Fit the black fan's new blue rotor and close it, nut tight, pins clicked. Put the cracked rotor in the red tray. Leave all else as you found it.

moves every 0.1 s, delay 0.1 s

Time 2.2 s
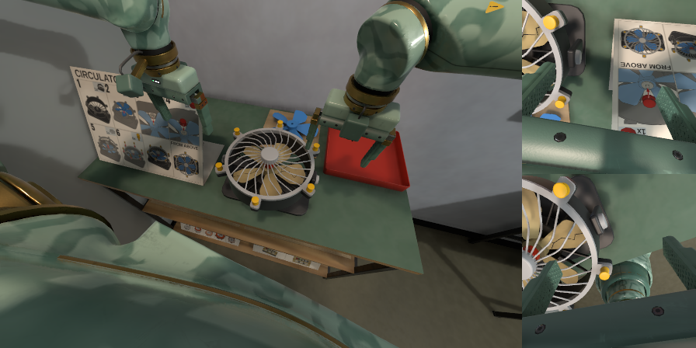C557 R541577309500600499591500459110e599515265 L457574327500600499409500541110e395498296

hold
B500499504
B499495514
B499490528
L500499499 B499485541
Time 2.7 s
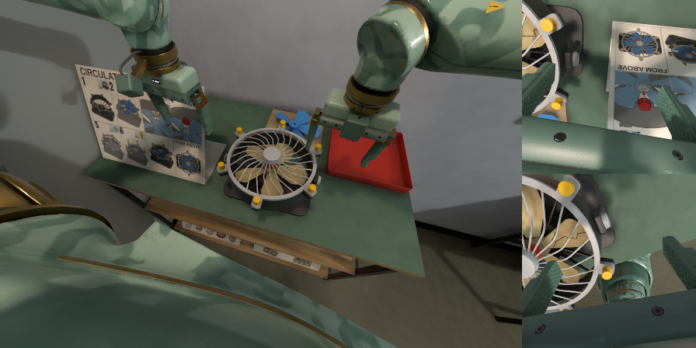C557 R541577309500600499591500459110e599515264 L457574327500600499409500541110e395498296

R500499499 B499482552
B498479561
B498476568
B499475571
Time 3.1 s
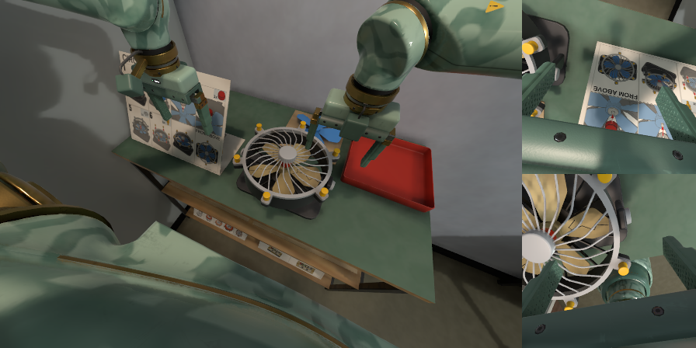C557 R541577309500600499591500459110e599515262 L457574327500600499409500541110e396498299

R501500499 B499475571
B499476569
B499478564
B498480558
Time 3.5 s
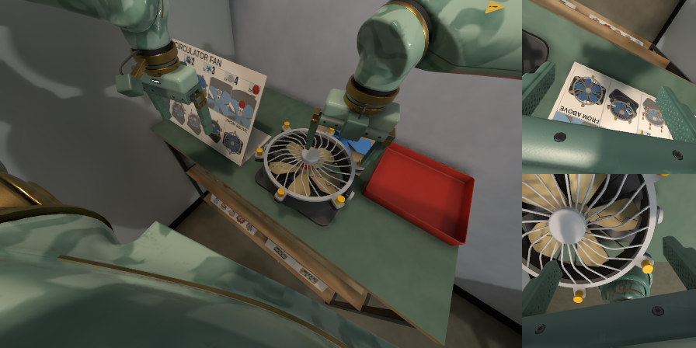C557 R541577309500600499591500459110e599515263 L457574327500600499409500541110e396499299

B498483549
B499488536
B500493522
hold
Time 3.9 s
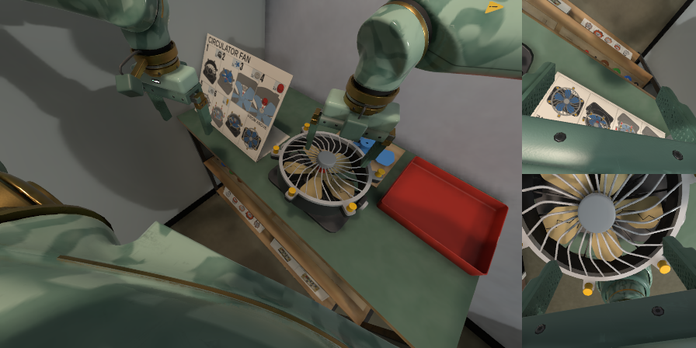C557 R541577309500600499591500459110e599515265 L457574327500600500409500541110e395499296

hold
hold
hold
hold
hold
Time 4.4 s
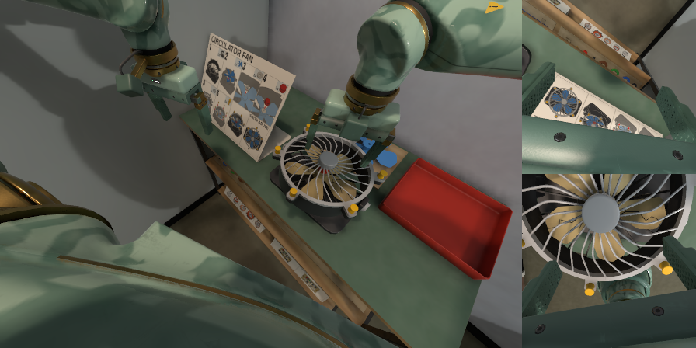C557 R541577309500600499591500459110e599515265 L457574327500600499409500541110e395498296

L499499500
L496499501
L493498502501499499500
L489497504501499498500e489506492
L486498504500499497500e487507490
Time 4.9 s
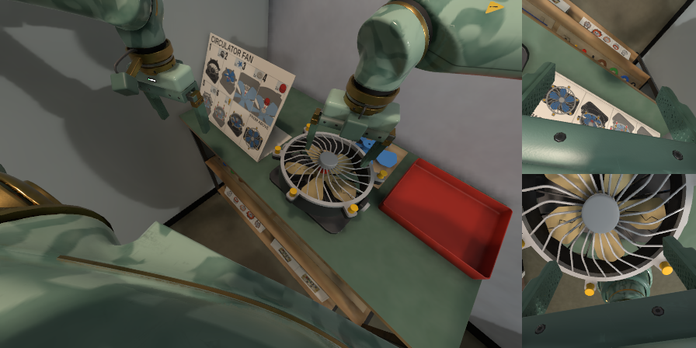C557 R541577309500600499591500459110e599515265 L455574328501600500408501540110e393500295

L484498504500498497500e485511489
L483499504500499496500e483515488
L483501504500500495500e482518487
L484503503500500495500
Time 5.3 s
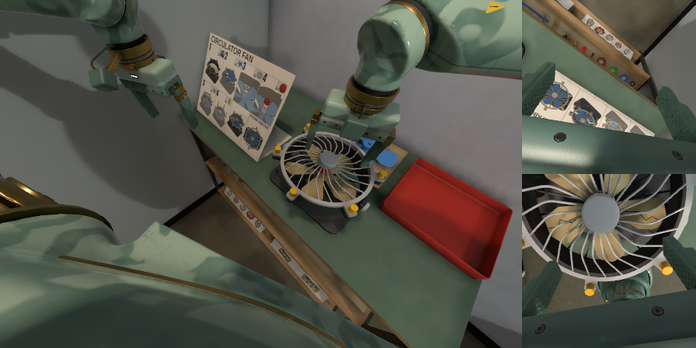C557 R541577309500600499591500459110e599515265 L448573330507600500408507539110e386505290

L486505502499502494500
L490508501499504493500
L495511500499506492500e487533495
L501512500498508492500e491537501
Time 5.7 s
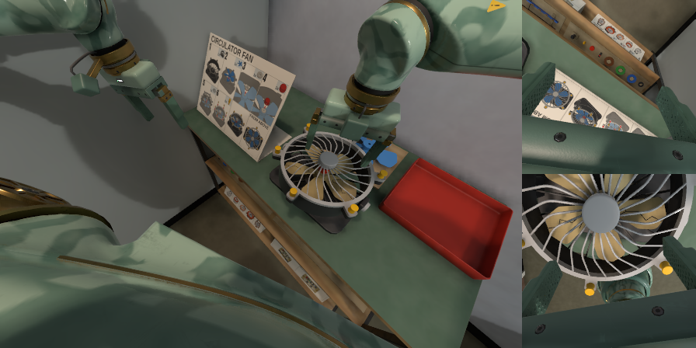C557 R541577309500600499591500459110e599515265 L443576331518598498411517543110e379516285

L508513500498511492500e496536506
L515514500499514492500e501536511
L521513500500517493500e505538516
L527510499501519494500e511534521
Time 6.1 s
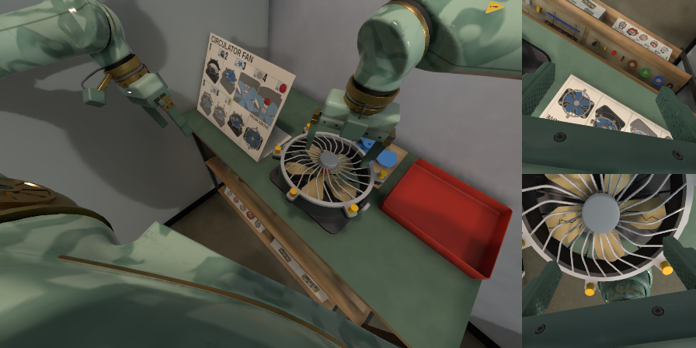C557 R541577309500600499591500459110e599515265 L448582331530595492424529558110e376533287

L531508499502520495500e516526524
L534504500503522496500e520519527
L534502500504524498500e524514529
L534499500506525499500e526507529
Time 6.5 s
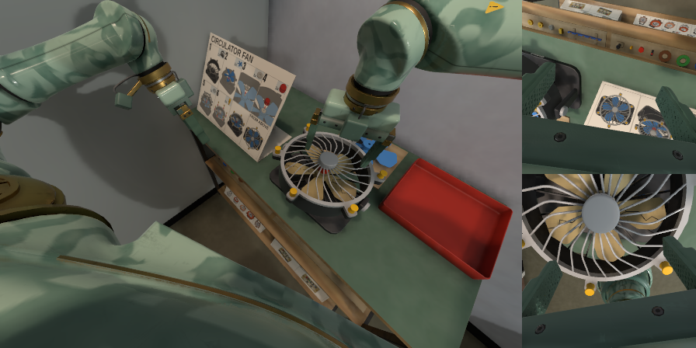C557 R541577309500600499591500459110e599515265 L462585331532593484450531581110e383545298

L532497500507524501500e529500529
L529494500507523503500e528493527
L526493501508522504500e528489524
L522492502509520505500e527486521
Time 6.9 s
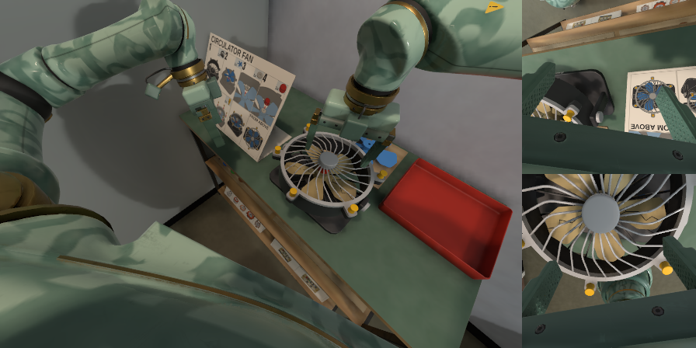C557 R541577309500600499591500459110e599515265 L475584332523596483482521596110e396546311

L518491502509518506500e525483518
L514491503508516507500e523482515
L511491504508514507500e522483512
L509492503507512506500e516483508
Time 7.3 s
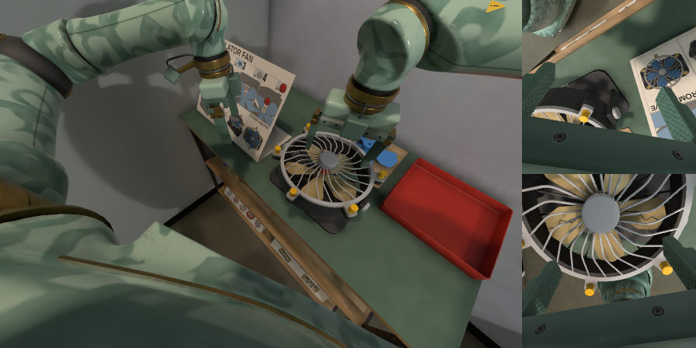C557 R541577309500600499591500459110e599515265 L483580333509599492508508599110e407538319

L506493503506510505500e514484506
L504494503504507504500e510488504
L503496502503505503500e506491502
L501497500e504495501
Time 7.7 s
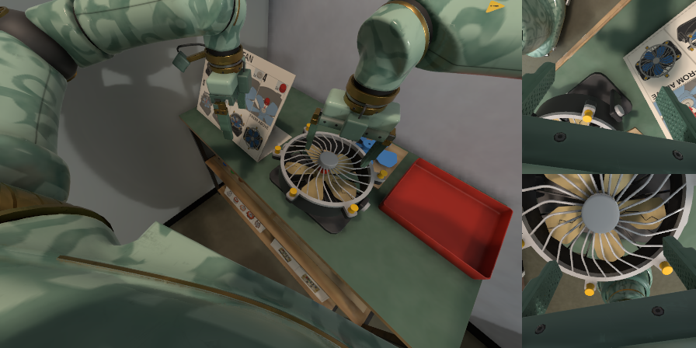C557 R541577309500600499591500459110e599515265 L485578335501600499521501598110e413532322

hold
hold
L500500500
hold
R500499499500502500500 L502499500501501500500
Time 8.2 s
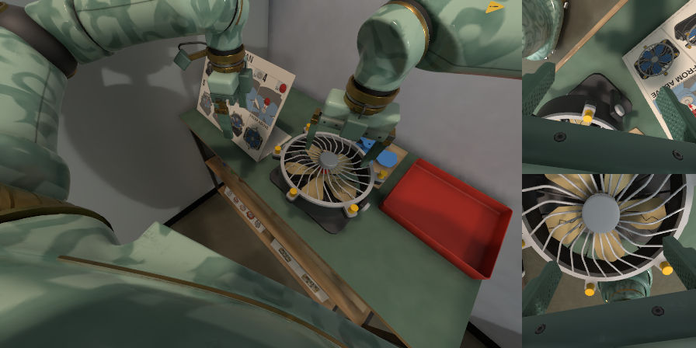C557 R541577309500600499591500459110e599515265 L485577335500600500522500597110e414531323

R501499499500515500500 L513497501501506500500
R502498499500528500500 L525494502500512500460
R503498499500533500500 L531493503500515501460
R503498499501534500500 L533493503500516500460
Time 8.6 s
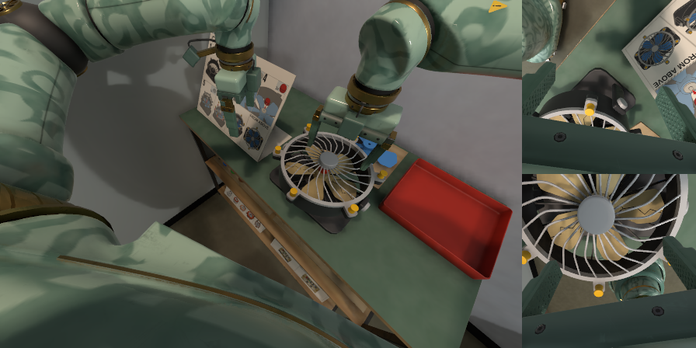C557 R542576309500600499576500435110e599515264 L493576336500600500534500594080e423530326

R502498498501535500500 L534492503500517500464
R502498498500535501500 L534492503500517500500
R503498499500534501500 L534492504501516499500
R503498499500534500500 L533493503501516499500
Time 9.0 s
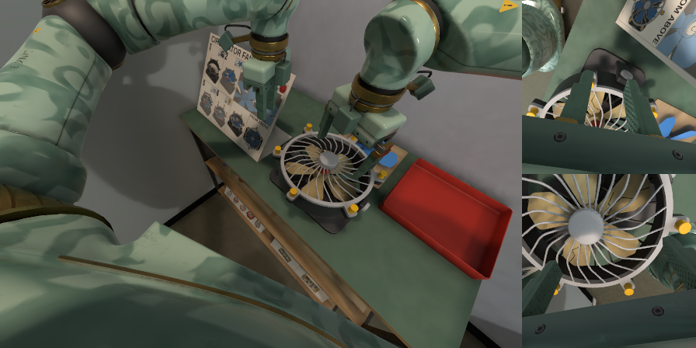C557 R543576308499600499532500405110e601517264 L508572338499600500557501582034e439529329

R502498498500534500500 L530493503501515499500
R502498498500534500460 L526494502500513499500
R502498499501534500460 L515497501500508500500
R502498499501534500460 L505499500
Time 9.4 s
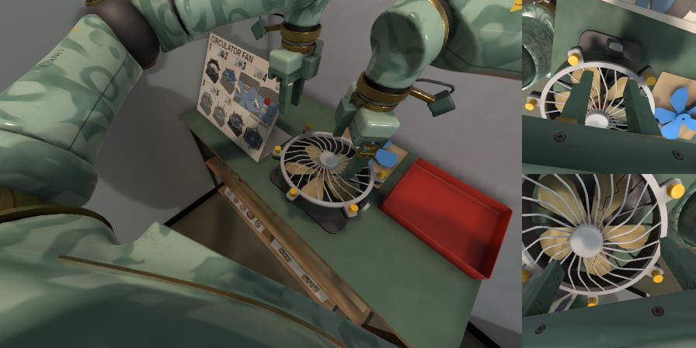C557 R544575308499600500487499401089e602518263 L519570339500600500572500569034e449529329

R502498498500534500460
R502497498500535500460
R502497498500535500470
R503498499500534500500e503508500
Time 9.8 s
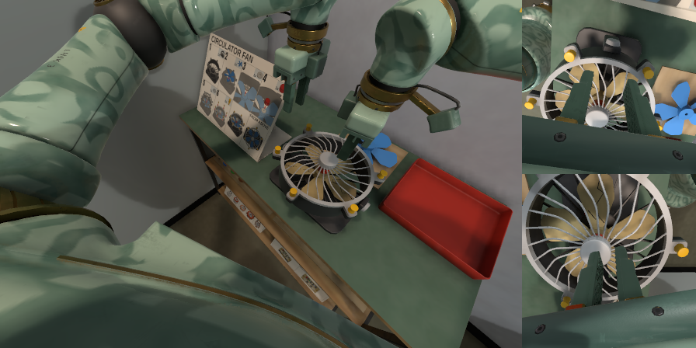C557 R545574308500600500438500422008e603519263 L521570340500600500574500567034e451529329

R503499499500534500500
R502498499500534500500
R502498498501534500500
R502498498501534500500
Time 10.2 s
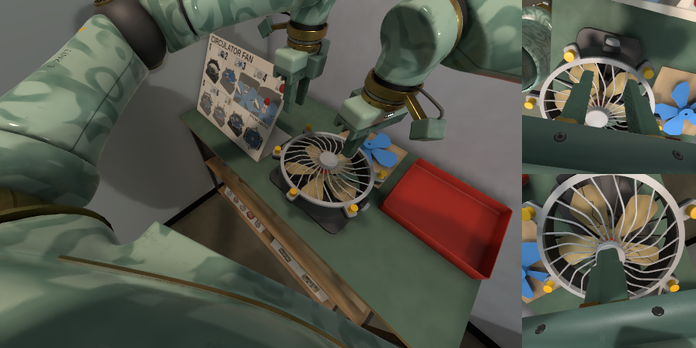C557 R546574307500600500407500464000e604522263 L521570340500600500574500568034e450529329

R503498498500535501500
R503497499500535501500
R502498499500534500500
R502498498500534500500
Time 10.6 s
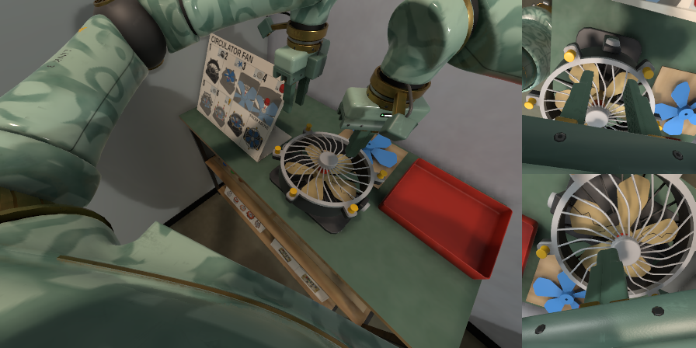C557 R548573307500600500401499516000e606524262 L521570340500600500574500568034e450529329

R502498498500534500500
R502498498500534500500
R502498499500534500500
R502498499500535500500
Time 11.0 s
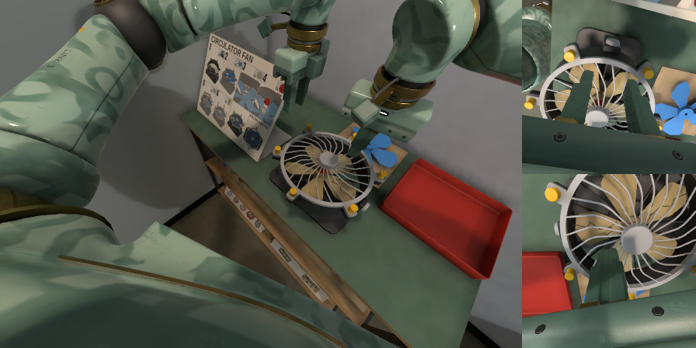C557 R549572306500600500423500564000e606526262 L521570340500600500574500568034e450529329

R503498499501534500500
R503498498501534500500
R502498498500534500500
R502497499500535501500
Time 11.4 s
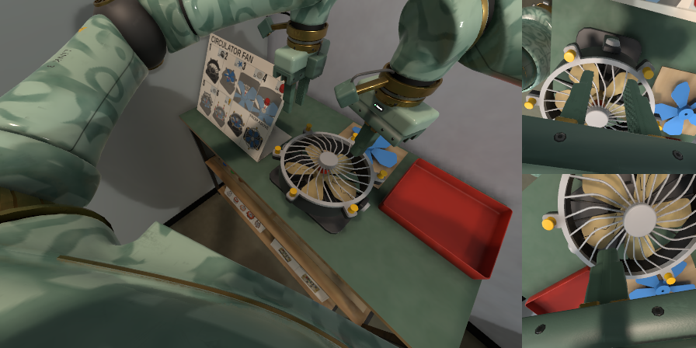C557 R550571306500600500472500596000e607529262 L521570340500600500574500568034e450529329

R502498499500535501500
R503498498500534500500e500509501
R503498498501534500500
R502498498501534500500
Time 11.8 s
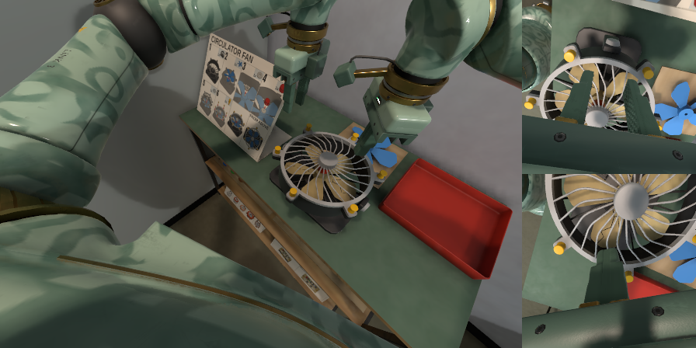C557 R551570306500600500526500597000e608533262 L521570340500600500574500568034e450529329

R502498499500534500500
R502498499500532501500
R501499499500520501500
R501499499500506500500
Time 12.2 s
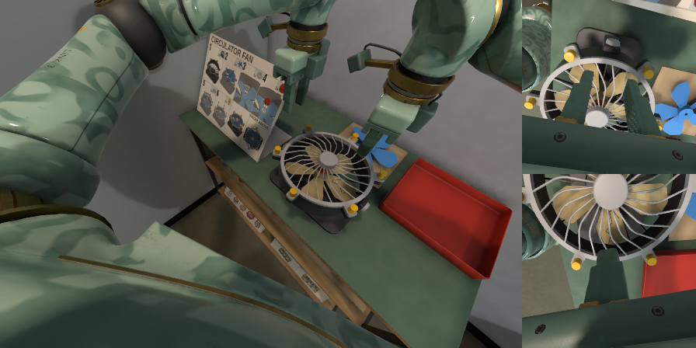C557 R552570305500600500568500573000e608535262 L521570340500600500574500568034e450529329

hold
hold
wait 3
L499499499
hold
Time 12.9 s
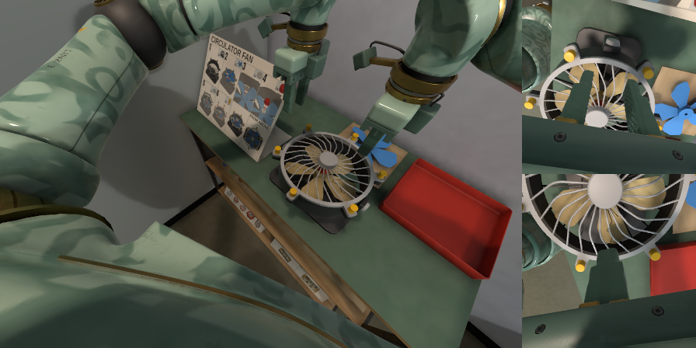C557 R553570305500600500569500572000e608535262 L521570340500600500574500568034e450529329

hold
hold
R493511507500501500500 L512499506500495500500
R487522515500503500500 L524500512500489500500
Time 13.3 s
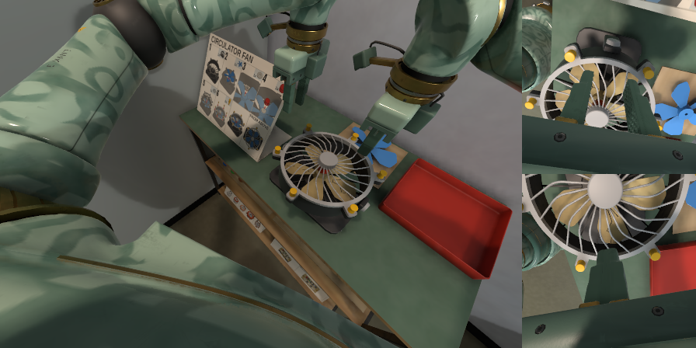C557 R552570306500600500569500572000e608535262 L521570340500600500573500568034e450529329

R485530519500503500500 L529507516500486500500
R486532519501503500500 L528515516501484500500
R489530512501503500500 L523525512501483500500
R493525506 L516533508501483499500
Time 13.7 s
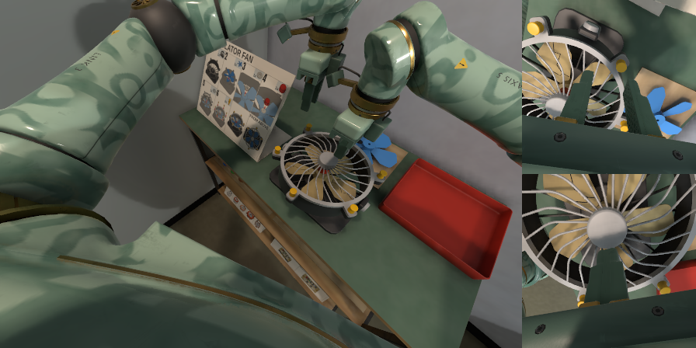C557 R546584313500600500573500569000e601543267 L533575347499600500556501583034e463530327

R497517502500501500500 L510536505501484499500
R499510500500501500500 L505536502500485500500
R500507499 L501531500500490500500
R500510499 L500525500
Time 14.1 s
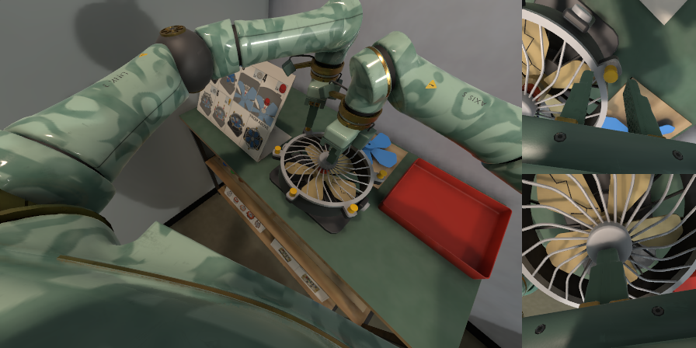C557 R545590315500600500574500567000e599548268 L537590349499600500536501593034e469538327

R500511499 L500514501501499500500
hold
hold
hold
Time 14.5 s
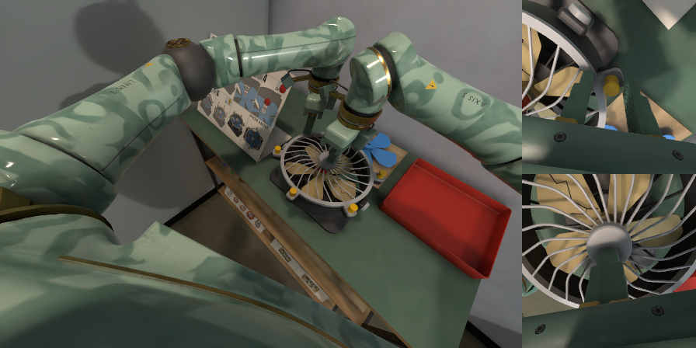C557 R545590315500600500574500567000e599548268 L537595349499600501534500594034e469542327

hold
L500500501
L500500502
L500500503
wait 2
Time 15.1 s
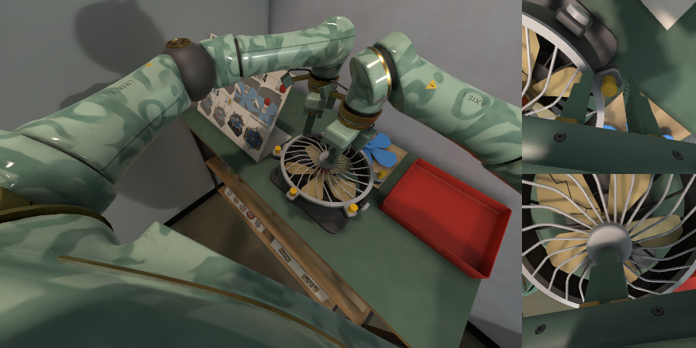C557 R545590315500600500574500567000e599548268 L537595349499600501534500594034e469542327

hold
L501500500
L502500500500500500466
hold
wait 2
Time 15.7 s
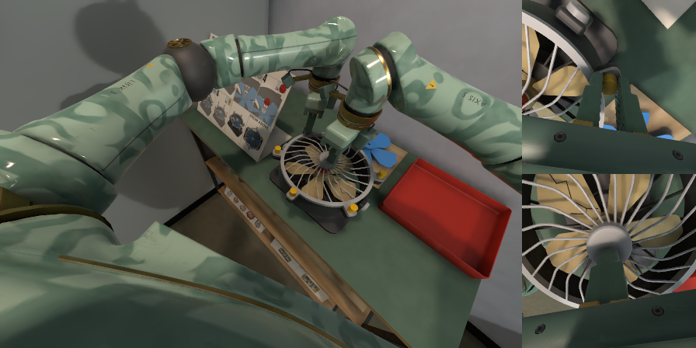C557 R545590315500600500574500567000e599548268 L538595349499600501534500594015e469542327

hold
L500496500
L500492500
L501488500
L501484500
L501480500
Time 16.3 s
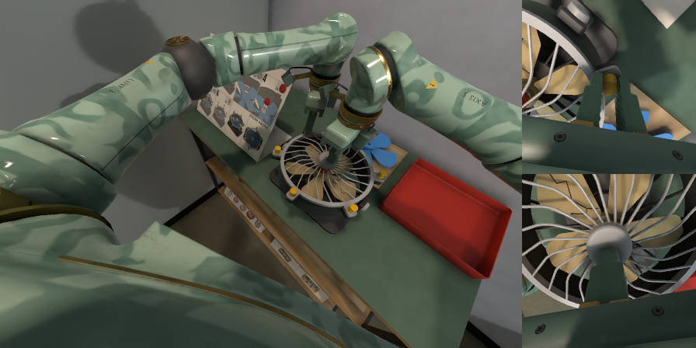C557 R545590315500600500574500567000e599548268 L538592349499600501534499594015e469539327

L500479501
L500487501499500500500
L500496501
hold
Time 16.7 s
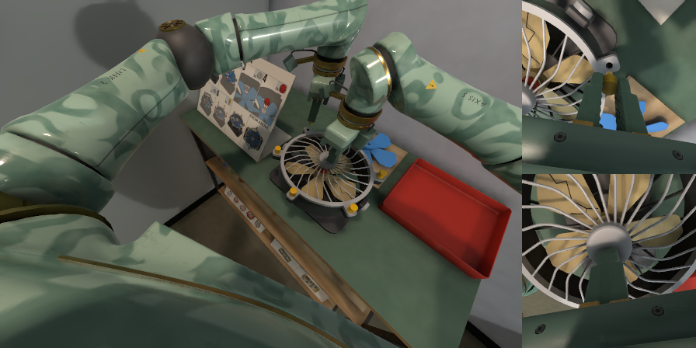C557 R545590315500600500574500567000e599548268 L538585349500600500534500594015e469536327

hold
L489496491500494500500
L476493482500487500500
L462495480500483500500
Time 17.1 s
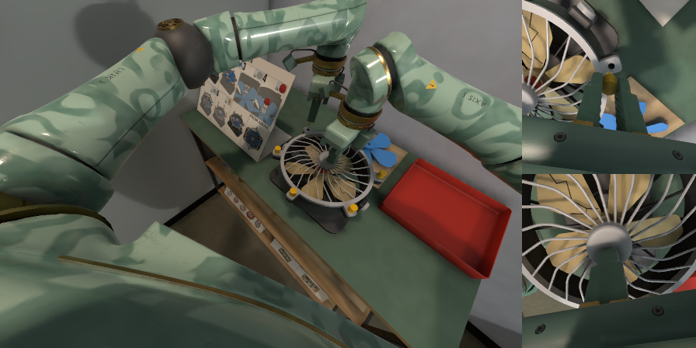C557 R545590315500600500574500567000e599548268 L536585347500600500530500595015e466535327

L454499483499481500500
L448500491499479501500
L446501499499479501500
L445501505499479501500e449501496
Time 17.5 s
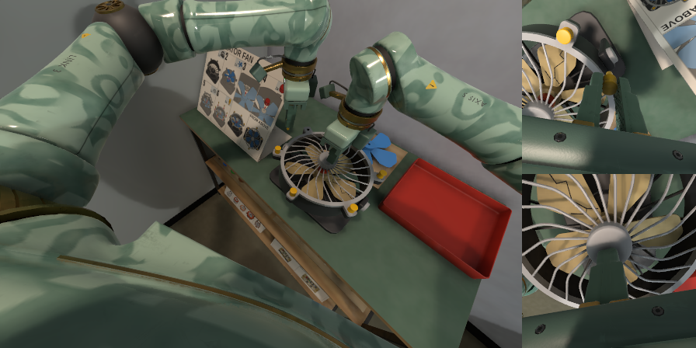C557 R545590315500600500574500567000e599548268 L517583340500600501502499600015e445531330

L445502508499479501500e448502492
L448509509499479500500
L453518509499479500500
L465532507499480501500
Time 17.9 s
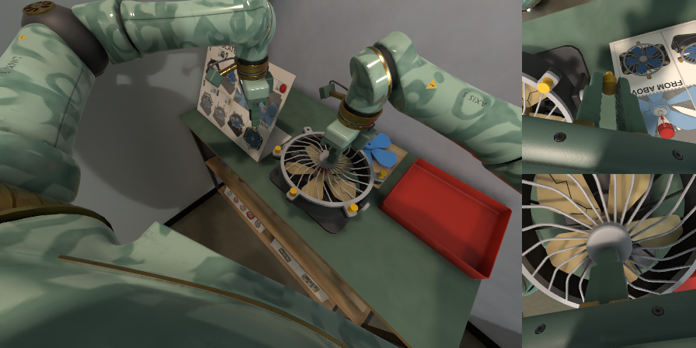C557 R545589315500600500574500567000e599548268 L491586343501600501467500594015e418533325

L478545504500480501500
L487552503500480501500
L493552502500481500500
L497549502501487500500
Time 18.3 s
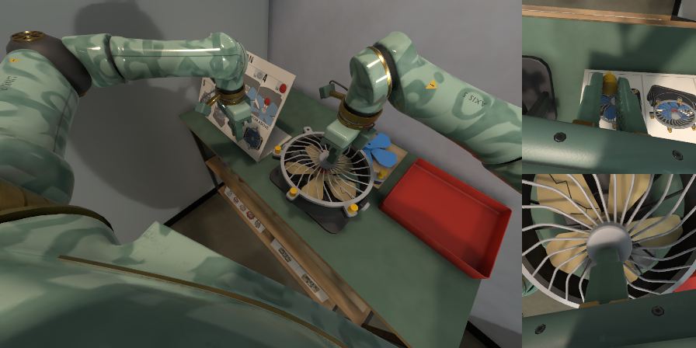C557 R545589315500600500574500567000e599548268 L482603344499600500443500582015e414540323

L499544501501494500500
L500536501
L501525500
L501516500500500500500
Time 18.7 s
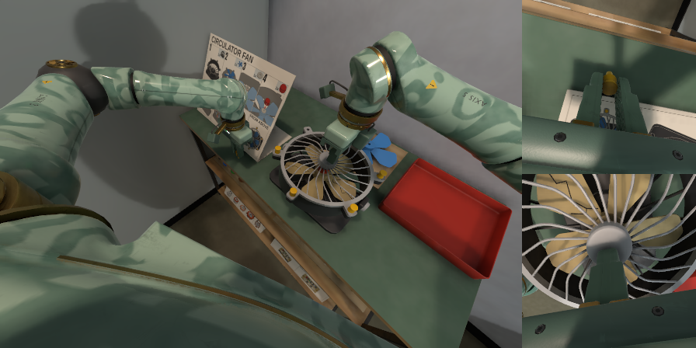C557 R545589315500600500574500567000e599548268 L481622345499600500433500574015e415549323

L500510501
L500505501
hold
hold
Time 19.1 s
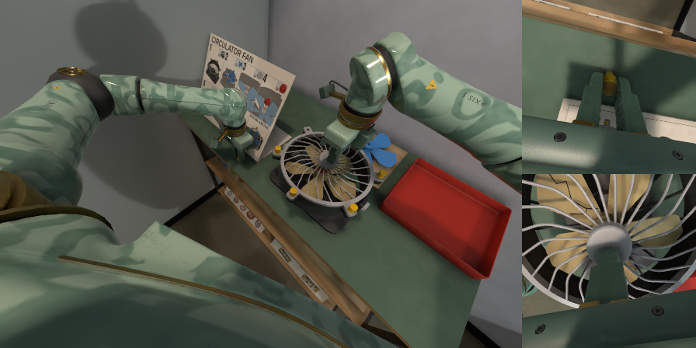C557 R545590315500600500574499567000e599548268 L482627345500600500433500574015e416552323

L500504501500500500519
hold
L500501501
hold
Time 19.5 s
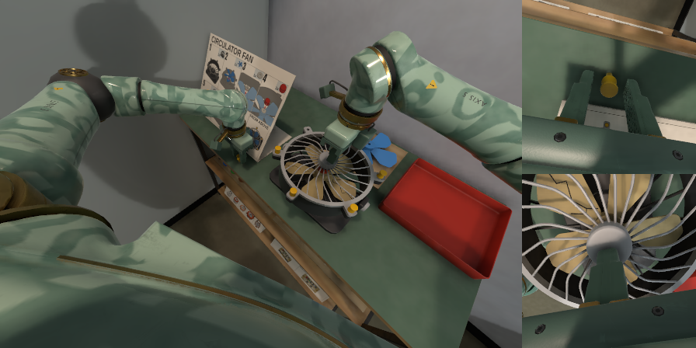C557 R545589315500600500574500567000e599548268 L482628345500600500433500574034e416552323

L500493500
L500482500
L501470501500507500500
L501461501500520500500
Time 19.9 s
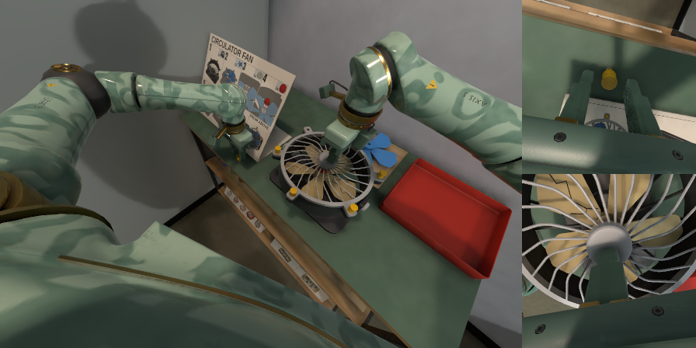C557 R545589315500600500574500567000e599548268 L482620345500600500436499577034e414548323

L502455500499529500500
L504452498499533500500
L508452496500534500500
L512454493500534500500
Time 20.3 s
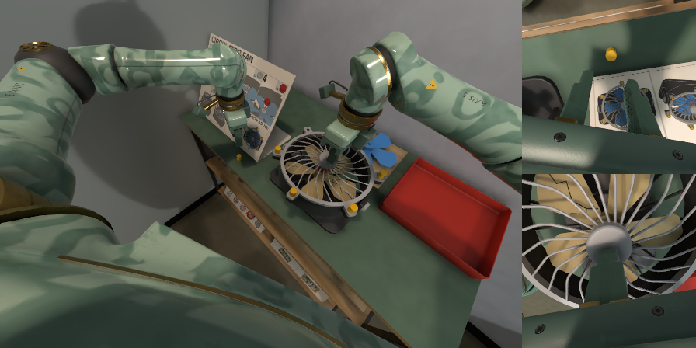C557 R545589315500600500574500567000e599548268 L483599344500600501479499598034e414540323

L521461488499535501500
L532474482499534501500
L540486478500534500500
L542496476500534500500
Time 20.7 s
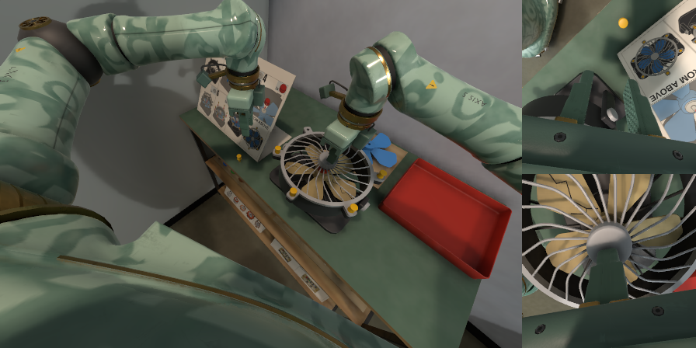C557 R545589315500600500574500567000e599548268 L496586336500600501532500595034e424535327

L540504477500533500500
L537511479500531500500
L526518485500523500500
L513523493500513499500
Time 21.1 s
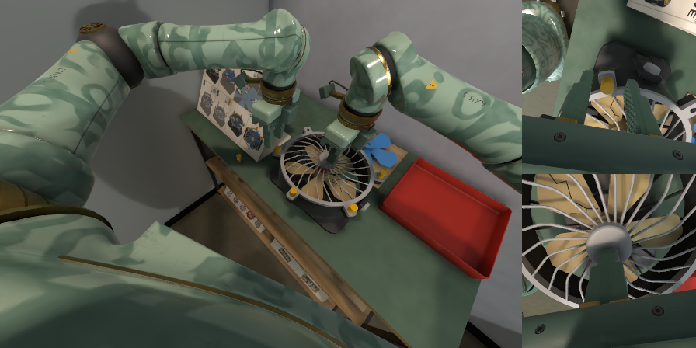C557 R545589315500600500574500567000e599548268 L511589328499600501568500573034e437538330

L503519499499506499500
L500509501
hold
L500500500
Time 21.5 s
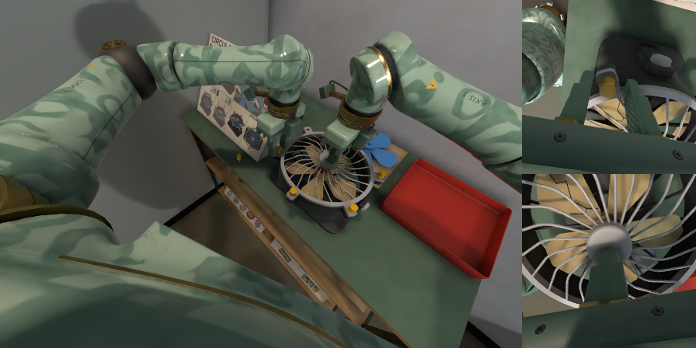C557 R545589315500600500574500567000e599548268 L513595327500600500574500567034e440544330

hold
L500500500
L501500499
L501500499500500500466
hold
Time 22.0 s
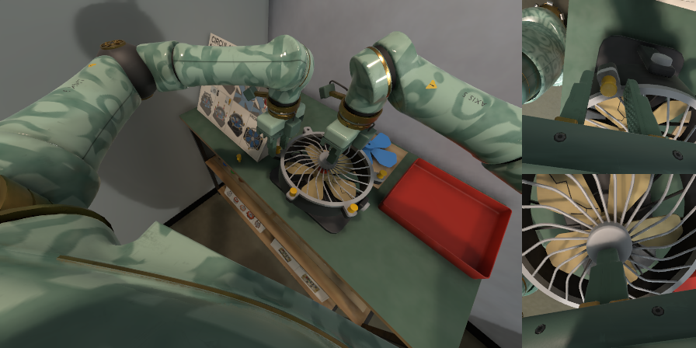C557 R545589315500600500574500567000e599548268 L513595326500600500574500567034e440544330

hold
hold
L500499500
L500495500
L500490500
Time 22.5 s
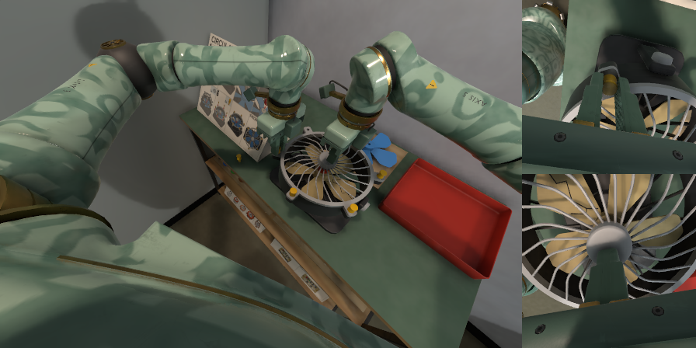C557 R545589315500600500574500567000e599548268 L513595326500600500574500567014e440543330

L500486500
L500479500
L500473500
L500481501
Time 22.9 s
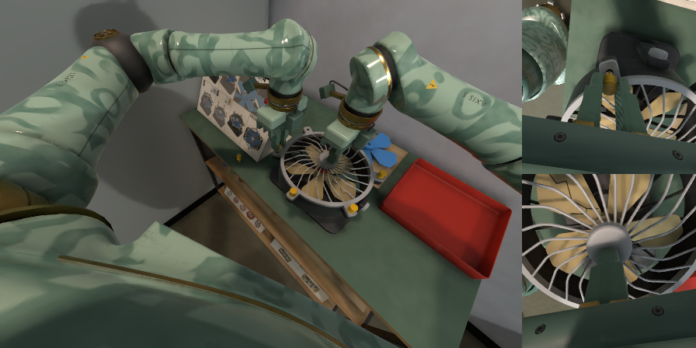C557 R545590315500600500574500567000e599548268 L513587326500600500574500567014e440538330

L501493501
L500499501
hold
hold
L490497508500491500500
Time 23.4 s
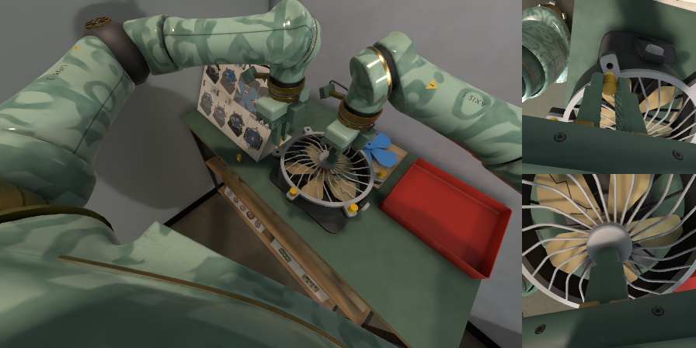C557 R545589315500600500574500567000e599548268 L513585326500600500574500567014e440536330

L479494517500481500500
L469495524500475500500
L463498528500472500500
L460500529500470500500
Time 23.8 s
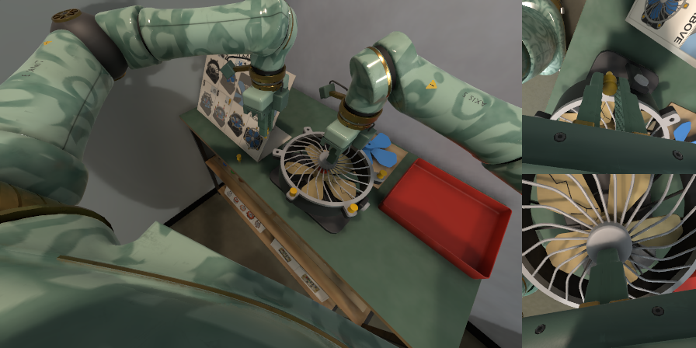C557 R545589315500600500574500567000e599548268 L500583335500600500546499589014e427533328

L460501529500470501500
L461501529500470501500
L462503529500470500500
L466515525500470500500
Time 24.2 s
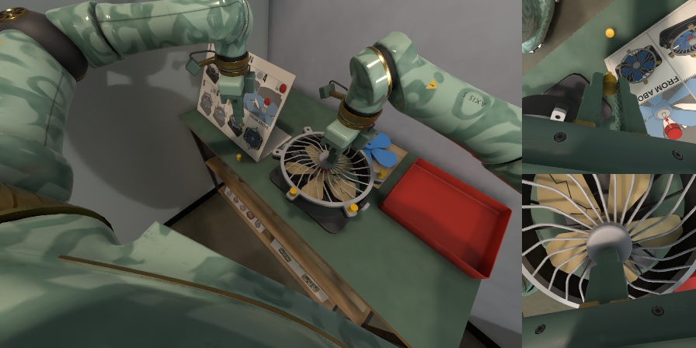C557 R545589315500600500574500567000e599548268 L484584346500600500506500600014e417532324

L472529521500470501500
L481540515500470501500
L490545509500470500500
L494548505500470500500
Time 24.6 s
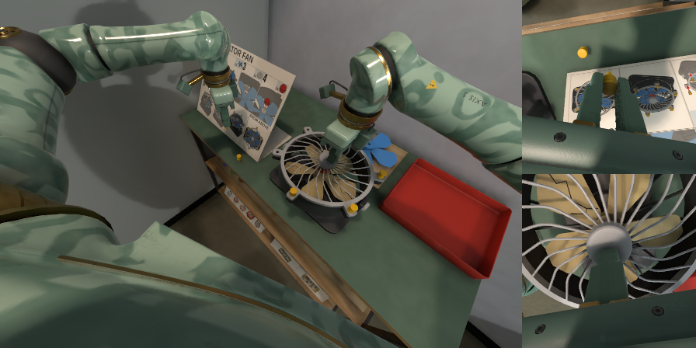C557 R545589315500600500574500567000e599548268 L473598354499600500460500592014e410537321

L497548503501473500500
L499544501501484500500
L500539501
L501530500
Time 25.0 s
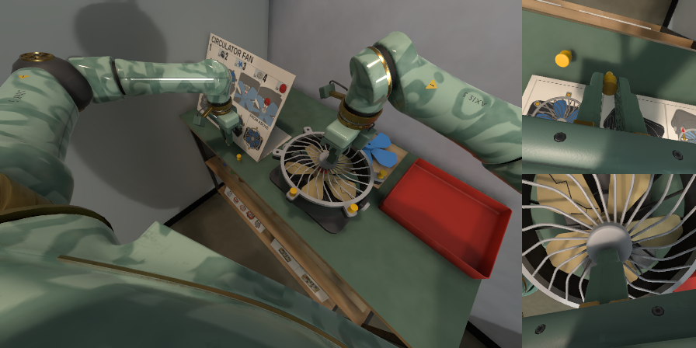C557 R545589315500600500574500567000e599548268 L472618355499600500433500574014e410545321

L501523500500500500500
L501515501
L500509501
L500504500
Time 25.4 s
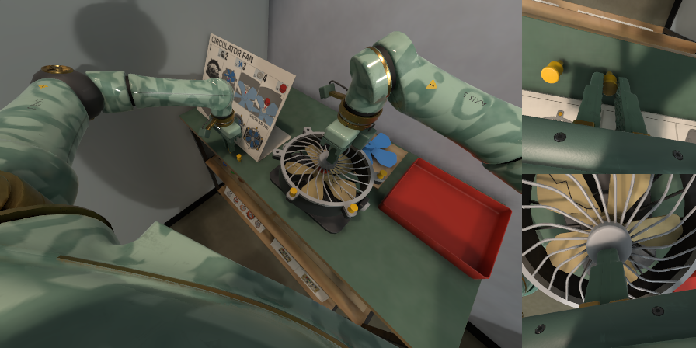C557 R545589315500600500574500567000e599548268 L472627355499600500433500574015e412550321

hold
hold
L500503500500500500520
hold
hold
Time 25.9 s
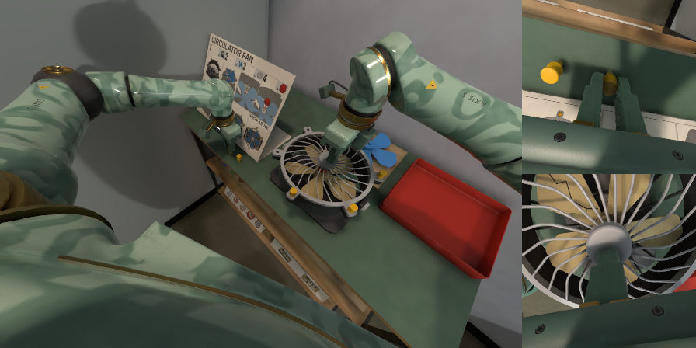C557 R545589315500600500574500567000e599548268 L472627355500600500433499574034e412551321

hold
L501493500
L501482500
L500470501499505500500
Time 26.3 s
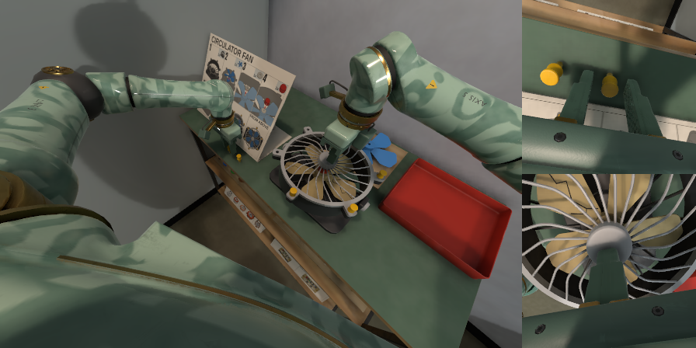C557 R545589315500600500574500567000e599548268 L472626355500600500433499574034e412550321

L500459500499513500500
L502452499500519500500
L504448497500522500500
L507449492499523500500
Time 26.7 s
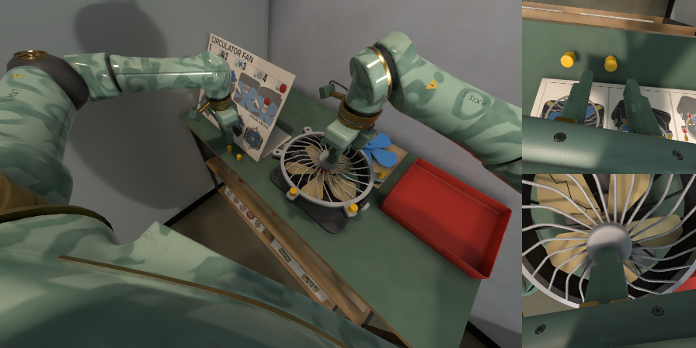C557 R545589315500600500574500567000e599548268 L472609355500600501446500584034e409543321

L511450485499523500500
L519461476500523501500
L527479467500523501500
L532492460499523500500
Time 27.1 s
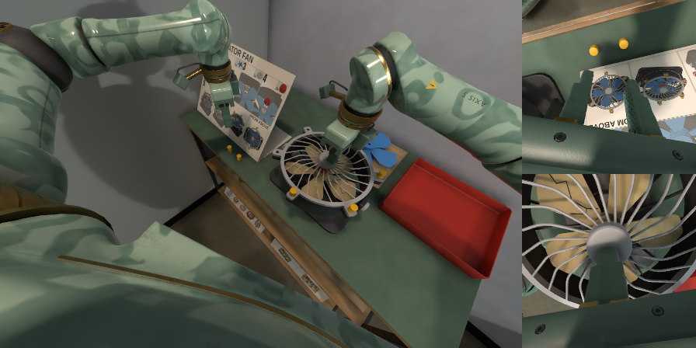C557 R545589315500600500574500567000e599548268 L477588348500600501478499598034e410535321

L534498458499523500500
L534499458499523500500
L534500457499523500500
L534501457500522500500
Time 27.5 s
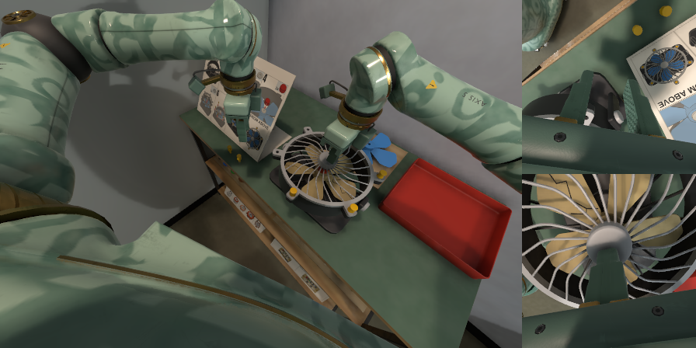C557 R545589315500600500574500567000e599548268 L493586327500600501518500598034e423533327

L534501457500522500500
L534500457499523500500
L533500458499522499500
L532504459499522499500
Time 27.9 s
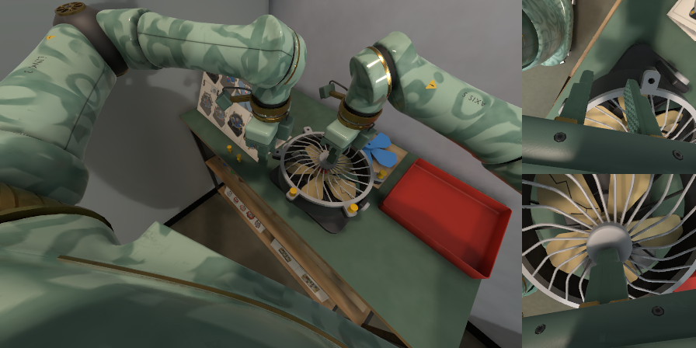C557 R545589315500600500574500567000e599548268 L508586308499600501551500586034e442532330

L529510462499521500500
L522517472500517500500
L511523487500509499500
L503520497499503499500
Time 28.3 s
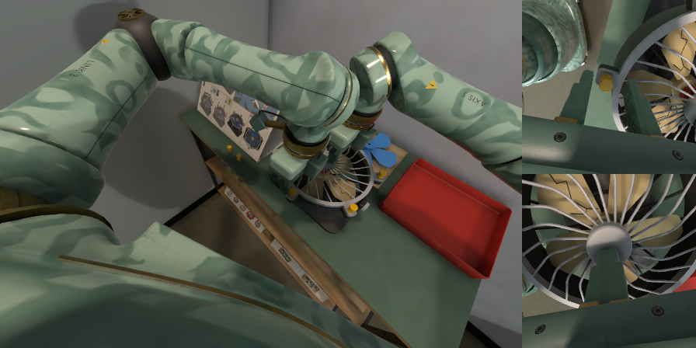C557 R545589315500600500574500567000e599548268 L519590294499600501572500570034e455535330

hold
L500502501500500500500
hold
hold
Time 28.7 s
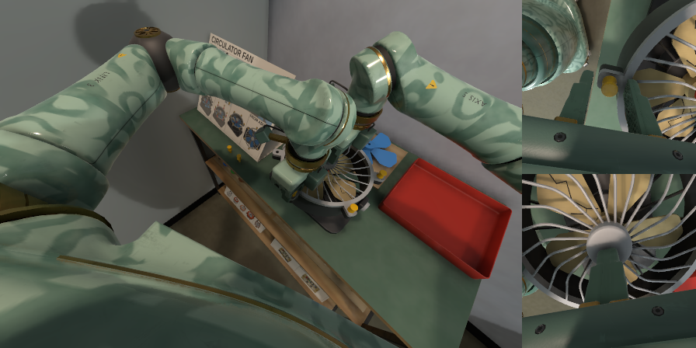C557 R545589315500600500574500567000e599548268 L519595293500600501574500568034e456539329

L501500501
L501500501500500500466
L501500501
hold
hold
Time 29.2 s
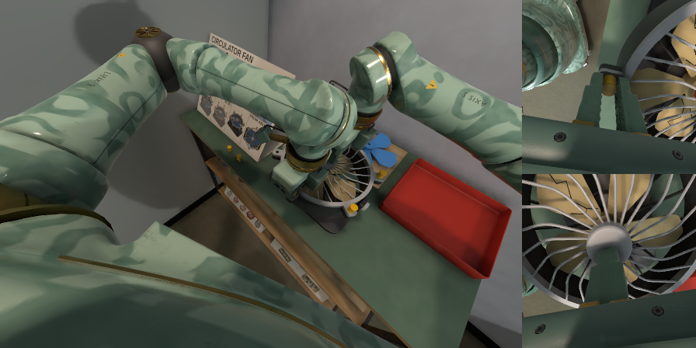C557 R545589315500600500574500567000e599548268 L520595293500600501574500568014e457539329

hold
L501496501
L501492501
L501488500
L501484500
L501480500
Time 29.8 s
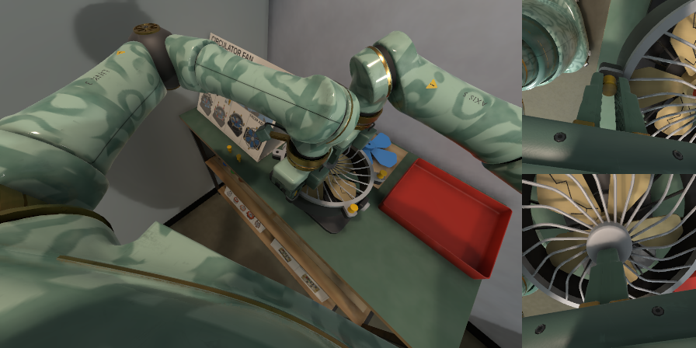C557 R545589315500600500574500567000e599548268 L520593293499600500574500568014e457537329

L500478500
L500486501
L500496501
hold
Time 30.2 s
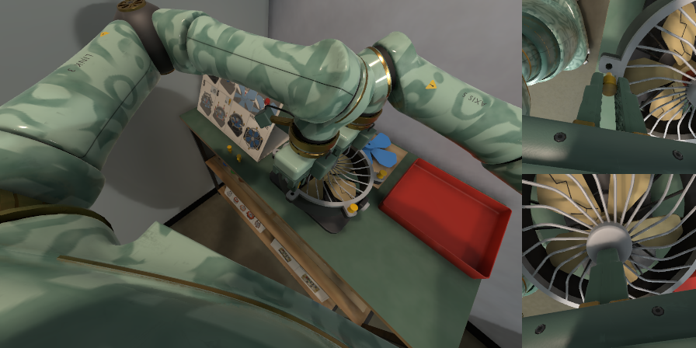C557 R545590315500600500574500567000e599548268 L520585293500600501574499568014e457531329

hold
hold
R500499500 L491497512499494500500
R502488502500500500534 L481493525499487500500
R514484514 L473494533500483500500e460499502
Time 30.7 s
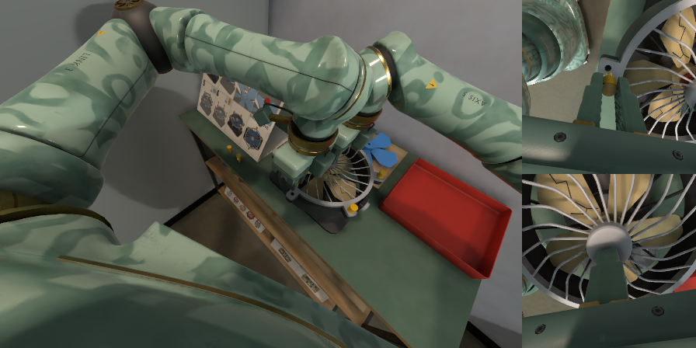C557 R545589315500600500574500567000e599547268 L518585295500600500571500570014e454530329

R528489526 L469498537501481500500
R536496535 L468500541500480501500
R539500538 L467500543500479501500
R536505536500500499500 L467500541501479500500
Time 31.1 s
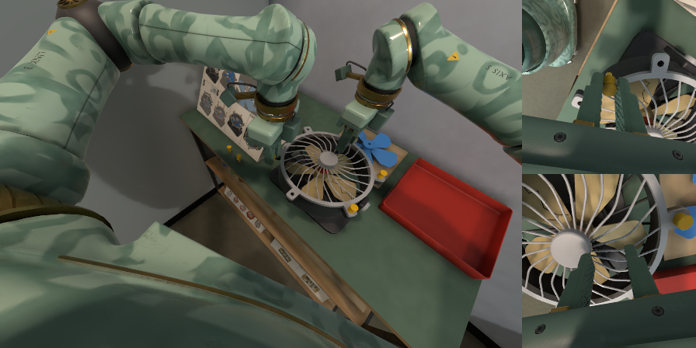C557 R555585325500600500574500567034e599542268 L505583312500600500548500588014e434530329

R532511532 L466500541501479500500
R519518519 L467501541500480501500
R508523508 L467500541500480501500
R502516502 L468500540501480500500
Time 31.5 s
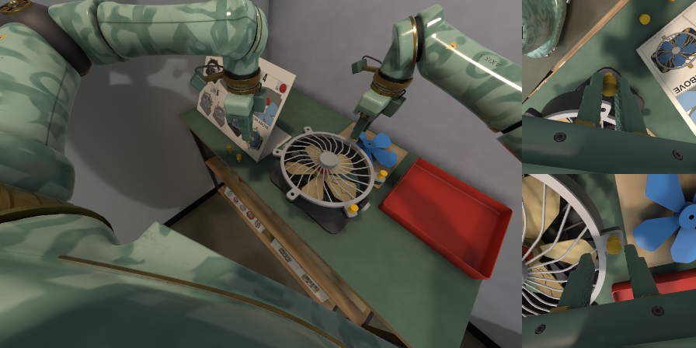C557 R568590338500600499574501567034e595542271 L490583330500600500518500598014e418531324

L468500540501479500500
R499500499 L467500540500479501500
L468501541500480501500
L471510538501480500500
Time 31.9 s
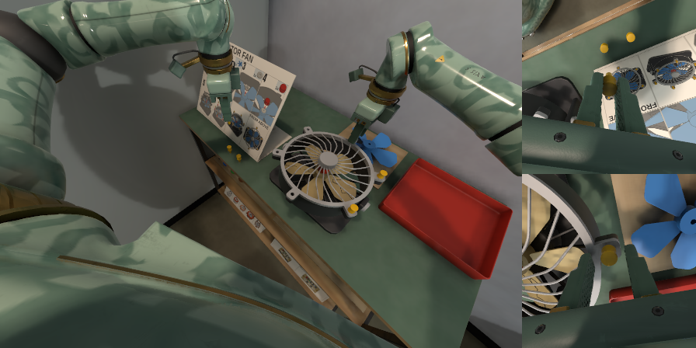C557 R568594339500600500574500567034e595544271 L476583348500600499486501599014e409532320

L474521533501479500500
L480535525501479500500
L488546515501479500500
L494551508501479501500
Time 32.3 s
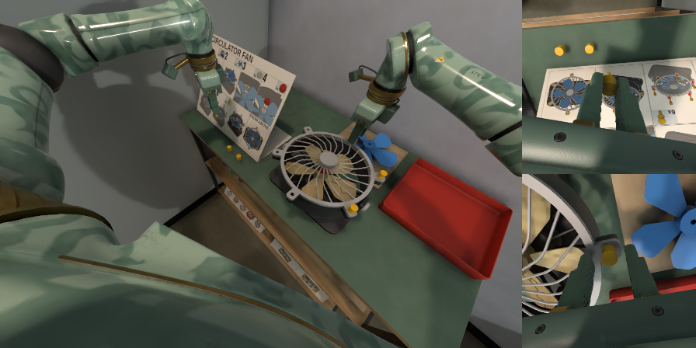C557 R568594339500600500574500567034e595544271 L464592363500600499455501589014e407536319

L498552504501481500500
L500548501501488500500
L501542499500495500500
L502534499
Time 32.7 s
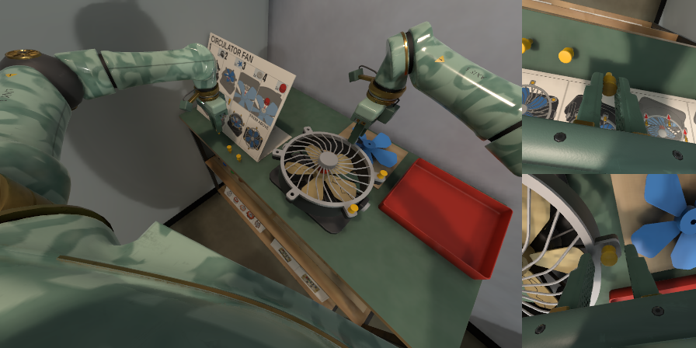C557 R568594339500600500574500567034e595544271 L462614365499600500433500575014e408544320

L501524499
L500516499
L500509499
L501504499
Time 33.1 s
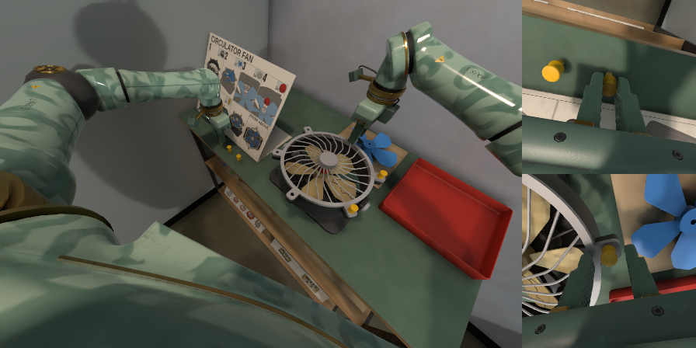C557 R568594339500600500574500567034e595544271 L462626365499600499433500574014e410550320

hold
hold
L501504499500500500520
hold
hold
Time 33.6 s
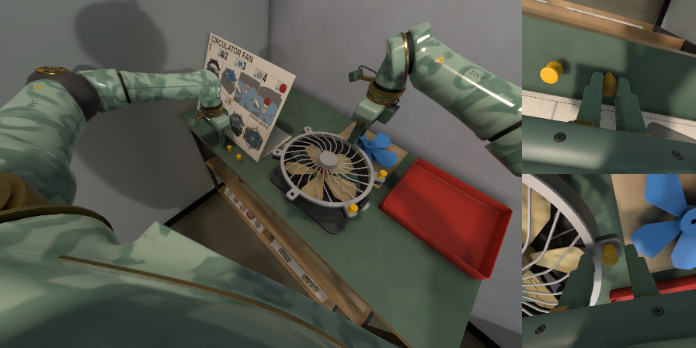C557 R568594339500600500574500567034e595544271 L462627366499600500432500574020e410550320

hold
L500491499
L500480499
L500468499500504500500
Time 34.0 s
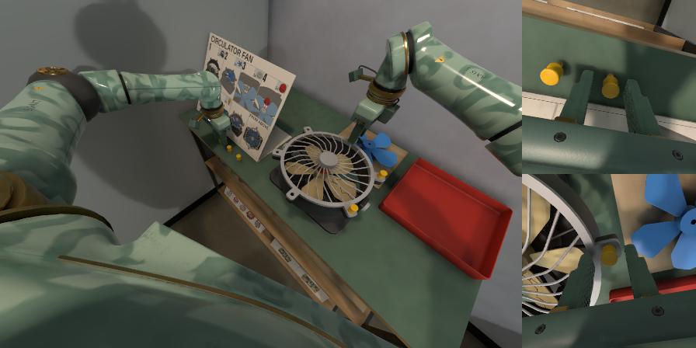C557 R568594339500600500574500567034e595544271 L463626365499600500432500574034e410550320

L500459499500512500500
L502451498500517499500
L505447497499519500500
L509447494499520500500
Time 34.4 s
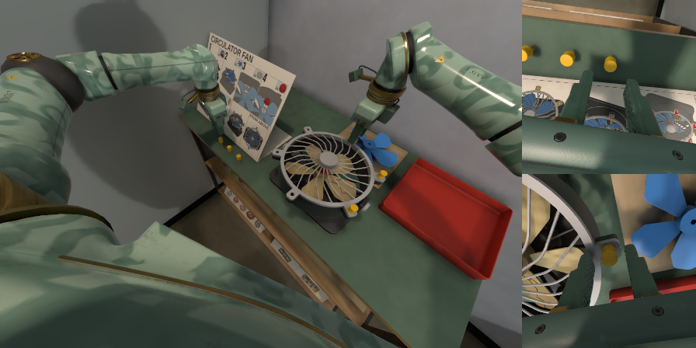C557 R568594339500600500574500567034e595544271 L463609365500600500444500583034e407543319

L516450490500521500500e507477504
L526462484500520500500
L538477477500520500500
L544491472499520500526
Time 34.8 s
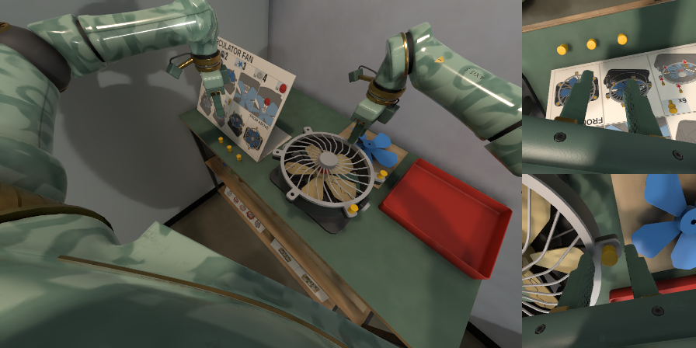C557 R568594339500600500574500567034e595544271 L472587360500600501476499597034e412534322

L546497472500520500500
L547499471500520500500
L547500471500520500500
L546500471500520500500
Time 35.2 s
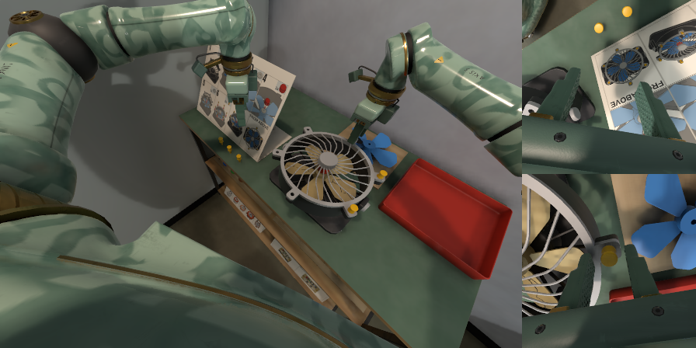C557 R568594339500600500574500567034e595544271 L493586347499600501507499600060e425533327

L546500471499519500500
L546499471499519499500
L546499472500519499500
L546500471500520500500
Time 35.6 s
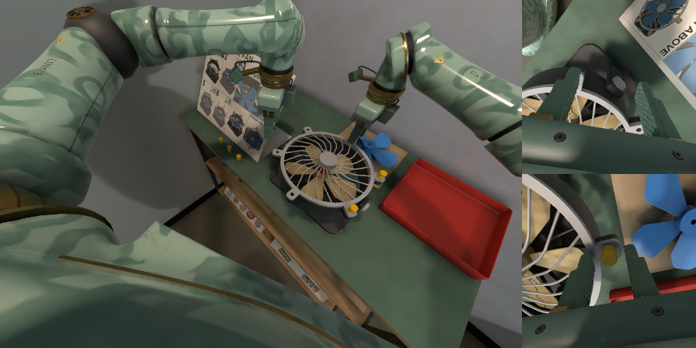C557 R568594339500600500574500567034e595544271 L513586335500600500537500593060e444533330

L546500471500520500500
L545499472500519499500
L542499474500518499500
L536501477500516499500
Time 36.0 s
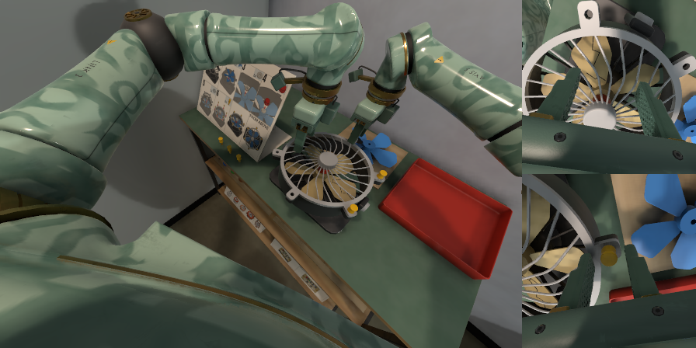C557 R568594339500600500574500567034e595544271 L531586324499600500560501580060e459534328

L528503482500511499500
L518503489500507499500
L507501495
hold
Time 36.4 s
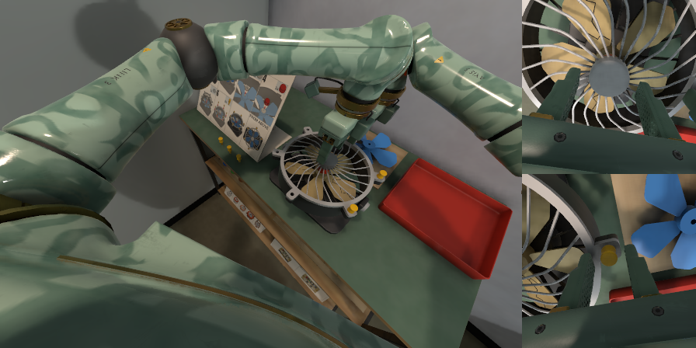C557 R568594339500600500574500567034e594544271 L544587316499600500574501568060e472536325

L499499500
hold
hold
hold
L499499498
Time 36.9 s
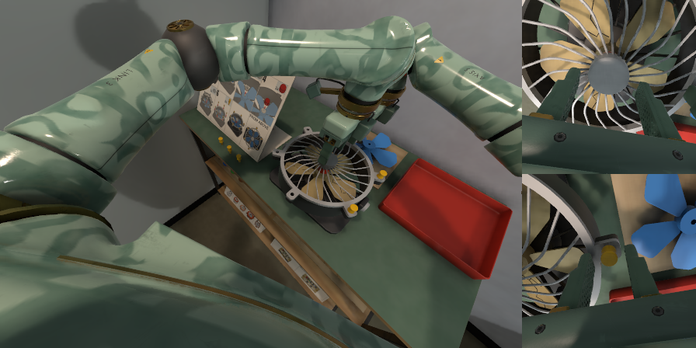C557 R568594339500600500574500567034e595544271 L544587316500600500574500567060e472536325

hold
L500499499
hold
hold
L500506500
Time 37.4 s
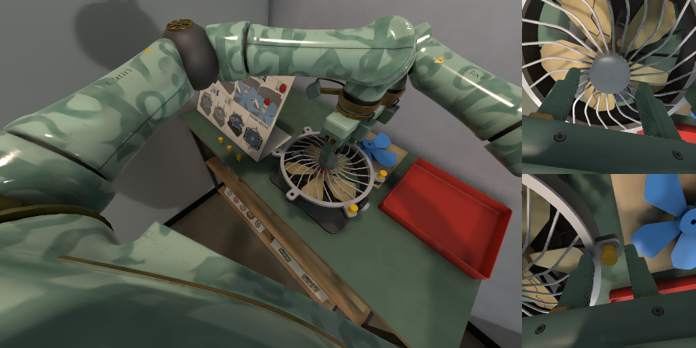C557 R568594339500600500574500567034e595544271 L544587316500600500574500567060e472536325

L500513500
L500515500
L500512499
L500506499
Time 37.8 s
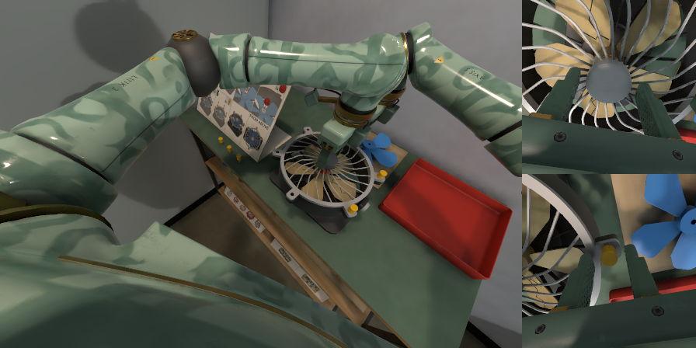C557 R568594339500600500574500567034e595544271 L545592316500600500574500567060e472539325

hold
hold
L500499499500500500460
L500499499500500500460
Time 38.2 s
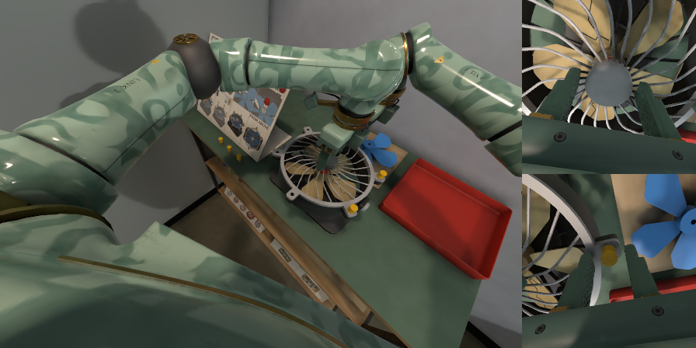C557 R568594339500600500574500567034e595544271 L545593316500600500574500567059e472540325

L500499500501500500460
L500499500501500500490
L500500500500500500490
L500502500500500500490
L499505499
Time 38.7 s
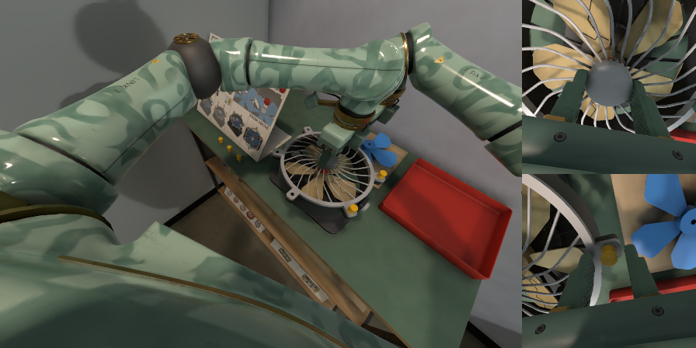C557 R568594339500600500574500567034e595544271 L545593316500600500574500567046e473540325

L499507499
L499510499
hold
hold
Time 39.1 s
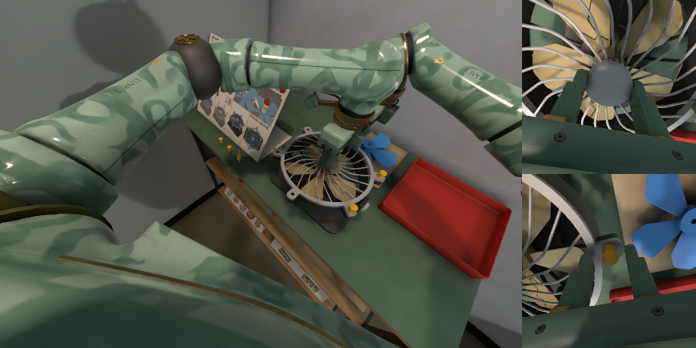C557 R569594339500600500574500567034e595544271 L545594316500600500574500567046e473540325

hold
R500500502
R500499504500500500466
hold
R500500501
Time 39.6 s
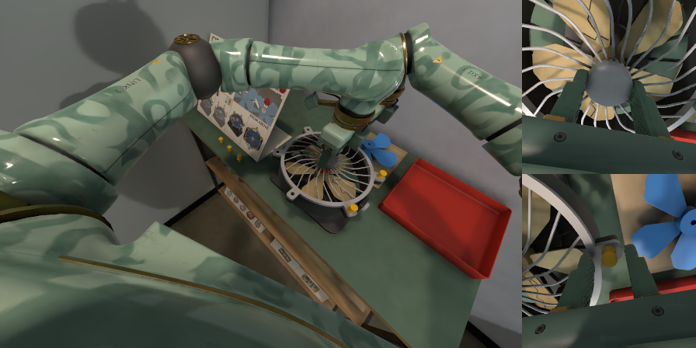C557 R568594340500600500574500567015e594544272 L545593316500600500574500567046e473540325

hold
R500499501
R500496501
R500492501
R500488501
R500483501
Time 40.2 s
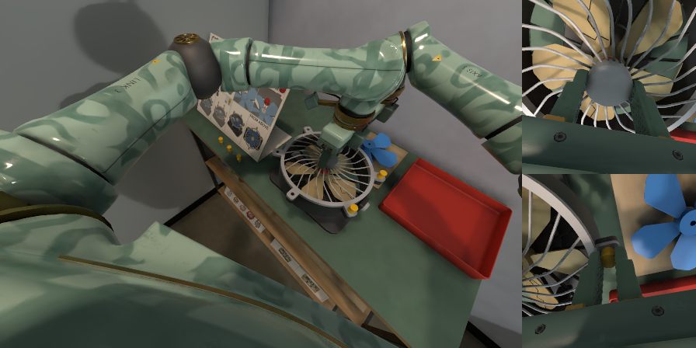C557 R568593340500600499574501567014e593543272 L545593316500600500574500567046e473540325

R500478500
R501478500
R501486500
hold
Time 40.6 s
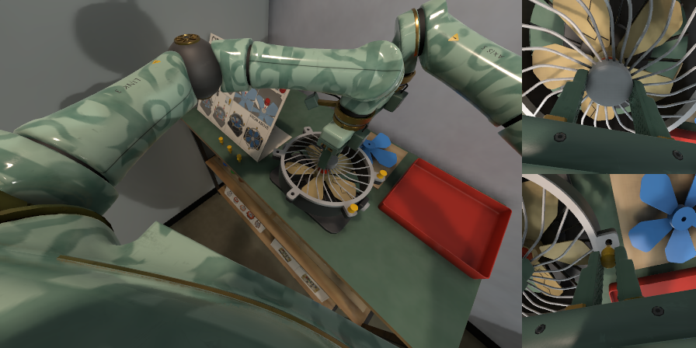C557 R568585340500600500574500567014e594539272 L545594316500600500574500567046e473540325

hold
hold
hold
R505497486
R511494470e532505480
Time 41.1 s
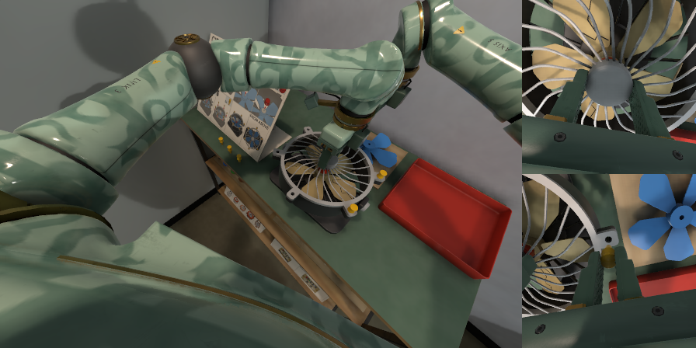C557 R568584339500600500574500567014e594538272 L545593316500600500574500567046e473540325

R515496458
R517499451
R518500447
R518500447
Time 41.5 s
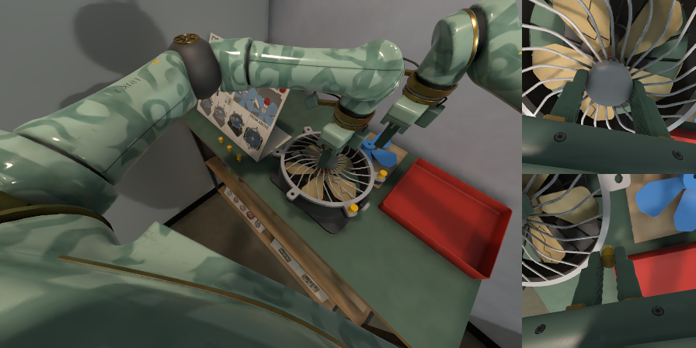C557 R576582320501600501574499567014e610540260 L545593316500600500574500567046e473540325

R518501447
R518501447
R517507449
R516516453499500501500
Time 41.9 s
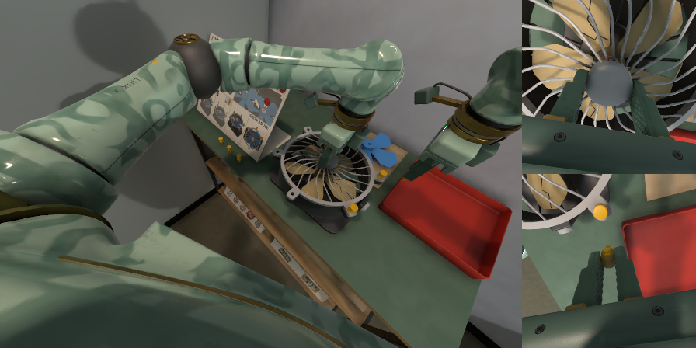C557 R584582298501600501574499567014e625542242 L545593316500600500574500567046e473540325

R512531464
R508544477
R504552487
R502553493
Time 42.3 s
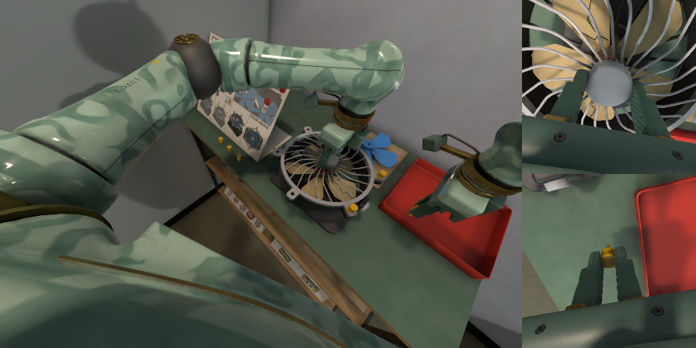C557 R589601283500600500574500567014e631553224 L545593316500600501574499567046e473540325

R501549497
R500544499500500500500
R500536500
R500526500
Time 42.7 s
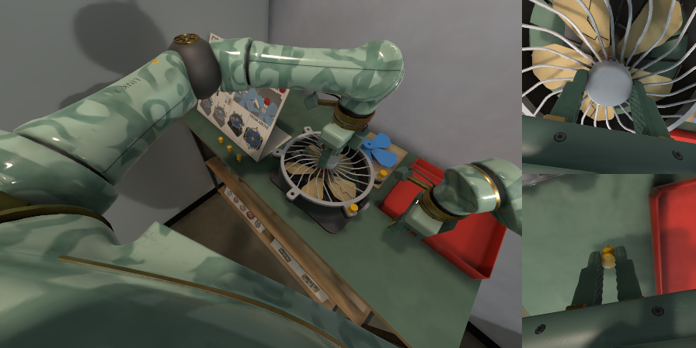C557 R589621282500600500574500567014e629562221 L545593316500600501574499567046e473540325

R500516500
R500509500
R500504501
hold
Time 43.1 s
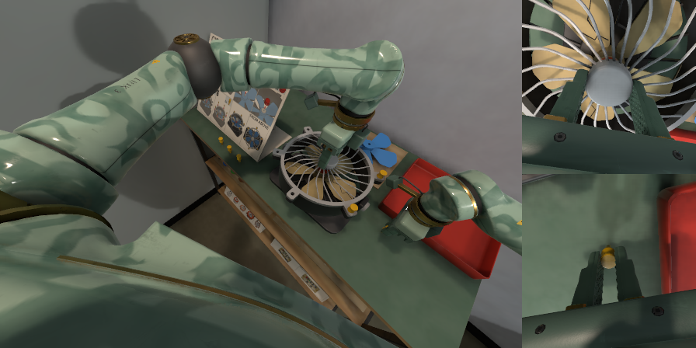C557 R590625283501600500574500567014e628564221 L545593316500600501574499567046e473540325

hold
R500502501500500501520
hold
hold
R500500500
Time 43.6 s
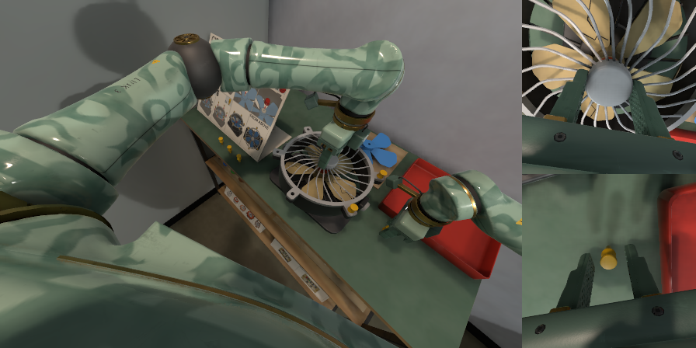C557 R589626283500600500574500567034e628565221 L545593316500600501574499567046e473540325

R500494500
R500482500
R500470501
R501460501
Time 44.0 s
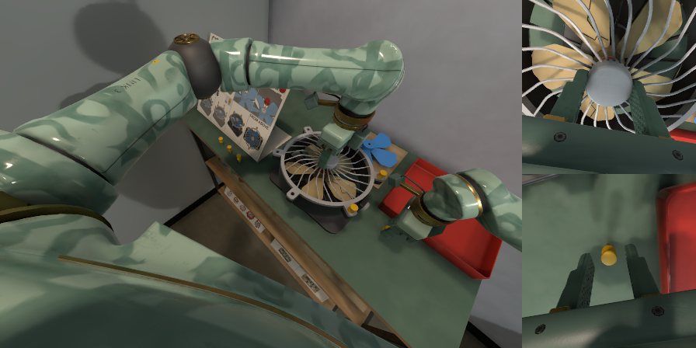C557 R589620282500600500574500567034e629561221 L545593316500600501574499567046e473540325

R500454502
R499451505
R496450509499500499500
R492453515
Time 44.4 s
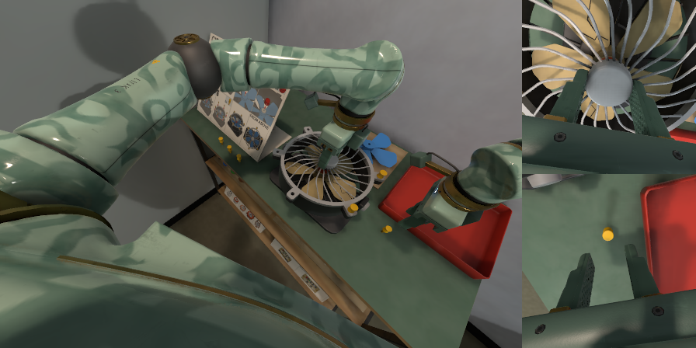C557 R589599284500600501574500567034e631551226 L545593316500600501574499567046e473540325

R487462525
R481477536
R478493541500500500500
R478506540
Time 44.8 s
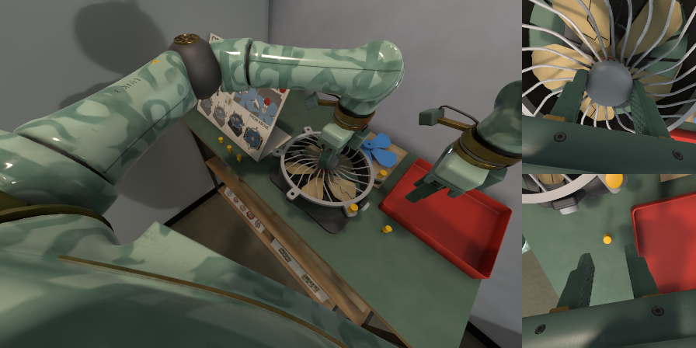C557 R583586294500600500574500567034e627546238 L545593316500600501574499567046e473540325

R484517530
R492523515
R498521505
hold
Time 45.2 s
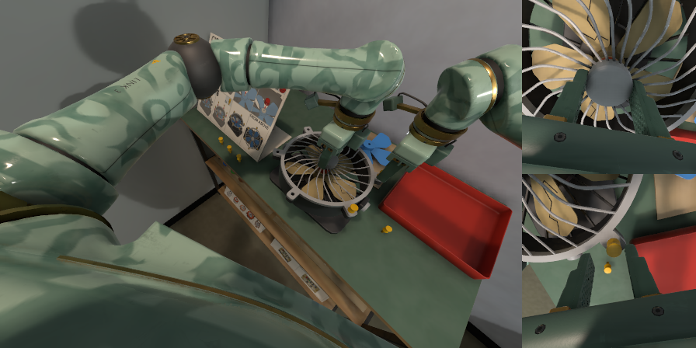C557 R575591306500600499574500567034e619549249 L545593316500600501574499567046e473540325

R501503500
hold
hold
hold
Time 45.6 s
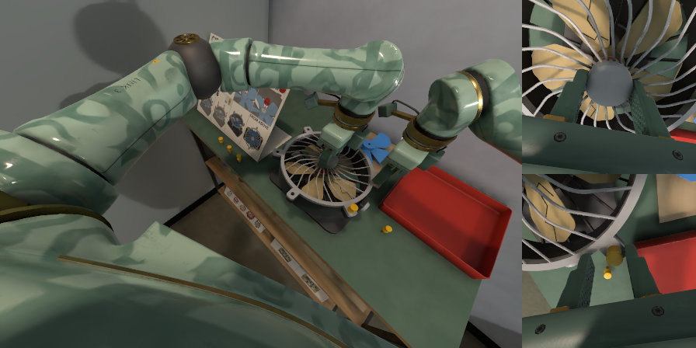C557 R576594306500600500574500567034e619550249 L545593316500600501574499567046e473540325

hold
R500501501
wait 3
R502500503
R504500505500500500466
R503500504
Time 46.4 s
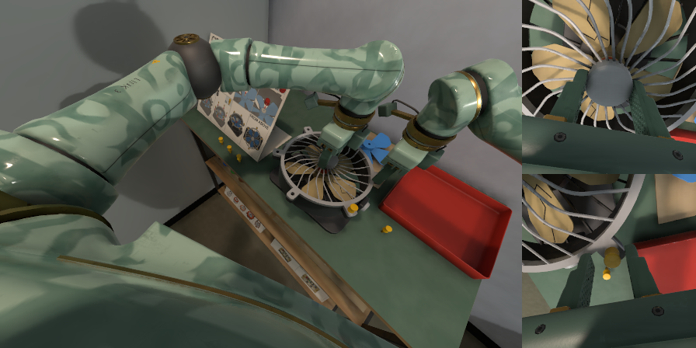C557 R576594307500600500574500567034e619550249 L545593316500600501574499567046e473540325

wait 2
R501499501
R501496501
R501492501
R500488501
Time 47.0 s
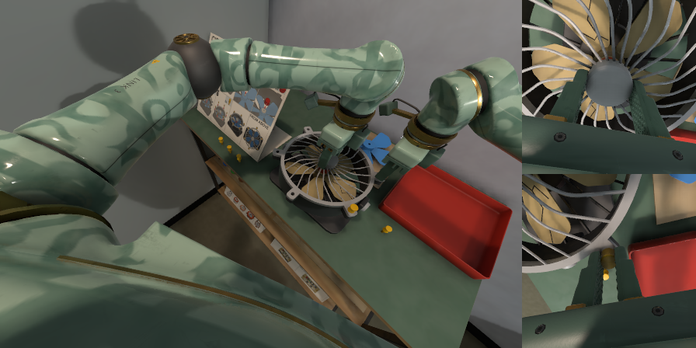C557 R576594307500600499574500567014e619550249 L545593316500600501574499567046e473540325

R500485501
R501481501
R501479501
R500487500
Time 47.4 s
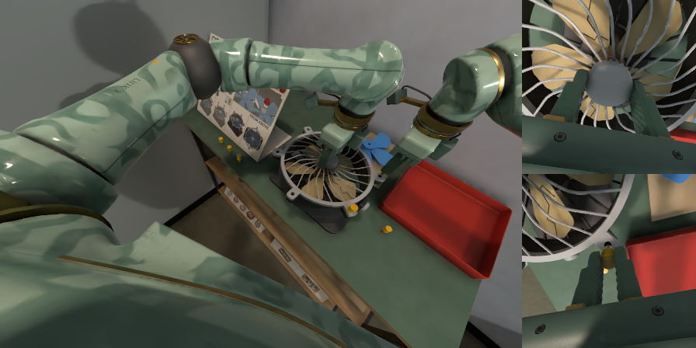C557 R577585307500600500574500567014e619545250 L545593316500600501574499567046e473540325

hold
R500500500
hold
R501499499
R507497490
R513494479
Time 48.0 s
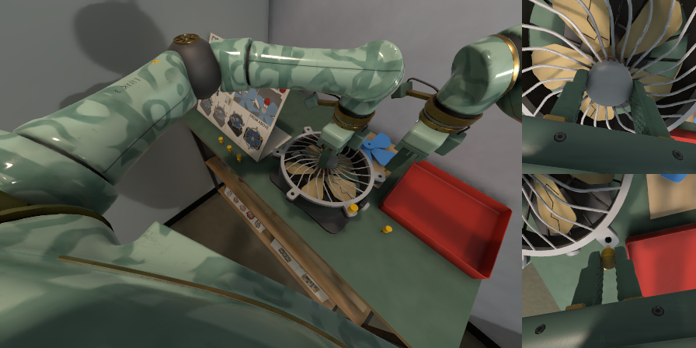C557 R577584306500600500574500567014e620544248 L545593316500600501574499567046e473540325

R519495468
R523498462
R525501459
R524504459
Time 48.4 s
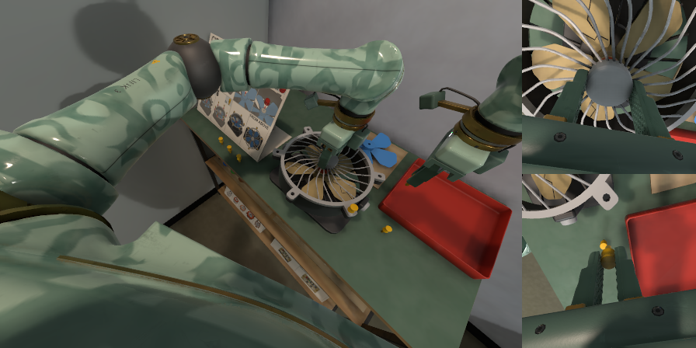C557 R585582294500600501574499567014e627543237 L545593316500600501574499567046e473540325

R520517465
R517531472
R512540481
R506544489
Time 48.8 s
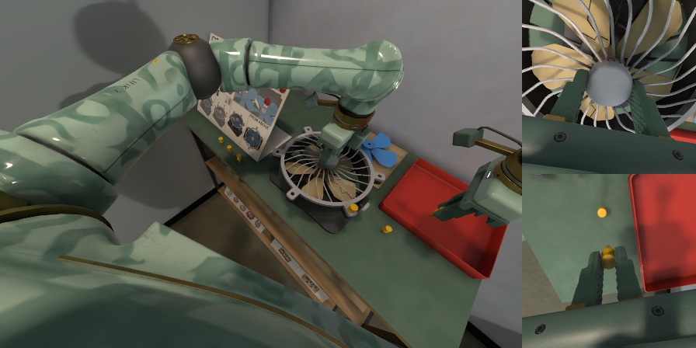C557 R594589279500600500574500567014e633547218 L545593316500600501574499567046e473540325

R503547494
R502547497500500501500
R501543499
R500536500
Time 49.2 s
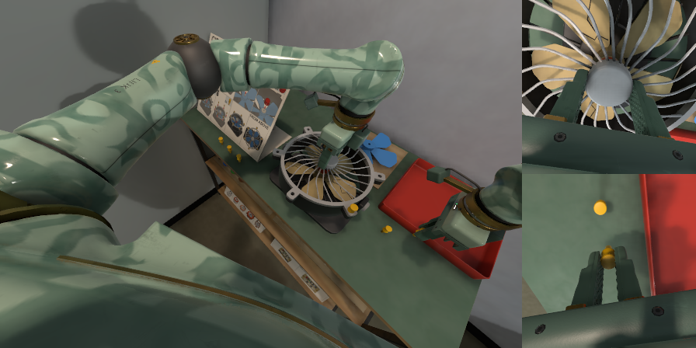C557 R596610275500600500574500567014e632555212 L545593316500600501574499567046e473540325

R499529500
R500522500
R500514500
R500509501
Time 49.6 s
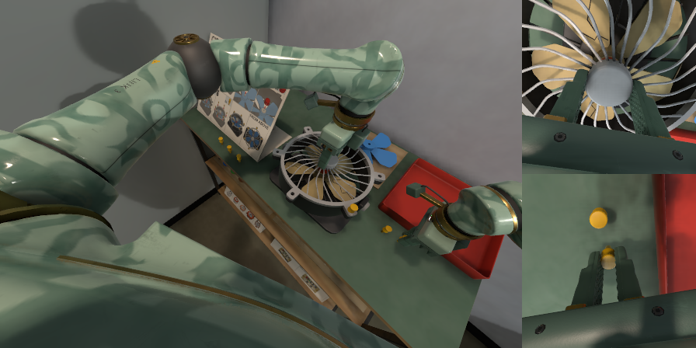C557 R596623275500600500574500567014e631561212 L545593316500600501574499567046e473540325

R500505501
hold
R500501500
hold
hold
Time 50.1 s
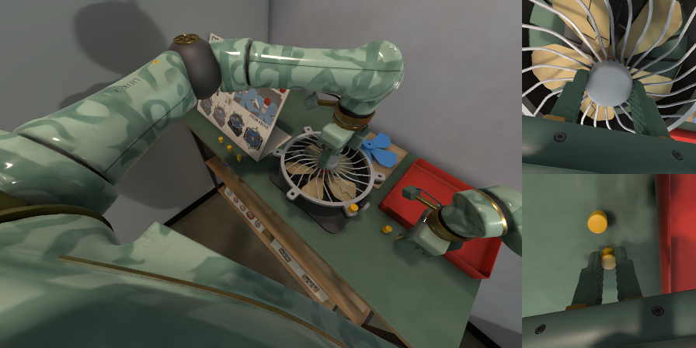C557 R596626275500600500574500567014e631562212 L545593316500600501574499567046e473540325

R500502500
R500503500
hold
hold
R500503500500500500520
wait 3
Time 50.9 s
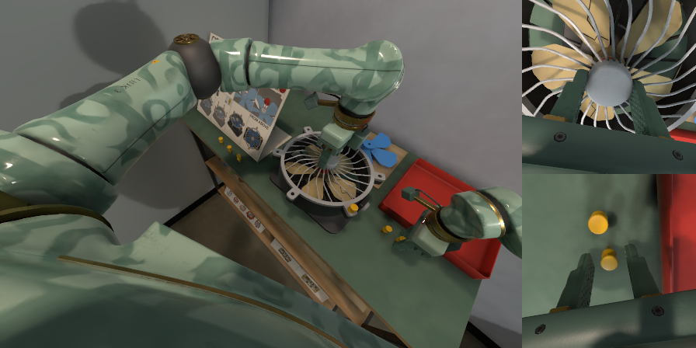C557 R596627275500600500574500567034e631562211 L545593316500600501574499567046e473540325

R500493501
R501482501e503489501
R501470500500498500500e504483502
R500461500499496500500
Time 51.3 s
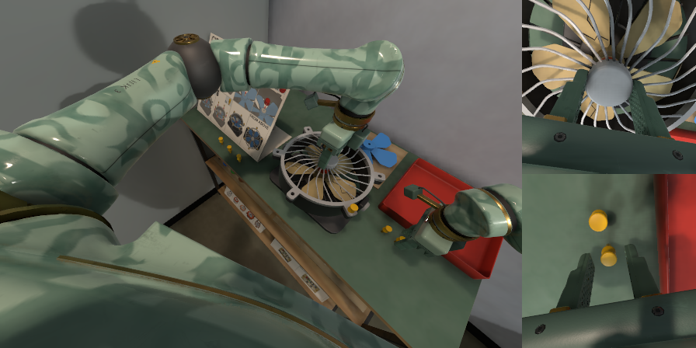C557 R596623275500600500574500567034e631560212 L545593316500600501574499567046e473540325

R499456501499495500500
R497454502500494500500
R493453502500494500500
R488453503499494500500
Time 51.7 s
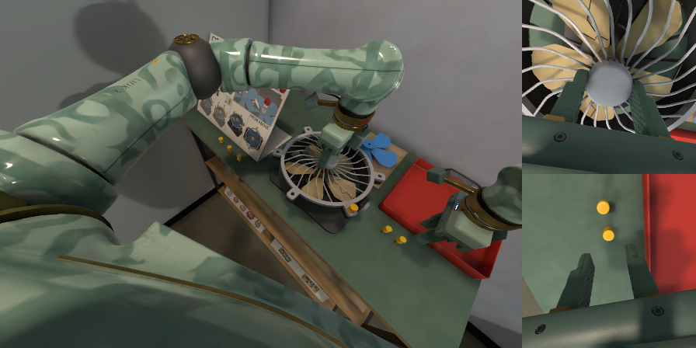C557 R595601276500600501568499573034e633550214 L545593316500600501574499567046e473540325

R478460505499493500500
R466473508500493500500
R457485510500494500500
R453495510499494500500
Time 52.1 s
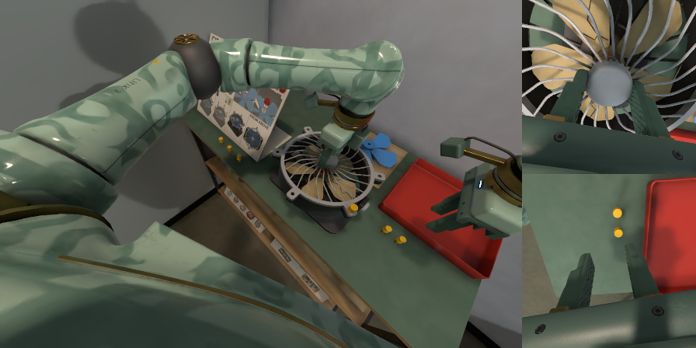C557 R585586277500600501561499579034e632545223 L545593316500600501574499567046e473540325

R452500510499493501500
R451501511500493501500
R453505510500494501500
R458511509500494501500
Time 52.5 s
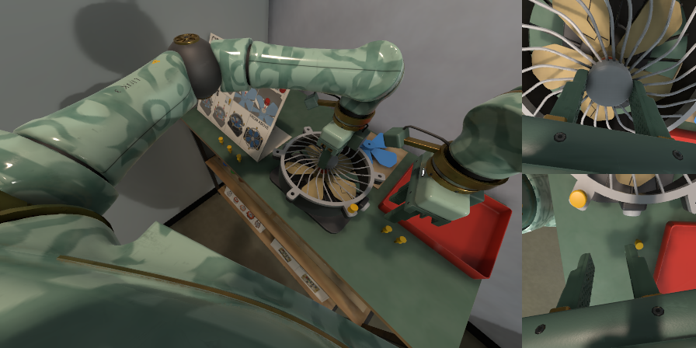C557 R564585281501600500553500585034e623547243 L545593316500600501574499567046e473540325

R470517506501495501500
R487522503
R497519501
R500509500
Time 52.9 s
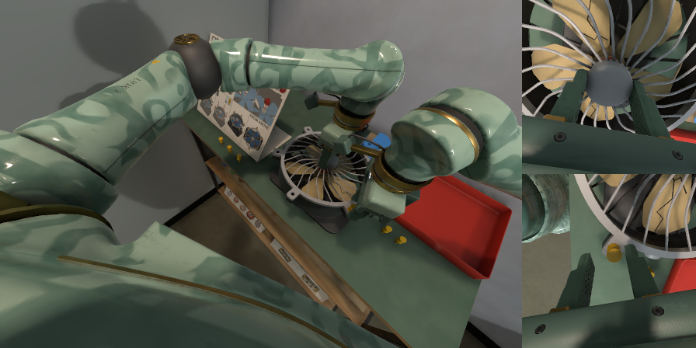C557 R551593283500600500547500588034e615553253 L545593316500600501574499567046e473540325

hold
hold
R503500503
R506500505500500500466
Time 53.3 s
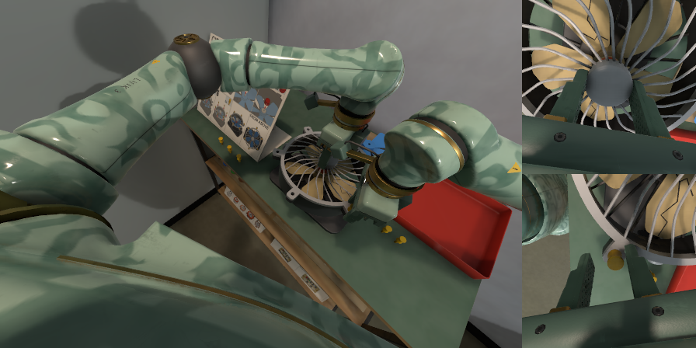C557 R551594283500600501547500588034e615553253 L545593316500600501574499567046e473540325

hold
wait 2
R501499501
R501496501
R501492501
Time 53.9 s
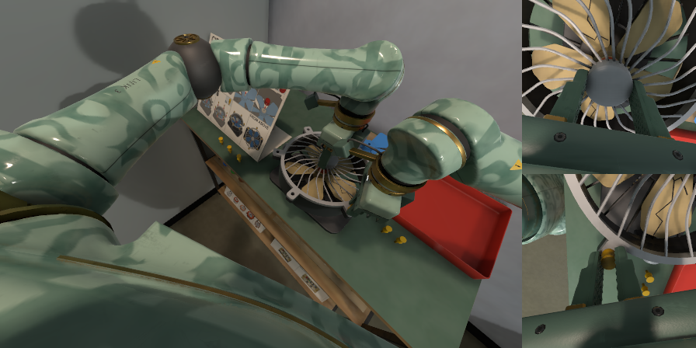C557 R552594285500600500547500588015e616553252 L545593316500600501574499567046e473540325

R501488501
R501485501
R501480501
R501478501
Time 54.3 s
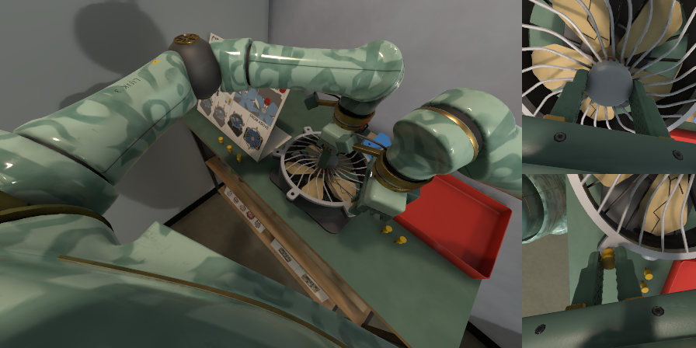C557 R552590285500600500547500588015e616551253 L545593316500600501574499567046e473540325

R500485501
hold
hold
hold
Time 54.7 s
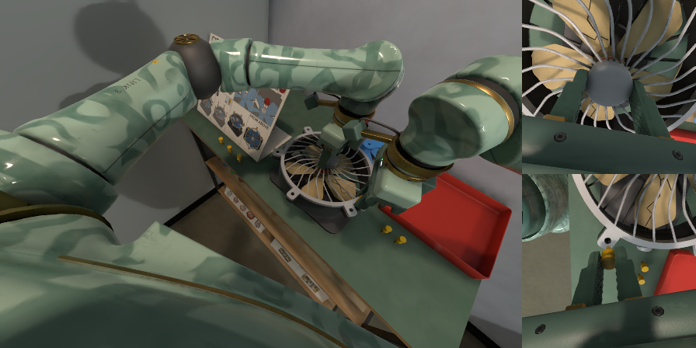C557 R552584285500600501547500588015e616547254 L545593316500600501574499567046e473540325

R512497495499502500500 L499505499
R526493489499504500500 L499501499
R537495484500506500500 L500500499
R541500481500508499500
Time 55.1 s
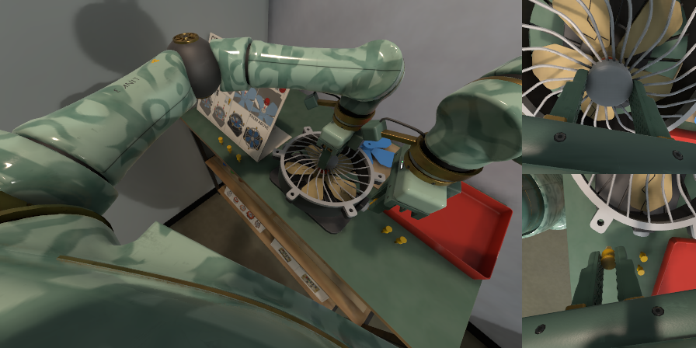C557 R562582280500600500552500585015e623545244 L545593316500600501574499567046e472540325

R539513482500508499500
R533526485500508500500 L499499499
R523537489499508500500 L499496500
R514545493500507500500 L500490500
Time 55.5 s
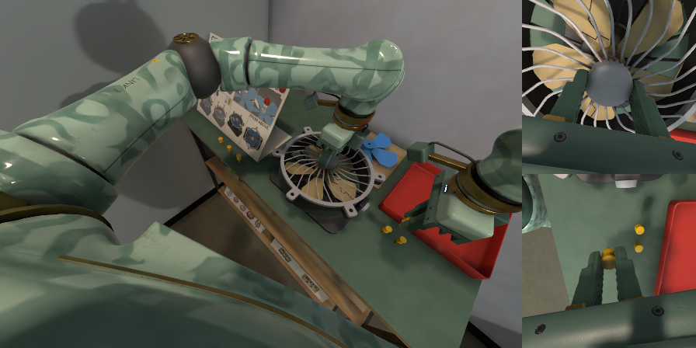C557 R576590275500600500561500579015e629548229 L545593316500600500574500567046e472540325

R507548496500507500500 L500480500
R503547497500507500500 L500471499
R501543499501505500500 L499470499
R500539499 L500474499e499487499
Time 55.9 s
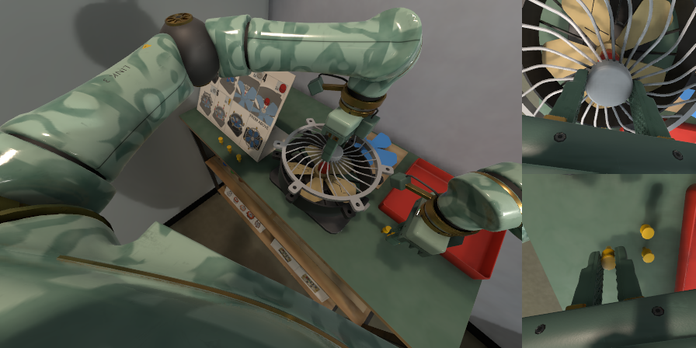C557 R579614273500600500570500572015e629561220 L545582316500600500574500567046e473532325

R499531500 L500484500e500494499
R499522500
R499515500
R499509499
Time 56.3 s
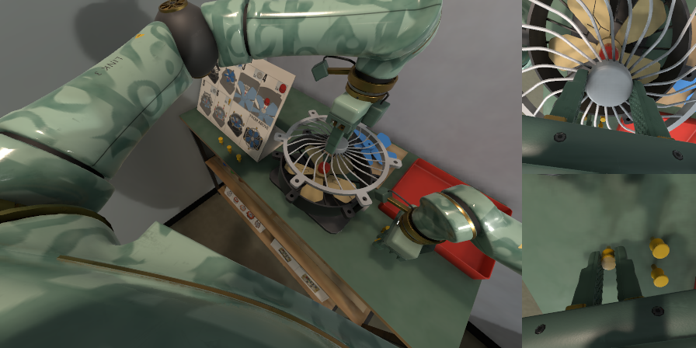C557 R579624273500600500570500572015e628566219 L545578316500600500574500567046e473530324

hold
R500501499
hold
hold
R500502500
R500503500
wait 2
R500503499500500500520 L486500498
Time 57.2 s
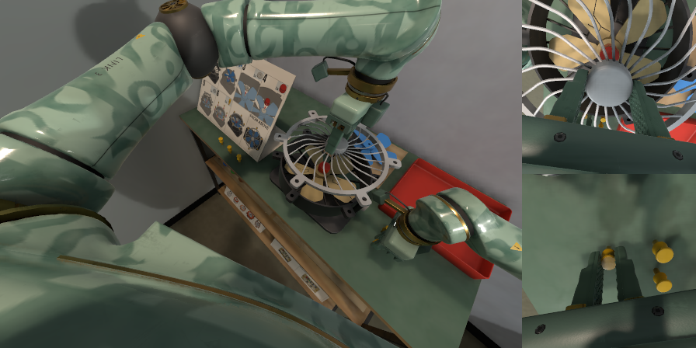C557 R579626274500600500570500572015e628567219 L545578316500600500574500567046e473530325

L471499496
L459499495
R499497500 L452499494
R500487500 L450499496
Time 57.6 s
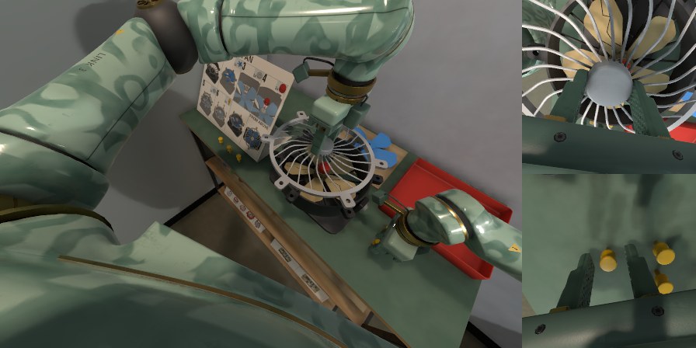C557 R579627273500600500570500572035e628567218 L531578314500600501574499568046e457529328

R500477500 L450499499
R500472500 L449500502
R500470499 L450500504
R499464500499499499500e505480508 L451499506
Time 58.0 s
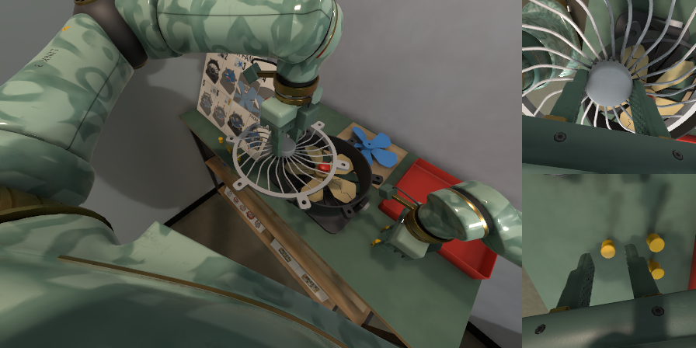C557 R579617273500600500570500572035e629562220 L509579314500600500574499567046e435529329

R498456503499498499508e504476513 L450499508
R492453510500497500500e500477521 L450500511
R486457518500496500500 L451500513
R478471528500496500500 L454499512
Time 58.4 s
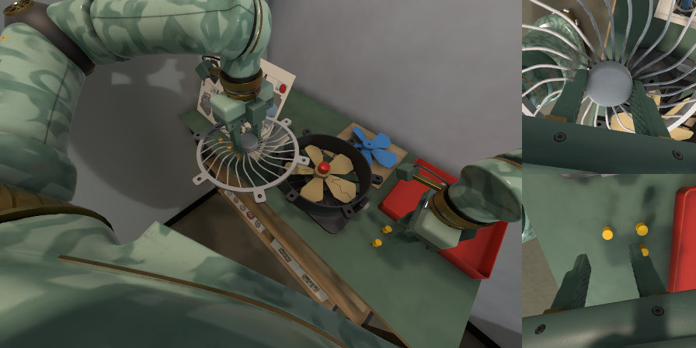C557 R578600275500600500568500574043e630554225 L490579318500600500574500567046e418531325

R470485538500496500500 L458499511
R466494542500497500500 L465500510
R467499542500497500500 L474500507
R467501543501496500500 L486499503501500500500
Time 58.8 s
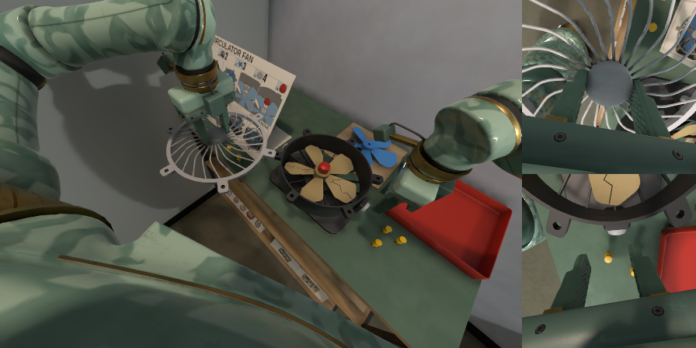C557 R565591290500600500563500577043e621550245 L473578322500600500574500567046e401533315

R467501542501496500500
R468501540501497500500
R470502537501497500500 L500500500
R479506527
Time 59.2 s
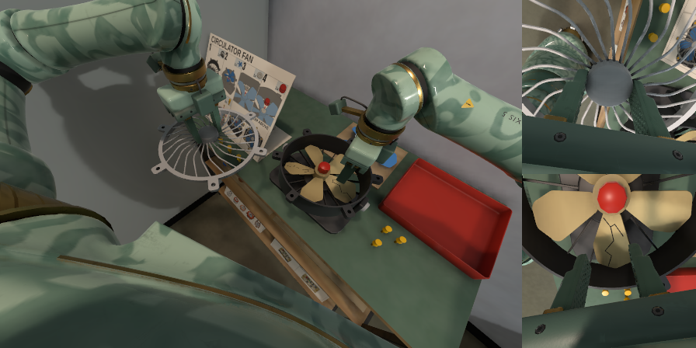C557 R550591308500600499559501581043e606548263 L469578323500600501574500567046e398534313

R488510516501499500500
R495509507501499500500
hold
R500500500
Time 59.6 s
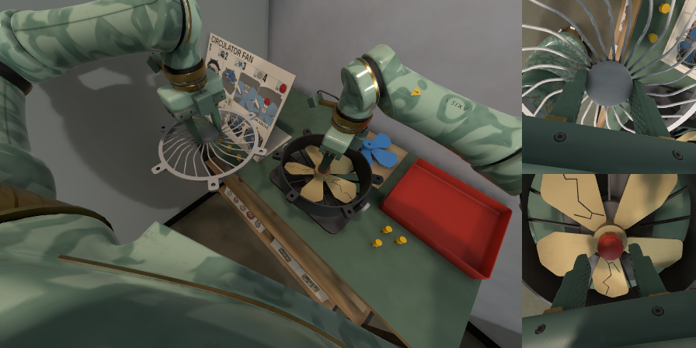C557 R543594316500600499557500582043e597549269 L469579323500600501574500567046e398534313

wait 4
R500499499
hold
hold
hold
R500507499500497500500
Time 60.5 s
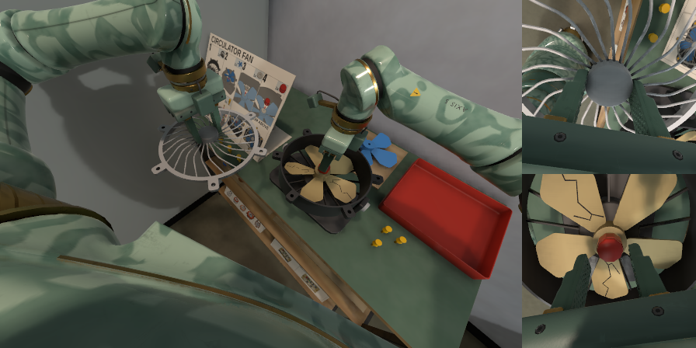C557 R544594316500600500557500582043e598549268 L469579323500600501574500567046e398534313

R501515500500494500500
R501515500500494500500
R500511499500496500500
R500506499
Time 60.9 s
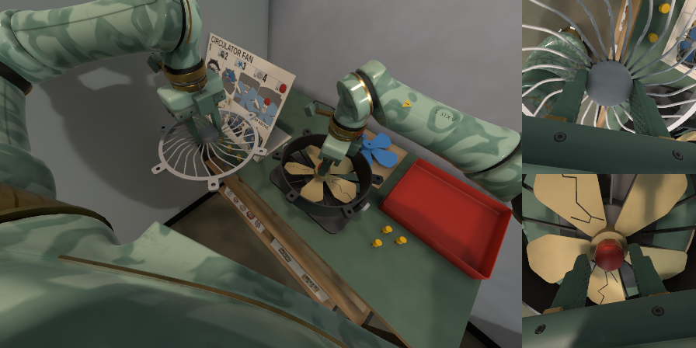C557 R544600316500600500550500586043e598552268 L469579323500600501574500567046e398534313

R500502500500499500500
hold
hold
R500499499500500500460
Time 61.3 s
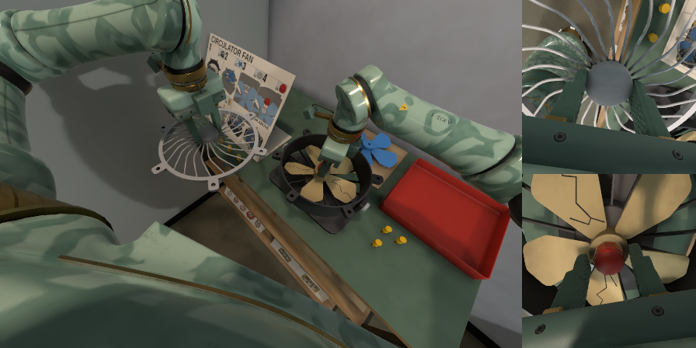C557 R544601317500600500549500587043e598553268 L469579323500600501574500567046e398534313

R500499499500500500460
R500499499501500500466
hold
hold
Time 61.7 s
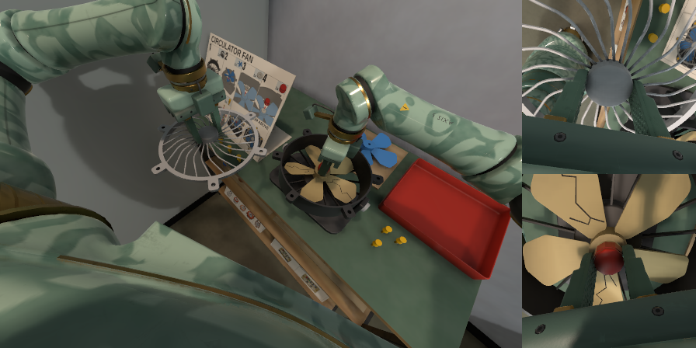C557 R544601317500600500549500587029e598553268 L469579323500600501574500567046e398534313

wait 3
R499500499500478500500
R499500499499456499500
R499500499500448499500
R499500498500447499500
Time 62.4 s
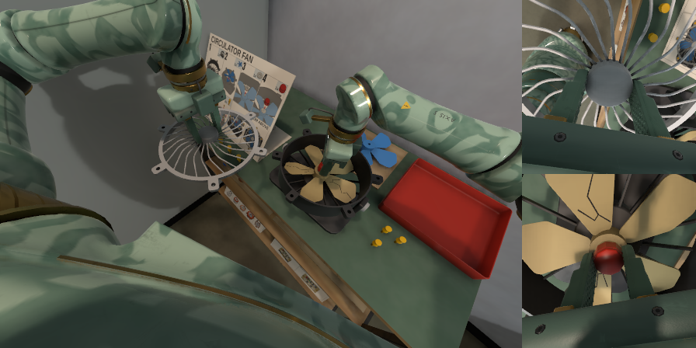C557 R544601317500600500509500600029e598549268 L469579324500600501574500567046e398534313

R499500498500447499500
R499500498500448499500
R499500498499448499500
R499500498499448499500
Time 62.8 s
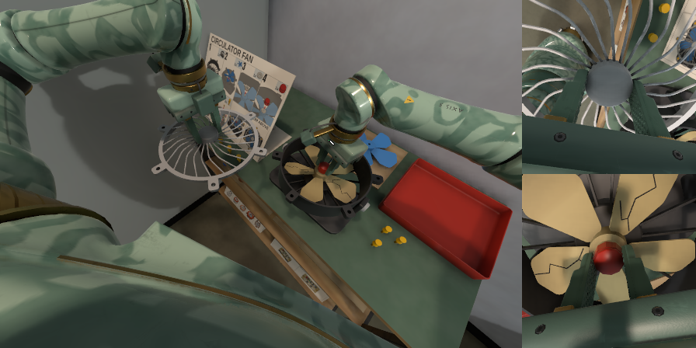C557 R544601317500600500443499582029e599544268 L469579323500600501574500567046e398534313

R499500498499448499500
R499500498499448499500e499492501
R500500497500448499500
R500500497500447499500
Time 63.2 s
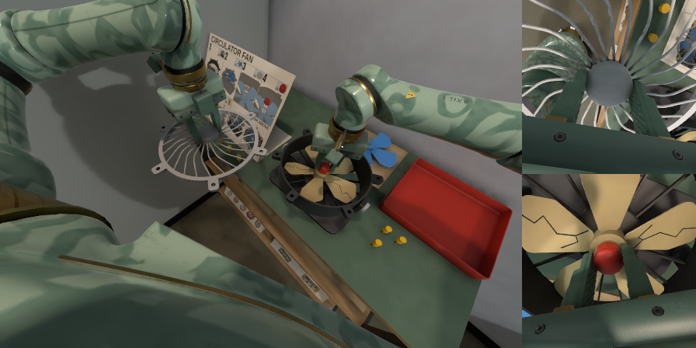C557 R544601317499600500401499516029e599539269 L469579323500600501574500567046e398534313

R500500497499448498500
R500500497499448498500
R500500497499448499500
R500500497500447499500
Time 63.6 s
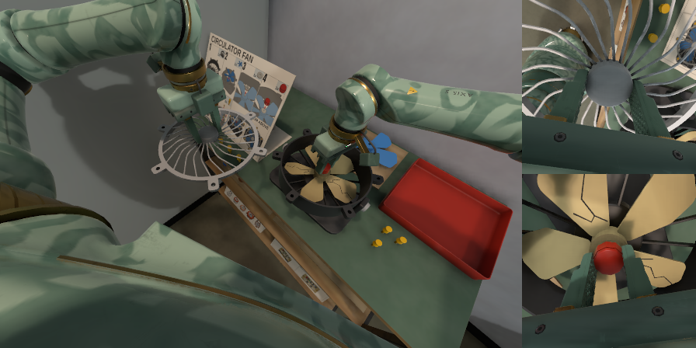C557 R544600317499600500426499433029e598534269 L469579323500600501574500567046e398534313

R500500497500448498500
R500500497500448498500
R500500497500447499500
R500500497500448499500
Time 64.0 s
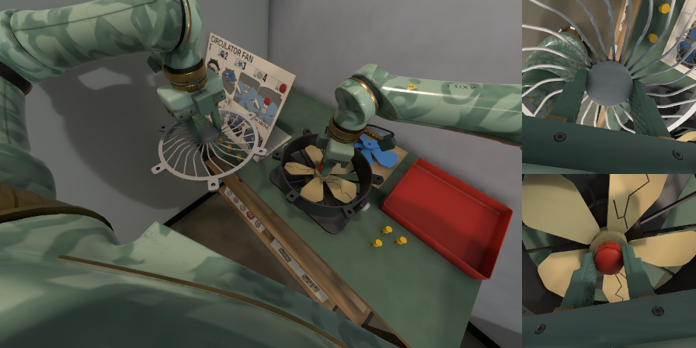C557 R544600317499600500486500401029e598530269 L469579323500600501574500567046e398534313

R500500498500447499500
R500500498500447499500
R500500498500448499500e499496500
R500500498500448499500
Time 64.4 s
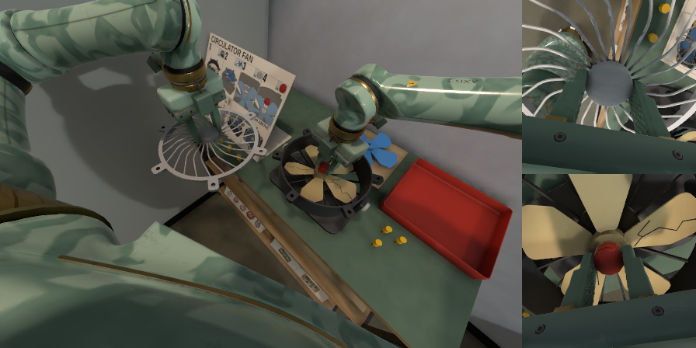C557 R544600317499600500569500428029e596527269 L469579323500600501574500567046e398534313

R500500498500447499500
R500500498500451499500
R500500498500470499500
R500500498500490499513
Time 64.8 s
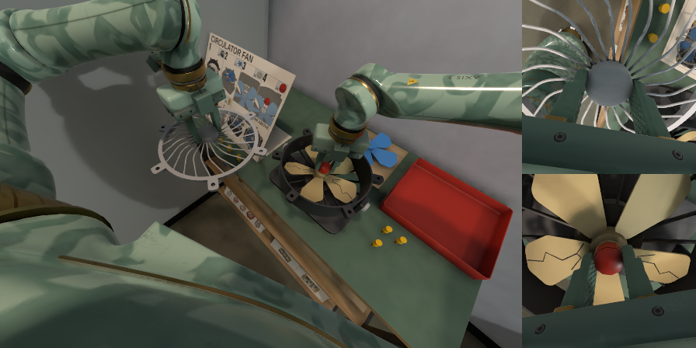C557 R544600317499600500600501492029e596525269 L469578323500600501574500567046e398534313

hold
hold
R500499499
R500499500500503500500
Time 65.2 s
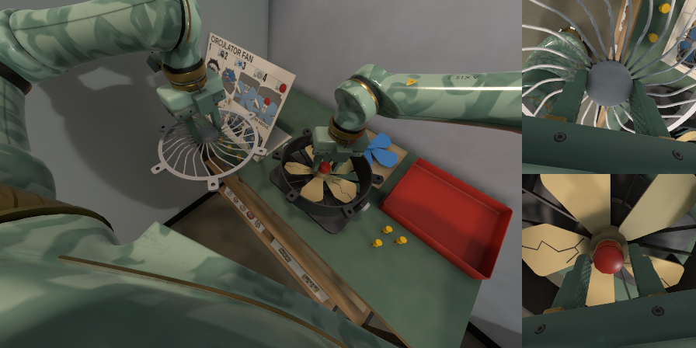C557 R544600316500600500600500496042e596524269 L469578323500600501574500567046e398534313

R500499500500522500500
R500499499500542500500
R500499499500551500500
R500500499500553500500
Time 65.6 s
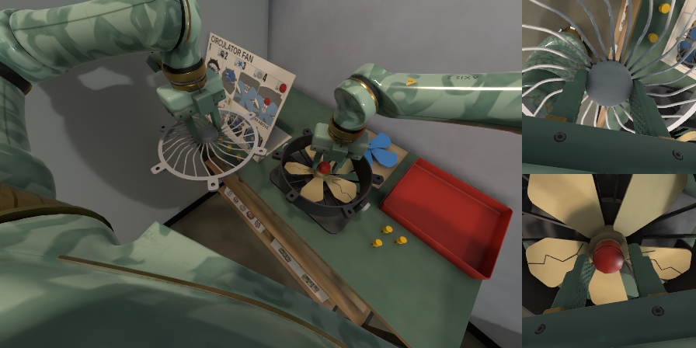C557 R544600316500600500589500455042e596526269 L469578323500600501574500567046e398534313

R500500500501553500500
R500500500501552501500
R500500499500552501500
R500499499500553500500e502510500
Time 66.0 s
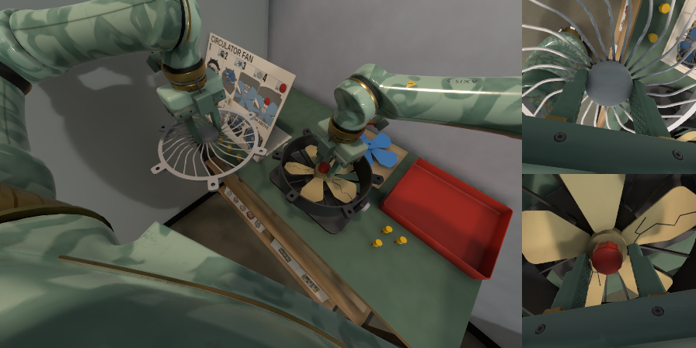C557 R544600316500600500528500404042e597528269 L469578323500600501574500567046e398534313

R500499500500553500500
R500500500501553500500
R500500500501552500500
R500500499500552501500
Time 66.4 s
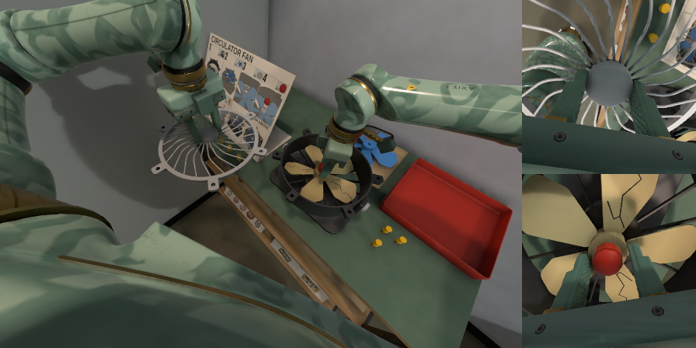C557 R544600317500600500450500413042e598533269 L469579323500600501574500567046e398534313

R500499500500552501500
R500499499500553500500
R499500499501552500500
R499500500501553500500
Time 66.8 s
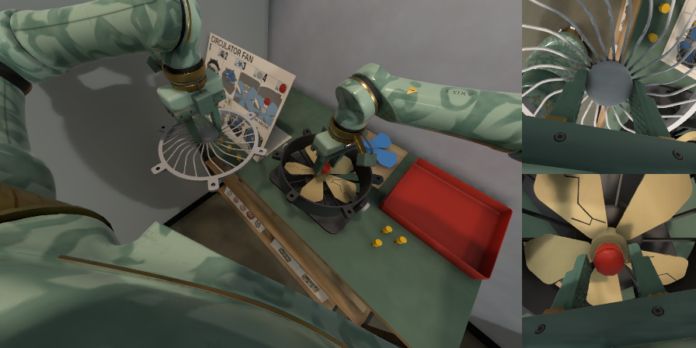C557 R544600316500600500403500476042e599537269 L469578323500600501574500567046e398534313

R500499500500552500500
R500499500500552500500
R500500499500552500500
R500500499501552500500e500515499
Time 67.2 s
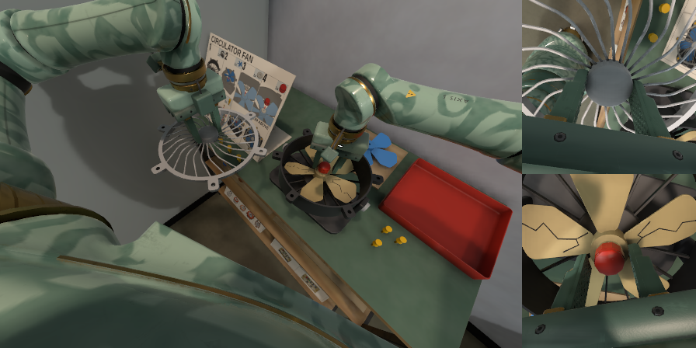C557 R544600317500600500411500545042e599540269 L469578323500600501574500567046e398534313

R500500499501552501500
R500500500501553501500
R500499500500552500500
R499499500500552500500
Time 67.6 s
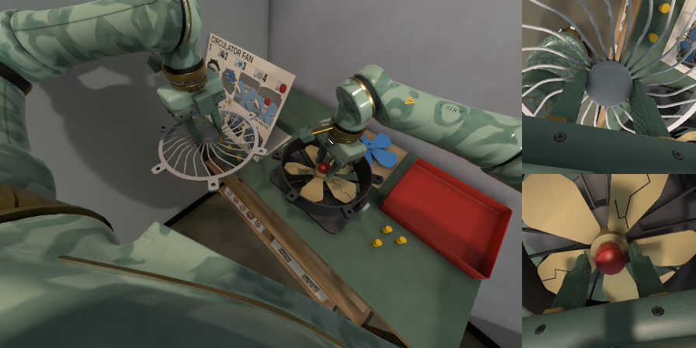C557 R544601317500600500481500598042e599547268 L469579323500600501574500567046e398534313

R499500500501552500500
R500500500501552501500
R500499499500551501500
R500499499500549501500
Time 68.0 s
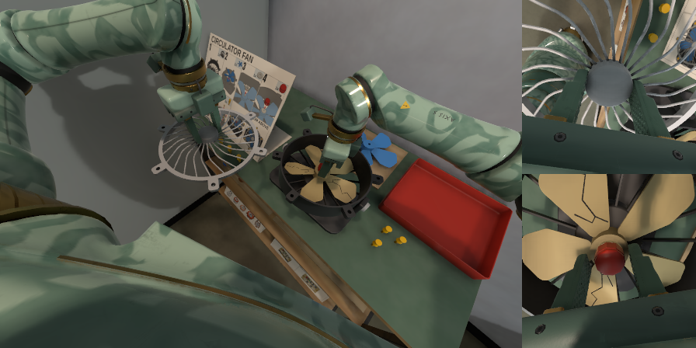C557 R544600317500600500557500582042e598553268 L469579323500600501574500567046e398534313

R500500499500531500500
hold
hold
R500499500
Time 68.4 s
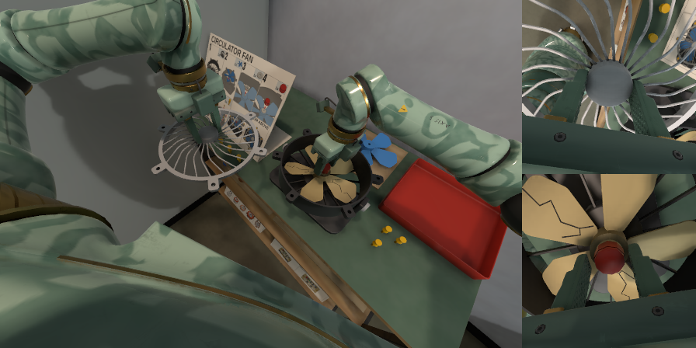C557 R544601316500600500583500556042e597555268 L469579323500600501574500567046e398534313

R500499500501501500500
R500499500501506500500
R501500500500509500500
R500500500500506500500
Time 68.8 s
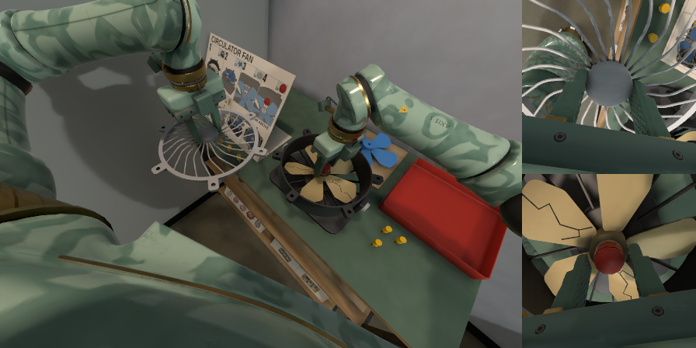C557 R544600317500600500586500551042e597555268 L469579323500600501574500567046e398534313

hold
R500499499500501500500
R500500499500500500460
R500500499500500500460
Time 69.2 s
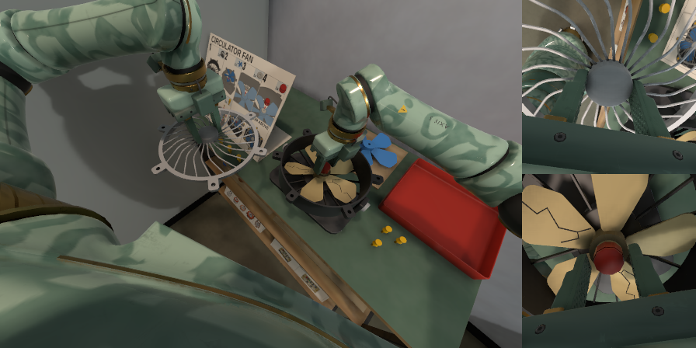C557 R544600317500600500588500547042e597556268 L469579323500600501574500567046e398534313

R500500499500500500469
hold
R500500499500496500500
R500500499500477500500
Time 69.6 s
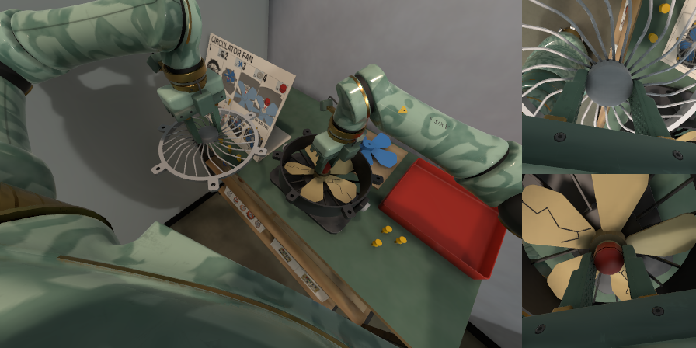C557 R544600317500600500588500548030e597556267 L469579323500600501574500567046e398534313

R500500499499456499500
R500500499499448499500
R500500499499446499500
R500500499499446499500e502489501
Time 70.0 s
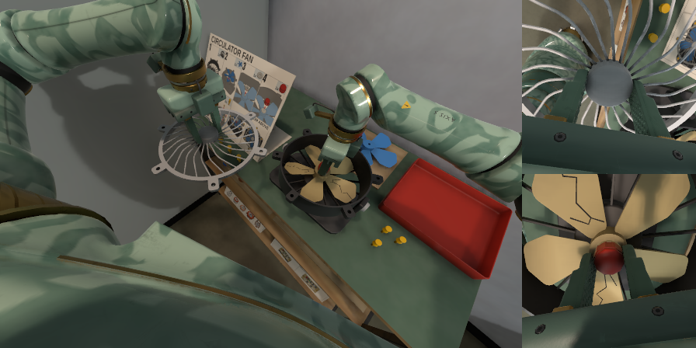C557 R544600317500600500531500595030e598550268 L469579323500600501574500567046e398534313

R500500499500445499500
R500500499500446499500
R500500499499445499500
R500500499499446499500
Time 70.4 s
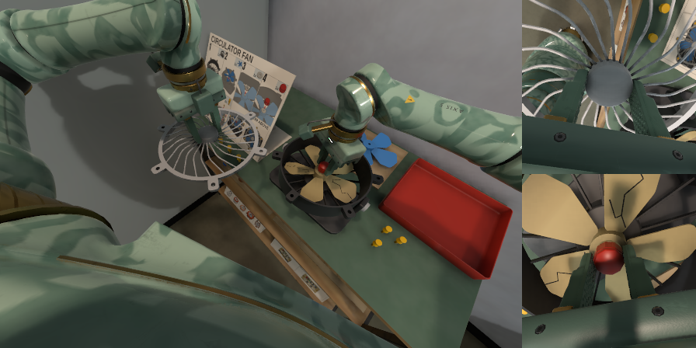C557 R544600317499600500450500587030e599544268 L469578323500600501574500567046e398534313

R500500499500446499500
R500500499500446499500
R500500498500446499500
R500500498500445499500
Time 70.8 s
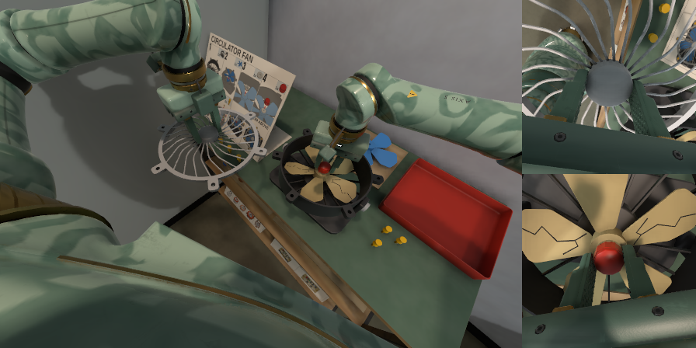C557 R544600317499600501402499520030e599538268 L469578323500600501574500567046e398534313

R500500498499446498500
R500500498499446498500
R500500498500445499500
R500500498500446499500e498494501
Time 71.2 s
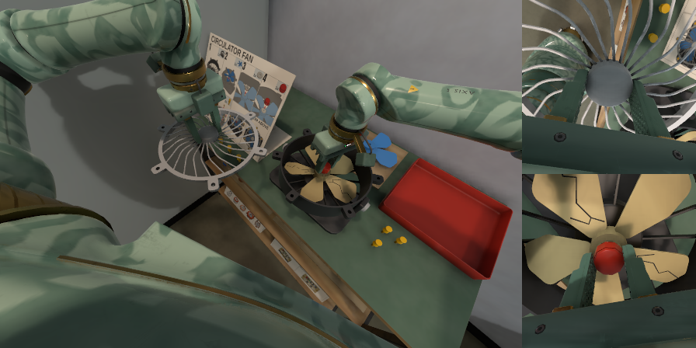C557 R544600317499600500413499450030e599534269 L469578323500600501574500567046e398534313

R500500498500446499500
R500500498500446499500
R500500498500445498500
R500500498500445498500
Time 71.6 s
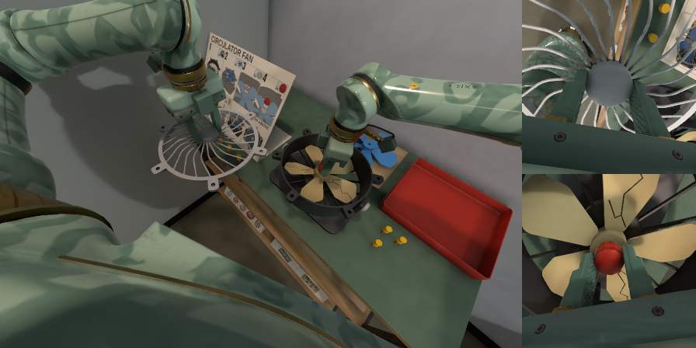C557 R544600317499600500489500401030e597530269 L469578323500600501574500567046e398534313

R500500498500446499500
R500500498500445500500
R500500498500445499500
R500500498500445499500
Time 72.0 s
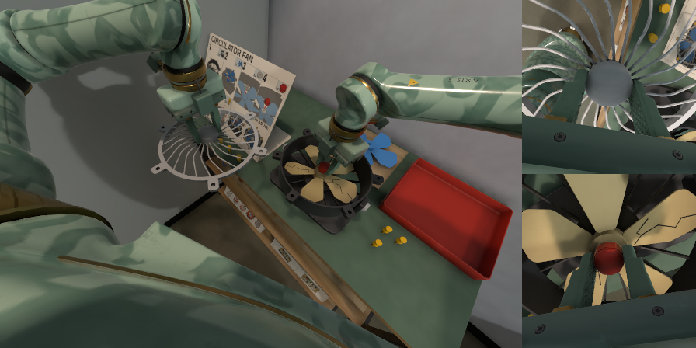C557 R544600317500600500567500425030e596526269 L469578323500600501574500567046e398534313

R500500498500449499500
R500500498500468500500
R500500498499489500512
hold
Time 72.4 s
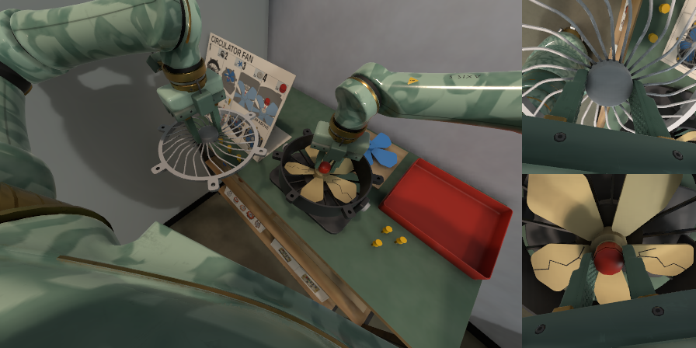C557 R544600317500600500594500465030e596525269 L469578323500600501574500567046e398534313

hold
hold
R500499500501504500500
R500499500501524500500
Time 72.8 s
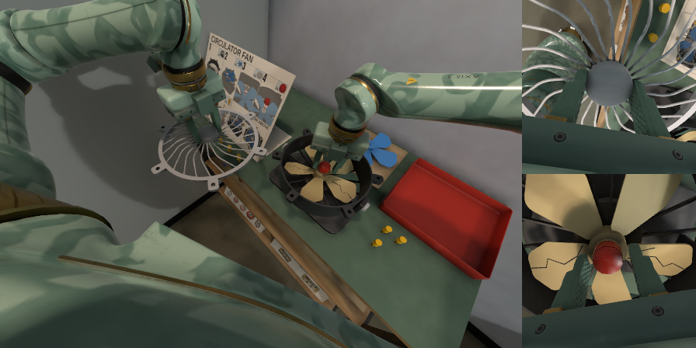C557 R544600317500600500594500465042e596525269 L469578323500600501574500567046e398534313

R500499499500544500500
R500500499500552500500
R500500500500555500500e503511500
R500499500500555501500
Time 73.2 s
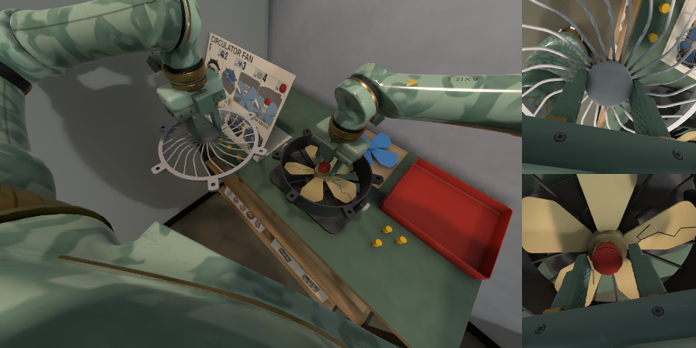C557 R544600317500600500544499410042e597528269 L469578323500600501574500567046e398534313

R500499500501555501500
R500500499501554500500
R500500499500554500500
R500500499500555500500
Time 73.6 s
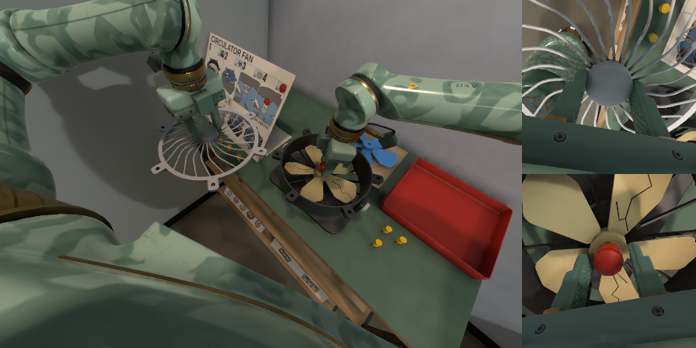C557 R544600317500600500473500404042e598530269 L469578323500600501574500567046e398534313

R500499500501555500500
R499500500501554501500
R500499499500554501500
R500499499500555500500
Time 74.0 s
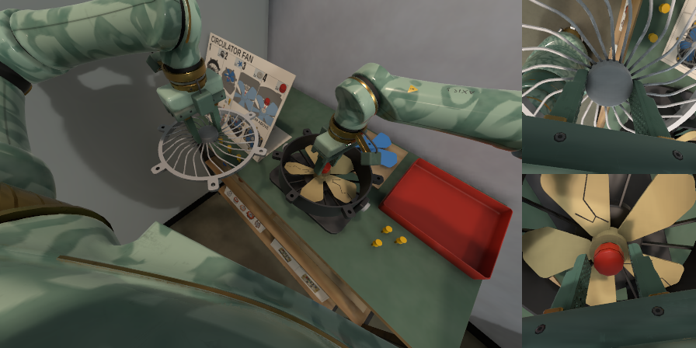C557 R544600317500600500406500466042e599535269 L469578323500600501574500567046e398534313

R500500500500554500500
R499500500501554500500
R500500500501555500500
R500499499500554501500
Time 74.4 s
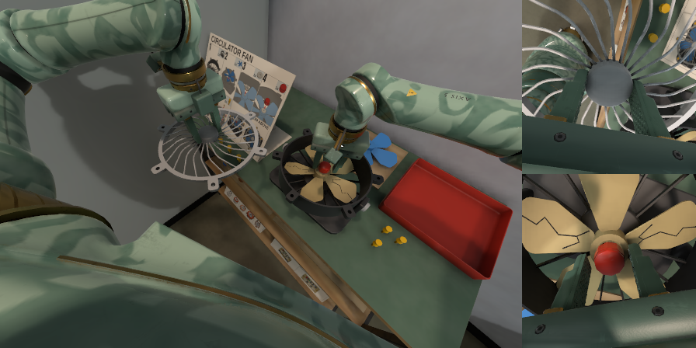C557 R544600317500600500408500538042e599538269 L469578323500600501574500567046e398534313

R500499499500554501500
R500500500500554500500e499516499
R500500500501554500500
R499500499501554500500
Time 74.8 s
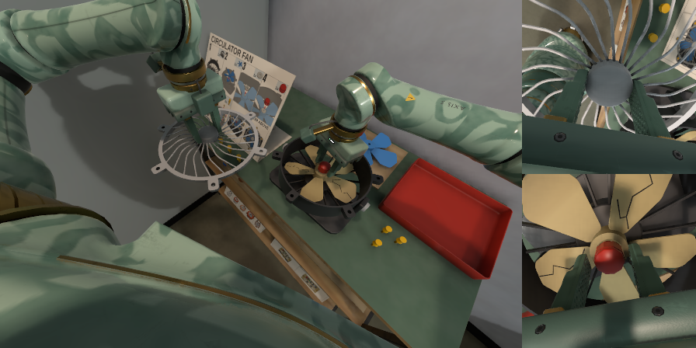C557 R544600317500600500466500594042e599544268 L469579323500600501574500567046e398534313

R500500499500554500500
R500500500500554501500
R500499500501551501500
R500499499501532500500
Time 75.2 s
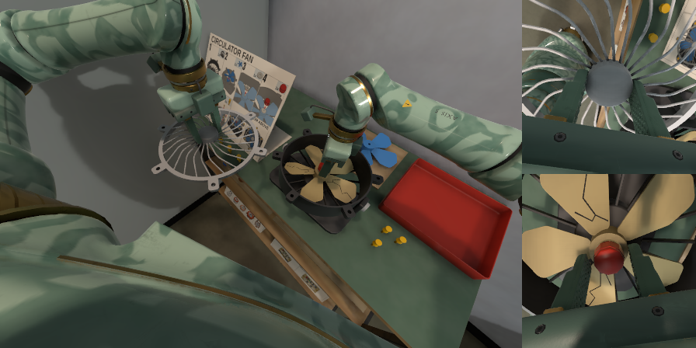C557 R544600317500600500554500584042e598552268 L469579323500600501574500567046e398534313

hold
hold
hold
R500500500500500500460
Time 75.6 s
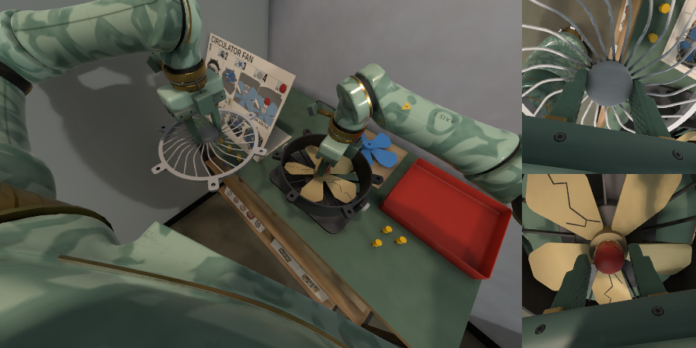C557 R544600317500600500562500579042e598552268 L469579323500600501574500567046e398534313

R500500500500500500460
R500500500500500500490
R500500500500500500490
R500500500500488500490
R500500500499466500500
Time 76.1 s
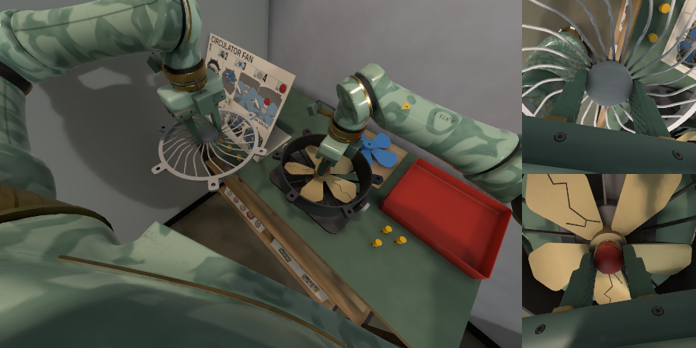C557 R544600317500600500562500579030e598552268 L469579324500600501574500567046e398534313

R500500499499451499500
R500500499499446499500
R499500499499447499500
R499500499499447499500
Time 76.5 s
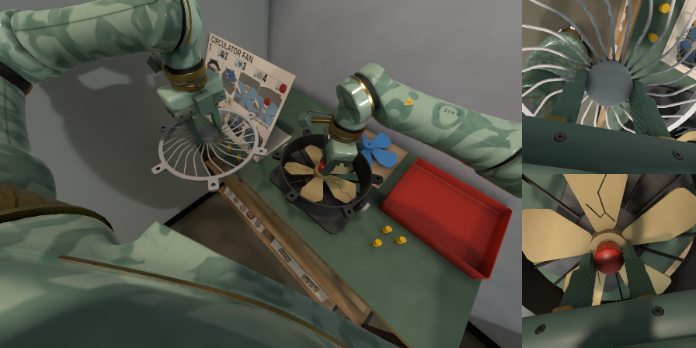C557 R544600317500600501491499600030e599546268 L469579323500600501574500567046e398534313

R499500499499446499500
R500500498499446499500
R500500498499446499500
R500500498499447499500
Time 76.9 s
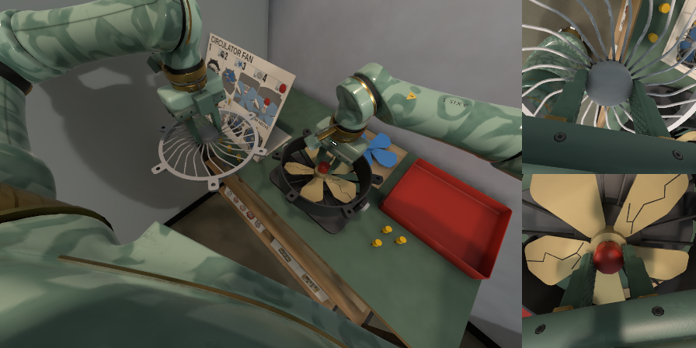C557 R544600317499600501428499569030e599541268 L469579323500600501574500567046e398534313

R500500498499447498500e497492502
R500500498500446498500
R500500498500446499500
R500500498500447498500
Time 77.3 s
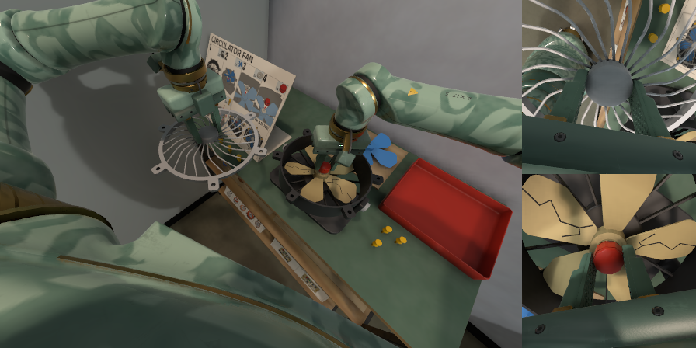C557 R544600317499600500400499494030e599537269 L469579323500600501574500567046e398534313

R500500498500446498500
R501500498499447499500
R501500498500447499500
R501500498500447499500
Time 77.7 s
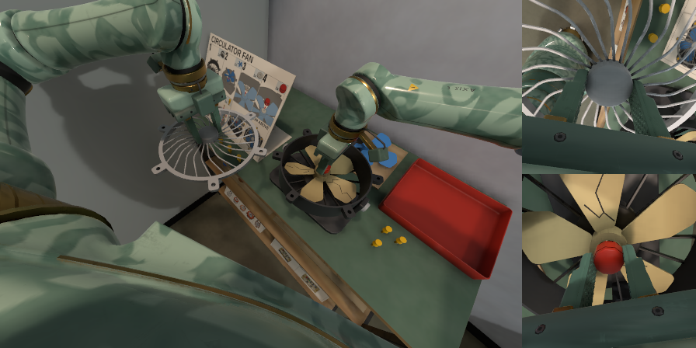C557 R544600317499600500445499417030e598531269 L469579323500600501574500567046e398534313

R501500498500446498500
R501500498500446498500
R501500498500447499500
R501500498500447499500
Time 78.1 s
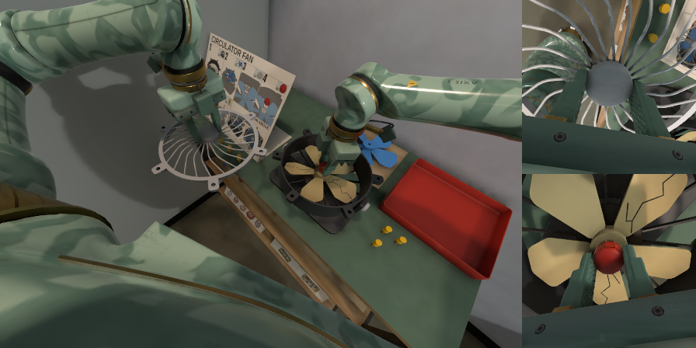C557 R544600317500600500524500403030e597527269 L469579323500600501574500567046e398534313

R501500498500446499500
R501500498500446499500
R501500498500447499500
R501500498499447499500e499497500
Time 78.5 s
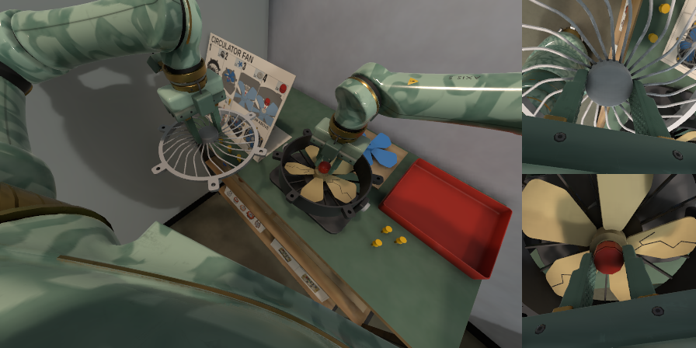C557 R544600317500600500582500443030e596525269 L469579323500600501574500567046e398534313

R501500499499459499500
R501500499500481499500
R501500499500495499512
L500499499
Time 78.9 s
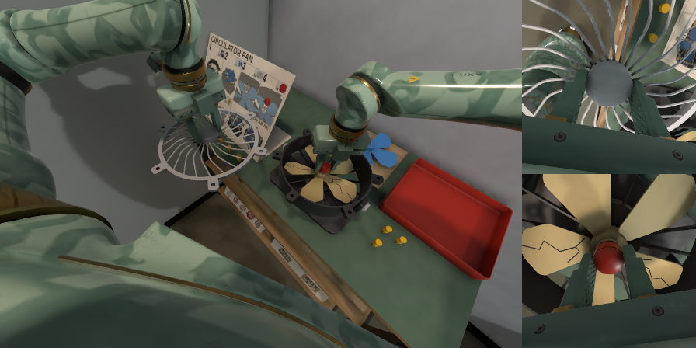C557 R544600317499600500600501497030e596524269 L469578323500600501574500567046e398534313

hold
R500499499
R500499499500513500500
R500499500500535500500
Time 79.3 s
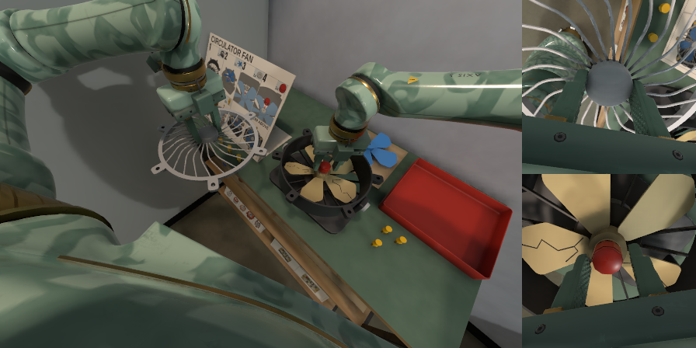C557 R544600317500600500600500495042e596524269 L469578323500600501574500567046e398534313

R500499500500550500500
R500500500501555500500
R500500499501555500500
R499499499500554501500
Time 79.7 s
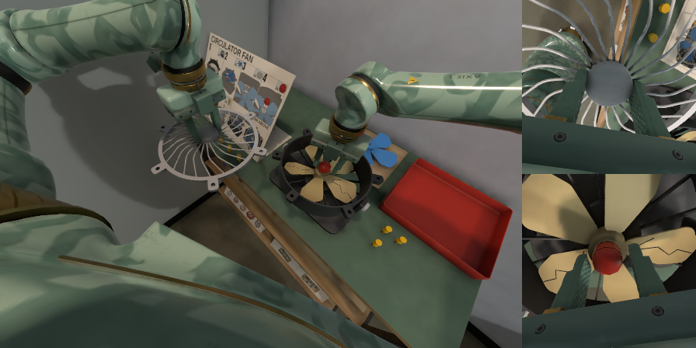C557 R544600317500600500577500436042e596526269 L469578323500600501574500567046e398534313

R499499499500554501500
R500500500501555500500
R500500500501555500500
R500500500500554501500
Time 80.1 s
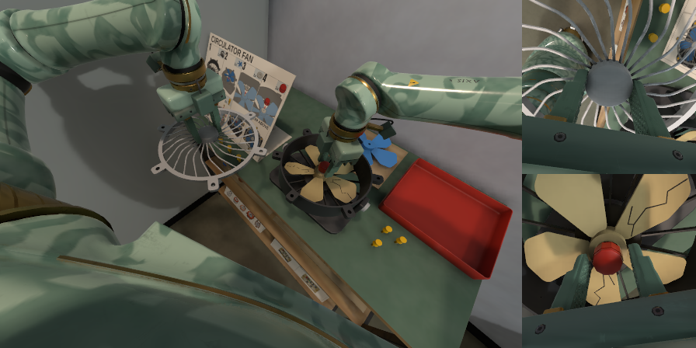C557 R544600317500600500504500400042e597528269 L469578323500600501574500567046e398534313

R500499500500554501500
R500500499500554500500e503512499
R500499499501555500500
R500500499501555500500
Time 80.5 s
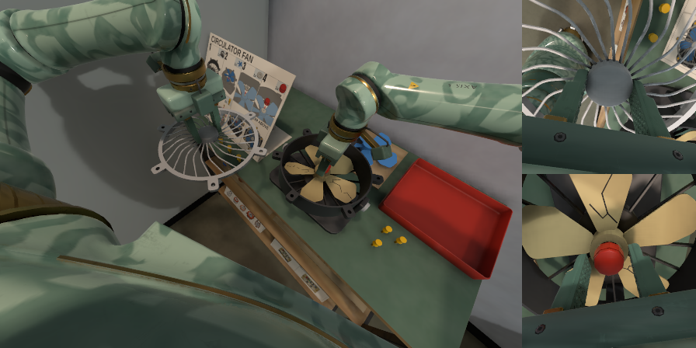C557 R544600317500600500422500437042e598534269 L469578323500600501574500567046e398534313

R500500500500554500500
R499500500500554501500
R499499500501554501500
R500500499500555500500
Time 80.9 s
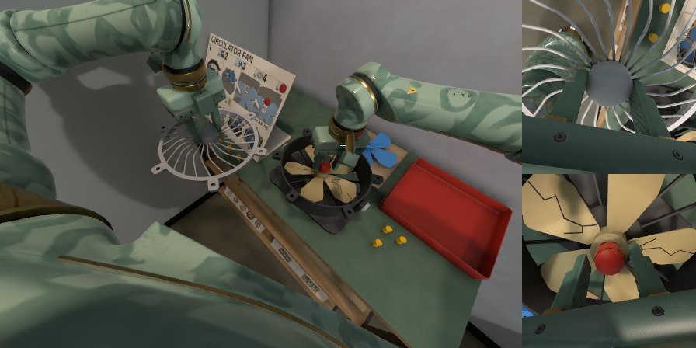C557 R544600317500600500401500517042e599538269 L469579323500600501574500567046e398534313

R500499499500554500500
R500499500501554500500
R500500500500554500500
R500500499500554501500
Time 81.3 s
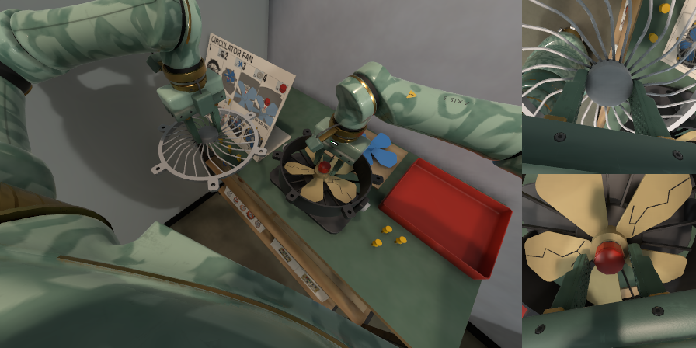C557 R544600317500600500446500584042e599543269 L469579323500600501574500567046e398534313

R499500499501554501500
R500499500501554500500
R500499500500541500500
R500500499500520500500
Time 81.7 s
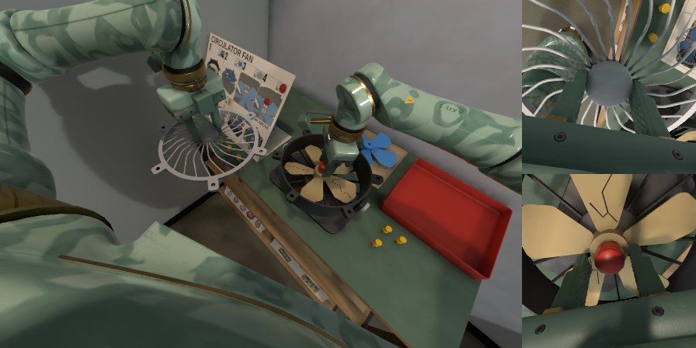C557 R544600317500600500524500597042e599548268 L469578323500600501574500567046e398534313

R500500499
hold
hold
R499500500500500500500
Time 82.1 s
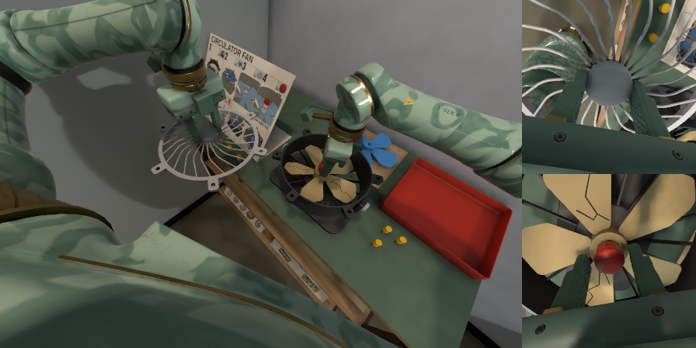C557 R544600317500600500533500594042e599548268 L469579323500600501574500567046e398534313

R499500501500501500460
R500500500500500500460
R500499500500500500469
hold
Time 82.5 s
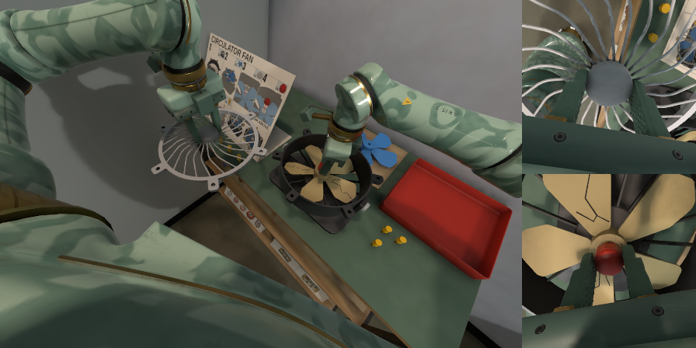C557 R544600317500600500534500594029e598548268 L469579323500600501574500567046e398534313

R501499500500496500500
R501499500500478500500e501498500
R500499500500459500500
R500499500500451500500
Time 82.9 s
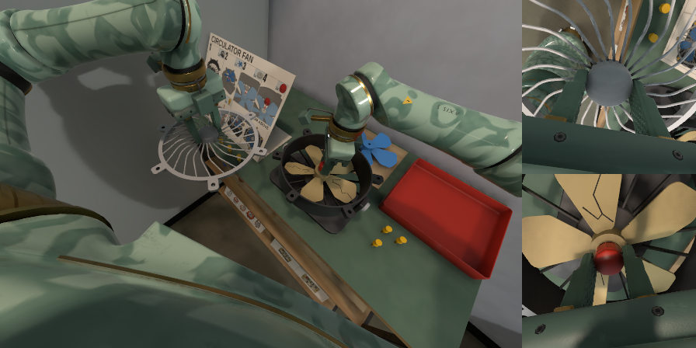C557 R544600317500600499502501600029e598547268 L469578323500600501574500567046e398534313

R500499500500450499500
R500499500500449499500
R500499500500448500500
R500499500500449500500
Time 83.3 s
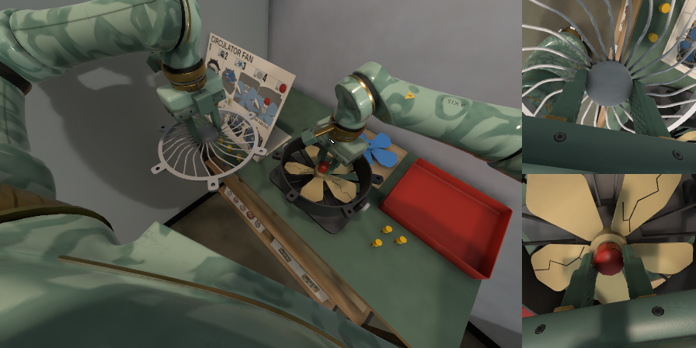C557 R544600317500600500439500579029e599542269 L469578323500600501574500567046e398534313

R500499500500449499500
R500499500500449499500
R500499500500449499500
R500499500500449499500
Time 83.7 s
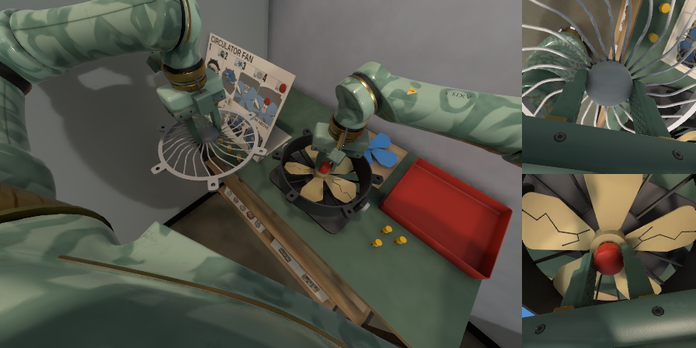C557 R544600317500600500401500513029e599537269 L469578323500600501574500567046e398534313

R500499500500449499500
R500499499500449499500
R499499499500449499500
R499499499500450499500
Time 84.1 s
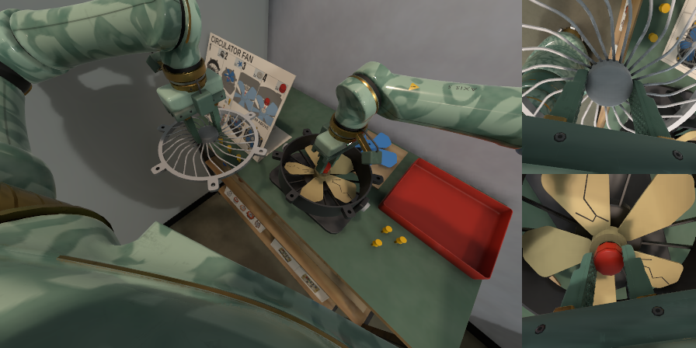C557 R544600317499600500421499439029e598533269 L469578323500600501574500567046e398534313

R499499499500449499500e499495500
R499499499500449499500
R499499499500448499500
R499499499500449499500
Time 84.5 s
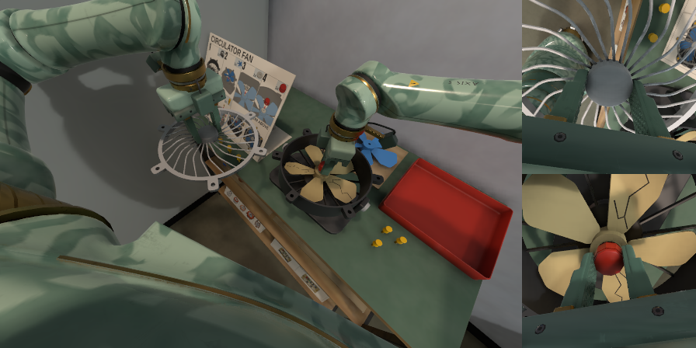C557 R544599317500600499497499400029e597529269 L469578323500600501574500567046e397534313

R499499499500450500500
R499499498500450500500
R499499498500449500500
R499499498500449500500
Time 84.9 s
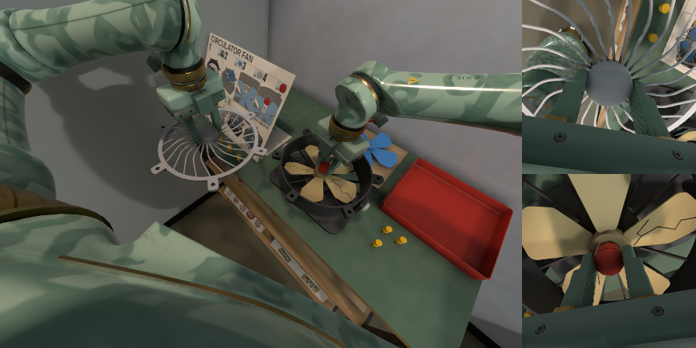C557 R544599317500600500569500427029e596526269 L469578323500600501574500567046e398534313

R499499498500450500500
R499499498500450500500
R499499498500453499500
R499499498500471500500
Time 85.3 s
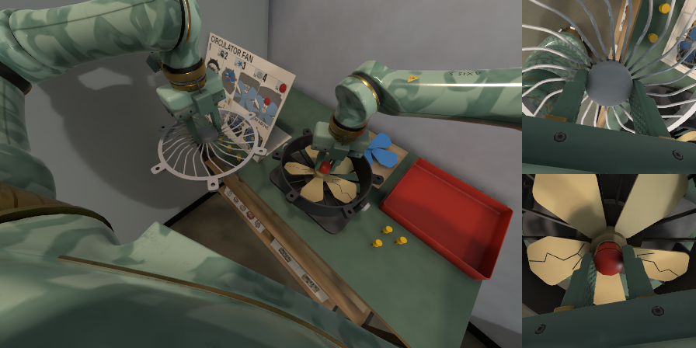C557 R544599317500600500600500494029e595523269 L469578323500600501574500567046e398534313

R499499498500490500513
hold
hold
hold
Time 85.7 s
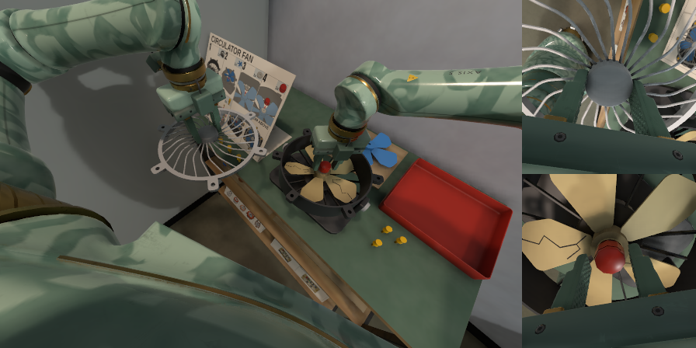C557 R543599317500600500600500503042e595523269 L469578323500600501574500567046e398534313

R501500499500504500500
R500500499500523500500
R500500499500544500500
R500499500500553500500
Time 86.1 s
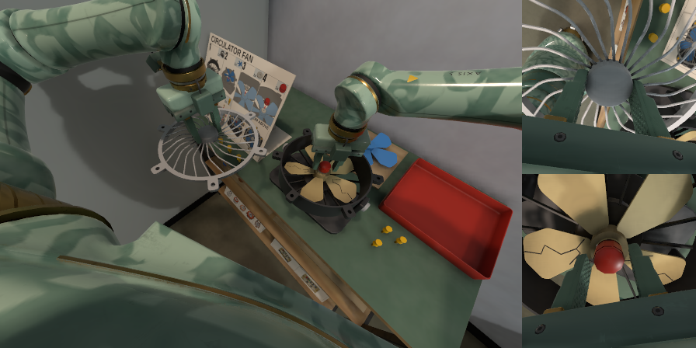C557 R544599317500600500598500479042e595523269 L469578323500600501574500567046e398534313

R500499500500555501500
R500500500501555501500
R500500499501554500500
R500499499500554500500e502508500
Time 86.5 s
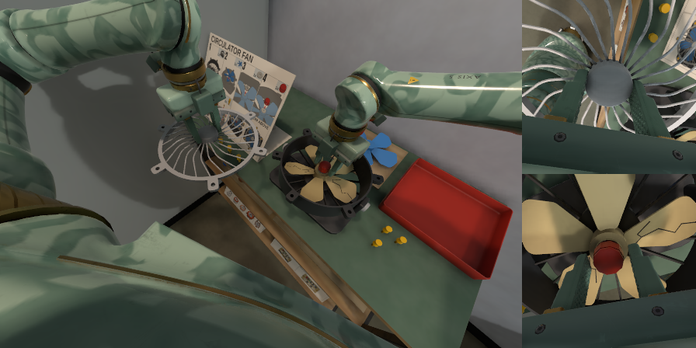C557 R544599317500600500541500409042e596526269 L469578323500600501574500567046e398534313

R500499500500555500500
R500500500501555500500
R500500499501554501500
R500499500500555501500
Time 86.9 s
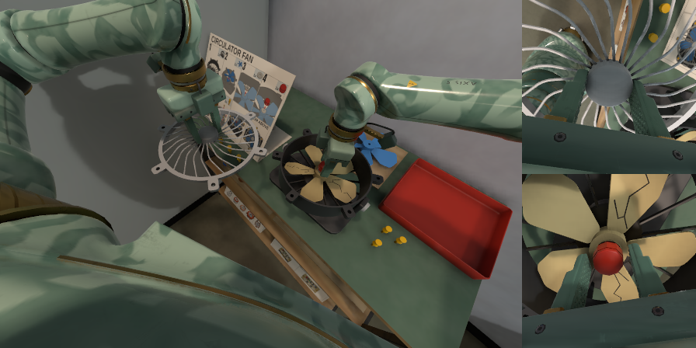C557 R544600317500600500469500405042e597529269 L469579323500600501574500567046e398534313

R500500500500555500500
R500500500501554500500
R500499499501553501500
R500499499500554501500
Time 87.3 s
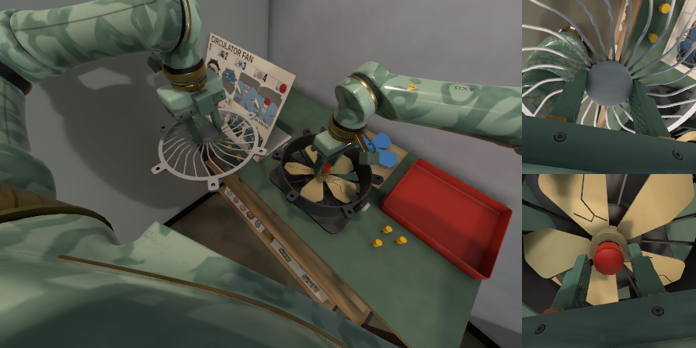C557 R544600317500600500409500460042e598533269 L469579323500600501574500567046e398534313

R500500500500555500500e501513500
R500500500500555500500
R500499500500554500500
R500499499501554500500
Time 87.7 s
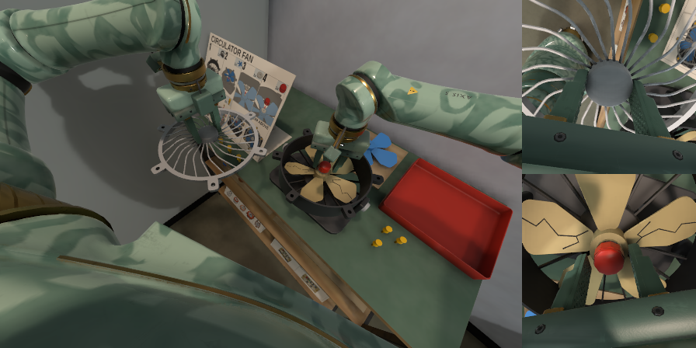C557 R544599317500600500409500541042e599538269 L469578323500600501574500567046e398534313

R499500499501554500500
R500500500500555501500
R500500500500554501500
R500499499501555500500
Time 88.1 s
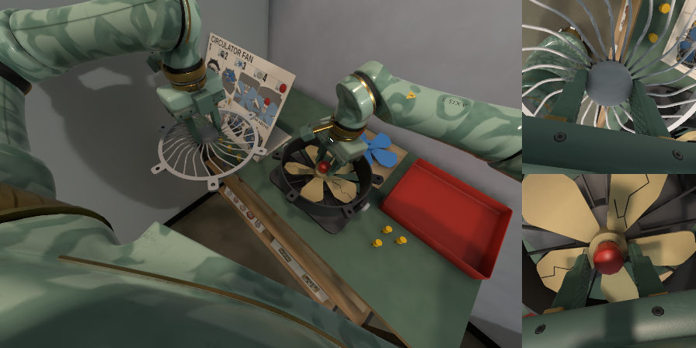C557 R544599317500600500480500598042e599544268 L469578323500600501574500567046e398534313

R499499499501551500500
R499500500500530501500
R500500500500510500500
hold
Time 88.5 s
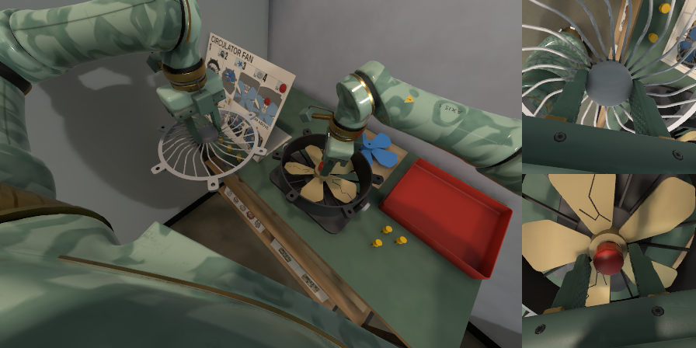C557 R544599317500600500528500596042e598547268 L469578323500600501574500567046e398534313

hold
R500499499500502500500
R500500499500504500460
R500500499500503500460
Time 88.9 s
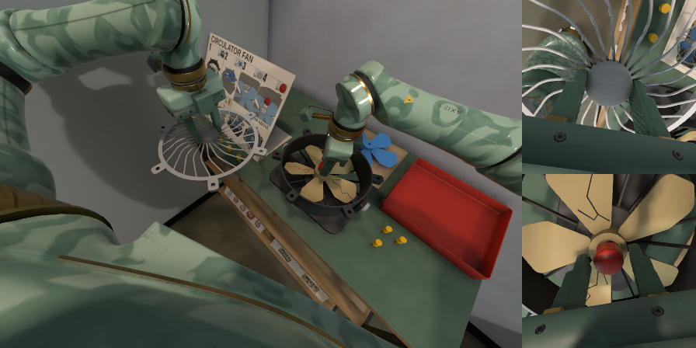C557 R544599317500600500531500595031e598547268 L469578323500600501574500567046e398534313

R500500499500501500490
R500500499500501500490
R500500499500497500490
R500500499500478500500
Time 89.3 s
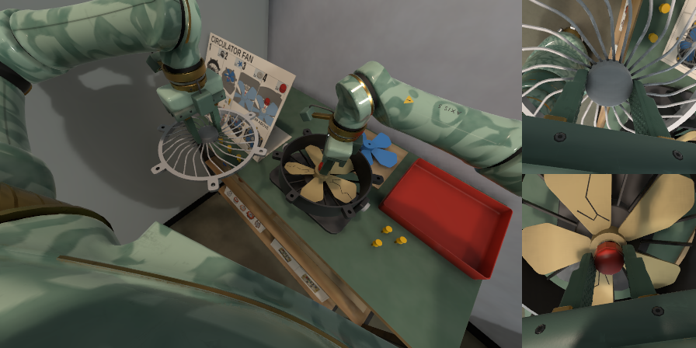C557 R544599317500600500532500595031e599547268 L469578323500600501574500567046e398534313

R500500499500459500500
R500500499499451500500
R500500499499449499500
R500500499500450499500e500491501
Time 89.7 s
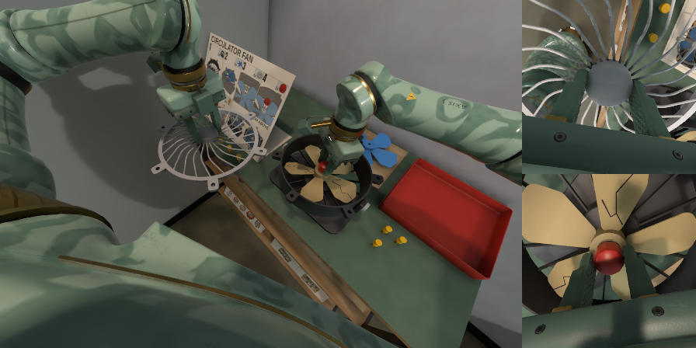C557 R544599317500600500463500593031e599542269 L469578323500600501574500567046e398534313

R500500499499450499500
R500500499499449499500
R500500499500450499500
R500500499500450499500
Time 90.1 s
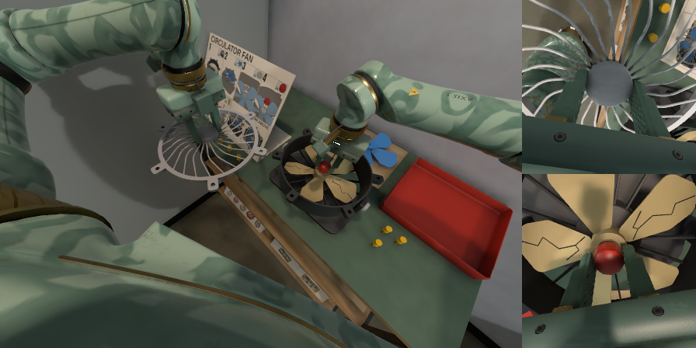C557 R544599317499600500413499549031e599539269 L469578323500600501574500567046e398534313

R500500499500449498500
R500500498500450498500
R500500498499450498500
R500500498499450498500
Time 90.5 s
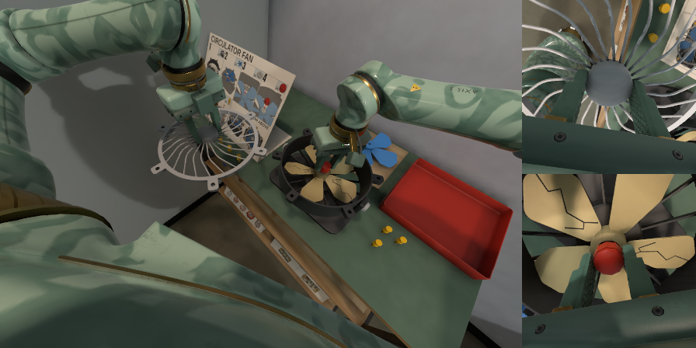C557 R544599317499600500406499465031e598533269 L469578323500600501574500567046e398534313

R500500498500450499500
R500500498500449499500
R500500498500449499500
R499500498500450499500
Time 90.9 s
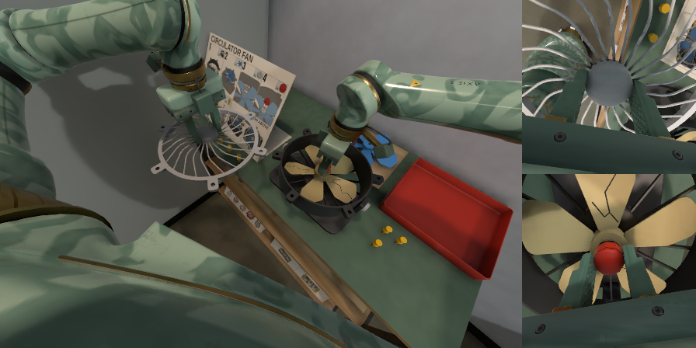C557 R544599317499600500449499414031e598530269 L469578323500600501574500567046e398534313

R499500498500451499500
R499500498500449499500
R499500498500449499500
R499500498500450499500
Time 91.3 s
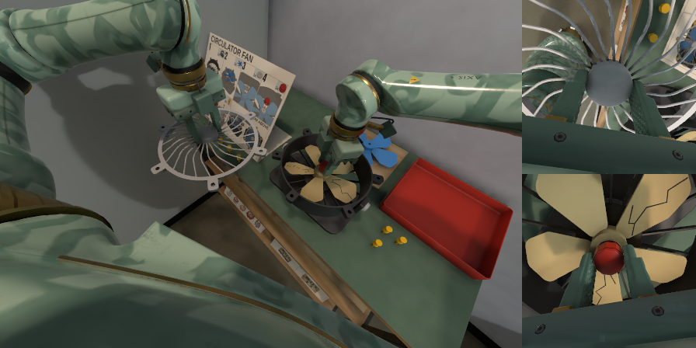C557 R544599317500600500532500405031e596526269 L469578323500600501574500567046e398534313

R499500498500449500500e499498500
R499500498500450500500
R499500498500453500500
R500500498500471500500
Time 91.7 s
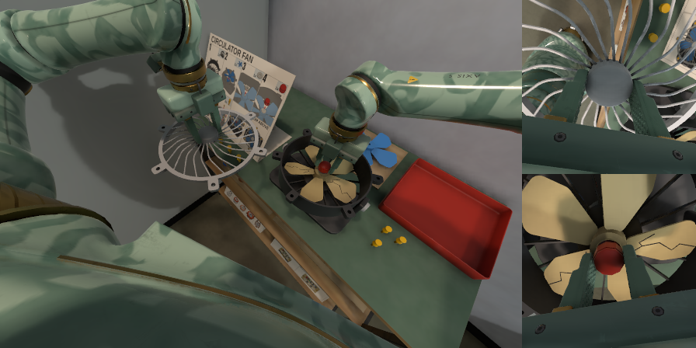C557 R544599317500600500584500446031e596525269 L469579323500600501574500567046e398534313

R500500498500491500500
hold
hold
R500498498
R500497498
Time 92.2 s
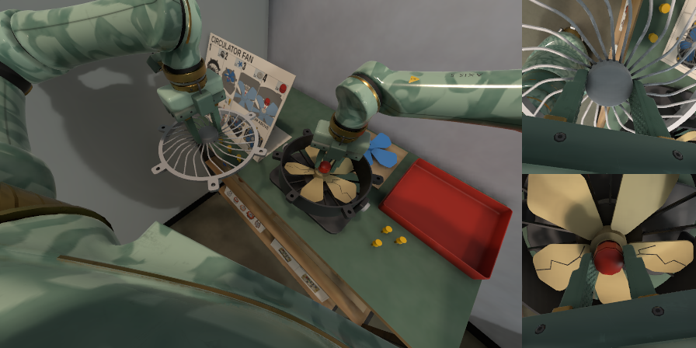C557 R544599317500600501592500461031e596524269 L469579323500600501574500567046e398534313

hold
hold
hold
R499489498
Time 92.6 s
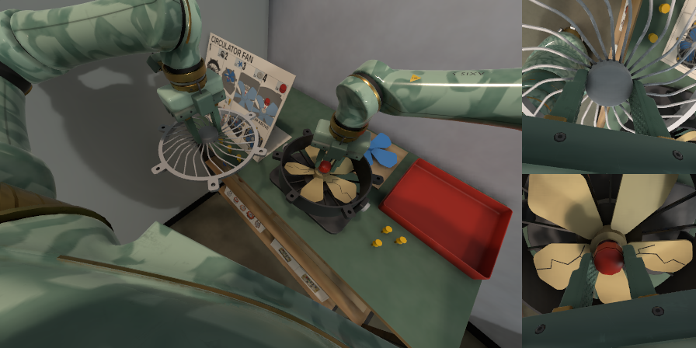C557 R544599317500600501592500461031e596524269 L469579323500600501574500567046e398534313

R501480497499504500500
R508480492500519500500
R514486486500536500500
R519493482500543500500
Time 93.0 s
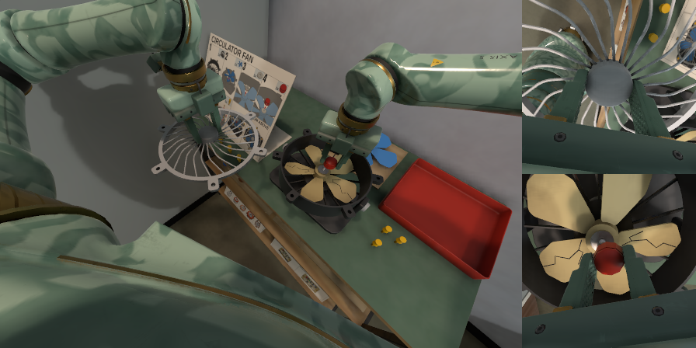C557 R546592314500600500582500443031e598520267 L469579323500600501574500567046e398534313

R520497481500544500500
R521498480500544500500
R520499479500544500500
R521500480500544501500
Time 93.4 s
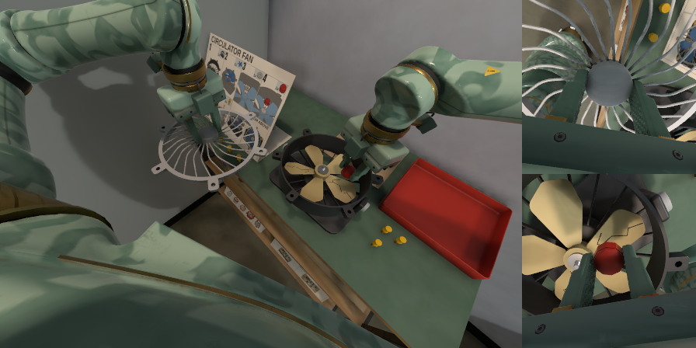C557 R555591306500600500529500404031e607520260 L469579323500600501574500567046e398534313

R521500480500544501500
R521500479499544500500
R520500479499544500500
R520499480500544500500
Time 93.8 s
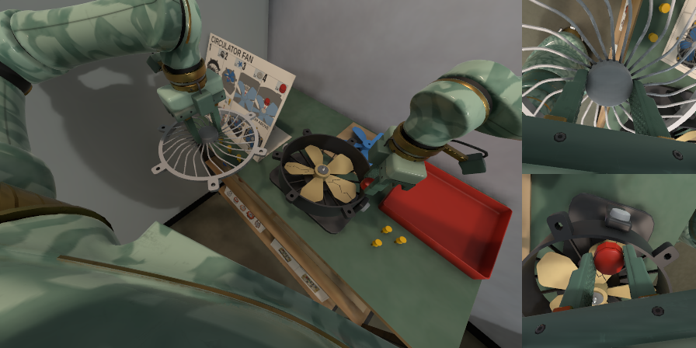C557 R565591297500600500462500408031e617522250 L469579323500600501574500567046e398534313

R521499480500544500500
R521500480500544500500
R521500480499544500500
R520499480499544500500
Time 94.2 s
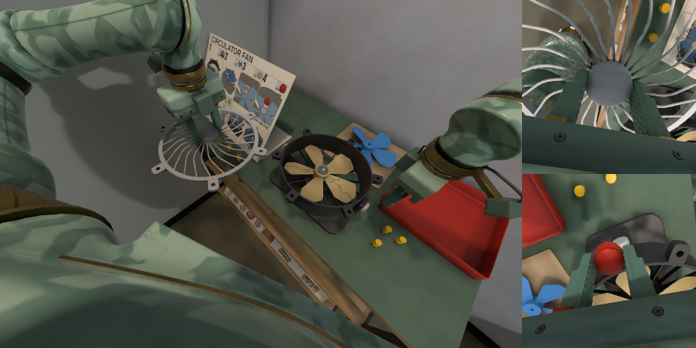C557 R576591288500600500408500460031e627526236 L469579323500600501574500567046e398534313

R520499480500544500500
R520500480500544500490
R521500480500544500490
R521500480500544500490
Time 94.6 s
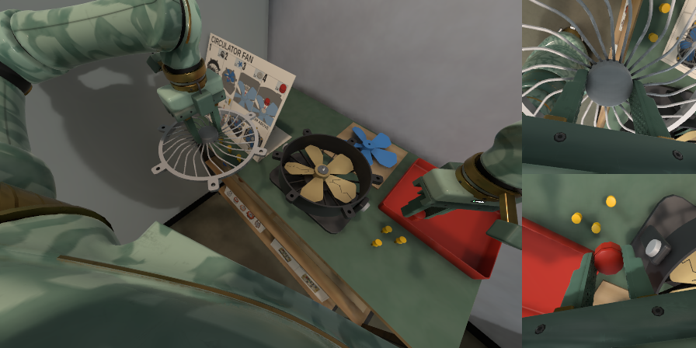C557 R584591280500600500402500518029e631529226 L469579323500600501574500567046e398534313

R521500480500544500500
R520501481499543500500
R520504481499544500500
R518510482500544500500
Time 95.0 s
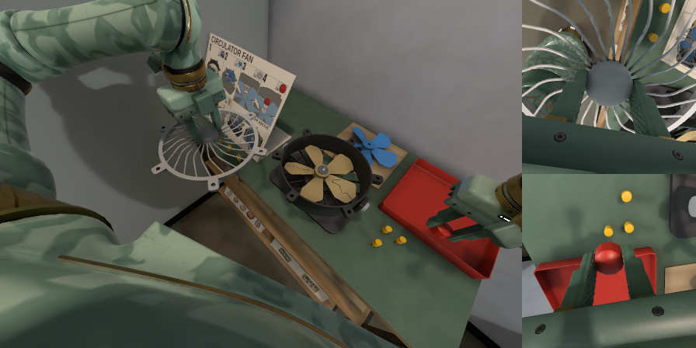C557 R595592271500600500442500581029e634534209 L469579323500600501574500567046e398534313

R515516485500544500500
R511521489500543500500
R509524492500544500500
R506526494500544500500e500508493
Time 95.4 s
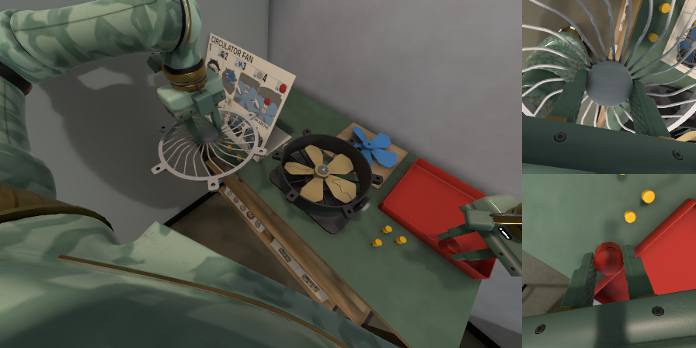C557 R600600266500600500497500600029e635538202 L469579323500600501574500567046e398534313

R504527495500544500500e500507496
R502527497500544500500
R501528498501541501500
R500532499501527501500
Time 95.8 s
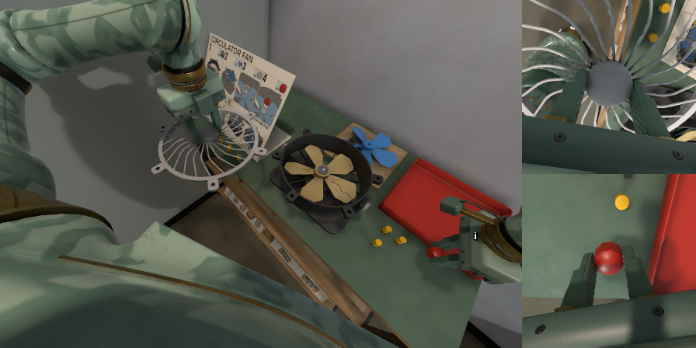C557 R602612264500600500560500580029e635542201 L469578323500600501574500567046e398534313

R500536499500513500500
R500531499
R499523500500501500500
R499515499
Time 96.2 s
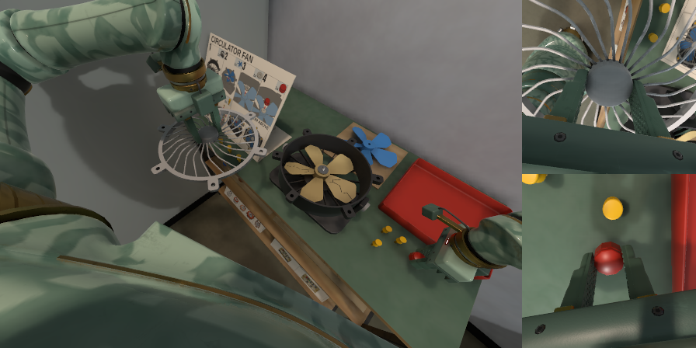C557 R602628264500600500574500567029e634549203 L469578323500600501574500567046e398534313

R500509499
R500504500
hold
hold
R500501500500500500513
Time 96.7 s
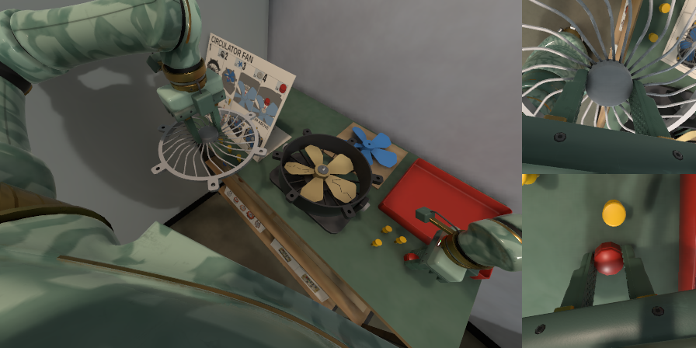C557 R602630264500600500574500567029e634550203 L469578323500600501574500567046e398534313

hold
hold
R500499499
R500496499
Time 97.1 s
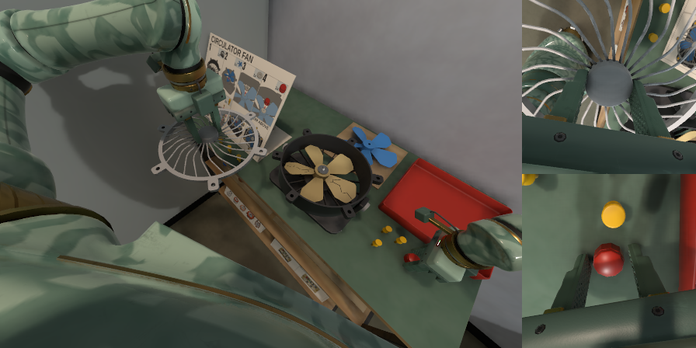C557 R602631264500600500574500567042e634550204 L469578323500600501574500567046e398534313

R500485500
R500472500
R500461500500499500500
R499456501e502482495
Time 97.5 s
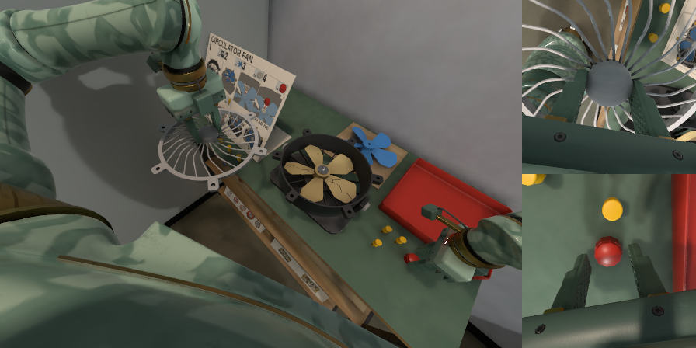C557 R602624264500600500574500567042e634548202 L469578323500600501574500567046e398534313

R496453503500498500500
R493452507500498500503
R486456514500498500500
R478464521
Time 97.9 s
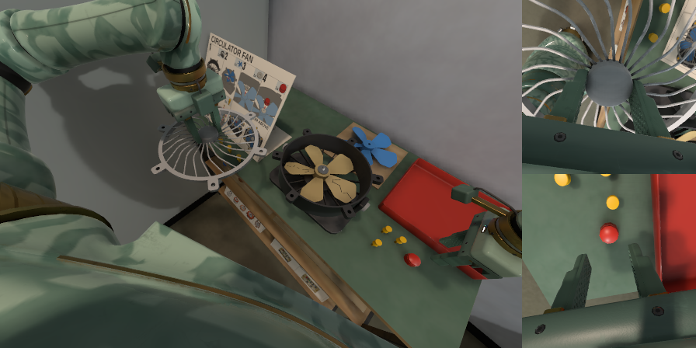C557 R600603266500600500573500569045e635541201 L469578323500600501574500567046e398534313

R470479529499498500500
R464493534499498500500
R462499535500498500500e488498555
R462500535501498500500
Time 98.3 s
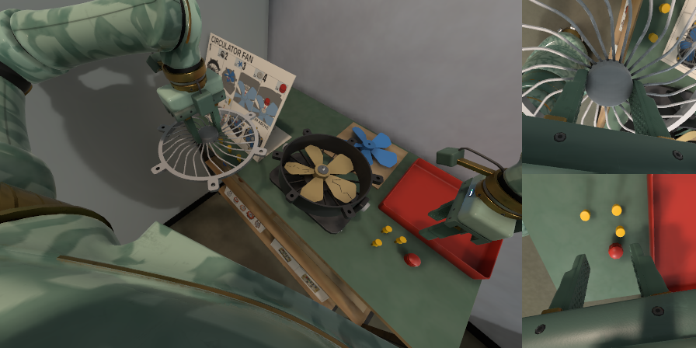C557 R587593277500600499571500571045e633538221 L469578323500600501574500567046e398534313

R462500535501498500500
R463500535501498500500
R463500535501498500500
R462500535501498501500
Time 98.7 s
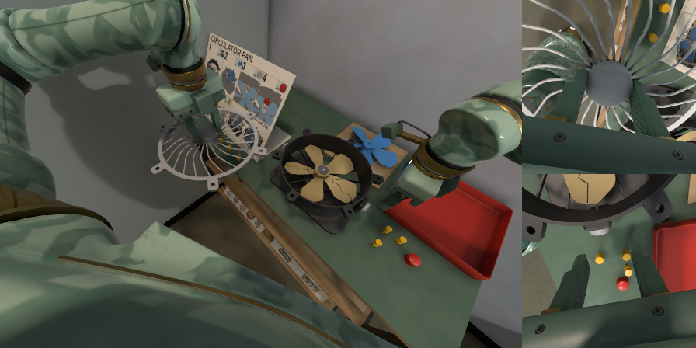C557 R568593295501600500568500573045e620538248 L469578323500600501574500567046e398533313

R462500535501498501500
R463500535501498500500
R465501533501498500500
R469503530
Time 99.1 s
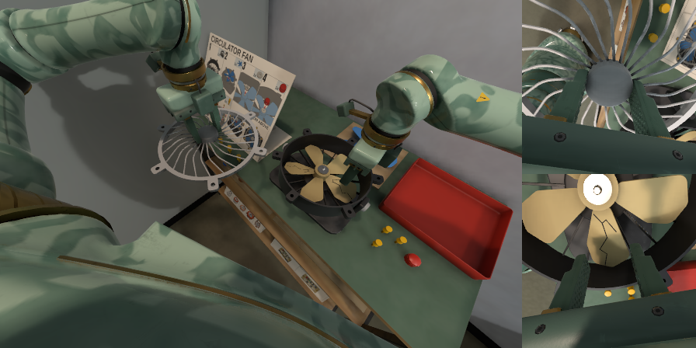C557 R553593308500600500566500575045e609538261 L469578323500600501574500567046e398533313

R481510519501499500500
R493517507
R499513502
hold
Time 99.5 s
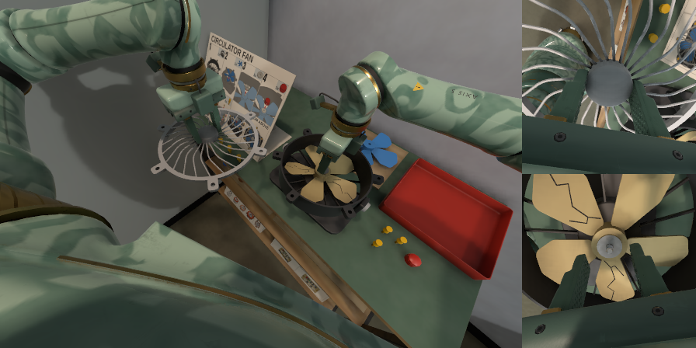C557 R544597316500600500565500576045e599541269 L469578323500600501574500567046e398534313

hold
hold
R500507499
R500514499
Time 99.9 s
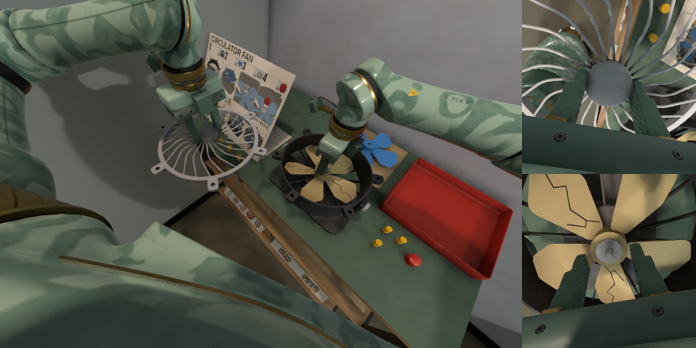C557 R544599317500600500565500576045e599542269 L469578323500600501574500567046e398534313

R500510500
R500503500
hold
R500500499500500500496
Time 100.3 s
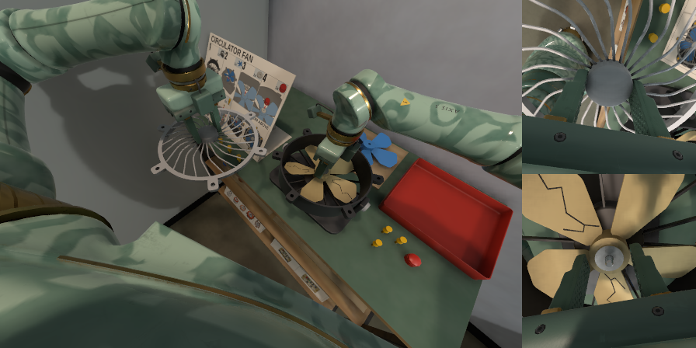C557 R544602317500600500565500576045e599544269 L469578323500600501574500567046e398534313

hold
R500499499500500500496
hold
R500499500500500500496
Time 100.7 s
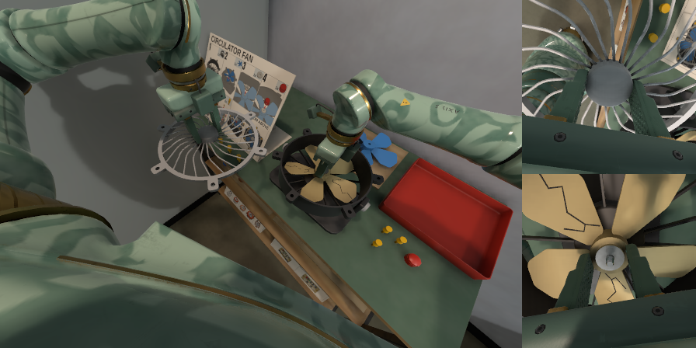C557 R544602317500600500565500576037e599544268 L469578323500600501574500567046e398534313

hold
R500500500500500500496
hold
R500500499500500500496
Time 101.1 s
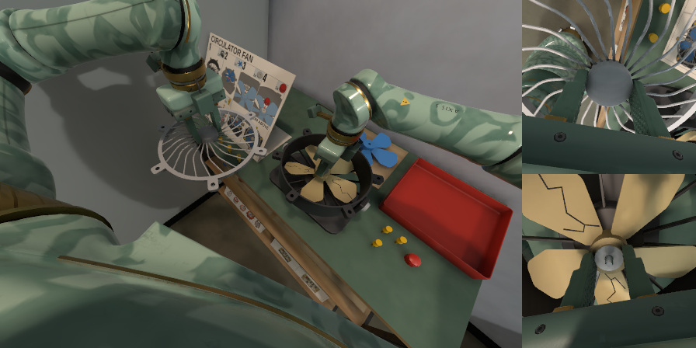C557 R544602317500600500565500576029e599544269 L469578323500600501574500567046e398534313

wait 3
R500490499
R502480498
R512477488500501500500
R523480477
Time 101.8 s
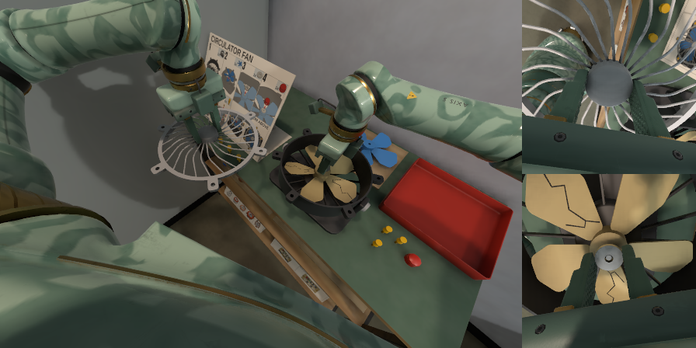C557 R545597316500600500565500576029e602540267 L469578323500600501574500567046e398534313

R533488468500502500500
R538495463499502500500
R539498460499502500500
R539499461499502500500
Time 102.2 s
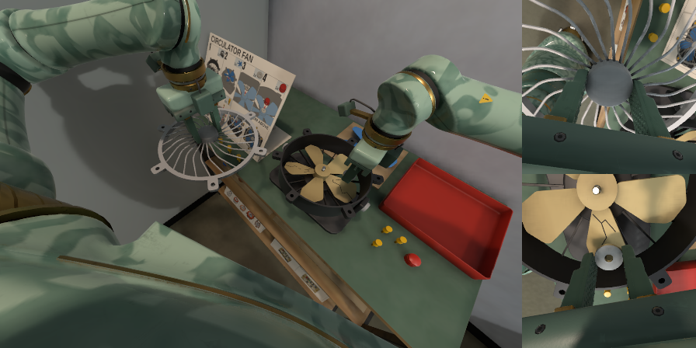C557 R558593304500600501567499574029e613538256 L469578323500600501574500567046e398534313

R540500460499502500500
R539500460499502500500
R539500461499502500500
R539500461499502500500e519495444
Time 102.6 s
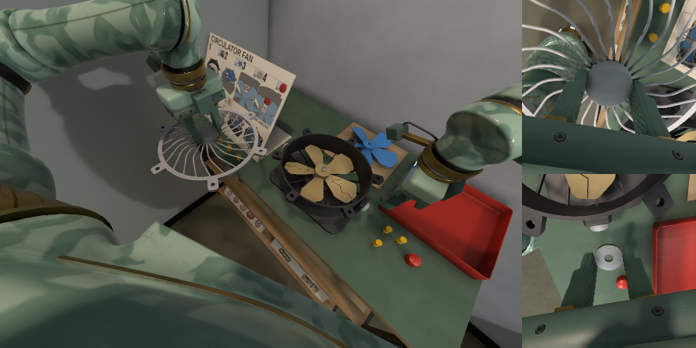C557 R575592287500600501569500572029e628538236 L469578323500600501574500567046e398534313

R539500461
R539500461499502499500
R540501461
R538505463500502500500
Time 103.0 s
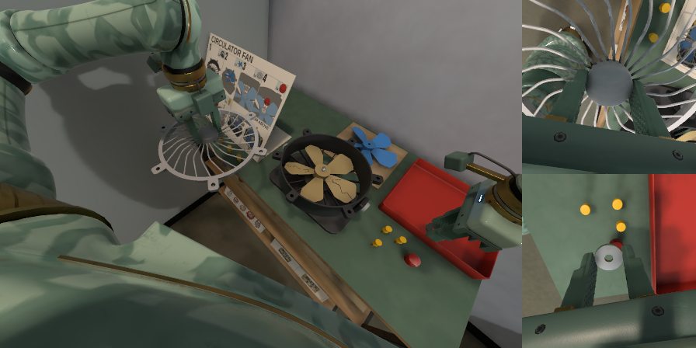C557 R595593269500600500571500570029e635538204 L469579323500600500574500567046e398534313

R532519468500502500500
R525534475499502500500
R516545484
R508549492500502499500
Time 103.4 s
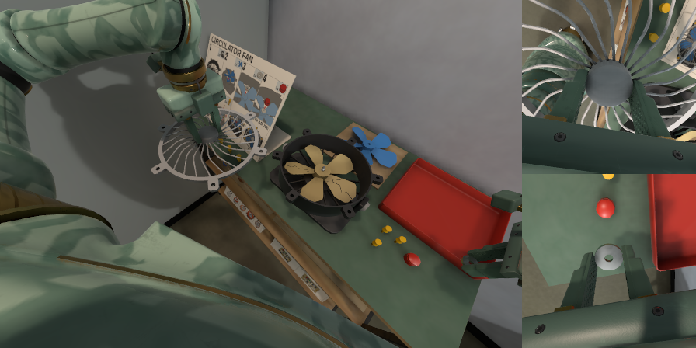C557 R609604257499600500573501568029e633541188 L469578323500600501574499567046e398534313

R503548496
R500544498
R499534499
R499525500
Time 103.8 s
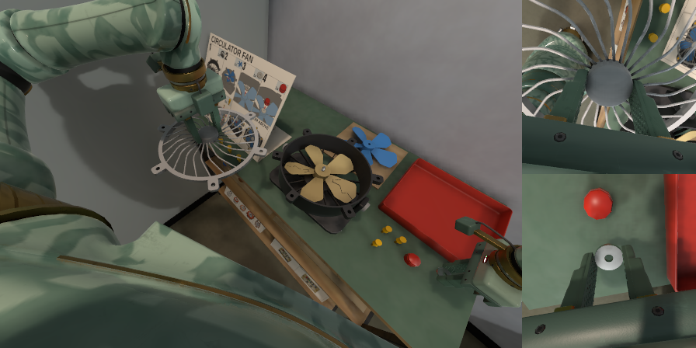C557 R610623255500600499574500567029e633545190 L469578323500600501574500567046e398534313

R499516500
R500509500
hold
hold
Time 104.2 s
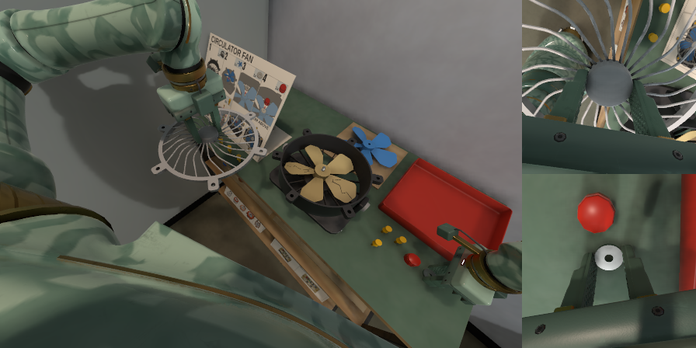C557 R610631255501600500574500567029e634547193 L469578323500600501574500567046e398534313

hold
R500501499500500501515
hold
hold
hold
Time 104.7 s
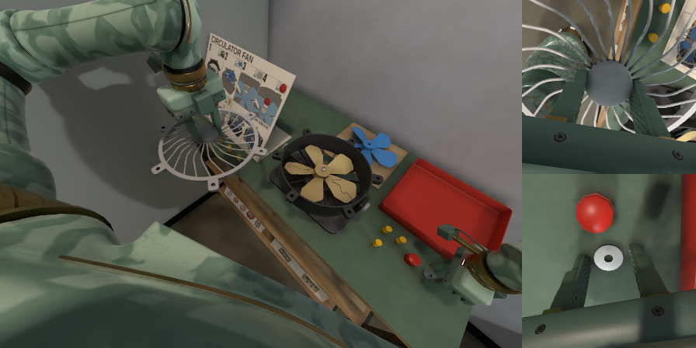C557 R610631255500600500574500567044e634547192 L469579323500600501574500567046e398534313

R500492500
R500478500
R500466500
R499458500500499499500
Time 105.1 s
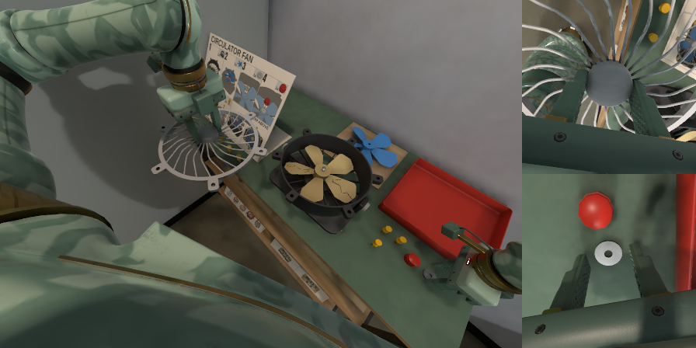C557 R610627255500600500574500567044e633546191 L469578323500600501574500567046e398534313

R498454502500498499500
R496450505e501486499
R490452510500498500500
R482457517
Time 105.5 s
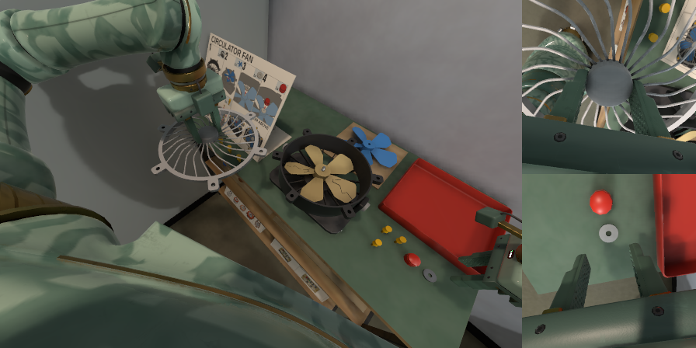C557 R609607256500600501573499568044e633541188 L469578323500600501574500567046e398534313

R474470525499498500512
R467486532
R463496536500498500500
R462499536
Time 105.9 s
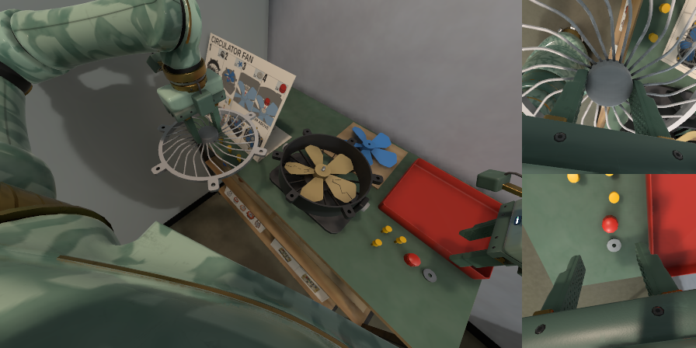C557 R596593269501600500571500570056e634538210 L469579323500600501574500567046e398534313

R462500536500498501500e491499555
R462500535
R462500537501498500500
R462500537501498500500
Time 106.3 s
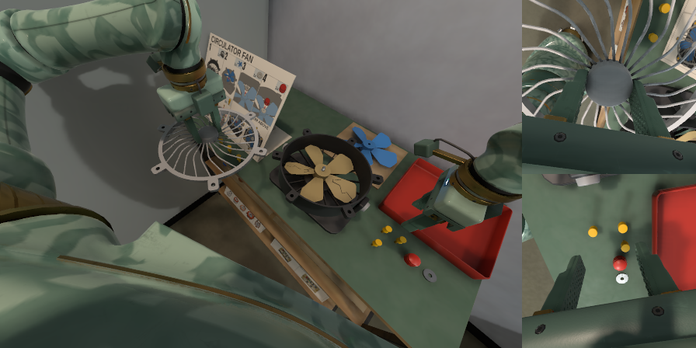C557 R581593282500600499569501572056e630538229 L469578323500600501574500567046e398534313

R462500537501498500500
R462500537
R462500536501498501500
R462500536
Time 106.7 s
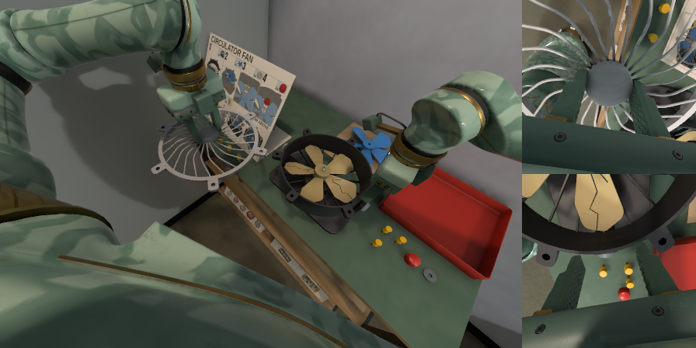C557 R561593300501600499567500574056e615539255 L469578323500600501574500567046e398534313

R463500536501498500500
R466501534
R474507526501499500500
R488517512
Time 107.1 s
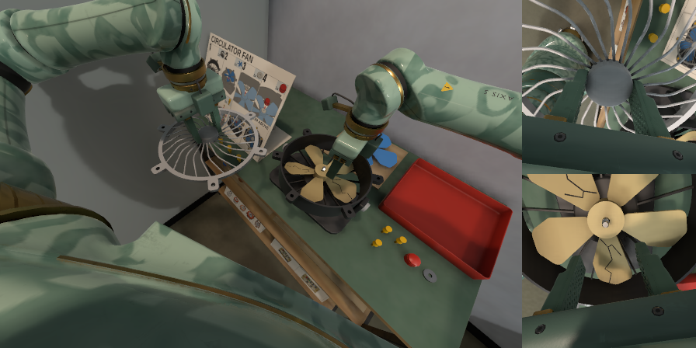C557 R545594315500600499565500576056e599539268 L469578323500600501574500567046e398534313

R499518502
R501510499
hold
R500499500
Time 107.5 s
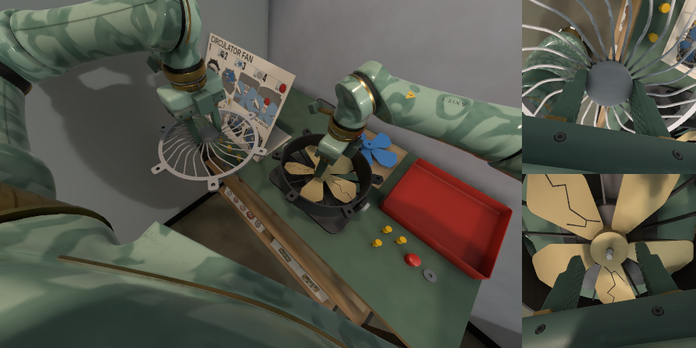C557 R544600317500600500565500576056e599542269 L469578323500600501574500567046e397534313

hold
R501503500
R500508500
R500511500
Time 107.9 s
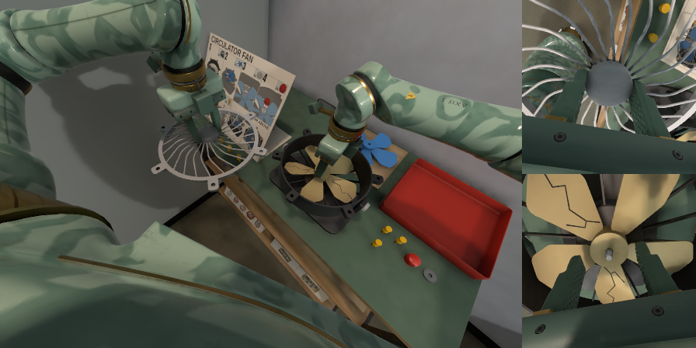C557 R544600317500600500565500576056e599543269 L469578323500600501574500567046e398534313

R500510500
R500507500
R500503499
hold
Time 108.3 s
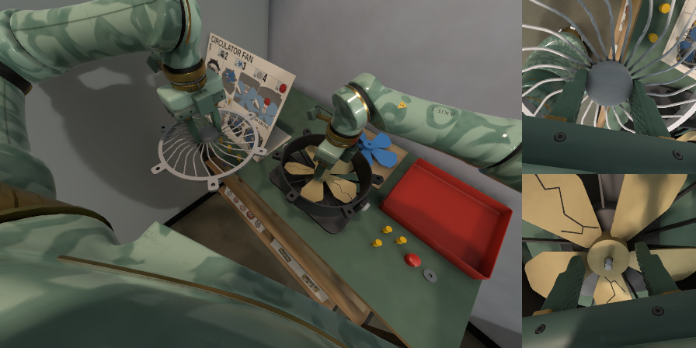C557 R544604317500600500565500576056e598545269 L469578323500600501574500567046e398534313

hold
R500499500500500500460
R500499500500500500460
R500500499500500500460
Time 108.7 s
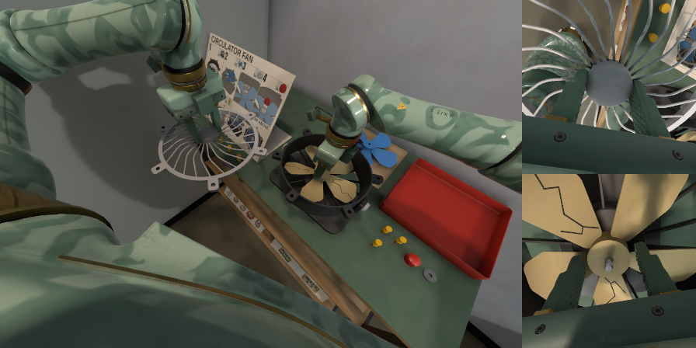C557 R544604317500600500565500576042e599545269 L469578323500600501574500567046e398534313

R500500499500500500490
R500500499500500500490
R500500500500500500490
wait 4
R500486499
R500472500
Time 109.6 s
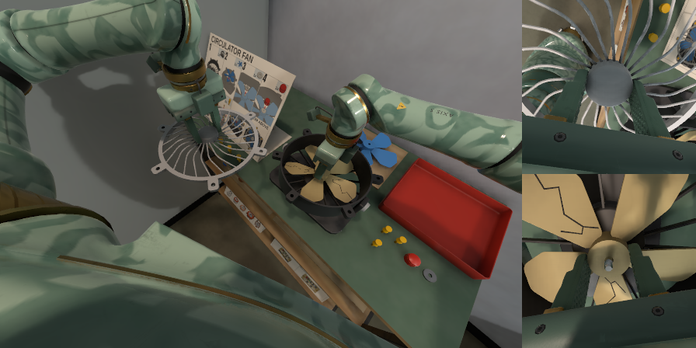C557 R544604317500600500565500576042e599545269 L469578323500600501574500567046e398534313

R500465500
R503467499
R517475496
R533484492500501500500
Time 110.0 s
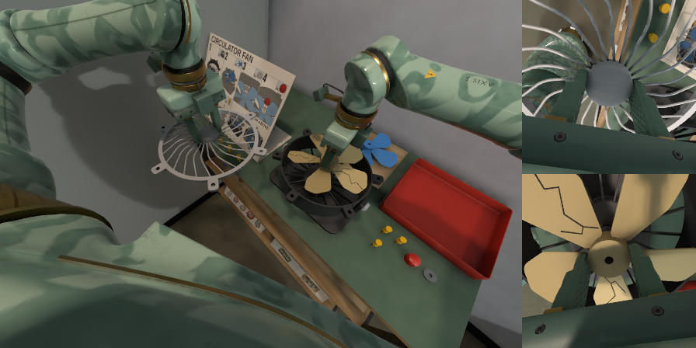C557 R545590317500600500565500576042e600537268 L469578323500600501574500567046e398534313

R544491489500502500500
R549497487500503500500
R550499487
R551499487499502499500
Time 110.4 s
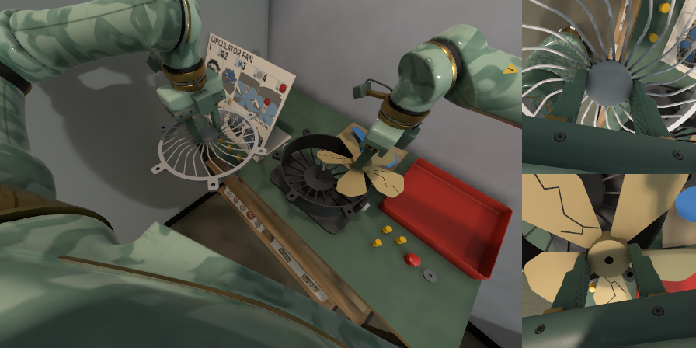C557 R568587312499600501567500574042e615534255 L469578323500600501574500567046e398534313

R550499487499502499500
R550500488500502500500
R550500488500502500500
R550499488500502499500
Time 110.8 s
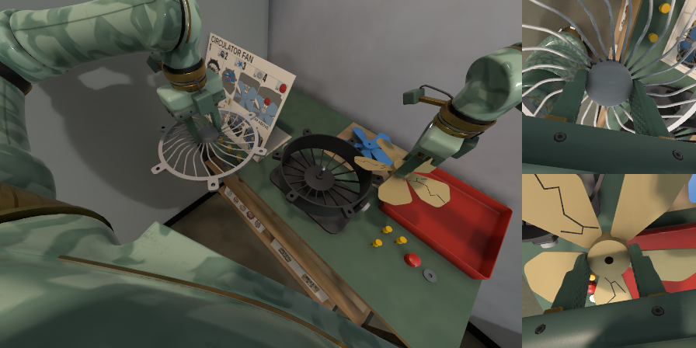C557 R591587307499600500570500572042e624534241 L469578323500600501574500567046e398534313

R550499487500502499500
R550499487499503499500
R550499488
R550499488500502500500
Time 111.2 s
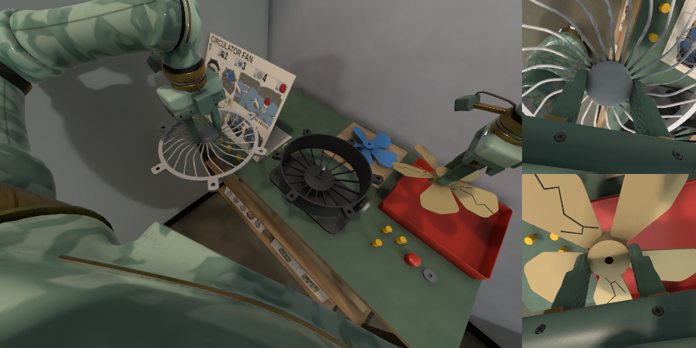C557 R610587302500600500572500570042e629533233 L469578323500600501574500567046e398534313

R547500488500502500500
R544500489500502499500
R535499491500502499500
R526499493
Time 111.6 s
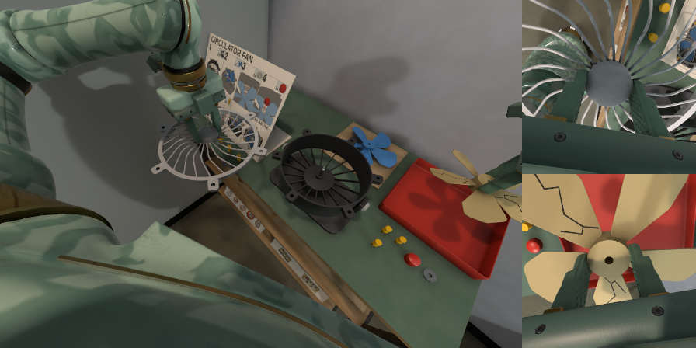C557 R631587298499600500574500568042e631533225 L469578323500600501574500567046e397534313

R514499497
R504499499
hold
hold
hold
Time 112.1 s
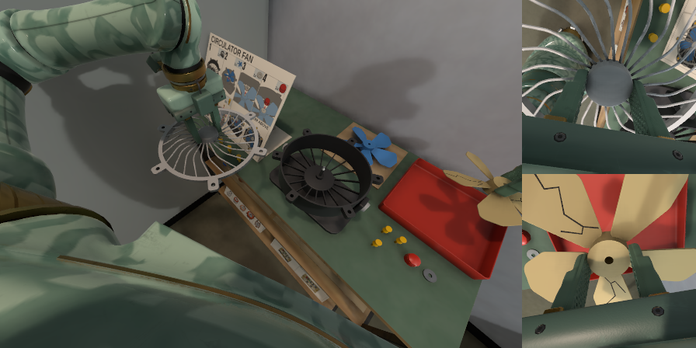C557 R636587297500600500574500567042e632533224 L469578323500600501574500567046e398534313

hold
R499499500
hold
R499499500
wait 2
R501511502e499500503
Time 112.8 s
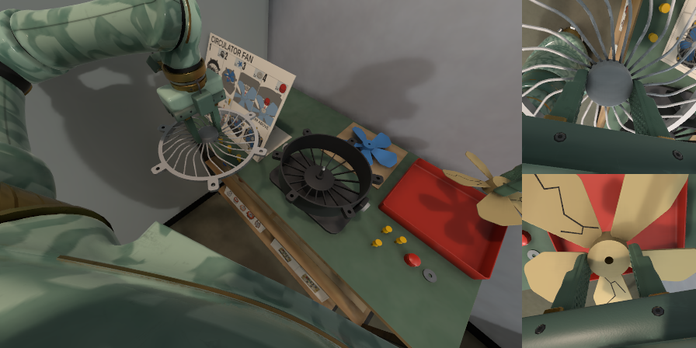C557 R636587297500600500574500567042e632533224 L469578323500600501574500567046e398534313

R501523504e499507505
R501534504
R501541502
R501542500
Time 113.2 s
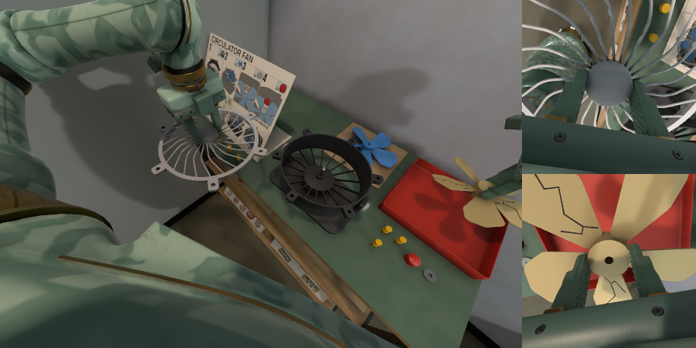C557 R637599298500600500574501567042e631539226 L469578323500600501574500567046e398534313

R499542499
R499537500
R500532500
R500525499
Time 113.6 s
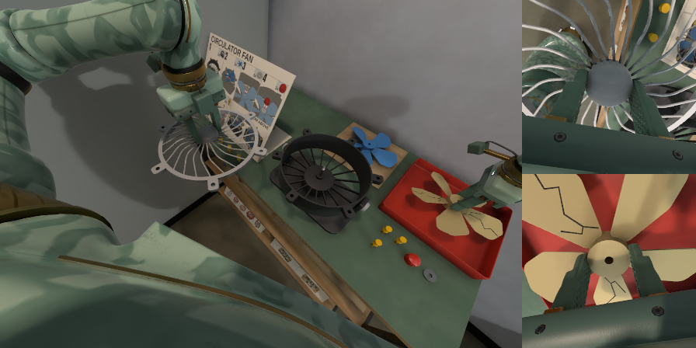C557 R637615299500600500574500567042e630545227 L469578323500600501574500567046e398534313

R500519499
R499512500
R499508500
hold
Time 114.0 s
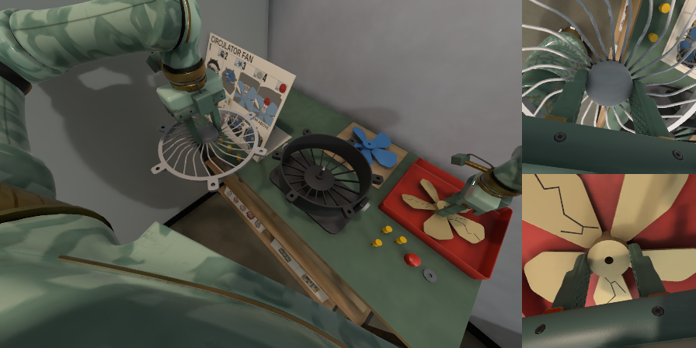C557 R636625299500600500574500567042e629550229 L469578323500600501574500567046e398534313

R500502499
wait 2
R500501499
R500500499500500500514
hold
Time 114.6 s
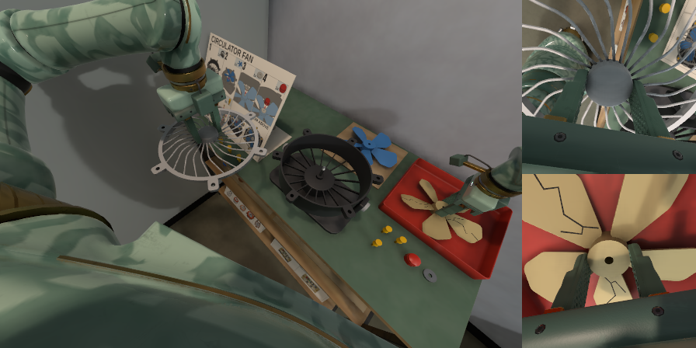C557 R636625299500600500574500567051e629550229 L469578323500600501574500567046e398534313

hold
R500499499
R500497499
R500485499
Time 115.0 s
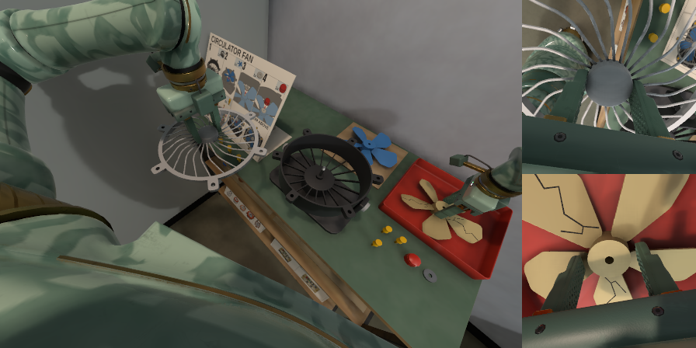C557 R637625299500600500574500567056e630550228 L469578323500600501574500567046e398534313

R500471500
R500462500
R499457499
R496453499
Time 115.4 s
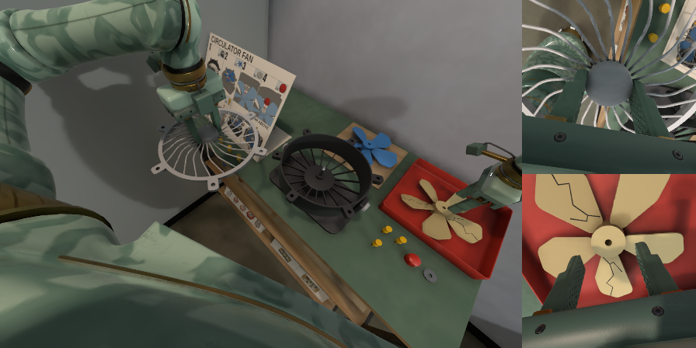C557 R636609298500600500574500567056e631543226 L469578323500600501574500567046e398534313

R492452499
R484456498
R475462497
R464476495e500486497
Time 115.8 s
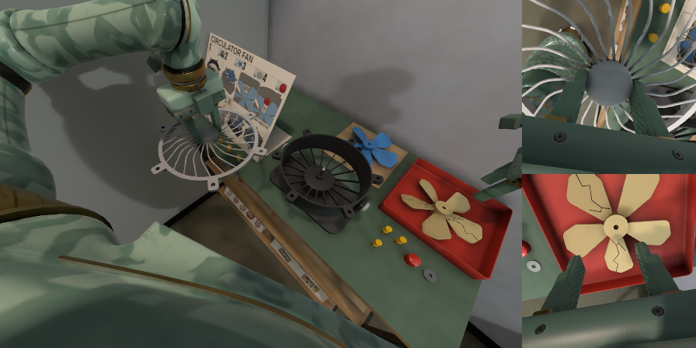C557 R631592298500600501574499567056e632536225 L469578323500600501574500567046e398534313

R454489494
R450496493
R450499493
R452500493500500501500
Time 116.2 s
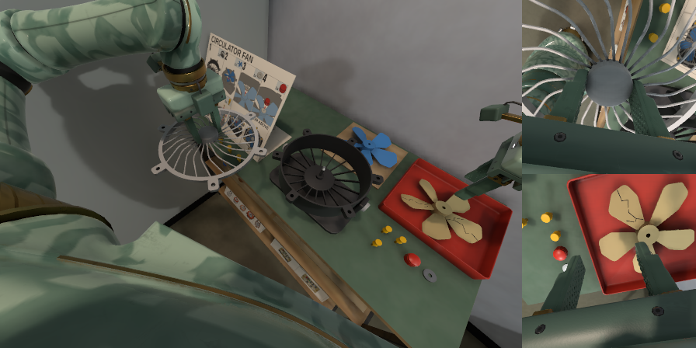C557 R612587295501600500574499567056e632533224 L469579323500600501574500567046e398534313

R456500494
R464501495
R473501496
R486500498
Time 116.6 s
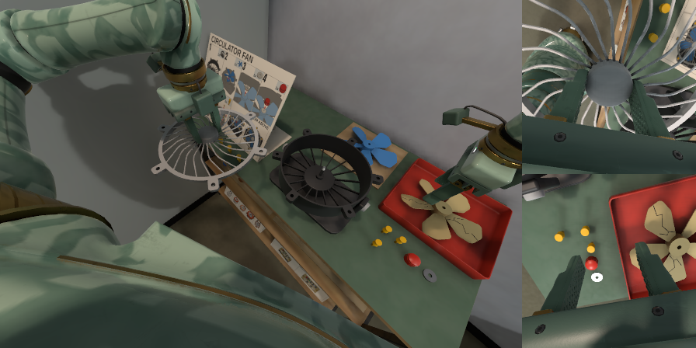C557 R593587292501600500574499567056e630534229 L469578323500600501574500567046e398534313

R495500499500500501500
hold
hold
B500500501
R500499500 B504501511
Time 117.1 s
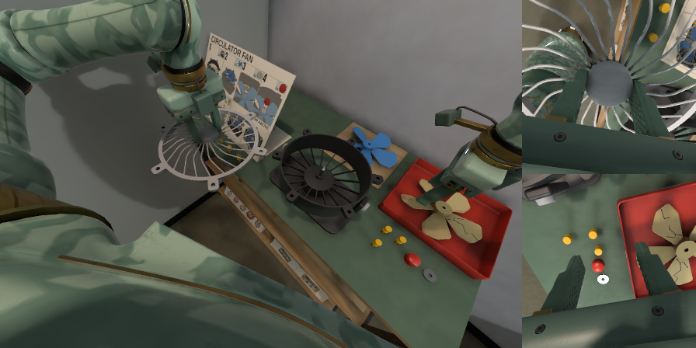C557 R592587292500600500574500567056e630534229 L469578323500600501574500567046e398534313

B509504528
B514507544
B517508553
B517507553
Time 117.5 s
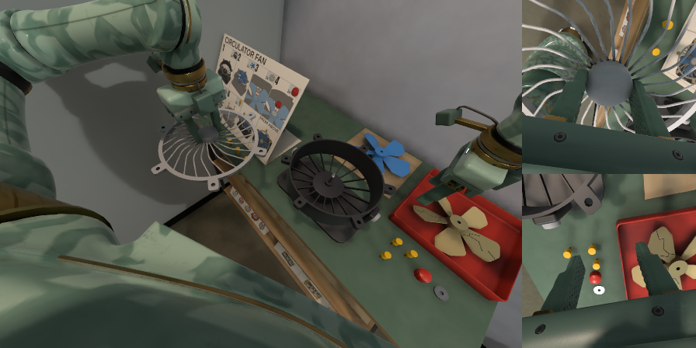C557 R592587292500600500574500567056e630534230 L469578323500600501574500567046e397534313

B513506543
B508504526
hold
hold
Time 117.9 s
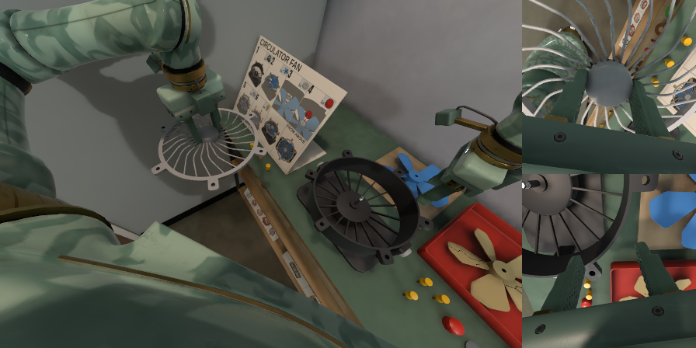C557 R592587292500600500574500567056e630534229 L469579323500600500574500567046e398534313

hold
hold
hold
hold
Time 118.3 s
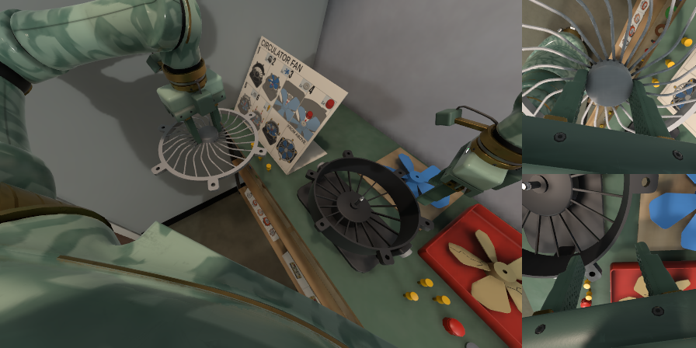C557 R592587292500600500574500567056e630534230 L469578323500600501574500567046e398534313

hold
R512500509500502500500
R524500521500504500500
R533500528500505500500
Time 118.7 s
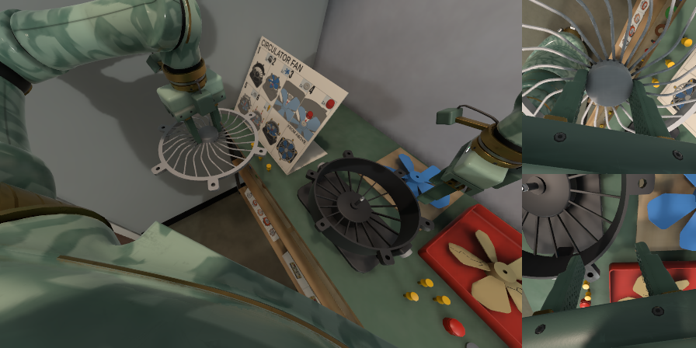C557 R596587295500600500576500565056e630534231 L469578323500600501574499567046e398534313

R538499531500506499500
R540499533500506499500
R540500533501506499500
R539506532501506499500
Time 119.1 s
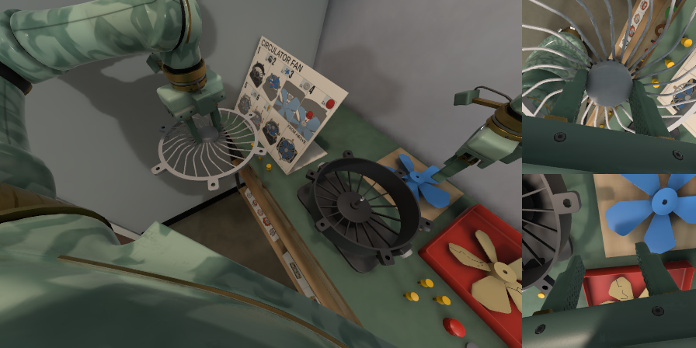C557 R610587308499600499580501560056e627533237 L469578323500600501574500567046e398534313

R536515530500506499500
R525527521500505499500
R514537511501504499500
R506535504
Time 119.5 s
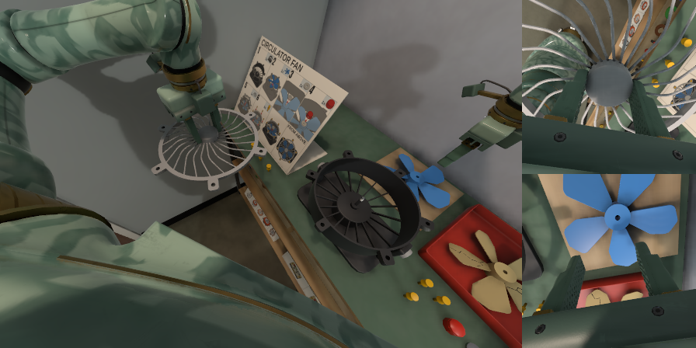C557 R624594320499600499585501552056e621537248 L469578323500600501574500567046e398534313

R501527501501501499500
R499515500
hold
hold
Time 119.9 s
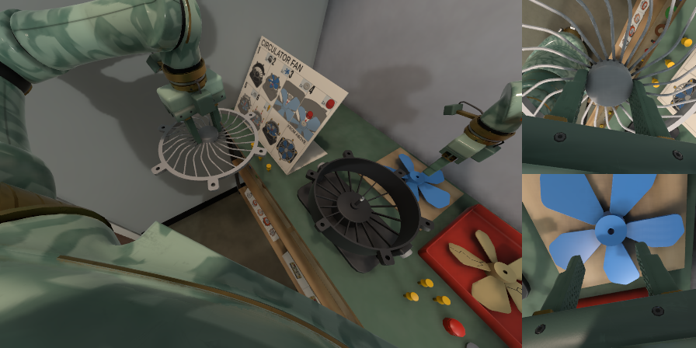C557 R625606321500600500586500550056e619543249 L469578323500600501574500567046e398534313

hold
hold
R500510502500513500500
R501520504501527500500
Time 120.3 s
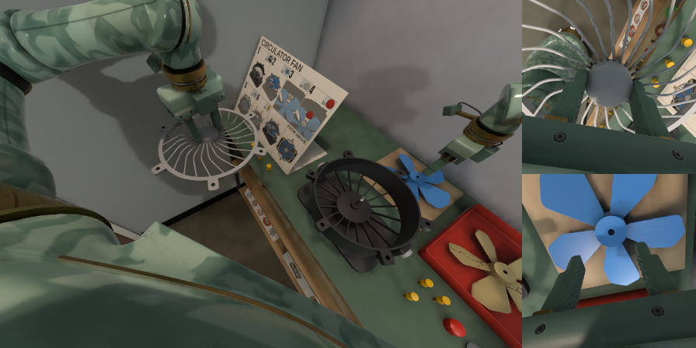C557 R626607322500600500588500548056e620543249 L469578323500600501574500567046e398534313

R501524505501531500500
R500524503500529500500
R500522501501520500500
R500519500501511500500
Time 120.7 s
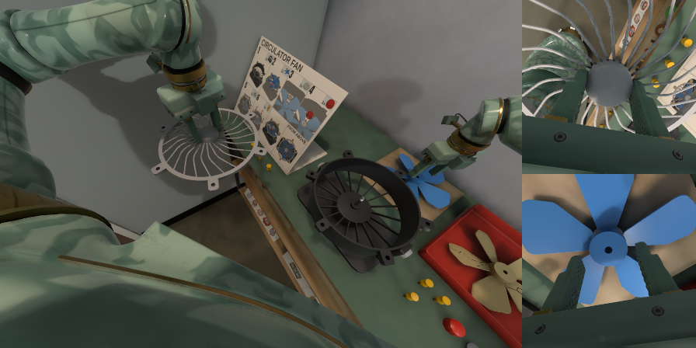C557 R626619323500600500600500503056e616552252 L469578323500600501574500567046e398534313

R500510499500505500500
R500502499500501500460
R500500500500500500460
R500500500500500500460
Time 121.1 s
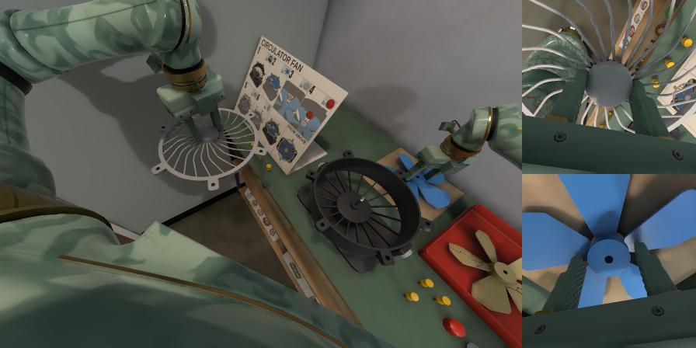C557 R626622323500600500600500498042e615553252 L469578323500600501574500567046e398534313

R499500499500500500490
R499500499500500500490
R500500499500500500490
hold
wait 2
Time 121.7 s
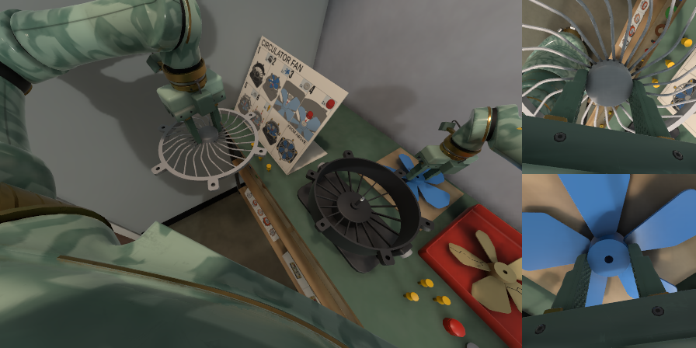C557 R626622323500600500600500498042e615553252 L469578323500600501574500567046e398534313

hold
R500481500
R500463500
R500455500
R499456499
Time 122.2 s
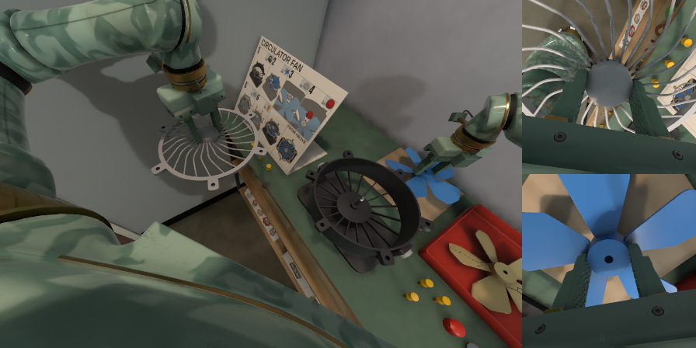C557 R626609323500600500600500498042e618546251 L469578323500600501574500567046e398534313

R500457499
R498458499500499500500
R486464495500493500500
R472473490500487500500
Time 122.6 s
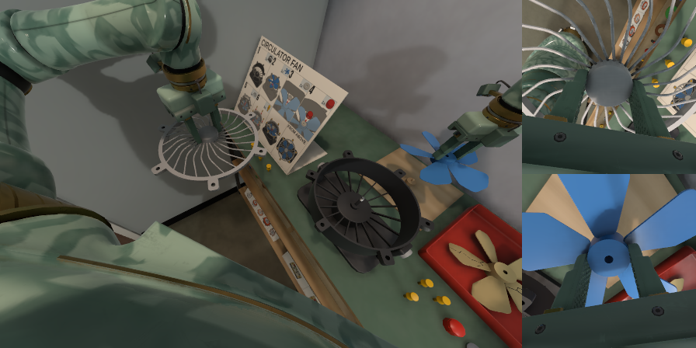C557 R625593323500600500600500500042e619539250 L469578323500600501574500567046e398534313

R460485485500484500500
R452495483499483501500
R449499482499482501500
R448500481500482501500
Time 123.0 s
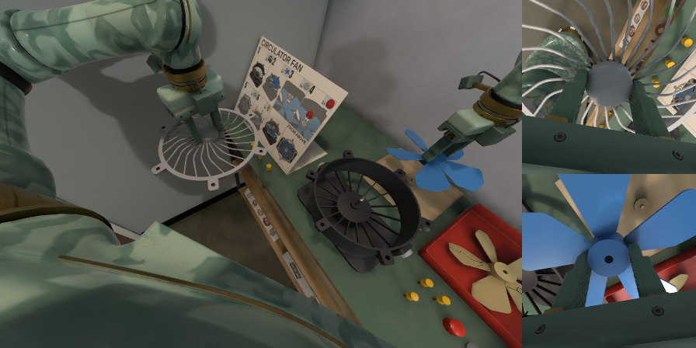C557 R607587316500600500597500525042e622535245 L469578323500600501574500567046e398534313

R448500481500482501500
R447500481499482501500
R448500482499482501500
R449500482500483501500
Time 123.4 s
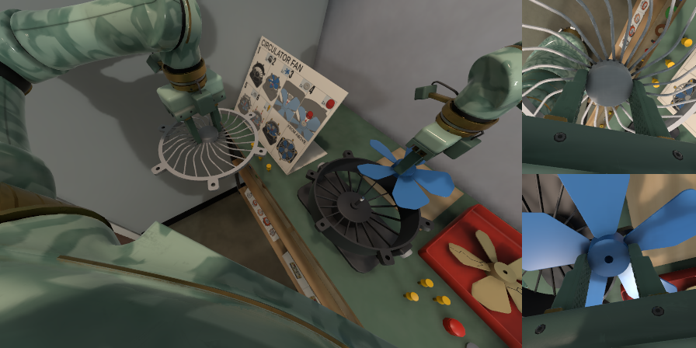C557 R584587308501600500586500550042e622535245 L469578323500600501574500567046e398534313

R451500482500483501500e491497513
R454500484500484501500
R461499487500487501500
R471500490499490501500
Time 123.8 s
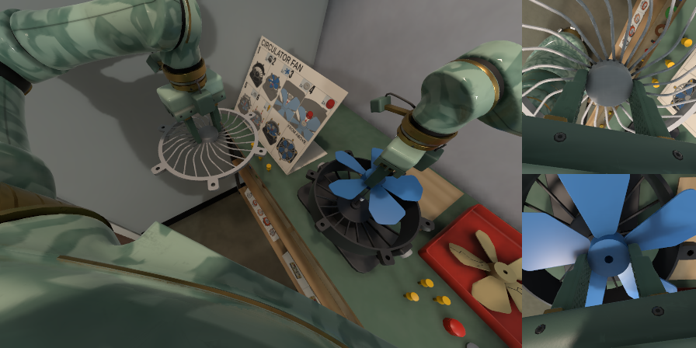C557 R563587300500600500570499571042e618534252 L469578323500600501574500567046e398534313

R484500494
R495499498500498500500
hold
hold
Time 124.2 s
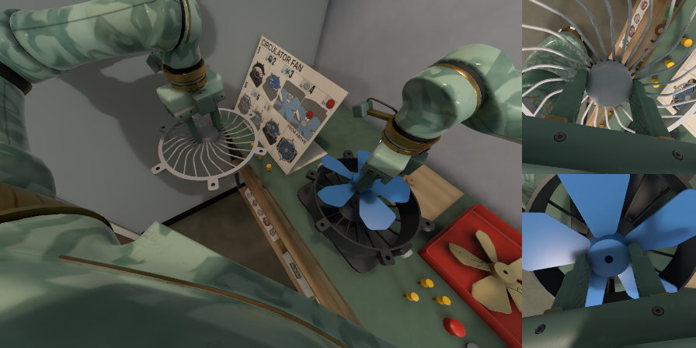C557 R559587298500600500566500575042e616534253 L469578323500600501574500567046e398534313

hold
R498500501 B499500498
R496500504500499500500 B498499495
R495499507 B497499492
R493499509501498500500 B496498489
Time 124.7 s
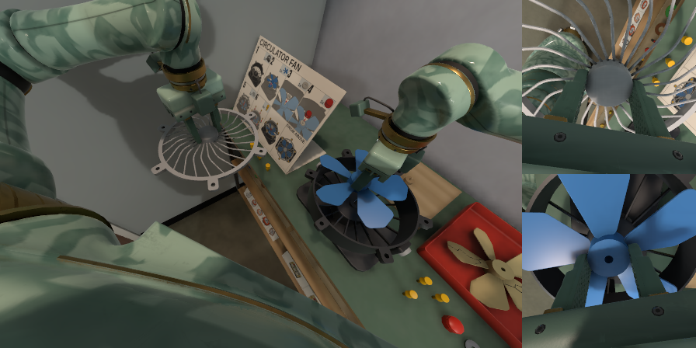C557 R557587300500600499566500575042e615534255 L469578323500600501574500567046e397534313

R491499512501497500500 B495498486
R490499514500496500500 B494498483
R488499515500496500500 B493497481
R486500516500496500500 B493497480
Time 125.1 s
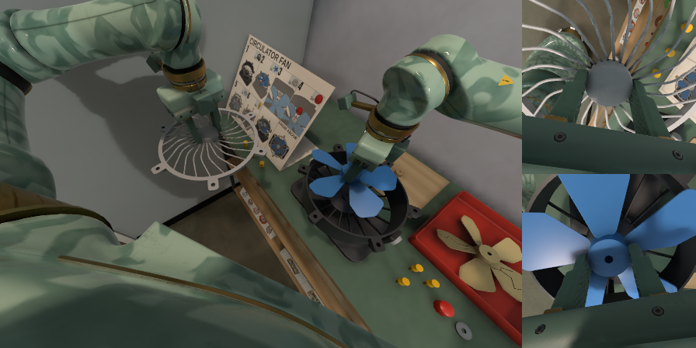C557 R552587306500600499561500579042e609533260 L469578323500600501574500567046e398534313

R486500516501496500500 B493497479
R485499517501496500500 B492497478
R485499516500496500500 B492497479
R485499515500496500500 B493497480
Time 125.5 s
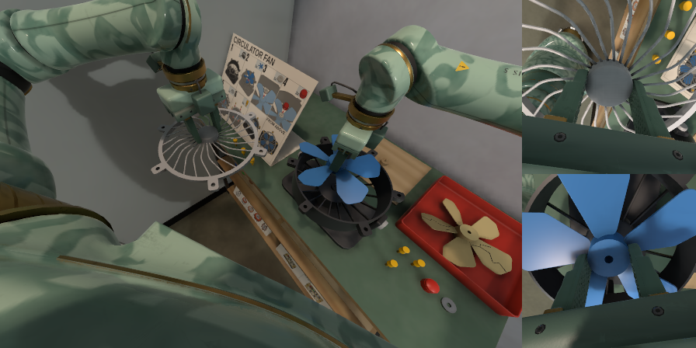C557 R546587314500600499556500583042e601533267 L469578323500600501574500567046e398534313

R486499515501496500500 B493497480
R488499513501496500500 B494497482
R489499510501497500500 B495498484
R490499509500498500500 B495498487
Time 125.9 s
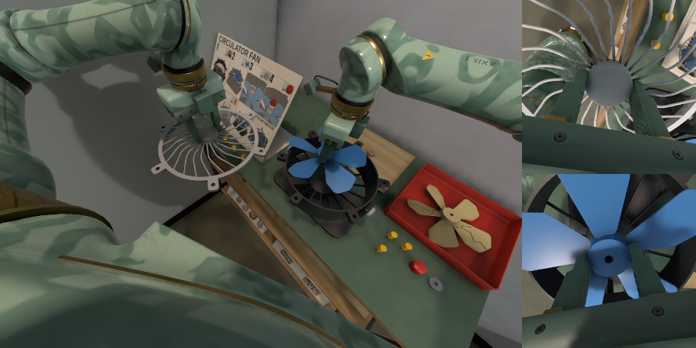C557 R540587319500600500552500586042e596533271 L469578323500600501574500567046e397534313

R492499507500498500500 B496498490
R495499504 B498499494
R498500502 B499500497
R499500501
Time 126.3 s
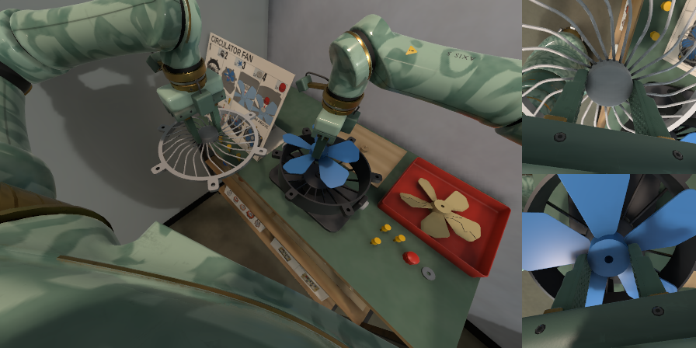C557 R537587322500600500550500587042e592532273 L469578323500600501574500567046e398534313

hold
hold
hold
hold
R505502495
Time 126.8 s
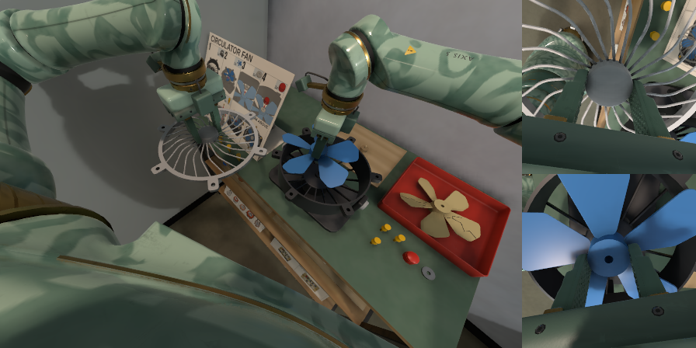C557 R537587322500600500550500587042e592532273 L469578323500600501574500567046e398534313

R511505491
R514506490
R513507490
R507509494
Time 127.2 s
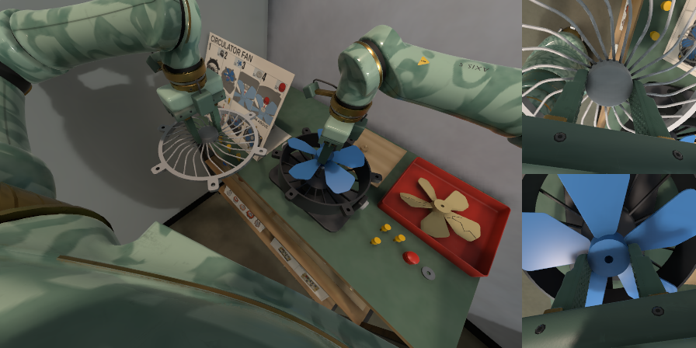C557 R543590318500600500550500587042e598534269 L469578323500600501574500567046e398534313

R502511498
R500512499
R500512499
R500509499
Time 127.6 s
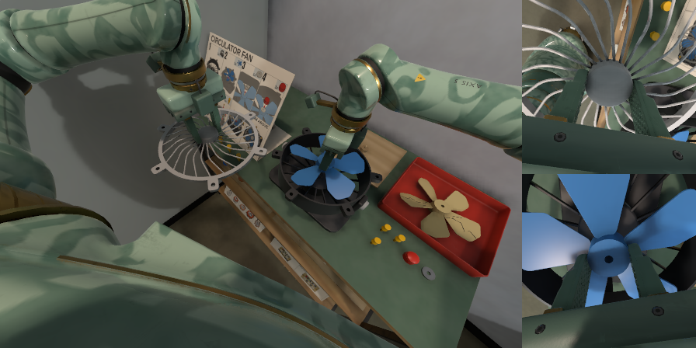C557 R543596318500600500550500587042e598538269 L469578323500600501574500567046e398534313

R499505499
R499504499
R500504499
R500505499
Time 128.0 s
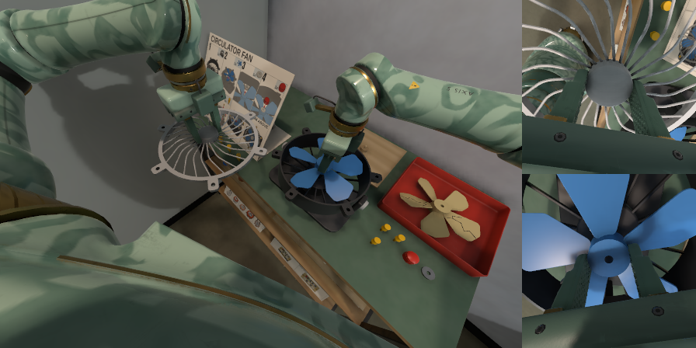C557 R543597318500600501550499587042e598538269 L469578323500600501574499567046e398534313

hold
hold
R499501500
R499499500
R499498500
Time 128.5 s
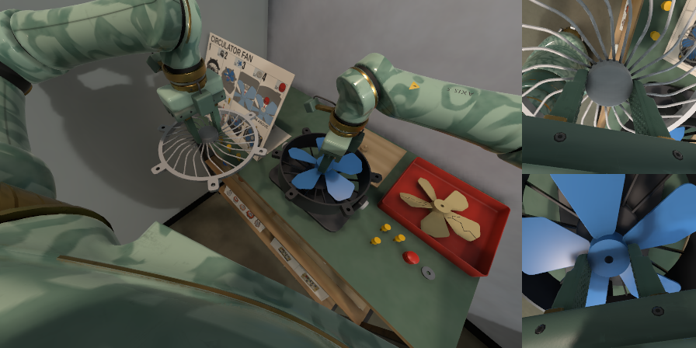C557 R543597318500600500550500587041e598538269 L469578323500600501574500567046e398534313

hold
R499500499
R499502499
R499503499
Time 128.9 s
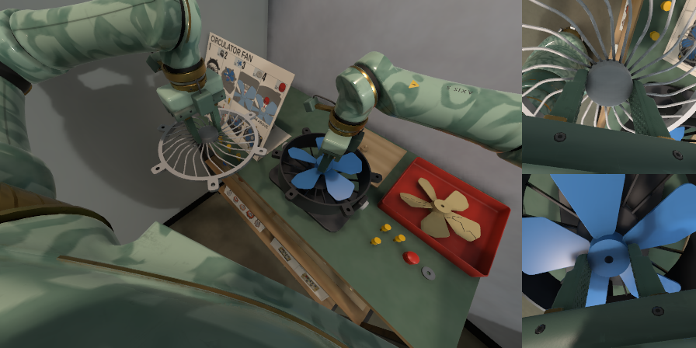C557 R543597318500600500550500587041e598538269 L469578323500600501574500567046e398534313

R500504499
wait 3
R500501499
R500499499
R501498499
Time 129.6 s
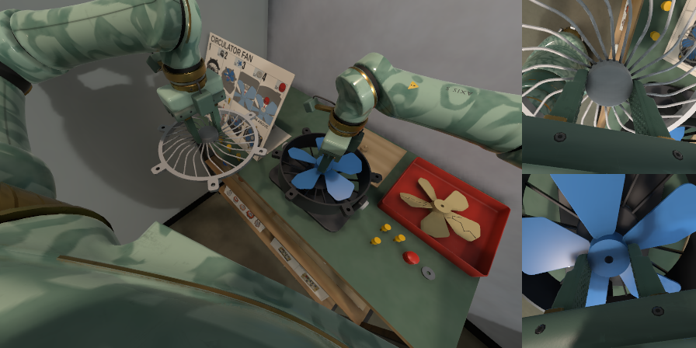C557 R543597318500600500550500587041e598538269 L469578323500600501574500567046e398534313

hold
R500500499
R500502499
R500503499
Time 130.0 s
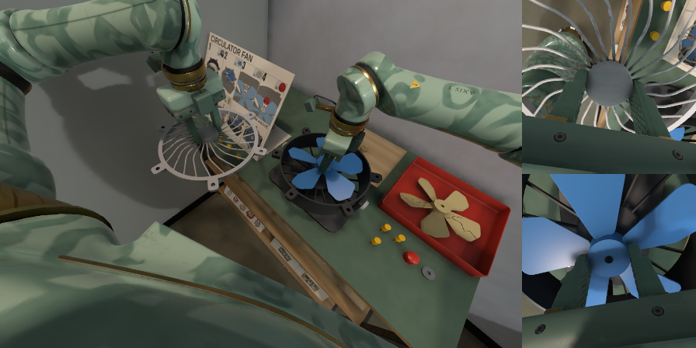C557 R544597318500600500550500587041e598538269 L469578323500600501574500567046e398534313

R500504499
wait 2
R500501499
R501499499
hold
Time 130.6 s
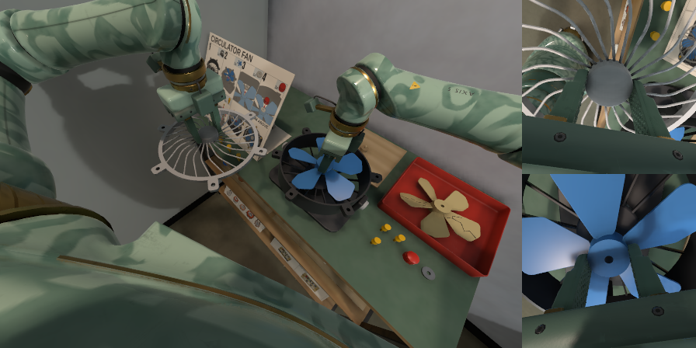C557 R544597318500600500550500587041e598538269 L469578323500600501574500567046e398534313

hold
R500500499
R500501499
R500503499
R500504498
hold
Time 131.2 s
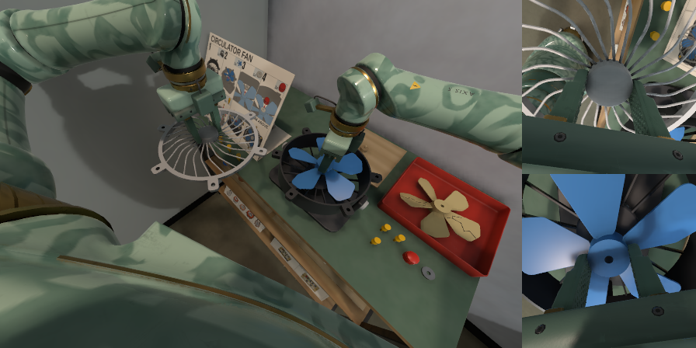C557 R544597318500600501550499587041e599539269 L469578323500600501574500567046e398534313

hold
R500501499
R500499499
hold
R499499500
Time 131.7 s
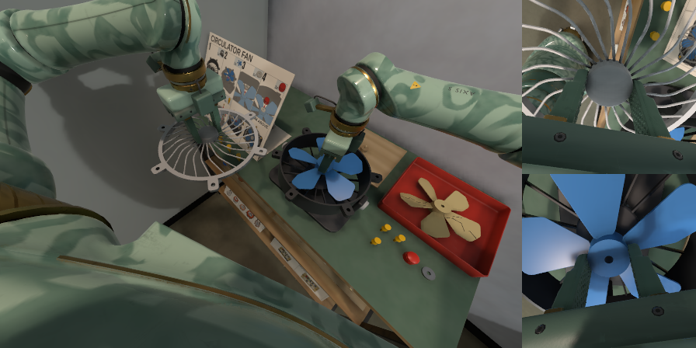C557 R544597318500600500550500587041e598538269 L469578323500600501574500567046e398534313

R499500500
R500501500
R500503499
R500504499
hold
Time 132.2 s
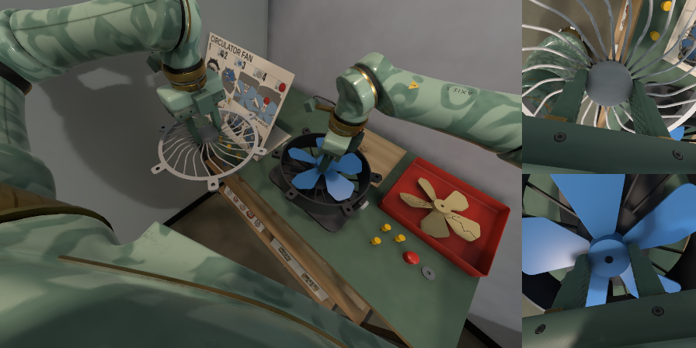C557 R543597318500600500550500587041e598539269 L469578323500600501574500567046e398534313

hold
R501501499
R501499499
hold
R500498498
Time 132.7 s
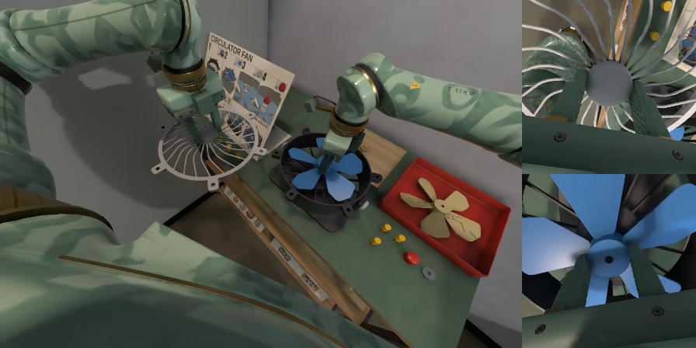C557 R544597318500600500550500587041e598538269 L469578323500600501574500567046e398534313

R500500498
R500502498
R500503498
R500504499
hold
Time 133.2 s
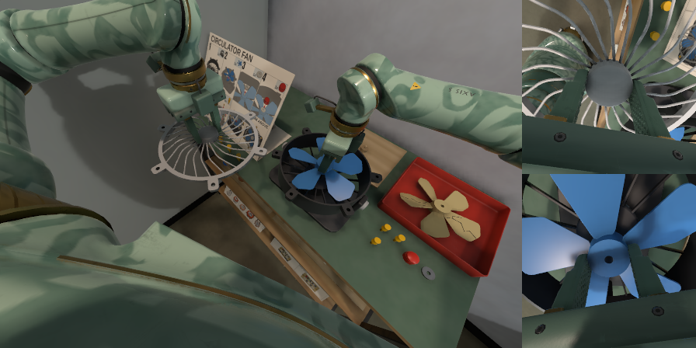C557 R544597318500600501550499587041e599539269 L469578323500600501574500567046e398534313

hold
R500501499
R499499499
hold
R499499500
R499500500
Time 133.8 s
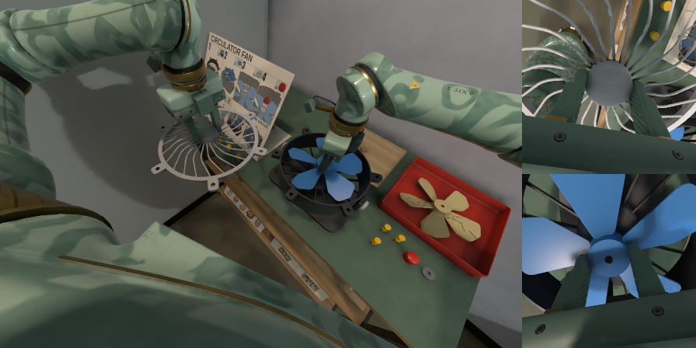C557 R543597318500600500550500587041e598538269 L469578323500600501574500567046e398534313

R499501500
R499503499
R499504499
hold
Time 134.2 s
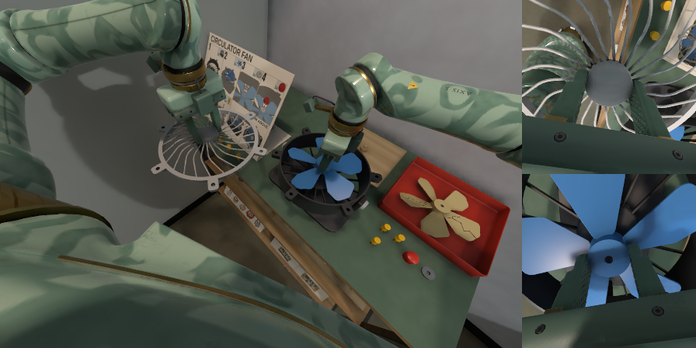C557 R543597318501600500550499587041e598538270 L469578323500600501574500567046e398534313

hold
R500501499
R500499499
R501498498
hold
R500500498
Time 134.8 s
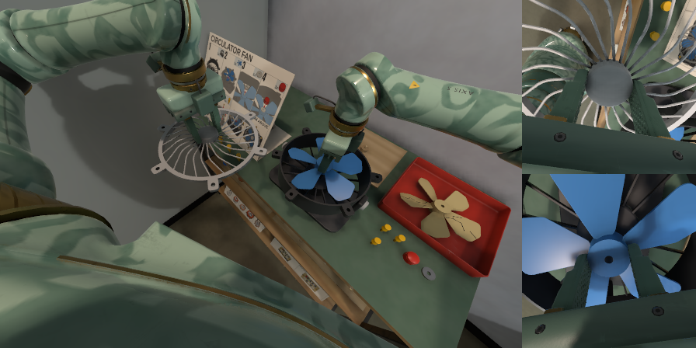C557 R544597318500600500550500587041e598538269 L469578323500600501574500567046e398534313

R500502498
R500503499
R500504499
hold
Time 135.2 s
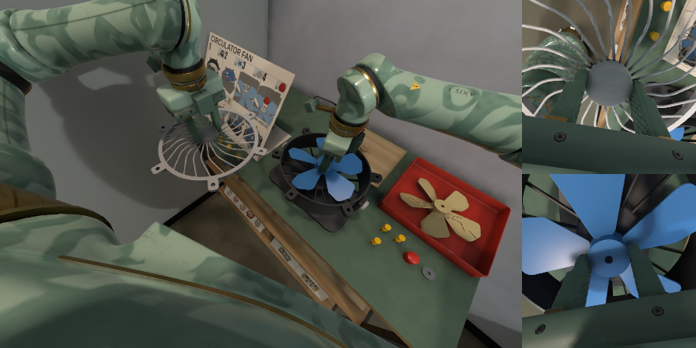C557 R544597318500600501550500587041e598539269 L469578323500600501574500567046e398534313

hold
R500501498
R500499498
R499498499
R499497499
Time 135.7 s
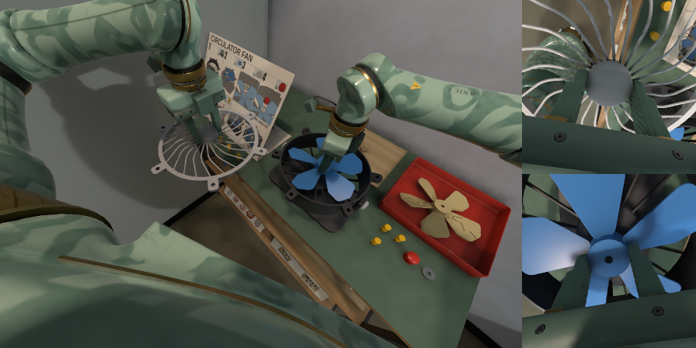C557 R543597318500600500550500587041e598538269 L469578323500600501574500567046e398534313

hold
hold
R499499499
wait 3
R498500499
R498501499
R498502499
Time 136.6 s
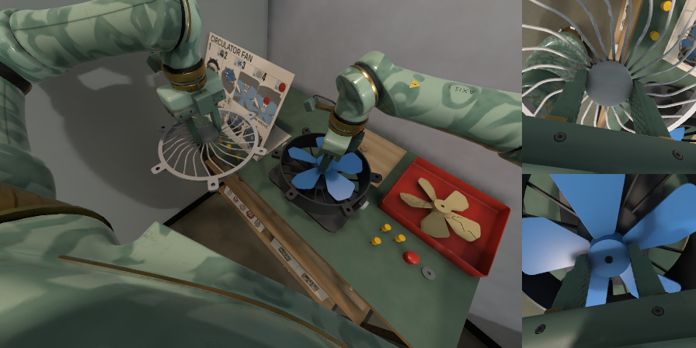C557 R543596318501600500550500586041e598538269 L469578323500600501574500567046e398534313

R499503499
R499503499
hold
hold
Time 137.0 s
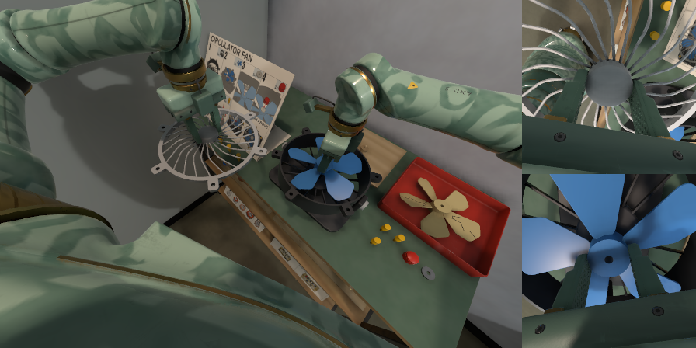C557 R543597318501600500550499587041e598538270 L469578323500600501574500567046e398534313

R498500498
R498498498
hold
hold
R498499498
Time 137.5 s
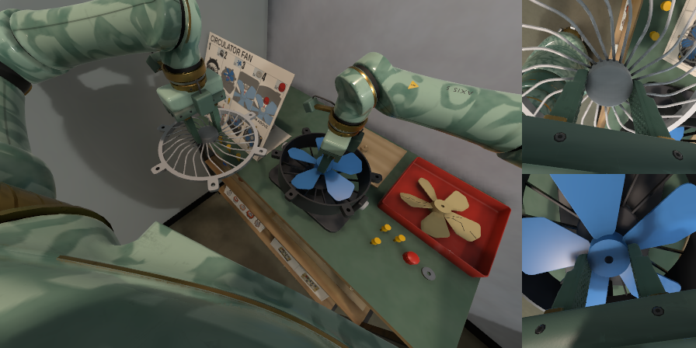C557 R543597318501600500550499587041e598538269 L469578323500600501574500567046e397534313

R498501498
R498502498
R498503498
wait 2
R498500498
R498498498
R498497498
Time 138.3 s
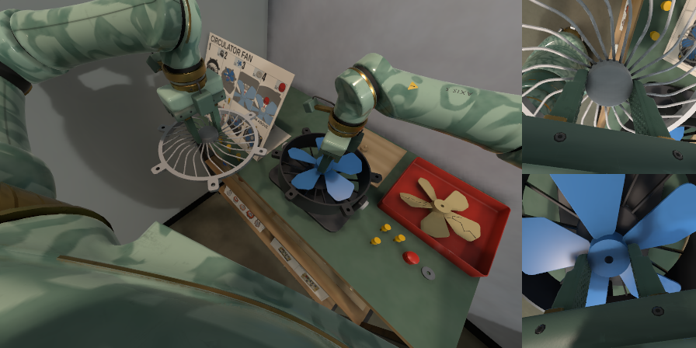C557 R543597318501600501550499586041e598538269 L469578323500600501574500567046e398534313

hold
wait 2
R498500499
R499502499
R499502499500498501500
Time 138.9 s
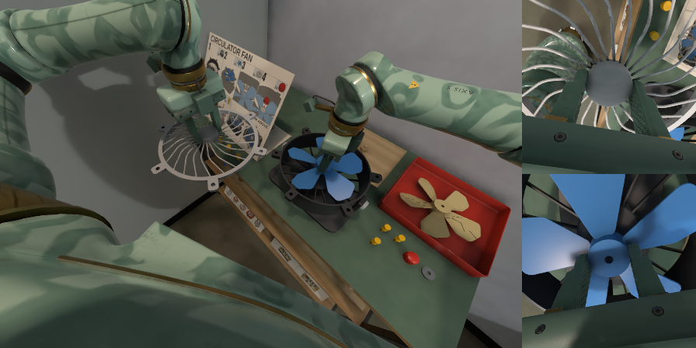C557 R543597318501600500550499587041e598538269 L469578323500600501574500567046e397534313

R499501499500497501500
R500501499499496500500
R500501499499496500500
R500501499500496500500
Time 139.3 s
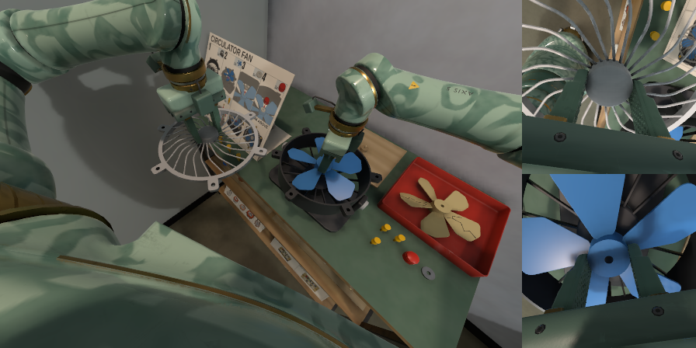C557 R543597318500600500546500589041e598538269 L469578323500600501574500567046e398534313

R500501499500496500500
R500501500500496500500
R500501500500496500500
R501501500500496500500
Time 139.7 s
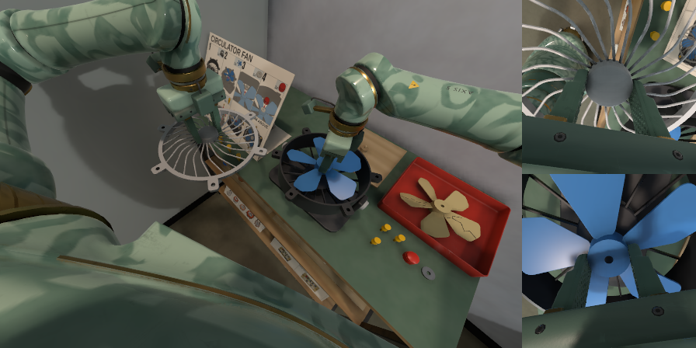C557 R543597318500600500541500591041e598538269 L469578323500600501574500567046e398534313

R501501500500496500500
R501501500500497500500
R501502500500497500500
hold
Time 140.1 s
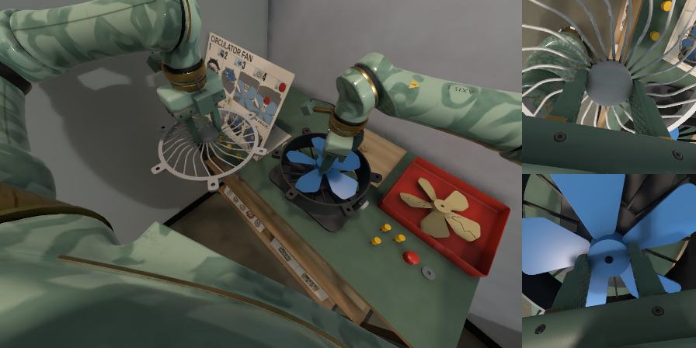C557 R543597318500600500536500593041e598538269 L469578323500600501574500567046e398534313

R501502500500499500500
hold
hold
R500495500
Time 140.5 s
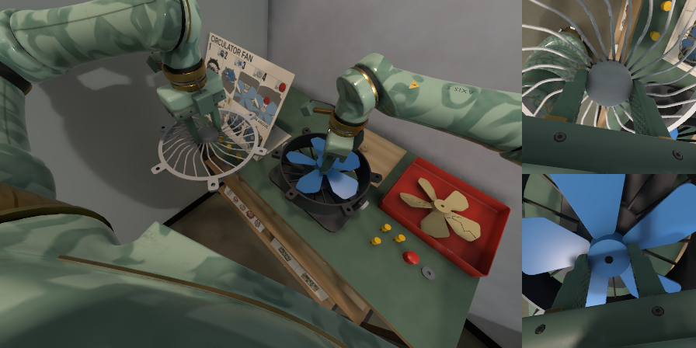C557 R544597318500600500534500594041e598538269 L469578323500600501574500567046e398534313

R499490499
R499489499
R500491499500501500500
R500494499500506500500
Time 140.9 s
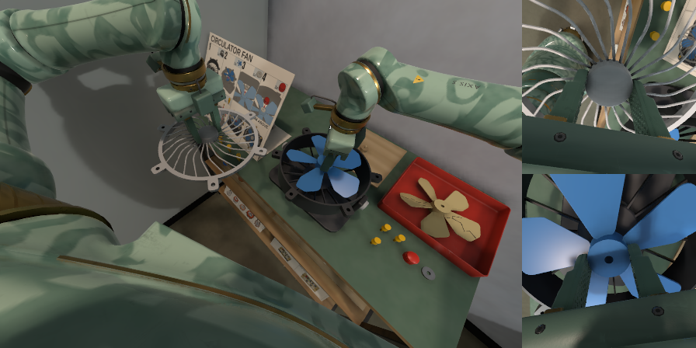C557 R543594318500600500534500594041e598536269 L469578323500600501574500567046e398534313

R500498499500511500500
R499499500500513500500
R499499500500513500500
R499500499500513500500
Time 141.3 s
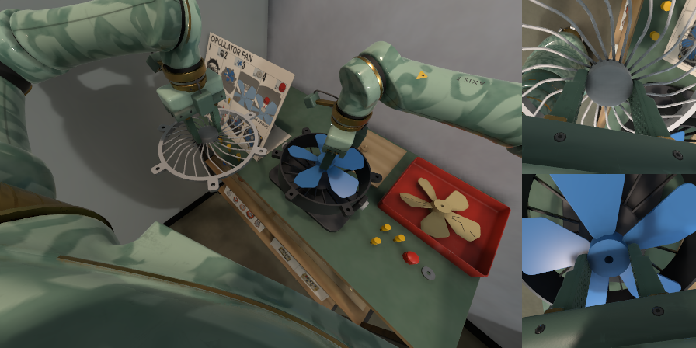C557 R543593318500600500547500588041e598536269 L469578323500600501574500567046e398534313

R500500499500512500500
R500499499500507500500
hold
hold
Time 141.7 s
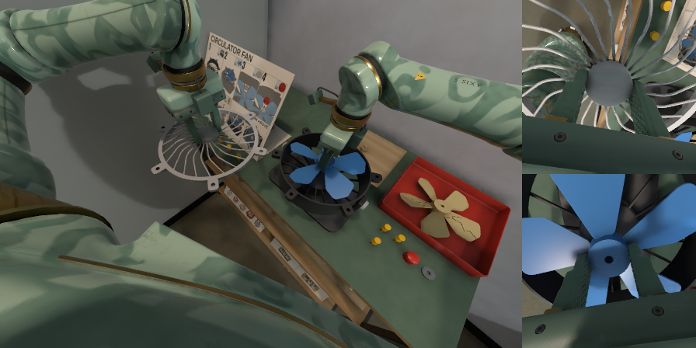C557 R543593318500600500561500579041e598537269 L469578323500600501574500567046e398534313

hold
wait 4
R501502499
R501504499
R500504499
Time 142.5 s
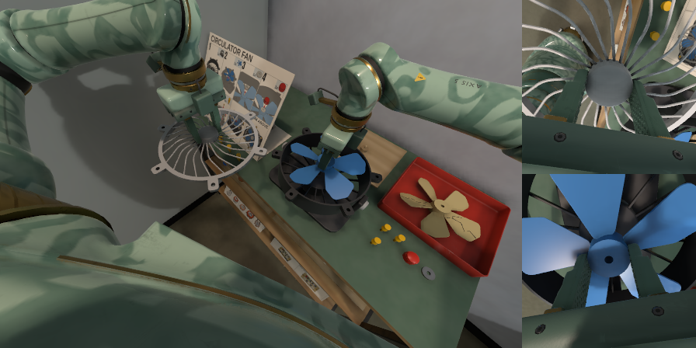C557 R543594318500600500561500580041e598538269 L469578323500600501574500567046e398534313

R499504499
R499504499
R499504499
hold
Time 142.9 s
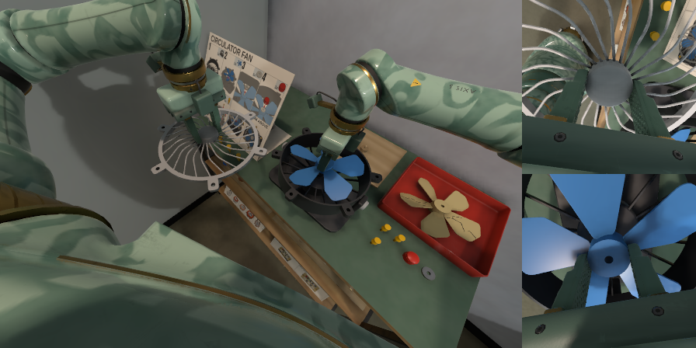C557 R543596318500600500561500580041e598538269 L469578323500600501574500567046e398534313

hold
hold
R500501499
R500503499
R500503499
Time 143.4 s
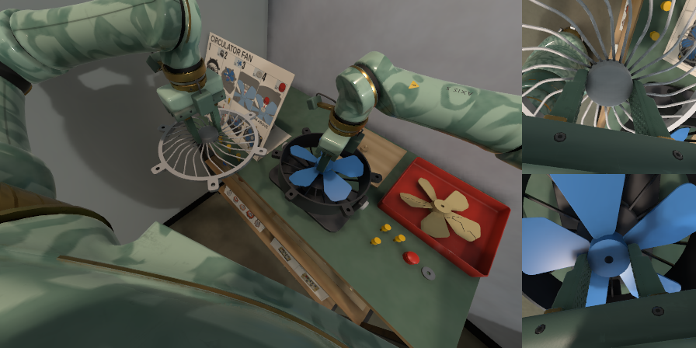C557 R543597318500600500561500580041e598539269 L469578323500600501574500567046e398534313

R500504499
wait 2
R500502499
R500499499
R500498499
R501497500
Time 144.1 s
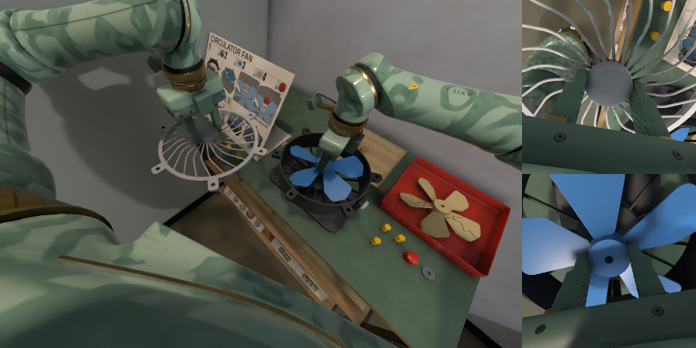C557 R543597318500600500561500580041e598539269 L469578323500600501574500567046e398534313

R501499500
R501502500
R500504500
R500504500
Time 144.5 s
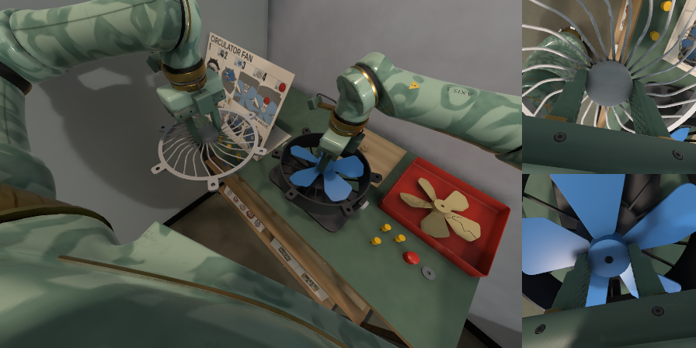C557 R544597318500600500561500580041e598539269 L469578323500600501574500567046e398534313

R500504500
hold
hold
R500504499
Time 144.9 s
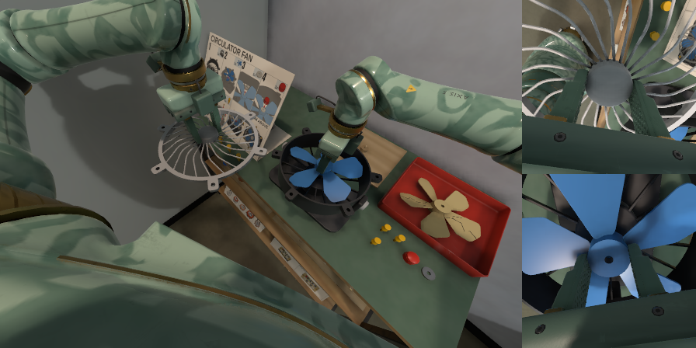C557 R544598318500600500561500580041e598540269 L469578323500600501574500567046e398534313

R500510499
R500512499
R500511499
R500509499
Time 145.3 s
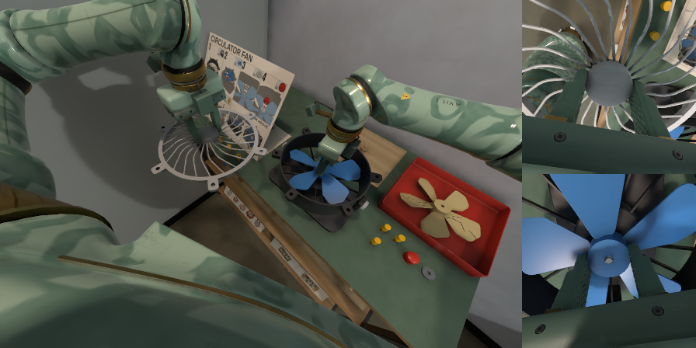C557 R544602318500600500561500580041e598542269 L469578323500600501574500567046e398534313

R500506499
R500503500
hold
hold
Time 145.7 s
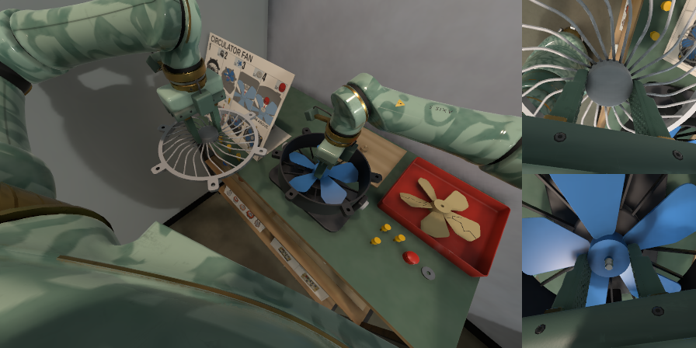C557 R544604318500600500561500579041e598544269 L469578323500600501574500567046e398534313

R500503499500500500515
hold
hold
hold
hold
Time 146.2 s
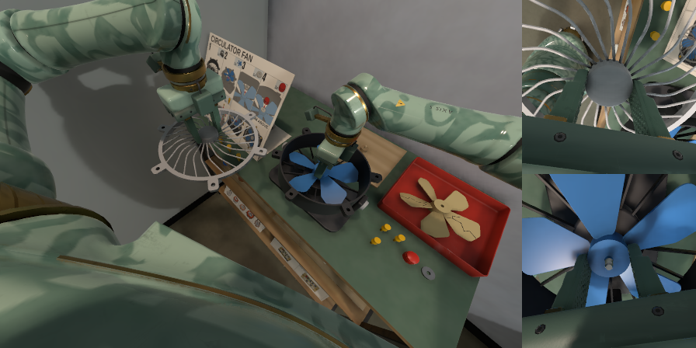C557 R544605318500600500561500579056e598544269 L469578323500600501574500567046e398534313

hold
R499500499
R499494499
R501486498
R508476492501501500500
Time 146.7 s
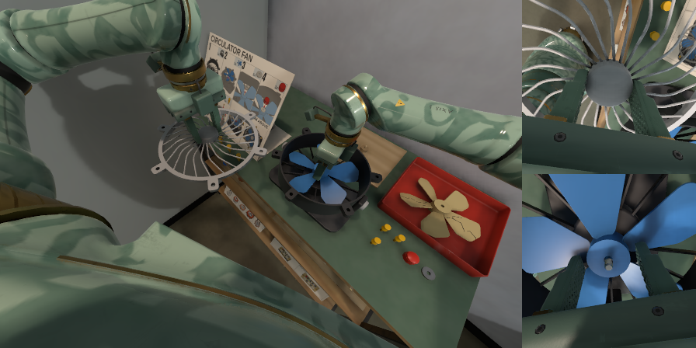C557 R544604318500600499561501579056e598544269 L469578323500600501574500567046e398534313

R517471483500502500500
R528479473500503500500
R535491465500503500500
R538497462499502500500
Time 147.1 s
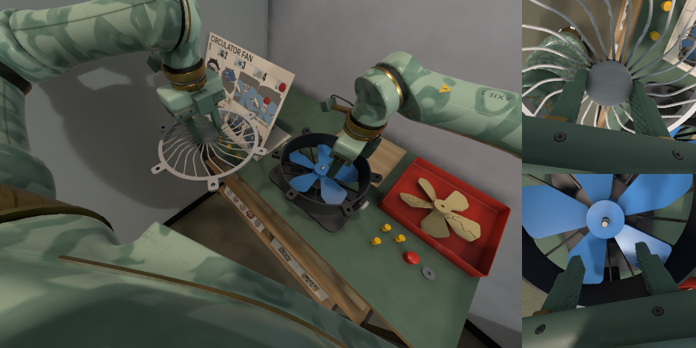C557 R553594309500600501563500577056e611538259 L469578323500600501574500567046e398534313

R538499462499502500488
R537500462499502500500
R538500462499502500500
R538500462499503500500
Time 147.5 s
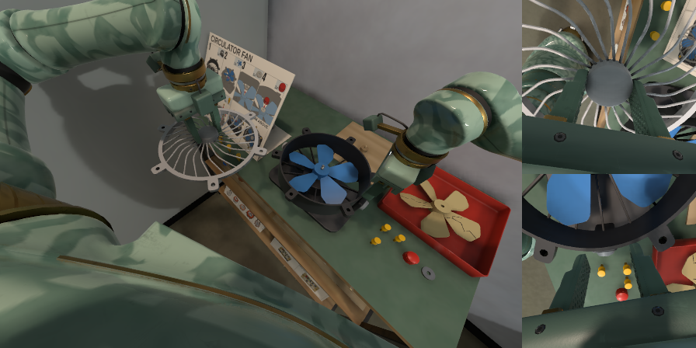C557 R568593295500600500565500576044e622538245 L469578323500600501574500567046e398534313

R538500462
R538499462499502500500
R539499462499503500500
R538500462
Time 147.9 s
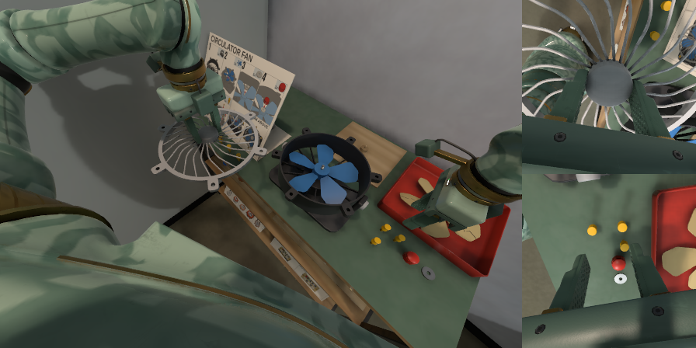C557 R586593279499600500568500573044e632537222 L469578323500600501574500567046e398534313

R538502462500502499500
R535511466500503499500
R531523470
R521536478499502500500
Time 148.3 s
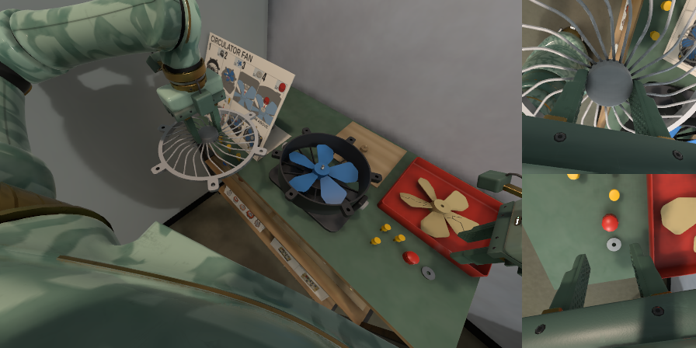C557 R604597262500600501571500570044e634539193 L469578323500600501574500567046e398534313

R512545487499503500500
R506547493
R503545496500502500500
R500537498e501506508
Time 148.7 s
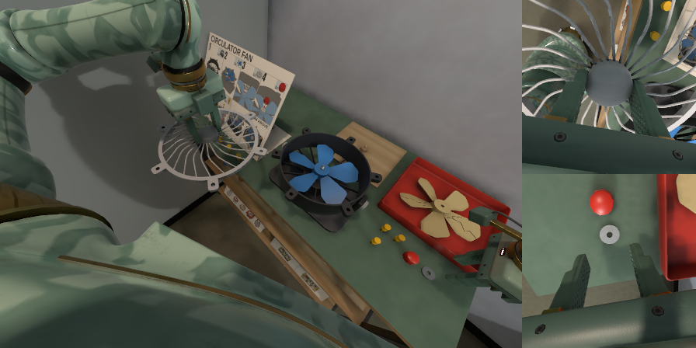C557 R609614257500600499573501568044e634543190 L469578323500600501574500567046e398534313

R499527499
R500514500
hold
hold
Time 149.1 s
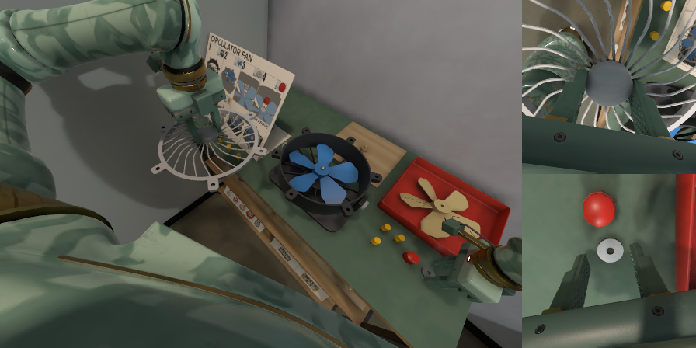C557 R609627256500600500574501567044e634545193 L469578323500600501574500567046e398534313

hold
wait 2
R500499501
hold
hold
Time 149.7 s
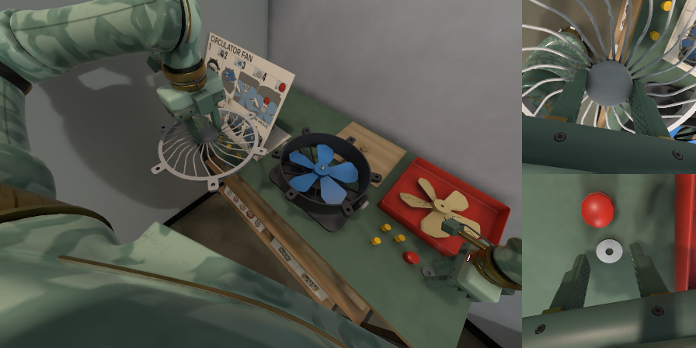C557 R610627257500600500574500567044e634545193 L469578323500600501574500567046e398534313

hold
R500508499
R500514499
R500510499
hold
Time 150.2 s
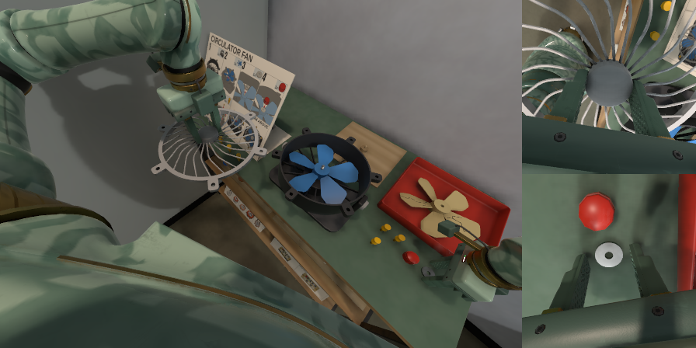C557 R610631256500600500574501567044e634546194 L469578323500600501574500567046e398534313

hold
R500500500500500500496
R500500500
R500499500500500500496
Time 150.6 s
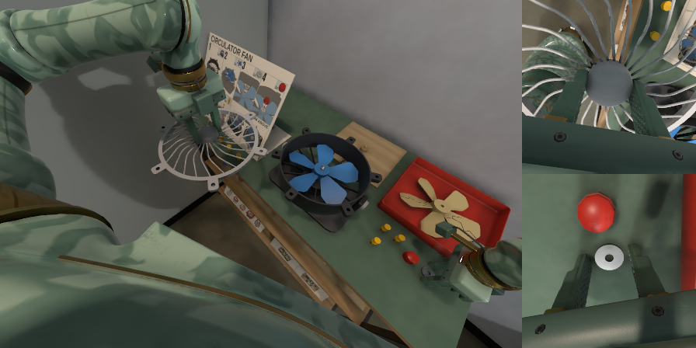C557 R610631256500600500574500567040e634546194 L469578323500600501574500567046e398534313

hold
R500500499500500500496
hold
R500500500500500500496
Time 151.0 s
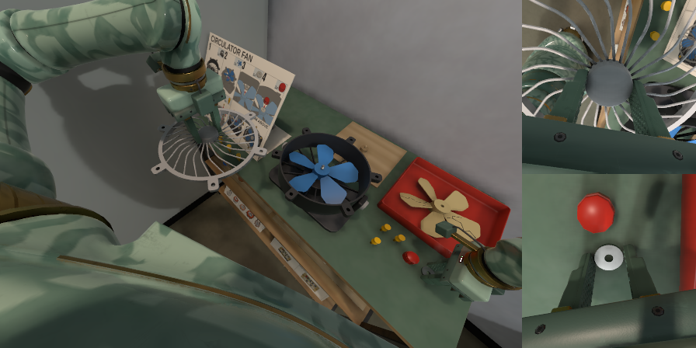C557 R610631256500600500574500567032e634546194 L469578323500600501574500567046e398534313

hold
R499499500500500500496
hold
hold
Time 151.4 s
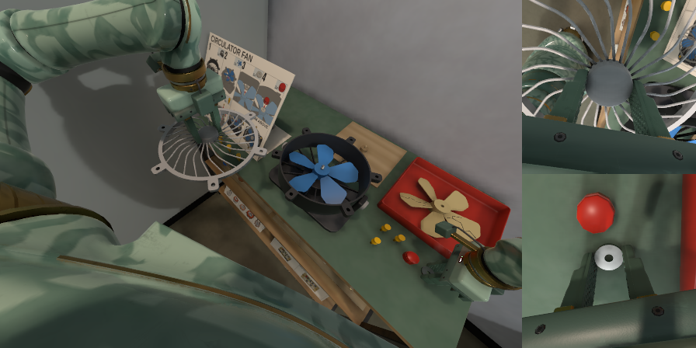C557 R610631256500600499574501567029e634546194 L469578323500600501574500567046e398534313

hold
R500490499
R500481499
R500477500
R500476500
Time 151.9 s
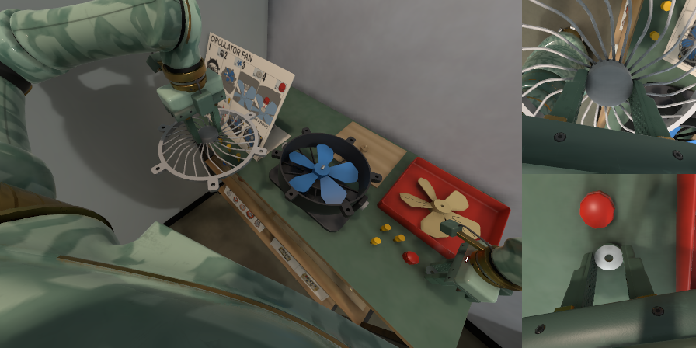C557 R610627256500600500574500567029e634545193 L469578323500600501574500567046e398534313

R500467500
R499457501
R496453504500500499500
R492453509
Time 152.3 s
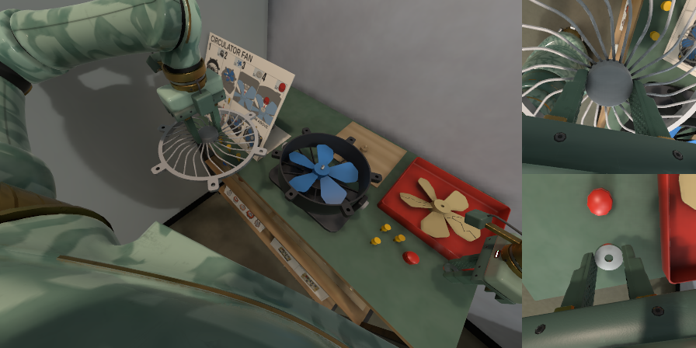C557 R609609257500600500574500567029e634541189 L469578323500600501574500567046e398534313

R483459517
R473469525e504490539
R467483533e503491550
R464495536
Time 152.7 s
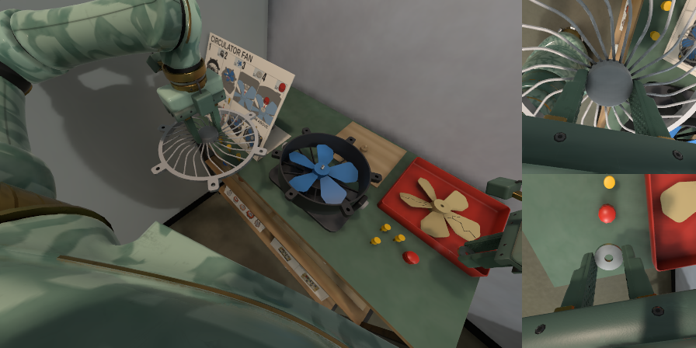C557 R602594264500600500574500567029e635538199 L469578323500600501574500567046e398534313

R463499536
R462500536
R462500537
R462500537
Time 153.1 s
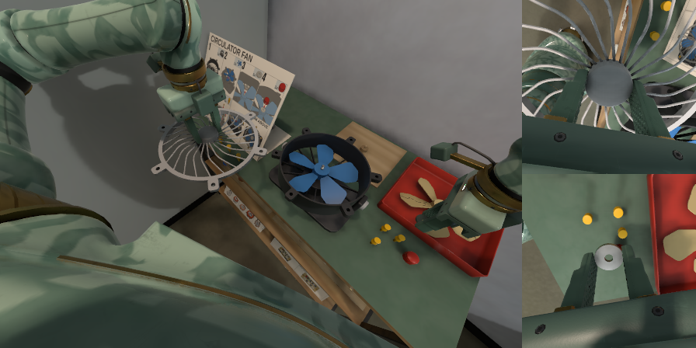C557 R585593279501600499574500567029e632537224 L469578323500600501574500567046e398534313

R462500537
R462500537
R462500537e471499544
R462500537
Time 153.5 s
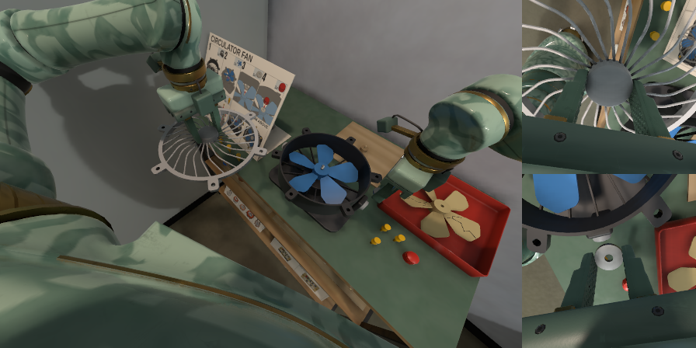C557 R568593296500600499574500567029e621538246 L469578323500600501574500567046e398534313

R463500537
R463500538
R464501536
R467503532
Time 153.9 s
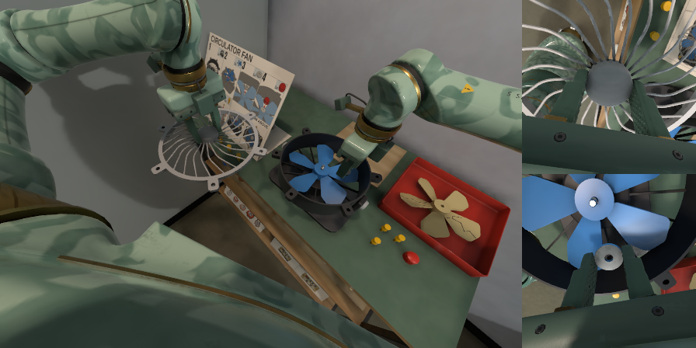C557 R549593313500600498574501567029e601537267 L469578323500600501574500567046e398534313

R476508524502500500500
R485512516
R493509508
hold
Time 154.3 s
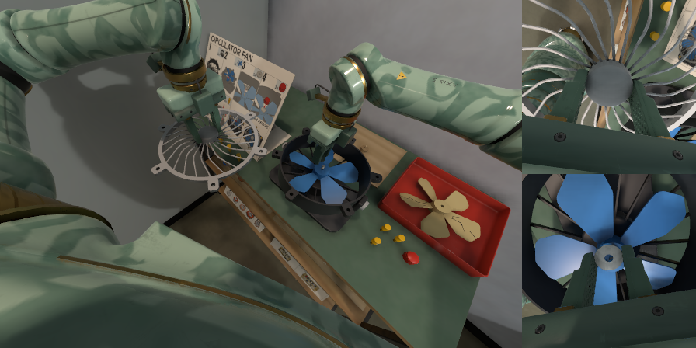C557 R540596322500600499574500567029e593539272 L469578323500600501574500567046e398534313

hold
hold
hold
R504500495
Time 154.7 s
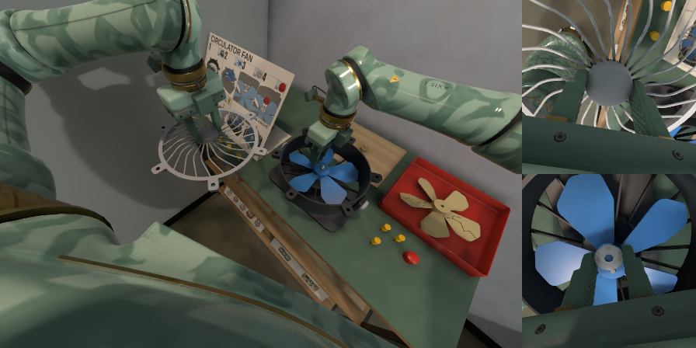C557 R539597323500600500574500567029e592540272 L469578323500600501574500567046e398534313

R508501490
R510502488
R509503488
R506504493
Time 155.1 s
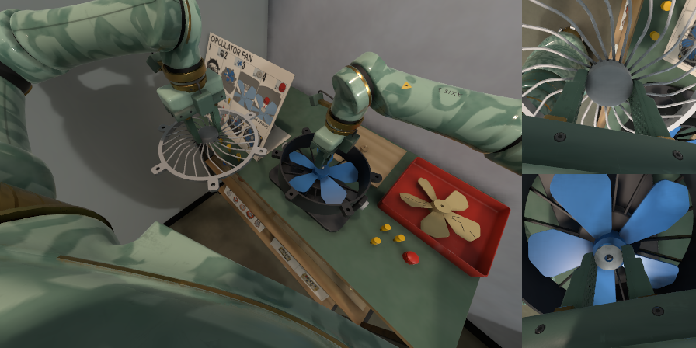C557 R543598319500600500574500567029e596540270 L469578323500600501574500567046e398534313

R502506498
R500507500
R500506500
R500505499
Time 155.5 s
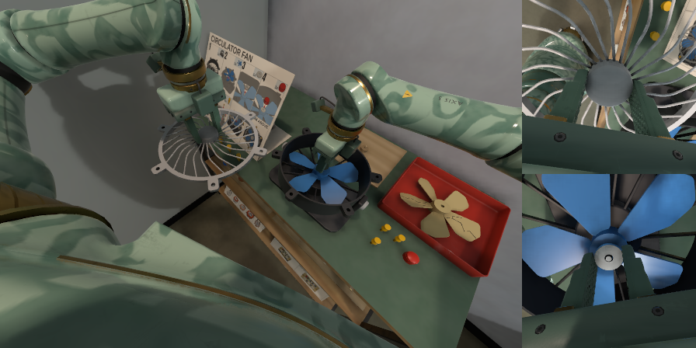C557 R544600318500600500574500567029e598542269 L469578323500600501574500567046e398534313

R500505499
R500504499
R500504499
hold
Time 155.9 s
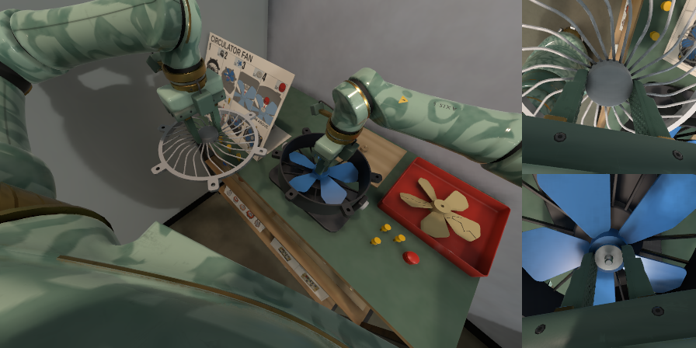C557 R544603318500600500574500567029e598544269 L469578323500600501574500567046e398534313

hold
R500500500500500500516
hold
hold
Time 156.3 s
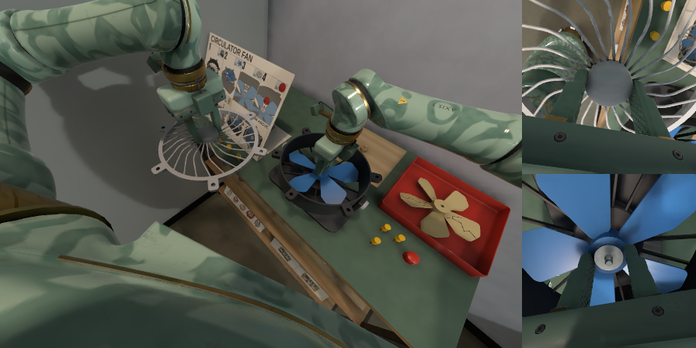C557 R544603318500600500574500567044e598544269 L469578323500600501574500567046e398534313

hold
hold
R500493499
R501486498
R510479490
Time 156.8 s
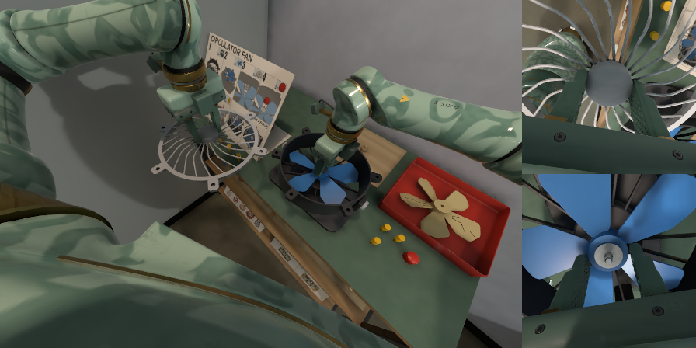C557 R544600318500600500574500567044e598542269 L469578323500600501574500567046e398534313

R520477481
R529484472
R534494467499500500497
R537498464
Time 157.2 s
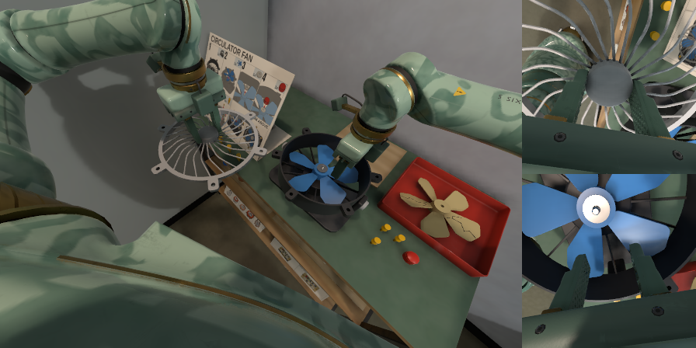C557 R554593309500600501574499567044e607538263 L469578323500600501574500567046e398534313

R537500463
R536500464
R537500464
R537500464
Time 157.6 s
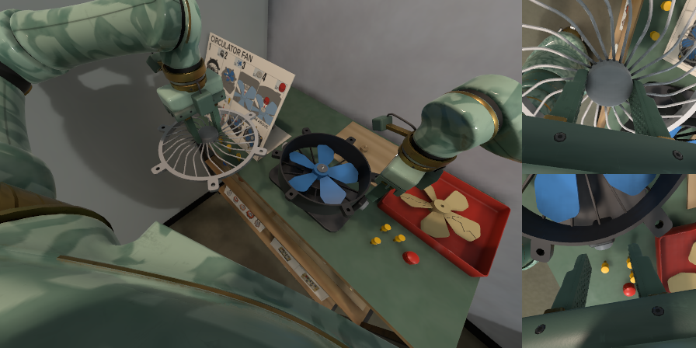C557 R570593294500600501574499567041e622538246 L469578323500600501574500567046e398534313

R537500464
R537500464
R537501464499500500500
R535507466
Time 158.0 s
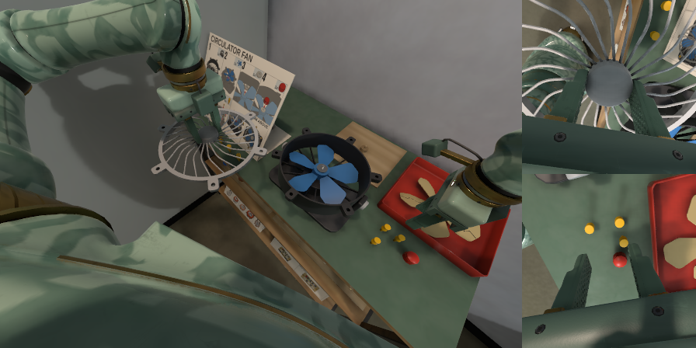C557 R589594276500600500574500567041e633538218 L469578323500600501574500567046e398534313

R532516469
R524530477
R515541485
R507544492500500500500e499512494
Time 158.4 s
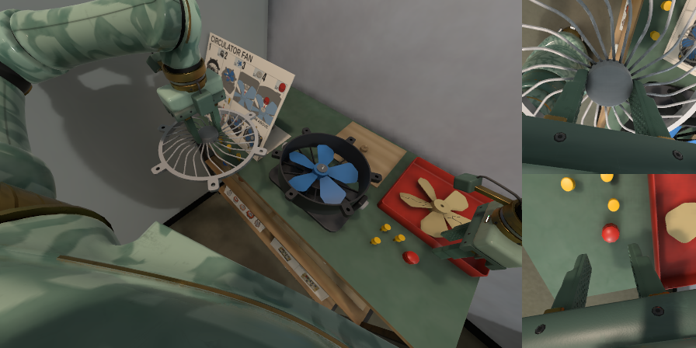C557 R600604267500600500574500567041e635540204 L469578323500600501574500567046e398534313

R503542496e499511501
R501535498e499510504
R500525499
R500514500
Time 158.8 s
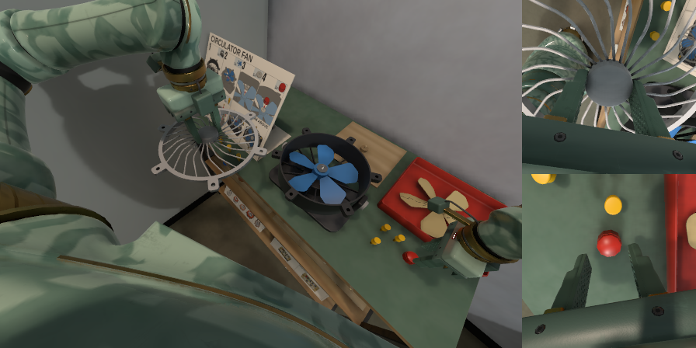C557 R601621265500600500574500567041e634546203 L469579323500600501574500567046e398534313

hold
hold
hold
R500506499500493500500
R500512499500486500500
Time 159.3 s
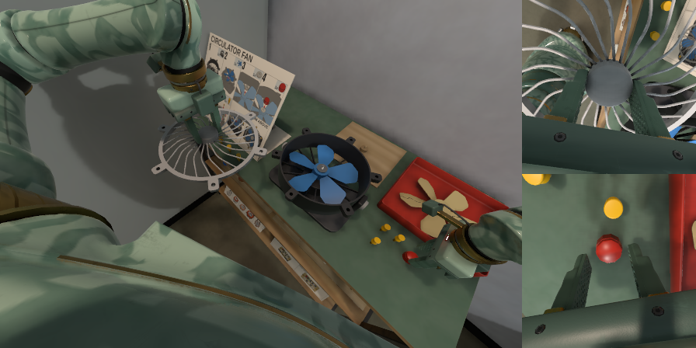C557 R601624266500600500573500568041e634547204 L469579323500600501574500567046e398534313

R500514499500485500500
R500513499500487500500
R500507500500492500500
hold
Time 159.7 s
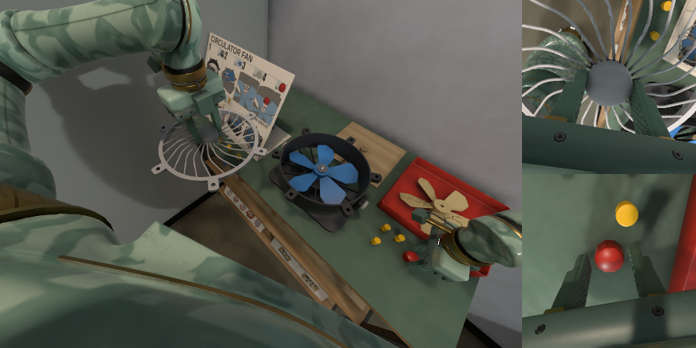C557 R601630265500600500558500581041e634549205 L469579323500600501574500567046e398534313

hold
R500500499501500500460
hold
hold
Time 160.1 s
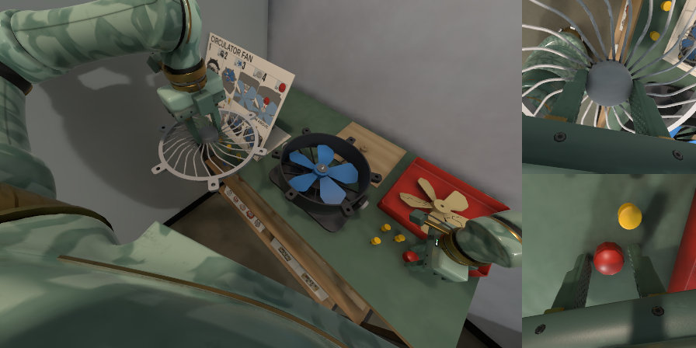C557 R602630265500600500556500583033e634549205 L469579323500600501574500567046e398534313

hold
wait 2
R500487500
R500475500
R500471500
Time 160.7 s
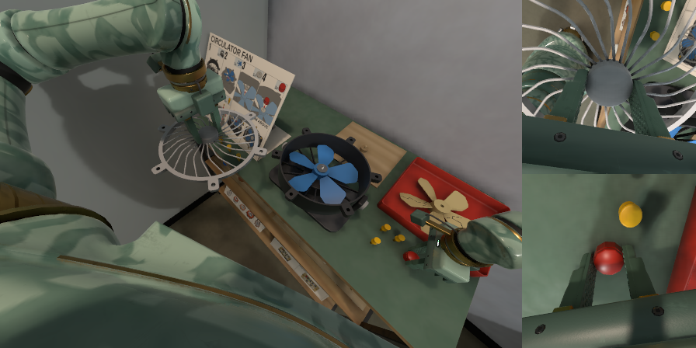C557 R601628265500600500556500583030e634548204 L469579323500600501574500567046e398534313

R499472500499497500500
R500472500499482500500
R500471500500465500500
R499470500500457499500e501485499
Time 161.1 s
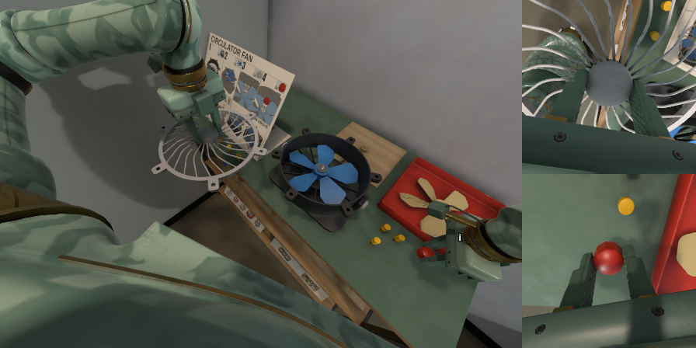C557 R601614265500600500540500592030e635543202 L469579323500600501574500567046e398534313

R498470501500455499500e500484503
R496472504500457500500
R494472506500456500500
R492474509500455499500
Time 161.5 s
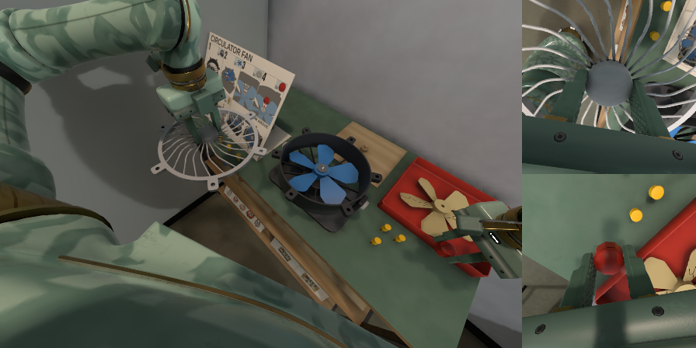C557 R600600266500600500473500596030e635536203 L469578323500600501574500567046e398534313

R489477512500456499500
R485483516500456500500
R481490519500455500500e496488530
R480495521500456500500e495487531
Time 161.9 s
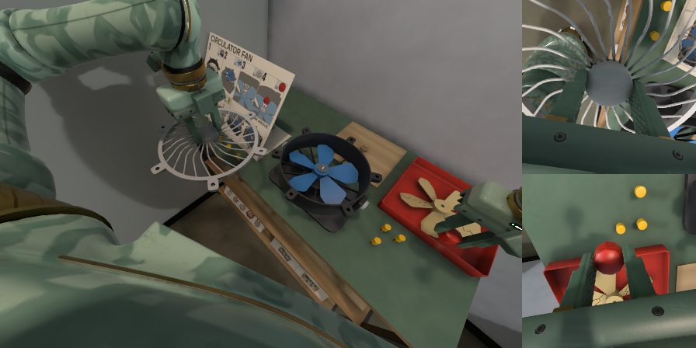C557 R594591272500600500418500558030e634531213 L469578323500600501574500567046e398534313

R480498521500456500500
R479499521500456500500
R479500521500456500500
R480500522501456500500
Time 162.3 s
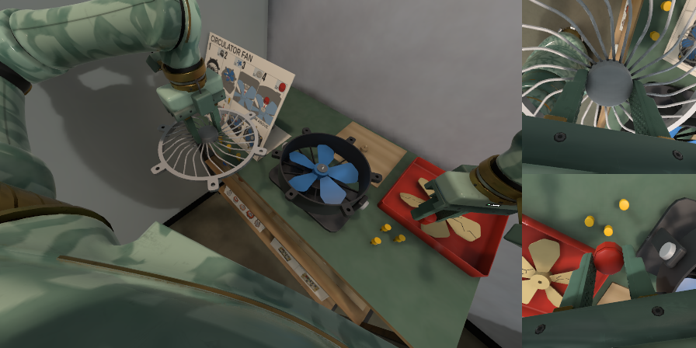C557 R586591281500600499400500502030e631528224 L469578323500600501574500567046e398534313

R480500521501456500500
R479499521500456500500
R479499521500456500500
R479500521500456500500
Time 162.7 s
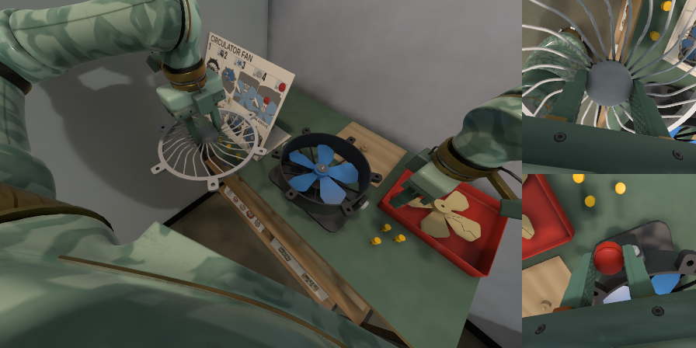C557 R575590292500600499426500432030e624524241 L469578323500600501574500567046e398534313

R480500521500456500500
R480499521501455500500
R480499521501456500500
R480499521500456500500
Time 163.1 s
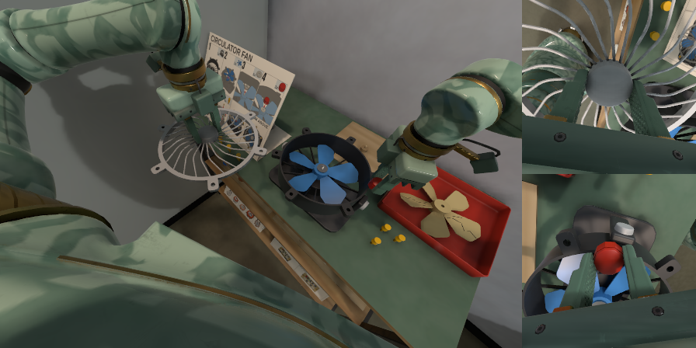C557 R567591300500600500477500403030e618522249 L469578323500600501574500567046e398534313

R480499521500456500500
R480500522500456500500
R480500521500457500500
R479500521501455500500
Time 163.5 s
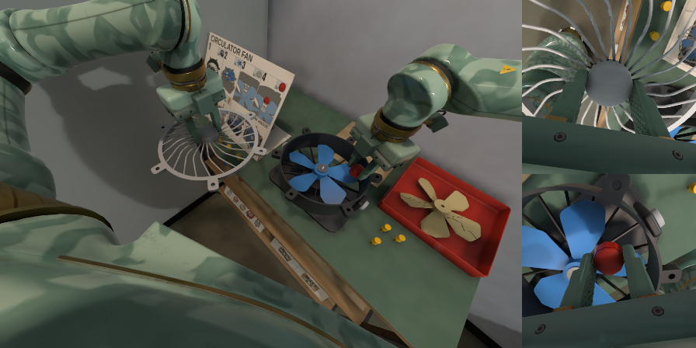C557 R558591309500600499543499410030e608520259 L469578323500600501574500567046e398534313

R480500521501456500500
R480501521500456500500
R481503520500457500500
R484509517500461500500
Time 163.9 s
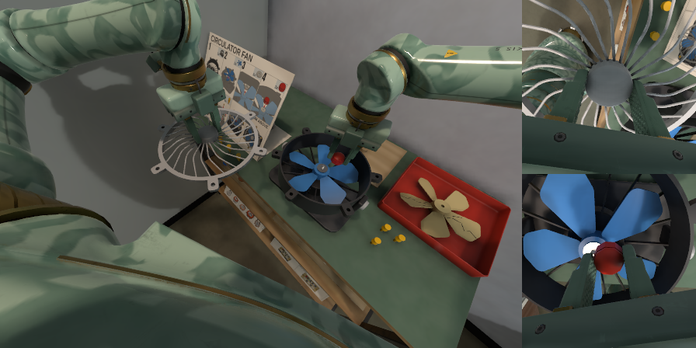C557 R548591320500600499593500464030e595520269 L469578323500600501574500567046e398534313

R488513512501468500500
R494509505501483500500
hold
R500499500500499500500
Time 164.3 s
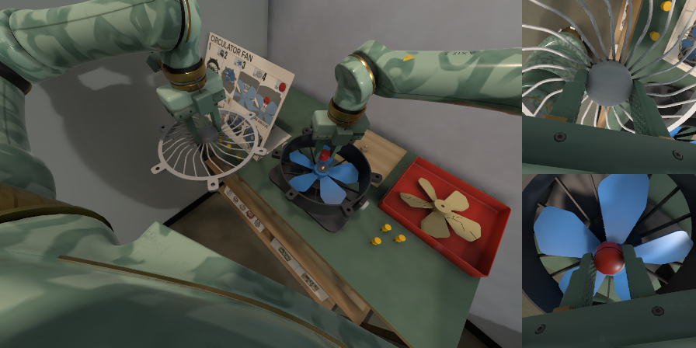C557 R543595324500600500600500501030e591522271 L469578323500600501574500567046e398534313

hold
hold
hold
hold
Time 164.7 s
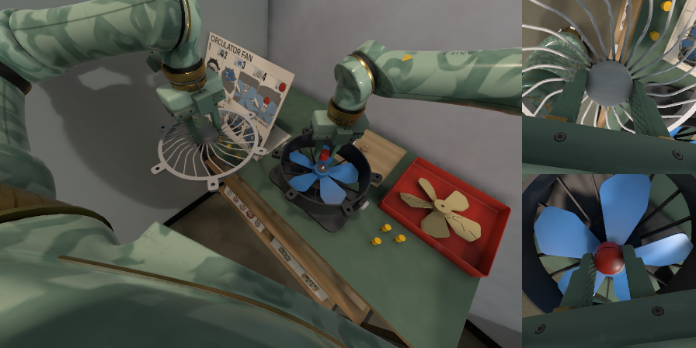C557 R543595324500600500600500502030e590522272 L469578323500600501574500567046e398534313

hold
R500500498
hold
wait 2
R500500494
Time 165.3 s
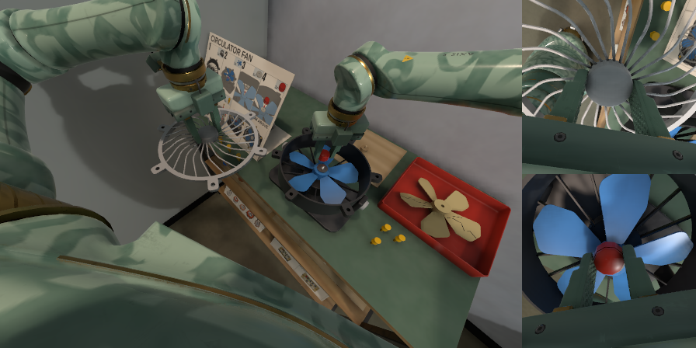C557 R543596324500600500600500502030e591522272 L469578323500600501574500567046e398534313

R501500488
R501500486
R500501487
R500502492
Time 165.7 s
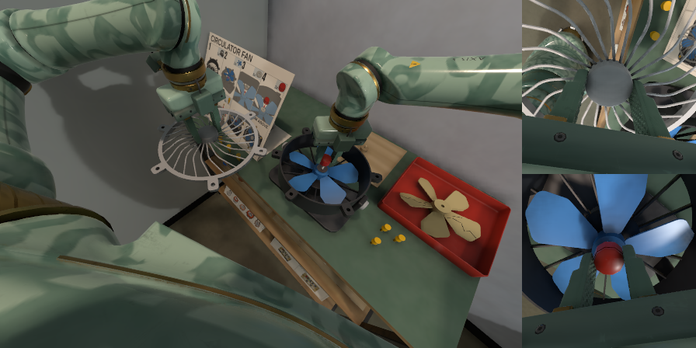C557 R543596319500600500600500502030e594522270 L469578323500600501574500567046e398534313

R500503497
R500504499
R500504500
R500503500
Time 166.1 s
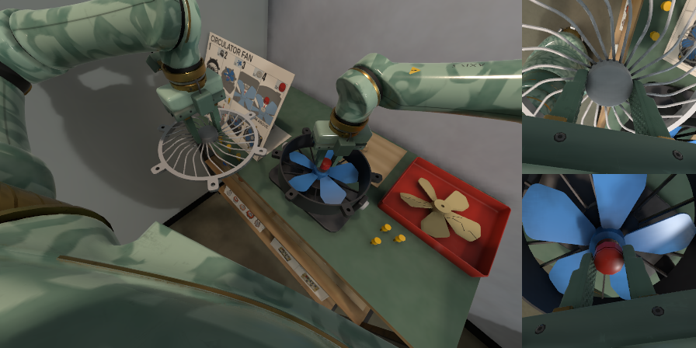C557 R544598318500600500600500502030e594522270 L469578323500600501574500567046e398534313

R500504500
R500505500
R500504500
R501502500
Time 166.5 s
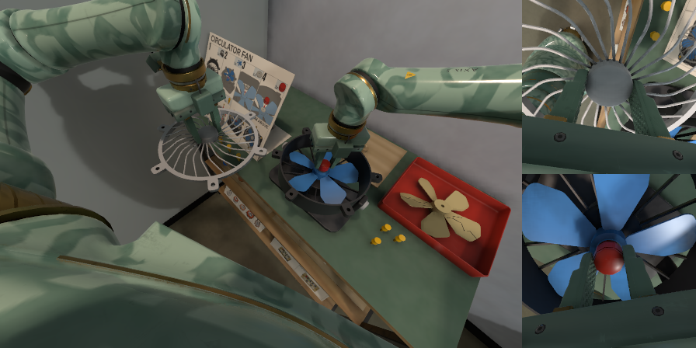C557 R543599318500600500600500502030e594523270 L469578323500600501574500567046e398534313

hold
hold
R501502500500523500500
R501502500500547500500
R501502500501554500500
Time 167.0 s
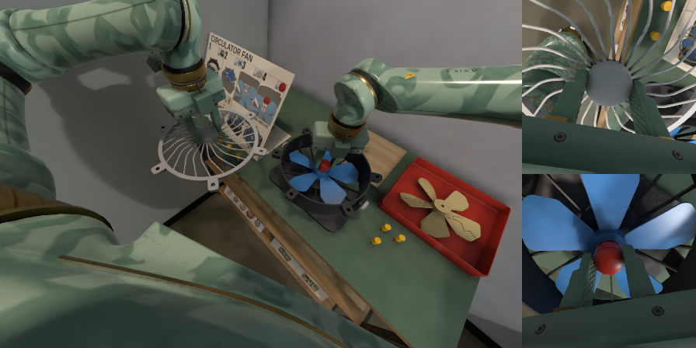C557 R543599318500600499595500468030e595524270 L469578323500600501574500567046e398534313

R501502500501555500500
R501502500500556500500
R501502500500556501500
R501502501501555501500
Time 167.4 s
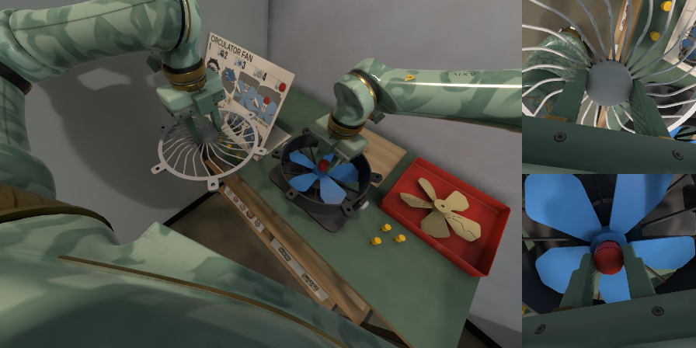C557 R543599318500600500540500408030e595526270 L469578323500600501574500567046e398534313

R501502501501555500500
R501502501501555500500
R501502501501555500500
R501502501501554500500
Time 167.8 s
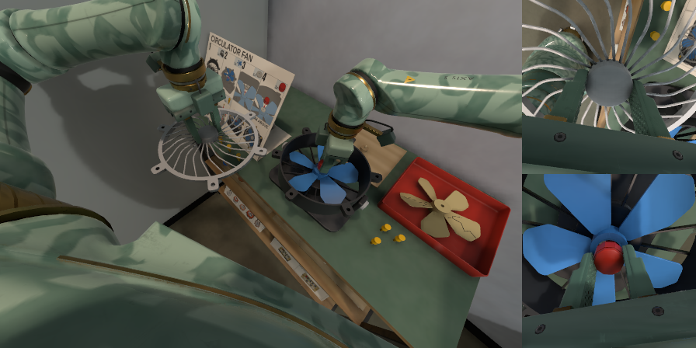C557 R543599318500600499468499405030e596528270 L469578323500600501574500567046e398534313

R501502501501555500500
R501502501501555500500
R501502501502555500500
R501502501502555500500
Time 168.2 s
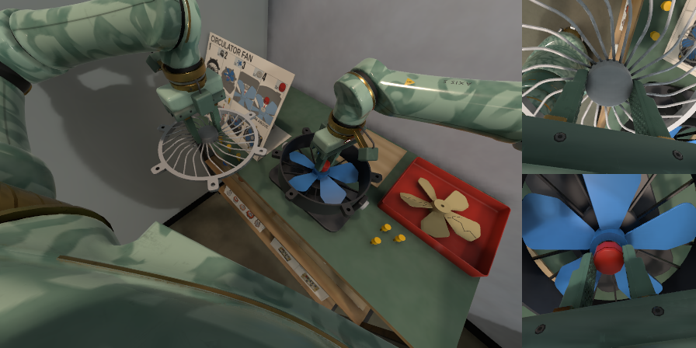C557 R543599318500600499409499460030e596532270 L469578323500600501574500567046e398534313

R501502501501555500500
R501502501500556500500
R501502501501556500500e502515499
R501502501501555500500
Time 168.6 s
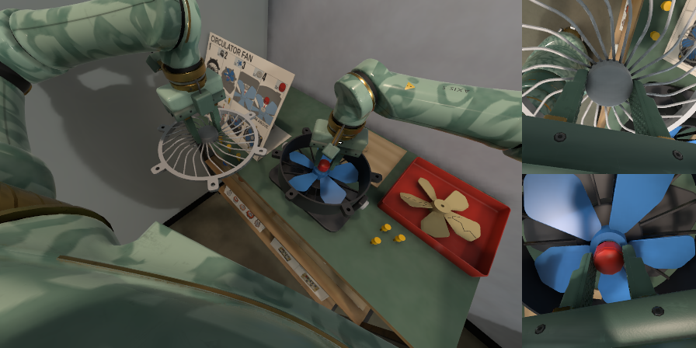C557 R544599318500600500413500550030e598537270 L469578323500600501574499567046e398534313

R501502501500555500500
R501502501500555500500
R501502501501556501500
R501502502501555501500
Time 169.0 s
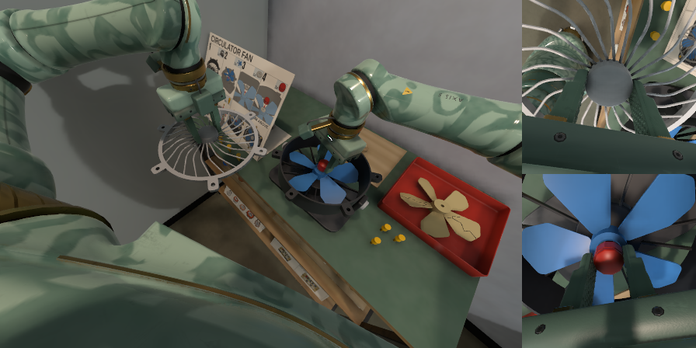C557 R544599318500600499480501598030e598542269 L469578323500600501574499567046e398534313

R501502502501554500500
R501502502501556500500
R501502502501552500500
R501502502502531500500
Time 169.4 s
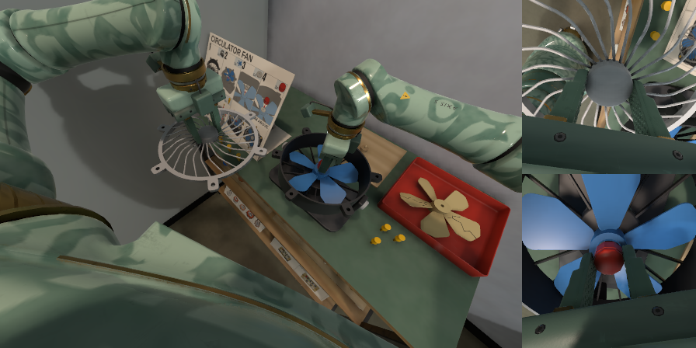C557 R544599318500600499557501582030e597547269 L469578323500600501574499567046e398534313

R501502502502511500512
hold
hold
hold
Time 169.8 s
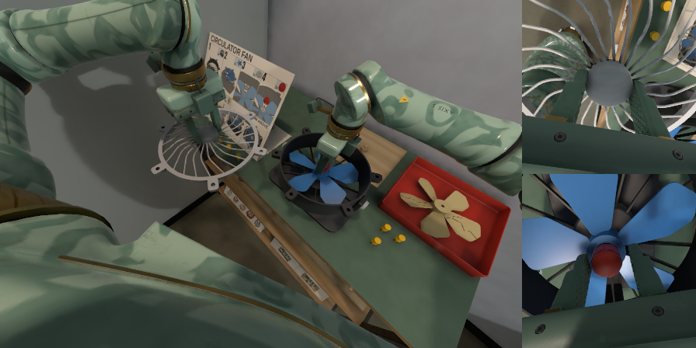C557 R544600318500600500565500576042e597549269 L469578323500600501574500567046e398534313

R500499499500496500500
R500499499500478500500
R500500500500458500500
R500500499499450500500
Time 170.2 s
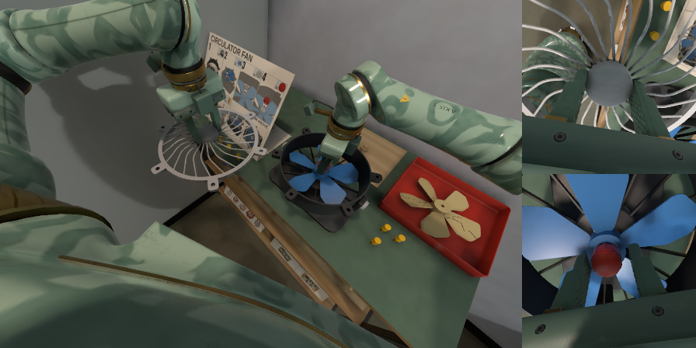C557 R544600319500600500536500593042e598546269 L469578323500600501574500567046e398534313

R500499499499448499500
R500499499500447499500
R500499499500448500500
R500500499500448500500
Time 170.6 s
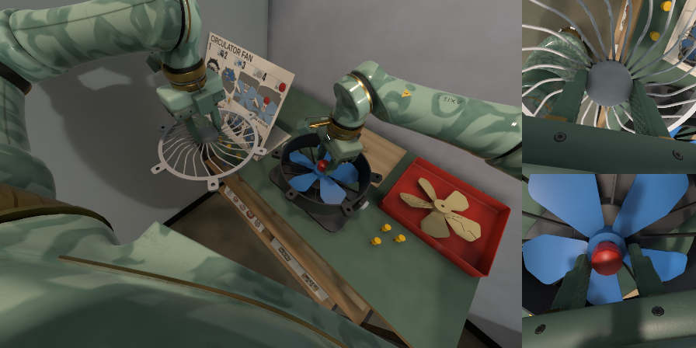C557 R544600318500600500467500594042e598542269 L469578323500600501574500567046e398534313

R500500500500448500500
R500499500500448499500
R500499499500447499500e500493500
R500499499500447500500
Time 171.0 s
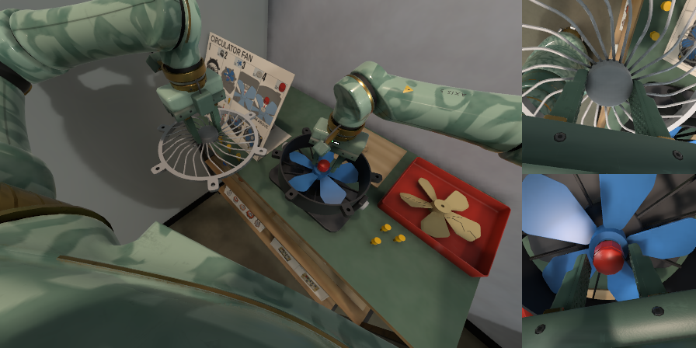C557 R544600319500600500409500541042e597537270 L469578323500600501574500567046e398534313

R500500499499448500500
R500499500500448499500
R500499499500448499500
R500500499500447500500
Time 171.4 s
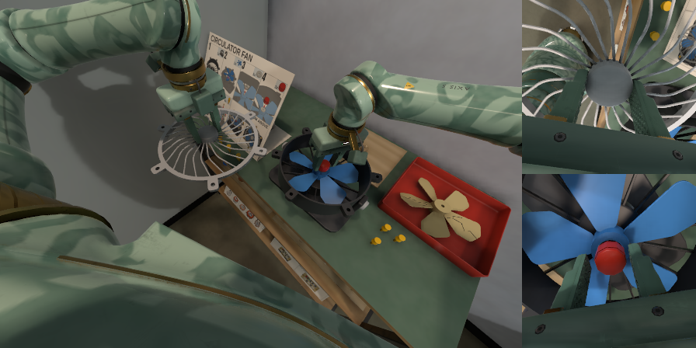C557 R544600318500600500407500463042e597533270 L469578323500600501574500567046e398534313

R499500500500448500500
R500499499500448500500
R500499499499448500500
R500500499499448499500
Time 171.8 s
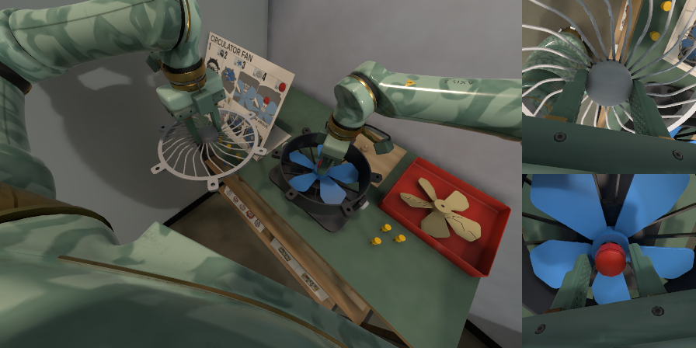C557 R544600318500600500462500407042e596529270 L469578323500600501574500567046e398534313

R500499500500447499500
R500499500500447500500
R500499499500448500500
R500499499500447500500
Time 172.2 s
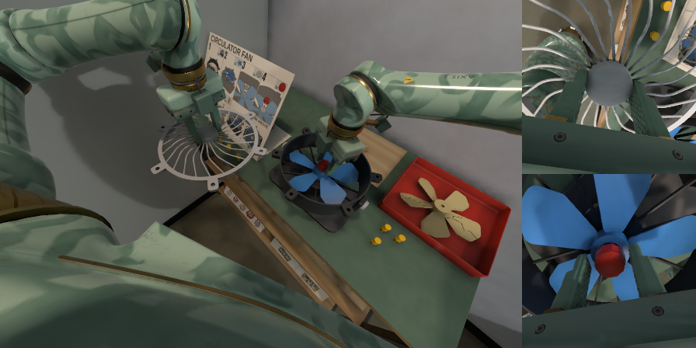C557 R544600318500600500541500409042e595526270 L469578323500600501574500567046e398534313

R500500499500447500500
R500500499500448499500
R500499500500448499500
R499499500499447500500
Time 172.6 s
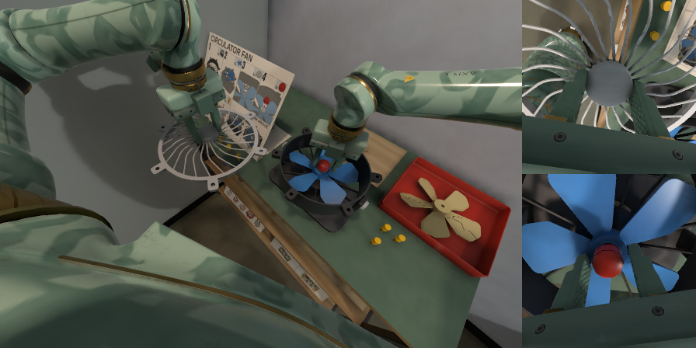C557 R544600318500600500594500466042e594524270 L469578323500600501574500567046e398534313

R500500499499451500500
R500500499500470500500
R500499499501490500500
hold
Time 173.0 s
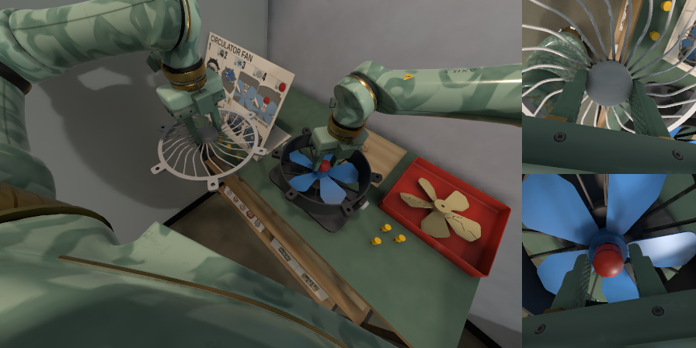C557 R543600318500600500597500523042e594522270 L469578323500600501574500567046e398534313

R500499500500500500500
hold
hold
R499499499500497500500
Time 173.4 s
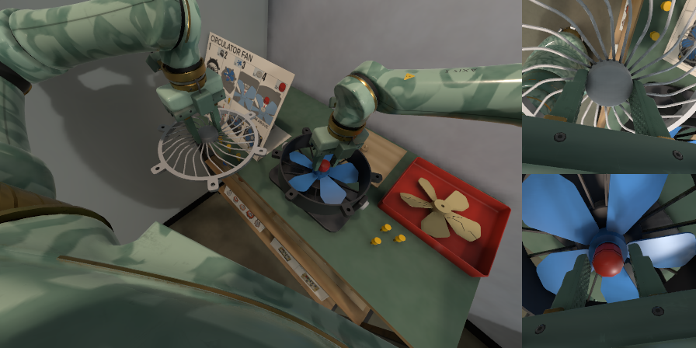C557 R543600318500600500597500523042e594522270 L469578323500600501574500567046e398534313

R499498499500495500460
R499498499500496500460
R500499499500498500469
hold
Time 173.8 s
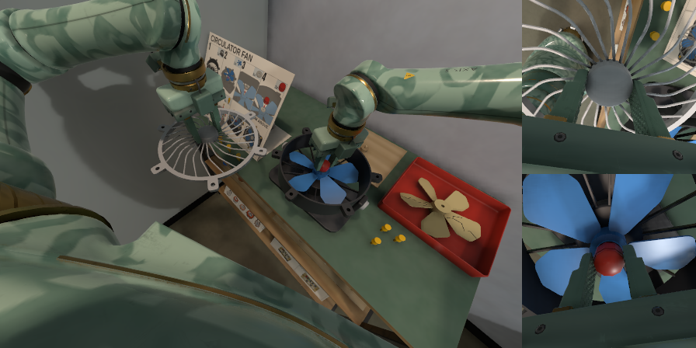C557 R543600318500600500596500529031e594522270 L469578323500600501574500567046e398534313

R500499499500504500500
R500499499500524500500
R500499499500544500500
R500499499500552500500
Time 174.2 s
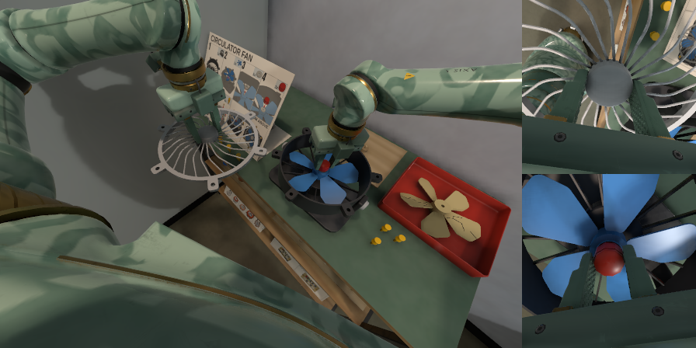C557 R543600318500600500600500504031e594522270 L469578323500600501574500567046e398534313

R500499499500554500500e504508499
R500499499500554500500
R500499499500555501500
R499499499500554501500
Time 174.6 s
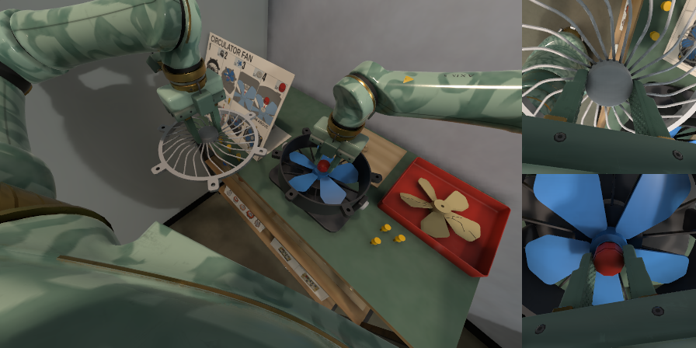C557 R543600318500600500570500429031e595525270 L469578323500600501574500567046e398534313

R499499500501555500500
R499499500501555500500
R499499500501554501500
R499499500501553501500
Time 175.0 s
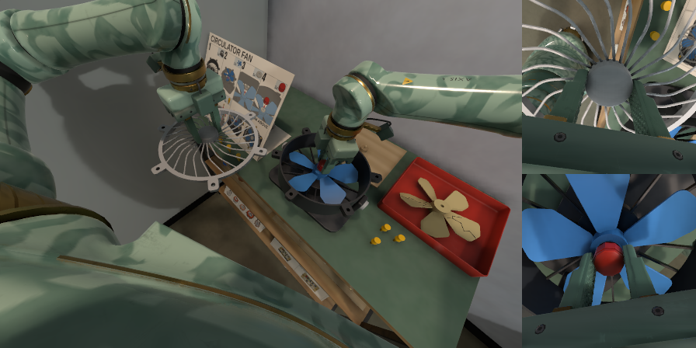C557 R543600318500600499484499401031e596529270 L469578323500600501574500567046e398534313

R499499500501554500500
R499499500501554500500
R499499500501555500500
R499499500502555500500
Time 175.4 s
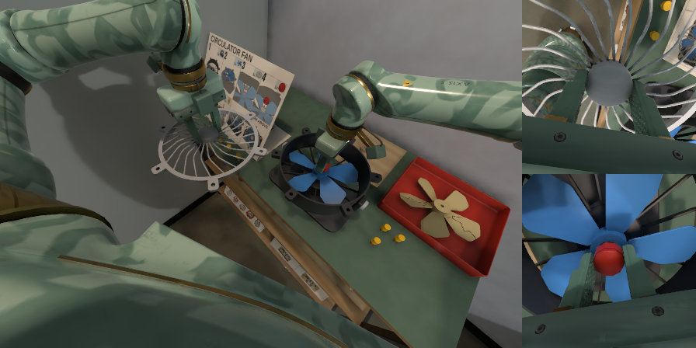C557 R543600318500600499422499437031e596531270 L469578323500600501574500567046e398534313

R499499500502555500500
R499499500501555500500
R499499500501555500500
R499499500501554500500
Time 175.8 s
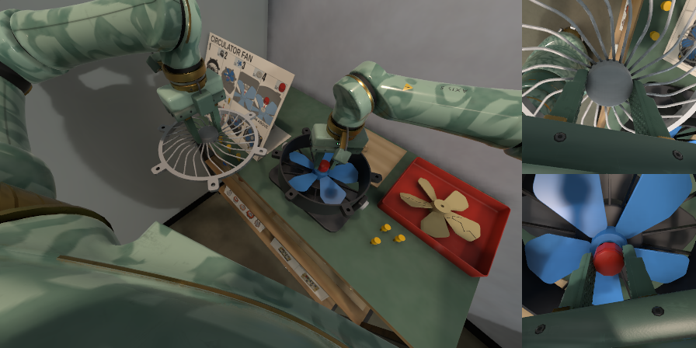C557 R543600318500600499404500527031e597536270 L469578323500600501574500567046e398534313

R499499500501553500500
R499499500501554500500
R499499500501555500500
R499499500501554501500
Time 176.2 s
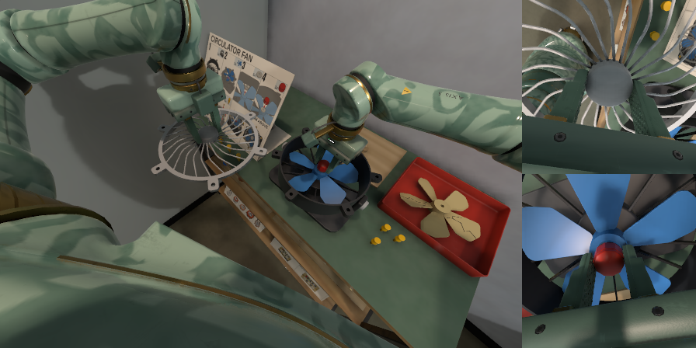C557 R543600318500600499446501584031e597539270 L469578323500600501574500567046e398534313

R499499500501554501500
R499499501502554500500e500516499
R499499501502551500500
R499499501502531501500
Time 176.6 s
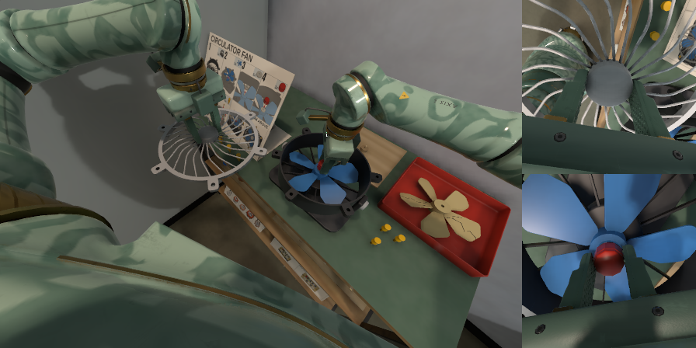C557 R543600318501600499534501594031e597546269 L469578323500600501574500567046e398534313

R499499500502510501511
hold
R500499500
hold
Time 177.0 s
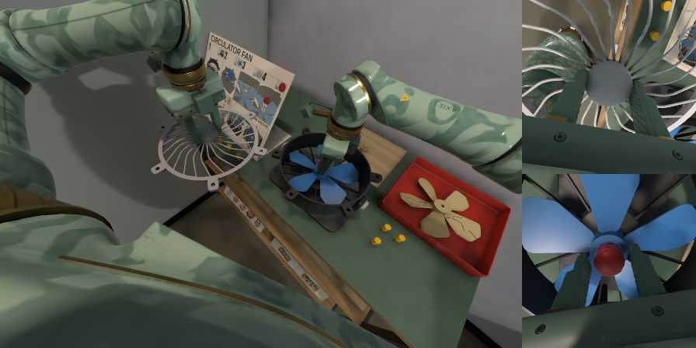C557 R543600318500600500542500591042e598547269 L469578323500600501574500567046e398534313

R500500500500496500500
R500500499500477499500
R500499499500456499500
R500499500500447500500
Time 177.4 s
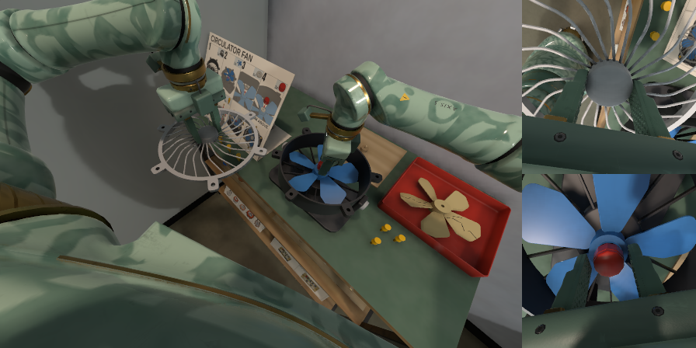C557 R543600318500600500509500600042e598544269 L469578323500600501574500567046e398534313

R500500499499445500500
R500500499499445499500
R500499500500445499500
R500499499500446500500
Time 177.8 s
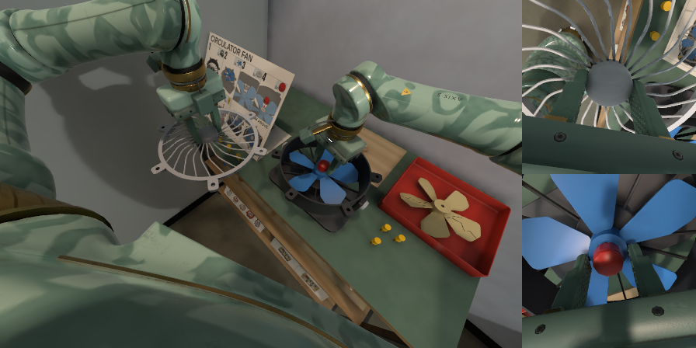C557 R543600318500600500440501580042e597540270 L469578323500600501574500567046e398534313

R500499499500446500500
R500499499500445500500
R500499499500446500500
R500499500500446499500
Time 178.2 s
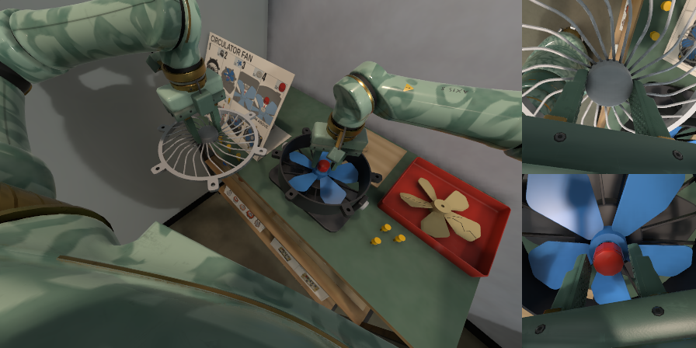C557 R543600318500600500400500499042e597534270 L469578323500600501574500567046e398534313

R500500500500445499500
R500500499500445500500
R500499499499446500500
R500499500500446499500
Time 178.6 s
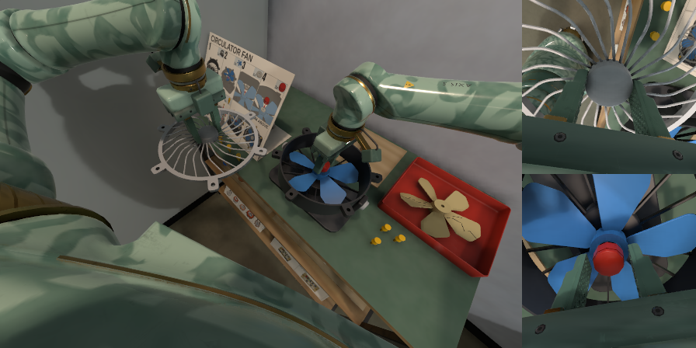C557 R543600318500600500427500432042e597531270 L469578323500600501574500567046e398534313

R500500499500446499500
R500499499500445500500
R500499499499445500500
R500499500499446500500
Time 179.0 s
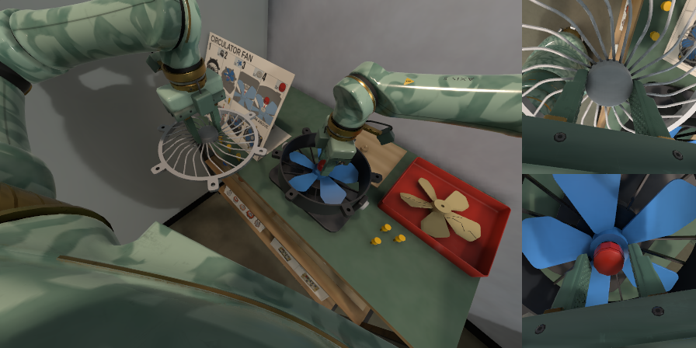C557 R543600318500600500501500400042e596527270 L469578323500600501574500567046e398534313

R500499500500445500500
R500499499500446500500
R500500499500446499500
R500500500500446499500
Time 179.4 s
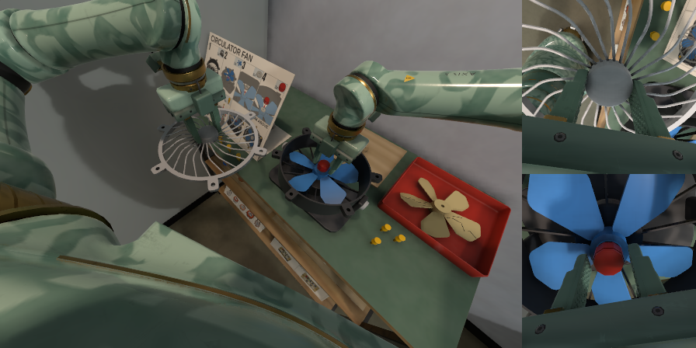C557 R543600318500600500581500442042e594524270 L469578323500600501574500567046e398534313

R499499499500449500500
R500499499500469500500
R501499499500489500500
R500500500
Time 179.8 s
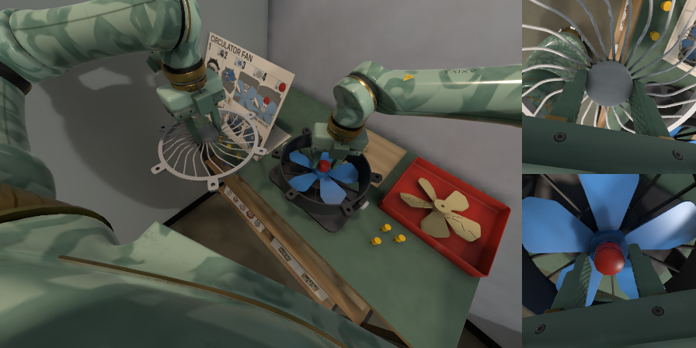C557 R543600318500600500599500488042e594523270 L469578323500600501574500567046e398534313

hold
R500499499500501500460
R500499499500501500460
R500499500500500500460
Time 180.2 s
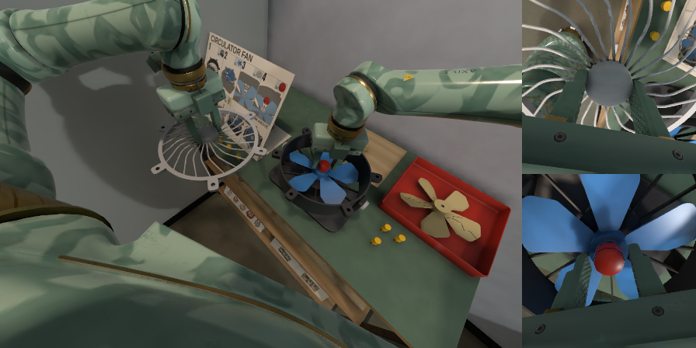C557 R543600318500600500599500487030e594523270 L469578323500600501574500567046e398534313

R500500500500500500490
R500500500500504500490
R500500500500523500490e502506500
R500500500500543500500
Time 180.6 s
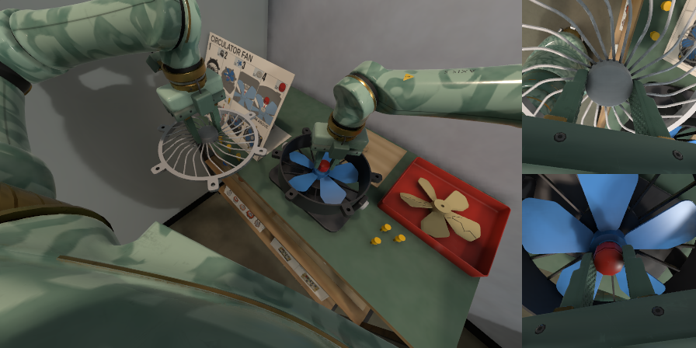C557 R543600318500600500596500472029e594524270 L469578323500600501574500567046e398534313

R500500500500552500500
R500500500500554500500
R500500500500553500500
R500500500501554500500
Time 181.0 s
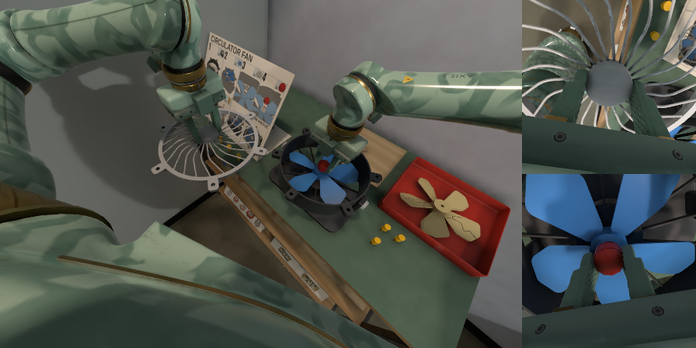C557 R543600318500600500546500411029e595526270 L469578323500600501574500567046e398534313

R500500500501554500500
R500500500501555501500
R500500500501555501500
R500500500501554500500
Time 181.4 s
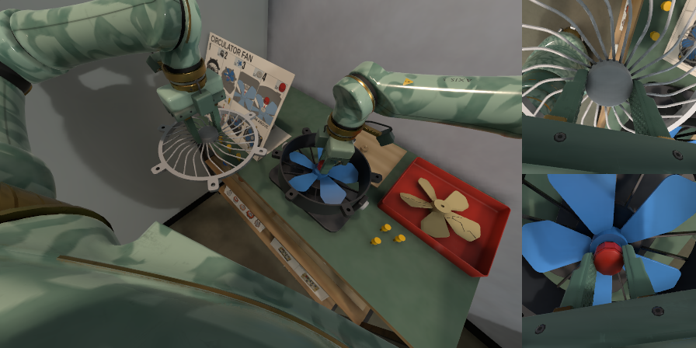C557 R543600318500600500465500406029e596529270 L469578323500600501574500567046e398534313

R500500500501555500500
R500500500501555500500
R500500500501554500500
R500500500501554500500
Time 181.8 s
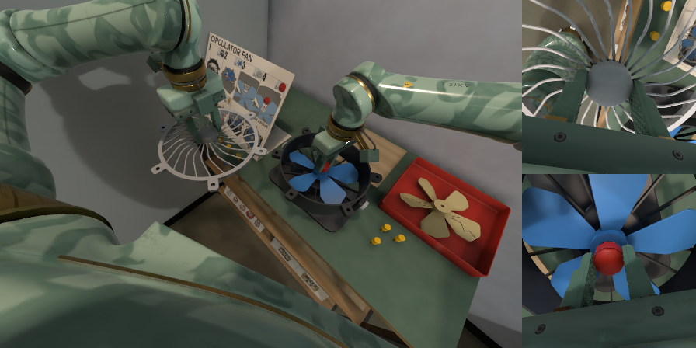C557 R543600318500600500412500453029e596531270 L469578323500600501574500567046e398534313

R500500500500555501500
R499500500500554501500
R499500500501554500500
R499500500501554500500
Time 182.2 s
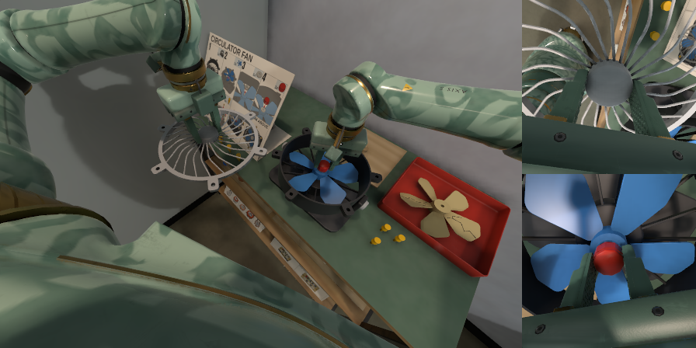C557 R543600318500600500410501543029e597536270 L469578323500600501574500567046e398534313

R499500500501555501500
R499500500501554501500e502515499
R499500500501554501500
R499500500501554501500
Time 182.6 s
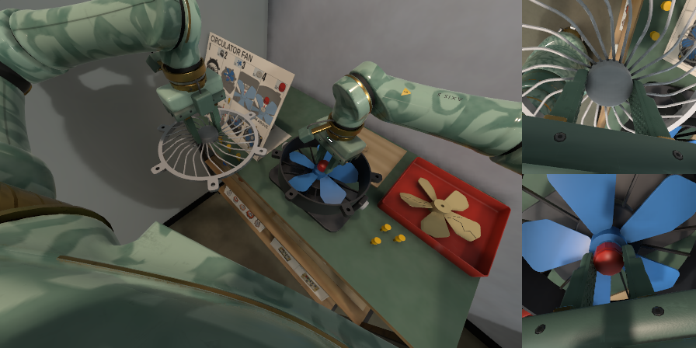C557 R543600318501600499472501596029e597541270 L469578323500600501574500567046e398534313

R499500500501554501500
R499500500501553501500
R499500500501554501500
R499500501501551500500
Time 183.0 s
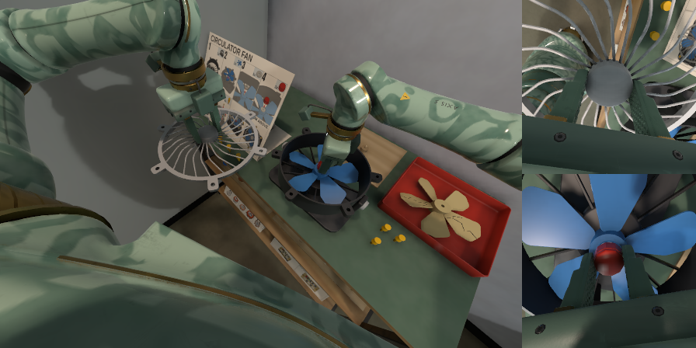C557 R543600318500600499543501590029e597545269 L469578323500600501574500567046e398533313

R499499501501531500500
R499499500501510500513
hold
hold
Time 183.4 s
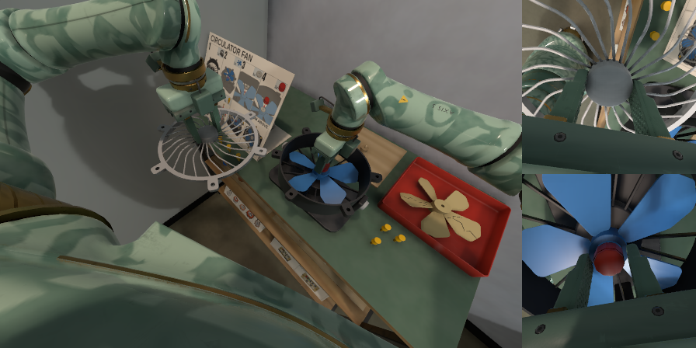C557 R543600318500600499574500567042e597548269 L469578323500600501574500567046e398534313

R500500500
R500500500500496500500
R500500499500476500500
R500499499500456500500
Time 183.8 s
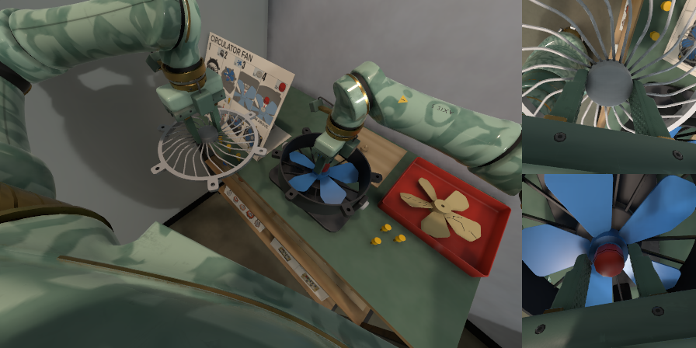C557 R543600318500600500569500573042e597548269 L469578323500600501574500567046e398534313

R500499499499447500500
R500499500500446499500
R500500500500446499500
R500500499499446500500
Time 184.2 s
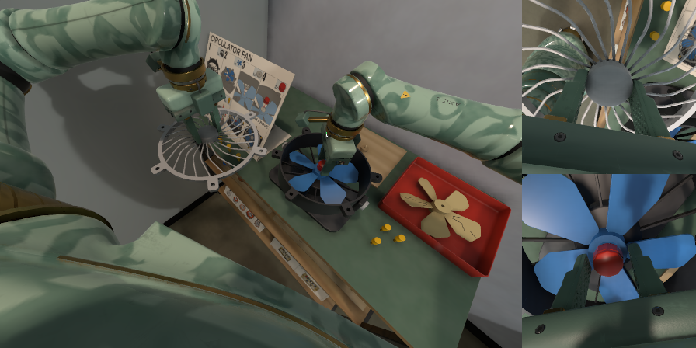C557 R543600318500600500495500600042e598543269 L469578323500600501574500567046e398534313

R500499499499446500500
R500499499500445500500
R500499499500446500500
R500499499500446499500
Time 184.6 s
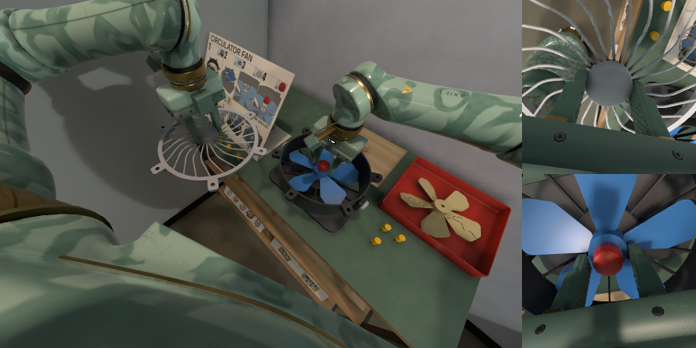C557 R543600318500600500423500564042e597538270 L469578323500600501574500567046e398534313

R500500499500445499500
R500500500500445500500
R500499500500446500500
R500499499500446500500
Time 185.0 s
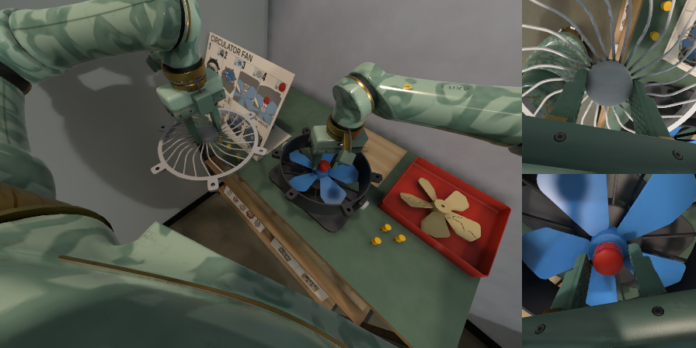C557 R543600318500600500403500475042e597532270 L469578323500600501574500567046e398534313

R500500499499446500500
R500499500500445499500e499497500
R500499499500446499500
R500500499500446500500
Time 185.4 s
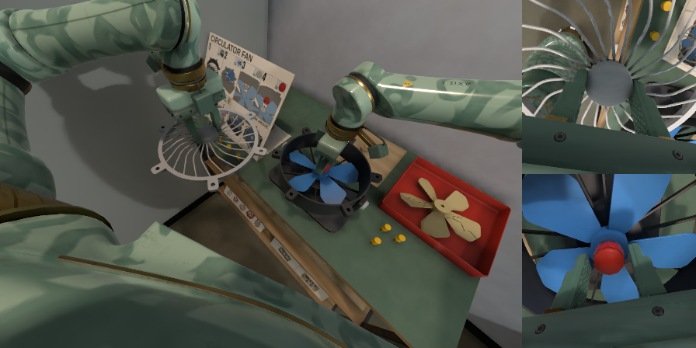C557 R543600318500600500445500416042e596530270 L469578323500600501574500567046e398534313

R500500500500446500500
R500499499500446500500
R500499499499446500500
R500499499500446499500
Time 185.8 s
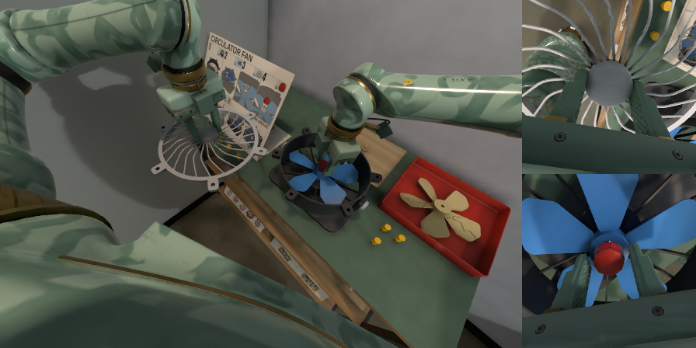C557 R543600318500600500535500406042e595527270 L469578323500600501574500567046e398534313

R500499500500446499500
R500499500500449500500
R500500500500469500500
hold
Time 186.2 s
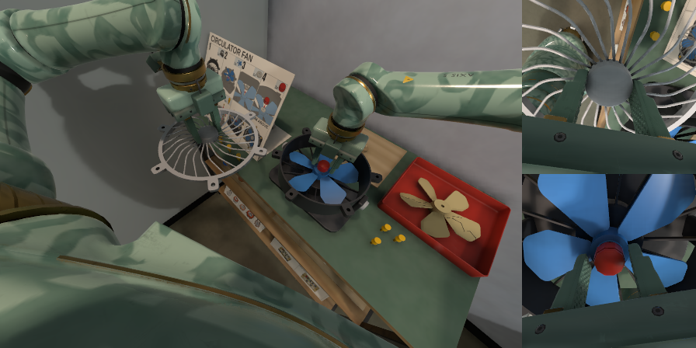C557 R543600318500600500586500450042e594524270 L469578323500600501574500567046e398534313

R500499499500499500500
hold
hold
R500499499500504500500
R500499499500507500460
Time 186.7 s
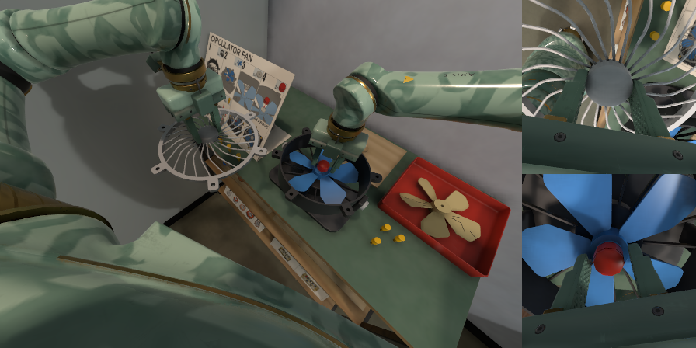C557 R543600318500600500587500450042e595524270 L469578323500600501574500567046e398534313

R500499499500505500460
R500500499500502500460
hold
R500500499500504500500
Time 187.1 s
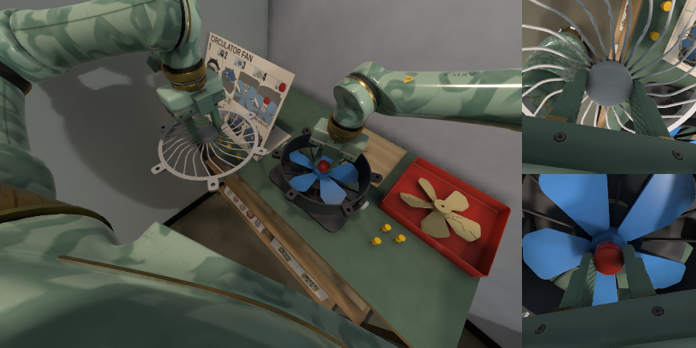C557 R543600318500600500583500445030e595524270 L469578323500600501574500567046e398534313

R500500499500523500500
R500500499500543500500
R500500499500552500500
R500500499500553501500
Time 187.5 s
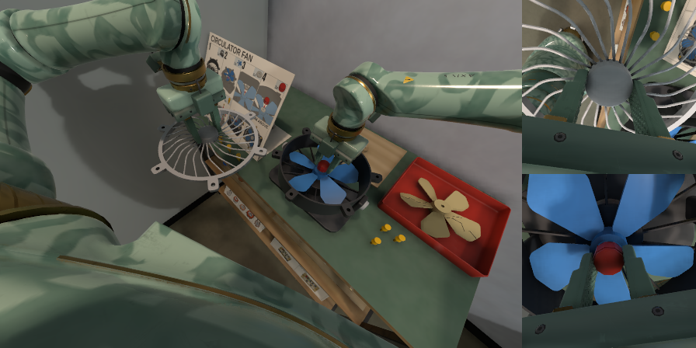C557 R543600318500600500560500420030e595525270 L469578323500600501574500567046e398534313

R500500499500553501500
R500500499500554500500
R500500499501554500500
R500500499501553501500
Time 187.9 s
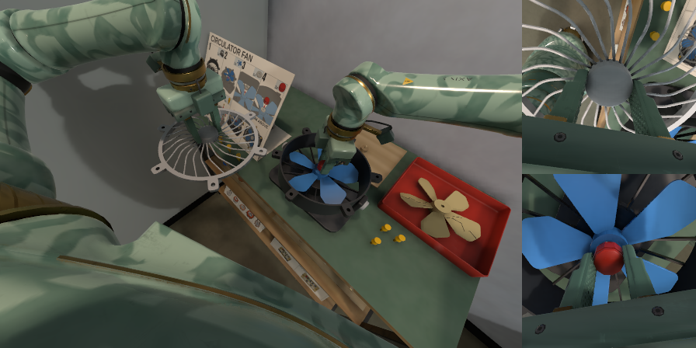C557 R543600318500600500472500404030e596528270 L469578323500600501574500567046e398534313

R500500499501554501500
R500500499501554500500
R500500499500553500500
R499500499500554500500
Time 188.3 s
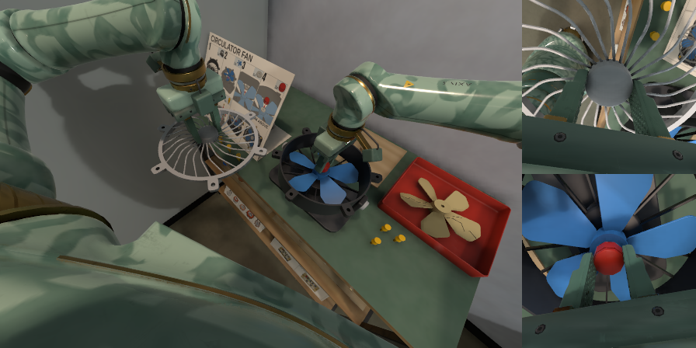C557 R543600318500600500416500447030e596531270 L469578323500600501574500567046e398534313

R499500499501554500500
R499500499501553500500e501513500
R499500499500553501500
R499500499500554501500
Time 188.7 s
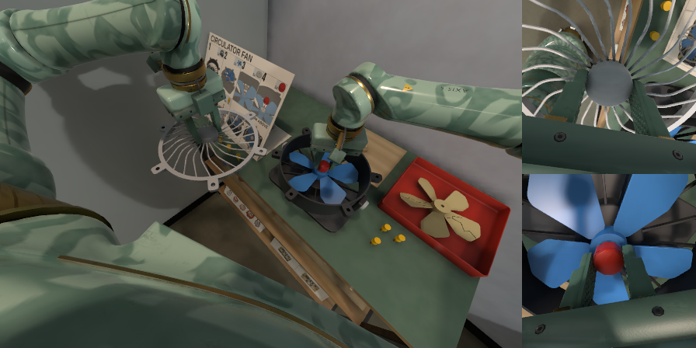C557 R543601318500600500406500535030e597537270 L469579323500600501574500567046e398534313

R499500499500554501500
R499500500501553501500
R499500500501554501500
R499500500501554501500
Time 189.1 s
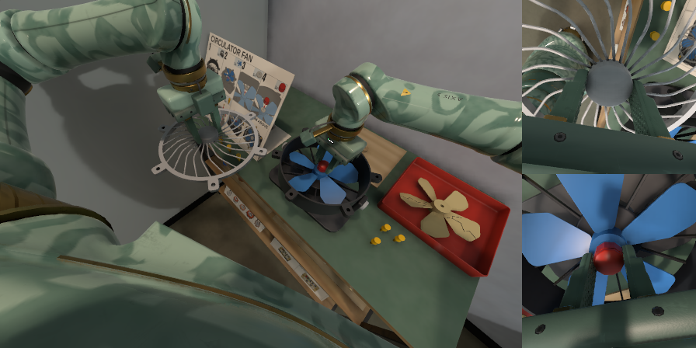C557 R543601318501600500453501588030e597540270 L469579323500600501574500567046e398534313

R499500500501554501500
R499499500501553501500
R499499500502554501500
R499499500502550501500
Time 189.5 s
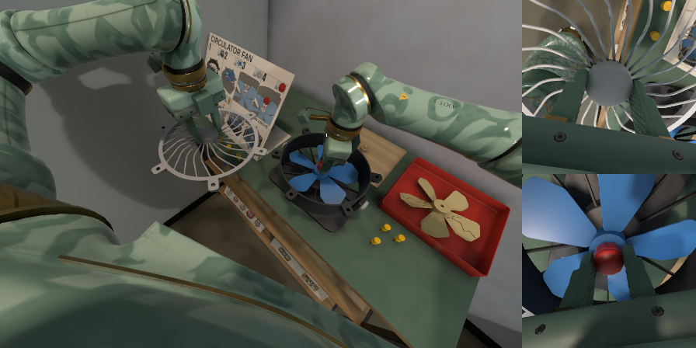C557 R544601318501600499533501594030e597545269 L469579323500600501574500567046e398534313

R499499500501531501500
R499499500501511500512
R499499500501501500500
hold
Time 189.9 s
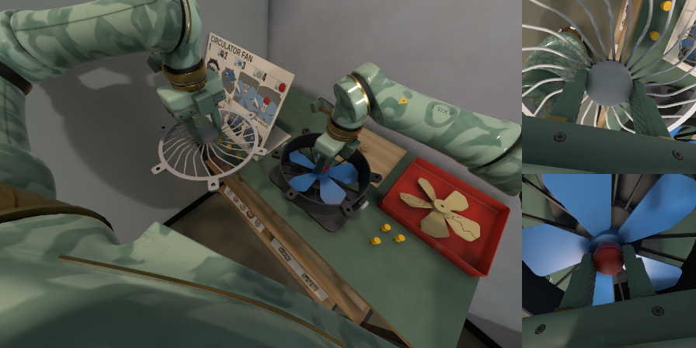C557 R543601318500600500574500568042e597548269 L469579323500600501574500567046e398534313

R500500500
R500500500500496500500
R500500500500477500500
R500499499500456500500
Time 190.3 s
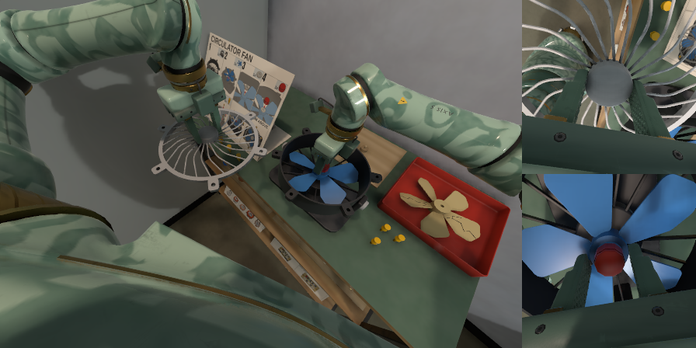C557 R543601318500600500572500570042e597548269 L469579323500600501574500567046e398534313

R500499499500447499500
R500499499500446499500
R500500499499445499500
R500500500499446500500
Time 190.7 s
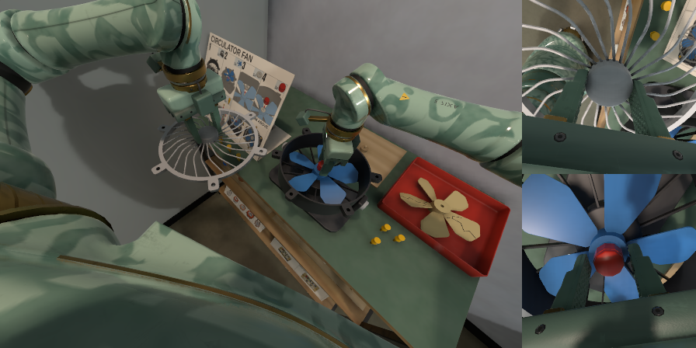C557 R543601318500600500505500600042e598543269 L469579323500600501574500567046e398534313

R500499500500446500500
R500499499500446500500
R500499499500446499500
R500499499500446499500
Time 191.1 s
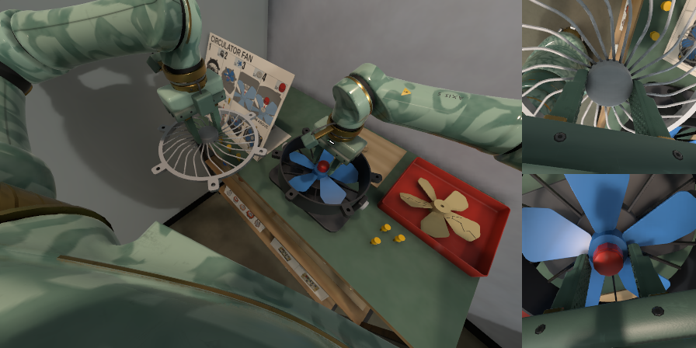C557 R543601318500600500430500571042e597538270 L469579323500600501574500567046e398534313

R500499499499445500500
R500500500499445500500
R500500500500447500500
R500499500500446500500
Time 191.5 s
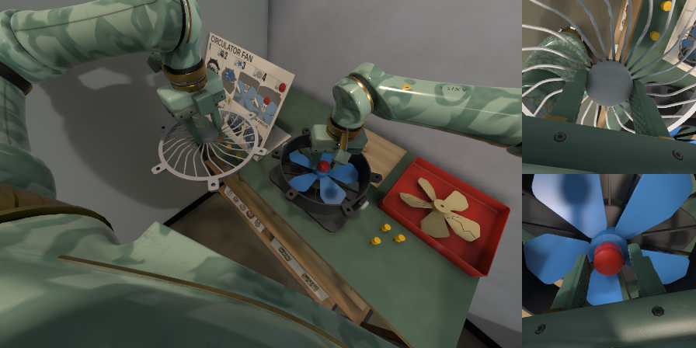C557 R543601318500600499400500495042e597533270 L469579323500600501574500567046e398534313

R500499499500446500500
R500499499500445500500e500497500
R500500499500445500500
R500500499500445500500
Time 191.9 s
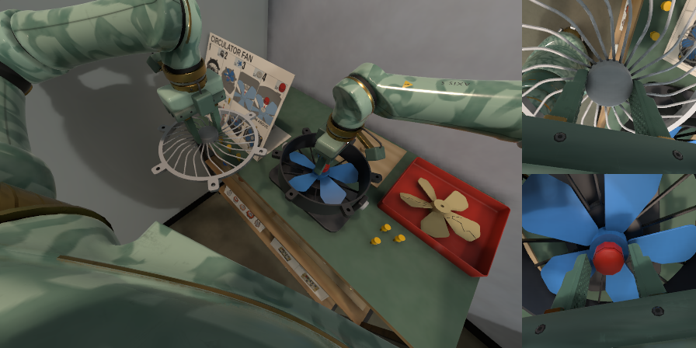C557 R543601318500600500445500416042e596530270 L469578323500600501574500567046e398534313

R500499500500445499500
R500499500500445499500
R500499499500446500500
R500499499500446500500
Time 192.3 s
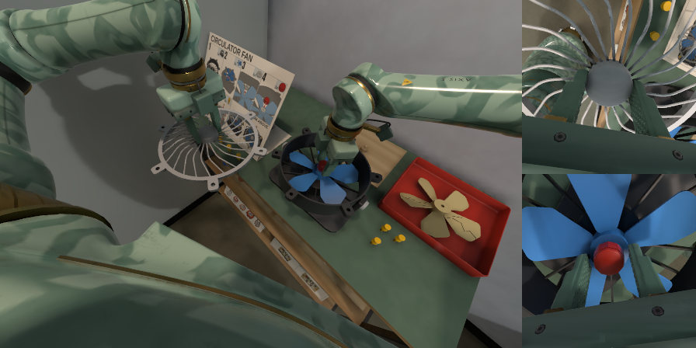C557 R543601318500600500526500403042e595526270 L469578323500600501574500567046e398534313

R500499500500446500500
R500500499499449499500
R500500499500469499500
R500499500500490500500
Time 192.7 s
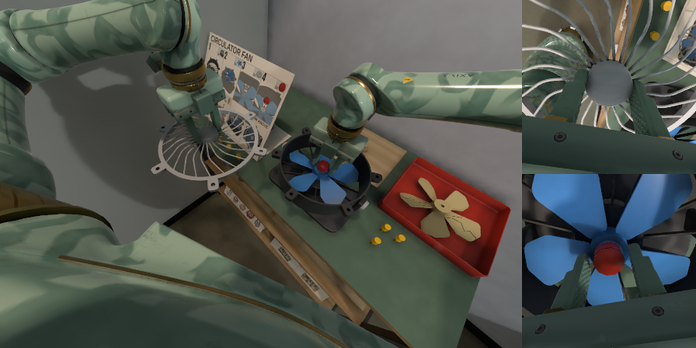C557 R543601318500600500585500448042e594524270 L469578323500600501574500567046e398534313

hold
hold
R499500499500497500500
R499500499500495500460
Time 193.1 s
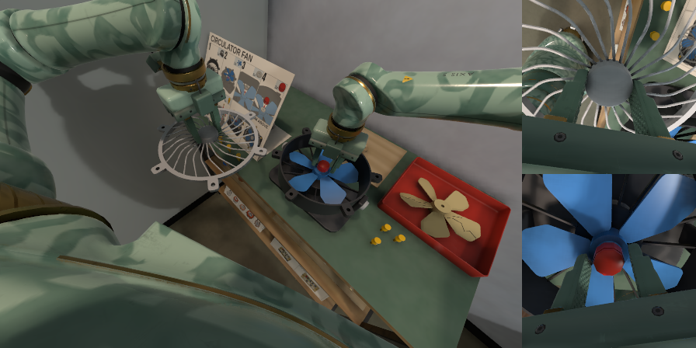C557 R543600318500600500588500452042e594524270 L469578323500600501574500567046e398534313

R500499499500497500460
R500499500500499500460
R500499500500500500490
R500499500500503500490
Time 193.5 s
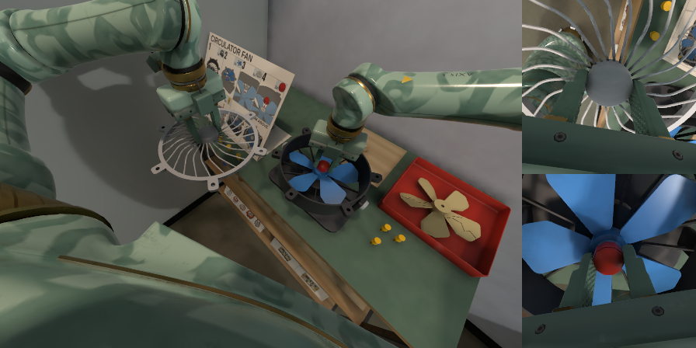C557 R543601318500600500589500455030e594524270 L469578323500600501574500567046e398534313

R500499500500521500490
R500499500501541500500
R500499500501549500500
R500499500500550501500
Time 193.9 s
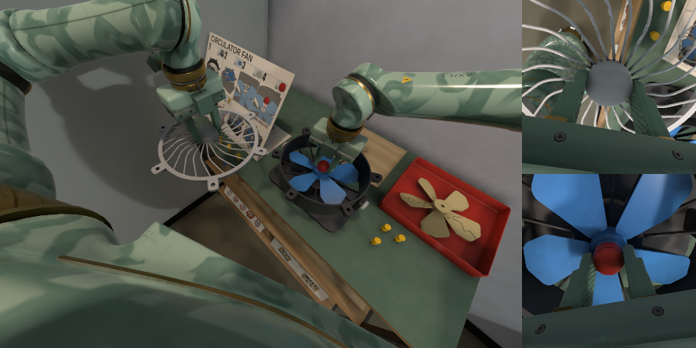C557 R543601318500600500571500429030e594525270 L469578323500600501574500567046e398534313

R500499500501550501500
R500499500501550500500
R500499500501550500500
R500499499501551500500
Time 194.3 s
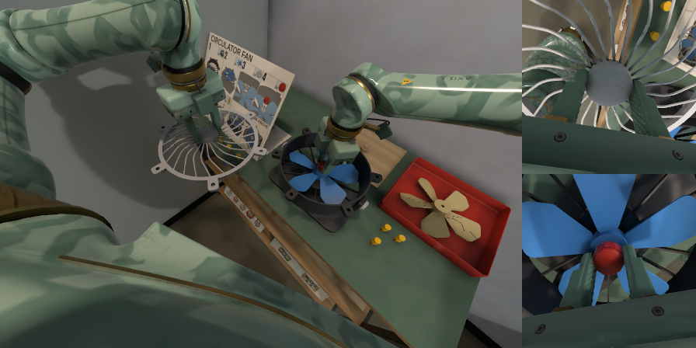C557 R543601318500600499502499400030e595527270 L469578323500600501574500567046e398534313

R500499499501551500500
R500499499501550500500
R500499499501550500500
R500499499501550500500
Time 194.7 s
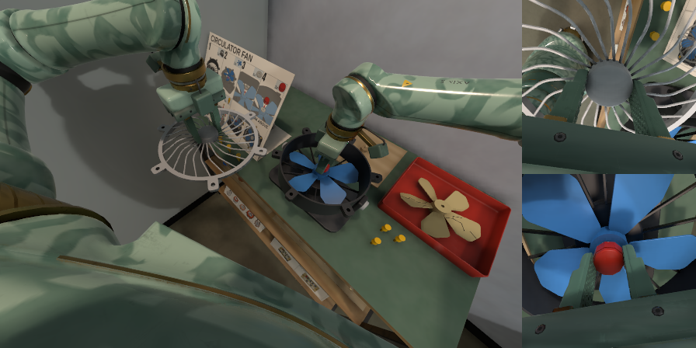C557 R543601318500600499424499435030e596530270 L469578323500600501574500567046e398534313

R500499499501550500500
R500499499501551500500e503511499
R500499499500550500500
R499499499500550500500
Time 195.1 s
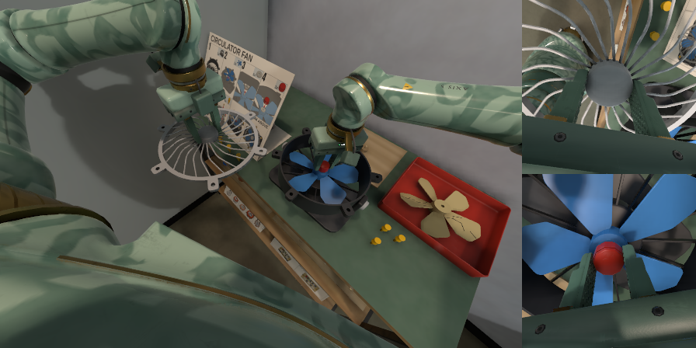C557 R543601318500600500400500506030e597535270 L469578323500600501574500567046e398534313

R499499499500550500500
R499499499500550501500
R499499499501550501500
R499499499501551501500
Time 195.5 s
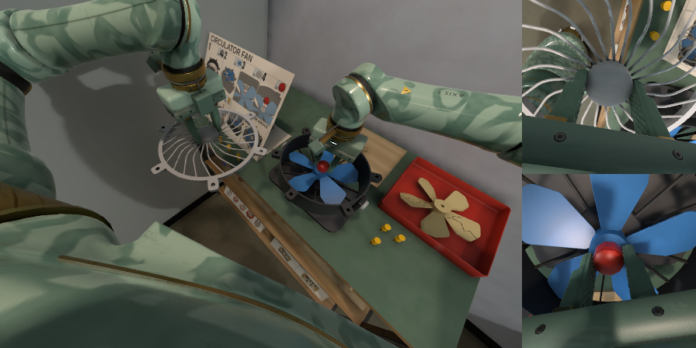C557 R543601318500600500433501574030e597538270 L469578323500600501574500567046e398534313

R499499499501551501500
R498499500501547501500
R499499500501530501500
hold
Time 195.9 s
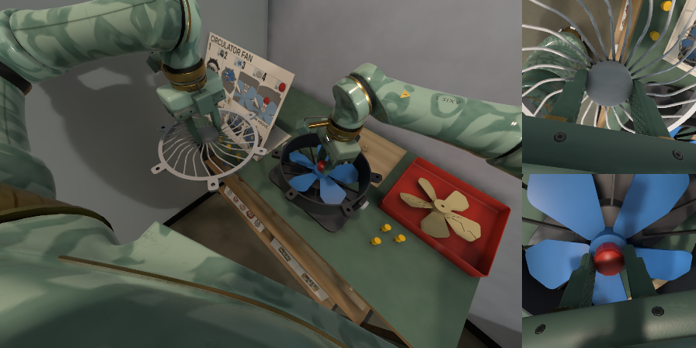C557 R543601318500600499491501600031e598542269 L469578323500600501574500567046e398534313

hold
hold
R500499500500501500512
hold
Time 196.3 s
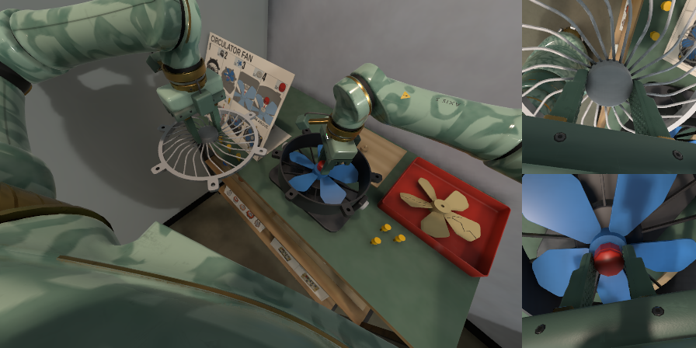C557 R543601318500600500500500600030e598542269 L469578323500600501574500567046e398534313

hold
hold
R500495499
R500485499
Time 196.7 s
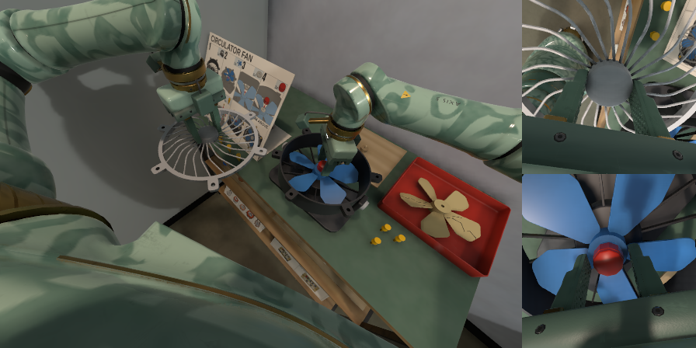C557 R543600318500600500501500600042e598542269 L469578323500600501574500567046e398534313

R502474497500502499500
R507466494500508500500
R517468486500512500500 L507499497
R529479476500513500500 L521499494
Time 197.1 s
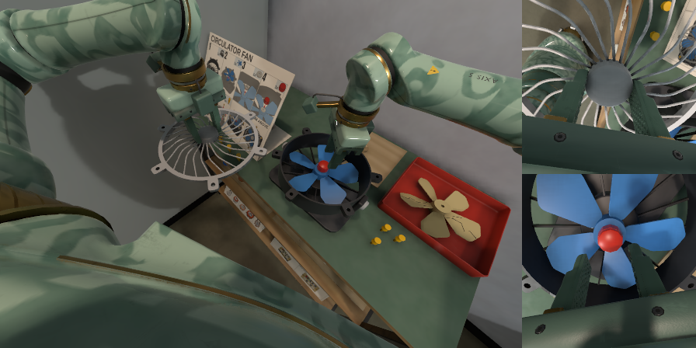C557 R546589316500600500509500600042e600536268 L469578323500600501574500567046e398534313

R536490470500514500492 L534499491
R539497469500514500500 L543499488
R539500468499514500500 L547499487
R539500467499514500500 L548499487
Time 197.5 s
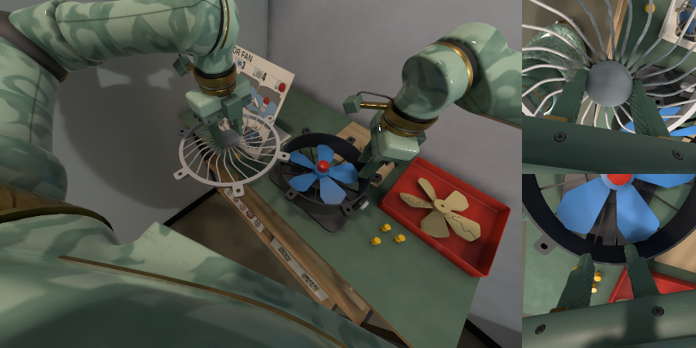C557 R564585302500600500532500595034e617534252 L488578319499600501574500567046e416531323

R539500468500514500500 L548498489
R539501468500514500500 L549498491
R535510470499514500500 L548499493
R530524475499514500500 L548500495499500499500
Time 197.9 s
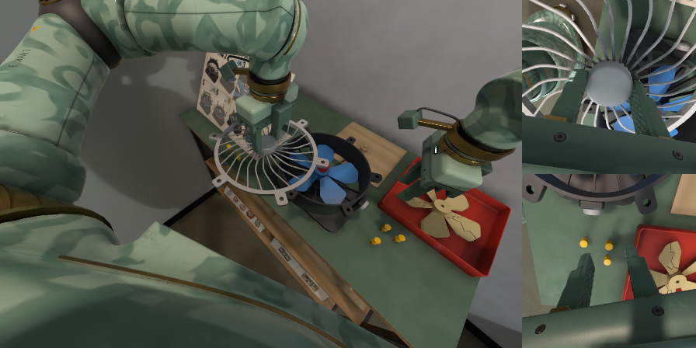C557 R579585291500600501550499587034e626536238 L506578315499600501574500567046e433529328

R522535482499514500500 L548499498
R513543488499514500500 L549499501
R507545493500513500500 L547499503
R503543496500511500500 L543499504
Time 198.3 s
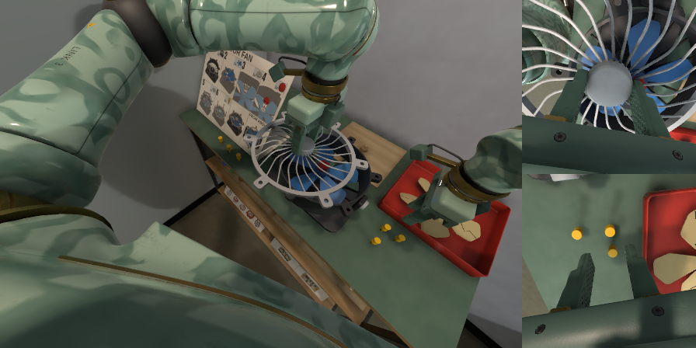C557 R588605284500600500569500572034e631547225 L530578315499600500574501567046e459528328

R500538498500507500500 L537499505e535506492
R499530499 L530499505
R499519499 L519499503
R500507500501500500500 L507500501
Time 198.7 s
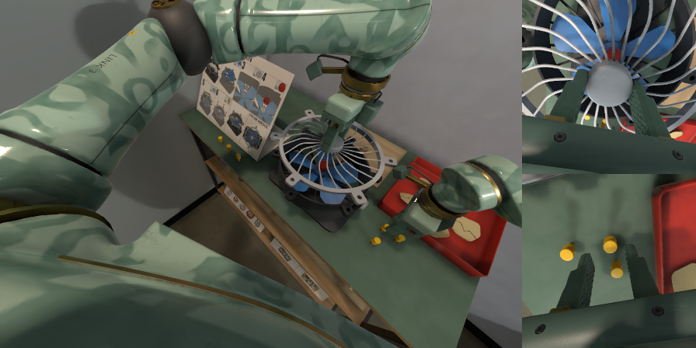C557 R588618283500600499574501568034e630553224 L543578317500600500574500567046e470529325

R499501500
L499499501
hold
hold
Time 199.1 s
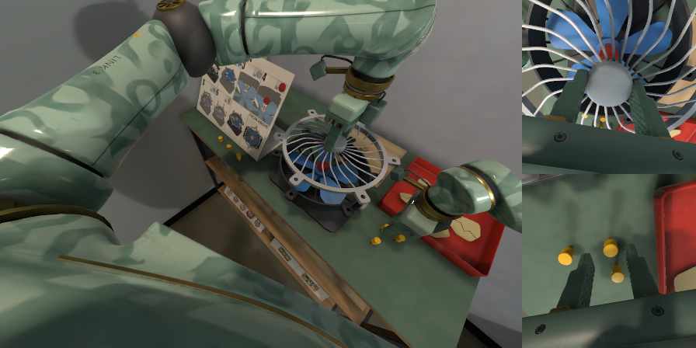C557 R589619283500600500574500568034e630554224 L544578317500600500574500567046e472530325

L499509499
L499519500
L500522500
L500521499
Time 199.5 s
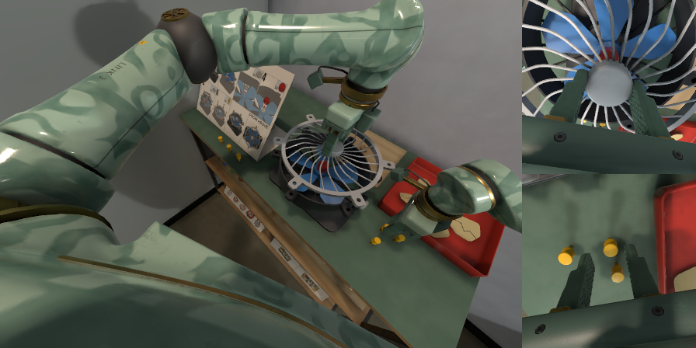C557 R588619283500600500574500568034e630554224 L544585317500600500574500567046e472534325

R500499499 L499517499
L499513500
L499509500
L500504500
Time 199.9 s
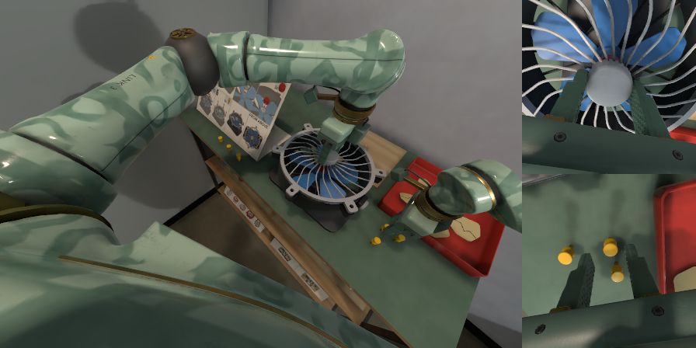C557 R589619283500600500574500568034e630554224 L544592317500600500574500567046e472538325

L500503499
L500503499
L500503499
L500503500
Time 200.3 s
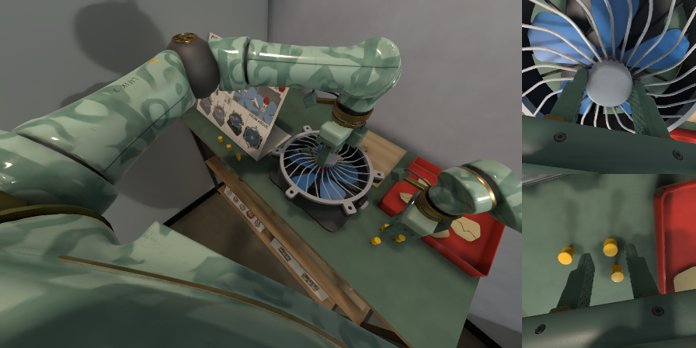C557 R589619283500600500574500568034e630554224 L544593317500600500574500567046e472540325

hold
hold
hold
L499503500500500500514
hold
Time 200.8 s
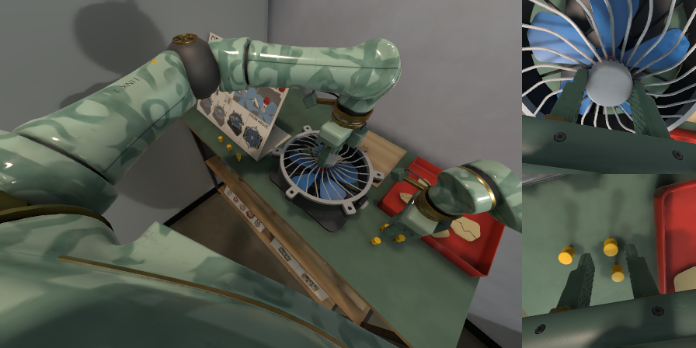C557 R589619283500600500574500568034e630554224 L545593317500600500574500567046e472540325

hold
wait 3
L499497499
L499488499
L491481505500495500500
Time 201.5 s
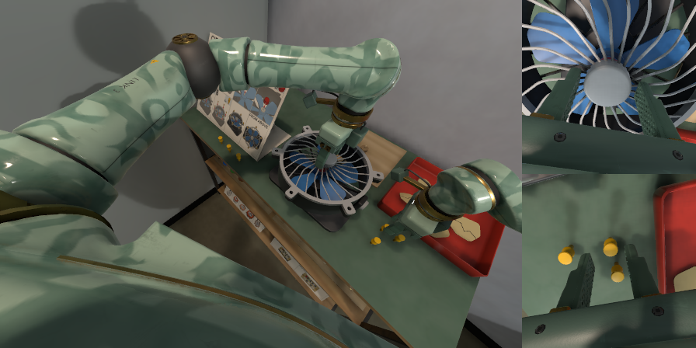C557 R589619283500600500574500568034e630554224 L544592317500600500574500567060e472538325

L476482514500487500500
L463488522500482500500
L456494526500480500500
L454498527500479500500
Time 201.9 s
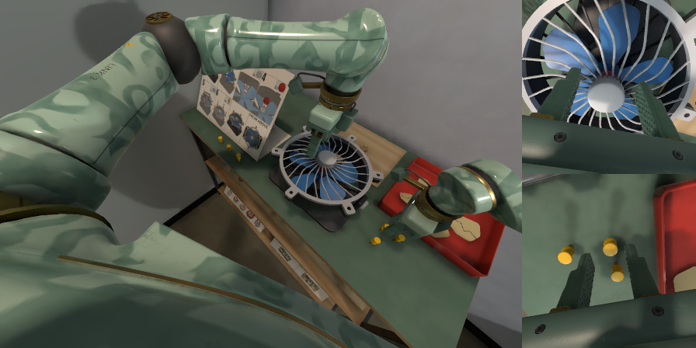C557 R589619283500600500574500568034e630554224 L532586324500600500558499581060e457533329

L453499527499479501500
L453500528499479501474
L452500529500479500500
L453500528500479500500
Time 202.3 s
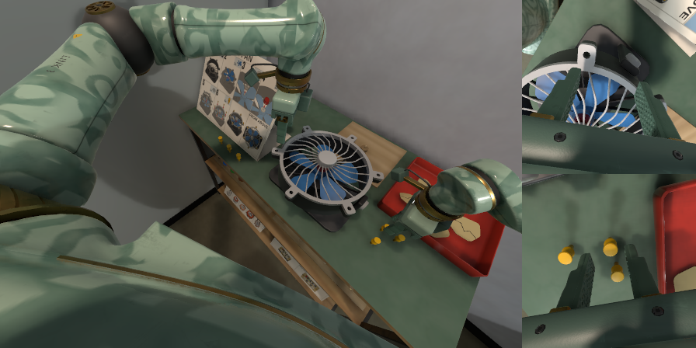C557 R589619283500600500574500568034e630554224 L514586335500600500533500594048e441532329

L453500527500479501500
L453499528500479501500
L453499528500480501500
L452500528500479501500
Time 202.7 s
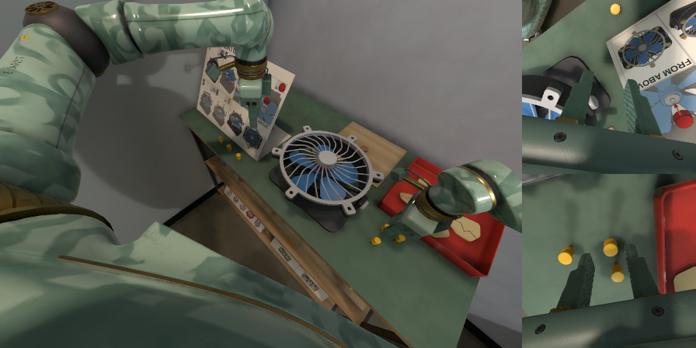C557 R589619283500600500574500568034e630554224 L493586347501600500501500600034e423531326

L453500527500479500500
L455505526500479500500
L459515524500480501500
L467528520500479501500
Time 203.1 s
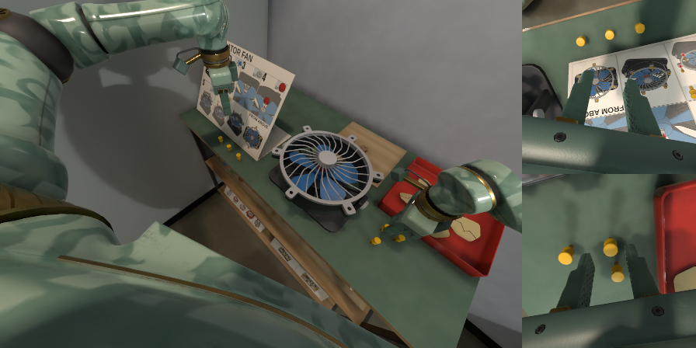C557 R589619283500600500574500568034e630554224 L473587360501600500469501595034e411532321

L477542514501479501500
L487549507501480501500
L494549503501483500500
L498543501501488500500
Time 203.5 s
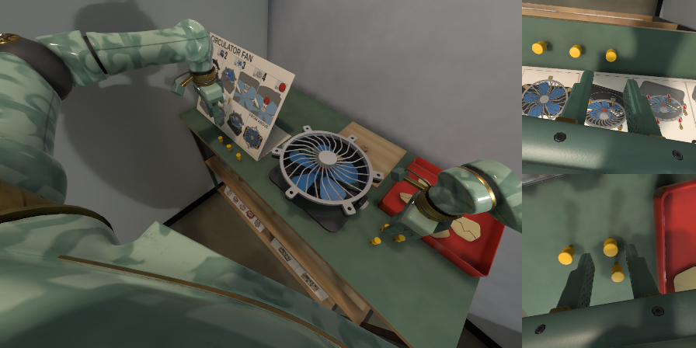C557 R589619283500600500574500568034e630554224 L461607366500600500438500579034e407542320

L500535499
L501523499
hold
hold
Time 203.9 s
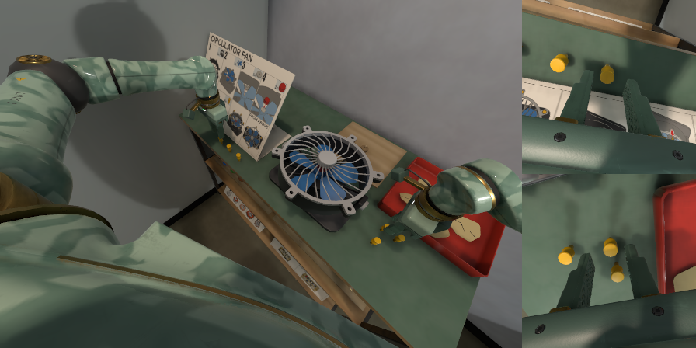C557 R589619283500600500574500568034e630554224 L461620366500600500432500574034e409546320

hold
hold
R501507500 L501508500
R501514501 L502515501
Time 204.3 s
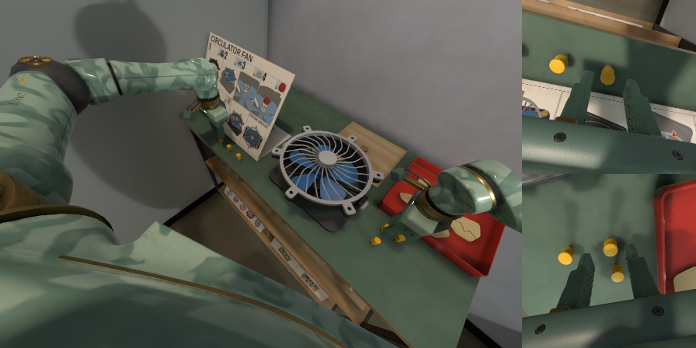C557 R589620283500600500574500568034e630554224 L462621367500600500433500574034e409547320

R501515501 L502515501
R500511500 L501511500
R500506500 L499506499
hold
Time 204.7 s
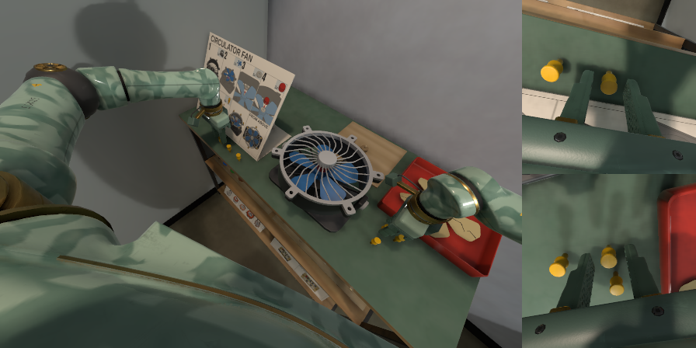C557 R589625284500600500574500568034e629557224 L462626367500600500433500574034e410549320

hold
R500499499500500500466 L500499500500500500466
hold
hold
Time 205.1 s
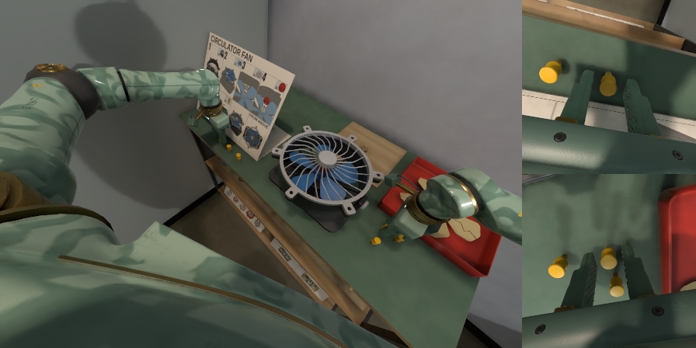C557 R589625284500600500574500568016e629557224 L462626367500600500433500574034e410549320

hold
hold
hold
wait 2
R499482500 L500482499
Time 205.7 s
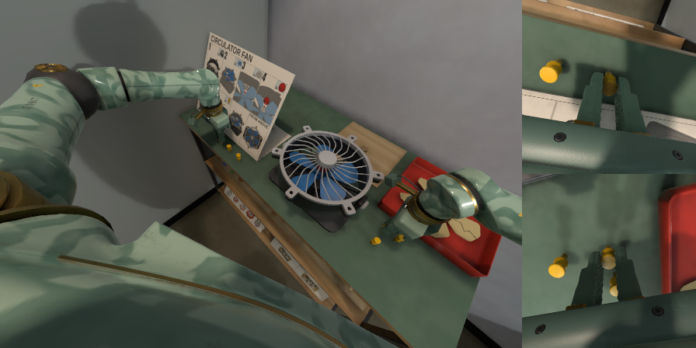C557 R589625284500600500574500568014e629557224 L462626367500600500433500574014e410549320

R500465500 L501464499500501500500
R500458500 L500456499500507500500
R500457500 L500454498500514500500
R499454502 L502450497499519500500
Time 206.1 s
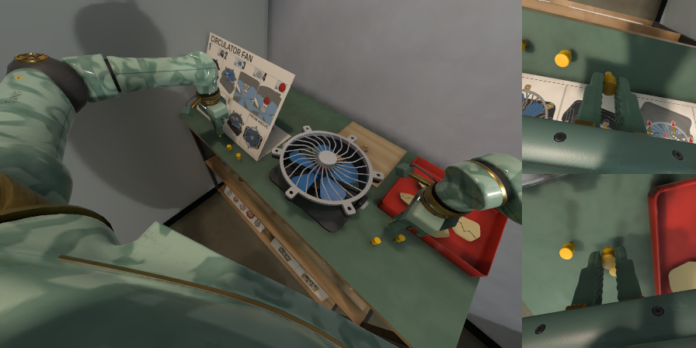C557 R589610284500600500573500568014e631549224 L462611367500600501438499579014e407542320

R498453505 L504449494499520500500
R497453510 L509450489500520500500
R495456516 L515455482500520500500
R491467527 L523470472499521500500
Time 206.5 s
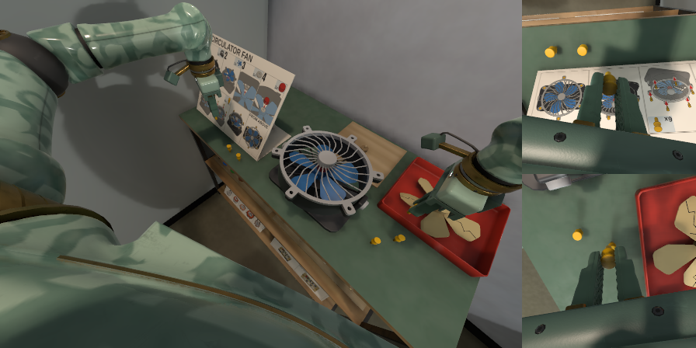C557 R588590287500600500573500568014e630540229 L465589363500600501464499593014e407534319

R487479538e484484538 L529485463499521500500
R485491544500500499500 L531495460500520500500e509492504
R485497546 L533499458500520500500e513494506
R485500546 L533500457499520500500
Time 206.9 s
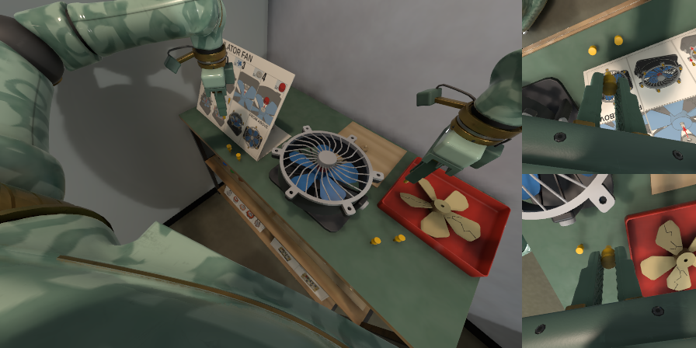C557 R582582301500600499573501568014e624535242 L476583350500600501491499600014e409532320

R484501546 L534500457499520500500
R484500547 L534500458499520500500
R484500547 L533500457499520500500
R486501544502500499500 L533500457499520499500
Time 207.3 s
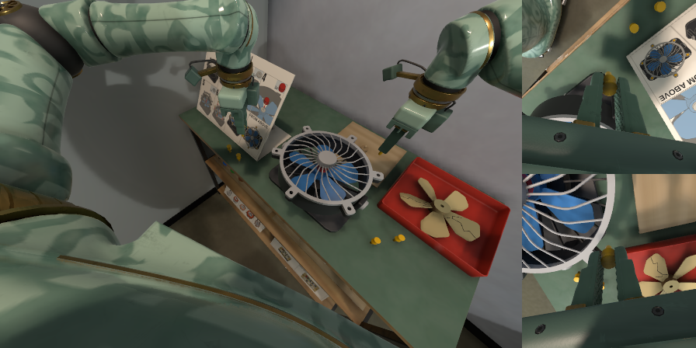C557 R575582322499600498573502568014e611534259 L490583331500600501522500598014e418530324

R488501539 L533500458500520499500
R490502531 L533500458500520500500
R493504522 L533500458499519500500
R497504511 L532500459499519499500
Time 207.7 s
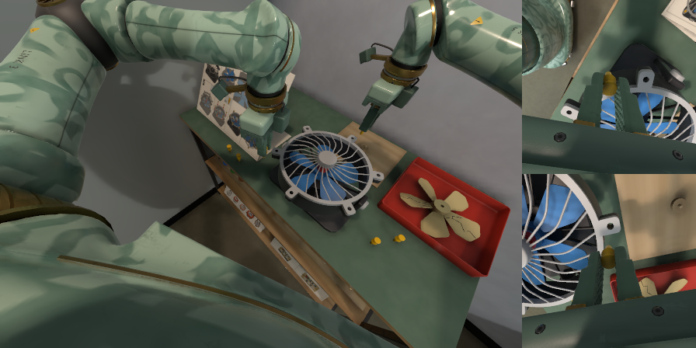C557 R568582340500600499573501568014e593533272 L507583311499600500554500584014e439529329

R500502503 L529500463500517499500
L523501469500513500500
L516503478499509500500
L508503489499505499500
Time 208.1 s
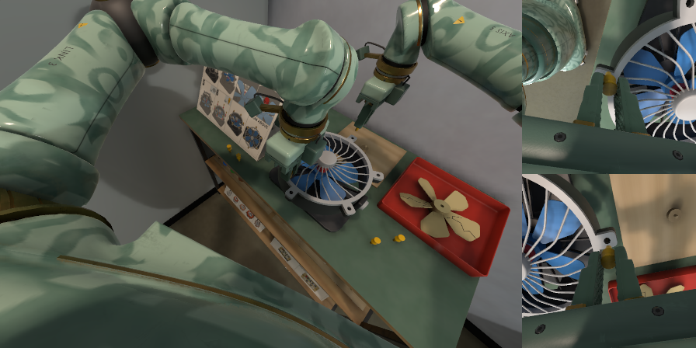C557 R568583341500600500573500568014e591533273 L517584297499600501571500571014e452528329

hold
hold
hold
R500506498 L500505499
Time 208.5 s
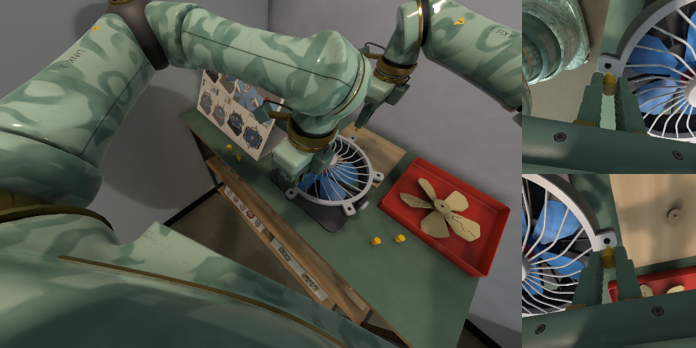C557 R568583341500600500573500568014e592533273 L519585295500600500574500568014e455529329

R500512498 L500511499
R500512498 L500512500
R499510498 L499510500e500511501
R499507498 L499507500e501509500
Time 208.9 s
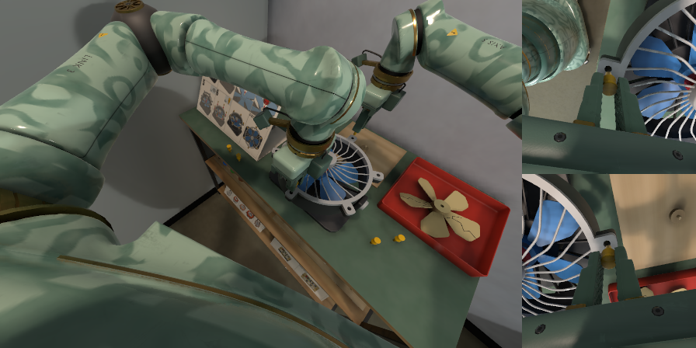C557 R568588341500600500573500568014e593536272 L519589294500600499574500568014e455533329

R500505499 L500505499e501506500
R500503499 L500504499
R500503499 L500504500
R500502500
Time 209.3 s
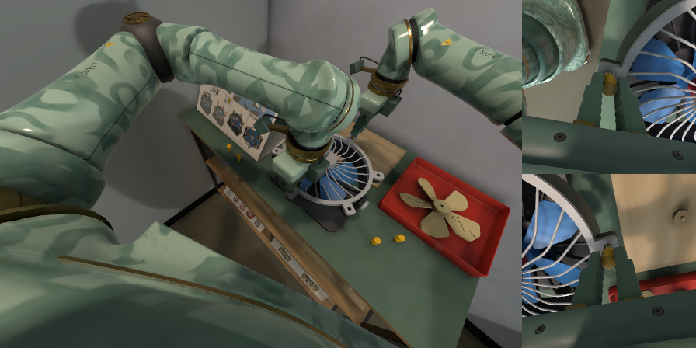C557 R568590341500600500573500568014e593537272 L519591294500600500574500568014e455535329

hold
hold
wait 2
R499505499 L499505499
R499509499 L499510499
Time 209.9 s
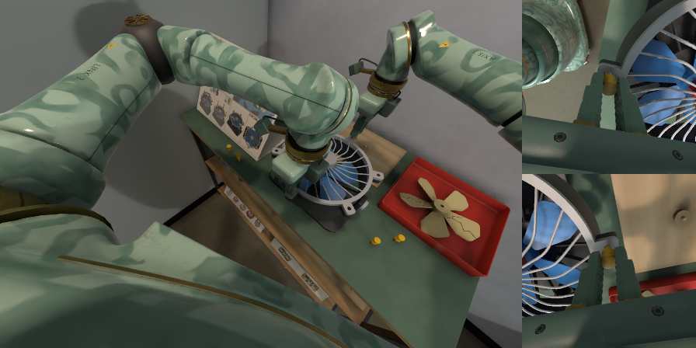C557 R568591341500600500573500568014e593538272 L519592295500600500574500568014e455536329

R499511500 L499510499
R499509499 L499509499500500501500
R499510499 L499510499
R500512500 L499512500
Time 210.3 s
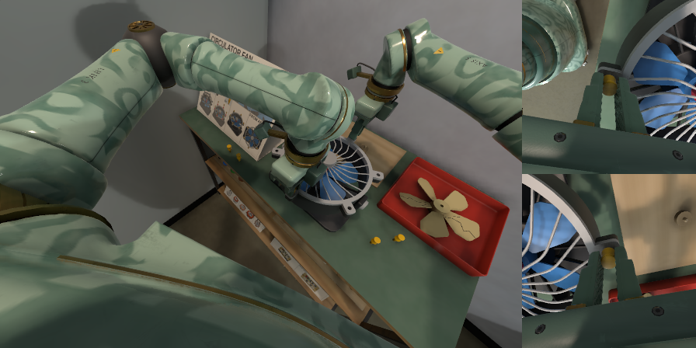C557 R568593341501600501573499568014e593539273 L519594295501600501574499568014e455537330

R500512500
R500507499 L499507500
R500503499 L499502500
R499498499 L499497500
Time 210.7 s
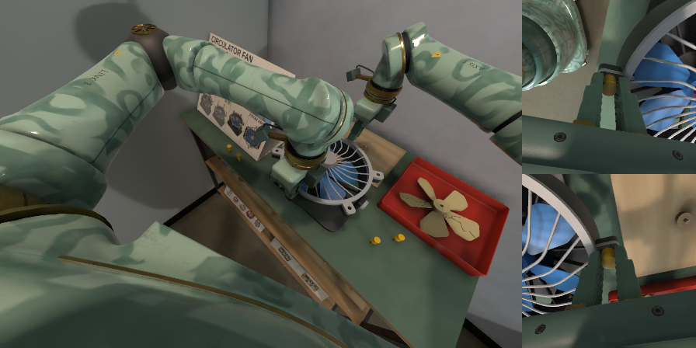C557 R568594341500600501573499568015e593540273 L520595295501600500574499568014e456538330

R499497499 L499496500
R499496499
hold
L500496499
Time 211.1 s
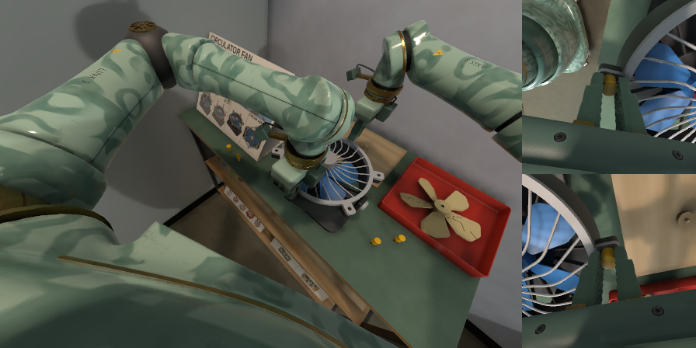C557 R568594340500600500574500568014e593540272 L519595294500600500574500568014e455537329

R499496499500500500520 L500496499500500500520
hold
R500498499
hold
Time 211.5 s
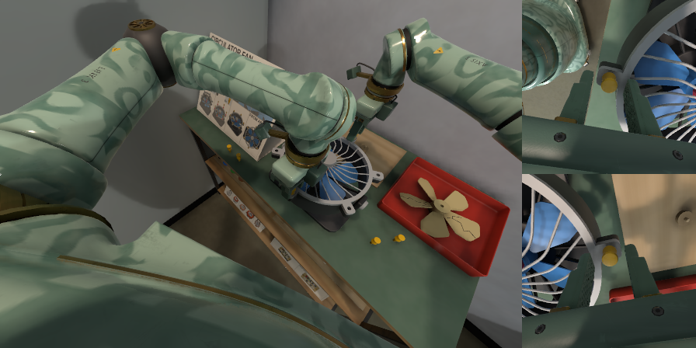C557 R568593341500600500573500568034e593539273 L519594294500600500574500568034e456537329

R501499500 L500499500
R500490499 L500490499
R501482496 L498482501500498499500
R506481483 L489481513500491499500
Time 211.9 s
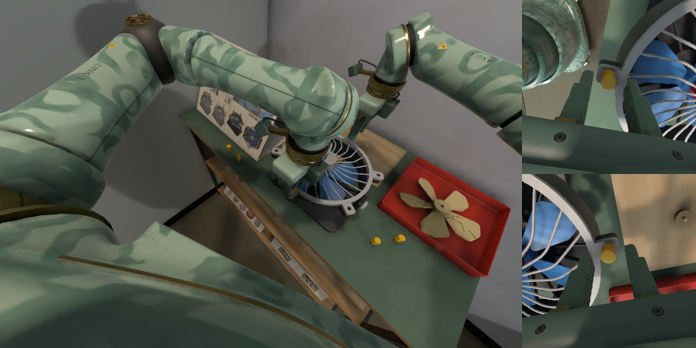C557 R568590340500600500573500568034e593538272 L519591294500600500573500568034e455535329

R512485467 L479485526500483500500
R517491456 L473491534500478501500
R520497450 L469496538500477501500e458498498
R521499448499500501500 L467499541500476500500e455504496
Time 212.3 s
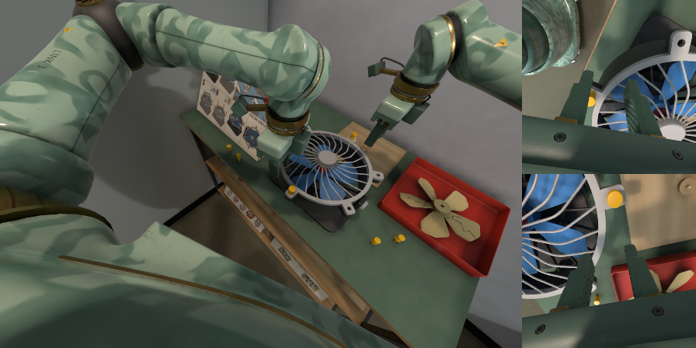C557 R574585326501600501573499568034e606535264 L510586307500600500553500585034e443530329

R520500448 L467500542500476500500
R519500449 L468500541501477501500
R520500449 L469500540501477501500
R521500448 L468500541500476500500
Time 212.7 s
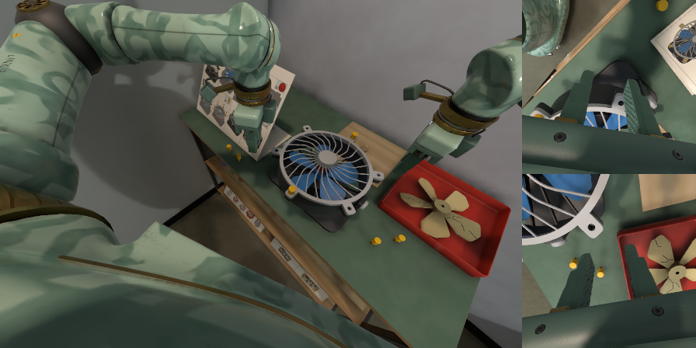C557 R585584301500600501573499568034e625536240 L494586327500600500514500599034e421531325

R520502449 L467500541500476500500
R518512453 L467500540501476501500
R516524459499500501500 L468502540501476501500
R511538471 L472513536500477500500
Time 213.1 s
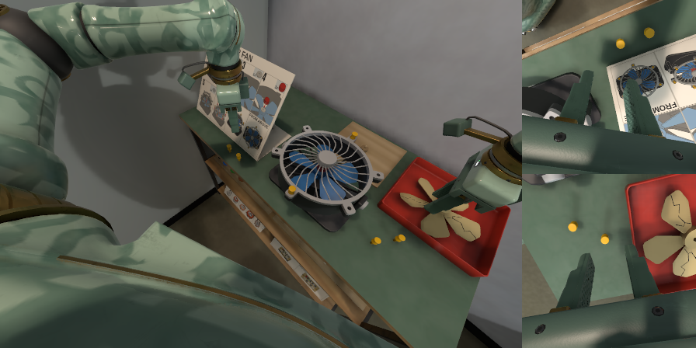C557 R593588283500600501573499568034e632538224 L481586343500600500482500598034e412531322

R506547482 L476527531500477500500
R503548491 L483539522501477501500
R501545496 L490546512501477501500
R500539497 L496548505501479500500
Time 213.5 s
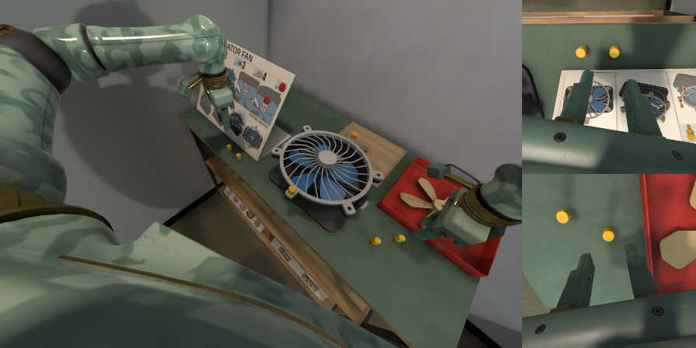C557 R596608276500600500574500568034e634546214 L472599355500600500449500586034e408536320

R500529499 L499545502501483500500
R500515499 L500538500500491500500
R500504499 L501528499
L501514499
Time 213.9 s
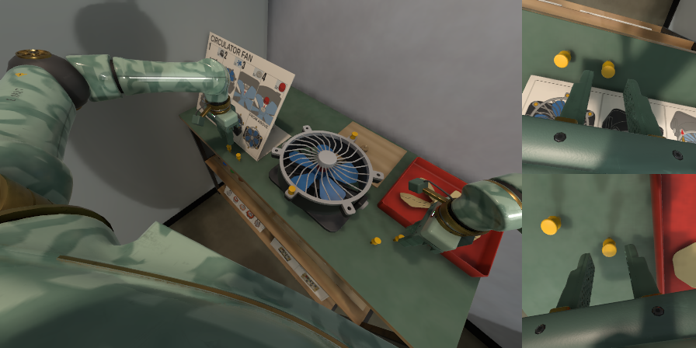C557 R596619276500600500574500568034e633552214 L471617356500600499432500573034e409544321

L500504499
L500500499501500500500
hold
hold
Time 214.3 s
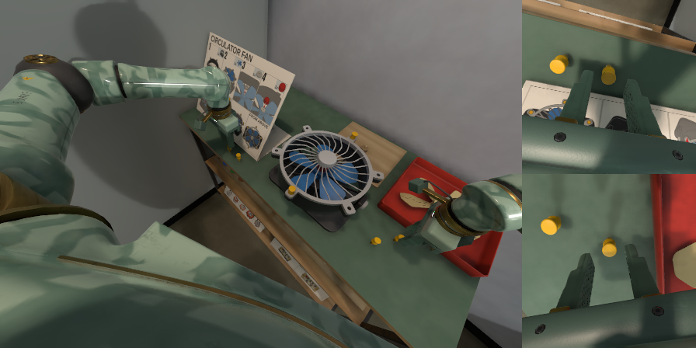C557 R596619276500600500574500568034e633552214 L471620356500600500432500574034e410546321

hold
hold
hold
R500500501
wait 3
R499507500 L501507500
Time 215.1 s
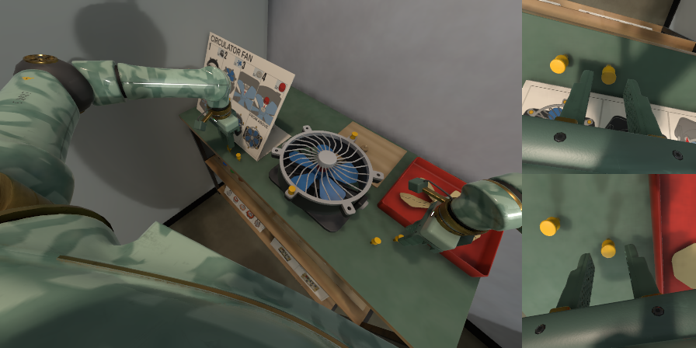C557 R596619277500600500574500568034e633552215 L471620356500600500432500574034e410546321

R499514500 L501514501
R499514499 L500515501
R500511499 L500511500
R500506499 L500505499
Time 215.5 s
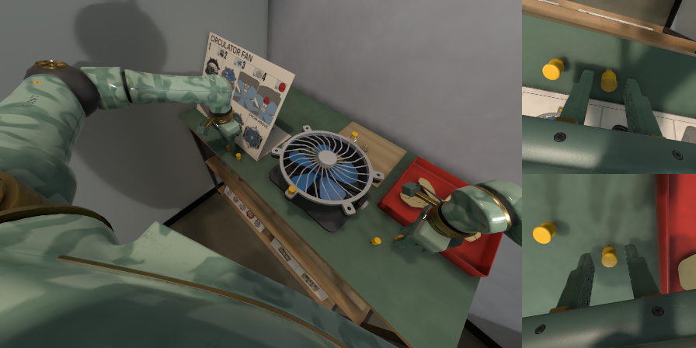C557 R595624277500600500574500568034e632554215 L471625356500600500432500574034e411548321

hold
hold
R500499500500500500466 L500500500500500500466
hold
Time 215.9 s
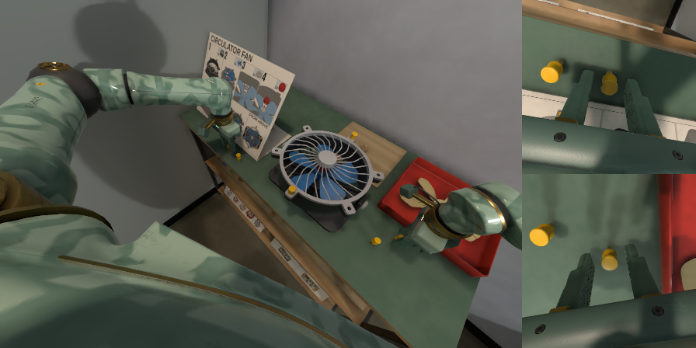C557 R596626276500600500574500568034e632555215 L471626356500600500432500574029e411549321

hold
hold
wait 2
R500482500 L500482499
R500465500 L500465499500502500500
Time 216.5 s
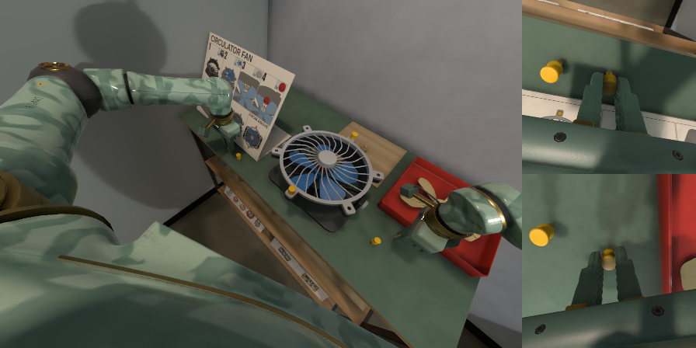C557 R596626277500600500574500568014e632555215 L471626356500600500432500574014e412549321

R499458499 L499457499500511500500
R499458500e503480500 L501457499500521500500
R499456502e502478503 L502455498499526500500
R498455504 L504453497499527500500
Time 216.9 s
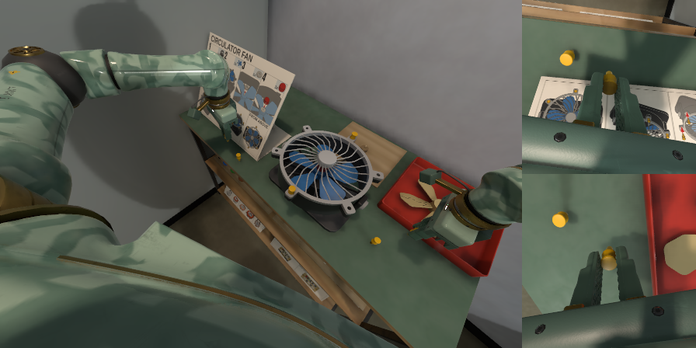C557 R595606277500600500574500568015e634545215 L472607356500600501450500587014e409540320

R495454508 L509453494500528500500
R493456513 L514456490500529500500
R488466523 L523467483500529500500
R482477531 L532479477500528500500
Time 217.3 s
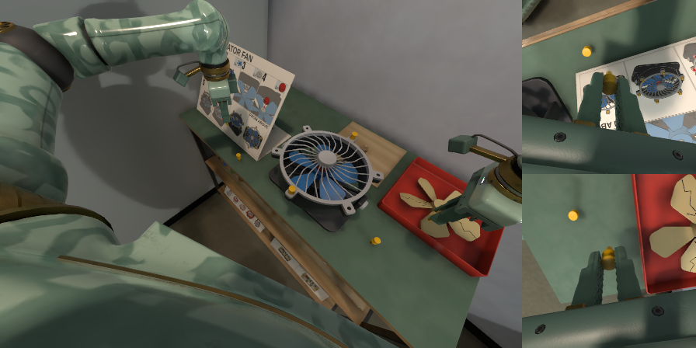C557 R593588280500600500573500568014e633539219 L475589353500600500486500599014e410535321

R478489537 L536490475500528500500e525492510
R477497540501500499500 L538497473500528500500
R478500538 L539499472500528500500
R479500534 L539500472500527500500
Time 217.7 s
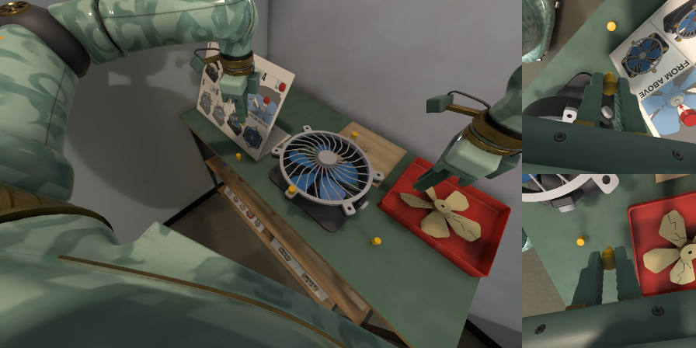C557 R584582296500600499573501568014e626536238 L491583342500600500530500595014e420531325

R484502527 L537500473500526499500
R489505519 L533500476499524499500
R494504510 L526502480499519500500
L519503486500512500500
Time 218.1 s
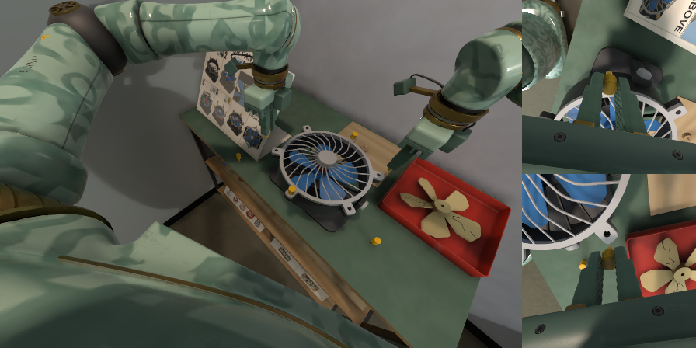C557 R576583308500600499573500568014e619536250 L507583331500600500565500576014e434532329

L510502493500506499500
hold
hold
hold
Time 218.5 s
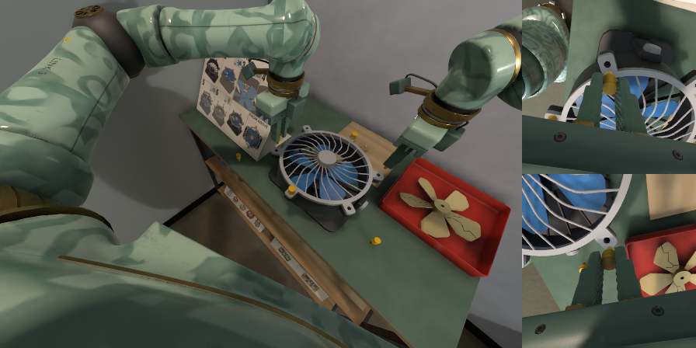C557 R576583309500600500573500568014e619536250 L512584327500600500574500568014e439533329

R499506498 L499506499
R499512498 L499512498
R499513498 L499512498
R499510498 L499509499
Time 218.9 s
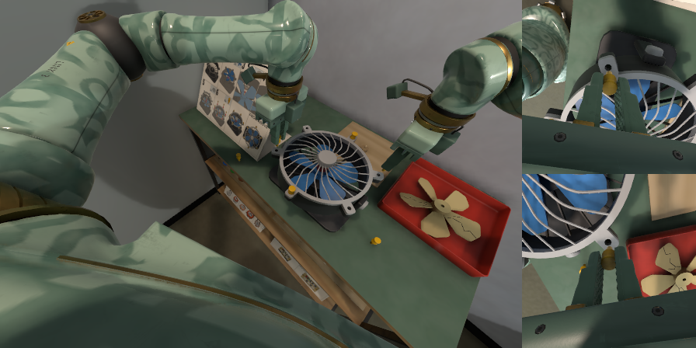C557 R576586308500600500573500568014e619539250 L512587327500600499574500568014e439536329

R499507498 L499507499
R499505499 L499505499
R500504500 L500504499
R500503500 L500504500
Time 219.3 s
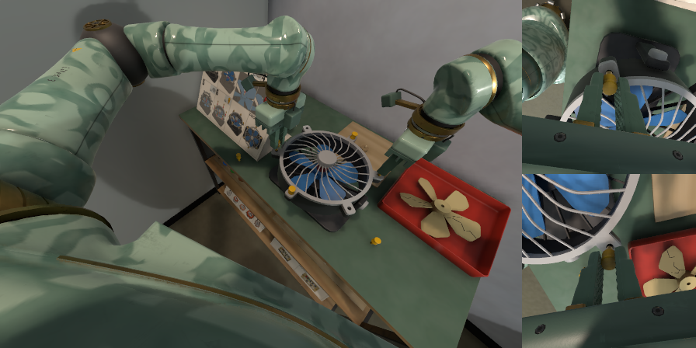C557 R575589308500600500573500568014e619540250 L512590327500600499574500568014e439537329

hold
hold
hold
R500505499 L500505500
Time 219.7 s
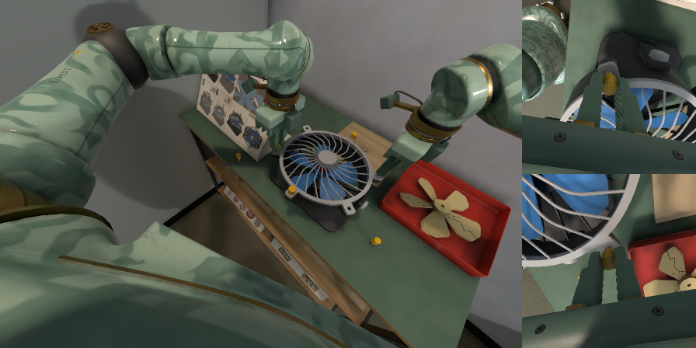C557 R575590308500600500573500568014e619541250 L512591327500600499574500568014e439538329

R500510499 L499509500
R499510499 L499511500
R499509499 L499510500
R499510499 L499511500501500501500
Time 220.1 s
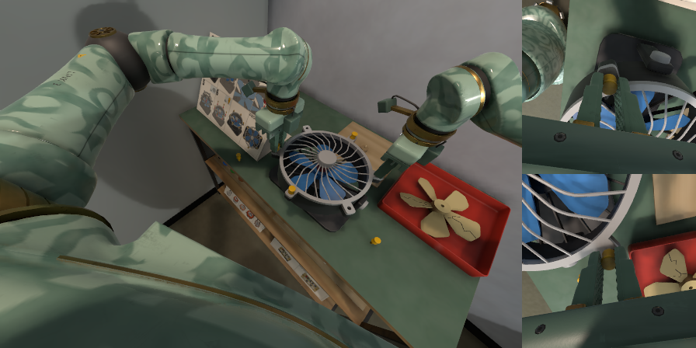C557 R575593308501600501574499568014e619543250 L512594327501600500574500568014e439540330

R500511499 L500513500
R500509499
R499507499
R499503499 L499503500
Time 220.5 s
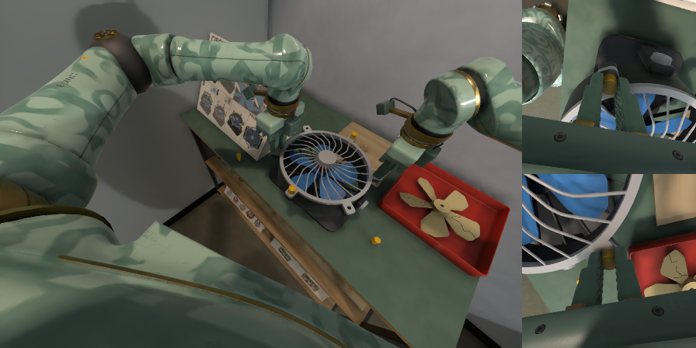C557 R576594309501600501574499568014e619543250 L512595327500600501574499568014e440540330

R499498499 L499498500499500500500
R499497499 L499497500
hold
hold
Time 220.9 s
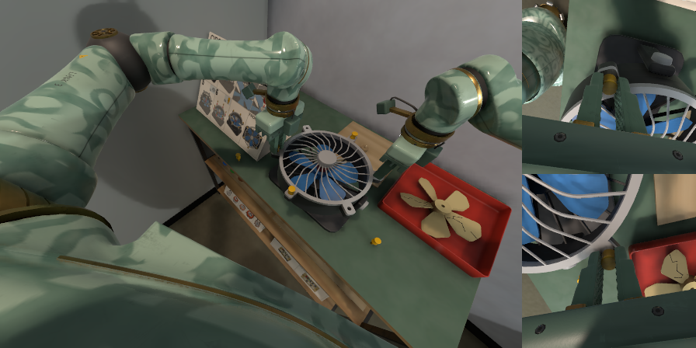C557 R575594308500600500574500568014e619543249 L512595327500600500574500567014e439540329

R500497499500500500520 L499497500500500500520
hold
R499498499
hold
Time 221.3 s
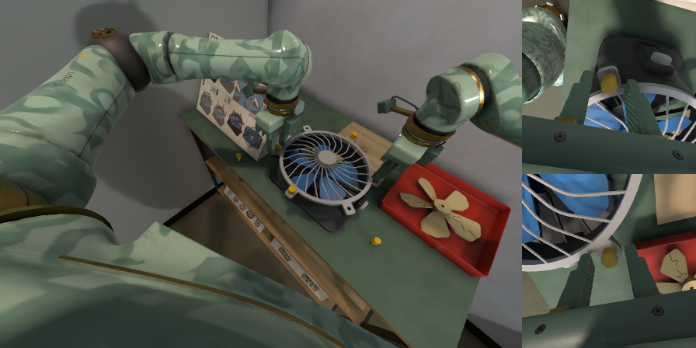C557 R575593308500600500574500568034e619542250 L512594327500600500574500567034e439540330

R500495500 L500495500
R500486500 L500485499
R501480490 L492480504500491500500
R502481473500499500500 L477481513500475500500
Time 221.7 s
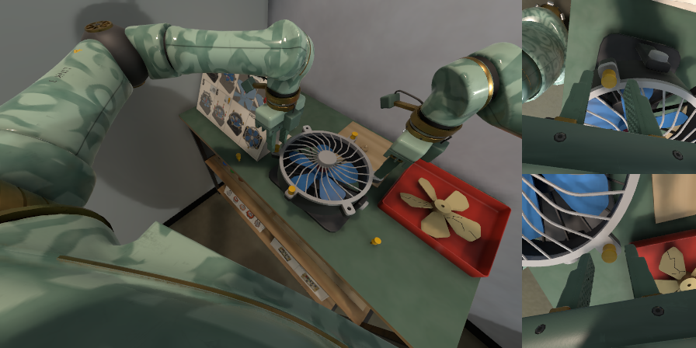C557 R576588306500600500573500568034e620539249 L510589328500600500570500572034e437536329

R502487459500498500500 L464487520500464500500
R502494450500497500500 L456494525500459500500
R503505449499497501500 L455504526500457500500
R503518452499497501500 L457515525500456500500
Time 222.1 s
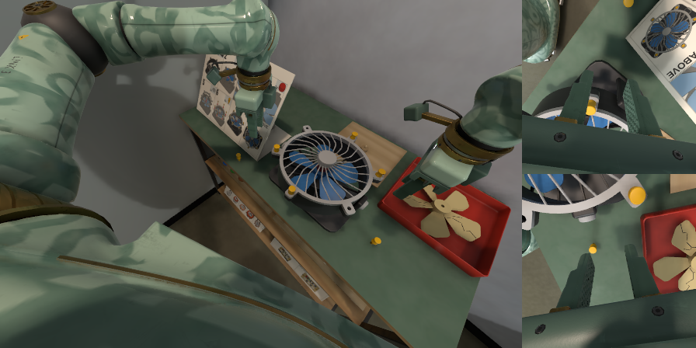C557 R577585287500600501571500571034e628539235 L493587338501600500516500599034e421531325

R502531463499497500500e510514471 L466528519500457501500
R501543475499497500500e505517480 L476541513500457501500
R501549486 L487549508500459500500
R500549493499498501500 L494550504500462500500
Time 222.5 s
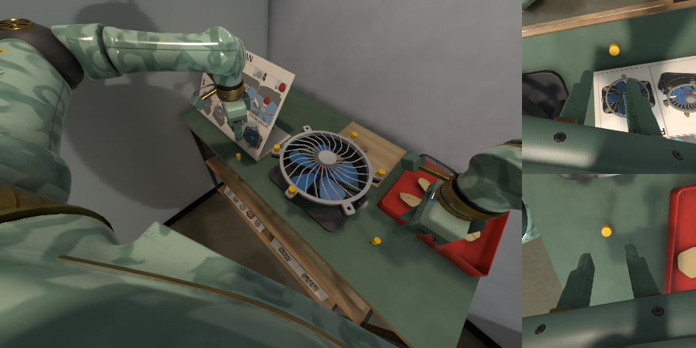C557 R579603275500600500568500573034e631547225 L481604345500600500452500588034e413537323

R500542497500498500500 L497543502500473500500
R500532499 L499534500500489500500
R499521499 L500523499
R500509499 L500510499501500500500
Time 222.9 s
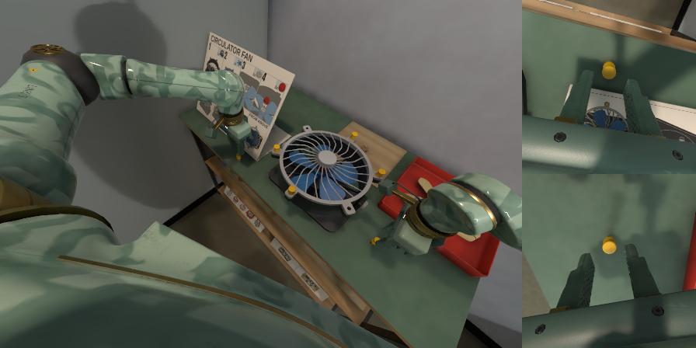C557 R578619275500600500567500574034e630555224 L481619345500600499432500574034e414544323

R500501499
hold
hold
R500507500 L500507500
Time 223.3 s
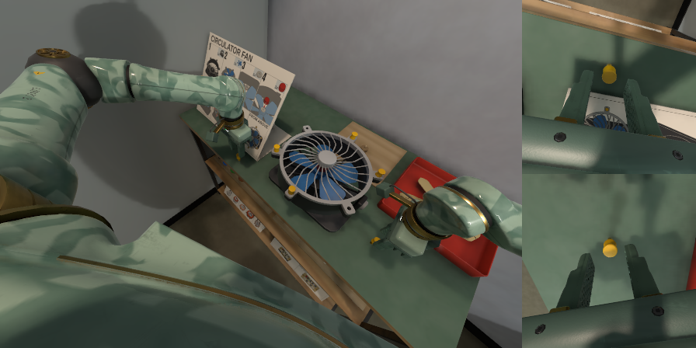C557 R579619274500600500567500574034e630555224 L481620345500600500432500573034e414544323

R501515501 L500514500
R501515501 L500515500
R500511500 L500511500
L500506500
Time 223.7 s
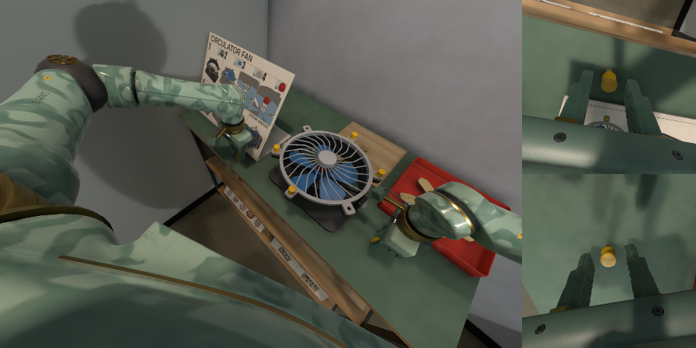C557 R579625275500600500567500574034e629558223 L481626345500600500432500574034e415547323

R500501499
hold
hold
R499500500500500501466 L499499499500500500466
hold
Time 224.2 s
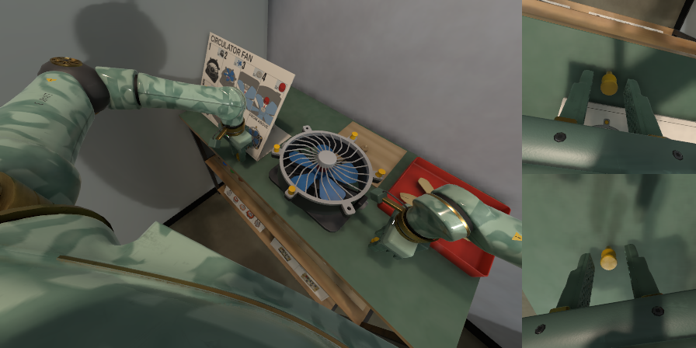C557 R579626275500600500567500574034e629558223 L481626345500600500432500574034e416548323

R500499499
hold
hold
hold
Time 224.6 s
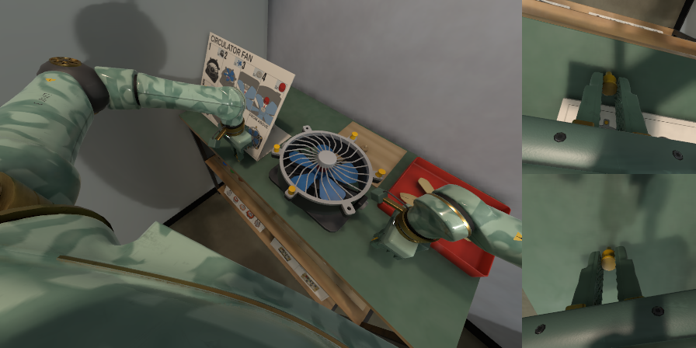C557 R579626275500600500567500574015e629558223 L481626345500600500432500574015e415548323

R500483500 L500482500
R500465500 L500464500500501500500
R500457500500498499500 L501455499500508500500
R499457500500496499500 L501452498499515500500
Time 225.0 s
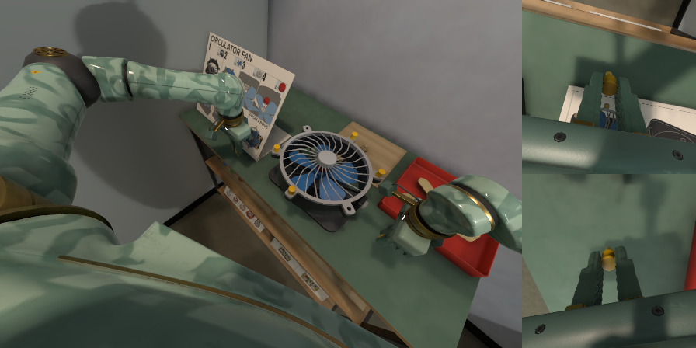C557 R579613275500600501566500575015e631553223 L481613345500600501436500577015e413542323

R498455501499495500500e502474506 L503448498499517500500
R496452502499494500500 L505447496500519500500
R490453504500494500500 L511449492500520500500
R484457506500495500500 L520455489500519500500
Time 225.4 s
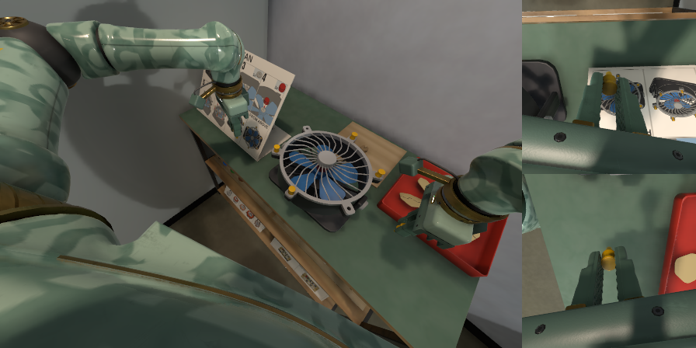C557 R577595276500600500560500580015e631544226 L483594344501600500457500590015e413534322

R473467511499495500500 L534471488500519500500
R464479515500494500500 L546489488499519501500
R460491517500495500500 L552498496500519500500
R461498516500496501500 L554500505500520499500
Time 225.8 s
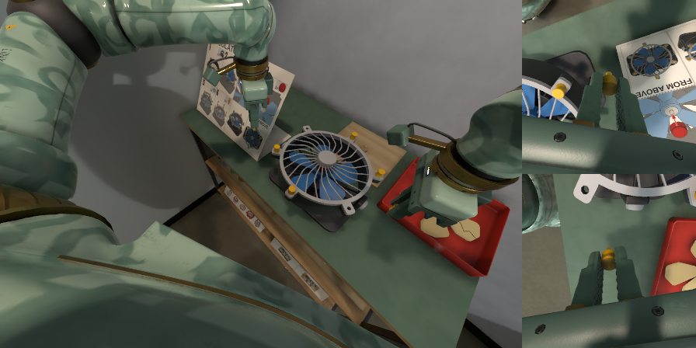C557 R564582280501600500553500585015e626537239 L499583340499600500485500599015e425528326

R469503512500496501500 L553500512500519499500
R478505508 L552500515501519499500
R489503504501499500500 L549501515501518499500
L546501515501517499500
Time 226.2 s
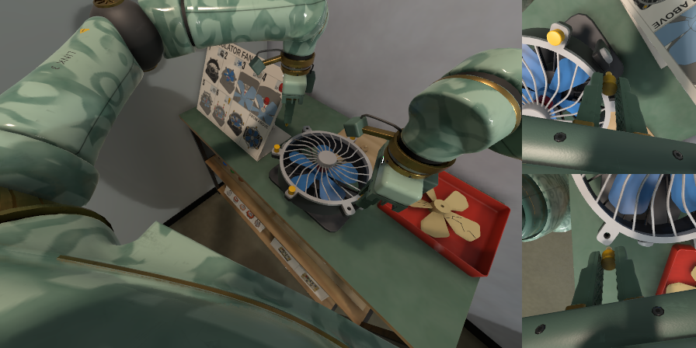C557 R552583285500600500549500587015e616538253 L525583346499600499519501598015e454531329

L537502513501513499500
L526503509501509499500
L513503505501505499500
hold
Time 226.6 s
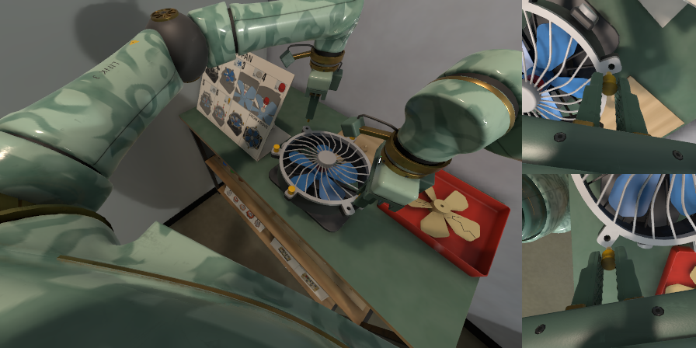C557 R552583285500600500549500587015e616538253 L537584350500600499534501594015e468534326

hold
hold
R499506500 L500506500
R498512500 L500512500
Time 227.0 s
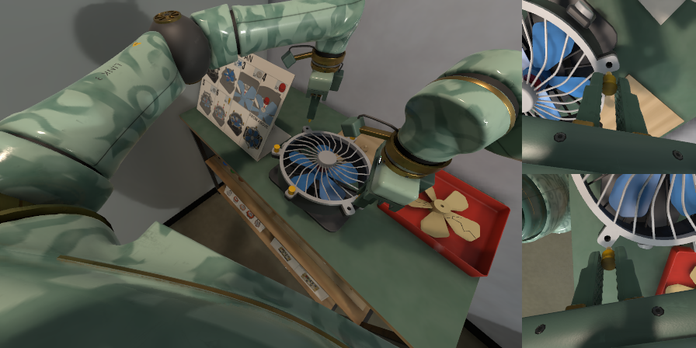C557 R552584285500600500549500587015e616538253 L537585350500600500533500594015e468534326

R498513499 L499512500
R499510499 L499510500
R499507499 L499507500
R499505499 L499505500
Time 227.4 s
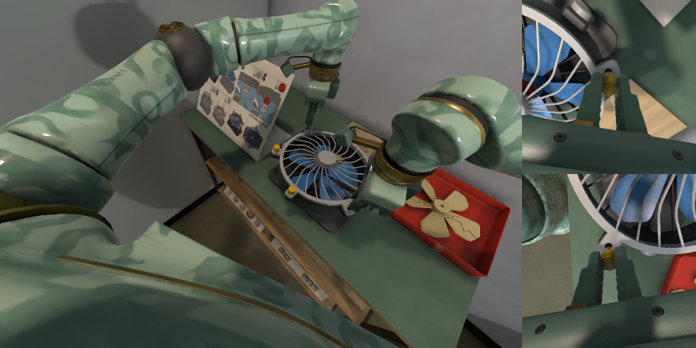C557 R551589285500600500549500587015e616541254 L537590350500600500533500594015e468537326

R500504500 L500504500
R500503500 L500503499
L500502499
hold
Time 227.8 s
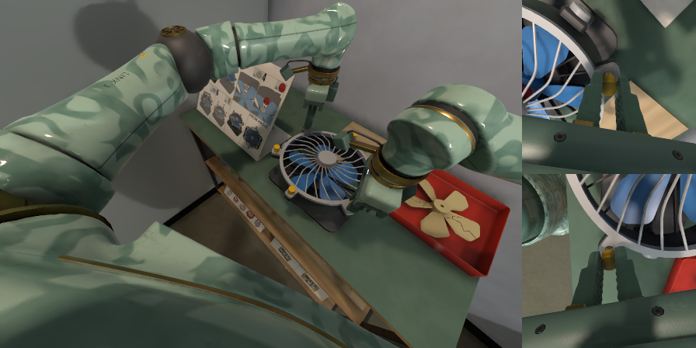C557 R551591285500600500549500587015e616542254 L537592350500600500533500594015e468538327

hold
R500505499 L500504500
R500509499 L499509500
R500510499 L499510500
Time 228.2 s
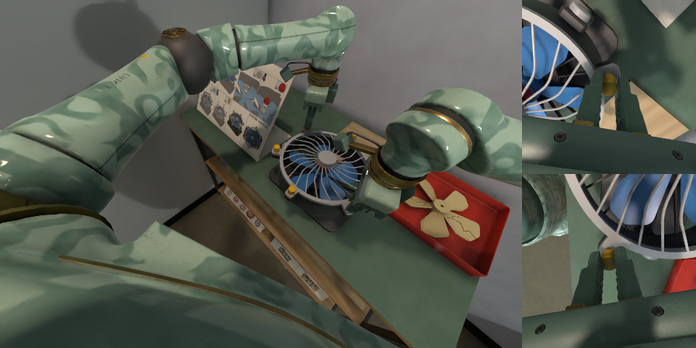C557 R551592286501600500549499587015e616543254 L537593350500600500533500594015e468539327

R500509499499500501500 L500509500
R500510499 L500510500
R500511499 L500512500
R500509499
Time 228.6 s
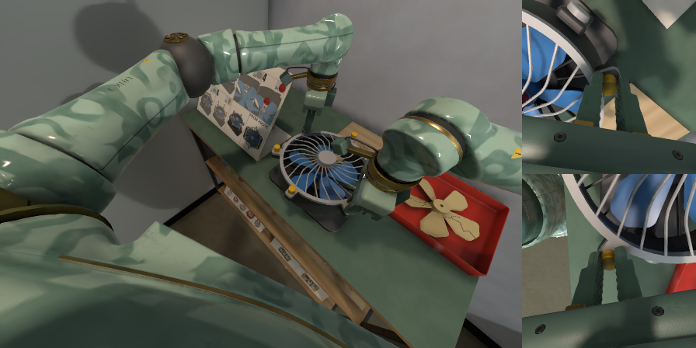C557 R551595286500600501549499587015e617545253 L537595351501600500533500594015e468540327

R500507499 L499507501
R500502499 L499502501
R500497499 L499497501
R500496499 L499496500
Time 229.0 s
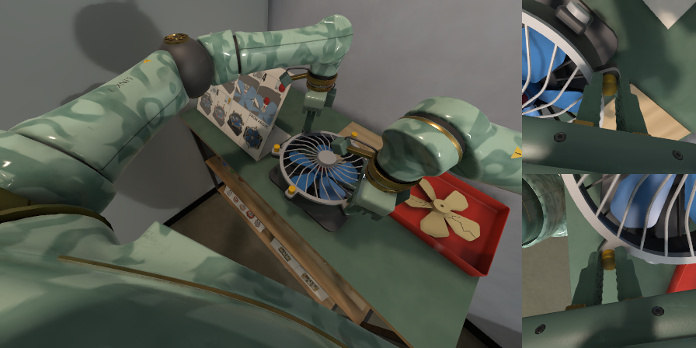C557 R551594285500600500549500587015e616545253 L537595350500600499533501594015e468540326

hold
R499496498 L499496500
hold
R499497498500500500520 L499496500501500500519
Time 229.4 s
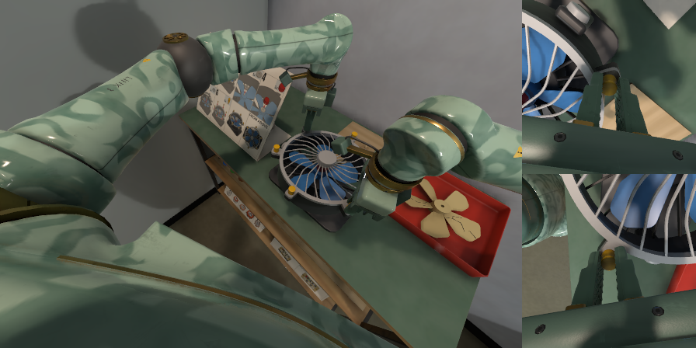C557 R551594285500600500549500587015e616545253 L537595350500600499533501594015e468540326

hold
hold
hold
R500498500 L501498500
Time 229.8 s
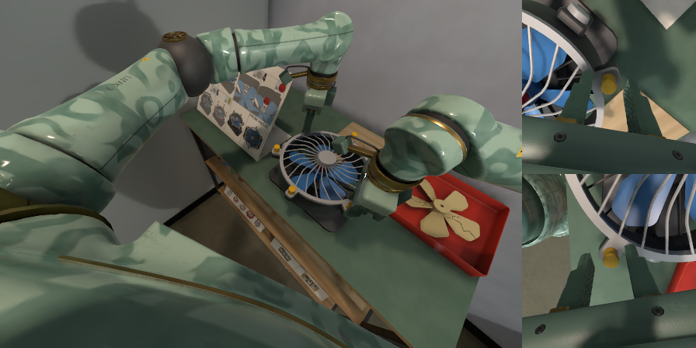C557 R551593285500600500549500587035e616545253 L537594350500600500533500594034e468540327

R500485500 L500485499
R500471500 L499471499
R502463499500500499500 L498464499
R505460497500500499540 L496462498500500500540
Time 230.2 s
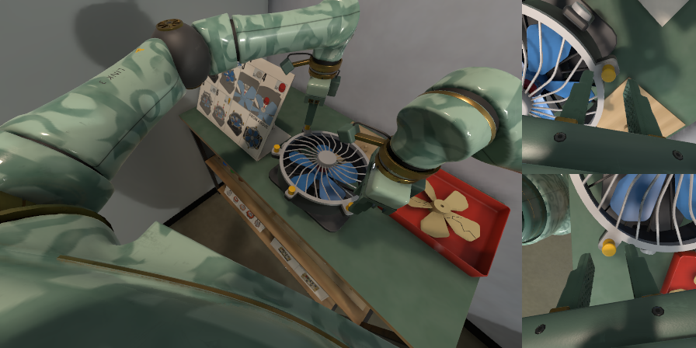C557 R551585285500600500549500587035e616541253 L537586350500600500533500594034e468536327

R514463493500500500540 L487463496500500500540
R523468489500500500540 L476467493500500500540
R526480487500500500536 L465479491500500500536
R524492488 L459491489
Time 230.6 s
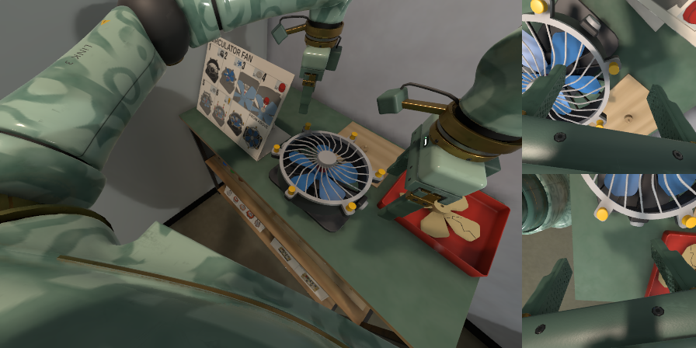C557 R560569281499600500549500587110e622530245 L527570348501600501533499594110e457525328

R514498493 L459498489
L461500490499500501500
R500500500 L466500491
L474500493
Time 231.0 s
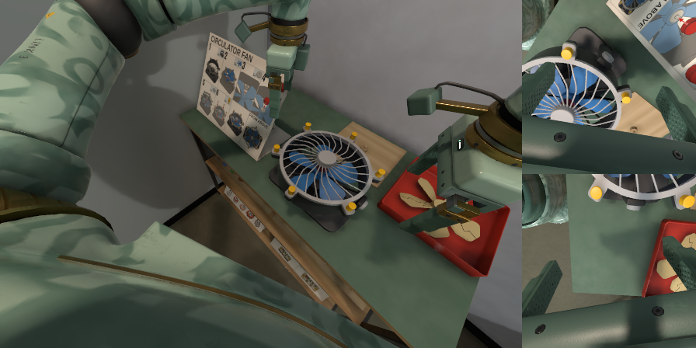C557 R564569279499600500549500587110e624529241 L512570344501600501533499594110e443525329

L485501496
L495501498
hold
hold
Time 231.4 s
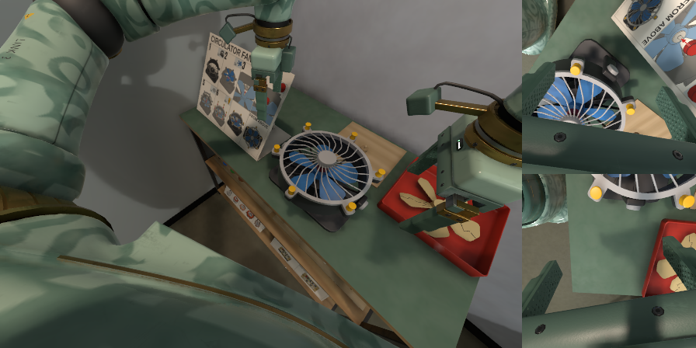C557 R564569280500600500549500587110e624529241 L506570342500600500533500594110e436525328

hold
hold
hold
hold
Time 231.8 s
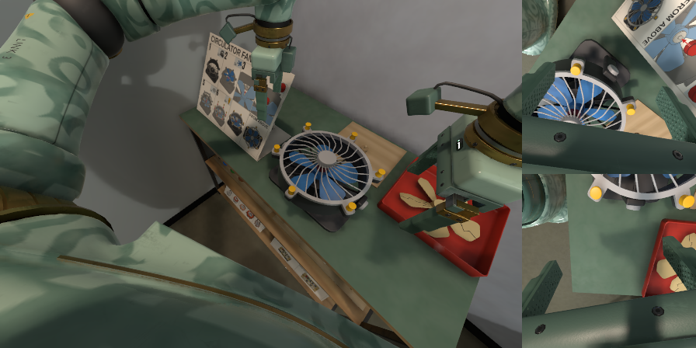C557 R564569280500600500549500587110e624529241 L506570342500600500533500594110e436525328

hold
hold
hold
hold
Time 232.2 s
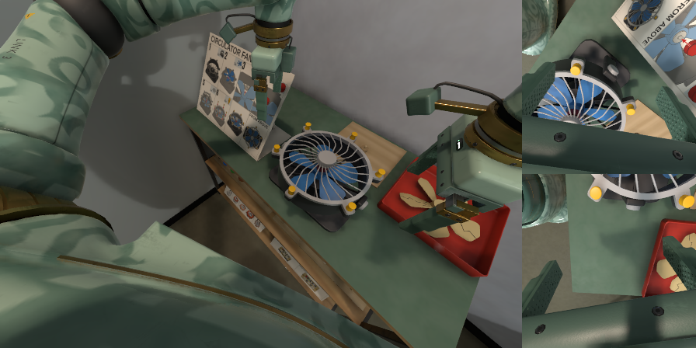C557 R564569280500600500549500587110e624529241 L506570342500600500533500594110e436525328

done
